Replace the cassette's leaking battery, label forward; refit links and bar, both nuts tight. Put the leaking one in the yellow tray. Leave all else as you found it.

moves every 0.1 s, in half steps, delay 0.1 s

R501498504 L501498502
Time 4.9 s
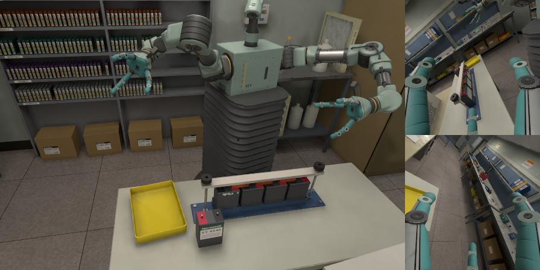C533 R438588465471520407408468522142t500418647i571541647m429541647e497549472 L622618466403514481482504598142t500582647i571459647m429459647e688583543

R501494504 L501494502
R501486504e507496494 L499486502e499492496
R499474502e507482494 L499474504e499478496
R499460502e505468494 L499458504e499464496
R499448502e507460494 L501448504e499454496
R501436504e510456493 L501436502e497446497
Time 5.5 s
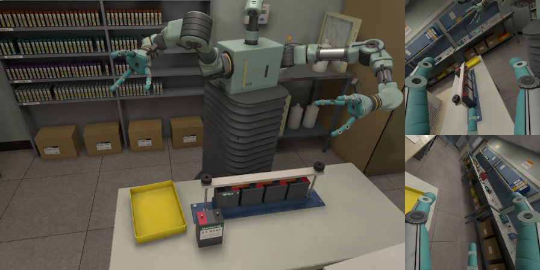C533 R438583465471520407408468522142t500418647i571541647m429541647e497544472 L622613466403514481482504598142t500582647i571459647m429459647e688578543

R501436504e510454493 L501436502e497446497
R501440504e508454493 L501440502e497448497
R501446502e507456494 L499446502e499452496
R499446502e507456494 L499446502e499452496
R499448502e505456494 L499448504e499452496
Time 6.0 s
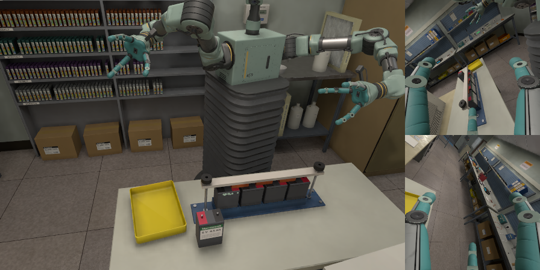C533 R438571465471520407408468522142t500418647i571541647m429541647e498535472 L622602466403514481482504598142t500582647i571459647m429459647e688568543

R499446504e505456494 L501446504e499452496
R501448504e504456493 L501448504e498452494
R501444504e506454492 L501444502e498450494
R501444504e506452492 L499444502e498448494
R499444504e505452494 L499444502e498448494
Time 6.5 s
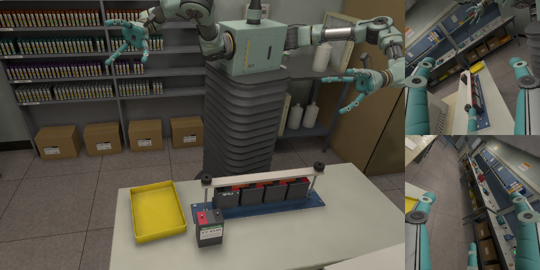C533 R438560465471520407408468522142t500418647i571541647m429541647e498524472 L622590466403514481482504598142t500582647i571459647m429459647e688557543

R499446504e505454494 L499446504e498450494
R499446504e507454494 L499446504e498450494
R501446502e507456494 L499446504e498452494
R501446502e507454494 L501446502e498450494
R501446502e506454492 L501448502e498452494
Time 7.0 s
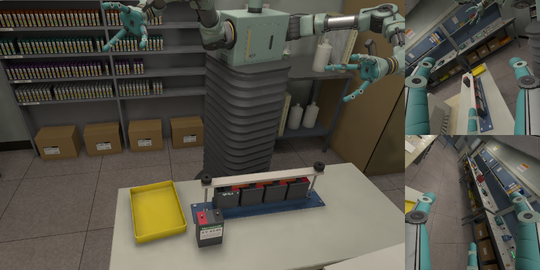C533 R438549465471520407408468522142t500418647i571541647m429541647e498512472 L622579466403514481482504598142t500582647i571459647m429459647e688545543

R501452504e502454493 L501452502e498454492
R499462504e498460494 L499462504e498462492
R499478504e500476494 L499476504e498476492
Re504494493
hold
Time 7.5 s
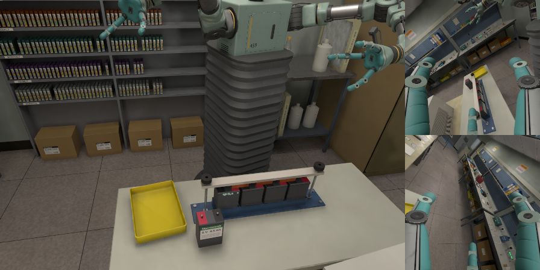C533 R438540465471520407408468522142t500418647i571541647m429541647e497501472 L622570466403514481482504598142t500582647i571459647m429459647e688535543

hold
R501494504
hold
hold
B502498498
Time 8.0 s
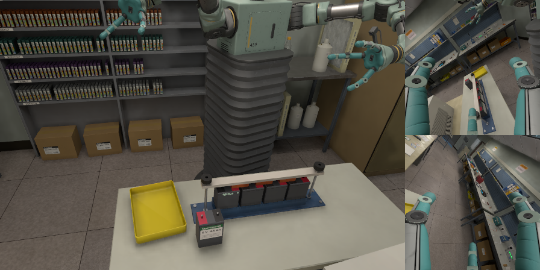C533 R438540465471520407408468522142t500418647i571541647m429541647e497501472 L622570466403514481482504598142t500582647i571459647m429459647e688535543

B509491491
B519480481
B528470472
B535462466
B540457461
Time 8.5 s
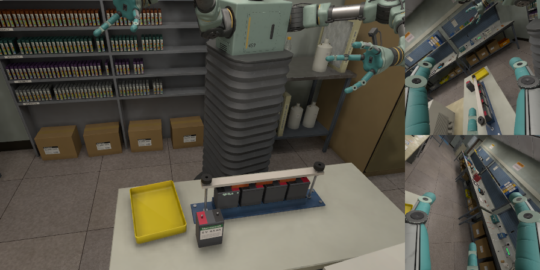C533 R430538464466519408409467527142t500418647i571541647m429541647e489502465 L615569456402513486486505599142t500582647i571459647m429459647e682536526

B542454459
B541455459
B537459462
B531466468
B523475476
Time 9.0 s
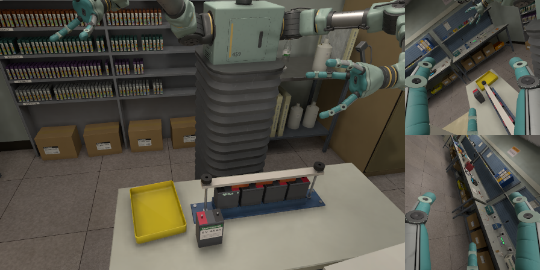C533 R399540451453521414414468539142t500418647i571541647m429541647e459500449 L580570417401514501501504600142t500582647i571459647m429459647e661535481

B514485485
hold
hold
hold
hold
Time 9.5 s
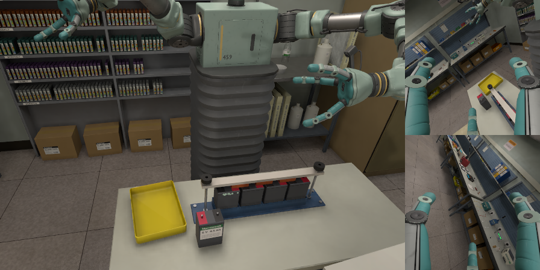C533 R390540452449520416416468544142t500418647i571541647m429541647e450499446 L569570408401514505506504600142t500582647i571459647m429459647e653535468

L492500495
hold
hold
hold
hold
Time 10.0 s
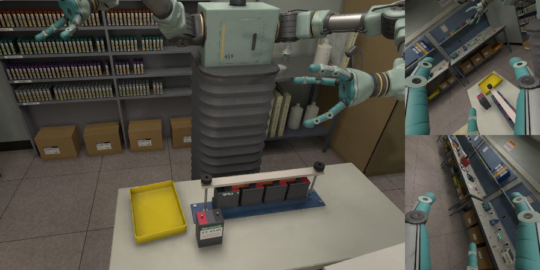C533 R390540451449520416416468543142t500418647i571541647m429541647e450501444 L569570408401514505506504600142t500582647i571459647m429459647e652535467

hold
hold
hold
hold
E512504
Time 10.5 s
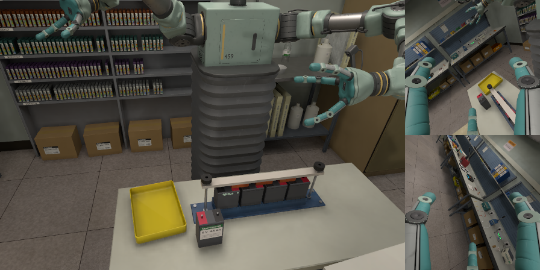C533 R391539452449520416416468544142t500418647i571541647m429541647e450501445 L570570409401514505506504600142t500582647i571459647m429459647e652535467

E538511
E572522
E602531
E618536
E617535
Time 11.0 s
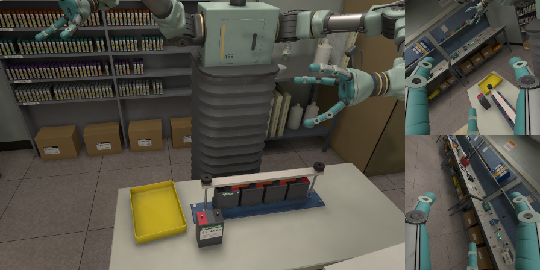C533 R390540452449520416416468544142t500418647i571541647m429541647e450501445 L570570408401514505506504600142t500582647i571459647m429459647e652535467

E597529
E563518
hold
hold
hold
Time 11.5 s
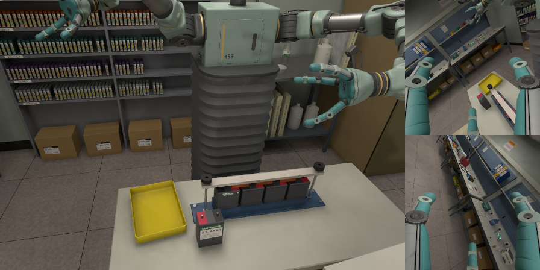C533 R391540452449520416416468544142t500418647i571541647m429541647e450501445 L570570408401514505506504600142t500582647i571459647m429459647e652535467

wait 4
R501498504
R502502502504498501500
R504508499508496500500
R507514497514492499500
R511522494519490497500
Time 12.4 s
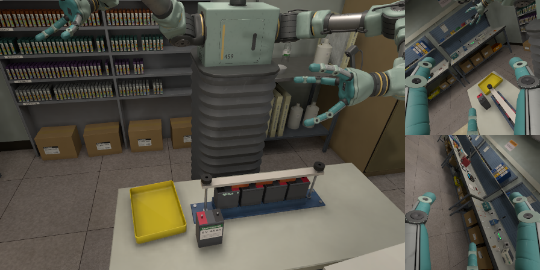C533 R391540452450522416416467542142t500418647i571541647m429541647e450501444 L570570408401514505506504600142t500582647i571459647m429459647e652535467

R514528492525488499500
R516536493531484500500
R519542495537482499500
R521548498541478498500
R524554502548476495500
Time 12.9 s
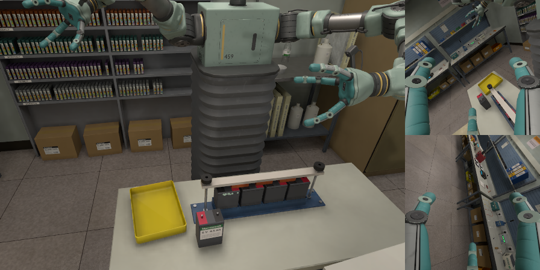C533 R394548449458538418412461527142t500418647i571541647m429541647e451505441 L570570408401514505506504600142t500582647i571459647m429459647e652535467

R527560509554474494500
R529564520560472495500
R531564530564470494500
R533564541571466493500
R532560555577464490500
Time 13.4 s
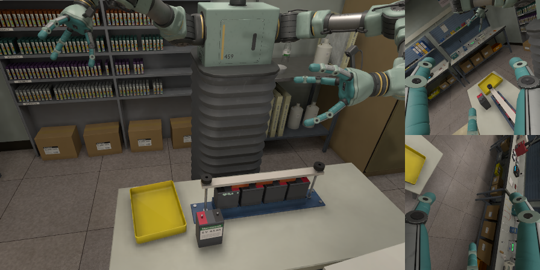C533 R400562452475570433408461493142t500418647i571541647m429541647e453514435 L570570408401514505506504600142t500582647i571459647m429459647e652535467

R532552569581462489500
R531540583588462486500
R529524595592462485500
R526502602599460482500e516598466
R521478608606460479500e516604470
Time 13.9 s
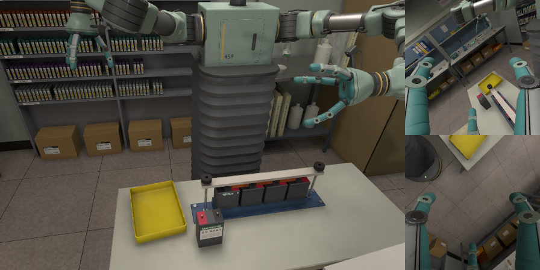C533 R407574468495599484414487450142t500418647i571541647m429541647e455528428 L570570408401514505506504600142t500582647i571459647m429459647e652535467

R517450607610462476500
R512422598615464473500
R507392583620466470500
R501364557625468464500
R496342524627472463500
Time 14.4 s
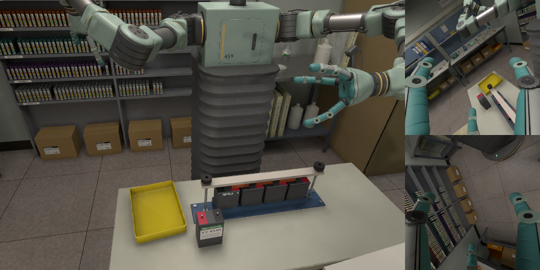C533 R411562492506578562435550443142t500418647i571541647m429541647e458550423 L570570408401514505506504600142t500582647i571459647m429459647e652535467

R493330484628478459500
R492328446626486458500e501626518
R494340411622494458500e489624528
R499360386616504459500e478622539
R506388371605516459500e468618549
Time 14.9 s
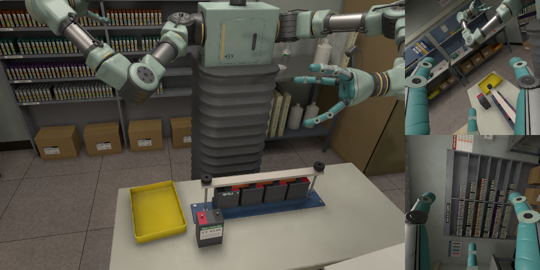C533 R410525488504494600464593507142t500418647i571541647m429541647e458575425 L570570408401514505506504600142t500582647i571459647m429459647e652535467

R515414368593528462500e454612563
R526440373581538468500e439604574
R535460378570546474500e427592584
R544478384561552481500e420578591
R552494388554558486500e414564598
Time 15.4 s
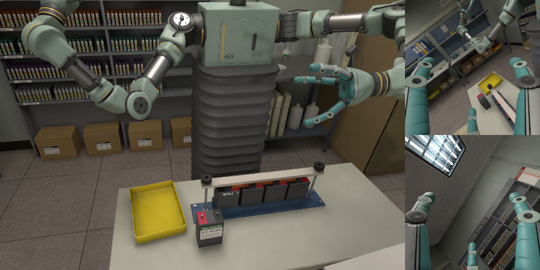C533 R413505459511431571497572570142t500418647i571541647m429541647e448598438 L570570408401514505506504600142t500582647i571459647m429459647e653535467

R558512387550560493500e414550602
R565532382547562501500e413536604
R579556372547564511500e415522606
R611586364547556529500e416506600
R652616372547532554500e430492582
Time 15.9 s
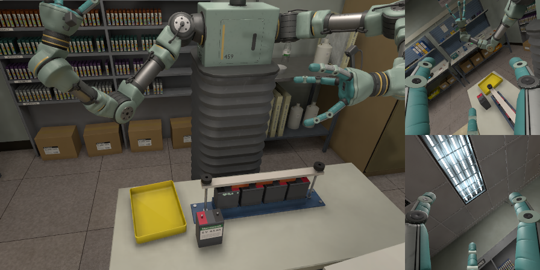C533 R428510428533409527539539584142t500418647i571541647m429541647e426610465 L570570408401514505506504600142t500582647i571459647m429459647e652535467

R693638402547492574500e453484546
R718642445549452585500e480482508
R716630486553426585500e500484478
R697612513554418583500e514484460
R670598526556422582500e519482451
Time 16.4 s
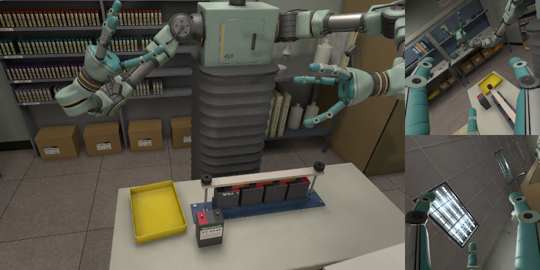C533 R466537411571430509511523597142t500418647i571541647m429541647e420608470 L570570408401514505506504600142t500582647i571459647m429459647e652535467

R648590534556430582500e524482448
R631586537556440582500e524480448
R617586538556450584500e526480448
R603586536555458586500e526478448
R589588533555466588500e528476450
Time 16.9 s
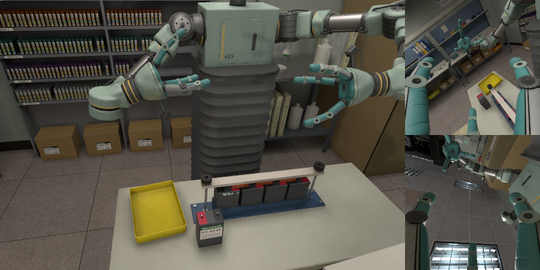C533 R499560418591472531462472588142t500418647i571541647m429541647e424605461 L570570408401514505506504600142t500582647i571459647m429459647e652535467

R578588529552476589500e528474450
R567586525550484591500e527474452
R553586520546494590500e527472454
R542584516544502590500e524472458
R532580512539510587500e524470460
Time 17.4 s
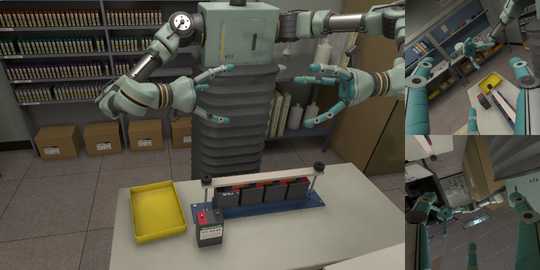C533 R515581424587517545484422560142t500418647i571541647m429541647e430600451 L570570408401514505506504600142t500582647i571459647m429459647e652535467

R525576509535516586500e523470462
R516570503531522583500e525470462
R508564500528528580500e525470464
R503560494522534577500e523468466
R498554491517538574500e522470468
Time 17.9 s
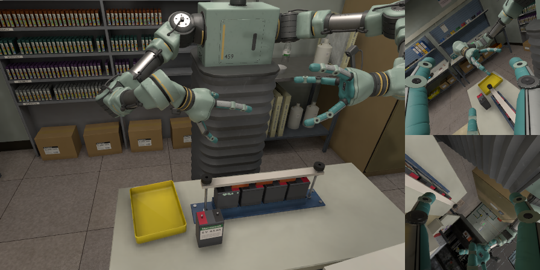C533 R520599425569556546543417535142t500418647i571541647m429541647e434594444 L570570408401514505506504600142t500582647i571459647m429459647e652535467

R492548486513540570500
R489542484508542565500
R487536481505544560500
R486530479502544555500
R484526479499546551500
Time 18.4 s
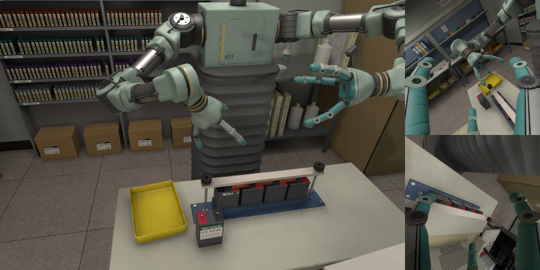C533 R518611421545582536586449508142t500418647i571541647m429541647e437588438 L570570408401514505506504600142t500582647i571459647m429459647e652535467

R484522479495546546500
R482516478492544541500
R482512478491542537500
R484508479489540535500
R484506479488538530500
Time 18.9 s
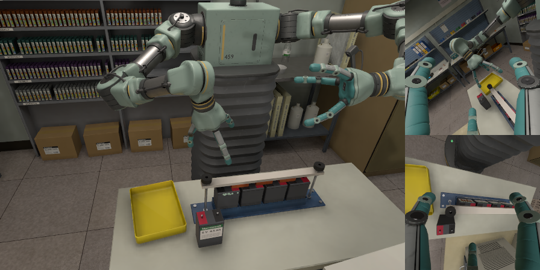C533 R514616415524595521595480478142t500418647i571541647m429541647e440582434 L570570408401514505506504600142t500582647i571459647m429459647e652535467

R485504481489536526500
R485502481490534522500
R487500483488532520500
R488498486489528516500
R490498488489524514500
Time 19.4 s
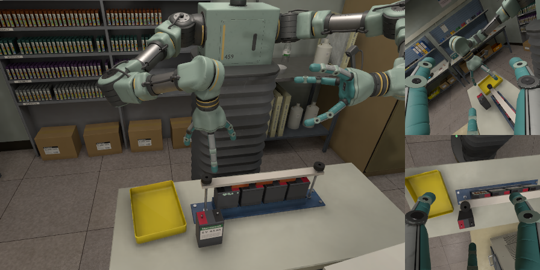C533 R510618410509599509588496453142t500418647i571541647m429541647e442578432 L570570408401514505506504600142t500582647i571459647m429459647e652535467

R492496490492520511500
R491498492492516509500
R493496495493512507500
R494496497495510505500
R496496497
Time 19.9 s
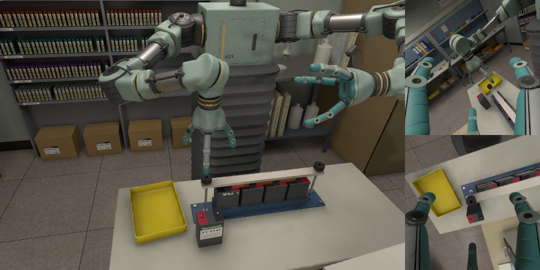C533 R508618407501600502581500441142t500418647i571541647m429541647e443576431 L570570408401514505506504600142t500582647i571459647m429459647e652535467

hold
hold
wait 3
R499496504
R499496506
hold
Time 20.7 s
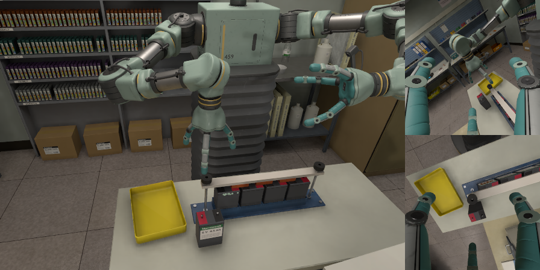C533 R507618407500600500579500439142t500418647i571541647m429541647e444576431 L570570408401514505506504600142t500582647i571459647m429459647e652535467

R499496504
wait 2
R500512502t500507500i494496500m506496500 L503502505482502497500t500492500i493504500m507504500
R500528502t500512500i490494500m510494500 L507508507461506493500t500488500i489506500m511506500
R499554504t500511500i490494500m510494500 L510516510433512489500t500489500i490506500m510506500
R499568504t500509499i491495499m509495499 L514520511413518486500t500491500i491505500m509505500
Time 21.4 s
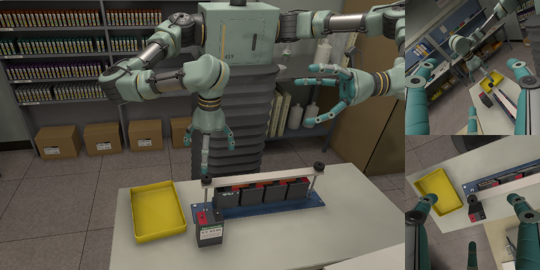C533 R507619407500600501579500439134t500425647i565537647m435537647e443577431 L570570409401516505507513599133t500575647i565463647m435463647e653536468

R499566504t500506500i491495500m509495500 L518526512397526483500t500494500i490506500m510506500
R500552502t500505500i490495500m510495500 L520528512388532481500t500495500i490506500m510506500
R500530502t500506500i490494500m510494500 L520530514382538478500t500495500i491505500m509505500
Rt500507500i490494500m510494500 L520530514382542478500t500493500i490506500m510506500
Rt500508500i490494500m510494500 L522530514384548478500t500492500i490506500m510506500e507508505
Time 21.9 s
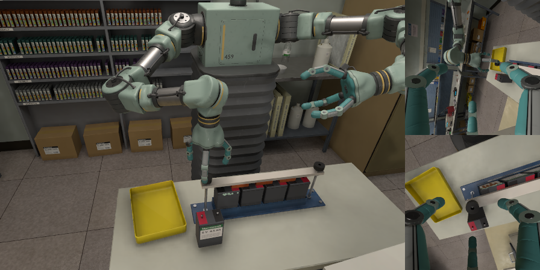C533 R507632407500600501579500439104t500436647i551529647m449529647e443585434 L574577411406532506529574561104t500564647i550471647m450471647e657539471

Rt500508500i490494500m510494500 L520530514386552479500t500492500i490506500m510506500e506508503
Rt500508500i490494500m510494500 L520530512388558479500t500492500i490506500m510506500e504506503
Rt500508500i490494500m510494500 L520530514390562479500t500492500i490506500m510506500e505506505
R500498502t500509500i490494500m510494500 L520532514394566478500t500491500i490506500m510506500
Rt500511500i495497500m505497500 L520530514396570478500t500490500i495503500m505503500
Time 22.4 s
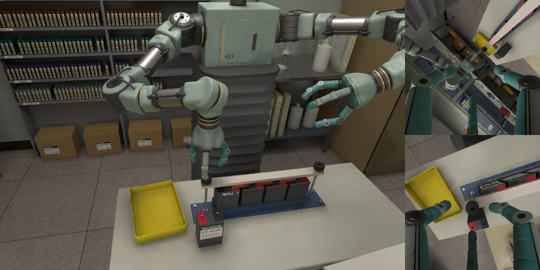C533 R507632407500600500579500439074t500448647i536521647m464521647e443585434 L579585413415552505549583472074t500552647i536479647m464479647e659540473

Rt500512500i495497500m505497500 L520530514400574479500t500488500i495502500m505503500
Rt500512500 L520530514402580478500t500488500
Rt500504499i492495498m508495498 L518532514406584478500t500495499i491505498m508505498
Rt500516495i477487491m523487491 L518532514409586477500t500484494i478513490m522513490
Rt500504499i496498499m504498499 L518532512413590478500t500497500i501500500m499499500
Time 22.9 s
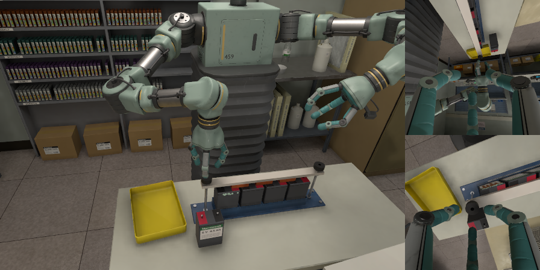C533 R507632407500600500579500439050t500464647i528516647m472516647e443585434 L584592415427568504520528406050t500536647i528484647m472484647e661542475

Rt500501501i506504502m494504502 L520530514417594476500e495494495
Ri513508504m487508504 L520530514421598477500
L518530514425600476500
L518532514429604477500
L518532514433606475500
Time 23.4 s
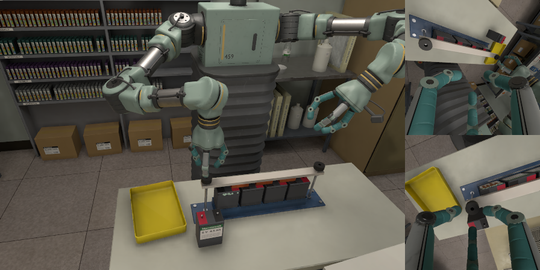C533 R507632407500600500579500439048t500468646i528516646m472516646e443585434 L589601418445583503446467422049t500533647i528484647m472484647e661541474

L520532514439610476500
L518532514444612475500e488490488
L518532512448614476500e485486485
L518532514452616475500
L520532514458618476500
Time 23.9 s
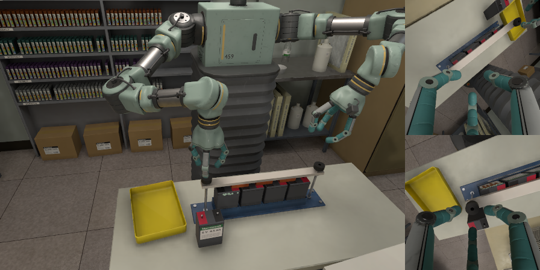C533 R507632407500600500579500439049t500468646i528517646m472517646e443585434 L594608420462592502408462496049t500533647i528484647m472483647e659540473

L520532514464620475500
L520532512468620474500
L518532514472622474500
L518532514479622474500
L518536514482622474500
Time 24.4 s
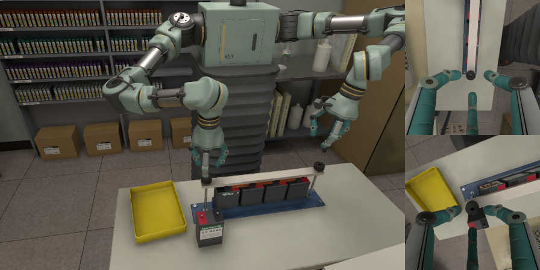C533 R507632407500600500579500439049t500468646i528517646m472517646e443585434 L599616422482598501438487578049t500533647i528484647m472483647e656537471

L516550511488610475500e469494470
L514566511493594480500
L509568508496562487500
L505558505499532494500
L501534504
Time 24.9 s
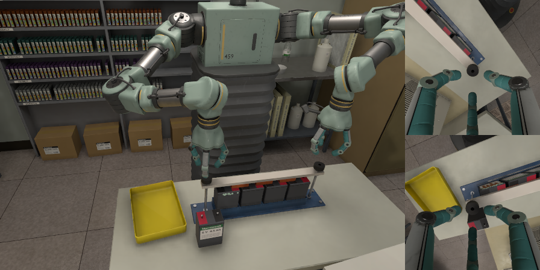C533 R507632407500600500579500439049t500468646i528517646m472517646e443585434 L603628424499600500509500600049t500533647i528484647m472483647e651537465

hold
L499502504
hold
hold
hold
hold
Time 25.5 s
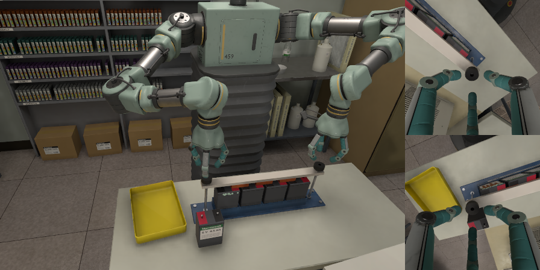C533 R507632407500600500579500439049t500468646i528517646m472517646e443585434 L603632424500600500514500599049t500533647i528484647m472483647e651540464

L499496504
hold
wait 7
R500508502 L502506500
R500520502 L502520498
R500540502 L503538496
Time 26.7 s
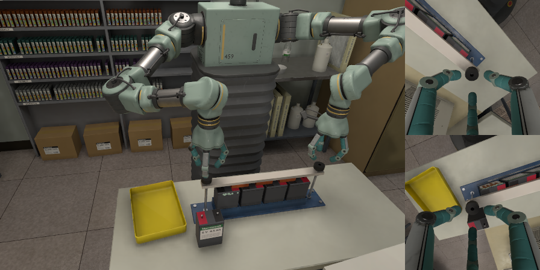C533 R507633407500600500579500439049t500468646i528517646m472517646e443585434 L603632424499600500513500599049t500533647i528484647m472483647e651540464

R500550500 L502552498
R500550500 L500550498
R500538502t500504500i497498500m503498500 L500540502t500495500i496502500m504502500
R500522502t500512500i490494500m510494500 L500522502t500487500i489506500m510506500
R499510504 L500510502t500487500m510506500
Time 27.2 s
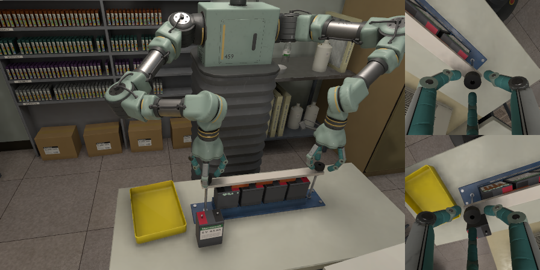C533 R507642406500600501579500439048t500468646i528516646m472516646e444591436 L603642423499600501513499599048t500532647i528484647m472484647e650546462

Rt500510500i490494500m510494500 Lt500497500i495503500m505503500
Rt500508496i490494495m510494495 Lt500490495i487507494m513508494
Rt500521488i475485483m526485483 Lt500476487i472516481m528516481
Rt500533477i462478466m538478465 Lt500465477i461523465m539523465
Rt500535476i461478464m540477463 Lt500463474i460524461m541524461
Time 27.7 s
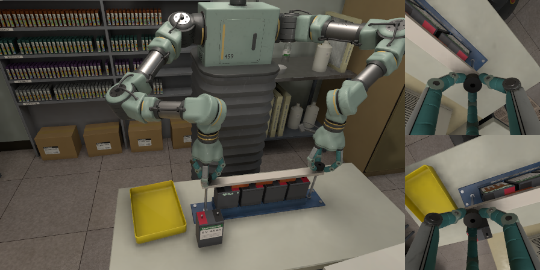C533 R507644407500600501579500439027t500478646i518510646m481511646e444592437 L603644423500600500513500599027t500521646i518489646m481489646e649547462

R502494502498496500500t500535476i460479463m540477462 L500496502498496500500i460524461
R502494500498478500500m539476463 L500494502498478500500i460525462
R502494500498454500500 L500494502498454500500m539525462
R502494500500420500500 L500494502500420500500i461525462
R502494500500392500500 L500494502500394500500
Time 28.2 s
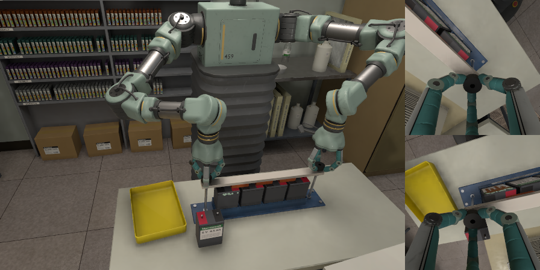C533 R507644407500600500585500448025t500480645i518509645m482511645e444591436 L603644423500600500502500600025t500520645i517489645m483488645e650548462

R502494500500376500500 L500494502500376500500
R502494500498368500500 L500494502500370500500
R502494502498366500500 L500494502500368500500
R502494502498366500500 L500494502500368500500
R502494502500366500500 L500494502498368498500
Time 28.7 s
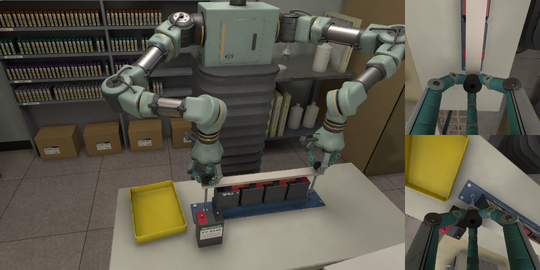C533 R507644407500600500595500531025t500480645i518509645m482511645e442584434 L603644423500600500425499566025t500520645i517489645m483488645e652553464

R502494502500366500500t500534477i459481464m539475463 L500494502498368498500
R504494503500368500500 L500494502500368500500
R504494503500368500500 L500494502500368500500
R504494503500368500500 L500494502500368500500i461526462m539526462
R503494505500366500500 L500494502500368500500
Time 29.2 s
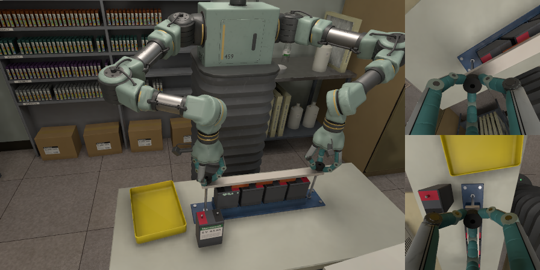C533 R507644406500600500527500596025t500480645i518509645m482511645e442576431 L603644423500600500403500474025t500520645i517489645m483488645e654558465

R503494505500366500500 L500494502500368500500
R501494504500366500500 L500494502500368500500
R501494504500366500500 L500494502500368500500e500520502
R501494504500368500500t500531479i461482467m537475466 L500494502500368500500t500467478i463526465m537526465
R501494504500368500500t500527483i465485474m533478472 L500494502500368498500t500471483i468524473m532524473
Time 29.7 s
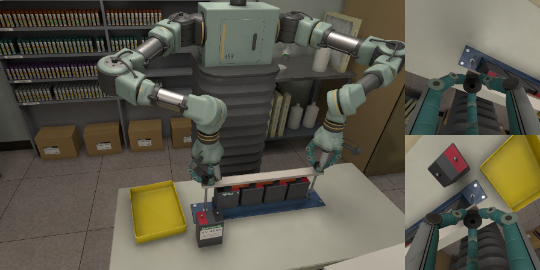C533 R507644406500600500434500575025t500480645i518510645m482511645e443568429 L603644423500600500468500405025t500520645i517489645m483488645e655564467

R501494504500368500500t500524486i468486478m530479477 L500494502500368498500t500475486i472522478m528521478
R501494504500368500500t500523488i470487480m528481479 L500494502500368500500t500477488i475520481m525520481
R499494504500368500500t500521488i472488481m527481480 L500494502500368500500t500479489i477519483m523519483
R499494504500368500500t500520489i473488483m526482481 L500494500500368500500t500480490i478518485m521518485
R499494504500368500500t500520490i474488484m526483482 L502494500500368500500t500481491i480517486m520517487
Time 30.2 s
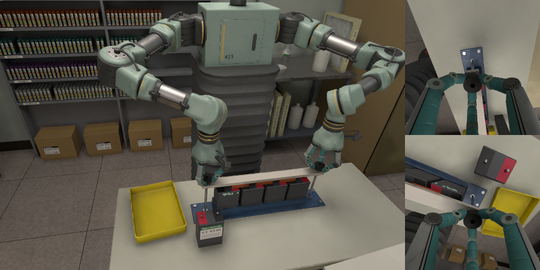C533 R508644406500600500401500487025t500480645i517511645m481510645e444562428 L603644424500600500561500420025t500521646i518489645m482489645e656570469

R499494504500368500500 L502496500500368500500i480516487m519516487
R499494504500368500500 L502496502498368500500t500482491i481516487m518516488
R499494504500368500500 L502496502500368500500t500483492i482515488m517516489
R497494504500368500500t500520490i476489485m526484482 L502496502500368500500i483515489m516515489
R498494502498368500500t500519490 L502496502500368500500t500484493i484514490m516515490
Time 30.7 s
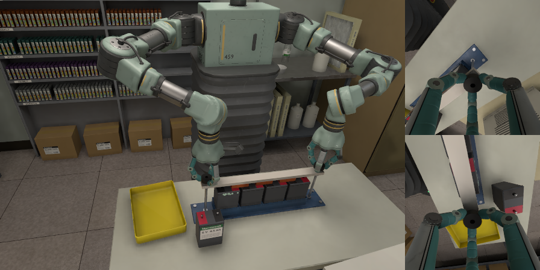C533 R508644407500600500456500410026t500479645i517511645m480510645e447556427 L603644423500600500600500506026t500522646i518490645m482489645e655578471

R498494502498372500500m526484483 L502496502500370500500m515515490
R498494502500390500500 L502496502500388500500
R500494502500414500500 L502496502500414500500t500485493i485513490m514514491
R500494500500448500500 L502496502500448500500i486513491m513513491
hold
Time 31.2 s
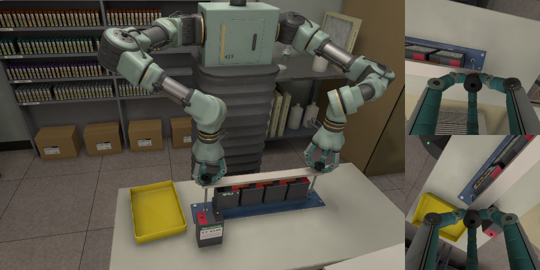C533 R507644407500600500544500410026t500479645i517511645m480510645e449550426 L603643423500600500555500583026t500522646i518490646m482490645e654585473

hold
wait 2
Rt500510496i487494494m514492493 Lt500492497i492507496m507507496
R500492500t500501500i499500500m501500500 L501494504t500499500i499500500m500500501
Rt500499500i501501500m499501500 Lt500501500i501499500m499499500
R500494502498504500500t500498500i502502500m498501500 L499496504500504498500t500503500i502499500m498499500
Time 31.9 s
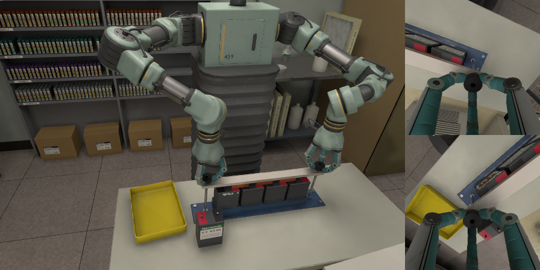C533 R507644407500600500550500414027t500478646i518511645m480510646e449550426 L603643423499600500550500587028t500523646i519490646m481489646e654586473

R500496502500524500500t500497499i502502499m497501499 L499498504500524498500t500504499i503499499m497499499
R500498502500550500500i502502500m497501500 L499498504500550500500t500505500i504498500m495498500
R500498502500584500500t500498499i502501500m498501500 L500498502500584500500i504497500
R500498502500610500500t500498501i503501501m498502501 L500498502500610500500
R497498504500626500500t500497501i504501501 L500496502500626500500
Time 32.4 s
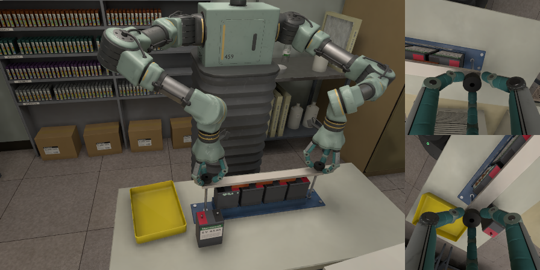C533 R508643406500600500519500402036t500474645i521513645m476512646e448552426 L603643423500600500575500566040t500529646i524486646m476486646e655582472

R497498504500632500500m498502501 L499498504500632500500t500501500m499499500
R500498502500634500500i503501501 L499498504500634500500
R499498504500634500500t500499500 L500498502500634500500
R500498502500634500500m500501500 L500496502500634500500
R499498504500634500500m500501500 L500496502500634500500
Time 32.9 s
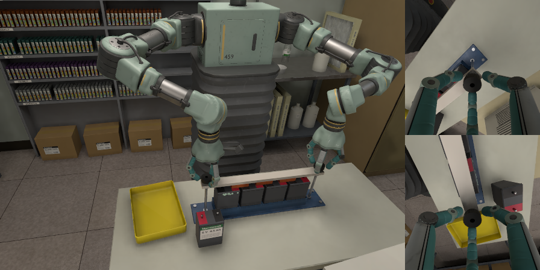C533 R508643407500600500437500423042t500471646i525514646m474514646e446557427 L603643423500600500599500484042t500530646i525485646m475485646e655576470

R500498502500634500500 L500496502500634500500
R500496502500634500500 L500498502500634500500
R500496502500634500500 L500498502500634500500
R500498502498634500500 L500498502500634500500
R499498504498634500500 L499496504500634500500
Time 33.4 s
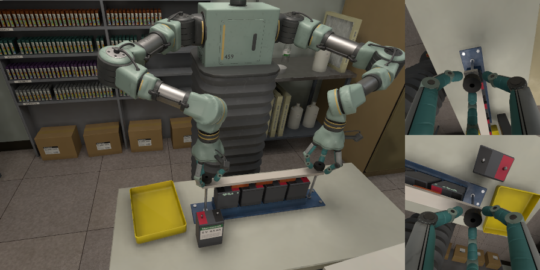C533 R507643407500600501401500511042t500471646i525514647m475515647e444563428 L603643423500600500540500408042t500530646i525485646m475485646e655569468

R499498504500634500500 L500496502500634500500
R500496502500634500500 L499496504500634500500
R500498502500636500500 L500498502500634500500
R500498502500634500500 L500498502500634500500
R500498502500634500500 L500496502500634500500
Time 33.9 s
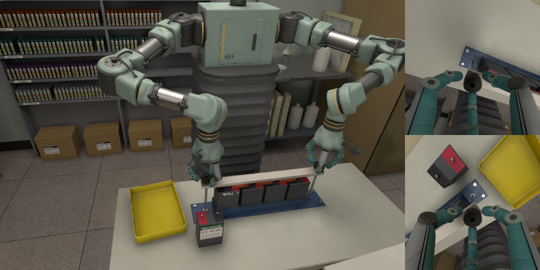C533 R507643407500600500456500590042t500471646i525514647m475515647e442570430 L603643423500600500444500417042t500530646i525485646m475485646e655562466

R500498502500634500500 L500496502500634500500
R500498502500634500500 L500496502500634500500
R499498504500634500500 L500498502500634500500
R501498504500634500500 L499498504500634500500
R502498502500634500500 L499498504500634500500
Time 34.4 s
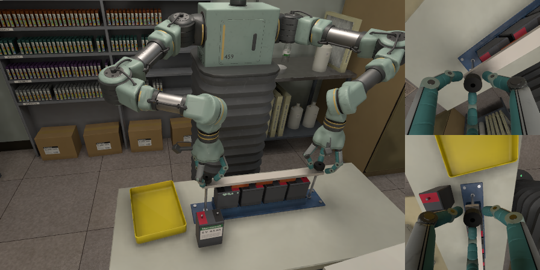C533 R507643406500600500552500586042t500471646i525514647m475515647e442578432 L603643423500600500400500502042t500530646i525485646m475485646e653556465

R502496502500634500500 L499498504500634500500
R500496502500634500500 L500496502500634500500
R500498502500630500500t500503500i496498500m503498500 L500496502500632500500t500496500i497502500m502502500
R500498502500614500500t500504500m504498500 L500496502500614500500m503502500
R500498502500590500500i496498500m504498500 L500498502502590500500t500496500i497502500
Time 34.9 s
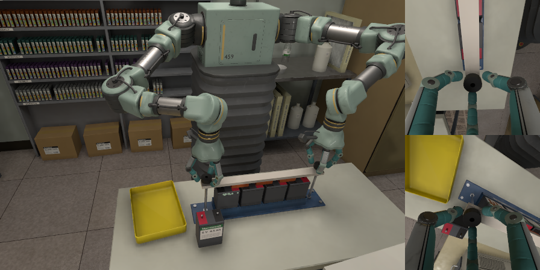C533 R508643407500600500600500503041t500471646i525514647m475515647e443586434 L603643423500600500447500585041t500529646i525486646m475485646e651550463

R500498502500556500500t500504501i496498500m504498500 L500498502502554500500t500496500i496502500m503502500
R500498502t500504501m503498500 L500500502500526500500t500496500m503502500
Rt500504499i494496498m506496498 Li497502500m503502500
R500498502498496500500t500512494i483490491m516491492 L500500502500498500500t500492497i490506496m510505496
R500498502498476500500t500513493i482489490m517490491 L502498502500476500500t500483492i479512488m520512489
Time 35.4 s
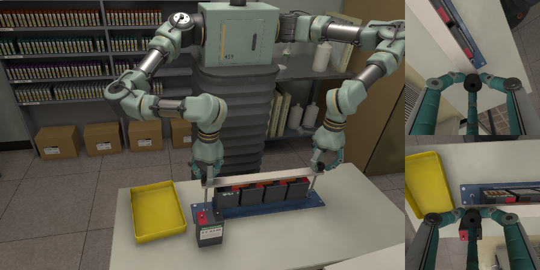C533 R507643407500600500593500462030t500477647i520512647m480512646e443589435 L603643423500600500486500599031t500523647i520488646m479488646e650549462

R500498502500450500500t500514494i482490491m517490491 L502498502500450500500t500478488i473516482m526515483
R500496502500416500500t500512495i483491492m516491492 L500498502500416500500t500481490i476514485m523514486e502512500
R500496502500390500500t500513495m517491492 L500496502500390500500t500482491i478513486m521513487
R500496502500374500500t500514494i482490491m518490491 L500496502500374500500m520514487
R500496500500368500500t500513495i484491492m517491492 L500496502498368500500t500481491i477513486m521514487
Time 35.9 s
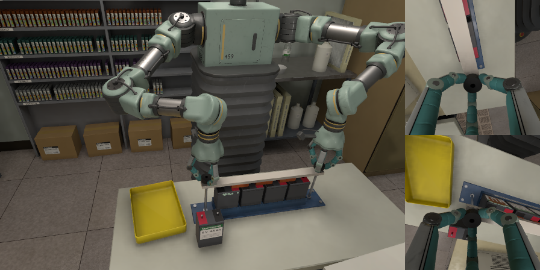C533 R507644407500600500600500504027t500478646i518510646m481510646e443585434 L603643423500600500447500585026t500521645i518489645m482489645e651550463

R500496500498366500500t500514494i482490491m518491491 L500496502498366500500
R500496500498366500500t500515494i481490490m519490490 L500496502500366500500
R500498502498366500500t500515493i479489488m520489489 L500496502500366500500
R502496502500366500500i480490489m518489490 L500496502500366500500
R502496502500366500500t500513494i481490490m517490491 L500496502500366500500
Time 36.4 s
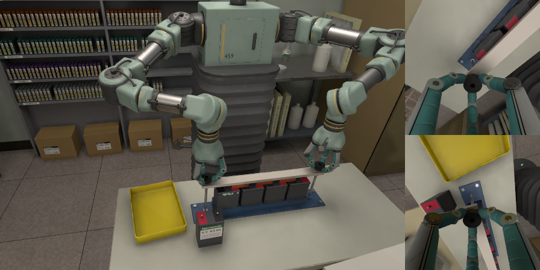C533 R507643407500600500552500585026t500478646i519510646m482511646e442577432 L603643423500600500400500502026t500521645i518489645m482489645e653556465

R502496502500366500500i482491491 L500496502500366500500
R502496502500364500500t500512495i483491491m516491492 L500496502500366500500t500482491i478514486m520515487
R502498502498364500500 L500496502500364500500
R502498502498366500500 L500496502500364500500
R502496502500366500500 L500496502500366500500
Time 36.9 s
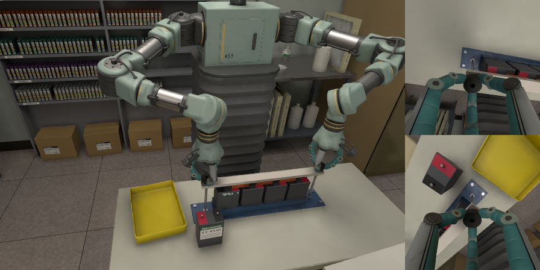C533 R507643407500600500456500590027t500478646i518511646m482511646e442570430 L603643423500600500444500417026t500521645i518489645m482489645e655562467

R502496502500366500500 L500496502500366498500
R502498502500366500500 L500496500500366498500
R502498502500366500500t500511495i484491492 L500496500500366500500e498524502
R501496504500366500500m515491492 L500496500498366500500
R501498504500366500500 L500496500498366500500
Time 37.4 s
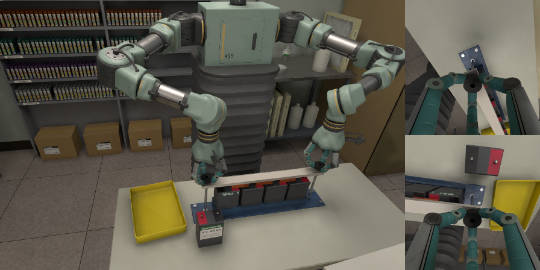C533 R507643406500600500401500512027t500478646i518511646m481511646e444563428 L603643424500600501540501408026t500521645i518489645m482489645e655569468

R501496504500366500500 L500496500500366500500
R501496504500366500500 L500494500500366500500
R501494504500364500500 L500492500500366500500
R501492504500364500500 L500492500500366500500
R499492504500366500500 L502490500500366500500
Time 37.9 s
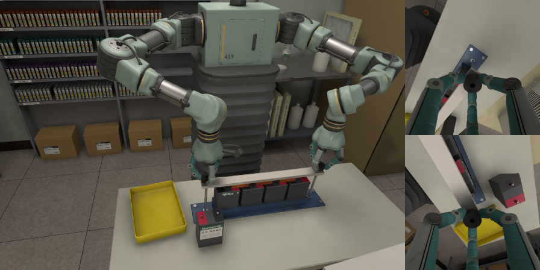C533 R507643406500600500436500423027t500478646i518511646m481511646e446556427 L603643424500600500599500483026t500521645i518489645m482489645e655575470

R499490504500366500500m517491492 L502490502500366500500i478514486m520516487
R499490504500370500500 L502488502498368500500
R500488502500386500500 L500488502498386500500
R500488502500410500500 L500488502498410500500
R500488502498446500500 L500488502500444500500
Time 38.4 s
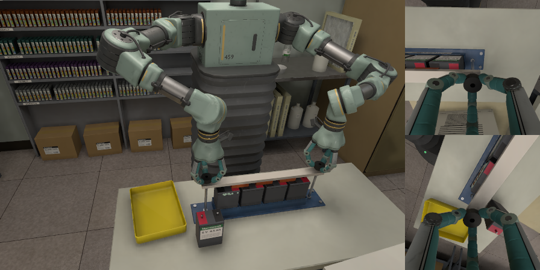C533 R507643407500600500528500404027t500478646i518511646m481511646e448551426 L603643423500600500570500572026t500521645i518489645m482489645e655583472

R500490502498474500500i485492492m515492492
Rt500510496i485492493m514493493 Lt500482491i479514487m519516487
Ri486493493
hold
Rt500507497i489495495m510495495 Lt500486494i484511491m514512491
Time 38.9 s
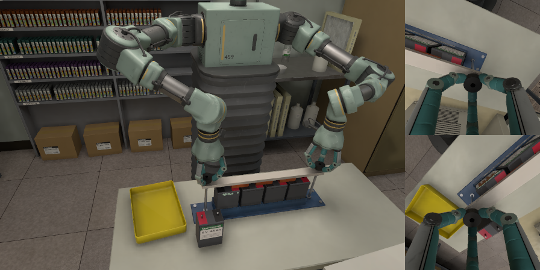C533 R507643406500600500550500413028t500477646i519510646m481511646e448549426 L603643423500600500550500587026t500522646i519489646m482489645e654585473

R499494504t500503499i496498499m503498499 L502492502t500495498i494504497m505504497
R499496504t500499500i501500500m499500500 L502494502t500501500i501500500m499500500
R499498504t500498500i502501500m498501500 L502496502t500502500i502499500m498499500
R499500504500504500500t500497500i503502500m498502500 L501498504500504500500t500503500i502498500m497498500
R499500504502524500500t500496500i503502500m497502500 L499500504500524500500t500503500i503498500m497498500
R500500502502550500500t500496500i505503500m495503500 L499502504500550500500
R500500502500584500500i504503500 L500500502500584500500m498499500
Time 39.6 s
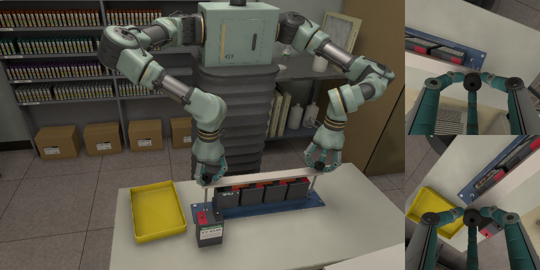C533 R508643407500600500543500410036t500473647i522512647m478513647e448550426 L603643423500600500556500583035t500526646i522487646m479487645e654585473

R500498502500610500500 L500498502500610500500t500502500i502499500m498499501
R497498504500626500500 L500496502500626500500t500502500i502499500m497499501
R499498504500632500500 L499496504500632500500t500502500
R499498504500634500500 L499498504500632500500m498499500
R499498504500634500500 L499498504500634500500t500501500i501500500m499499500
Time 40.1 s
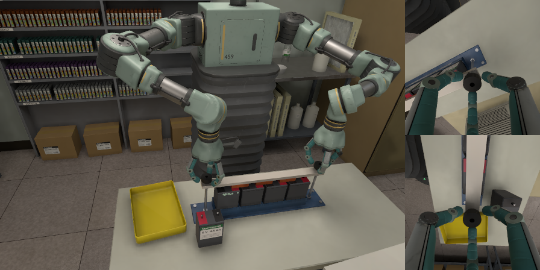C533 R507643407500600500462500408043t500471647i526515647m474515647e447554427 L603643423500600500599500513041t500529646i525486646m475486646e655578471

R500498502500634500500 L500498502500634500500
R500498502500634500500 L500496502498634500500
R500498502500634500500 L500496502498634500500
R500496502500634500500 L500498502500634500500
R499496504500634500500 L500498502500634500500
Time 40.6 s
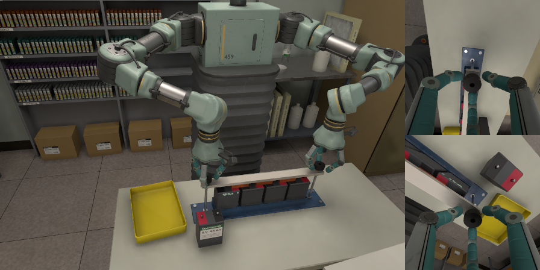C533 R508643407500600500402500482043t500471647i526515647m474515647e444560428 L603643423500600500565500424042t500529646i525486646m475485646e656571469

R500496502500634500500 L500498502500634500500
R499498504500634500500 L499496504500634500500
R500498502500634500500 L499496504500634500500
R500498502500634500500 L500496502500634500500
R500498502500634500500 L500498502500634500500
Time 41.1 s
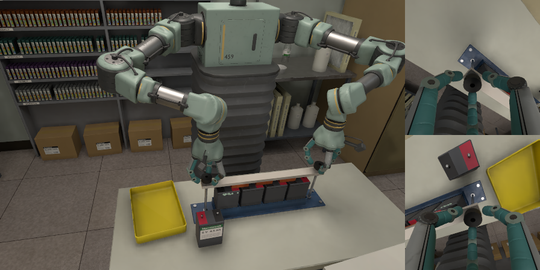C533 R508643407500600501432500573043t500471647i526515647m474515647e443567429 L603643423500600500471500404042t500529646i525486646m475485646e655564467

R500498502500634500500 L500498502500634500500
R500498502500634500500 L500498502500634500500
R499498504500634500500 L500496502500634500500
R499498504500634500500 L500498502500634500500e490468488
R499498504500634502500 L500496502500634502500
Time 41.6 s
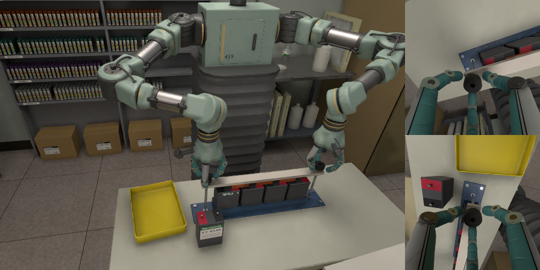C533 R507643407500600500524500597043t500471647i526515647m474515647e442574431 L603643423500600500404500473042t500529646i525486646m475485646e654558465

R500496502500634500500 L499498504500634500500
R500496502500634500500 L499496504500634500500
R500498502500634500500 L500496502500634500500
R500498502500634500500 L500496502500634500500
R500498502500630500500t500504500i496498500m504498500 L500498502500630500500t500496500i497501500m503502500
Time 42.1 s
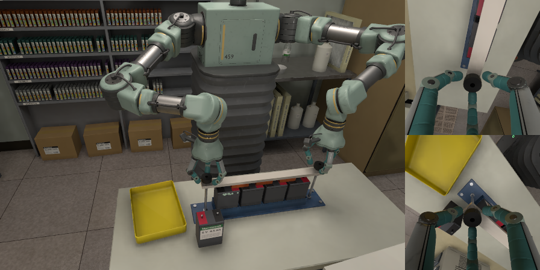C533 R507643407500600500595500532043t500471647i526515647m474515647e442582433 L603643423500600500425500566042t500529646i525486646m475485646e652552463

R500498502500614500500t500505500i495497500m505498500 L499498504500614500500i496502500m504502500
R500498502500590500500t500505500i495497500m505498500 L500498502500590500500t500496500m504502500
R500498502500554500500t500502500i498499500m502499500 L502498502500554500500t500496500i496502500m504502500
R502498502500526500500t500509497i488493495m511493495 L502498502500526500500t500500501i500501500m500501500
Rt500518492i478487488m522487488 Lt500490497i488507495m512507495
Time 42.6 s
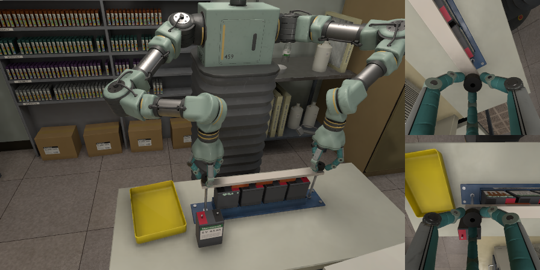C533 R507643407500600500593500463030t500477646i521512647m480512646e443589435 L603643423500600500486500599032t500524647i521488646m479488646e650548462

R502498502500498500500t500513494i483491491m516491492 L500498502500498500500t500479490i474515485m525515485
R500498502500476500500t500512495 L500498502500476500500t500480490i476514486m523513486
R500498502500450500500 L500498502500450500500t500484492i479512488m519511489
R500496502498416500500m514492493 L500498502500416500500i480512489
R500496502498390500500 L500498502500390500500t500485494i481511490m517511491
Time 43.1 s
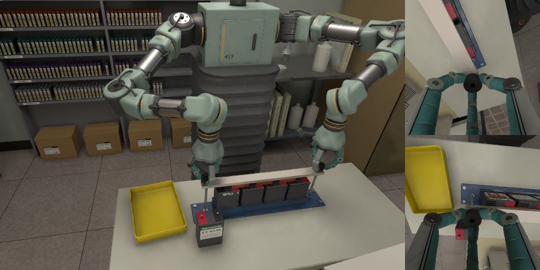C533 R507643407500600500598500479027t500478646i519511646m482511645e443588435 L603643423500600500469500595026t500522646i519489645m482489645e650548462

R500496502500372500500t500511495i486491493 L500498502500374500500t500486493i482511490m516510491
R500496502500368500500 L500498502500368500500t500487494i483510491
R500496502500366500500 L499498504500366500500t500485493i481511490m518511490
R500496502500366500500t500514494i483490491m517491492 L500498502500366500500t500483492i479512488m520512489
R500498502500366500500t500516493i480489489m519490490 L500498502500366500500t500481491i477514486m522513487
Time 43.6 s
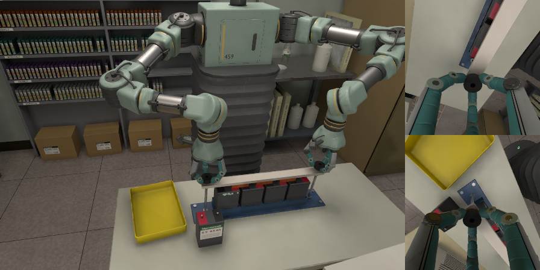C533 R507643407500600500575500567027t500478646i519510646m482511645e442580433 L603643423500600500405500532026t500522646i519489645m482490645e652553464

R502498500500366500500t500517492i479488488m520489489 L500496502500366500500
R502496502500366500500m519489489 L500496502500366500500t500482491
R502496502500366500500t500515493i480489489m518489490 L498498502500366500500m521513487
R502496502500366500500 L500498502500364500500i478513487
R502496502500366500500 L500498502498364500500
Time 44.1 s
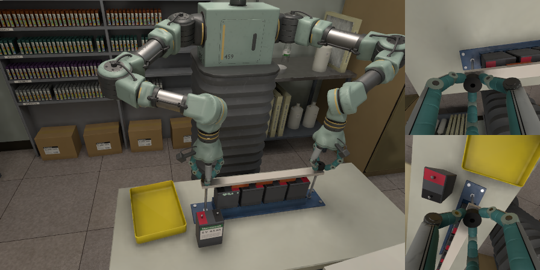C533 R507643407500600500485500599027t500479646i519511646m482511645e442572430 L603643424500600500422500438026t500521646i519489645m482489645e654559466

R502498502500366500500 L500496502500366498500
R502498502500364500500 L500496500500366500500e498526502
R502496502500364500500 L500498500500366500500i477514486m521514487
R502496502500366500500 L500496500498366500500
R502496502500366500500 L500496500500366500500
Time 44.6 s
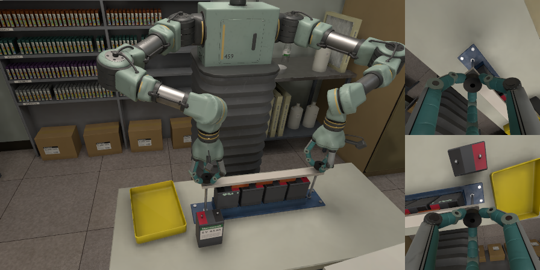C533 R507643407499600500408499540027t500479646i519511646m482511645e443565429 L603643424500600500511500401026t500521645i519489645m482489645e655565468

R502496502500366500500 L500496500500366500500
R502496502500366500500 L500496500500366500500
R501496504500366500500 L500496500500366500500
R501496504500366500500 L500496502498366500500
R501494504500366500500i481488489 L502494502500364500500
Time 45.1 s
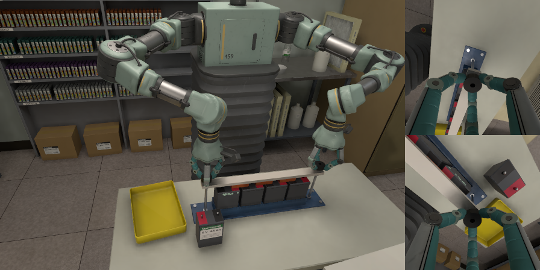C533 R507643406500600500417500445027t500479646i519511646m482511646e445558427 L603643423500600501589501455026t500521646i519489645m483489645e655572469

R502492502500366500500 L502492502500364500500
R500492502500366500500 L502492502500366500500
R500490502500366500500 L502490502500366498500
R499488504500368500500 L502488502500370498500
R500488502500386500500 L500488502500386500500
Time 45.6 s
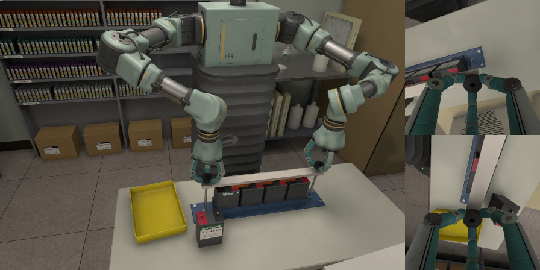C533 R507643407500600500501500400027t500479646i519511646m482511646e447552426 L603643423500600501586500551026t500521646i519489646m483489645e655580472

R500488502500410500500 L500488502498410500500
R500488502500446500500t500514494i482489490m518490491 L500488502498444500500
R500488502498474500500 Lt500483492i477514486m520514488
hold
R499490504t500514494i483490491m516491491
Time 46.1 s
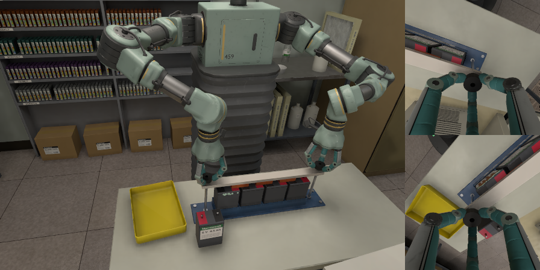C533 R507643406500600500550500413027t500478646i519510646m482510646e449549426 L603643423500600500550500587026t500522646i519489646m483490645e654585473

Rt500513494i484491492m515492492 Lt500483492i478513487m518513488
Rt500509496i488493495m511494495 Lt500488494i484509491m514510492
R501494504t500503499i496498499m504498499 L501492504t500496499i494503498m505503498
R501496504t500499500i501500500m499500500 L501496504t500501500i501500500m499500500
R499498504t500498500i502501500m498501500 Lt500502500i502499500m498499500
R499500504502504500500t500497499i503502499m498502499 L499500504500504500500t500503499i502499499m497498499
R499500504502524500500t500496499i504502499m497502499 L499500504500524500500t500504499i503498499m497498499
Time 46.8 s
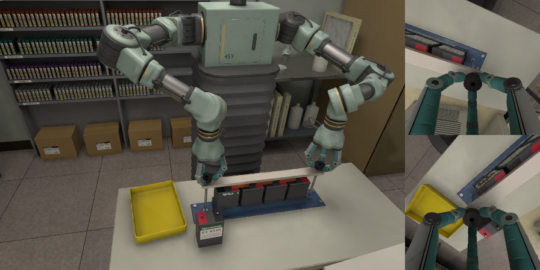C533 R508642406500600499550499413031t500476647i521511647m480511647e449549426 L603642423500600500550500587031t500524647i521489646m481489646e654585473

R500500502502550500500t500496500i504503500m495503500 L500502502500550500500t500504500i504497500m495497500
R500500502500584500500 L500500502500584500500m495498501
R500498502500610500500t500498501 L500498502500610500500t500502501
R497498504500626500500i501501500 L500496502500626500500m498499501
R499498504500632500500 L499498504500632500500
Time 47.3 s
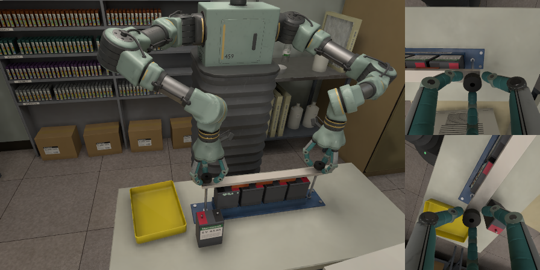C533 R508643406500600500500500400042t500471646i525514647m475515646e447553426 L603643423500600500586500550042t500529646i525486646m475486646e655580472

R499498504500634500500 L499498504500634500500e503458486
R499498504500634500500 L500498502500634500500
R500498502500634500500 L500496502500634500500
R500498502500634500500 L500496502500632500500
R500496502498634500500 L500496502500634500500
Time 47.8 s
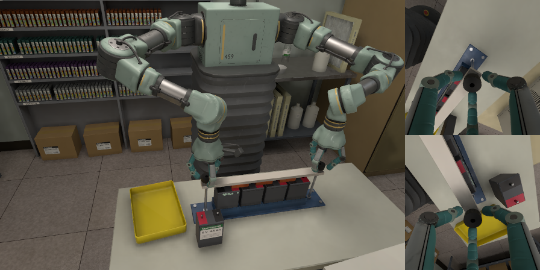C533 R507643407500600501422500437043t500471647i526514646m475515646e445557427 L603643423500600500593500464043t500530647i526485646m475485647e656573470

R500496502500634500500 L500498502500634500500
R499498504500634500500 L499498504500634500500
R500498502500634500500 L499498504498634500500
R500498502500634500500 L500496502498634500500
R500496502500634500500 L500496502500634500500
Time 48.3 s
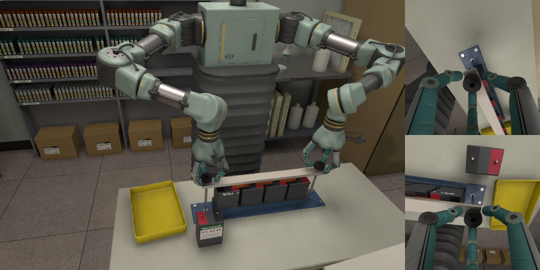C533 R508643407500600500405500531043t500471647i526514646m475515646e443564429 L603643423500600500520500402043t500530647i526485646m475485647e655566468

R500496502500634500500 L500496502500634500500
R499498504500634500500 L500498502500634500500
R500498502500634500500 L500498502500634500500
R500498502500634500500 L499498504500634500500
R500498502500634500500 L500496502500634500500
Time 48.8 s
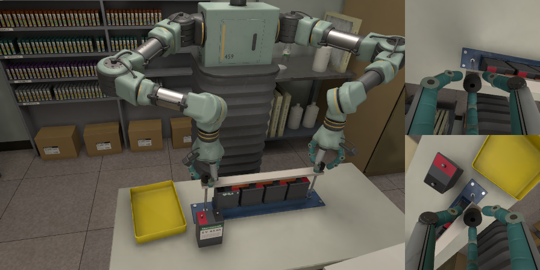C533 R507643407500600500475500597043t500471647i526514646m475515646e442571430 L603643423500600500429500430043t500530647i526485646m475485647e654560466

R499498504500634500500 L500496502500634500500
R499498504500634500500 L500498502500634500500
R500498502500634500500 L499498504500634500500
R500498502500634500500e507530505 L499498504500634500500
R500498502500634500500 L500496502500634500500
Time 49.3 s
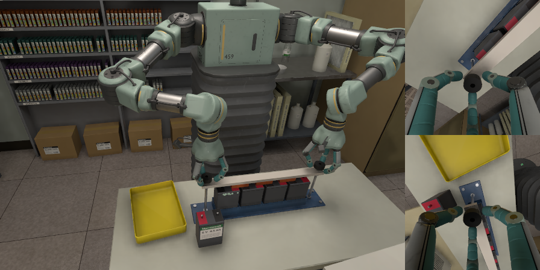C533 R507643407500600500568500573043t500471647i526514646m475515646e442578432 L603643423500600500402500522043t500530647i526485646m475485647e653554464

R500496502500634500500 L502496502500634500500
R502498502500630500500t500505500i497498500m503498500 L502496502500630500500t500496500i497501501m503502500
R500496502500614500500i496498500m504498500 L500498502500614500500t500495500i497502501m504502500
R500498502500590500500t500505500i496498500m504498500 L500498502500590500500t500495500i496502500m504502500
R500498502500554500500t500504500i496498500m504498500 L500498502500554500500t500495500i495503500m504503500
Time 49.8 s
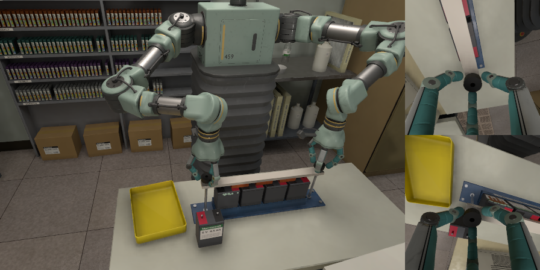C533 R508643407500600500599500486037t500474647i524513646m477514646e443585434 L603642423500600500463500593038t500527647i524486647m477486647e651549463

R500498502500526500500t500504499i496498499m504497499 L500498502500526500500t500496499i494503498m505503498
Rt500514494i484491492m516491492 Lt500486494i482510491m517510491
R500498502500498500500t500521490i476486486m524486486 L502500502500498500500t500483492i480512489m520511489
R502498502500476500500t500518491i478487487m521487487 L502498502500476500500t500487494i485509492m515508492
R502496502500450500500i480488489m519488489 L502496502500450500500t500485493i483510491m518510491
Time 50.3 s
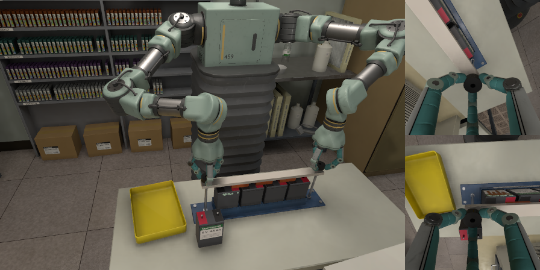C533 R507643407500600500593500463027t500479646i519511645m482511645e443587435 L603643423500600500486500599027t500522646i519490645m481489645e650548462

R502496502500416500500t500516492i481488489 L502496502500416500500t500484492i480510489m519512489
R500496502500390500500t500515493i482488490m518489490 L500498502500390500500t500483492
R500496502498374500500i483488490 L500496502500374500500i479510488m520513488e502518500
R500496502498368500500 L500496502500368500500t500482492i478511488
R500496502500366500500 L500496502500366500500t500481491i477512487m522514487
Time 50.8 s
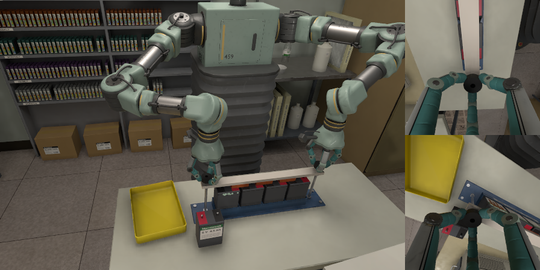C533 R507643407500600500597500523026t500479646i518511645m482511645e442582433 L603643423500600500432500573026t500522646i519490645m482489645e651551463

R502496502500366500500m517489490 L499496504498366500500
R502496502500366500500 L499496504498366500500t500482491i478511487
R502496502500366500500 L499496504500366500500m521513487
R500496502500364500500m517489491 L500496502500364500500i479511488
R500496502500366500500 L500496502500364500500
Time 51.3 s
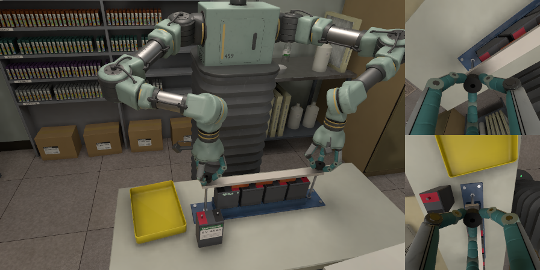C533 R507643407500600500534500594026t500479646i519511645m482511645e442574431 L603643423500600500402500483026t500521646i518490645m482489645e653556465

R502496502500366500500 L500496502500366500500
R502496502500366500500 L500496502500366500500
R502496502500366500500 L500496502500366500500
R502496502500366500500 L500496502500366500500
R502496502500366500500 L500496502500366500500
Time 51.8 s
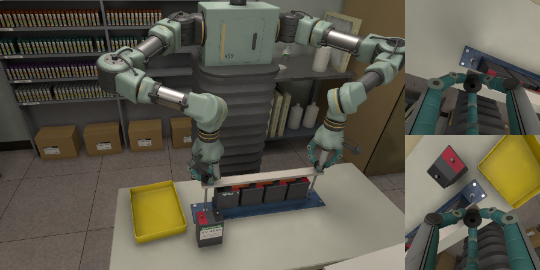C533 R507643407500600500439500579026t500479646i519511645m482511645e443567429 L603643423500600500462500408026t500521645i518490645m482489645e655562467

R502496502500366500500 L498496502500366500500
R502496502500366500500 L498496502500366500500
R502496502500364500500 L498496502500366500500i478511487m521515487
R502496502500364500500i484488491 L500496502500366498500
R502496502500366500500 L500496502500366498500
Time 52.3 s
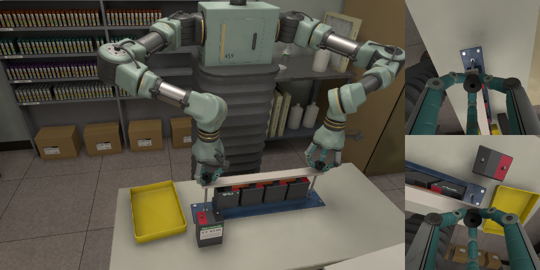C533 R507643407499600500400499492026t500479646i518511645m482511645e445560428 L603643424500600500557501418026t500521645i519490645m482489645e656569469

R502496502500366500500 L500496500498366500500
R502494502500366500500 L500494500498366500500e495530503
R502492502500366500500 L500492500498366500500
R502492502500366500500 L500490500500366500500
R502490502500366500500 L500490500500366500500
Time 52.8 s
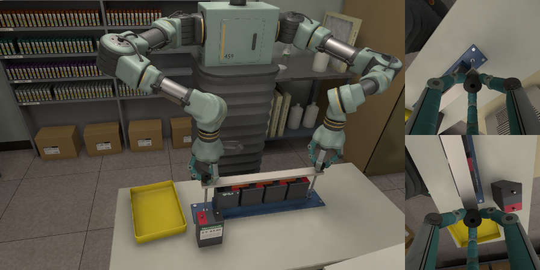C533 R507643407500600500453500412027t500479646i518511645m482511646e447554427 L603643424500600500600500503026t500521646i518490645m482489645e655576471

R502488502500368500500 L500488500500368500500
R502488502500386500500 L500488500498386500500
R502488502500410500500t500514493i485488491m516489490 L500488500498410500500
R501488504500444500500 L502488500498444500500
R499490504t500514494i486488492m515490492
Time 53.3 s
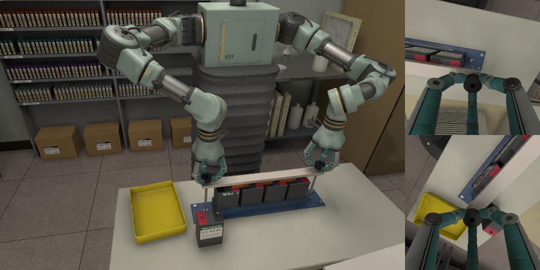C533 R507642406500600500539500408027t500479646i518511645m482511645e449549426 L603642423500600500560500580026t500521646i518490645m482489645e654583472

R499498504500492500500t500516493i484488491m516490491
R500500502t500517492i482487489m518489490 L500498502
hold
R500496502 L500494502
R499482504 L500484502
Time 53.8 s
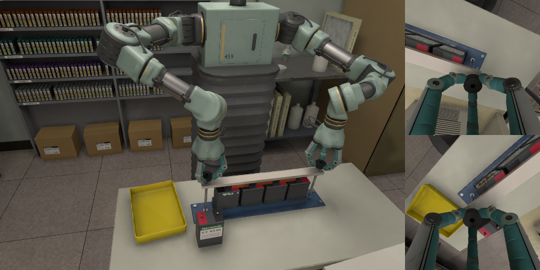C533 R507641406500600500550500414026t500478646i519510645m482511645e449548426 L603641423500600500550500587026t500521646i518490645m481490645e654584472

R504470499500504500500 L503472507500504500500
R532474482500524500500 L519470528500526500500
R562490461500546500500 L538480556500554500500
R592510442500566500500 L560498582500580500500
R608524433500576500500i482488489m517488490 L572516595500594500500
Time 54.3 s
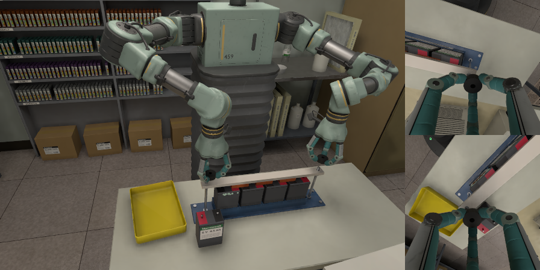C533 R512638403500600500540500408026t500478646i519510645m482511645e453547425 L606637427500600500561500579026t500521646i518489645m481490645e658580475

R613534430500580500500 L570540594500594500500
R608546433498580500500 L559566584502584500500
R590568442498568500500 L541592563502560500500
R570594454498554500500t500518491m517488490 L523610539502536500500e504536533
R540616471498534500500 L509622518500518500500
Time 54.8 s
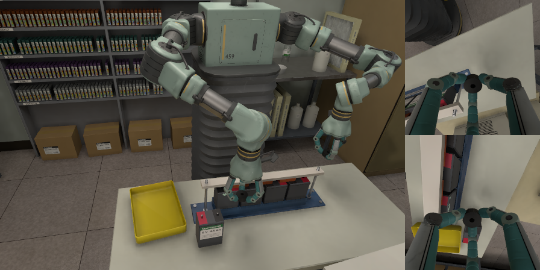C533 R535647389499600501484501401026t500478646i519510645m482511645e478558419 L620648445500600500596500528026t500521646i518489645m481490645e670579493

R519628485m517487490 L500622508
R503624496i481487489 L497612504
R498610502 L495594503
R495580503498500498500t500519491i481487488m518487489 L498568502
R497550504t500514494i485490492m514490493 L497544504t500486494i484509492m517511491
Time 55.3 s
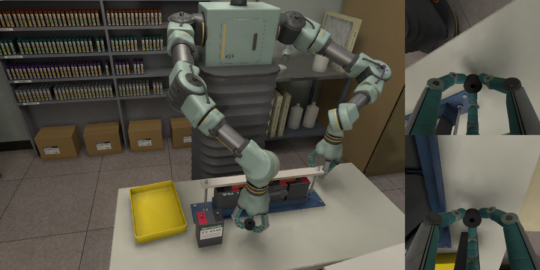C533 R541673384499600501469500405026t500478646i519510645m482510645e492579423 L621673447499600501598500520026t500521646i518489645m481490645e666590496

R495524503t500505498i495496498m505496498 L500520502t500495498i494503497m506504497
R497508504t500499500i501500500m499500500 L498506502t500501500i501500500m499500500
Rt500498500i502501500m498501500 Lt500502500i502499500m498499500
Rt500497500i503501500m497501500 Lt500503500i502499500m498499500
Rt500496500i503502500m497502500 Lt500504500i503498500m497498500
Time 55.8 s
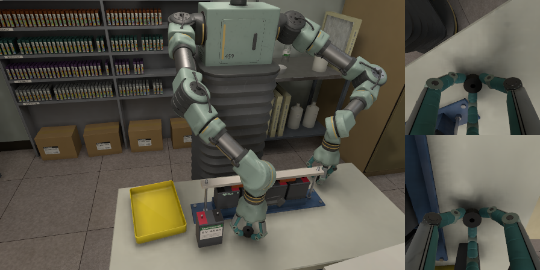C533 R540679385500600500469500405030t500476646i520511646m480511645e494584425 L621679447500600500598500520030t500523646i519488645m479489646e665594496

Rt500493500i506504500m493504500 Lt500507500i507496500m494496500
Ri506504501m494504501 Li506496501
Rt500496500 Lt500504501i505497501m496497501
Lt500502501
hold
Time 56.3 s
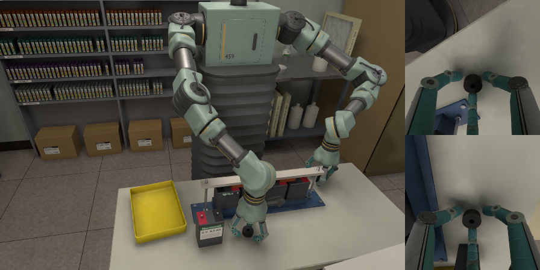C533 R541680385500600500469500405045t500469646i527515646m474515646e494584425 L621679447500600500598500520045t500531646i526485646m473485646e665594496

Lt500501500i501500500
hold
hold
Rm499500500
hold
R495496503 L496496501
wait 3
R497482504 L498482502
R497462504 L498462502
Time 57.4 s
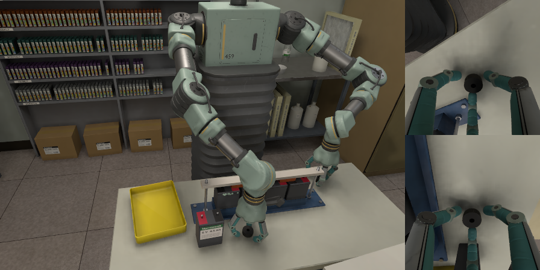C533 R540680385500600500469500405047t500468646i527515646m472516646e494584424 L621679447500600500598500521047t500532647i527484646m472484647e665594496

R498428502 L500426502
R497400504 L498396502
R497378504 L500374502e524434492
R495370505 L496366501e521430488
R490368508 L491366494
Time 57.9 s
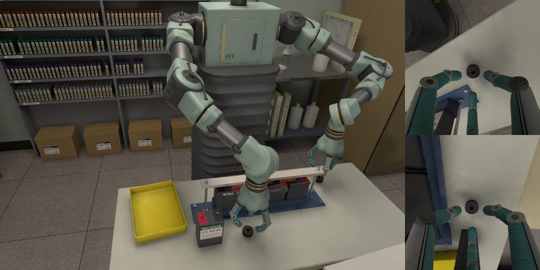C533 R540665384500600500469500405047t500468646i528515646m472516646e488573421 L621664447499600500598501521048t500532647i527484646m472484647e668586496

R479372514 L481372480
R453392532500502500500 L462394454500502500500
R428416550t500499500i501501500m499501500 L442422430500504498500t500501500i501499500m499499500
R405450564502504500500 L426454409500504498500
R393476572502504500500 L421482402500504498500
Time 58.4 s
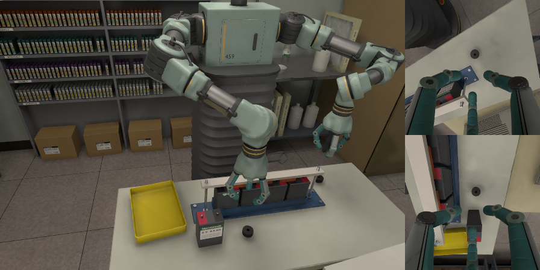C533 R534640389500600499469499405048t500468646i528516646m472516646e475554419 L616639440500600500598500520048t500532647i528484646m472484647e668575487

R390492575 L432522416500504500500
R394502576500502500500 L451552438
R415526563500502500500 L473562469
R438550547 L488554488t500495500i497502500m504502500
R466560528502502502500 L498532500t500488500i490506500m511506500
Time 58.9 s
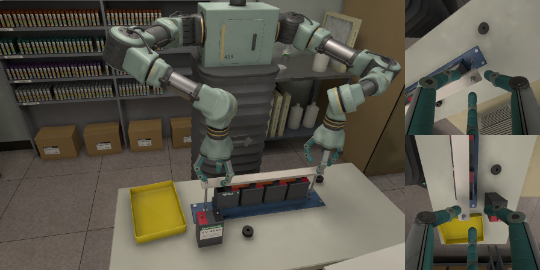C533 R512638403501600499467500406049t500468646i528516647m471516646e451549425 L603644424500600501598500517050t500533647i528483646m471483647e655579471

R485550514t500503500i496498500m503498500 L500516502t500488500
R495532505t500511500i490494500m510494500 Lt500494500i491506500m506504500
Rt500511500i490494500m510494500 L500500502t500498499i499501499m502501499
R500504502i493496500m507496500 Lt500492496i491505495m510506495
Rt500503498i494496497m506497497 Lt500486493i483508491m518510490
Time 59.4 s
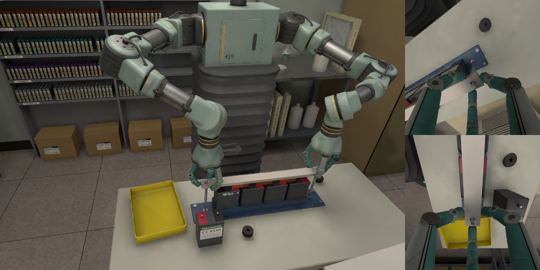C533 R508648407500600500466500406034t500476647i522513647m478512647e448555426 L603648423500600500598500517033t500524647i522488647m479488647e654581471

Rt500509495i486491492m513492493 Lt500482491i478511488m522512487
Rt500516492i479487487m521488488 Lt500483492m521511488
Rm520489489 Li479510489
Ri481488490 L498496502t500484493m521510489
Rt500514494m519490490
R500494502 L498494502
R500484502 L498484502
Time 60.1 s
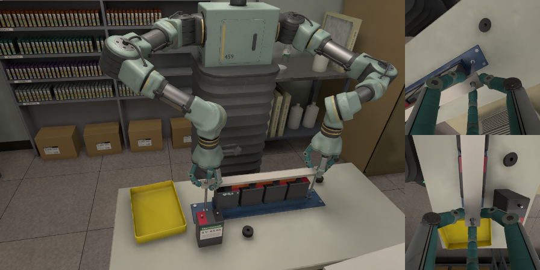C533 R507649407500600500466500406030t500477645i520512646m480512645e449556426 L603648423500600500598500517029t500522646i520489646m480490646e654582471

R502472502 L498472502
R502460502 L498460502
R501452506 L497450506
R498444522i482487490 L494442521
R494440544 L490440543
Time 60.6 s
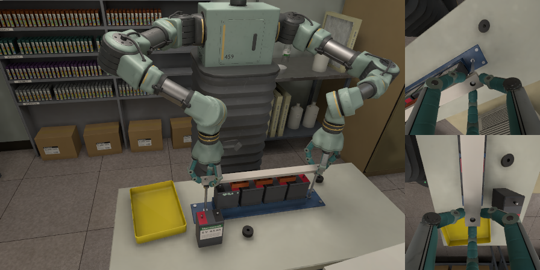C533 R507644407500600500466500406030t500477645i519512646m480512646e448552426 L603644423500600500598500517029t500522646i520489646m480490646e655579471

R488454575 L486452573
R483474601 L482474598m522509489
R481504612i483486489m518489490 L479502612
R482528608 L480528608
R487564581 L485562581
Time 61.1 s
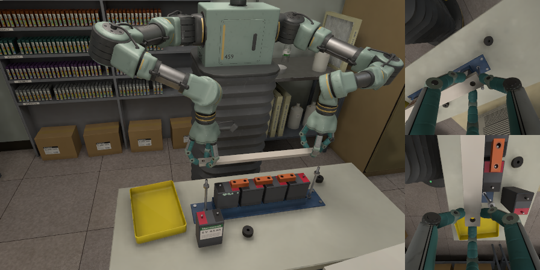C533 R505637422500600500466500406030t500477645i519512646m480511645e441548429 L600637438500600500598500517029t500522646i520489646m480489646e660576476

R493590550 L489590549e498550522
R498610524 L494608523e490558519
R500616510 L496614509
R501618504 L497616504
R501616504 L497616504i478509489m522508489
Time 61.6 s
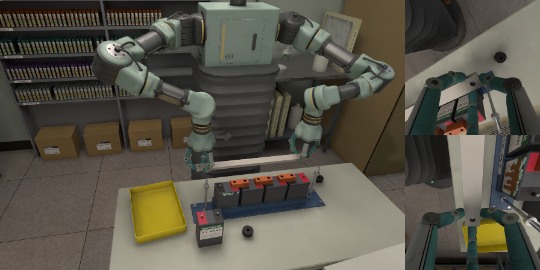C533 R503656432499600500466500406030t500477646i519512645m480511645e442562429 L598656449500600500598500517029t500522646i521489646m480489646e660588481

R501606504t500515493i484485490 L497606504
R501592504 L497592504
R502566502 L498566502
R502542500t500511495i487489493m514492493 L498542502t500488495i483507492m517506492
R502518500t500504498i496496498m505497498 Lt500496499i494503498m506502498
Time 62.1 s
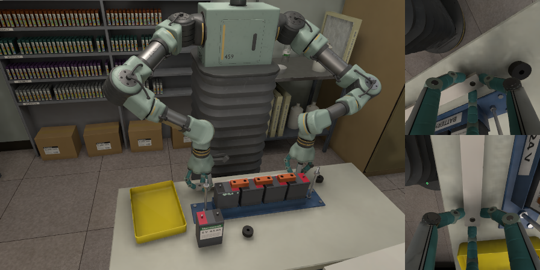C533 R503678433499600500466500406030t500477645i520512645m480511645e446578430 L598678449500600500598500517029t500522646i520489646m480489646e655600485

Rt500499500i501500500m499500500 L498502500t500501500i501500500m499500500
R502494502t500498500i502501500m498501500 L498496500t500502500i502499500m498499500
Rt500497500i503502500m498502500 L498496500t500503500i502498500m498498500
Rt500496500i504502500m497502500 Lt500504500i503497500m497497500
Rt500493500i507503500m494504500 Lt500509500i507495500m494495500
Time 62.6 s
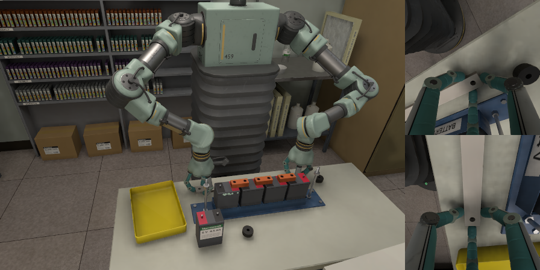C533 R503681433500600500466500406036t500474646i522513646m477512646e447580430 L598681449500600500598500517034t500525646i523488646m478488646e655601486

Rt500495501 Li506496500
Ri504502501 Lt500505500i504497500m495497500
Rt500499501
R500498500t500499500 L502498502
hold
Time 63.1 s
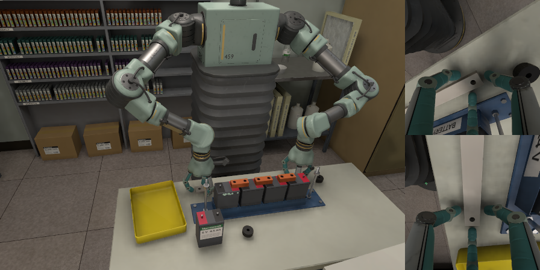C533 R503680433500600500466500406050t500467647i529516647m471516646e447579430 L598680449500600500598500517050t500533646i529483646m471483646e655601485

Rm500500501 L502498502
hold
R500498502
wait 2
R500482502 L500482502
R500462502 L500460502
R498428502 L500426502
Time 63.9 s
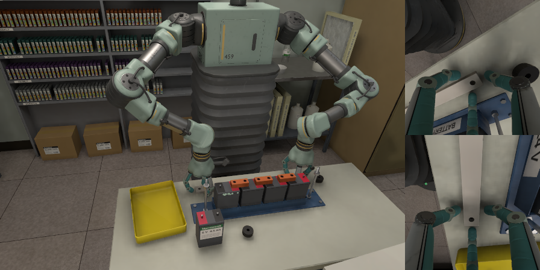C533 R503680432500600500466500406051t500467647i529517647m471516647e447579430 L598680449500600500598500517051t500533646i529483646m471483646e655601486

R494400499500498500500 L500396502e520442479
R483382491500492500500 L498374502500502500500e521430473
R467378480500484500500 L496366499500506500500e518424469
R448390464500472500500 L481372492502528500500
R430404452500464500500t500496500i504502500m497502500 L463386481502552500500
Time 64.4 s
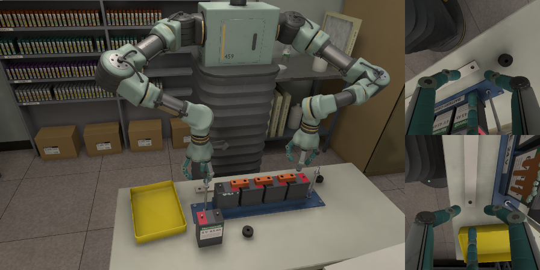C533 R501660431500600500470500405051t500466647i529517647m471516647e441564430 L598659449500600500599500516051t500533646i529483646m471483646e659589482

R417420442500458500500t500488500i511506500m490507500e428438546 L443418469500580500500
R412430437500456500500t500480500i518510500m483511500e430450550 L430454460500598500500t500505500i504498500m496497500
R411436434500454500500t500478500i520511500m480512500e435466551 L425480457500608498500t500512500i510494500m490494500
R416440437500456500500e444474547 L423492455500610498500
R432452451500464502500m492504499e463484534 L423498455500612500500
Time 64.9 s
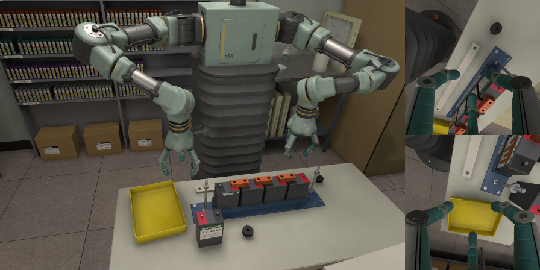C533 R484643418500600500499500400086t500448647i544525647m456526647e426550439 L587643442500600500592500461059t500538646i532481646m468481646e652577467

R453464467500474502500 L423498455500612502500
R475480483500484502500 L425500457500612502500
R491488494 L427498458500612502500
L427496458498612500500
L425496457498612500500
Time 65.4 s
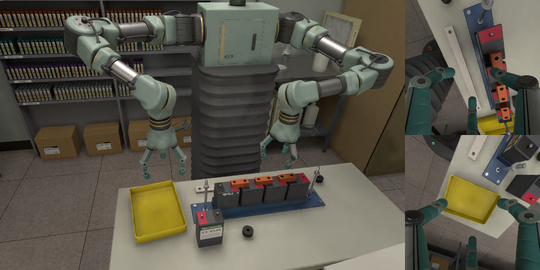C533 R474636410500600500517500402103t500440647i552529647m449530647e420547445 L570643432500600501532501405074t500545646i539477646m461477646e636570453

L425496457500612500500
L425496457500612502500
L425496455500612502500
L425498457500614502500
L425498455498614502500
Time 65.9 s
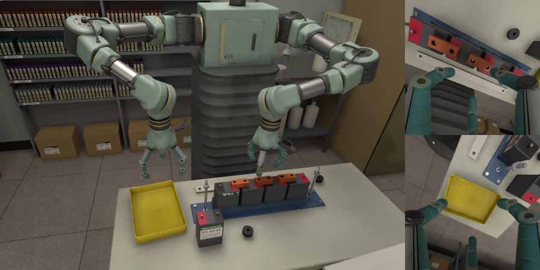C533 R474636410500600500518500402103t500440647i552529647m449530647e420547445 L553643422500600501451501413074t500545646i539477646m461477646e617564444

L427500458498610502500
L434516463498598500500
L447534470500582500500
L467544482500554500500
L485542493t500496500i497502500m503502500
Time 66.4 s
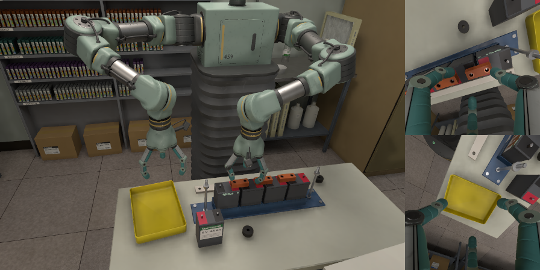C533 R474636410500600500517500402103t500440647i552529647m449530647e420547445 L537647412501600501403501476074t500545646i539477646m461477646e596563439

L498528502t500488500i490506500m510506500
L504514503
Lt500488500i490506500m510506500
Lt500501500i490506500m510506500
Li490506501m509506501
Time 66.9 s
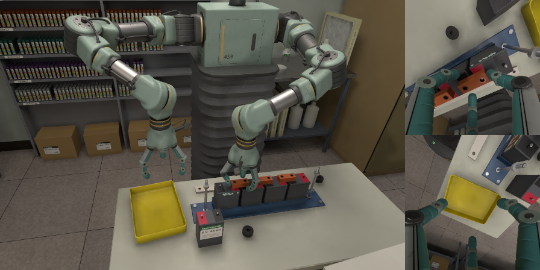C533 R474636410500600500518500402103t500440647i552529647m449530647e420547445 L535652411500600500401500483054t500537647i530483646m470483646e595566440

Li490506500m510506500
Li490506500m510506500
Lt500497499i498501499m502501499
Lt500492498i497502497m503502497
Lt500488498i493504495m507504495
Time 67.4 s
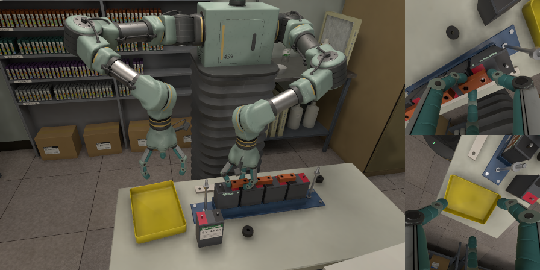C533 R474636410500600500518500402103t500440647i552529647m449530647e420547445 L536652411500600500402500483037t500539647i518490647m482490647e595566440

R503496505 Lt500487497i490505494m510505494
Lt500487497i490505495m510505495
L505496505i490505496m510505496
R504496503
Lm510504496
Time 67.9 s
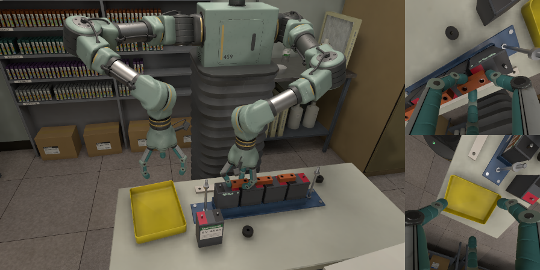C533 R474636411500600500517500402103t500440647i552529647m449530647e420547445 L535652411500600500402500483032t500535646i516491644m484491644e595566440

hold
Lt500481494i482509490m517508491
Lt500474490i474513483m525513484
L506494503t500473489i473513482m526513483
L506488503
L506482503
L506474503t500475490
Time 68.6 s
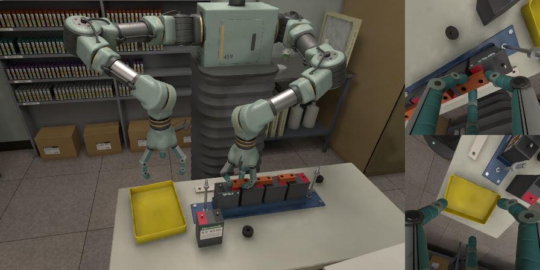C533 R474636410500600500517500402103t500440647i552529647m449530647e420547445 L535651411500600500401500483029t500532645i516492645m485492644e595565440

L507466503
L509456504t500478491i472512481m526510483
L509452504
L507454503t500484493i471510481m527509482
L505466505t500485494i475511483m524511483
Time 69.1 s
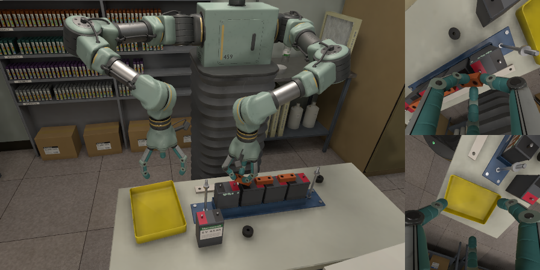C533 R474636411500600500517500402103t500440647i552529647m449530647e420547445 L536645411500600500402500483020t500522642i515494644m485494644e596561439

L502476502t500489496m523511484
Lt500495500i486505493m513505494
Lt500498501i488503496m512503497
Lt500513507i506492508m493492509
Li504493507m495493507
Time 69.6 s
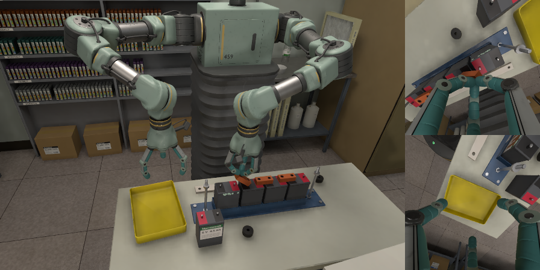C533 R474636411500600500518500402103t500440647i552529647m449530647e420547445 L536641411500600500402500482002t500516642i506501642m494500642e596558439

Lt500515505i502495505m498495505
Lt500548501i499500502m502500502
Lt500545500i496502501
Li496502500m505502500
Lt500500498i495503497m506503497
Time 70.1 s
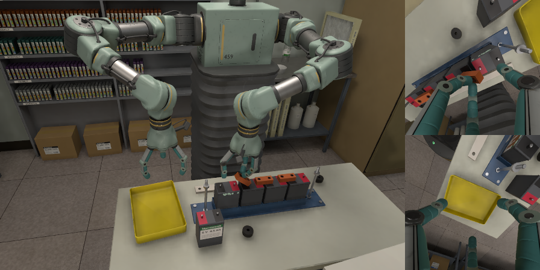C533 R474636411500600500518500402103t500440647i552529647m449530647e420547445 L536641411500600500402500482038t500565648i507496647m492496647e596558439

Lt500477499i483510488m518510488
Lt500465497i472515477m528516477
Lt500468495i469516474m531516474
Lt500477494
Lt500485495i471507477m529507477
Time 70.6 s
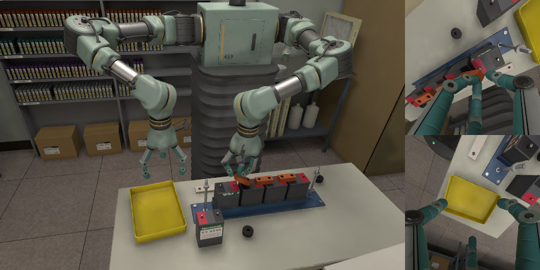C533 R474636411500600500517500402103t500440647i552529647m449530647e420547445 L536641411500600500402500482019t500532644i505509642m495509643e596558439

Lt500502504i501487504m499488504
Lt500505506m498487505
Lt500504505i502488504
Lt500498501
Lt500494500i500499500
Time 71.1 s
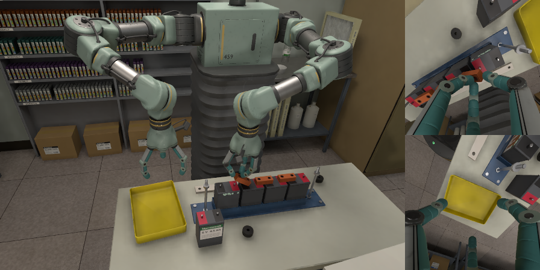C533 R474636411500600500517500402103t500440647i552529647m449530647e420547445 L536641411500600500402500482013t500530647i507499647m493498647e596558439

Lt500494500i499500500
Lt500495500
Lt500494500
Lt500494500i500499500
Lt500494500m501500500
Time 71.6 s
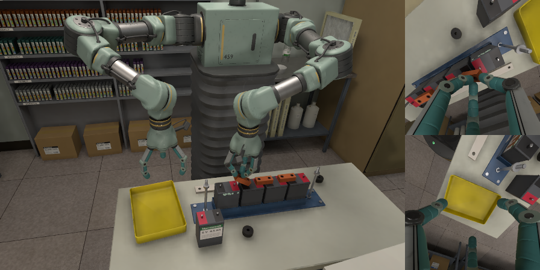C533 R474636411500600500518500402103t500440647i552529647m449530647e420547445 L536641411500600500402500482008t500521647i508498647m493498647e596558439

Lt500496498i495501497m505502497
Lt500495497i492503495m508503495
Lt500495497i491504495m508504495
Li492503496
Lt500497499i493502497
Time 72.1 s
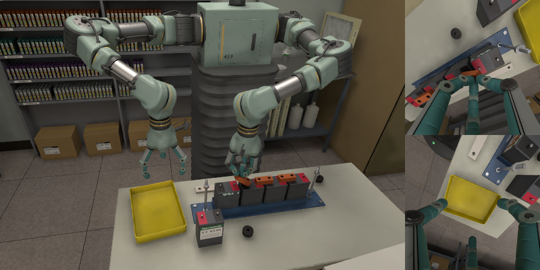C533 R474636411500600500517500402103t500440647i552529647m449530647e420547445 L536641411500600500402500483002t500516645i506500645m494500646e596558439

hold
L502500502
L498504502i493501497
L491508502i492501497m508501497
L487512502
L487514502
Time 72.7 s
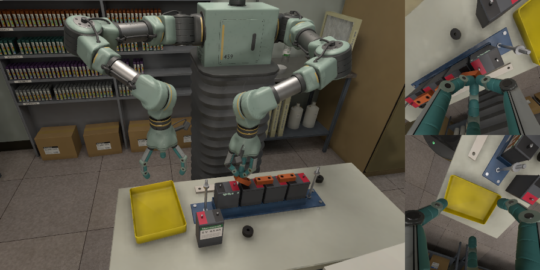C533 R474636411500600500518500402103t500440647i552529647m449530647e420547445 L535642411500600500402500482002t500515645i506500646m494501646e595559439

L490514500t500497499i491502495m510502495
L492512500t500499500i493500497m507500497
Lt500510502i507492501m494493501
L498500502t500524502i525482502m475482502
Lt500529501i532479500m468478500
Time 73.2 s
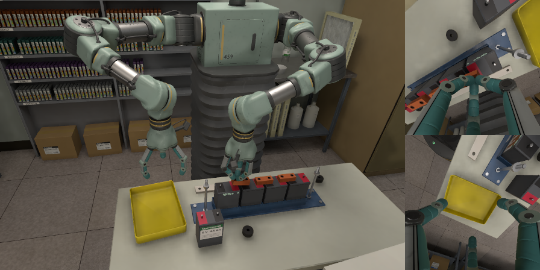C533 R474636411500600500518500402103t500440647i552529647m449530647e420547445 L533645411500600500402501482008t500519646i508497646m492497646e592561439

Lt500521500i527483500m472483500
hold
hold
hold
L505498505i501500500
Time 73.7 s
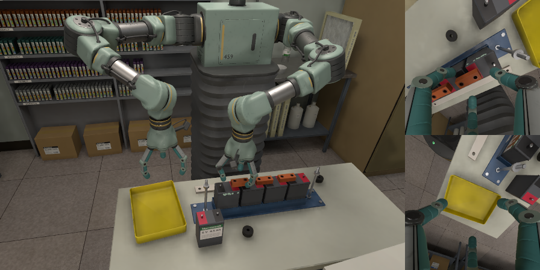C533 R474636411500600500518500402103t500440647i552529647m449530647e420547445 L532645411500600500402500482072t500545647i538478647m462478647e592561439

L511498506
L517498507
L521496506
L519496506
hold
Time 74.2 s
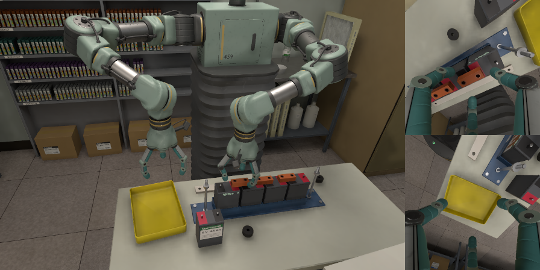C533 R474636411500600500517500402103t500440647i552529647m449530647e420547445 L535645411500600500402500482074t500545647i539478647m461478647e595561439

L507498505
L503498505
hold
hold
L504510503
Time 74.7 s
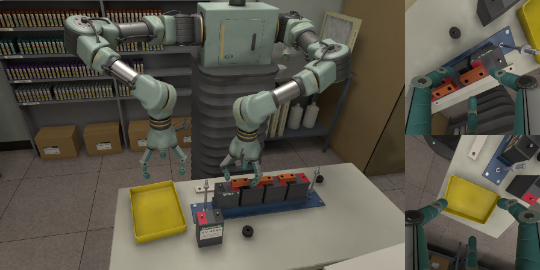C533 R474636411500600500518500402103t500440647i552529647m449530647e420547445 L536645412500600500402500482074t500545647i539478647m461478647e596561439

L506524503
L506534503
L504534503t500496500i496502500m504502500
L503524505t500488500i489506500m511506500
Lt500488500
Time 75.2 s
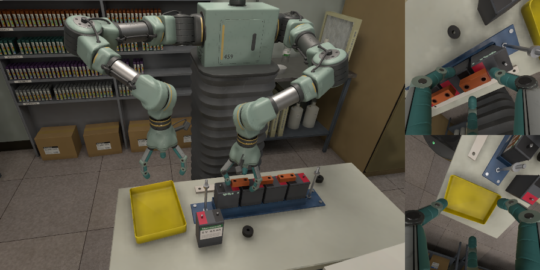C533 R474636411500600500517500402103t500440647i552529647m449530647e420547445 L536651412500600500402500482070t500543647i537478647m462478647e595564440

L501502504t500495500i489506500m511506500
Lt500502500i489506500m511507500
Li489506500m511507500
Lt500502499i489507499m503502499
L504498501t500497499i496502499m505501498
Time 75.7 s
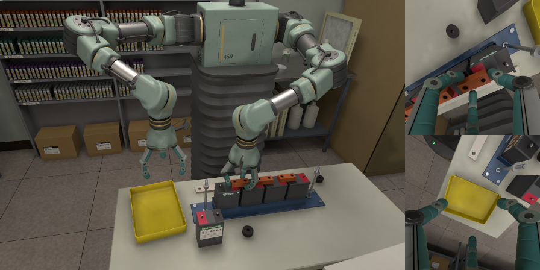C533 R474636411500600500517500402103t500440647i552529647m449530647e420547445 L536652412500600500402500482046t500541647i521488647m475487648e595566440

Lt500491498i495503496m511504495
Lt500482495i486508491m523510489
Lt500474492i475514484m533517481
Lt500472490i472514482m535518478
hold
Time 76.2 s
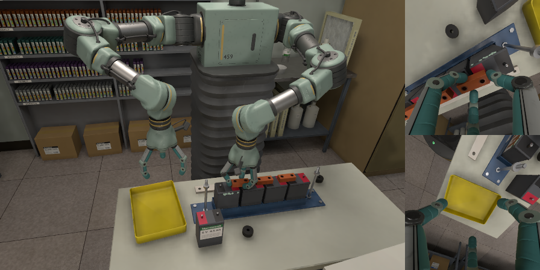C533 R474636411500600500517500402103t500440647i552529647m449530647e420547445 L536652412500600501402500483038t500535646i518492644m476491646e595566440

L508490500i472511483m534512480
L508484500
L508476500m534510480
L507472503t500477491i473510483m524511485
L509460504
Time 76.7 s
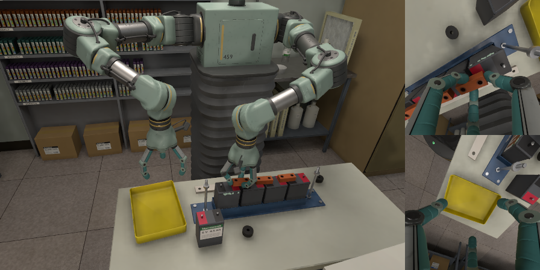C533 R474636410500600500517500402103t500440647i552529647m449530647e420547445 L536651412500600500401500483027t500532645i516493644m485494643e595565440

L509452504
L507452505i473510483m526511483
L507458505t500483493m527509482
L505472505500500500500t500487495m528508482
Lt500489495i477512484m526508483
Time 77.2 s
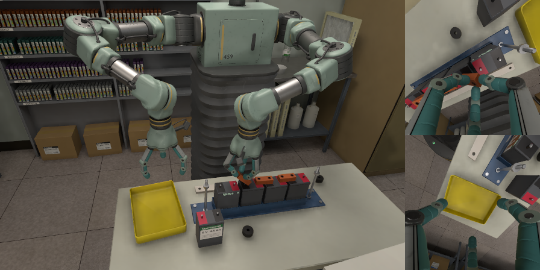C533 R474636411500600500518500402103t500440647i552529647m449530647e420547445 L537643412500600500402500482011t500520642i509495641m489499641e597559439

L502494502t500492498i486508492m515504493
Lt500497500i490506496m510499498
Lt500500502i494503499m506497501
Lt500510506i505496507m495490509
Lt500523507
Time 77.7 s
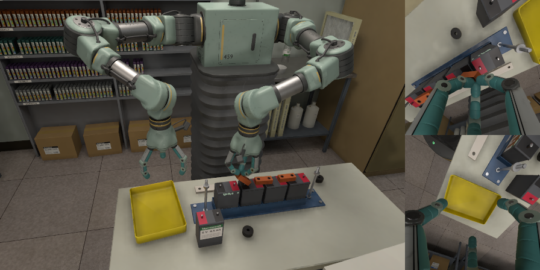C533 R474636411500600500518500402103t500440647i552529647m449530647e420547445 L536641412500600500402500483003t500517642i505498642m495504639e597558439

Lt500552503i502499504m498493506
Lt500545500i497502501m502499502
Li496503500m504502500
Lt500505499i497501499m503501499
Lt500481500i485509490m516509490
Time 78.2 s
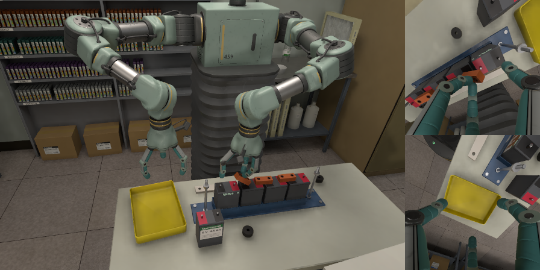C533 R474636411500600500518500402103t500440647i552529647m449530647e420547445 L537642412500600500402500483040t500569647i507497647m493496647e597558439

Lt500468498i474514479m526515479
Lt500466495i469517473m531517473
Lt500475495
Lt500483495i471508477m529508477
Lt500489497i472504479m528505479
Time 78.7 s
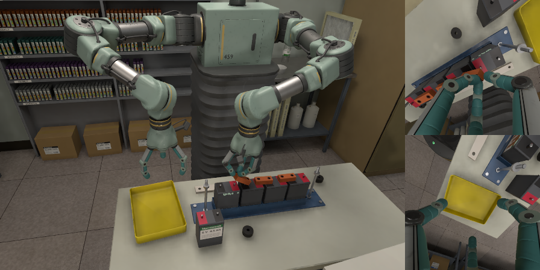C533 R474636411500600500517500402103t500440647i552529647m449530647e420547445 L536642412500600500402500483019t500529643i505511642m495510642e597558439

Lt500503504i502487505m498487505
Lt500504505
Lt500503504i502488504m498488504
Lt500498501
Lt500496500
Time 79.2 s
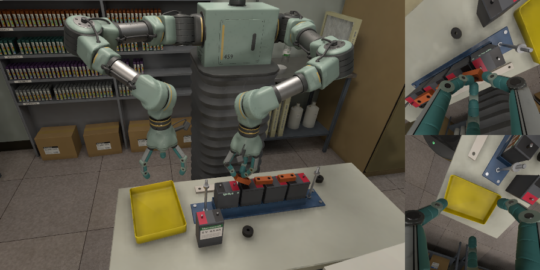C533 R474636411500600500518500402103t500440647i552529647m449530647e420547445 L536642412500600500402500483013t500528646i507499647m493498647e597558439

Lt500495500
Lt500495501i499500500m501500500
Lt500495501i498500500m502500500
Lt500495498i494502496m506503496
Lt500495497i493503495m507503495
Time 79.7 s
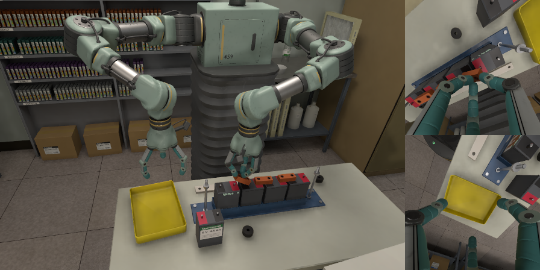C533 R474636411500600500517500402103t500440647i552529647m449530647e420547445 L536641412500600500402500483009t500523648i507498647m493498647e597558439

Lt500494497i491504495m509504495
hold
Li492502497
L499502504
L495506503
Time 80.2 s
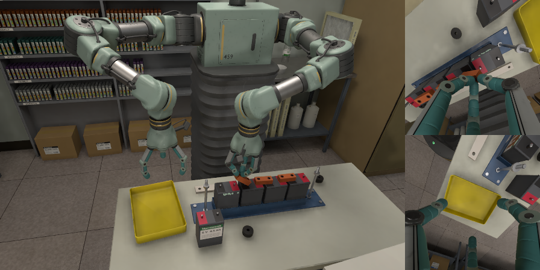C533 R474636411500600500517500402103t500440647i552529647m449530647e420547445 L536641412500600500402500483004t500519645i506500646m494500646e597558439

L489512502m509502496
L487516502
L487516502i491502497m510502496
L491516502
L493510503t500501500i496499498m504499498
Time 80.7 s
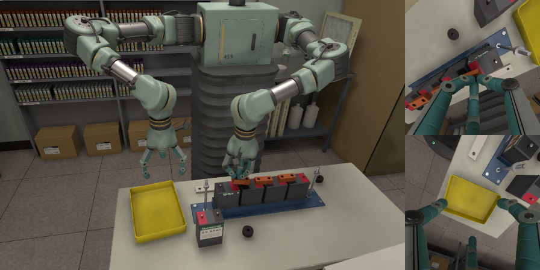C533 R474636411500600500517500402103t500440647i552529647m449530647e420547445 L534644411500600500402500483003t500518645i506501646m494501646e595560439

Lt500508501i509491500m491491500
Lt500516501i522484500m479484500
Lt500515501i523483500m476484500
Lt500510501
L502498502i509494500
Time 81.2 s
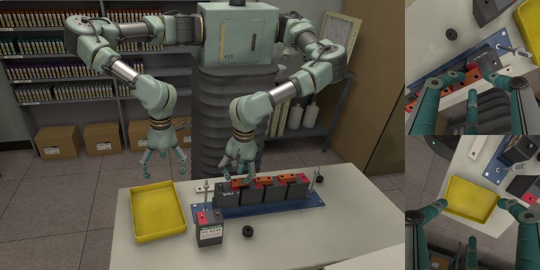C533 R474636411500600500518500402103t500440647i552529647m449530647e420547445 L533646412500600500402500483043t500533646i524486646m476486646e593561439

hold
Lm499499500
L502490502500496500500
L502480502500490500500
L503478505500470500500
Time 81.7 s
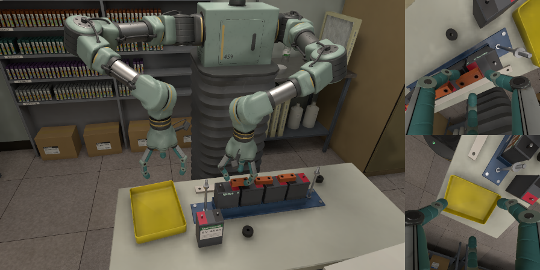C533 R474636411500600500517500402103t500440647i552529647m449530647e420547445 L533645411500600500402500481053t500535647i530483646m470483646e593561439

L503486505500444500500
L505494507500422500500
L505496505500408500500
L505496505500402500500
L507496505500400500500
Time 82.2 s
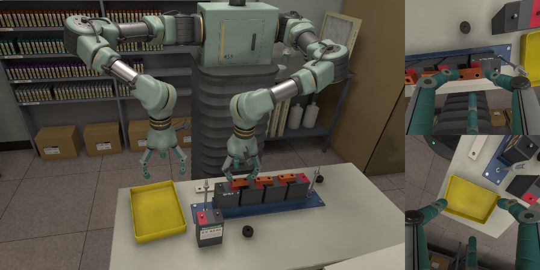C533 R474636411500600500517500402103t500440647i552529647m449530647e420547445 L533643412500600500421500438053t500535647i530483646m470483646e595561439

L507498507500400500500
L505498507500400500500
L505498507500402500500
L505496507500406500500e504526503
L505498507500424500500
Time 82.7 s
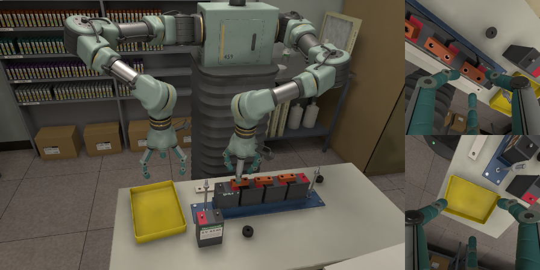C533 R474636411500600500518500402103t500440647i552529647m449530647e420547445 L534643413500600500484500401053t500535647i530483646m470483646e597565440

L503498505500444500500
L504498503500466500500
hold
hold
hold
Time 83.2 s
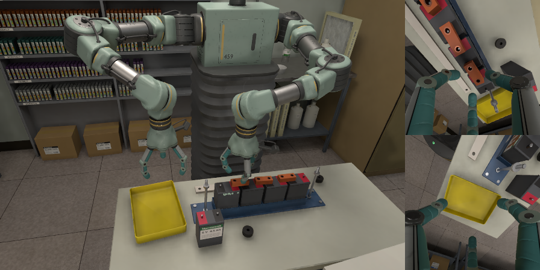C533 R474636411500600500517500402103t500440647i552529647m449530647e420547445 L535643413500600500517500402053t500535647i530483646m470483646e598568440

L502504502
L502514502
L501528504
L502534502
L502534502
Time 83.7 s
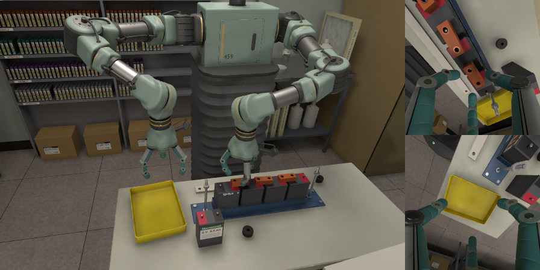C533 R474636411500600500517500402103t500440647i552529647m449530647e420547445 L535646413500600500517500401053t500535647i530483646m470483646e598569440

L502526502t500495500i497502500m503502500
L502516502t500487500i490506500m510506500
hold
Lt500494500i491505500m509505500
L501498504t500496500i496503500m504502500
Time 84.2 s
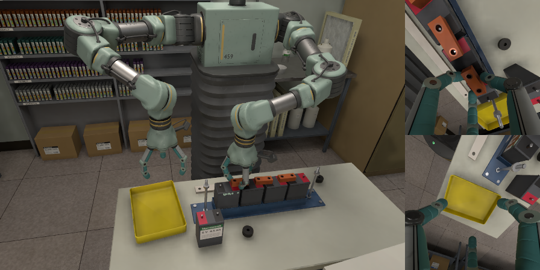C533 R474636411500600500518500402103t500440647i552529647m449530647e420547445 L535651413500600500517500401034t500524647i522487647m478487647e597573441

Lt500494498i494504498m506503498
Lt500483492i482511490m518511490
Lt500475486i472517481m527516481
Lt500479490i482513488m517513489
L501488504t500483492i495511496m505510496
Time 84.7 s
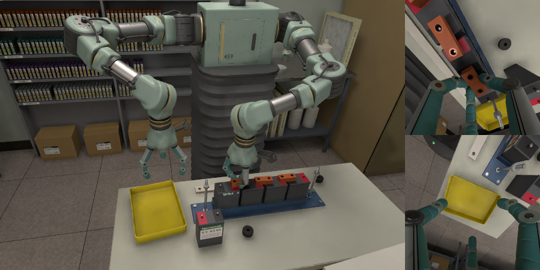C533 R474636410500600500518500402103t500440647i552529647m449530647e420547445 L535651413500600500517500401014t500521646i506490641m493490641e597573441

L501480504t500485493i503510500m497510500
L501468504t500486494i506510501m495509501
L504458503t500487494i509509501m493508500
L504450503t500489495i511506502m492506501
L506448503t500491496i510504502m493504501
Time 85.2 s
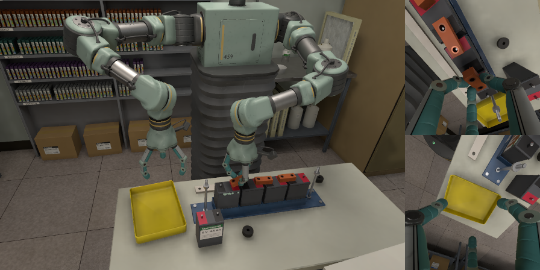C533 R474636410500600500517500402103t500440647i552529647m449530647e420547445 L534647413500600501517501401019t500523647i511491643m487491644e597571441

L506460503t500491496i505505500m502501499
L504478503t500496499i492502497m507499498
Lt500497499i490501496m509500497
Lt500507503i502495502m496496503
Lt500508504i506495504
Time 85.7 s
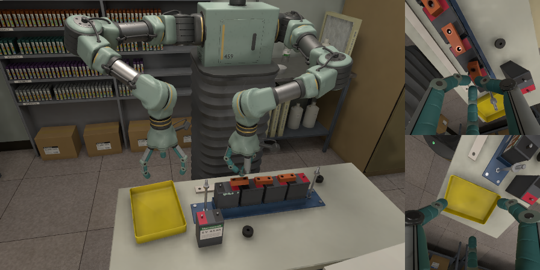C533 R474636411500600500518500402103t500440647i552529647m449530647e420547445 L535641413500600500517500401008t500513643i511495642m490494642e598567440

hold
hold
L501500504493506495500t500505500i505497501m495497501
L499502506488512490500t500511500i509494500m491495500
L494504509481518482500
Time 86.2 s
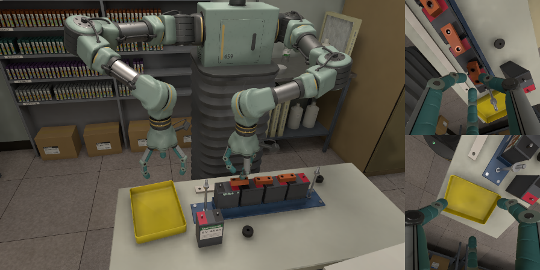C533 R474636411500600500517500402103t500440647i552529647m449530647e420547445 L535642413502600497514497401032t500525647i521488647m479488647e597566440

L492506509480522478500t500506500
L492508511478524476500
L494512509478524476500
L499520506482520478500
L504530501486514485500
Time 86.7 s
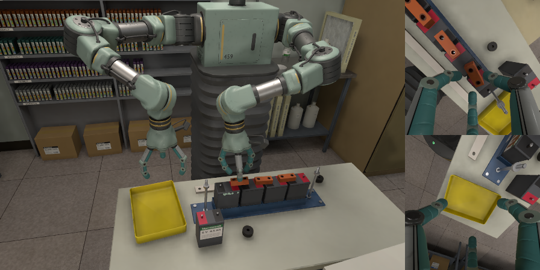C533 R474636411500600500517500402103t500440647i552529647m449530647e420547445 L533644414516597482497482402045t500531647i526484646m474485646e590563439

L507532497494506491500
L509528496
L504516499
hold
hold
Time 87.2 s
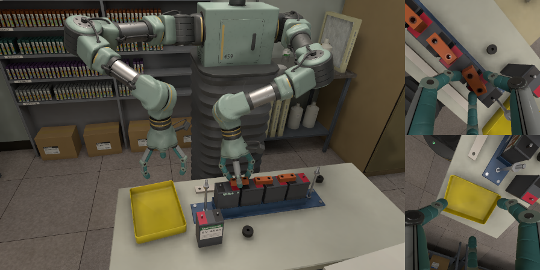C533 R474636410500600500517500402103t500440647i552529647m449530647e420547445 L534650413521595477492479403045t500531647i526484646m474485646e585565439

Lt500496500i497502500m503502500
Lt500495500i496503500m504502500
Lt500495500
Lt500495500i496502500m504502500
Lt500496500i496502500m504502500
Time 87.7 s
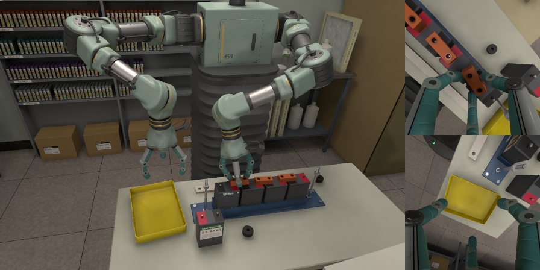C533 R474636411500600500517500402103t500440647i552529647m449530647e420547445 L534650413521595477492479403036t500526647i523487646m477487646e585565440

Lt500497500i496502500
Lt500497499i497502499m503502499
Lt500493497i493505497m507504497
Lt500489495i489507494m512507494
hold
Lt500488495i492507495m508507496
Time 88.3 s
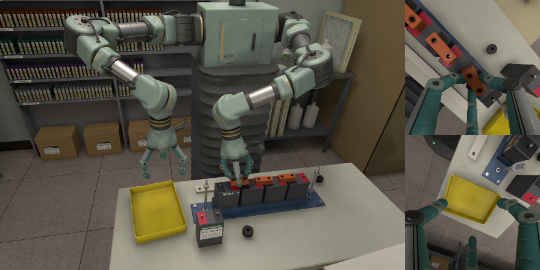C533 R474636411500600500518500402103t500440647i552529647m449530647e420547445 L534650413521595477492479403025t500522646i516489645m484489645e585565440

Lt500489496i493507497m506507497
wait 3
Lt500490496i497505498m503505498
Lt500493497i500503499m500503499
L504492503503500505500t500494498i502503500m499503500
L504486501507500507500i502502500m498502500
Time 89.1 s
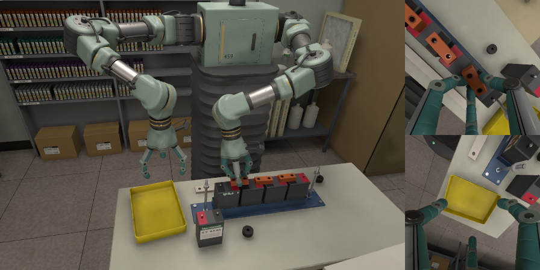C533 R474636411500600500518500402103t500440647i552529647m449530647e420547445 L534650413521595477492479403021t500522646i512489644m487489644e585565440

L504482501510498512500i501503500m499503500
L504482501512492514500
L504484501513486517500t500495498i501503500
L504484501515480517500i502502500
L504486501515478519500t500496498m499503499
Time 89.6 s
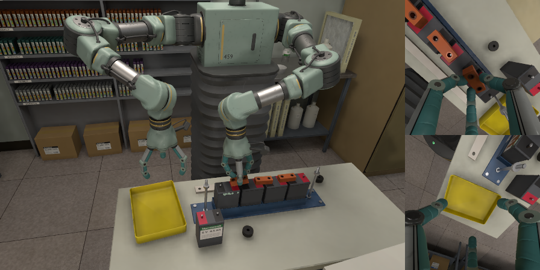C533 R474636411500600500517500402103t500440647i552529647m449530647e420547445 L534648413512598486499486401023t500522647i513489644m485488645e590566439

L504486501517476519500i502501500
L504490501515478517500i500502499m500502499
L504492501514482513500t500494498i496503498m504505498
L502494502509488508500t500491496i491506495m507507496
Lt500490496i493507496m507505496
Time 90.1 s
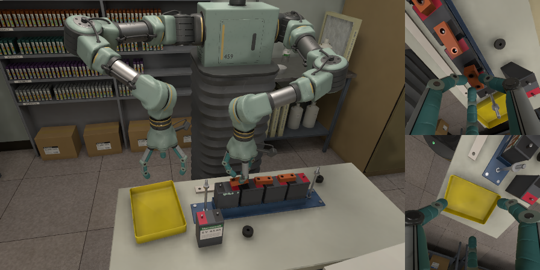C533 R474636411500600500518500402103t500440647i552529647m449530647e420547445 L534646412502600499516499401019t500519645i514490644m486491644e596569440

L501496504502498502500t500495498i496505498m504503498
L501500504t500508504i510496505m491495505
Lt500511505
hold
Li506497503
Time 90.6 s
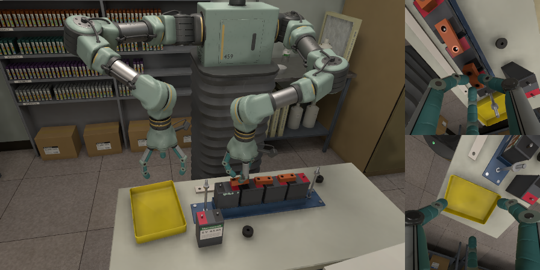C533 R474636411500600500517500402103t500440647i552529647m449530647e420547445 L534646413500600500517500402022t500522647i514492644m483490646e597569440

Lt500499500i506497503
Lt500498499i506497503
L502498502i506498502
hold
Lt500501500i506499502m498499501
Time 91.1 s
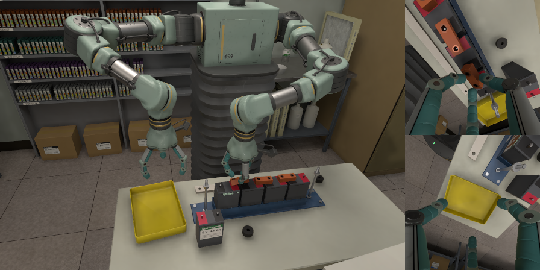C533 R474636411500600500517500402103t500440647i552529647m449530647e420547445 L534646413500600500517500402027t500522647i518488647m481489646e597569440

L502486502500502500500t500510500i514495501m491495500
L502472502498506500500t500514500i520492500m488493500
L501468504494526497500i516493499
L499478508489552494500i504497499
L496492509486574489500i497500500
L494498509486584487500
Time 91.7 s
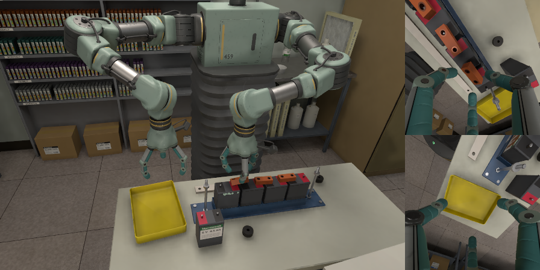C533 R474636411500600500518500402103t500440647i552529647m449530647e420547445 L534642413502600497504497400058t500535647i536481647m470483647e597565440

L494500509487588483500i497501500
L497500507487588481500
L496500509488588477500
L496500509488586475500
L496500509491584474500
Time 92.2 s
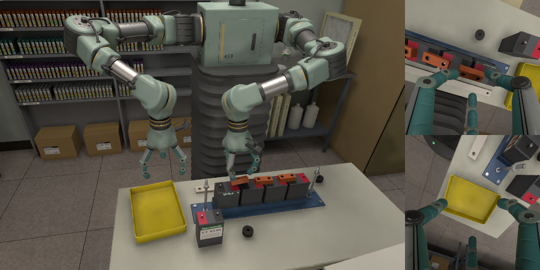C533 R474636411500600500517500402103t500440647i552529647m449530647e420547445 L533643414508598484442492419056t500536647i532482647m469482647e592558439

L494502509493584472500
L495502507493582470500
L494502509494580468500
L499504506497564473500
L502510502497542481500
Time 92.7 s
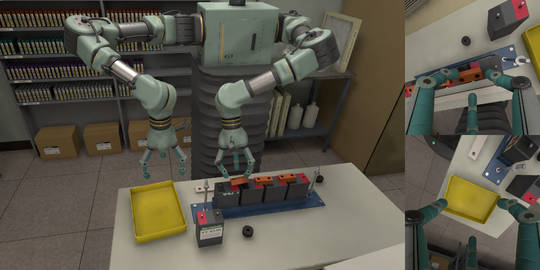C533 R474636411500600500517500402103t500440647i552529647m449530647e420547445 L531643415515595471405505469056t500536647i532482647m469482647e583551439

L504510499500522492500
hold
L502502500
L502500502500500500500
hold
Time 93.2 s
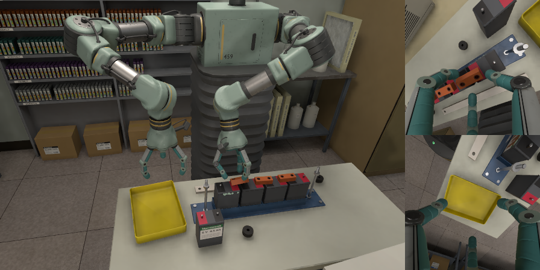C533 R474636411500600500517500402103t500440647i552529647m449530647e420547445 L532645414516593467402513488056t500536647i532482647m469482647e580550440

hold
hold
L504504501496500499500
L506510499492502499500
L509518498
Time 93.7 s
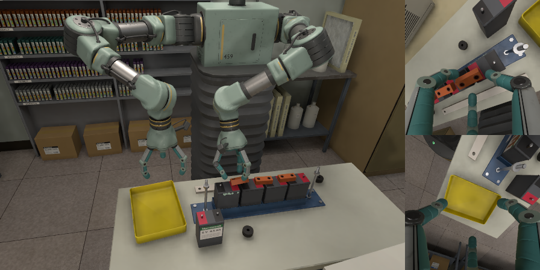C533 R474636411500600500518500402103t500440647i552529647m449530647e420547445 L532646414517593467402513488056t500536647i532482647m469482647e579551440

L509518498494502499500
L507516495
L505514497
hold
hold
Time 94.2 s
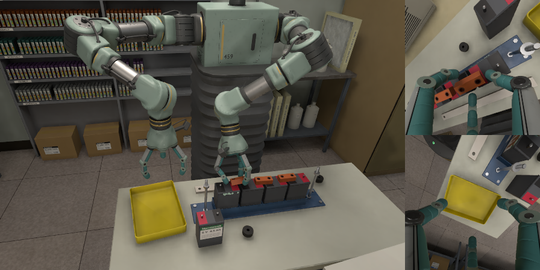C533 R474636411500600500518500402103t500440647i552529647m449530647e420547445 L533650413517591463402514488056t500536647i532482647m469482647e579553439

hold
Lt500496500i496502500m504502500
Lt500488500i489506500m510506500
Lt500488500i489506500m510506500
L502498500t500488500i489506500m511506500
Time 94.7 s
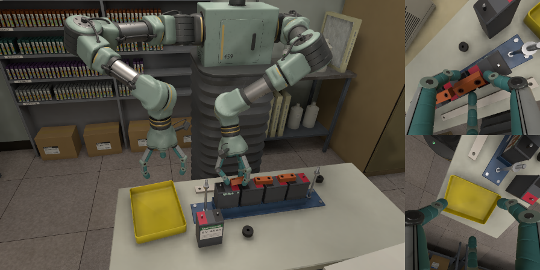C533 R474636411500600500518500402103t500440647i552529647m449530647e420547445 L533650413517591463402514488044t500529647i526485647m473484647e579554440

Lt500500499i489507500m511507500
Lt500496498i498501499m502501499
Lt500494497i497502497m502501497
Li500500498m499499498
Lt500491498i497501498m503501498
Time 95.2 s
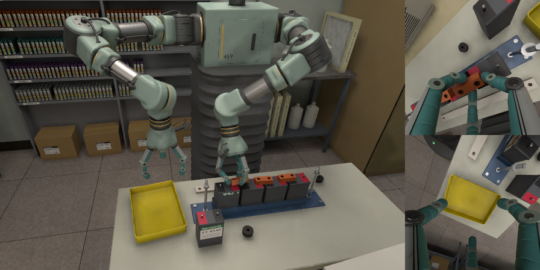C533 R474636410500600500517500402103t500440647i552529647m449530647e420547445 L532650412517591463402514489029t500526647i518490646m482490645e579554439

Lt500492498
Lm503502499
Li497502499
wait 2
L506496501507500503500
L506494499515500507500
L509494498521500510500
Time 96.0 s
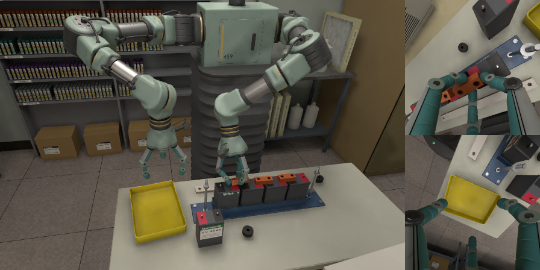C533 R474636411500600500517500402103t500440647i552529647m449530647e420547445 L532650412516592465401513489027t500525647i517490645m482491645e581554439

L509494498524500511500
L509494498524500511500i498501500m503501499
L509494498521500508500
L506494499515500507500
hold
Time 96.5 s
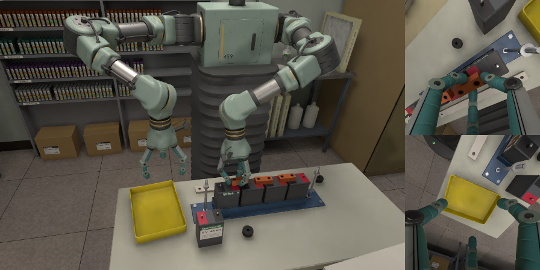C533 R474636410500600500518500402103t500440647i552529647m449530647e420547445 L533650412510597480401508491027t500525647i517491646m482491645e586556439

hold
hold
hold
L504496501506498503500
L502494498511498506500
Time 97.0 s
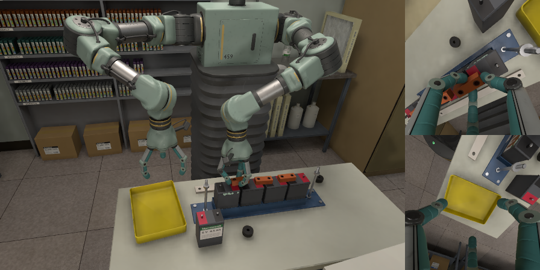C533 R474636411500600500518500402103t500440647i552529647m449530647e420547445 L533650412508598483401506491027t500525647i517491646m482491645e587556439

L503494496517498509500
L503494496518500512500
L502494498518500512500
L502492498516500511500m503502499
hold
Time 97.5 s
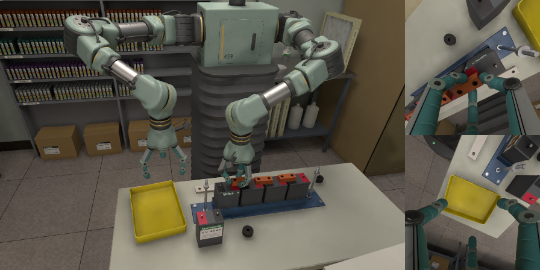C533 R474636411500600500518500402103t500440647i552529647m449530647e420547445 L532650411501600495400501491025t500523646i517490646m482491645e590559439

L504496501506500503500m504503498
hold
hold
hold
L501500504500496500500t500496499i497500499m504501499
L502504502500492500500t500497499i498500499m503500499
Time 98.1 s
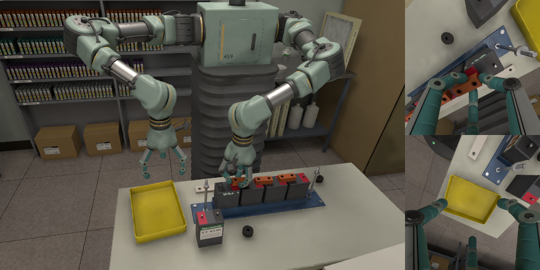C533 R474636411500600500517500402103t500440647i552529647m449530647e420547445 L532650411499600499400499491024t500522646i517490646m483492645e591560439

Lt500499500i499500500m501500500
Lt500501500i501500500m499500500
Lt500503500i502499500m498499500
L503498505t500504500i503498500m497498500
Lt500504500i504497500m496497500
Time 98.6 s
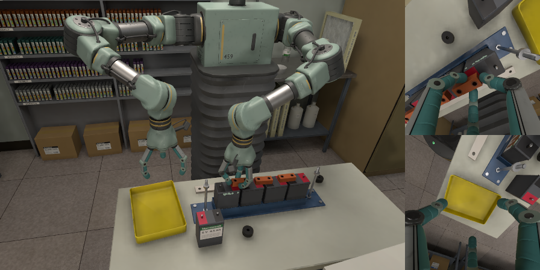C533 R474636411500600500518500402103t500440647i552529647m449530647e420547445 L532650411499600499401499488027t500524647i518490646m482492645e591561439

Lt500505500i507496500m495496501
Lm495496501
Lm496496501
hold
hold
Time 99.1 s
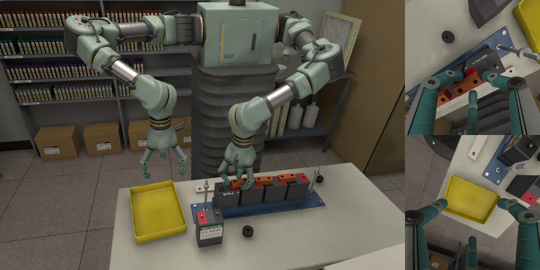C533 R474636411500600500518500402103t500440647i552529647m449530647e420547445 L532650411499600499401499488043t500530647i526486646m475486646e591561439

L502500502500498500500m499499501
L500504502500494500500
L500506502502492498500
L500506502502492498500
L502504502
hold
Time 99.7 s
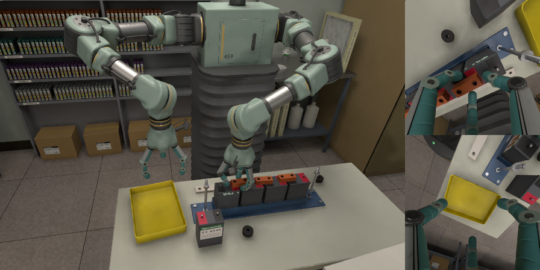C533 R474636411500600500517500402103t500440647i552529647m449530647e420547445 L532652411500600500401500484044t500530647i526485646m474485647e590562439

hold
Lt500496500i497501500m504502500
Lt500488500i490505500m510506500
Lt500488500m511506500
Lt500495500i496503500m504503500
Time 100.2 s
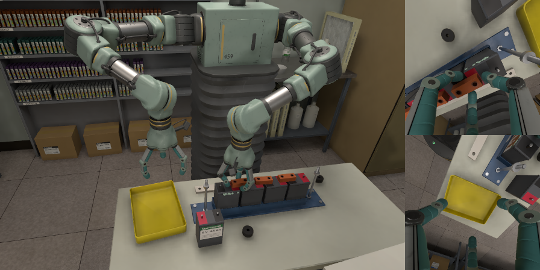C533 R474636411500600500517500402103t500440647i552529647m449530647e420547445 L532652411500600500401500483036t500526647i523487646m477486647e589562439

Lt500498498i498501498m503503497
Li498501498m503504497
Lt500493498i495503498m507505497
Lt500494498i496502499m504502499
Lt500494499
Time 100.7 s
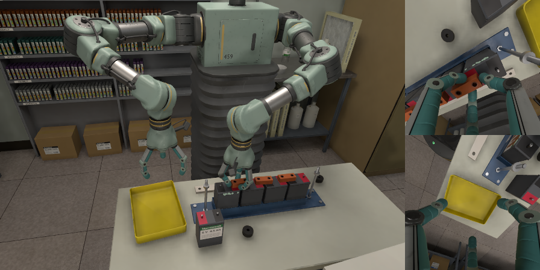C533 R474636410500600500517500402103t500440647i552529647m449530647e420547445 L532652411500600500401500483025t500522647i518490645m483490645e589562439

Li496502499m504502499
hold
Li496503499
Li496503498m505502498
L500498502
L498496502
L497492504
L499488504
L499482504
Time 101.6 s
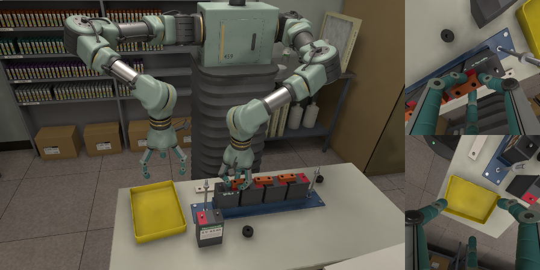C533 R474636411500600500518500402103t500440647i552529647m449530647e420547445 L532652411500600500401500483023t500520647i518491646m484490646e589562439

L502480502
L502480502i495501498
L502482502m506501498
hold
hold
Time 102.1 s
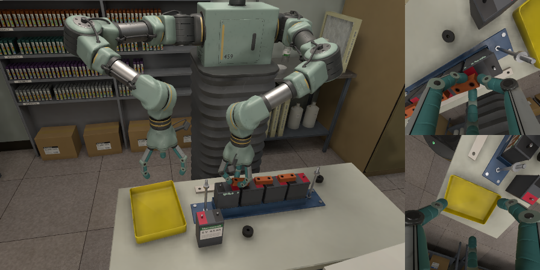C533 R474636411500600500518500402103t500440647i552529647m449530647e420547445 L531649411500600500401500483022t500518646i518491646m483491646e589560439

Lt500499499i494501498
Lm507501497
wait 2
L501500504t500498500i492502497m509502497
L501504504i491503497m510502496
L503508505
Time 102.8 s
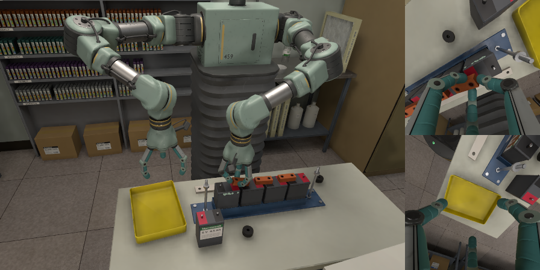C533 R474636411500600500517500402103t500440647i552529647m449530647e420547445 L531649411500600500401500483021t500517646i517490646m484490646e589560439

L503510505i493502497m507502497
L503508505t500499499i498500499m502500499
Lt500500499i501498500m499499500
Lt500502499i502497500m498498500
Lt500503499i503497500m497497500
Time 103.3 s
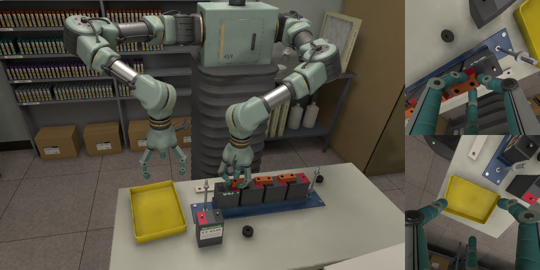C533 R474636411500600500517500402103t500440647i552529647m449530647e420547445 L531651411500600500401500483023t500519646i519491646m483491646e589561439

Lt500504500i503497500m496497500
Lt500510501i507495501m492495501
Li505496501
Lt500506501
hold
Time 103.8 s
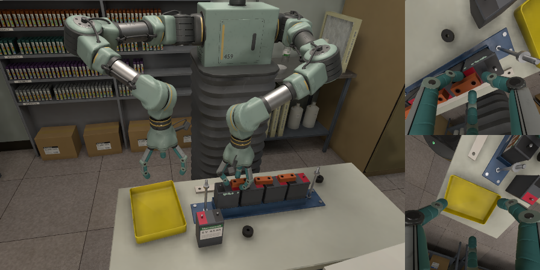C533 R474636411500600500518500402103t500440647i552529647m449530647e420547445 L531651411500600500401500483041t500529646i525486646m476486646e589561439

L502494502t500504500i504498500m496498500
L502484502t500511500i510494500m490494500
L501472504500494500500
L503470507500470500500m493496500
L507474507500442500500t500503500
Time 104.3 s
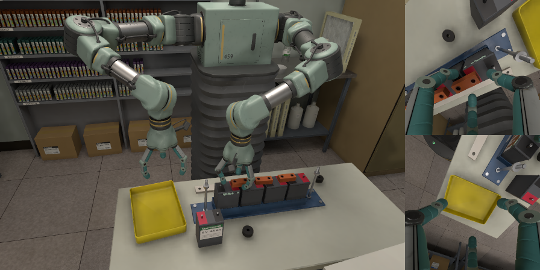C533 R474636411500600500517500402103t500440647i552529647m449530647e420547445 L531648411500600500402500481062t500539647i534481647m467480647e589560439

L509484508500416500500
L510490510500404500500
L508496510500398500500
L508496512500398500500
L508496510500396500500
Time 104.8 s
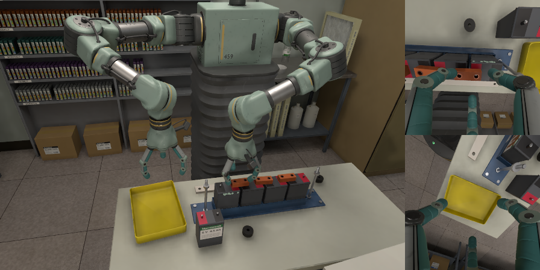C533 R474636411500600500517500402103t500440647i552529647m449530647e420547445 L533646412500600500432500426065t500541647i535480647m465479646e592559439

L508496512500398500500
L508496510500400500500
L508498512500406500500
L507496507500426500500
L507498507500448500500
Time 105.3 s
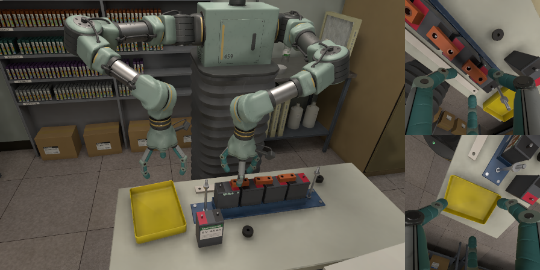C533 R474636411500600500518500402103t500440647i552529647m449530647e420547445 L534645414500600500504500400065t500541647i535480647m465479646e596562439

L503498505500472500500
L501498504500486500500
hold
hold
hold
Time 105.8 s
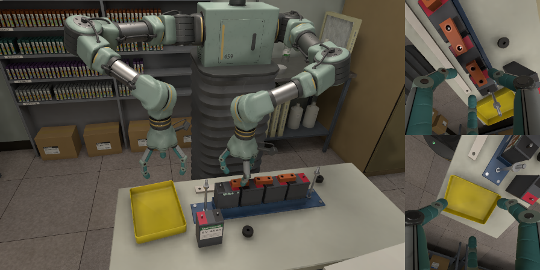C533 R474636411500600500517500402103t500440647i552529647m449530647e420547445 L534646414500600500518500402065t500541647i535480647m465479646e596563439

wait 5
L502504502
L503514505
L503524505
L504528503
L502526502
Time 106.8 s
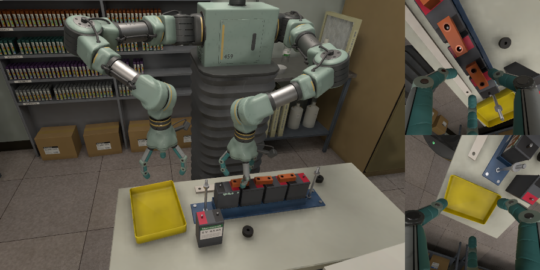C533 R474636411500600500517500402103t500440647i552529647m449530647e420547445 L534649414500600500517500402065t500541647i535480647m465479646e596566440

L502522502
hold
hold
hold
Lt500496500i496502500m503502500
Lt500495500i496503500m504503500
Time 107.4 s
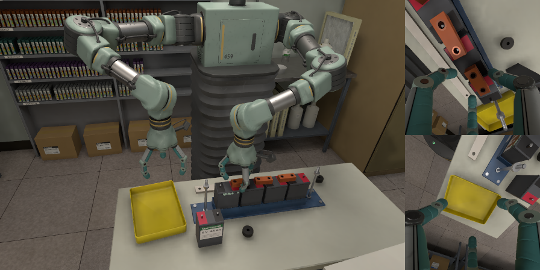C533 R474636411500600500518500402103t500440647i552529647m449530647e420547445 L534652414500600500517500402065t500541647i535480647m465479646e595568440

Lt500495500i496503500
Lt500495500i496503500m504503500
Lt500495500i496502500m504502500
Lt500495500i496502500m504502500
Lt500500499i495503500m504502500
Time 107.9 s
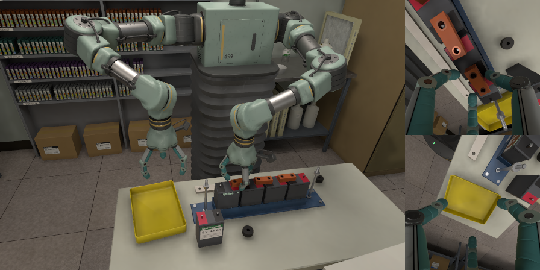C533 R474636411500600500518500402103t500440647i552529647m449530647e420547445 L534652414500600500517500402053t500535647i530483647m470483647e595568440

Lt500501500m504503500
Li495503500m504503500
L502498502i495504499m504503500
Li495504499m504502500
Li500502499m504502500
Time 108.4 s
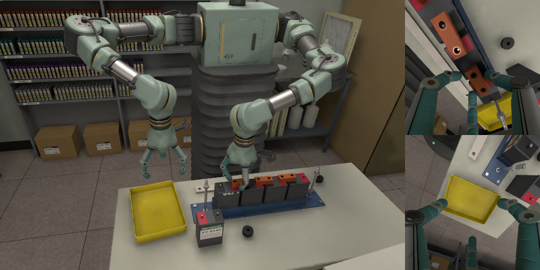C533 R474636411500600500517500402103t500440647i552529647m449530647e420547445 L534652415500600500517500402046t500534647i525483647m476486647e595568440

Lm504502500
Lm504502500
Lm504502500
Lm504502500
Lm504503500
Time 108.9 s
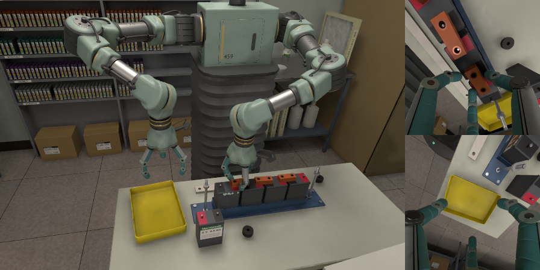C533 R474636411500600500517500402103t500440647i552529647m449530647e420547445 L534652415500600500518500402041t500534647i525483647m481489647e595568440

Lm504503500
Lm504503500
Lm504502500
Lm505502500
Lm505502500
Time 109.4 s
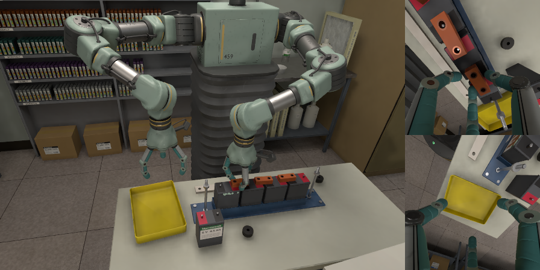C533 R474636411500600500518500402103t500440647i552529647m449530647e420547445 L534652414500600500518500402037t500534647i525483647m486493647e595568440

Lm505502500
Lm504503500
Lm504503500
Lm505503500
Lt500496499i497502499m503502498
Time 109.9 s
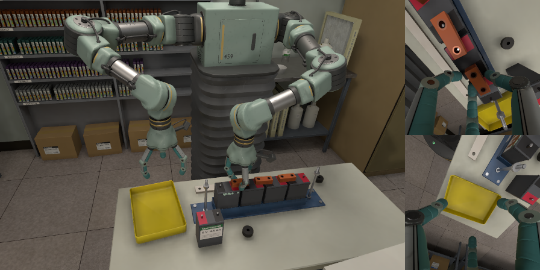C533 R474636411500600500517500402103t500440647i552529647m449530647e420547445 L534652414500600500517500402033t500534647i526485646m492495647e595568440

Lt500493498i492505498m507504495
Lt500492498i492505497m507504494
Lt500494499i493504498m506505496
Lt500494499
hold
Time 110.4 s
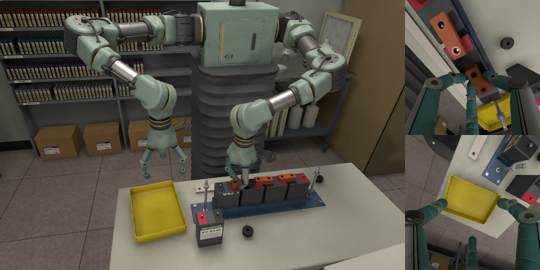C533 R474636410500600500518500402103t500440647i552529647m449530647e420547445 L534652414500600500517500402021t500530646i518490644m498496644e595568440

Li498501500m504506498
Lt500494498
Li498501500m505506497
hold
hold
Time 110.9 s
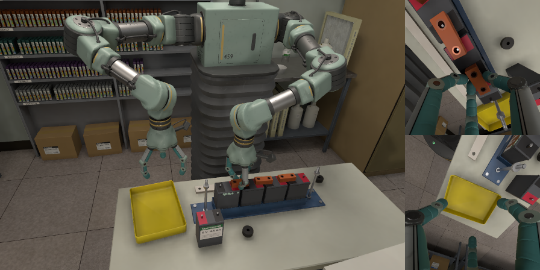C533 R474636411500600500517500402103t500440647i552529647m449530647e420547445 L534652414500600500517500402017t500529646i515491644m499496645e595568440

L504494503
L504488503
L504484503
L504482503t500493498m505506496
hold
hold
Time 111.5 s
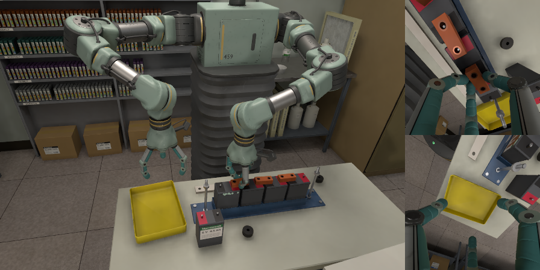C533 R474636410500600500517500402103t500440647i552529647m449530647e420547445 L534651414500600500517500402017t500529646i514492644m499496645e596567440

hold
hold
L501500504t500490497i495503498m508509494
L501504504t500492498i496502498m507508495
Lt500498499i499501499m502503498
Lt500501500i502499500m498499500
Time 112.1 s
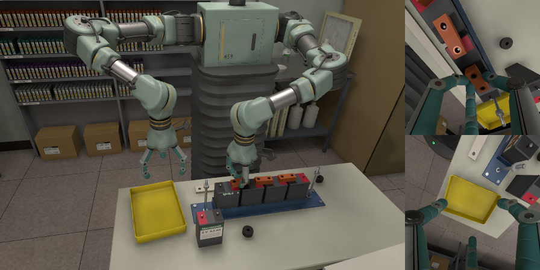C533 R474636411500600500518500402103t500440647i552529647m449530647e420547445 L534651414500600500517500402016t500528646i513493643m500496645e596567440

Lt500502500i503498501m497499500
Lt500503500i504497501m496498500
Lt500504500i505497501m495498501
L502498502t500512500i513492502m480491501
Lt500513500i515491502m471486501
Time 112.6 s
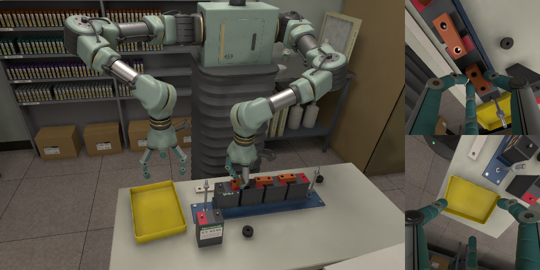C533 R474636411500600500518500402103t500440647i552529647m449530647e420547445 L534651415500600500517500402023t500532646i517490644m497494645e596567440

Lt500508500i513493502m474488501
Lt500501500i508496501
L502494502t500499500i506497500m490496500
L502482502t500508500i511493500m487494500
L502470502500506500500t500517500i517490500m482490500
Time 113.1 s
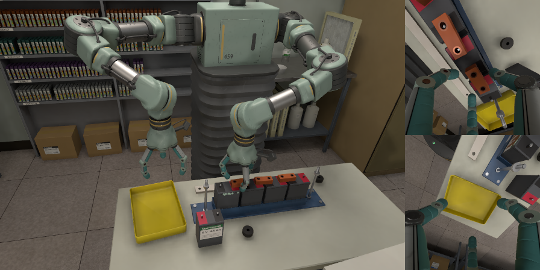C533 R474636411500600500517500402103t500440647i552529647m449530647e420547445 L535651414500600500517500402063t500542647i533481646m468480647e596567440

L506464501500530500500t500524500i522487500m478487500
L512468500500558500500t500519500i519489500m481489500
L516476499498584500500
L518484499500598500500
L518488499500604500500
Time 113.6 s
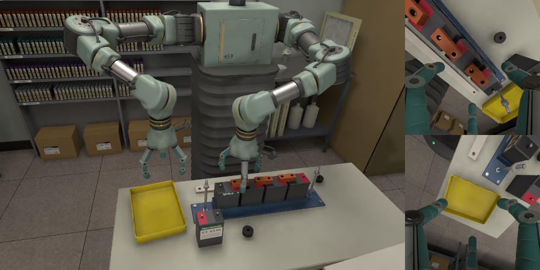C533 R474636411500600500517500402103t500440647i552529647m449530647e420547445 L536645414500600500482500402120t500568647i559466647m441466647e597560439

L518490499500606500500
L518492499500606500500
L518492499500606500500
L518492499500602500500
L518492499500596502500
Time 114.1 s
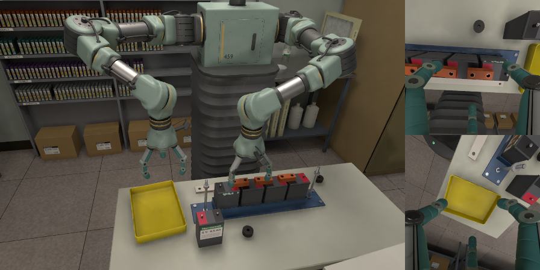C533 R474636411500600500518500402103t500440647i552529647m449530647e420547445 L539644413500600500422500437122t500569647i559466647m440465647e598556439

L514500501500572500500
L510510502500546500500
L504512501500522500500
hold
hold
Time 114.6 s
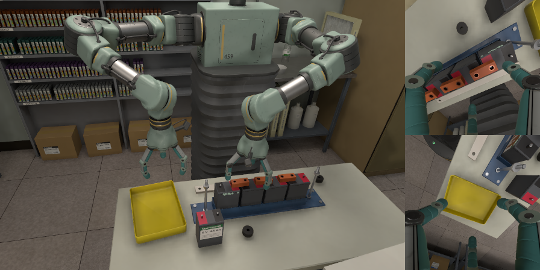C533 R474636411500600500518500402103t500440647i552529647m449530647e420547445 L542645413500600500402500481122t500569647i559466647m440465647e600555439

hold
hold
L501506504
L501514504
L502524502
L502528502
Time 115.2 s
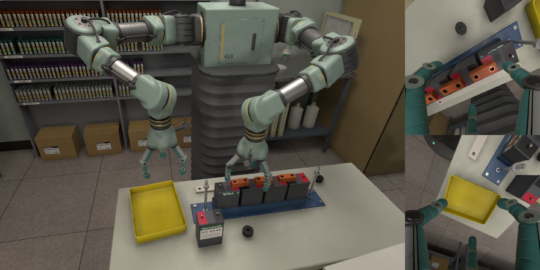C533 R474636411500600500517500402103t500440647i552529647m449530647e420547445 L542647413500600500402500482122t500569647i559466647m440465647e599557439

L502526502
L502520502
L502510502
hold
hold
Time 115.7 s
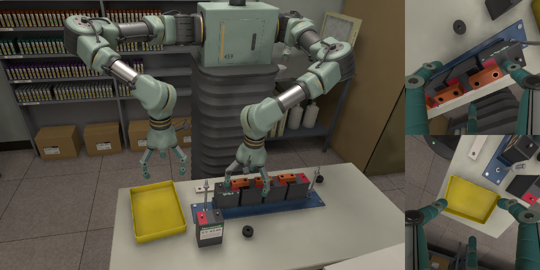C533 R474636411500600500517500402103t500440647i552529647m449530647e420547445 L542652413500600500402500482122t500569647i559466647m440465647e598560439

Lt500495500i496502500m503502500
Lt500487500i490506500m510506500
Li490506500
Li490506500m510506500
L504498503t500506500i490506500m510506500
Lt500507500i490506500m510506500
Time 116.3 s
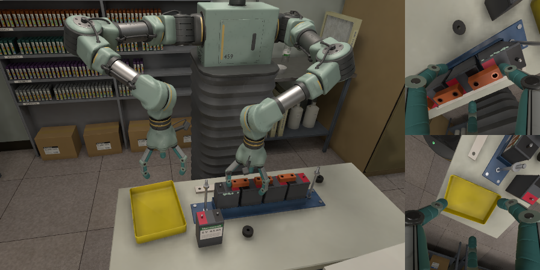C533 R474636411500600500517500402103t500440647i552529647m449530647e420547445 L541652413500600500402500482101t500560647i550471647m450471647e598560439

Li490506500m510506500
Li490506500m510506500
Li490506500m510506500
Li489506500m511506500
Li489506500m511506500
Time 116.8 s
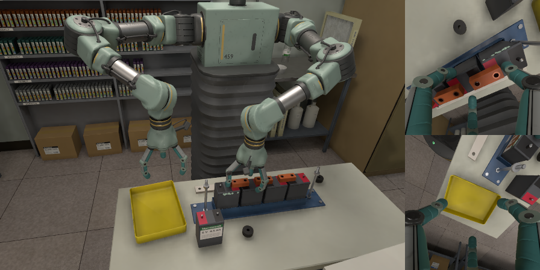C533 R474636411500600500518500402103t500440647i552529647m449530647e420547445 L542652413500600500402500482083t500567647i535480647m464479647e598560439

Li489506500m511506500
Li489506500m511507500
Lt500490500i496502498m504502498
Lt500486500i492503496m508504496
Lt500485500i489505495m511505495
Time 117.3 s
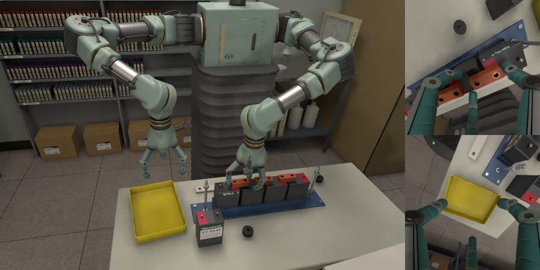C533 R474636411500600500517500402103t500440647i552529647m449530647e420547445 L542652413500600500402500482069t500565647i527486648m472485649e598560439

hold
Li489505496m511505496
Lt500491500
hold
hold
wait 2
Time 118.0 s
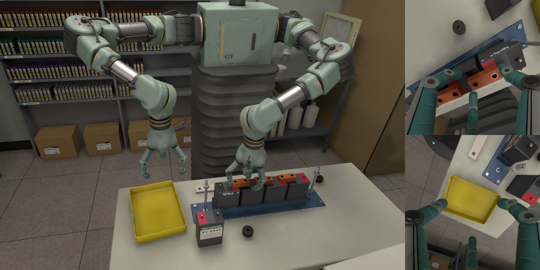C533 R474636411500600500517500402103t500440647i552529647m449530647e420547445 L541652412500600500402500482065t500559646i528486647m472486647e598560439

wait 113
Lt500490500i487505495m512505495
Lt500485499i482509492m518509492
Lt500483499i479510491m520510491
L506496503t500482499m521510491
Li479509491
hold
hold
hold
hold
hold
hold
hold
hold
hold
hold
hold
hold
hold
hold
hold
hold
hold
hold
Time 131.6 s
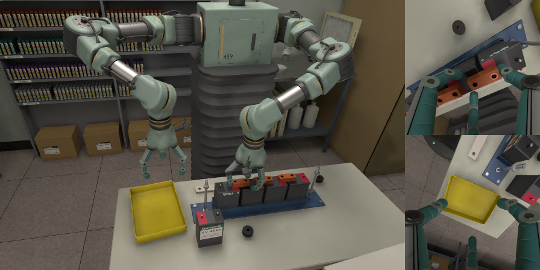C533 R474636411500600500518500402103t500440647i552529647m449530647e420547445 L541652413500600500402500482063t500557646i528487647m472487647e598560439

hold
hold
hold
hold
hold
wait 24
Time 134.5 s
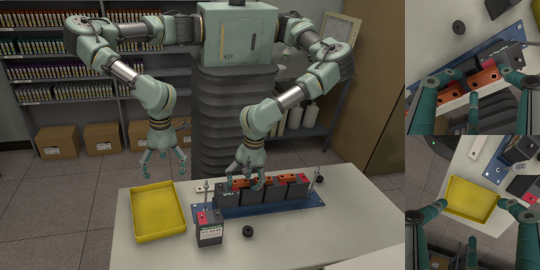C533 R474636411500600500517500402103t500440647i552529647m449530647e420547445 L541652412500600500402500482063t500557646i528487647m472487647e598560439

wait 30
Lt500487500i486505495m514505495
Lt500497501i506494501m494493501
Lt500507501i525482501m475482501
Lt500509500i531479500m470479500
Lt500509500
Lt500505499i512493498
L499498504500502500500t500501500
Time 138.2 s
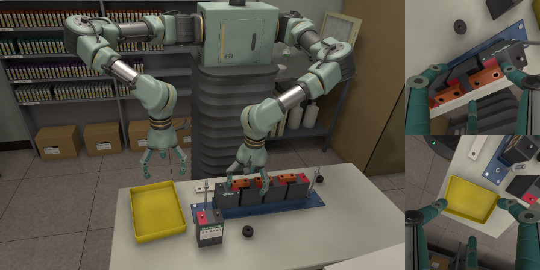C533 R474636411500600500518500402103t500440647i552529647m449530647e420547445 L542652413500600500402500482111t500566647i554469648m446469648e599560440

L499498504
hold
hold
L502494502
L502492502
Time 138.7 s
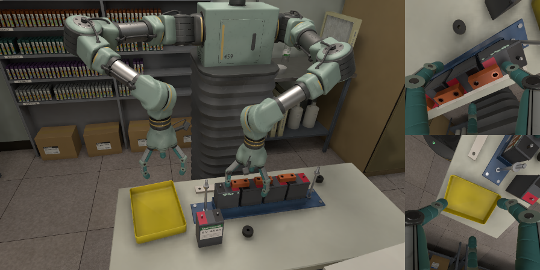C533 R474636411500600500517500402103t500440647i552529647m449530647e420547445 L542652413500600500401500483118t500567647i558467647m442466647e598560439

hold
L499494504
Lt500498500i499500500m501501500
Lt500489500i492505500m508505500
Lt500488500i490506500m510506500
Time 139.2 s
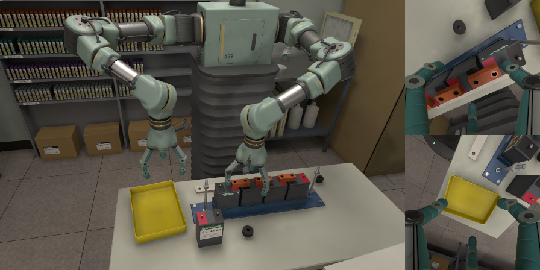C533 R474636411500600500518500402103t500440647i552529647m449530647e420547445 L542652413500600500401500483117t500567647i558467647m442466647e598560439

Lt500490500i490506500m510506500
Lt500506500i490506500m510506500
Li490506500m510506500
Li490506500m510506500
Li490506500m510506500
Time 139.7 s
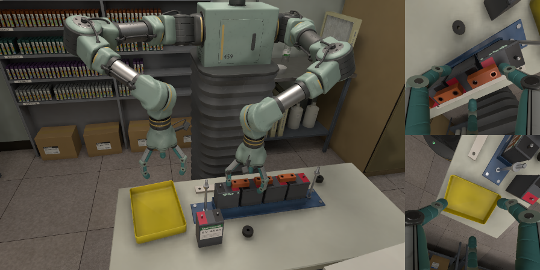C533 R474636411500600500517500402103t500440647i552529647m449530647e420547445 L541652413500600500401500483093t500564647i543475647m457475647e598560439

Li489506500m510506500
Li489506500m511506500
Li489506500m511506500
Li489506500m511506500
Li489506500m511506500
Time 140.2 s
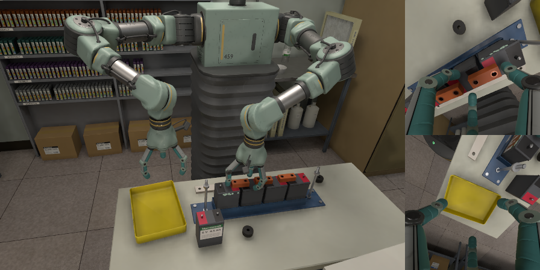C533 R474636411500600500518500402103t500440647i552529647m449530647e420547445 L542652413500600500401500483071t500566647i528484647m471483647e598560439

Li489507500m511506500
Lt500492500i497502499m503502499
Lt500486500i495503497m504503497
Lt500490500i496502500m505503500
Lt500497500m503502501
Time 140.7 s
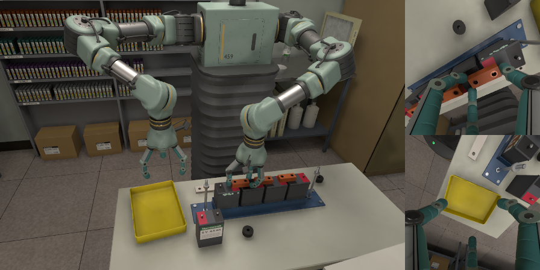C533 R474636411500600500517500402103t500440647i552529647m449530647e420547445 L542652413500600500401500483050t500560647i517490646m483490646e598560439

Li502499501
Lt500494500i497503497m502501498
Lt500488500i491506495m507504496
Lt500483499i486509492m512507493
hold
Li489509493
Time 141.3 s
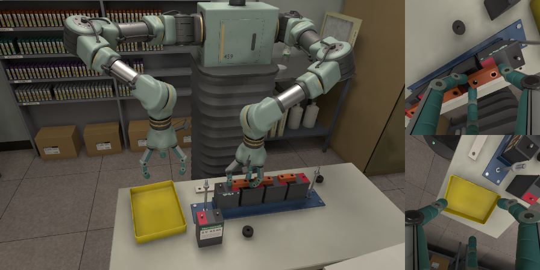C533 R474636411500600500517500402103t500440647i552529647m449530647e420547445 L541652413500600500401500483045t500559647i514490646m486492646e598560439

Li494510495
Li496510496m509507494
hold
hold
L502496502t500481499i494512495m510508493
L500498502t500474497i487516490m516512488
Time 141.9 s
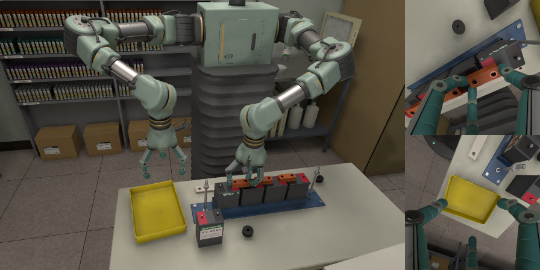C533 R474636411500600500518500402103t500440647i552529647m449530647e420547445 L541652413500600501401500483041t500558646i511491644m488493645e598560439

Li487516489m517513488
Lt500474497i487517489
Li487518489m515508491
hold
Li487519488m514506491
L504498503500498500500
L502498502500494500500i488520488
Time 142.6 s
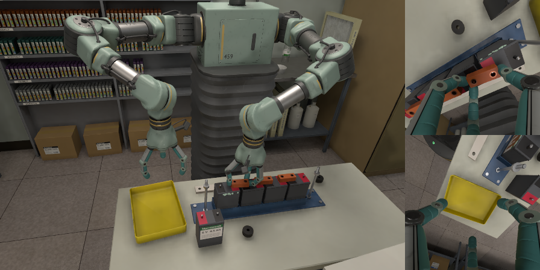C533 R474636411500600500518500402103t500440647i552529647m449530647e420547445 L541652413500600500401500483038t500557646i510490644m490497643e598560439

L501496504498488500500
L501496504498484500500t500475497i488521488m514505492
L501494504498484500500
L501492504500488500500
L502488502i487522487m511505493
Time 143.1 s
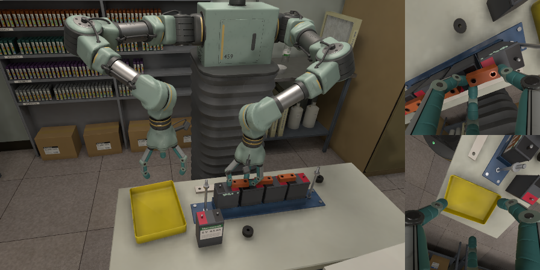C533 R474636411500600500517500402103t500440647i552529647m449530647e420547445 L541652414500600500403500475038t500557646i512491645m492496643e598560439

L502484502
L502482502i487523486m510504494
hold
hold
Li487524486m509504495
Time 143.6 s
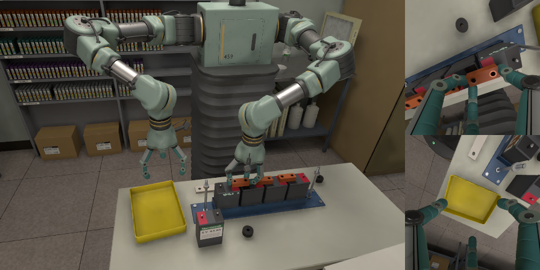C533 R474636410500600500518500402103t500440647i552529647m449530647e420547445 L541650414501600500404501473038t500557646i512491645m492496643e598559439

hold
hold
L502488502
L502484502
L502480502m508503495
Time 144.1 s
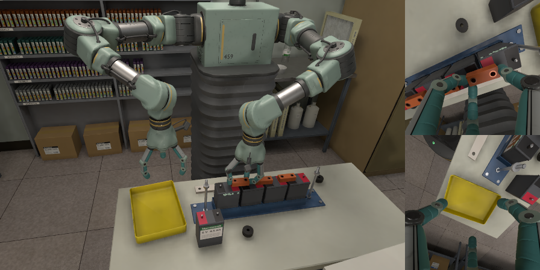C533 R474636410500600500518500402103t500440647i552529647m449530647e420547445 L541650414500600500404500473038t500557646i512491645m492496643e598558439

L501480504
L501480504
hold
L501494504m507503496
hold
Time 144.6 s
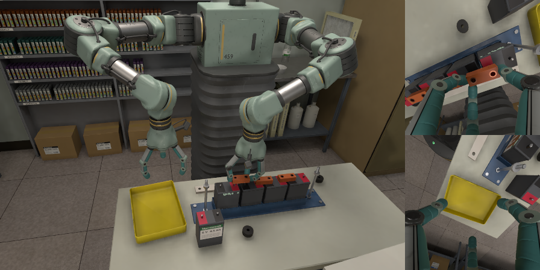C533 R474636411500600500518500402103t500440647i552529647m449530647e420547445 L541647414500600500404500473038t500557646i512491645m492496643e599556439

hold
R518498501 L504486503
R539502499 L510472502i486523485m506502497
R574506494 L537466497
R601512491 L571472493
R625514487 L600482488
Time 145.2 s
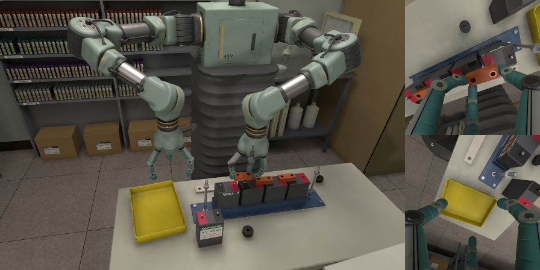C533 R484637409500600500517500402103t500440647i552529647m449530647e428548438 L545643413500600500404500473038t500557646i512491645m492496643e604553440

R634516489 L617490485
R639514487 L621494484
R636516489 L621494484
R632522488 L619494486
R624534489 L619494486t500476497m505502497
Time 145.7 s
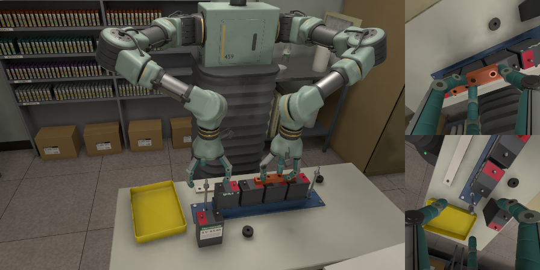C533 R510641406499600500517500402103t500440647i552529647m449530647e447551427 L568642409500600500404500473038t500557646i512491645m492496643e619551444

R593562493 L619494486
R558586497 L611494484
R524584500 L588494488
R508566501 L558496493
R498536502 L529496497i486523485m505502498
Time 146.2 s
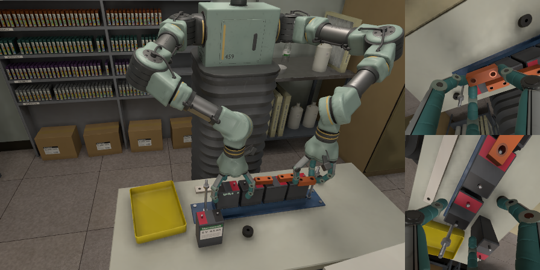C533 R526656404499600500517500402103t500440647i552529647m449530647e466562421 L591641406500600500404500473038t500557646i512491645m491496643e634550451

L510496502
hold
Rt500506500i497499500m504498500
R500498502t500514500i490495500m511494500
hold
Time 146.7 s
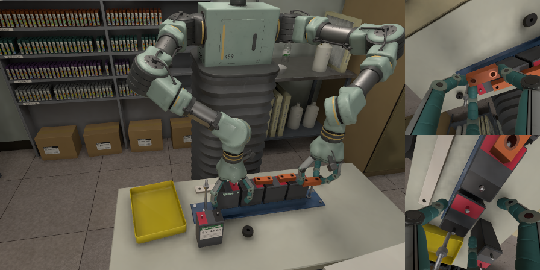C533 R526659404500600500517500402099t500443647i550529647m450529646e467565421 L594641405500600500404500473038t500557646i512491645m491496644e637550452

Rt500498500i490494500m511494500
Rt500494500i490494500m510494500 L500496502m504501498
R500498500i490494500m510494500
Ri489494500m510494500
Ri489494500m510494500
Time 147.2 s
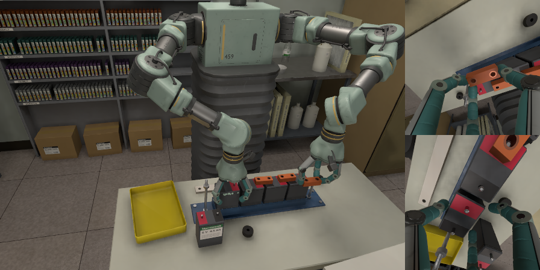C533 R526659404500600500517500402075t500443647i535520647m466520647e467565421 L594641405500600500404500473039t500557646i512491645m491496644e636550452

Ri489494500m510494500
Ri489493500m510494500
Ri489493500m511494500
Ri488493500m511494500
Rt500506500i496498498m503498499
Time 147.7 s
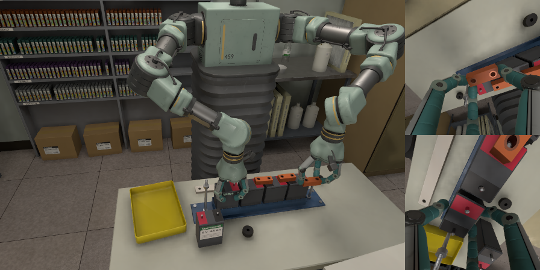C533 R526659404500600500518500402052t500443647i519511647m481511647e467565421 L594641405500600500404500473039t500557646i512491645m491496644e636549452

Rt500515499i490494494m509495495
Rt500522497i484490488m516491489
Rt500525496i480488486m520488486
Ri485488489m514488490
Rt500525496i490487493m508488494 Lm503501499
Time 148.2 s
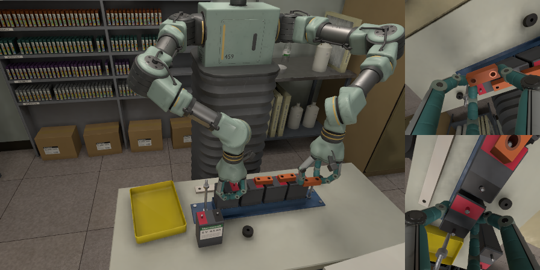C533 R526660404500600500517500402033t500448646i507509641m493509641e467565421 L594641405500600500404500473039t500557646i512491645m491496644e636549452

Ri492487494m507487494
Rt500524496i492486494
hold
Ri493485493m507486493
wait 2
Ri494485493m506486494
R498496502 L497498504
Ri495485493m505486494
hold
Ri496485493m504486494
hold
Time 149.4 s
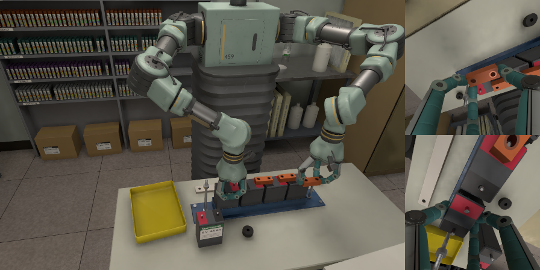C533 R526659404500600500517500402032t500448646i507508642m493508642e466565421 L594641405500600500404500473039t500557646i512491645m491496644e636550452

Ri496485494m503486495
Rt500535491i490481489m509482490
Rt500536491i489481488m510481489
R498490502t500533492i489480488
R497478504
R499468504
R502458502i491480488m509481489
R502462502
R501468504i491480489m508481490
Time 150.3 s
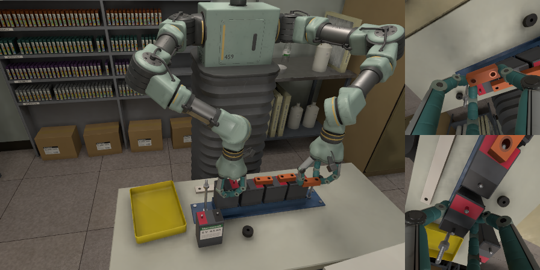C533 R525656404500600499517499402032t500447646i506507643m493507643e466563421 L594641405500600500404500473039t500557646i512491645m491496644e636550452

R499478504
Ri492479489m507480490 L500496502
R500490502502500500500 L500496502
hold
Ri494479490m506480491 Lm504500498
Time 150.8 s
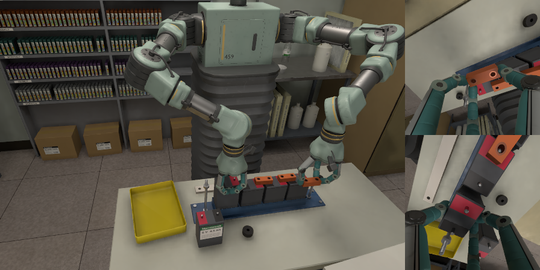C533 R525653404500600499518499402032t500447646i506507643m493507643e465561421 L594641405500600500404500473039t500557646i512491645m491496644e636550452

hold
hold
R499492504
R499492506
hold
hold
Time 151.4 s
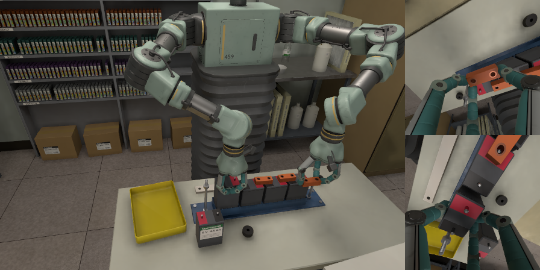C533 R526653404500600499518499402032t500447646i507507643m493507643e465561421 L594641405500600500404500473039t500557646i512491645m491495644e636550452

Ri494479490m505480491
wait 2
R499478504
R499462504
R501440504
R501424504
R502402502502500500500
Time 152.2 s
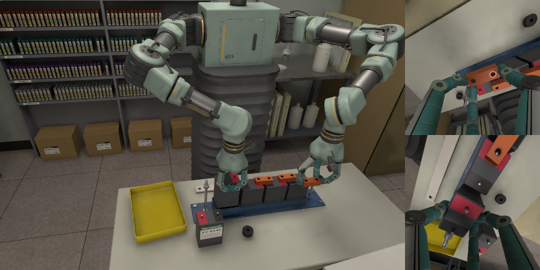C533 R525649404500600499518499402032t500447646i507507643m493507643e464558421 L594641405500600500404500473039t500557646i512491645m491495644e636550452

R497384504502502500500
R487372504502510500500
R469374504502520500500
R438394505502542500500
R407424505502564500500
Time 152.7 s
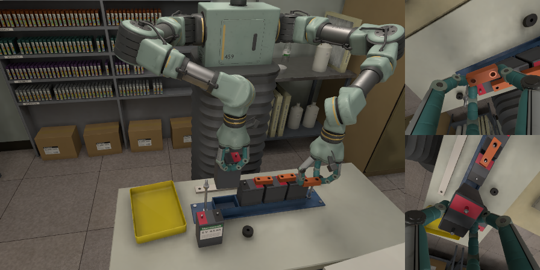C533 R524627404500600500513500401032t500447646i507507643m493507643e460543423 L594641405500600500404500473039t500557646i512491645m491495644e636550452

R383456506502580500500i495480491m504480492
R371478506502588500500
R367488506502590502500
R367492504502590502500
R371492506502590502500
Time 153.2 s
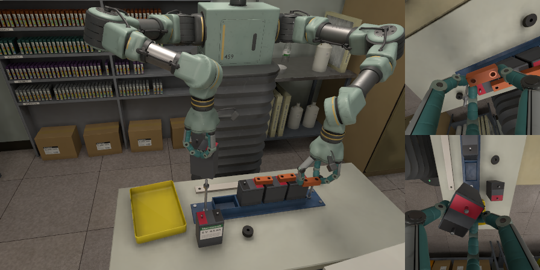C533 R500618405500600500458500409032t500447646i507507643m493507643e438539433 L593641405500600500404500473039t500557646i512491645m491495644e636550452

R371494504500590500500
R373500507500590500500
R377512505500588500500
R395542507502574500500
R420574505502558500500
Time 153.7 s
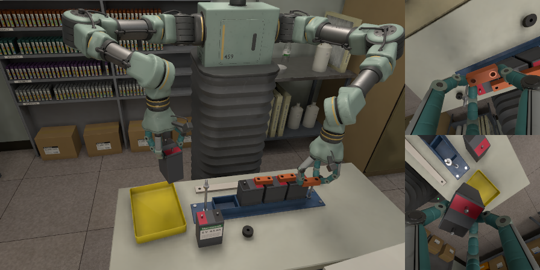C533 R472619405500600500410500456032t500447646i507507643m493507643e417544448 L593641405500600500404500473039t500557646i512491645m491495644e636550452

R453600503502534500500
R479614502500516500500
R495620503
R503618505
R503600505
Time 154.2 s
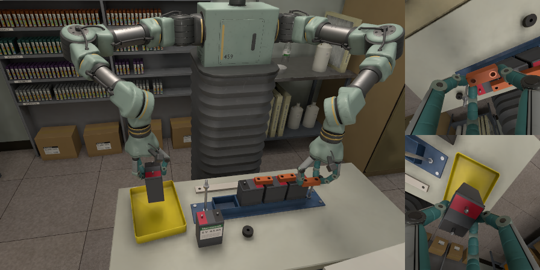C533 R460644405499600501402499481032t500447646i507507643m493507643e415558450 L593641405500600500404500473039t500557646i512491645m491495644e636550452

R503578505
R501550504e517526485
R501534504496500497500t500526495i494487493m506487493e510516492
R503516505t500509499i498495498m502495498
Rt500499500i501500500m499500500
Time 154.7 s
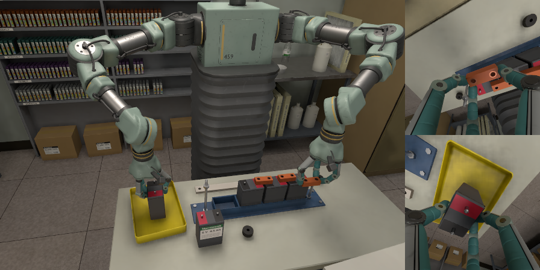C533 R460660405499600501402499481032t500447646i507507643m493507643e417563447 L593641405500600500404500473039t500557646i512491645m491495644e636550452

R501500504500500500500t500498500i502501500m498501500
Rt500497500i503501500m496501500
Rt500496500i504501500m495501500
Rt500489500i524511502m477511502
Rt500482500i545522501m456522501
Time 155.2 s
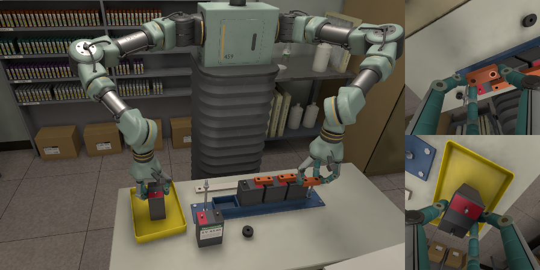C533 R461661405500600500402500481041t500442646i510509643m489509643e418564447 L593641405500600500404500473039t500557646i512491645m491495644e636550452

Rt500481500i541521502m460521502
Rt500490500i526514501m474514501
Rt500500501i509505500m491505500
Rt500506500
Rt500507500
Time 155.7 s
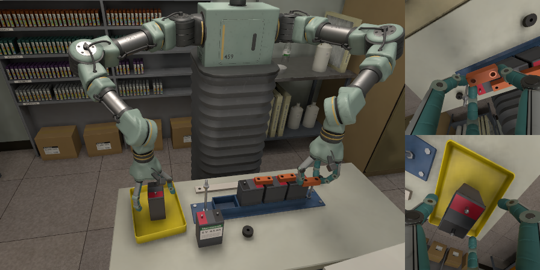C533 R461661405500600500402500481115t500423647i552530646m448530646e417564447 L593641405500600500404500473039t500557646i512491645m491495644e636550452

Rt500507499
Rt500506499
Rt500506500
Rt500506500
Rt500505500
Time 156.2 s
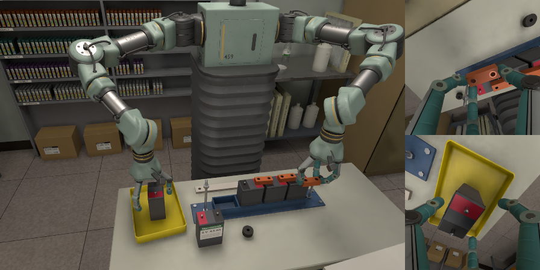C533 R461661405500600500402500481108t500435646i552530646m448530646e417564447 L593641405500600500404500473039t500557646i512491645m491495644e636550452

Rt500503500
hold
hold
R502496502
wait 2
R502480502
R504460503
R506424501500504500500
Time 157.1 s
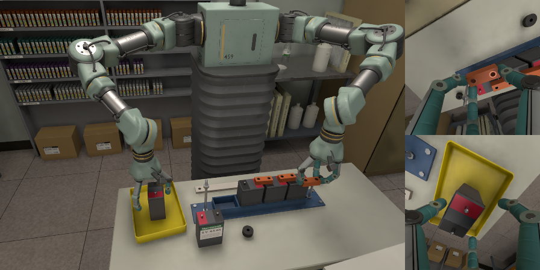C533 R461659405500600500402500481105t500439646i552530646m448530646e417564447 L593641405500600500404500473039t500557646i512491645m491495644e636550452

R514398499500510500500
R539392487500534500500
R568406476500562500500i499499500m501499500
R596438465502588500500t500502500
R612466458502602500500
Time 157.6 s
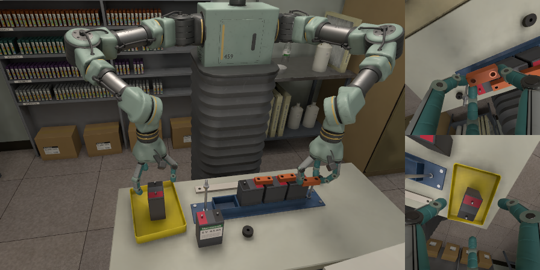C533 R468640402500600500400500505105t500439646i552530646m448530646e417556447 L593641405500600500404500473039t500557646i512491645m491495644e636550452

R620488455500610500500t500501500
R622496456500612500500
R622496456500614500500
R620498457500612500500
R611514460498604500500
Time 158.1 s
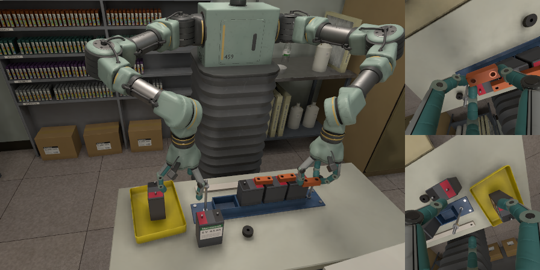C533 R493638392500600501435499576103t500440646i551530646m449530646e436559432 L593641405500600500404500473039t500557646i512491645m491495644e636550452

R596532467498590500500
R563542479498560500500
R530542489
R509528498
R500514502
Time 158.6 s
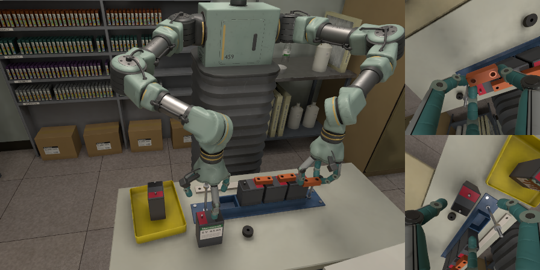C533 R509645386500600501480499598103t500440646i551530646m449530646e453567425 L594641405500600500404500473039t500557646i512491645m491495644e636550452

R499502504
hold
hold
hold
R497512504
R495530503500498500500
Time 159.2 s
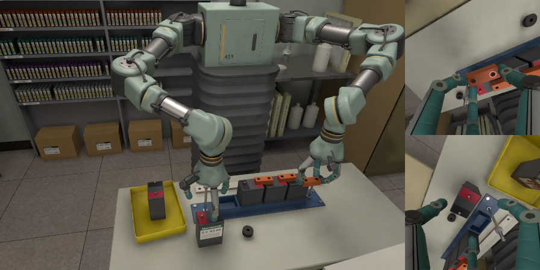C533 R509647386500600500480500598103t500440646i551530646m449530646e453568425 L594641405500600500404500473039t500557646i512491645m491495644e636550452

R495550503
R498560502
R500558502
R500550502t500504500i496497500m504498500
R499530504t500512500i489494500m511494500
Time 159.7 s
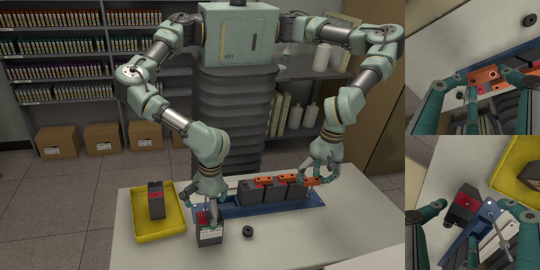C533 R508657386500600501479499598103t500440646i551530646m449530646e455574426 L594641405500600500404500473039t500557646i512491645m491495644e636550452

R500514502i489494500m511494500
Rt500509500i489494500m511494500
Rt500494500i489494500m510494500
R501498506i490494500m510494500
Ri490494500m510494500
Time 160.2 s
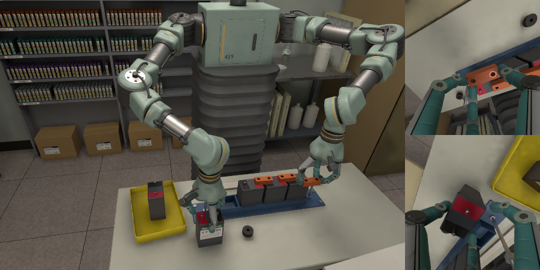C533 R508661385500600500479500598077t500448647i538522646m462522646e455577426 L594641405500600500404500473039t500557646i512491645m491495644e636550452

Ri490494500m510494500
Ri490494500m510494500
Ri490494500m510494500
Ri490494500m510494500
Ri490494500m510494500
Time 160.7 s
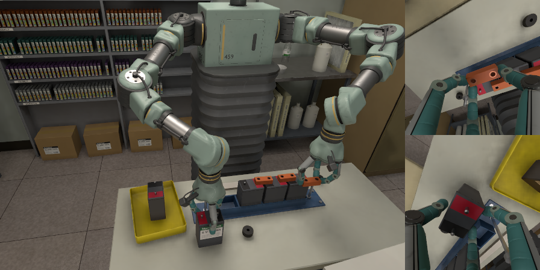C533 R508661386500600500479500598059t500442646i523513646m476514647e455577426 L594641405500600500404500473039t500557646i512491645m491495644e636550452

Rt500507500i497498498m503498498
Rt500518499i488493493m512493493
Rt500528496i479487485m521488485
Rt500532493i473484480m526484480
Ri480484484m519484485
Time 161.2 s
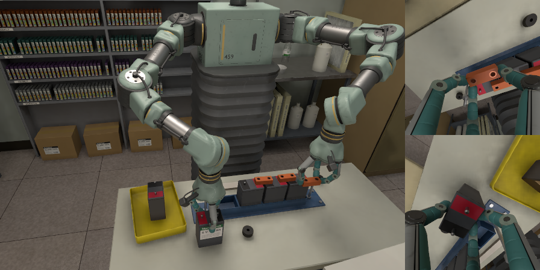C533 R508661386500600500479500598034t500448646i507509642m493509641e455577426 L594641405500600500404500473039t500557646i512491645m491495644e636550452

Rt500533492i485483487m515483488
R499484504i486482488
R499468504t500532493m514482488
R499436504
R502396500i486481486m513481487
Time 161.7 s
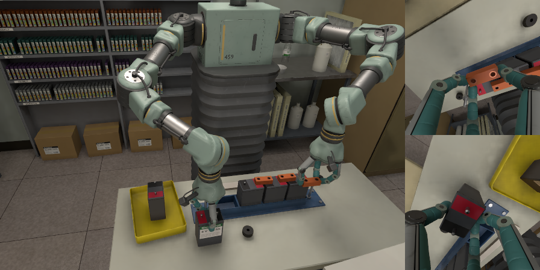C533 R508660386500600501479499598032t500449646i506509642m494509642e455576426 L594641405500600500404500473039t500557646i512491645m491495644e636550452

R502362502
R501350504
R503352507498490500500i488481487m513481487
R505360507498480500500
R510386510498460500500t500532492i488480487m512481487
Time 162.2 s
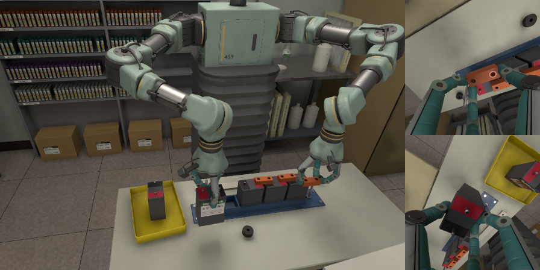C533 R508633386500600501476499597032t500448646i506508642m494508642e451561425 L593641405500600500404500473039t500557646i512491645m491495644e636549452

R514420515500442500500i489480487m511481488
R515454519500430500500
R517476519498424500500
R517486519498424500500i490480488m510480488
R517490519498422500500
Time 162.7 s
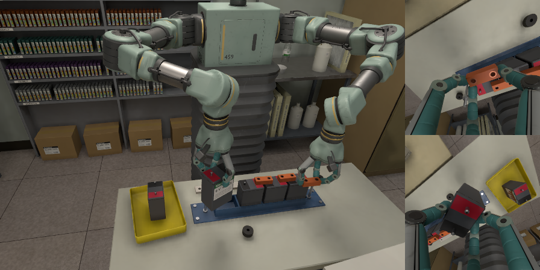C533 R511621389500600501436499577032t500448646i506508642m494508642e451550425 L594641405500600500404500473039t500557646i512491645m491495644e636550452

R515490519498422500500i491480488m509480489
R515490519498422498500
R515490519498424498500i492480489m508480489
R517488519498424498500
R517490519498424500500m507480490
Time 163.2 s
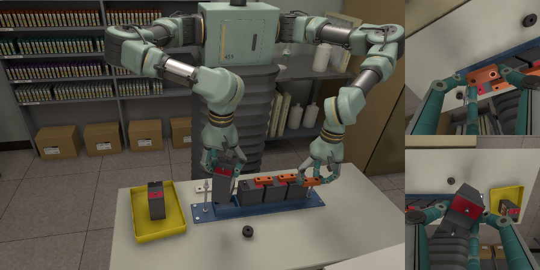C533 R514621392499600500404499529032t500448646i506508642m494508642e453548425 L594641405500600500404500473039t500557646i512491645m491495644e636550452

R517490519498424500500i493479490
R516490521500422500500
R515490519500422498500i494479490m506479490
R515490519500422498500
R515490519500424498500i495479490m505479491
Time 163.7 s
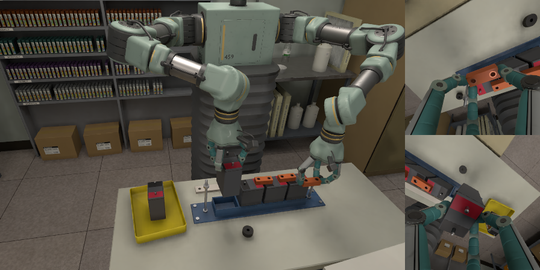C533 R517621395499600500404499472032t500447646i506507643m493507642e455545424 L594641405500600500404500473039t500557646i512491645m491495644e636550452

R516490521500424498500
R517490519500424498500
R517490519500422498500
R515490519500422500500
R514490521500422500500
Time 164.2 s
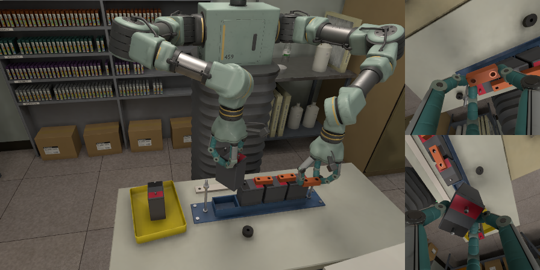C533 R521621399500600499435499424032t500447646i507507643m494507643e457543424 L594641405500600500404500473039t500557646i512491645m491495644e636550452

R514490521500424500500
R516490521500424498500t500534493i481486483m519486483
R515492519502424498500
R515498519502424500500
R513506517502428500500
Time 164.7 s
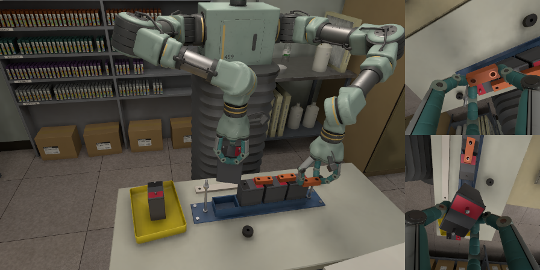C533 R524621402500600499487499401032t500449646i506509642m495509642e459540423 L594641405500600500404500473039t500557646i512491645m491495644e636550452

R512518514500446500500t500531493i482483483m518483483
R506528511500468500500
R502524509
R499510504
R499498504502500500500
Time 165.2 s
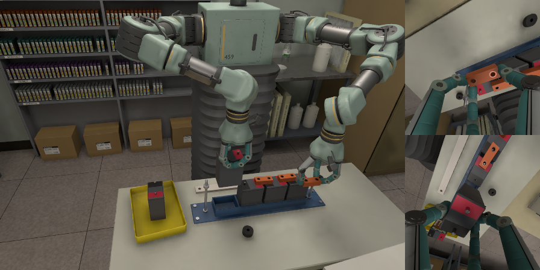C533 R526627404500600499518499402032t500449646i506509642m495509642e462543422 L594641405500600500404500473039t500557646i512491645m491495644e636550452

R499492504
R499490504504502501500
hold
hold
hold
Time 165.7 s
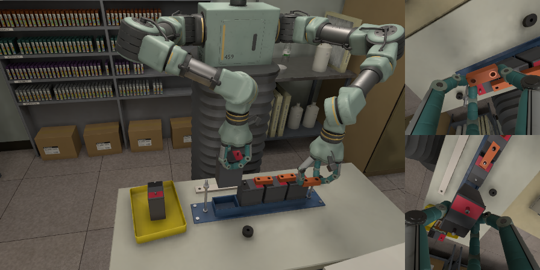C533 R526627404500600500517500401032t500449646i506509642m495509642e462543422 L594641405500600500404500473039t500557646i512491645m491495644e636550452

hold
hold
Ri482482483m517482483
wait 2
R501498504500500500500
R501512506498498500500
R501536506
R499560506498500502500
R499576506
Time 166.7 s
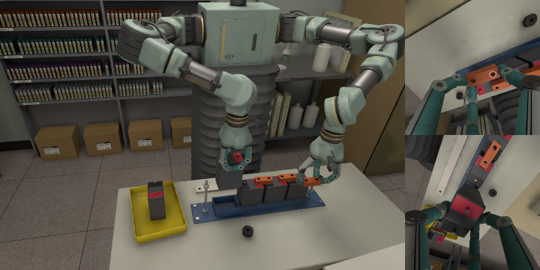C533 R526630404500600499518499402032t500449646i506509642m495509642e462545422 L594641405500600500404500473039t500557646i512491645m491495644e636550452

R499580504
R499568504
R499552504
R499538506t500532493i482484483m518484483
R499530504
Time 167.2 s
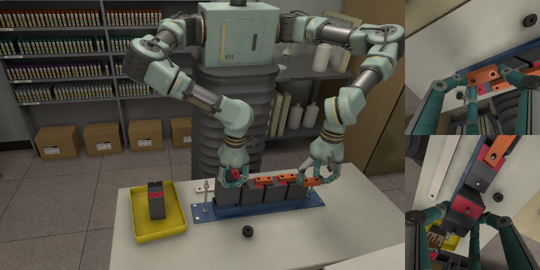C533 R526648404499600498517498402032t500449646i506509642m495509642e465556421 L594641405500600500404500473039t500557646i512491645m491495644e636550452

R501530504
R501534504
R499534504
R500526502
R500512502
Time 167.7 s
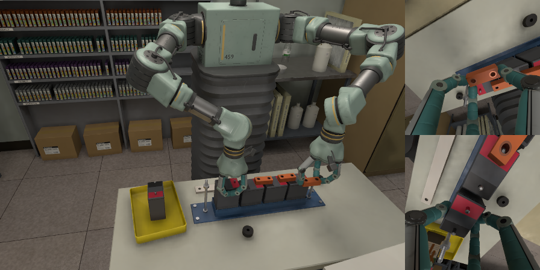C533 R526657405499600498517498402032t500449646i506509642m495509642e467562421 L594641405500600500404500473039t500557646i512491645m491495644e636550452

hold
hold
R501494506
hold
Rt500530493i482486484m518486484
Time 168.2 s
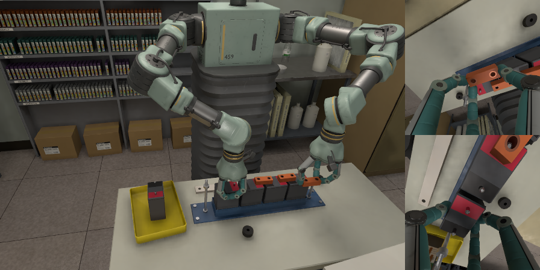C533 R526659404499600498518498402032t500449646i505509642m495509642e467564421 L594641405500600500404500473039t500557646i512491645m491495644e636550452

R499502504t500515498i491492493m509492493
Rt500499500i500499500m500499500
R499500504500500500500t500498500i501500500m499500500
Rt500497500i502501500m498501500
Rt500497500i503501500m497501500
Rt500492500i515506502m485506502
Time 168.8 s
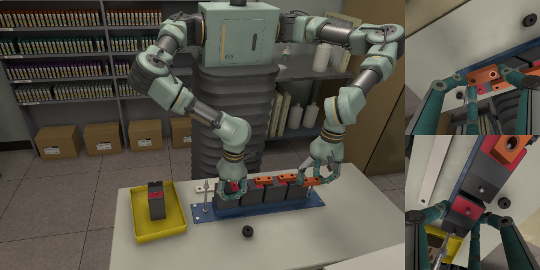C533 R526659404500600498518498402037t500446646i507511643m493511643e467564421 L594641405500600500404500473039t500557646i512491645m491495644e636550452

Rt500485500i536516502m464516502
R499498504t500480500i548521501m453521501
Rt500486500i533515501m467515501
Rt500495500i516507500m484507500
Rt500503500
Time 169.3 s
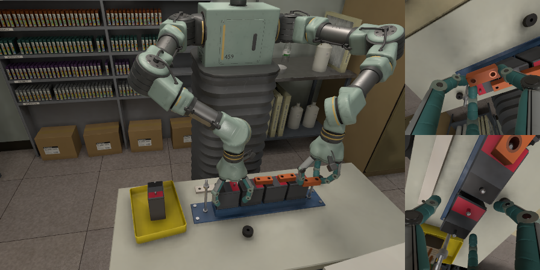C533 R526660405499600498518498402113t500425646i551530646m449530646e467565421 L594641405500600500404500473039t500557646i512491645m491495644e636550452

Rt500506500
R500488502t500507500 L491496504
R500472502t500506500 L478494506
R491442502498502500500t500506500 L453494512
R478414506500506500500t500506500 L426492515500498500500
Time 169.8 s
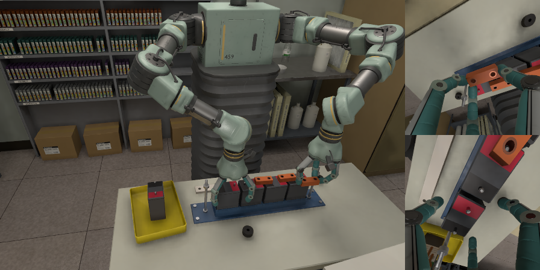C533 R526657405499600498518498402109t500434647i552531646m448531646e467564421 L592641406500600500404500473039t500557646i512491645m491495644e636550452

R450408509500514500500 L401490520
R414426512500524498500t500501500i498499500m502499500 L386488521
R385450515502532498500t500508500i491494500m509494500 L380488522500498500500
R371466516502536498500t500511500i489493500m511493500 L380488522
R368472518502538500500t500511500i489493500m511493500 L380490522
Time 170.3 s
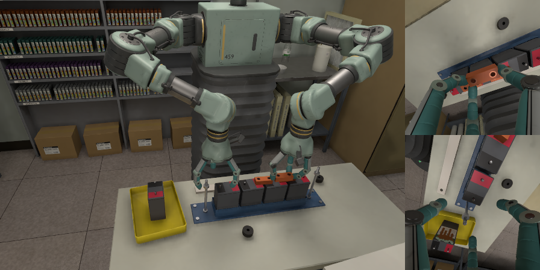C533 R511642406500600498503498400096t500442647i548528646m452528646e452553424 L570640409500600500404500471039t500557646i512491645m491495644e624549446

R368474518502538500500t500507500i489494500m511494500 L380490522500498502500
R372476519502538500500t500505500i489494500m511494500 L386490523
R374476519502538500500t500505500i490494500m510494500 L390492522500496502500
R395478517502532500500t500511500i495497500m505497500 L415500519
R420482513502524500500t500512500i496498500m504498500 L449514513
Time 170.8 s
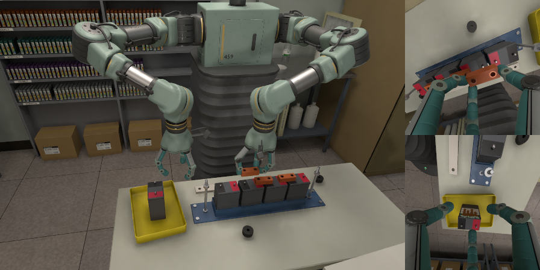C533 R483637410500600499474499403065t500453647i532519646m468519646e427550438 L545638413500600500405500470039t500557646i512491645m491495644e605550440

R453488510502516502500t500512500i497498500m503498500 L480518507
R479492504500508502500t500503499i493496499m507496499 L497512504
Rt500511496i482489494m518489494
R502498502t500505499i495497499m505497499
Rt500514497i488493496m512493496
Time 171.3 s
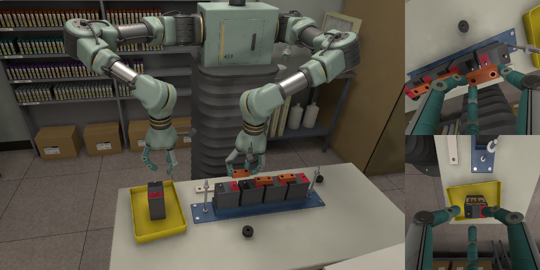C533 R474636411500600500466500406036t500469645i520512644m479512644e419549445 L540641414500600500405500469039t500557646i512491645m491495644e600553439

Rt500496502i510506503m490506503
hold
hold
Rt500497501
hold
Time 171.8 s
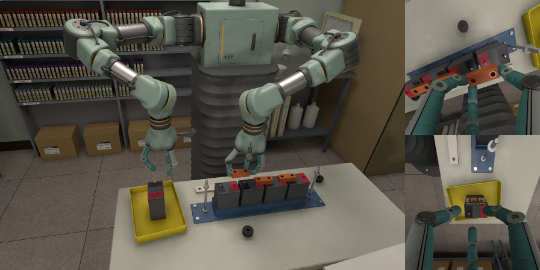C533 R474636411500600500466500406048t500467646i528516646m472516646e419549445 L540641414500600500405500469039t500557646i512491645m491495644e599553439

hold
L502510502498498500500
L502522502496496499500
L502536502496494497500
L504538503
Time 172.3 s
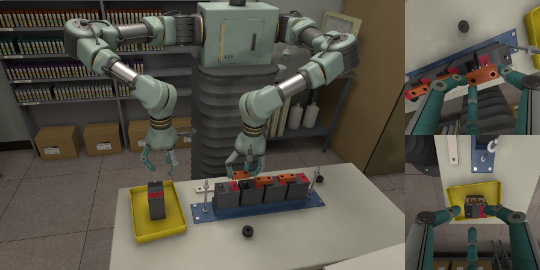C533 R474636411500600500466500406050t500467646i529516646m471516646e419549445 L540644414500600499405500468039t500557646i512491645m491495644e599554439

L503534505
L504526503
L502520502
L501518504
L501520504
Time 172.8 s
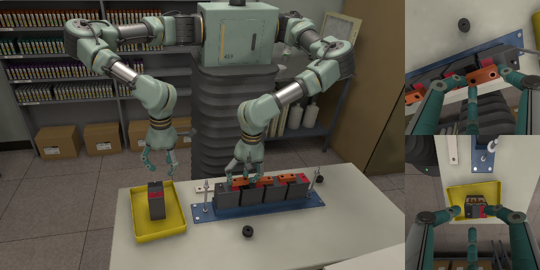C533 R474636411500600500466500406050t500467646i529516646m471516646e419549445 L540650414500600498406500467039t500556646i511490645m491495644e598559439

L501522504500500500500
hold
hold
hold
L501500504
L501496504t500482499i487516490m503501499
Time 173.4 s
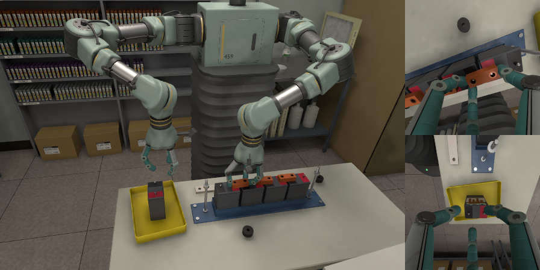C533 R474636411500600500466500406050t500467646i529516646m471516646e419549445 L540652414500600498406499466038t500556646i511490644m490495644e598561439

Lt500494500i496506498m501500500
L501496504t500501500i501500500m499500500
Lt500502500i502500500m499499500
Lt500503500i503500500m498498500
Lt500504500i504499500m496497500
Lt500511500i522491501m481489502
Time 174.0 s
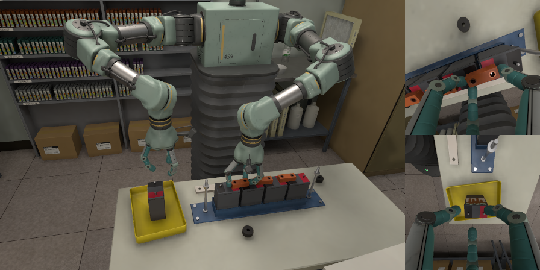C533 R474636411500600500466500406050t500467646i529516646m471516646e419549445 L540652414500600498406500467043t500559646i512488645m489494644e598560439

Lt500517500i543480499m466480502
Lt500518501i540481501m461477502
Lt500513500i526487500m471483500
Lt500504500
Lt500504498m493496499
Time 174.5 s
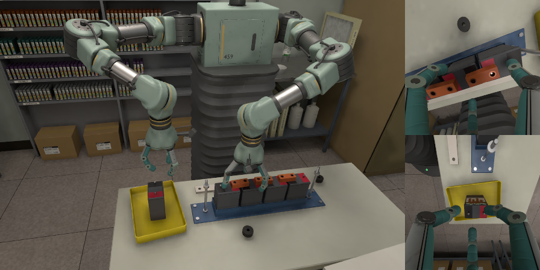C533 R474636411500600500466500406050t500467646i529516646m471516646e419549445 L540652414501600498406500466114t500577648i553469647m450471648e598560439

R503498505 L499494504
R512506512 L499482504t500504498
R527516521 L503466505500496500500t500504498
R550536540 L520454514500472500500t500505498
R571552554 L540454526500444502500t500496500i496503500m504502500
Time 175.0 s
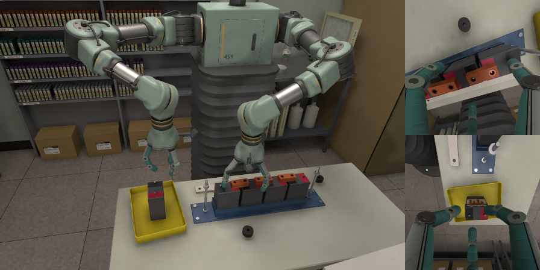C533 R476637412500600500466500406050t500467646i529516646m471516646e420550445 L540650414501600498406500466122t500578646i556467646m444468647e598559439

R587564567 L560468536500418502500t500481501i489506500m510506500
R595568571 L570482542500404502500t500480501i489506500m510506500
R595572571 L575492547500396502500t500485500i489506500m510506500
R589576568 L574498549502392502500t500492500i490506500m510506500
R571590556 L572498548502390502500t500494500i490506500m510506500
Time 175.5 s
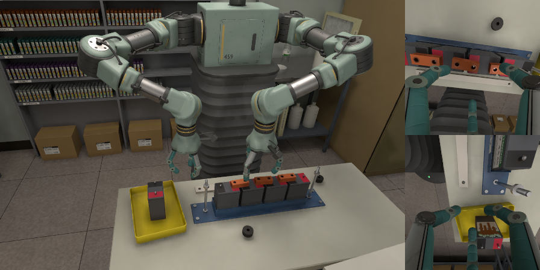C533 R493651425499600500466499406050t500467646i529516646m471516646e432559435 L552644421500600498439499421095t500561646i545474646m454473647e612556442

R551598542 L573498546502392500500t500493500i490506500m510506500
R528590526 L573498546500392500500t500490500i490506500m510506500
R512566512 L573498546500392500500t500489500i496503500m509505500
R503536505 L573498546500392500500t500488500i496503500m505502500
L573498546502392502500t500488500i497502500m504502500
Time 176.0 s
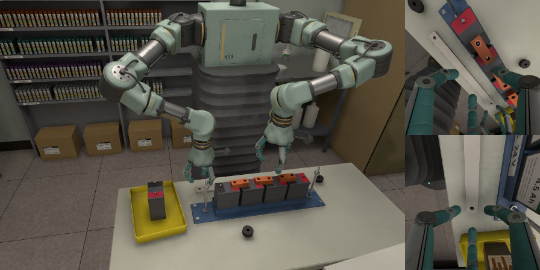C533 R503671433500600500466500406050t500467646i529516646m471516646e444576431 L569644431500600499523499403063t500547647i532482647m469482647e634562451

L575498547502392502500t500488500m502501500
R500500502 L575498547500390500500t500498500i495503499m505503499
L575498547500392500500t500493498i487507496m512507496
R500498502 L573500546500392500500t500498499i498501499m502502499
L573510546502392500500t500490498i492505497m508505497
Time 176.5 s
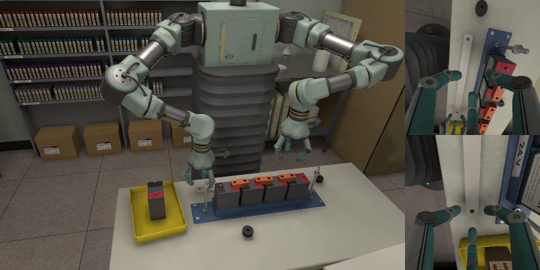C533 R503672433500600500466499406050t500467646i529516646m471516646e444577431 L583644440500600499582499443047t500536646i525486646m475485646e648567461

L569524545502394500500t500499501i507496502m493496502
L558558539502412500500
L542590528500436500500
L523612517500464500500e502570533
L511614508
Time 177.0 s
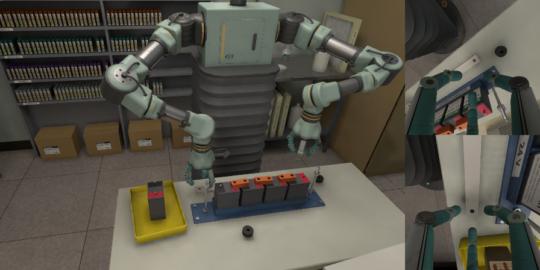C533 R503672433500600500466499406050t500467646i529516646m471516646e444576431 L597653448500600500599500510047t500532646i527484646m473484646e660578476

L501592504
L500564502
L500534502
L500514502
hold
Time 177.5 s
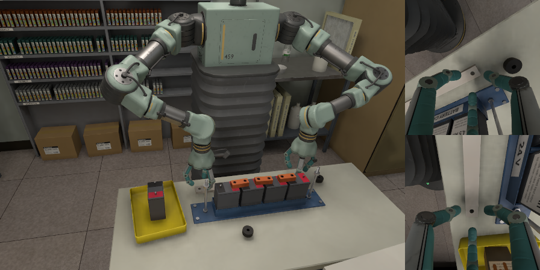C533 R503672433500600500466500406050t500467647i529516646m471516646e444576431 L598671449500600500599500517049t500532646i528484646m472484646e658589479

hold
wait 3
R498500502
hold
hold
hold
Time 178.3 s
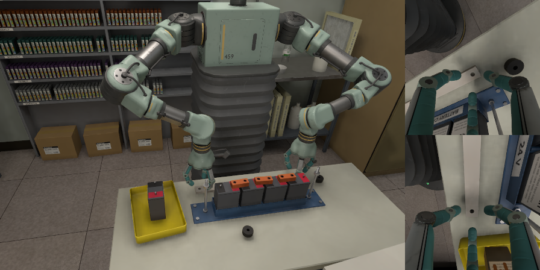C533 R503672433500600500466499406050t500467646i529516646m471516646e444577431 L598672449500600500599500517049t500532646i528484646m472484646e657589479

R498506502 L498508502
R498516502 L497518504
R497530504 L497530504
R497538504 L497536504
R498536502 L499536504
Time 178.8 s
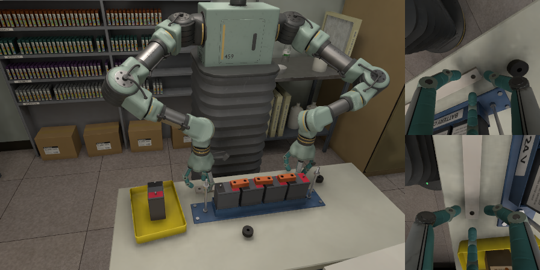C533 R503676433500600500466500406050t500467647i529516646m471516646e444578431 L598675449500600500599500517049t500532646i528484646m472484646e657591479

R498528502t500504500i497498500m503499500e510514500 L500530502t500496500i497502500m503502500
R500516502t500512500i491495500m509495500 L500518502t500489500i490506500m510506500
R500508502t500512500i491495500m509495500 L500508502t500489500
Rt500507500i490495500m509494500 L500502502t500493500i493504500m507504500
Rt500499500i501500500m504498500 Lt500495498i494503497m507504497
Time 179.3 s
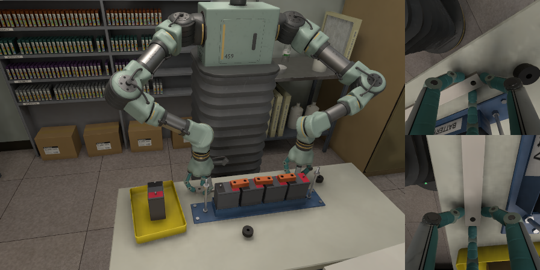C533 R503681433500600500466500406034t500476647i522513647m478513646e445581431 L598680449500600500599500517033t500524647i521488647m478487647e655594480

Rt500506497i493495497m507496497 Lt500489494i487507492m515509492
Rt500514494i486491492m514492492 Lt500484492i481511489m521512488
Rt500520491i479488488m520489488 Lt500485493m519511489
Rt500518492i480488489m519489489 Li482509491
Rt500517493m519490490 L498498502500500500500t500487494m518509491
Ri481487490
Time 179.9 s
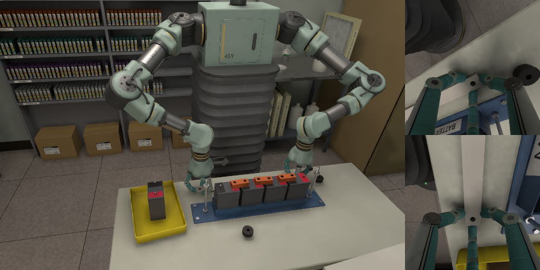C533 R503681433500600500466500406030t500478646i520513645m481512645e445581431 L598681449500600500599500517029t500522645i520490645m480490645e655594480

R500490500 L498488502
R500474500 L498472502
R500444502t500514495i484488492m515491493 L498442502
R500414502t500515493i482487490m517489491 L498414502e517450487
R499390504t500516493i481486489m518489490 L497390504e519436483
R501378504 L499378504e519428483
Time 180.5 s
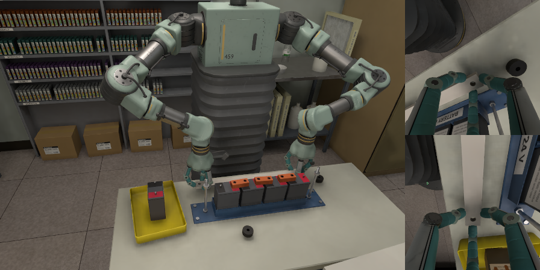C533 R502672432500600500466500406030t500478646i520513646m480512646e443577431 L598671449500600500599500517029t500522645i520490645m480490645e657590479

R502372502 L500372502e519424485
R502370500 L500370500
R504374489 L503374486
R507382471 L506384471
R513412439 L512412437
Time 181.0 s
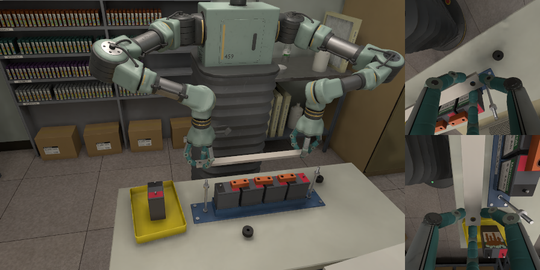C533 R503643431500600499466499406030t500478646i520513646m481512646e439556430 L598643447500600500599500517029t500522645i520490645m480490645e661572476

R519442410 L515442409m519507491
R523472390t500514494i485487491m515490492 L519472390
R523488386t500512495i487488493m513492494 L519492388
R518506416t500514494i485487491m515490492 L514510415
R511520451t500515493i482486490m517489491 L507520450
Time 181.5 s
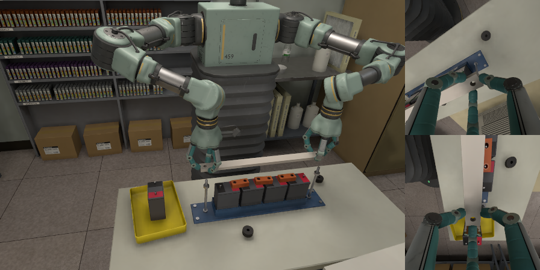C533 R507637411500600500466500406030t500478646i520513646m480512646e443551428 L602636428500600501598500517029t500522645i520490645m480490645e658567471

R505518483t500516493i482485489m519488490 L501518482
hold
hold
hold
L498498502
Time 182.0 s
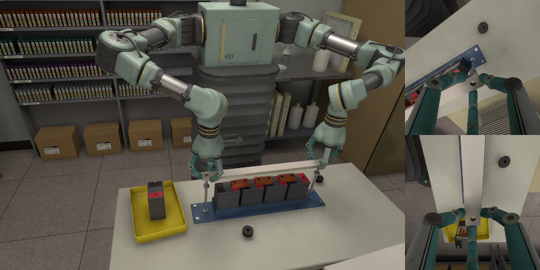C533 R508640407500600500466500406030t500478646i520512646m481512646e446553427 L603639423500600500598500517029t500522645i520490645m480490645e656568469

R501500504 L498500502
R501508506 L500506502
R500516508 L501514504
R499520508 L501518506
R499518506 L499518506
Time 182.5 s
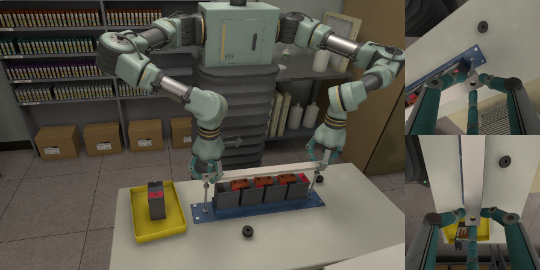C533 R508642407500600500466500406029t500478646i520512646m481511646e446554427 L603642423500600500599500517029t500522645i520490645m480490645e656569469

R499510504 L499512504
hold
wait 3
Ri482484489m517489490
R499498504
R499506504 L499506504
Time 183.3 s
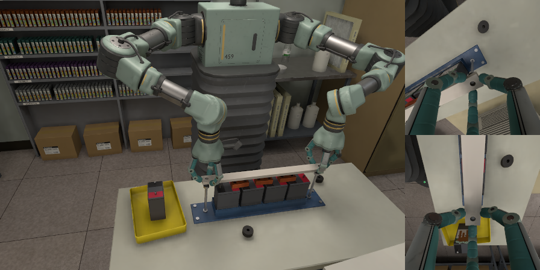C533 R508644407500600500466500406029t500478646i521512646m481511646e446555427 L603644423500600500599500517029t500522645i520490645m480490645e656571469

R500516502 L499514504
R500522502 L499522504
R500524502t500513494i486488492m513492493 L498524502t500490496i486506494m515505494
Rt500504498i495496498m505497498 Lt500497499i495502498m505502498
Rt500499500i501500500m499500500 Lt500501500i501500500m499500500
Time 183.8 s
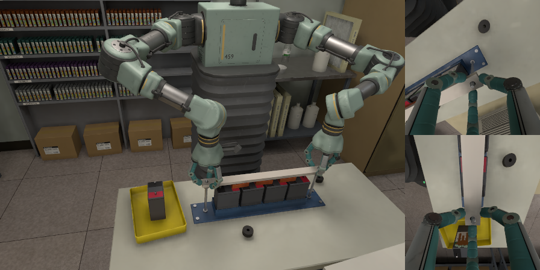C533 R508648407500600500466500406029t500477646i521512646m481511645e447558426 L603648424500600500599500517029t500522645i520490645m480489645e655573469

Rt500498500i502501500m498501500 Lt500502500i502499500m498499500
Rt500497500i503501500m497502500 Lt500503500i503498500m498498500
Rt500496500i503502500m497502500 Lt500504500i503498500m497498500
Rt500492500i507504500m493504500 Lt500508501i506496501m494495501
Ri505503500 Li505496501
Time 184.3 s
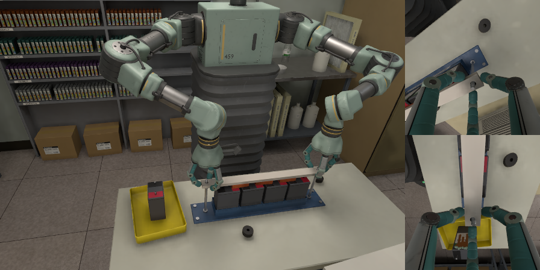C533 R508649407500600500466500406037t500474646i524514646m478513646e447558426 L603648423500600500599500517036t500526646i523488645m477488645e655574469

Rm495503500
R499494504m497501501 L501494504t500502500
R500482502m499501501 L502480502i501499500
R504468501 L503462505t500501500i501499500
R520448490 L513438519e519458510
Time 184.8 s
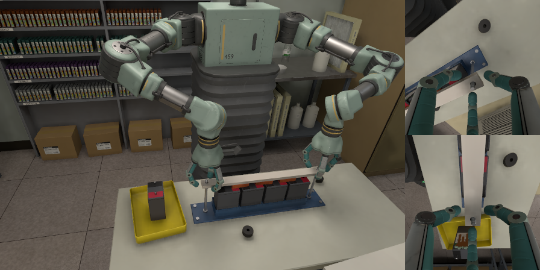C533 R508648407500600500466499406050t500467646i529517646m471516646e447558426 L603648424500600500599500517049t500533646i528484646m472484646e655573469

R541440475500498500500m501499500 L529424540500498500500t500499500i499500500m501500500
R569452456t500504499i495497499m505497498 L550440570500496500500t500499500i499500500m500499500
R590474442t500499500i500500501m501499500 L568472592
R604490434500496500500t500500501m499500500 L575514601500496500500
R606502432t500499501i502501501 L570546594500496500500
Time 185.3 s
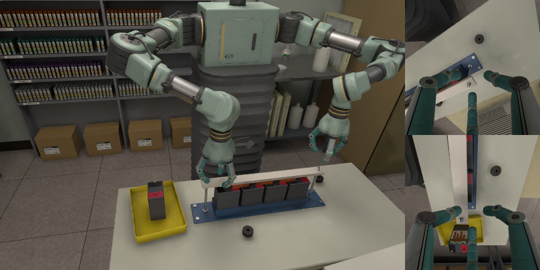C533 R517639400500600500467500406045t500469646i527515646m474515646e456553423 L610636433500600500598500519049t500532646i528484646m472483646e664565478

R600520435500496500500 L550582570
R586544441 L529606542m500501500
R561578457 L510622520
R536602470 L500622508e481562492
R515614486 L497598504
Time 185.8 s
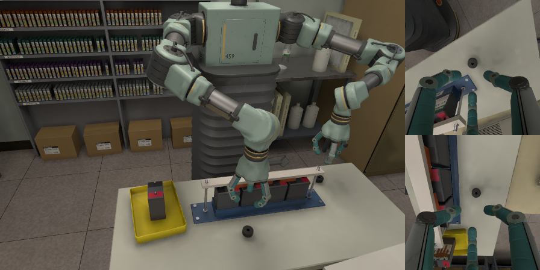C533 R538646387499600501469500405049t500468647i528516647m472516646e481560419 L621654447500600500598500520049t500532646i528484646m472484646e671574492

R505612497 L497568504
R499588504 L497536504
R497562506
R497532504 L498502502
hold
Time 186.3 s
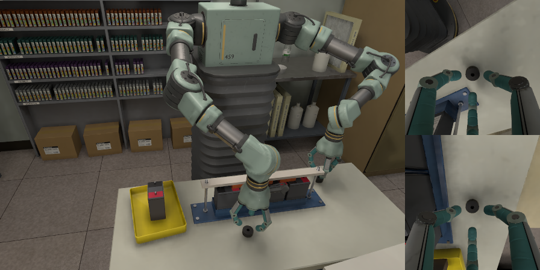C533 R541667385499600500469500405049t500468647i528516647m472516646e489576422 L621669447500600500598500520048t500532646i528484646m472484646e668581491

R498502502
hold
hold
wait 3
R495496503
L496496501
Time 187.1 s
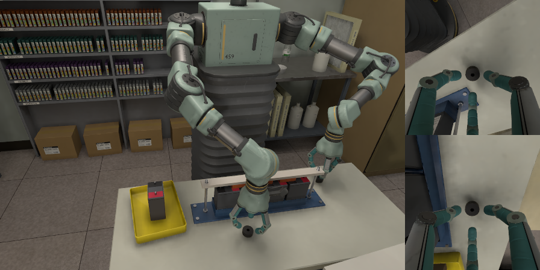C533 R541669385500600500469500405049t500468647i528516647m472516646e490578422 L621669447500600500598500520048t500532646i528484646m472484646e668581491

hold
R497496504
hold
hold
hold
R497506504 L500506502
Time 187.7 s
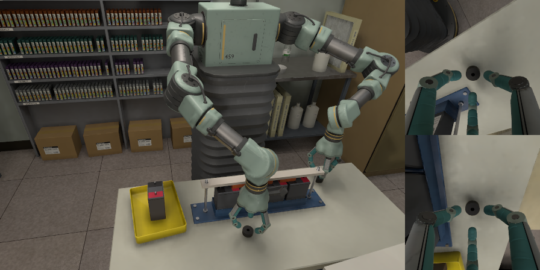C533 R540669385500600500469500405049t500468647i528516647m472516646e489577422 L621669447500600500598500520048t500532646i528484646m472484646e668581491

R499516504 L500518502
R499532504 L500534502
R500542502 L498542502
R498542502 L498542502
R497534504t500505500i496498500m503499501 L498532502t500497500i497502500m503502500
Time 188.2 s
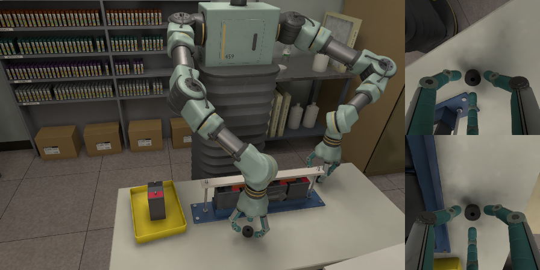C533 R540676385500600500469500405049t500468647i528516647m472516646e492583424 L621676447500600500598500520048t500532646i528484646m472484646e666585491

R497518504i491495500m509495501 L498520502t500490500i491505500m510505500
R497508504t500506500i495497500m509495500 L498508502t500490497i488507496m513507496
Rt500506500i495497500m506497500 Lt500499500i499501500m502501500
Rt500505500i496498500m503498500 Lt500498499i498501499m503501499
Rt500508497i489493495m511494495 Lt500483493i480511489m520511489
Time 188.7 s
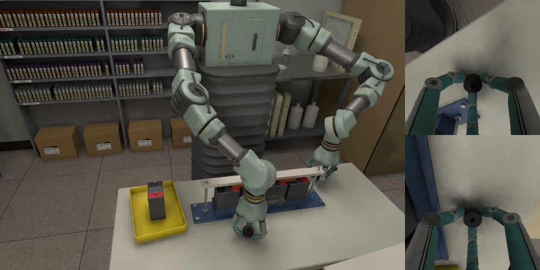C533 R541679385500600500469500405033t500475647i522513647m480512647e493585425 L621679447500600500598500520032t500525645i521488645m479488645e666587491

Rt500516493i478487488m522487488 Lt500468482i463521472m537521472
Rt500501500i499499500m501500500 Lt500464476i459524462m541524461
R497494504t500501500i499499500m501499500 L498494502t500466478i461522465m540524463
R497482504t500506498i493496497m507496497 L498482502t500468479i462521467m539523465
R497464504t500511495i487493493m513492493 L498462502t500469480i463520469m538523466
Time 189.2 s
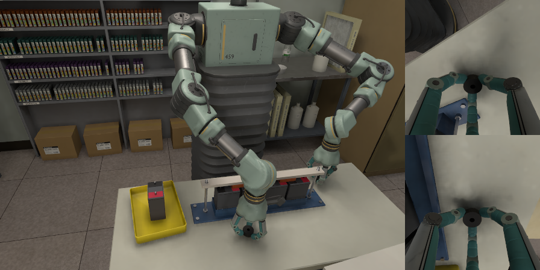C533 R541679385500600500469500405029t500477647i520511647m481511647e493585425 L621679447500600500598500520025t500520644i518491644m482489644e666587491

R498432502t500509496i488493494m512493494 L498428502t500470481i463520470m538523467
R497402504500498500500i490494496m510494496 L498398502500498500500m537522468e517444497
R493380505500496500500t500509496i489493495m512493494 L496378499500494500500i464519471
R486372510500492500500t500511496i487492494m514492493 L489370492500488500500t500470482m537522469
R468378520500480500500 L476376475502472500500
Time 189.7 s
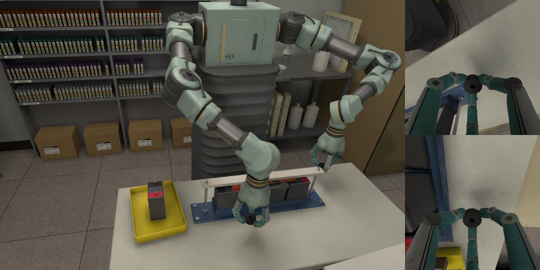C533 R540662385500600500470500405027t500478646i519511646m482510646e488574421 L621661446500600499597500522025t500520644i517490644m482489644e669579491

R449390535500466500500 L462386454502452500500
R426412549500448500500t500510496m513492494 L445404433502432500500
R409432560502436500500i488492494m512492494 L434422418500416500500
R398448566502430500500t500509497i489493495m511493495 L427438411500408500500t500471482i465519472e438494407
R396454568502428500500i490493495 L431450414500410498500
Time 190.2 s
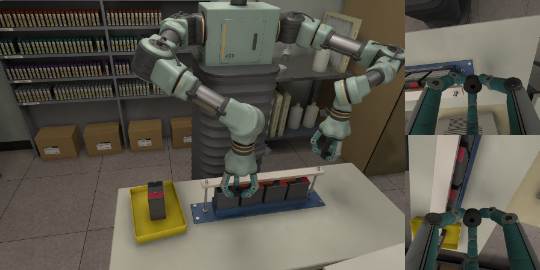C533 R527642394500600499502499400027t500478646i519511646m482510646e470555420 L611640434500600500579500561025t500520644i517490644m482489644e665571482

R397460570502428500500t500508496m510493495 L449478437500434500500
R406466566502432500500t500508497i491494496m509494496 L470502466500460500500
R432488548500450500500t500507497i492495496m508495496 L490514490
R462510528500472500500t500509497i490494496m510494496
R488518512t500509496i490493495m511493495 L502502500
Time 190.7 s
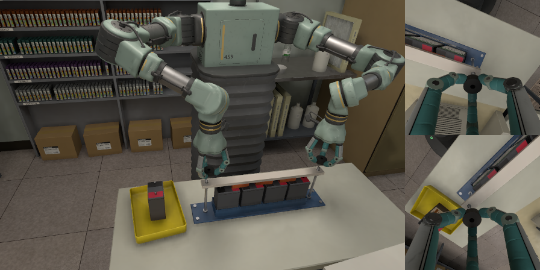C533 R507636406501600499549499413027t500477646i519511646m482510646e447546427 L603638424500600501550500587025t500520644i517490644m482489644e656572470

R497512506502496502500t500510496i489493495 L502500500498500500500
Rt500509496 Li464518472
hold
Ri490494495m510493495
hold
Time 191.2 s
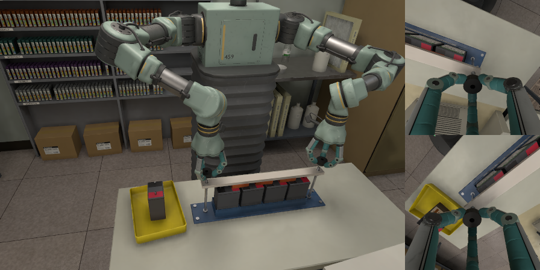C533 R507638407500600500550500414027t500477646i519511646m482510646e447547427 L603638423500600500550500587025t500520644i517490644m482489644e656573470

Rt500510496i489493495m511493494
Ri488492495m512492494
R502498500t500511496 L502498502
Ri488492494
R502498502t500510496
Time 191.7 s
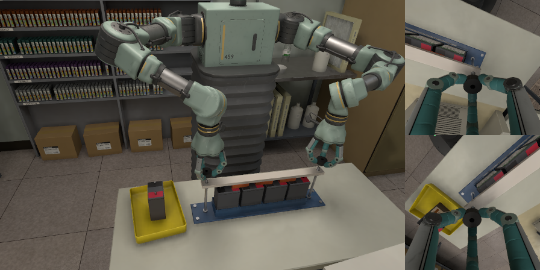C533 R507638407500600500550500414027t500477646i519510646m482510646e447547427 L603638423500600500550500587025t500520644i517490644m482489644e656573470

Ri490493495m511493495 L499498504
Rt500509496i491494495m510494495
Rt500508497i491494496m509494496
R500500502i492494496 L499502504
R500508500t500509496i491493495 L497510504
R500516500m510493495 L497516504
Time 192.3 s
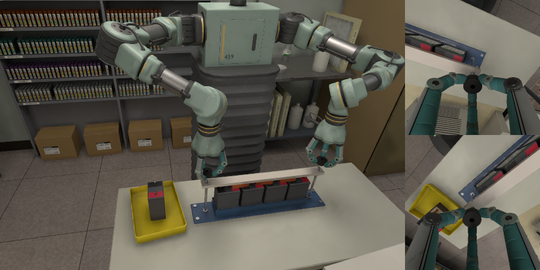C533 R507638407500600500550500414027t500477646i519510646m482510646e448547427 L603638424500600500550500587025t500520644i517490644m482489644e656573470

R500518500 L497518504
R498516502t500510496i489493495 L499516504
R498514502t500512495i487492494m513492493 L499514504i464517473m537522469
R499512504t500513495i486491493m514491493 L500512502
L500506502
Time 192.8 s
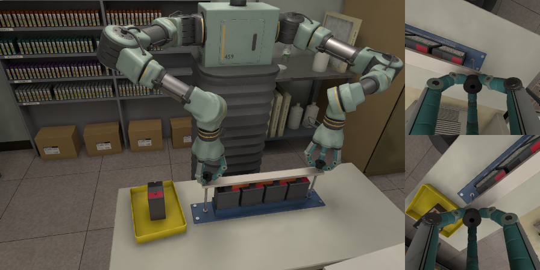C533 R507642406500600500550500414027t500477646i519510646m482510646e448550426 L603642424500600500550500587025t500520644i517490644m482489644e656575470

Rt500512495
Ri487491494m513491493
hold
Rt500510496i488491494m512491493
R499500504500512500500 L500500502500512500500
R499500504500534500500i489492494m512492494 L500500502500534500500
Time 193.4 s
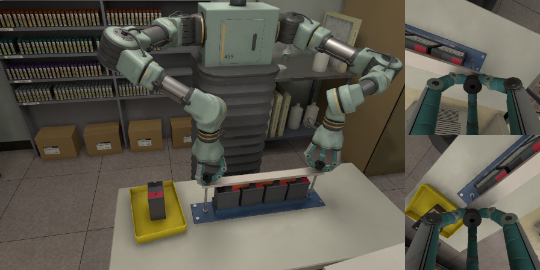C533 R507643406500600500550500413027t500478646i519511646m482510646e448550426 L603643424500600500550500586025t500520644i517489644m482489644e655576470

R499500504500566500500 L500500502500566500500
R499500504500598500500i489491494m512491494 L500500502502598500500
R501500504500620500500 L500500502502620500500
R501500504500632498500 L500500502500632500500
R501500504500636498500 L500500502500636500500
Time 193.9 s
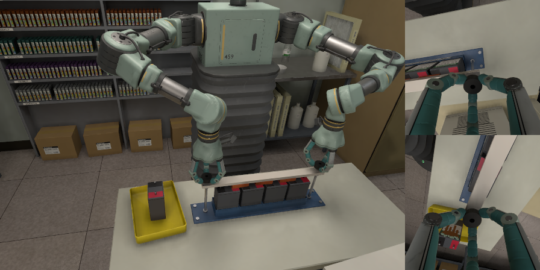C533 R507643406499600500493500400027t500478646i519511646m482510646e447553426 L603643424500600500590500543025t500520644i517489644m481490644e656572469

R501500504500636500500 L500500502500636500500
R502500502500636500500 L498500502500636500500
R502500502500636500500 L498500502500636500500
R502500502498636500500 L498500502500638500500e489466484
R502500502498638500500 L497500504502638500500
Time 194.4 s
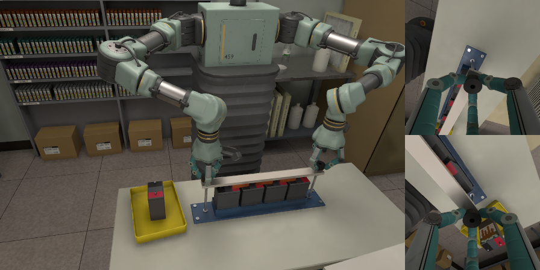C533 R507643407500600500412500453027t500478646i519511646m482510646e445559428 L603643424500600499585500448025t500521644i517489644m481490644e656566468

R502500502500638500500 L495500503502638500500i465518473m538521468
R502500500500636500500 L495500503500638500500
R502500500500636500500 L495500503500638500500
R502500500498636500500 L497500506500636500500
R502500500498638500500t500511496i488491494m513490493 L497500506500636500500
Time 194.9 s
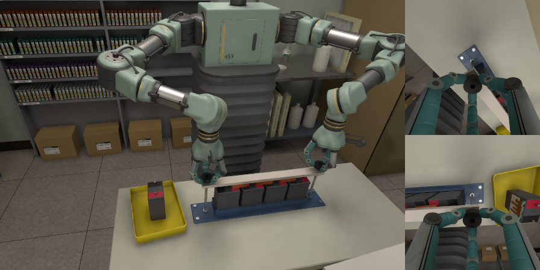C533 R507643407499600501413499549027t500478646i519511646m482511646e443566429 L603643423500600500500500400025t500521644i517490644m482489644e654559466

R500500500498638500500 L497500506500636500500
R500500500500636500500 L497500506500638500500t499472483
R500500500500636500500 L497500506500638498500e483470485
R500500500500636500500t500510496m512490494 L497500506500638498500
R498500500500638500500 L497500506500636498500
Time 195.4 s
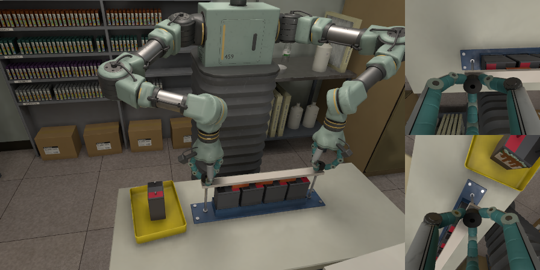C533 R507643407500600501495499600027t500478646i519511646m482511646e442573431 L603643423500600499416500446025t500520644i517490644m482489644e652553464

R498500500500638500500t500509496i489491494m511490494 L499500506502636500500
R498500500500638500500 L499500506502636500500
R498500500500638500500i490492495m510491494 L499500506500638500500
R498500502500636500500i489491495m511490494 L499500506500636500500
R498500502500636500500t500511496i487491494m513490493 L499500506500636500500
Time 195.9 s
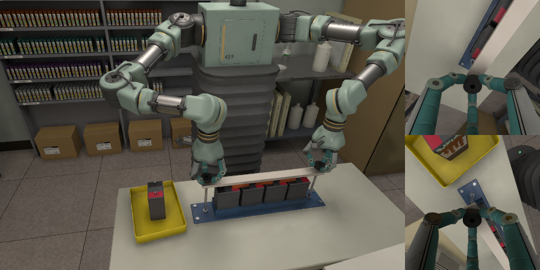C533 R508643407501600501582499558027t500478646i519511646m482510646e442581433 L603643423500600500409500542025t500520644i517489644m482489644e650548462

R498500502500636502500i487490493m513489492 L501500506500636500500e493496495
R498500502500638500500e511530508 L501500506500636500500t499472484i465518474m537521469
R498500502500638500500m513490493 L501500506500636500500
R497500504500626500500 L501500504500624500500
R497500504500602500500 L499500504500602500500
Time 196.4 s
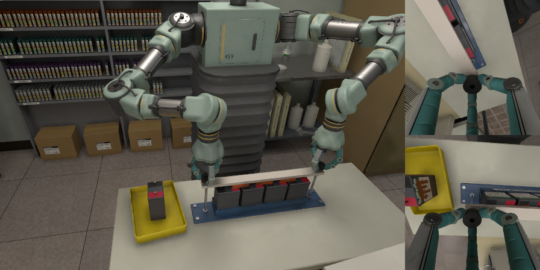C533 R508643406500600500592499462027t500478646i519510646m482510646e443588435 L603643424500600500487500599025t500520644i517489644m482489644e648544461

R499498504500570500500t500505498i494495497m506495497 L499500504500570500500t500485493i480510489m521512487
R499498504500538500500t500499500i499500500m500499500 L499498504500540500500t500501500i499500500m501500500
R499496504500516500500t500498500i501501500m499501500 Lt500501500i501499500m499499500
Rt500497500i502501500m498501500 Lt500502500i502499500m499499500
R500498502500490500500t500496500i503501500m497501500 L500498502500488500500t500503500i503499500m498499500
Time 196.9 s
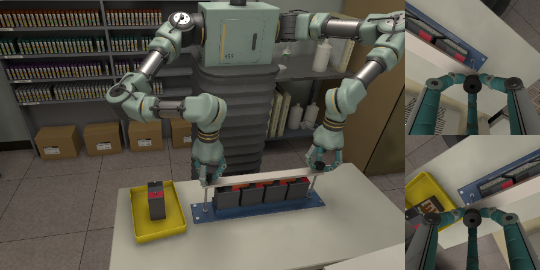C533 R507643406500600500570500428031t500476646i520512646m481512647e444592436 L603643424500600500528500596029t500522645i519488645m479488645e647542460

R500498502500466500500t500496500i505502500m494502500 L500498502500466500500t500503500m498499500
R500498502500434500500t500497500i505502500m494503500 L500498502500434500500i502499500
R500496502500402500500t500498500i503502500m496502500 L502498502500402500500t500502500i503499500m498499500
R500496502500380500500 L500496502500380500500t500503501i504498501m497498501
R500496502500370500500 L500496502500368500500t500504501i504498501m497498501
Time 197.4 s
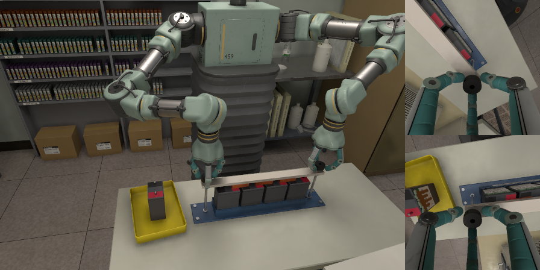C533 R507643406500600500593500463042t500471646i525514646m474514647e443589436 L603643424500600500487500599036t500526645i522487645m477486645e648544461

R500496502500366500500 L500498502500366500500t500504501m497499501
R500498502500366500500 L502498502500364500500t500503501i502499501m498499501
R499498504498366500500 L500498502500364500500
R499498504498366500500 L500496502500364500500
R501496504500366500500 L499498504500366500500i501500500
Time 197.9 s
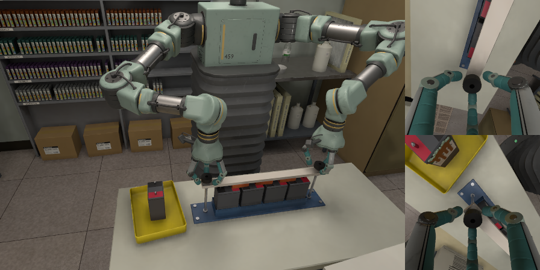C533 R507643406500600500582500557042t500471646i525514646m474514647e442581433 L603643424500600500409500542045t500531646i526485646m474485647e651549462

R502496502500364500500 L502498502500366500500
R502496502500364500500 L500498502500366500500
R500496502500364500500 L500496502500364500500
R500496502500366500500 L500496502500364500500
R500498502500366500500 L500496502500364500500
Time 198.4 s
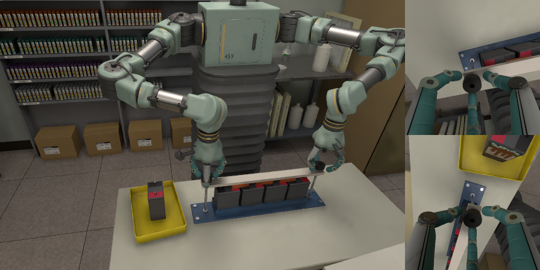C533 R507643407500600500495500600042t500471646i525514646m474514647e442573431 L603643424500600500416500446045t500531646i527485646m474485647e653554464

R500498502500366500500 L500498502500366498500
R499498504500364500500 L500498502500366500500
R499496504500364500500 L500498502500366500500
R499496504498364500500 L502498502500364500500
R500496502498366500500 L499498504500364500500
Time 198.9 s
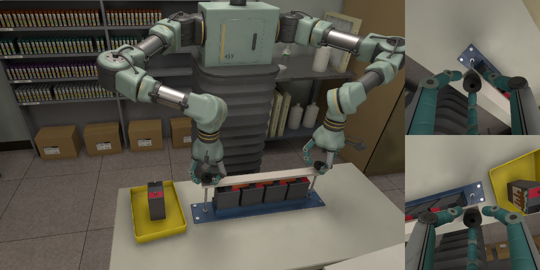C533 R507643407499600501413499549042t500471646i525514646m474514647e443566429 L603643423500600500500500400045t500531646i527485646m474485647e655561466

R500498502500366500500 L499498504500364498500e501526504
R500498502500366500500 L499498504500366500500
R500496502500366500500 L500496502500366500500
R500496502500364500500 L500496502500364500500
R500496502500364500500 L500496502500364500500
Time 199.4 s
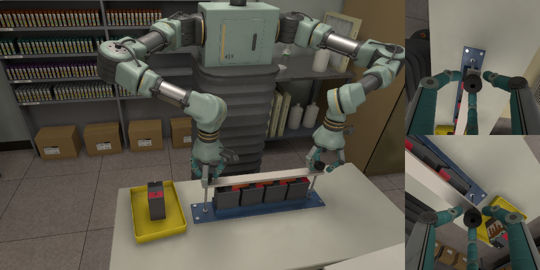C533 R507643407500600500417500445042t500471646i525514646m474514647e445558427 L603643424500600500589500455045t500531646i527485646m474485647e656569469

R499498504500364500500 L500498502500364500500
R500498502500366500500 L500498502500366500500
R499498504500366500500 L500498502500366500500
R500496502500366500500 L500498502500366500500
R500496502500376500500t500504500i496498500m504498500 L500498502500376500500t500496500i496502500m504503500
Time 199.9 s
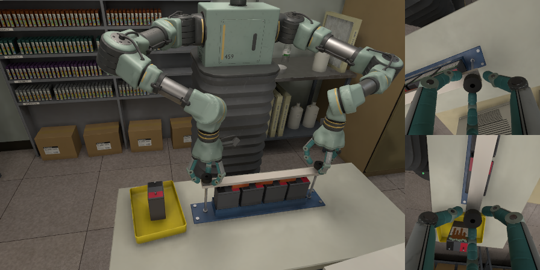C533 R507643407500600500502500400042t500471646i525514646m474514647e447552426 L603643424500600500586500552045t500531646i527485646m474485647e655576471

R500496502500398500500 L500498502500398500500e494520501
R500498502500430500500t500504500i496498500m504498500 L500498502500430500500t500496500m504503500
R500498502500462500500t500504500i496498500m504498500 L500496502500462500500t500496500i496502500m505503500
Rt500504499i494497498m506497498 Lt500496500i496502500
Rt500516493i480488489m521488489 Lt500496500i496502500
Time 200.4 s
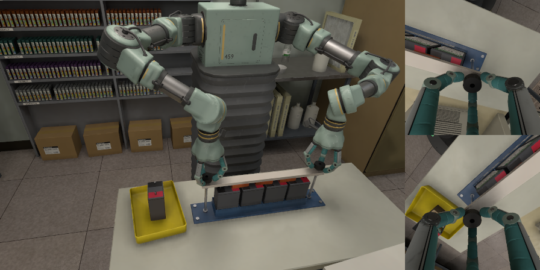C533 R507643407500600500550500413032t500476646i520512646m479512647e449549426 L603643423500600500550500586034t500525646i522487646m479488647e655579471

Rt500522489i473484483m528484482 L500498502t500497499i495503498m506503498
Rt500519491i477487486m525486485 Lt500490495i487508493m515509492
R499496504498512500500t500517492i479488488m522488488 L500498502500512500500t500486493i483510490m519511489
R499496504498534500500t500516493i480489489m520489489 L500498502500534500500t500487494i484509491m518510490
R499496504500566500500t500515493i481489489 L499496504500566500500t500487494i483510491m519510490
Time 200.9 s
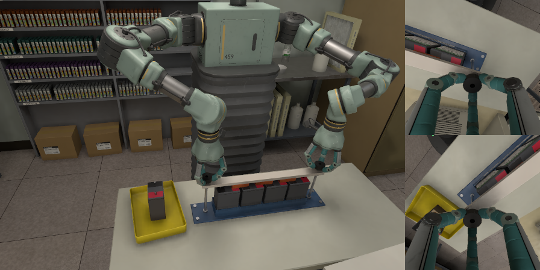C533 R507643407500600500547500412026t500478645i518510645m481510646e449549426 L603643423500600500553500585027t500522645i519489645m481490646e655579471

R499496504500598500500i482490490m519490490 L499496504498598500500t500485494i481511490m521511489
R499496504500620500500t500514494 L499496504498620500500t500485493i481512489m521511488
R499496504500630500500m518490490 L499496504500630500500
R499496504500634500500m519489489 L500496502500634500500t500484493i480512489m522511487
R499496504500634500500t500516492i479488487m521488487 L500496502500634500500t500482492i478514487m525512485
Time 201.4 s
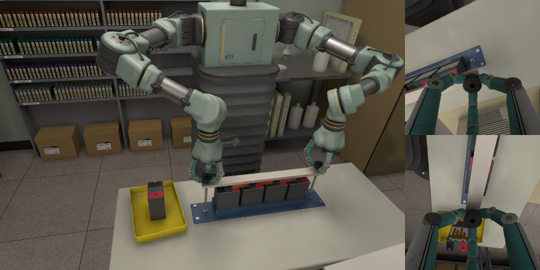C533 R507643407500600500472500404027t500478645i518510645m481511646e447553427 L603643423500600500597500524026t500521645i518489645m481490646e656574470

R499496504500636500500t500518491i477487486m524486486 L500496502500634500500t500480490i476515485m527514483
R499496504500636500500t500519491i476486485m524486485 L499496504500636500500i475516484m528514482
R499496504500636500500 L499496504500636500500t500481490i475515484m527514483
R499496504500636500500 L499496504500636500500t500482491i476515485m526513484
R501496504500636500500 L499496504500634500500
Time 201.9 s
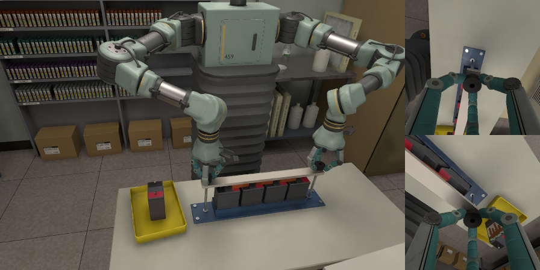C533 R507643407500600500404500472026t500479645i518510645m482511645e445559428 L603643423500600500572500430026t500521645i518489645m482490646e655567468

R501496504500636500500 L501496504500634500500i477515486m525513485
R499496504500634500500 L502496502500636500500e492468488
R499496504500634500500t500518491i476487486m523487486 L502496502500636500500
R499496504500634500500 L502496502500636500500
R501496504500636500500 L502496502500634502500
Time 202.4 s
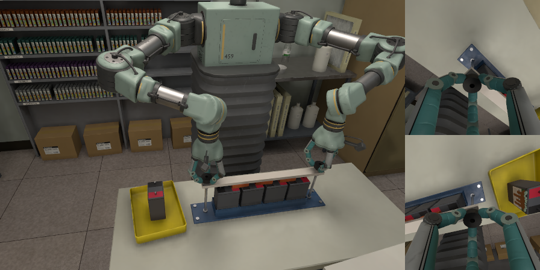C533 R507643407500600500425500566026t500478645i518510645m482510645e443566429 L603643423500600501480501402026t500521645i518489645m482490646e654561466

R501496504500636500500 L502496502500634502500
R501496504500636500500 L502496502500634500500t500483491i478514486m525512485
R499496504500634500500 L502496502498636500500
R499496504500634500500 L502496502498636500500
R499496504500636500500 L500496500500636502500e488470490
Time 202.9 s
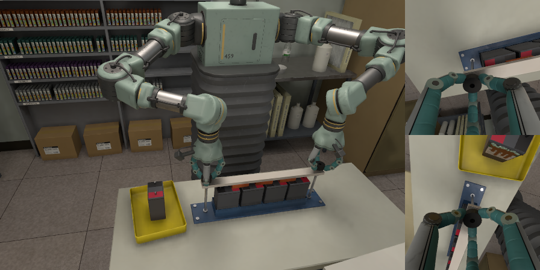C533 R507643407500600500516500599026t500478645i518510645m481510645e442573431 L603643424500600500407500464026t500521645i518489645m482490646e653555464

R501496504500636500500i477488486m522487486 L500496500500636500500t500481490i477515485m527512483
R501496504500636500500 L500496500500636500500
R501496504500634498500 L500496502498636500500t500480490i476515485m528513483
R502496502500634498500 L500496500500634500500
R502496502500634500500 L500496502500634500500i475516484m528513482
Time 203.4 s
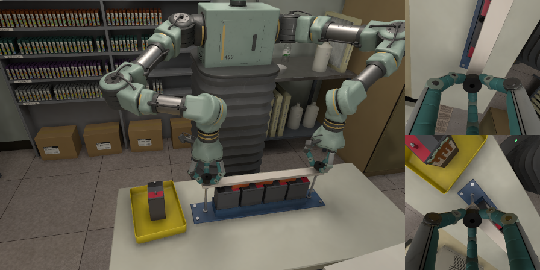C533 R507643407500600500592500539026t500478645i518510645m481510645e442582433 L603643424500600500420500560026t500521645i518489645m482490646e650549462

R502496502500636500500 L500496500500636500500
R499496504500636500500 L498496502500636502500
R499496504500624500500 L498496502500624500500t500481490i475515484m527513483
R499496504500602500500m524488486 L498496502500602500500
R500496502500570500500t500509496i488493494m513493494 L498494502500570500500t500490496i487508494m515507493
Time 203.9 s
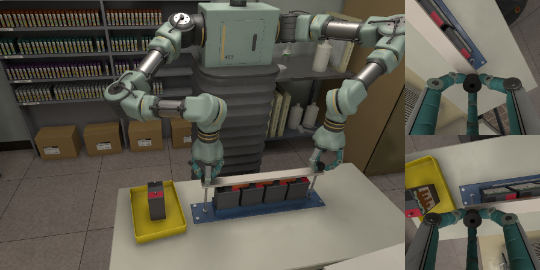C533 R507643407500600500584500446026t500479645i518511645m481510646e443590436 L603643423500600500504500600026t500521645i518489645m482490646e648545461

R500494502t500499500i500499500m500499500 L498492502500538500500t500499500i499500500m501500500
R500492502500514500500t500498500i501501500m499500500 Lt500501500i501499500m499499500
Rt500498500i502501500m498501500 Lt500502500i502499500m498499500
R499496504498488500500t500497500i502502500m497501500 L499496504500488500500t500503499i503499499m498498499
R500498502498466500500t500497500i503502500 L499496504500466500500m498498499
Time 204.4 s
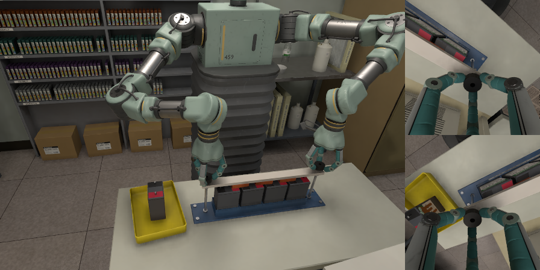C533 R507643407500600500570500428032t500476646i520512646m479512646e444592436 L603643423500600500527500596031t500524646i520488646m479489646e647543461

R500498502500434500500t500498500i502501500m498501500 L499498504500436500500t500502500i502499500
R500496502500404500500t500499500i502501500m498501500 L500498502500404500500i502499501m497498501e513530507
R500498502500382500500t500498500i503501500m498502500 L502500502500380500500t500502501i502498501m497498501
R500498502500370500500 L502500502500368500500t500502501i502498501m497498501
R500498502500366500500t500498501i502501501 L502498502500366500500t500502501i502499501
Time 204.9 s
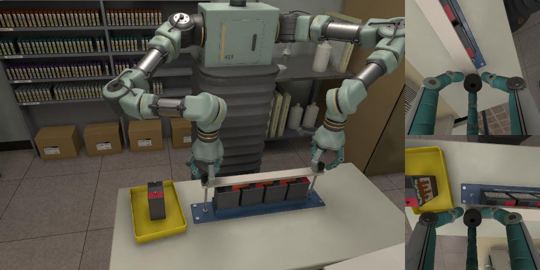C533 R507643407500600500598500481039t500472646i523513646m475513646e443588435 L603643423500600500468500595038t500527646i523486646m476487646e649547462

R500498502500364500500i502501501m499501500 L499498504500366500500
R499498504500364500500 L499498504500364500500t500501500
R499498504500366500500 L499498504500364500500t500501500
R500496502500366500500 L500498502500364500500
R500496502500366500500 L500498502498366500500
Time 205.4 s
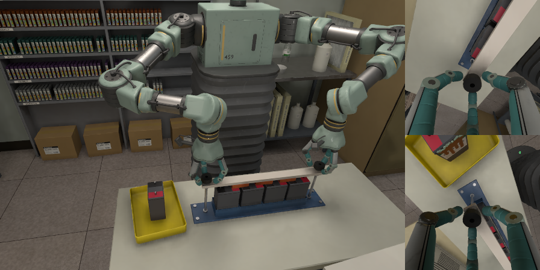C533 R507643407500600500569500572043t500471647i526515647m474514646e442579432 L603643423500600500403499524042t500529646i525486647m475486646e652552464

R500496502500364500500 L500498502500366498500
R499498504500364500500 L500498502500366498500
R500498502500366500500 L500498502500364500500
R502498502500366500500 L500498502500364500500
R502496502498366500500 L499498504500364500500
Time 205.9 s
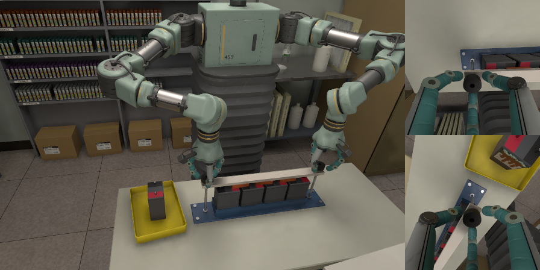C533 R507643407500600501476499597043t500471647i526515647m474514646e442572430 L603643423500600500428500431042t500529646i525486647m475486646e654558465

R501496504498364500500 L499498504500364500500
R499498504500364500500 L501498504500366500500
R500498502500364500500 L500498502500366500500
R500498502500366500500 L500496502500366500500e498522502
R500496502500366500500 L500498502500364498500
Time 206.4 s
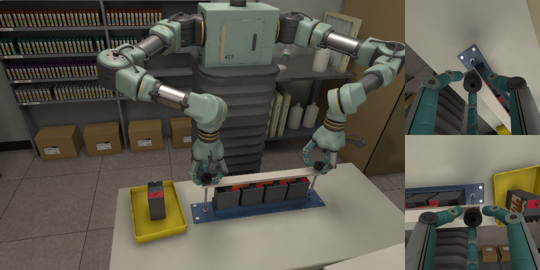C533 R507643407500600500405500531043t500471647i526515647m474514646e443565429 L603643423499600500520500402042t500529646i525486647m475486646e655565468

R498498502500366500500 L500498502500364498500
R500498502500364500500 L500498502500364500500
R500498502500364500500 L500498502500364500500
R500496502500364500500 L500498502500366500500
R500496502500366500500 L499498504500366500500
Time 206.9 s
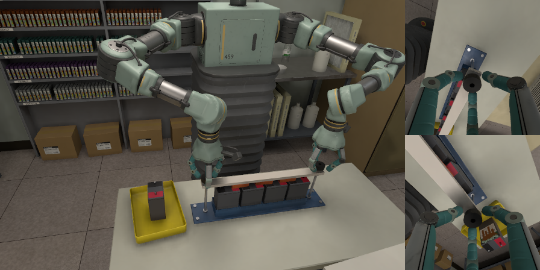C533 R507643407500600500423500436043t500471647i526515647m474514646e445558427 L603643423500600500594500465042t500529646i525486647m475486646e656571469

R500498502500366500500 L500498502500366500500
R499498504500366500500 L500498502500364500500
R500498502500364500500 L500498502500364500500
R499498504500376500500t500505500i495498500m504498500 L500498502500376500500t500495500i496502500m504502500
R500498502500398500500 L500498502500398500500
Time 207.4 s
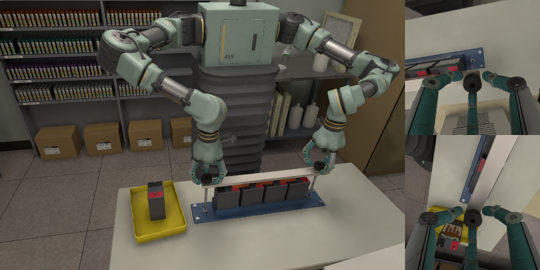C533 R507643407500600500512500401042t500471647i526515647m474514646e447552426 L603643423500600500580500560042t500529646i525486647m475486646e655579471

R500498502500430500500t500505500i495497500 L500498502500430500500t500495500i496502500m504502500
R500496502500462500500t500504500i496498500m504498500 Lt500498500i498501500m502501500
Rt500503499i496497499m504498499 L500496502500486498500t500491497i488507495m512507495
Rt500512495i485491493m515492494 Lt500481492i476514487m523513487
Rt500513494i485491492m515492493 Lt500484493i479512489m519511490
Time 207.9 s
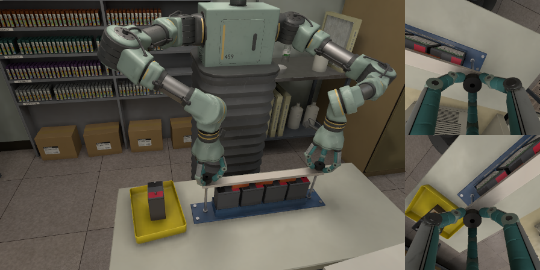C533 R507643407500600500550500414030t500477647i519511647m479512646e449549426 L603643423500600500550500587028t500522646i520488646m481489646e654583472

Rt500511495i487492493m513493493 Li481511490m517510491
Rt500510496i488494494m512493494 L499496504t500487494i483511491m516510492
R500496502498504500500 L499496504498504500500t500488495i484510492m514509493
R500496502498522500500i487493494 L499496504498522500500t500489495i485510492m513508493
R500496502500548500500 L500496502500548500500i486509492
R500496502500582500500t500511496m513492494 L500496502500582500500i486509493
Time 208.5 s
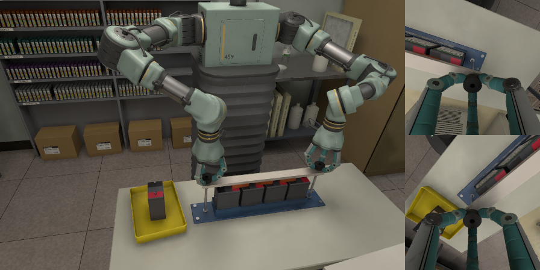C533 R507643407500600500544500410027t500479646i518510646m481511646e449550426 L603643423500600500556500583027t500521646i519488646m482489646e654583472

R500496502500610500500 L500496502500610500500m513508494
R499498504500626500500 L500496502500626500500
R499498504500634500500 L500496502500634500500
R497498504500636500500i486493493m513491493 L500496502500634500500t500488495i485511492m515508493
R497498504500636500500t500509496i487494494m511491494 L500496502500636500500t500487494i484512491m516509492
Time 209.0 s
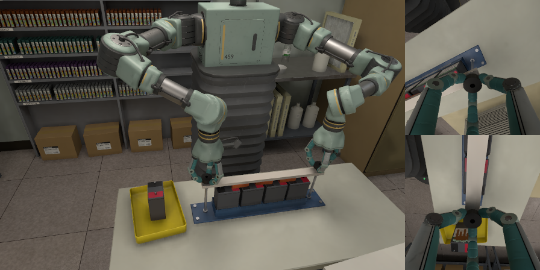C533 R508643407500600500463500407027t500479646i519510646m481512646e447554426 L603643423500600500599500514027t500521646i519488646m481490646e655577470

R497498504500634500500t500508496i488495494m510492494 L500496502500634500500
R499498504500634500500t500508497i489495495m509492496 L502496502500636500500t500488494i485511491m515509492
R499498504500636500500t500508497 L502496502500634500500t500488495i485511492
R499496506500636500500t500510496i486494493m512491494 L502496502500636500500
R499498506500636500500 L500496502500634500500i484512491
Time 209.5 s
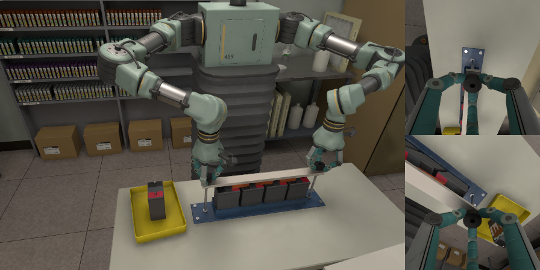C533 R507643406500600500402500482027t500479646i519510646m481511646e445560428 L603643423500600500565500424027t500521646i519488646m482489646e656570469

R499498506500634500500m512492494 L500496502500636500500
R501498506500636500500i487495494m511492494 L500496502500636500500
R501498506500636500500e499526504 L500496502500636500500
R501498506500636500500 L500496502500634500500
R501496504500634500500 L500496502500634502500i485512491
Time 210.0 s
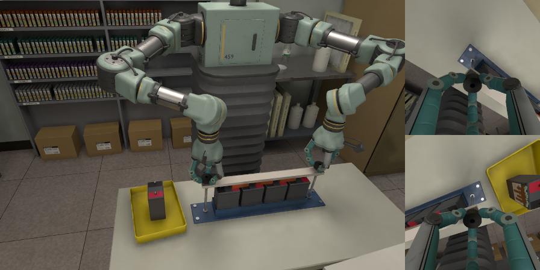C533 R507644406500600500432500574027t500479646i518510646m481511646e443567429 L603643424500600501470501405027t500521646i519489646m482489646e655563467

R501498504500634500500 L500496502500636502500
R501498504500634500500 L500496502500636502500
R501498504500634498500 L500496502498636500500
R503498505500634498500 L500496500498636500500
R503498505500636500500 L500496502500636500500i486511492m514508493
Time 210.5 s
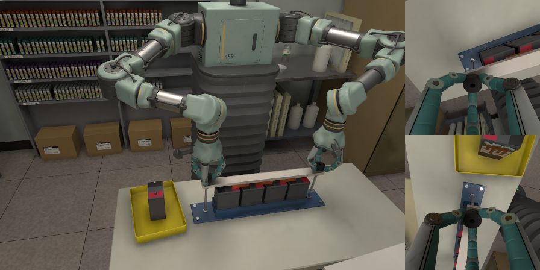C533 R507644407500600500526500597027t500479646i518510646m481511646e442573431 L603644424500600500403500474027t500521646i519489646m482490646e654557465

R502496502500636500500 L500496502500634500500
R502496502500636500500 L500496502500634500500
R502496502500634498500 L500496502500634500500
R502498502500634498500 L498496502500636500500
R502498502500634500500 L498496502500636500500
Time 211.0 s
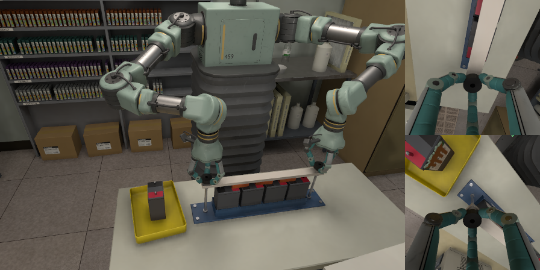C533 R507644407500600500595500530027t500479646i518510646m481511646e442581433 L603644423500600500426500568027t500522646i519489646m482489646e652551463

R502498502500636500500 L498496502500636500500
R502498502500632500500 L500496502500632500500
R500496502500614500500 L499496504500612500500
R500496502500588500500t500508497i490496496m509494496 L499496504500588500500t500491496i490509495m511506495
R500494502500552500500t500503499i497499499m503498499 L499494504500554500500t500497499i496503499m504502499
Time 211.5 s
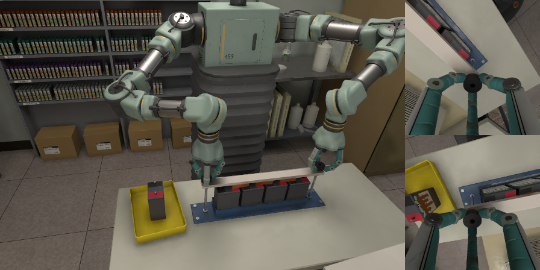C533 R507644407500600500580500441027t500479646i518511646m480511646e443590436 L603644423500600500511500599027t500522646i519489646m482489646e649547462

Rt500499500i501500500m499500500 Lt500501500i501500500m499500500
R500494502498508500500t500498500i502501500m498501500 Lt500502500i502499500m498499500
R500496502500498500500t500497500i502502500m497501500 L499496504500498500500t500503499i503499499m497498499
R500496502500478500500t500496500i503502500m497502500 L500496502500478500500t500504500i503498500m497498500
R500498502500452500500t500495500i504503500m496502500 L500498502500452500500t500505500i504498500m496497500
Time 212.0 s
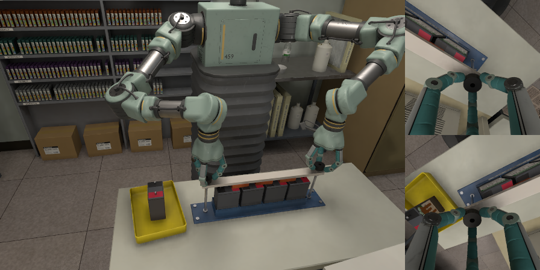C533 R507643407500600500570500429033t500476646i521512646m478512646e444591436 L603643423500600500527500596033t500525646i521488646m479488646e649545461

R500498502500418500500t500496500i504502500 L502498502500418500500e502510500
R500498502500390500500i503502500 L500498502500390500500
R500496502500374500500 L500498502500372500500m498499500
R500498502500368500500m500501500 L499498504500366500500
R500498502500366500500 L500498502500366500500
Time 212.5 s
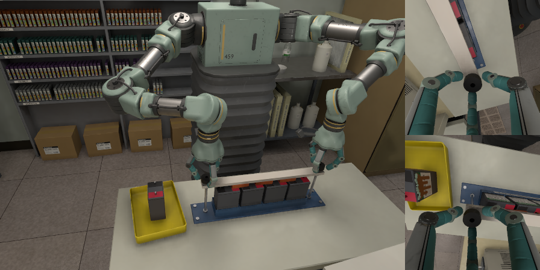C533 R507643407500600500600500490042t500471647i525515646m475514646e443586434 L603643423500600500459500591042t500529646i525486646m475485646e650547462

R499498504500364500500 L499498504500366500500i501500500
R499496504500364500500 L500498502500364500500
R499496504500364500500 L500498502498364500500
R500496502500366500500 L500498502500364500500
R500498502500366500500 L501498504500366500500
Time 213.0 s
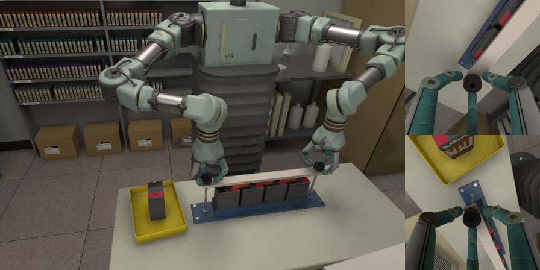C533 R507643407500600500561500579042t500471647i525515646m475515646e442578432 L603643423500600500401500514043t500529646i526486646m474485646e652553464

R500498502500366500500 L502498502500366500500
R500498502500364500500 L499498504500364500500
R500498502500364500500 L500498502500364500500
R500498502500364500500 L499498504500364500500
R500498502500366500500 L500498502500366498500
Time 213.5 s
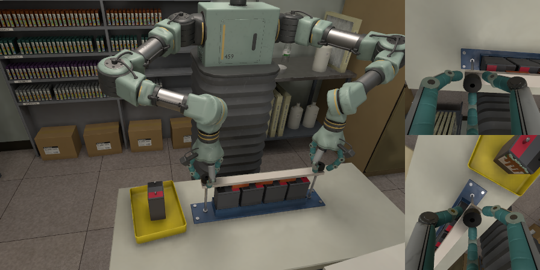C533 R507644407499600501466499594042t500471647i525515646m475515646e443570430 L603643423499600500435500424043t500529646i526486646m474485646e654559466

R500496502500366500500 L500498502500366498500
R500496502500366500500 L500498502500366500500
R499496504500364498500 L500498502500364500500e503526507
R499498504500364500500 L500498502500364500500
R499498504500364500500 L500498502500364500500
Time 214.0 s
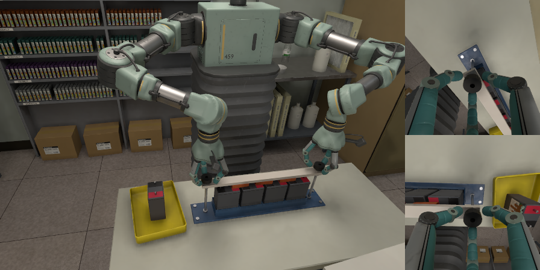C533 R507643407500600500402500521042t500471647i525515646m475515646e444563428 L603643423500600500530500405043t500529646i526486646m474485646e655566468

R500498502500366500500 L500496502500364500500
R500498502500366500500 L499498504500366500500
R500498502500366500500 L499498504500366500500
R500496502500364500500 L500498502500366498500
R500496502500364500500 L500498502500364498500
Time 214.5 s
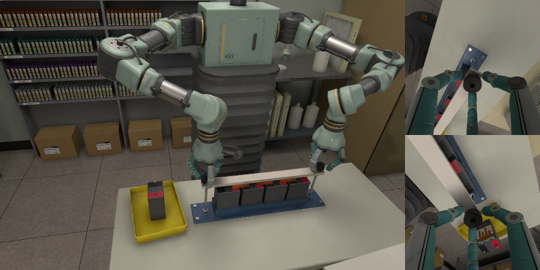C533 R507644407499600500429500429042t500471647i525515646m475515646e446557427 L603643423500600500597500474043t500529646i526486646m474485646e656572470

R500496502500364500500 L498498502500364500500
R500498502500366500500 L498498502500364500500
R500498502500370500500t500504500i497498500m503498500 L500498502500370500500t500497500i497502500m503502500
R500498502500388500500t500505500i496498500 L500498502500388500500t500496500i496502500
R500498502500412500500t500505500i496498500 L500498502500412500500i496502500
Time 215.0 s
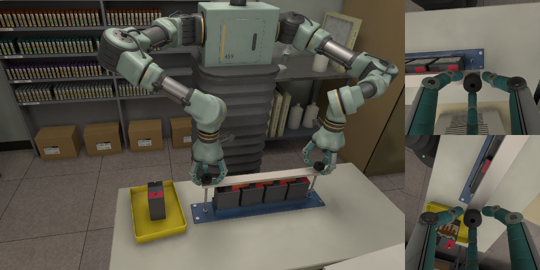C533 R507644407500600500521500402039t500473647i524514646m476514646e448551426 L603644423500600500574500567040t500528646i525486646m475486646e655580471

R500498502500446500500t500504500i496498500m503498500 L500498502500446500500t500496500i496502500m503502500
Ri497498500m503498500 Lt500496500i496502500m503502500
Rt500501500i500499500m500500501 Lm503502500
Rt500510496i488493494m512493495 Lt500496498i494503497m505503498
Rt500520490i476486486m523486486 Lt500488495i484509492m515508493
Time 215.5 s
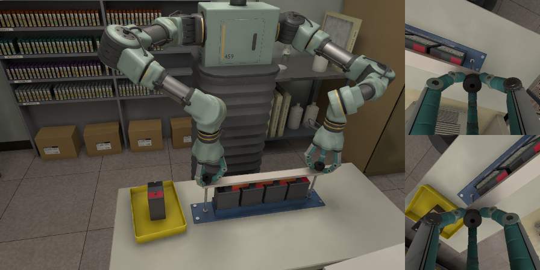C533 R507644407500600500550500414031t500477647i520512646m479513647e449549426 L603644424500600501550500587031t500523646i521488647m480488646e654584472

Rt500522488i474485483m526485483 Lm514508493
Rt500519490i477486486m522486486 L500496502t500487494i482510490m515509492
R499496504500514500500t500517492i480488488m520488488 L500496502498514500500t500484493i479512488m518511490
R500496502500536500500i480487488 L500496502498536500500t500485493i480511489m518510490
R500496502500568500500m520487488 L500496502498568500500
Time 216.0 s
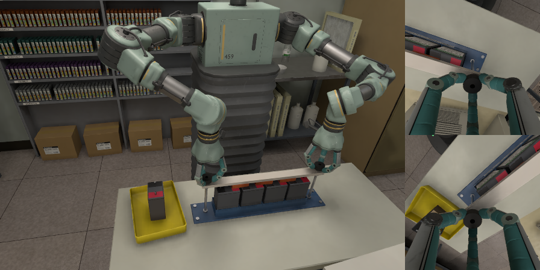C533 R507644407500600500547500411026t500480645i518511645m481512645e449549426 L603644424500600500554500584026t500522645i519490646m481490645e654584472

R500496502500598500500 L500496502500598500500t500485493i480511489
R499496504498618500500 L500496502500618500500t500483492i478513487m521511488
R499496504498628500500 L500496502500628500500t500484492i480512488m519510489
R499496504500632500500 L500496502500630500500t500487494i482510490m516509491
R499496504500632500500t500516492i480488489m519487489 L500496502500632500500t500485493i479511489m519510490
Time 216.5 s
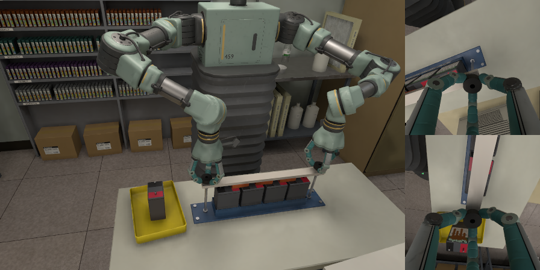C533 R507644407500600500472500404026t500480646i518511645m481512645e447553426 L603644424500600500597500523026t500522645i519490645m482490645e655578471

R499496504500632500500 L500496502500632500500t500482491i476513486m522512487e499460486
R499496504500632500500 L500496502500632500500t500479489i473515483m525514484
R499496504500632500500 L500496502500632500500i474515483
R499496504500632500500m518487489 L500494502500632500500t500480490m524514485
R499496504500632500500 L500494502500632500500
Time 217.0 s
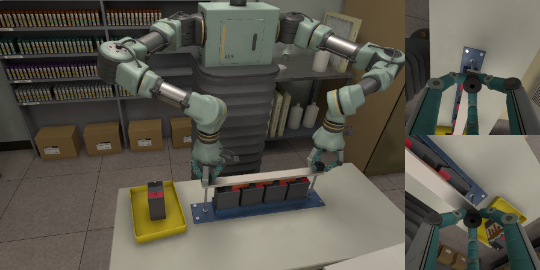C533 R507644407500600500405500470026t500479646i518511645m481512645e445559427 L603644423500600500573500432026t500521645i518490645m482490645e655570469

R499496504500632500500 L500496502500632502500
R499496504500632500500 L500496502500632502500
R499496504500632500500 L500494502500632500500
R501496504500632500500 L499494504498632500500
R501496504500632500500 L499496504498632500500
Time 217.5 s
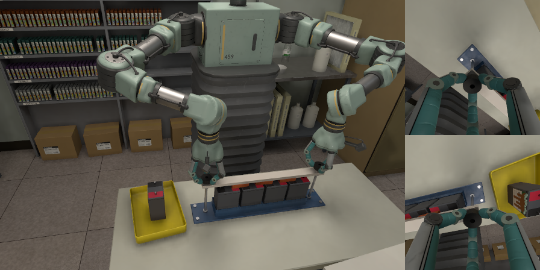C533 R507644407500600500429500570026t500479646i518511645m481511645e443567429 L603644423500600500475500403026t500521645i518490645m481490645e655563466

R501496504500632500500 L499496504500630500500
R501496504500632500500 L499496504500630500500
R501496504500630500500 L500496502500632500500
R501496504500630500500 L499496504500632500500
R501496504500632500500 L500496502500632500500
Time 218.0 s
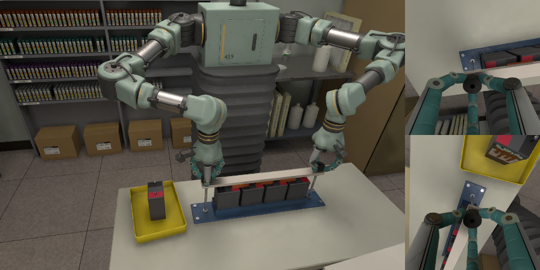C533 R507644407500600500509500600026t500479646i518511645m481511645e442573431 L603644423500600500409500458026t500521645i518490645m481490645e654558465

R501496504500632500500 L500496502500632500500
R502496502500632500500 L502496502500632500500
R502496502500632500500 L502494502500632500500
R502496502498622500500 L502494502500622500500e484474487
R500496502498604500500 L502496502500604500500i475515484m525512485
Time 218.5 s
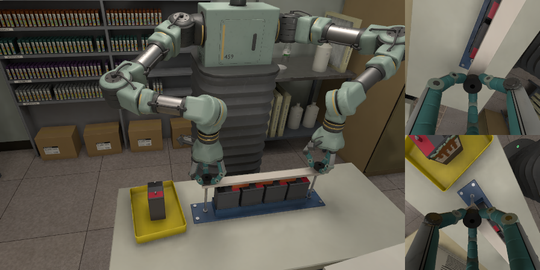C533 R507644407500600500591500540026t500479646i518510645m481511645e442582433 L603644423500600500419500559026t500521645i518490645m481490645e651551463

R500496502500572500500 L502496502500574500500t500483492i478513487m522510488
R500496502500540500500 L502496502500540500500t500482491i477514485m524511486
Lt500481490i476514484m524512485
hold
hold
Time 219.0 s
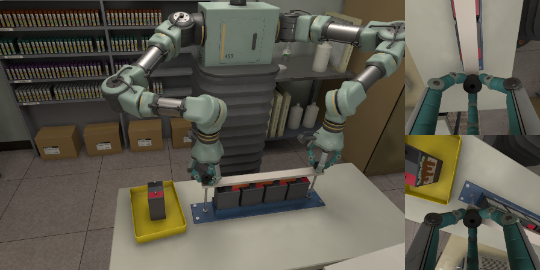C533 R507644407500600500600500509026t500479646i518510645m481511645e442584434 L603644423500600500443500582026t500521645i518490645m481490645e650549462

Rt500517492m518486490
hold
hold
R500494502
Rt500516492i481489489m517486490
hold
Rt500516493i482489490m516487491 Lt500480490i475515484m525512485
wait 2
R500496502500532500500t500515493m515487491 L502496502500532500500
R500496502500566500500i483490490m514487491 L502496502500566500500
R500496502500600500500t500514494i484490491m513487492 L502496502500598500500
R500496502500616500500i484491491 L502496502500614500500i476515484m525511485
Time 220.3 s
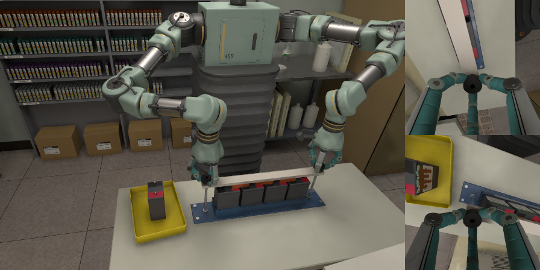C533 R507644407500600500599500487027t500479646i519510646m481512646e443586434 L603644423500600500463500593026t500521645i518490645m481490645e650548462

R500496502500616500500 L502496502500614500500
R501496504500602500500i482493491m511486492 L502496502500604500500i479518485m526509485
R503496505498568500500t500513494i480496491m510489493 L500494502500570500500t500481490i480521485m527504486
R505496505498536500500i478498492m509492495 Lt500482491i483524486m527501487
Ri478500492m508492496 Lt500483491i485525486m528499487
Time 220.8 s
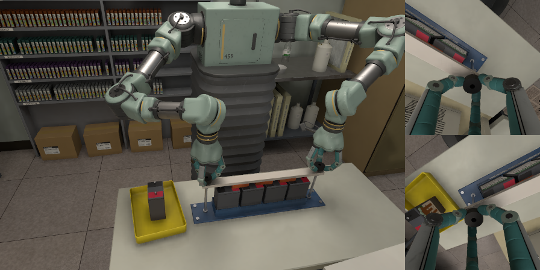C533 R507644407500600500566500424027t500480646i523506646m482510645e444592437 L603644424500600501533499595025t500520645i514484645m479497644e648545461

Ri477499491m509490495 Lt499484492i486526487m528497488
Ri479500491m511489493 Lt499484492i487526487m528496488
Rt501512494i481501492m512489493 Lt499484492i487527486m527495488
Rt501511495i481502493m512489494 Lt499484492i488527486
Ri481503493 L498494502t499485493i488528487m527494489
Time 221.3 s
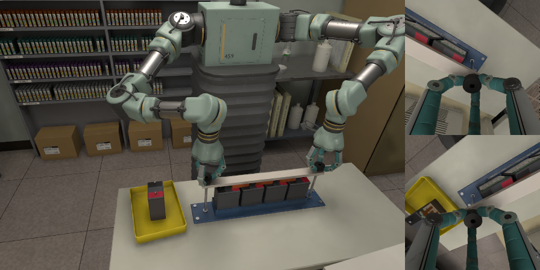C533 R507644407500600500564500423026t500480646i520506645m480510645e444593437 L603644423500600501533499594025t500520645i515485645m480495644e648545461

Rt501512494i480502492m513489493 L498492502t499485493i488528486m527493489
Ri480502492 Lt499484493i488529486
L496492501498504500500t499484493
Lt499484492m526494489
Rt501513494i479502491m514488492
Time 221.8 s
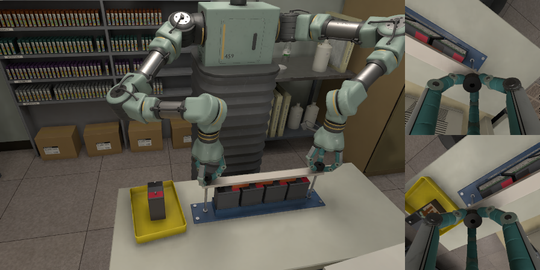C533 R507644407500600500564500423026t500480645i519507645m480510646e444593437 L604644423500600500533500594025t500521646i517487646m481494645e648545461

Rm515488492 Lt499485492i487525487m524494490
Rt500507497i490498496m508494496 Lt499492497i492512495m513498496
Rt500499500i500499500m501500500 Lt500500501i499500500m500501500
Rt500498500i501501500m499501500 Lt500501500i501499500m499499500
Rt500498500i502502500m498501500 Lt500502500i502499500m498498500
Rt500497500i502503500m497502500 Lt500503499i504498499m499497499
Rt500496500i504504500m496503500 Lt500504500i505498500m498495500
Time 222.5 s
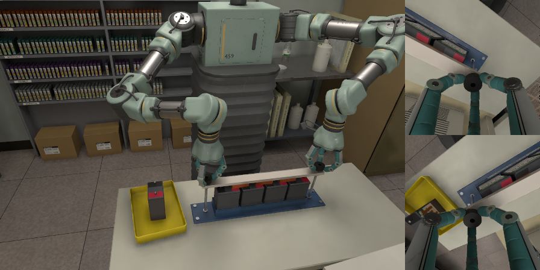C533 R507644407500600499564500423031t500477646i521508646m479511646e444593437 L603643423500600500534500594031t500524646i518486646m478493645e648545461

Rt500494500i504505501 Lt500505500i505499501m497494501
Rt500496501m498502501 Lt500503500i504500500m497494501
Ri501503501 Li503500500
Li502500500
R499496504500482500500m500501500 L501498504500484500500
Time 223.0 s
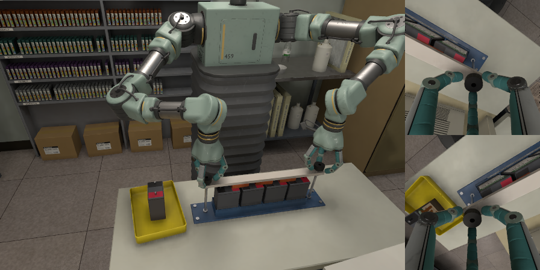C533 R507644407500600499564500423042t500470647i525513646m475514647e444593437 L603643423500600500535500594041t500529646i524485646m475486646e648544461

R500498502500450500500i500501500 L502498502500458500500
R500496502500414500500 L500498502500428500500
R500498502500386500500 L500498502500402500500
R500496502500372500500 L500498502500388500500
R500496502500364500500 L501498504500382500500
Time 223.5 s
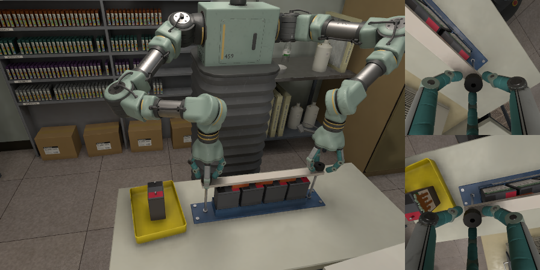C533 R507644407500600500594500465043t500470647i525515647m475515647e443587435 L603643423500600500491500600042t500529646i525485646m474485646e649547461

R500496502500362500500 L501498504500388500500
R500498502500362500500 L500498502500398500500
R500498502500362500500 L499498504500422500500t500493500i493504500m506503500
R500498502500362500500 L500496502498454500500t500489500i490506500m509505500
R500496502500362500500 L500496502498494500500m509505500
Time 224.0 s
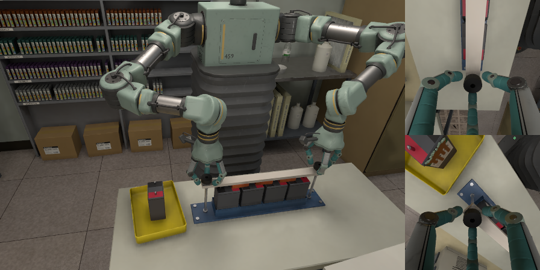C533 R507644407500600500584500554043t500470647i525515647m475515647e442580433 L603644423500600501429500570040t500528646i524485646m475486646e651550462

R499496504500362500500 L500498502500530500500t500492497i489507495m511506496
R500496502498360500500 L500498502500562500500t500481489i476514483m524514484
R502498502498360500500 L500498502500584500500t500475485i470518477m531517477
R502498502500360500500 L502498502500592500500t500472482i469521473m536517472
R501496504500362500500 L500496502500586500500t500469479i467526468m540516467
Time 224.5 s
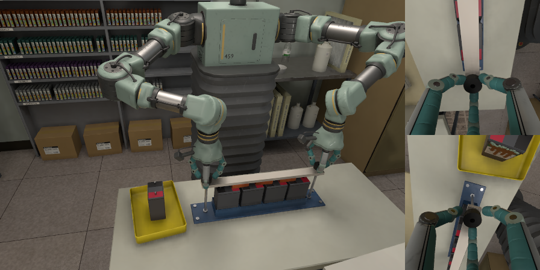C533 R507644407500600500487500599043t500470647i525515647m475515647e442571430 L603644423500600500452500588025t500521645i514486645m479494645e650549462

R499496504500368500500 L502494502500566500500t500467477i466530464m545515463
R500496502498382500500 L500494500498538500500i468533464m545512464
R500498502500410500500 Li471535464m546509464
R502498502500448500500 L502492498i472537464m547507465
hold
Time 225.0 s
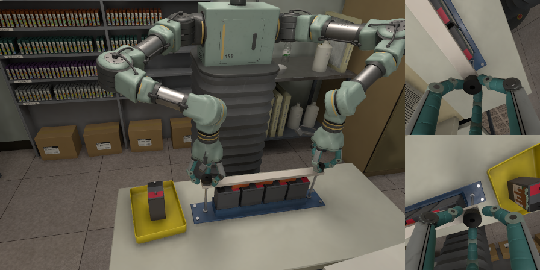C533 R507644407500600500416500554043t500470647i525515647m475515647e443565429 L603644424500600500485500599025t500519644i509482643m478500643e649548461

L502492498500502500500t499468478i473539463m547505465
Rt500506500i496497500m504497500 Lt499468478i473540463m548504465
hold
Rt500506500i496497500m504497500 Lt499468478i474541462m548502465
Rt500502500i498499500m502499500 Lt499468478i474542461m549501465
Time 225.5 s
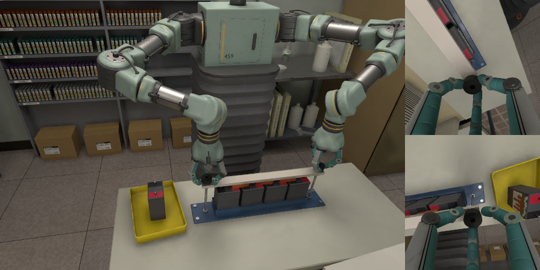C533 R507644407500600500413500550036t500475647i523513647m477513647e443565429 L603644424500600501486499599024t500519644i509482643m478500643e649548461

Rt500508497i491495496m509495496 Lt499468478i474543461
Rt500501500i498499500m503499500 Lt498468477i475544460m549499464
Rt500506498i494497498m506497498 Lt498468477
Rt500510496i488493495m512494495 Lt498468478m550498465
Rt500514494i483491492m516491492 Lt498468477
Rt500511495i486492493m513493493 Lt498468477m550499464
R499496504500514500500t500509496i489494495m511494495 Lt498468478
R499496504500542500500t500507497i491495496m509496496 Lt498468478
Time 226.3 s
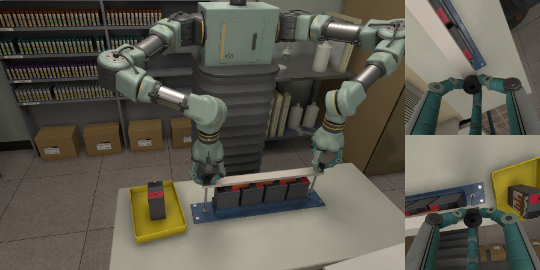C533 R507644407500600501414500552027t500479646i519511646m481511646e443565429 L603644424500600501485499599024t500519644i509482643m478500643e649548461

R500496502500574500500i491495496m508496497 Lt498468478
R500496502500600500500t500507497i491497496m507495497 Lt498468477
R498496502500616500500i488498496 Lt498468477m550499463
R497498504500622500500t500508497i487500496m505492497 Lt498468478i475544461
R499498504500618500500i487502496m504489496 Lt497468478m551499463
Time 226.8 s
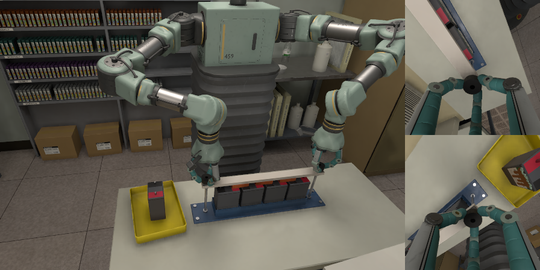C533 R507644406500600500459500591027t500479646i521506646m484515646e443569430 L603644424500600501485499599024t500519644i509482643m478500643e649548461

R501498504500606500500i487506497m503486496 Lt497468477
R503498505500582500500t500507498i488508498m501485497 Lt497468477
R504496503500548500500t500508497i493504498 Lt497468477i476544461m551500462
Ri495501499 Lt497468478i476544462
Rt500508497i498499499m499487498 Lt497468478
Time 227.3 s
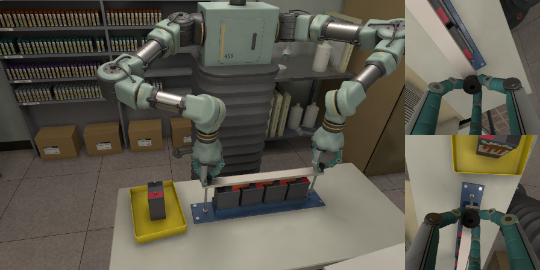C533 R507644407500600500519500598027t500477647i515513645m483514646e442574431 L603644424500600501485499599024t500519644i509482643m478500643e649548461

Rt500506497i500497499m501494498 Lt497468478
Ri499495499 Lt497468478
Rt500517492i487488492m514488491 Lt497468478
Rt500529483i472479478m530480478 Lt497468478
Rt500539472i461473461m541475461 Lt497468478
R502496500t500539472i462473462 Lt497468478
R502496500500512500500i463472463 Lt497468478
R502494500500532500500i464472464m540475462 Lt497468478
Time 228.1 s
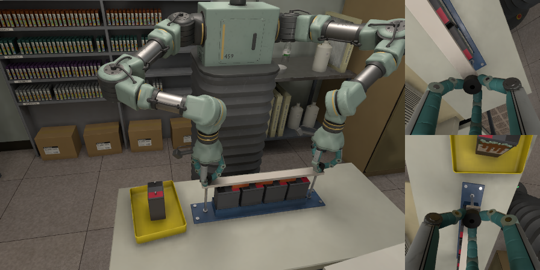C533 R507644407500600501521499598024t500479646i514513644m482510645e442574431 L603644424500600501485499599024t500519644i509482643m478500643e649548461

R502494502500558500500t500538473 Lt497468478
R502494502500580500500 Lt497468478
R500496502500588500500i461474462m537472463 Lt497468478
R498496502500584500500m533470464 Lt497468478
R495496503500564500500i456479461m529468466 Lt497468478
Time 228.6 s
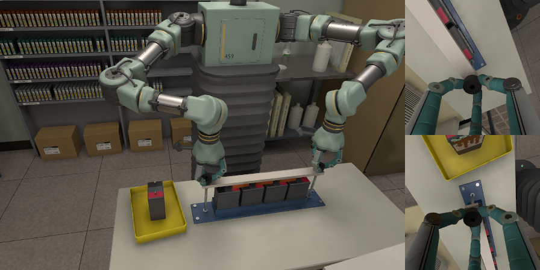C533 R508644406500600500567500574025t500479646i523505645m491515643e442579432 L603644424500600501485499599024t500519644i509482643m478500643e649548461

R495494505500540500500i454482461m527467467 Lt497468478
Ri453483461m525465467 Lt497468478
Lt497468478
Rt501538473i452484462m524464467 Lt497468478
Rt501538473i452485461m524463466 Lt497468478
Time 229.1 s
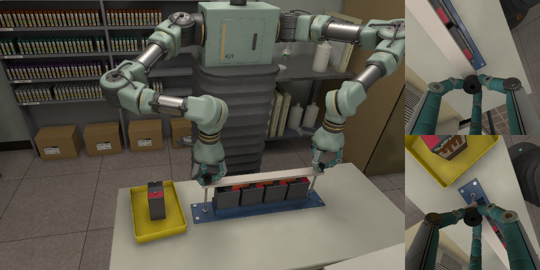C533 R508644406500600500578500563025t500479646i523505645m492516643e442580432 L603644424500600501485499599024t500519644i509482643m478500643e649548461

R495494507500516500500 Lt497468478
R495496507500538500500t501538473i452485462m523461466e500504500 Lt497468478
R495496507502546500500t501538473i452485462 Lt497468478e496496497
R495494507502536498500t502538473i452486462m523460466 Lt497468478
Rt502538473i452487462m522459465 Lt497468478
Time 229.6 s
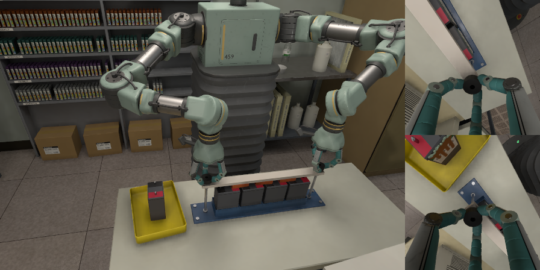C533 R508644406500600500588500548025t500479646i522505645m492516644e442580432 L603644424500600501485499599024t500519644i509482643m478500643e649547461

Rt502538473m522458465 Lt497468478
R497496507500506500500t502538472i451488462 Lt497468478
Rt502538473 Lt497468478
Rt502538472 Lt497468478
Rt501522489i469492484m520474480 Lt498482491i478528478m536506478
Rt500500501i500499500m501500500 Lt500501500i499500500m501500500
Rt500499500i501501500m499501500 Lt500501500i501499500m499499500
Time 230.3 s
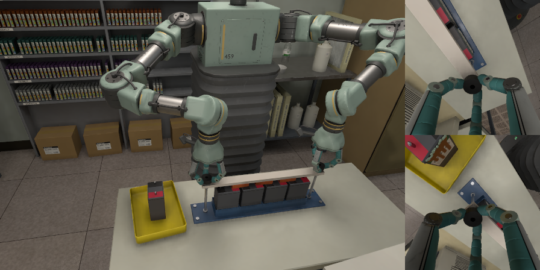C533 R508644406500600500589500546026t500478646i523505645m492516644e442580433 L603644424500600501486499599025t500520644i510482643m478500643e649547461

Rt500498500i501502500m497501500 Lt500502500i502498500m498498500
Rt500497499i502502500m497500500 Lt500502499i503499500m498497500
Rt500493499i506506500m489502500 Lt500508500i511497501m494493501
Rt500490500i505508501m485504501 Lt500511501i514500502m493488502
Rt500493500i503508501m483499501 Lt500509502i513502502m496487502
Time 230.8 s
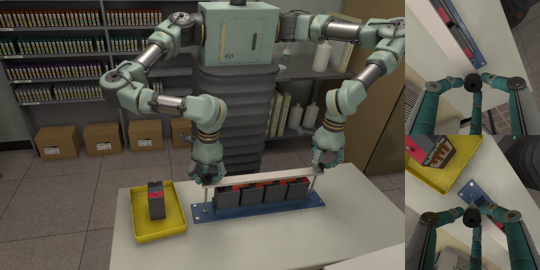C533 R507644407500600500590500544039t500472646i527509645m484520645e442580433 L603643423500600500486500599038t500528645i516479644m473496644e649547461

Rm490497502 Lt500504502i509503502m499491502
Ri501503500 Li505502501m501495501
R499490504 L499490504
R499476504m500499500 L499478504i502501500m501498500
R496456501498498500500t500500501 L503456505496498499500m500499500
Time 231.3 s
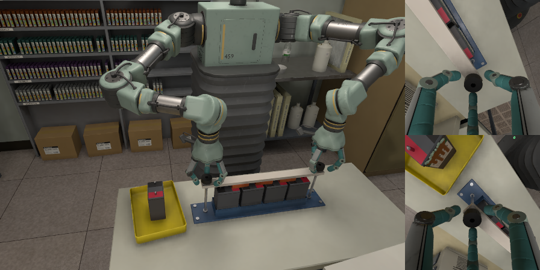C533 R507643407500600500590500544051t500466646i529516646m471518647e442580433 L603643423500600500486500599050t500534647i528483647m471484647e649547461

R490436500494494499500 L511436506492494499500
R478432500486488497500 L523432508486488497500
R463444501478480498500 L537444511480480498500
R451460499472474499500 L546462515474474497500
R446470496470472498500 L550470515470472498500
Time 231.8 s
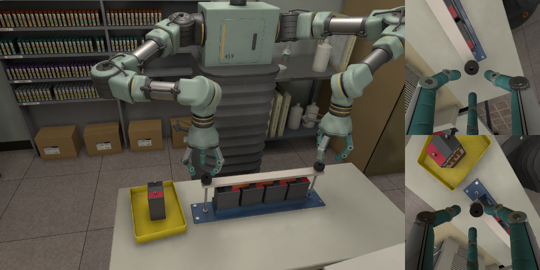C533 R502631406502599489585504553051t500466647i529516646m471517647e434573435 L609631424502599489476511597051t500534647i529483647m471483647e656539470

R446472496469472500500 L550474515467472500500e555510565
R446474496467472500500 L550474514467472502500e556520570
R452474497469474502500 L548476513469474502500e552522569
R458478498473478503500 L543478512473478501500
R470484498481484503500 L531482510479484502500
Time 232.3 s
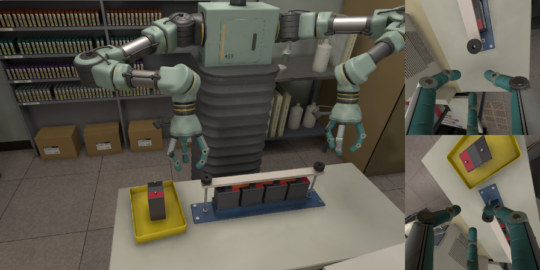C533 R492627404506595469574517565051t500466647i529516646m471517647e423570443 L618626426505595469459530586051t500534647i529483647m471483647e666541482

R482490499
hold
hold
hold
hold
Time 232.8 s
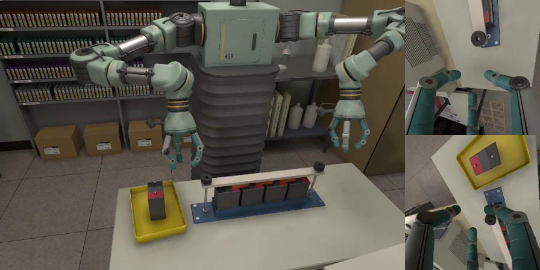C533 R489625403507593464570521568051t500466647i529516646m471517647e418569447 L621625426506593463454536582051t500534647i529483647m471483647e669542488

hold
hold
R499498504 L501500504
hold
hold
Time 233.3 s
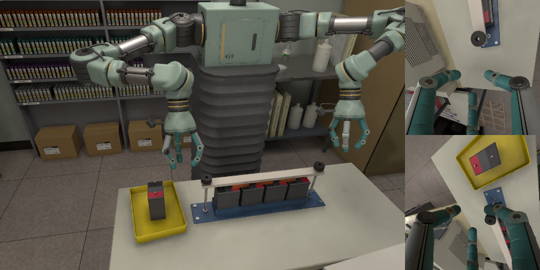C533 R489625403507593464570521568051t500466647i529516646m471517647e418569447 L622625427506593463454535582051t500534647i529483647m471483647e669542488

hold
hold
hold
hold
hold
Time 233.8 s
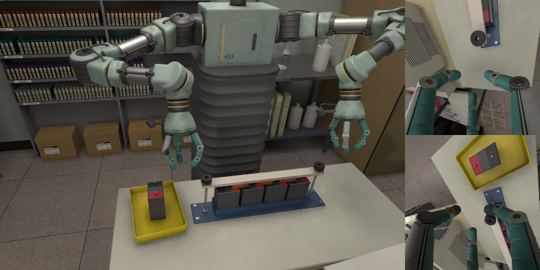C533 R489625403507593464570521568051t500466647i529516646m471517647e418569447 L622625427506593463454535582051t500534647i529483647m471483647e669542488

hold
hold
hold
hold
hold
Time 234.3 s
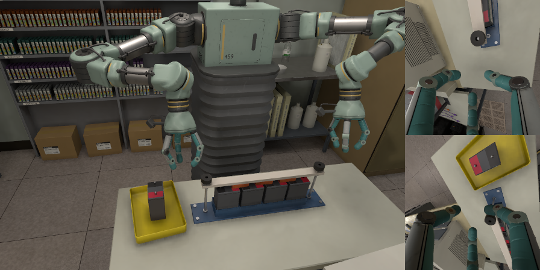C533 R489625404507593464570521568051t500466647i529516646m471517647e418569447 L622625427506593463454535582051t500534647i529483647m471483647e669542488

done
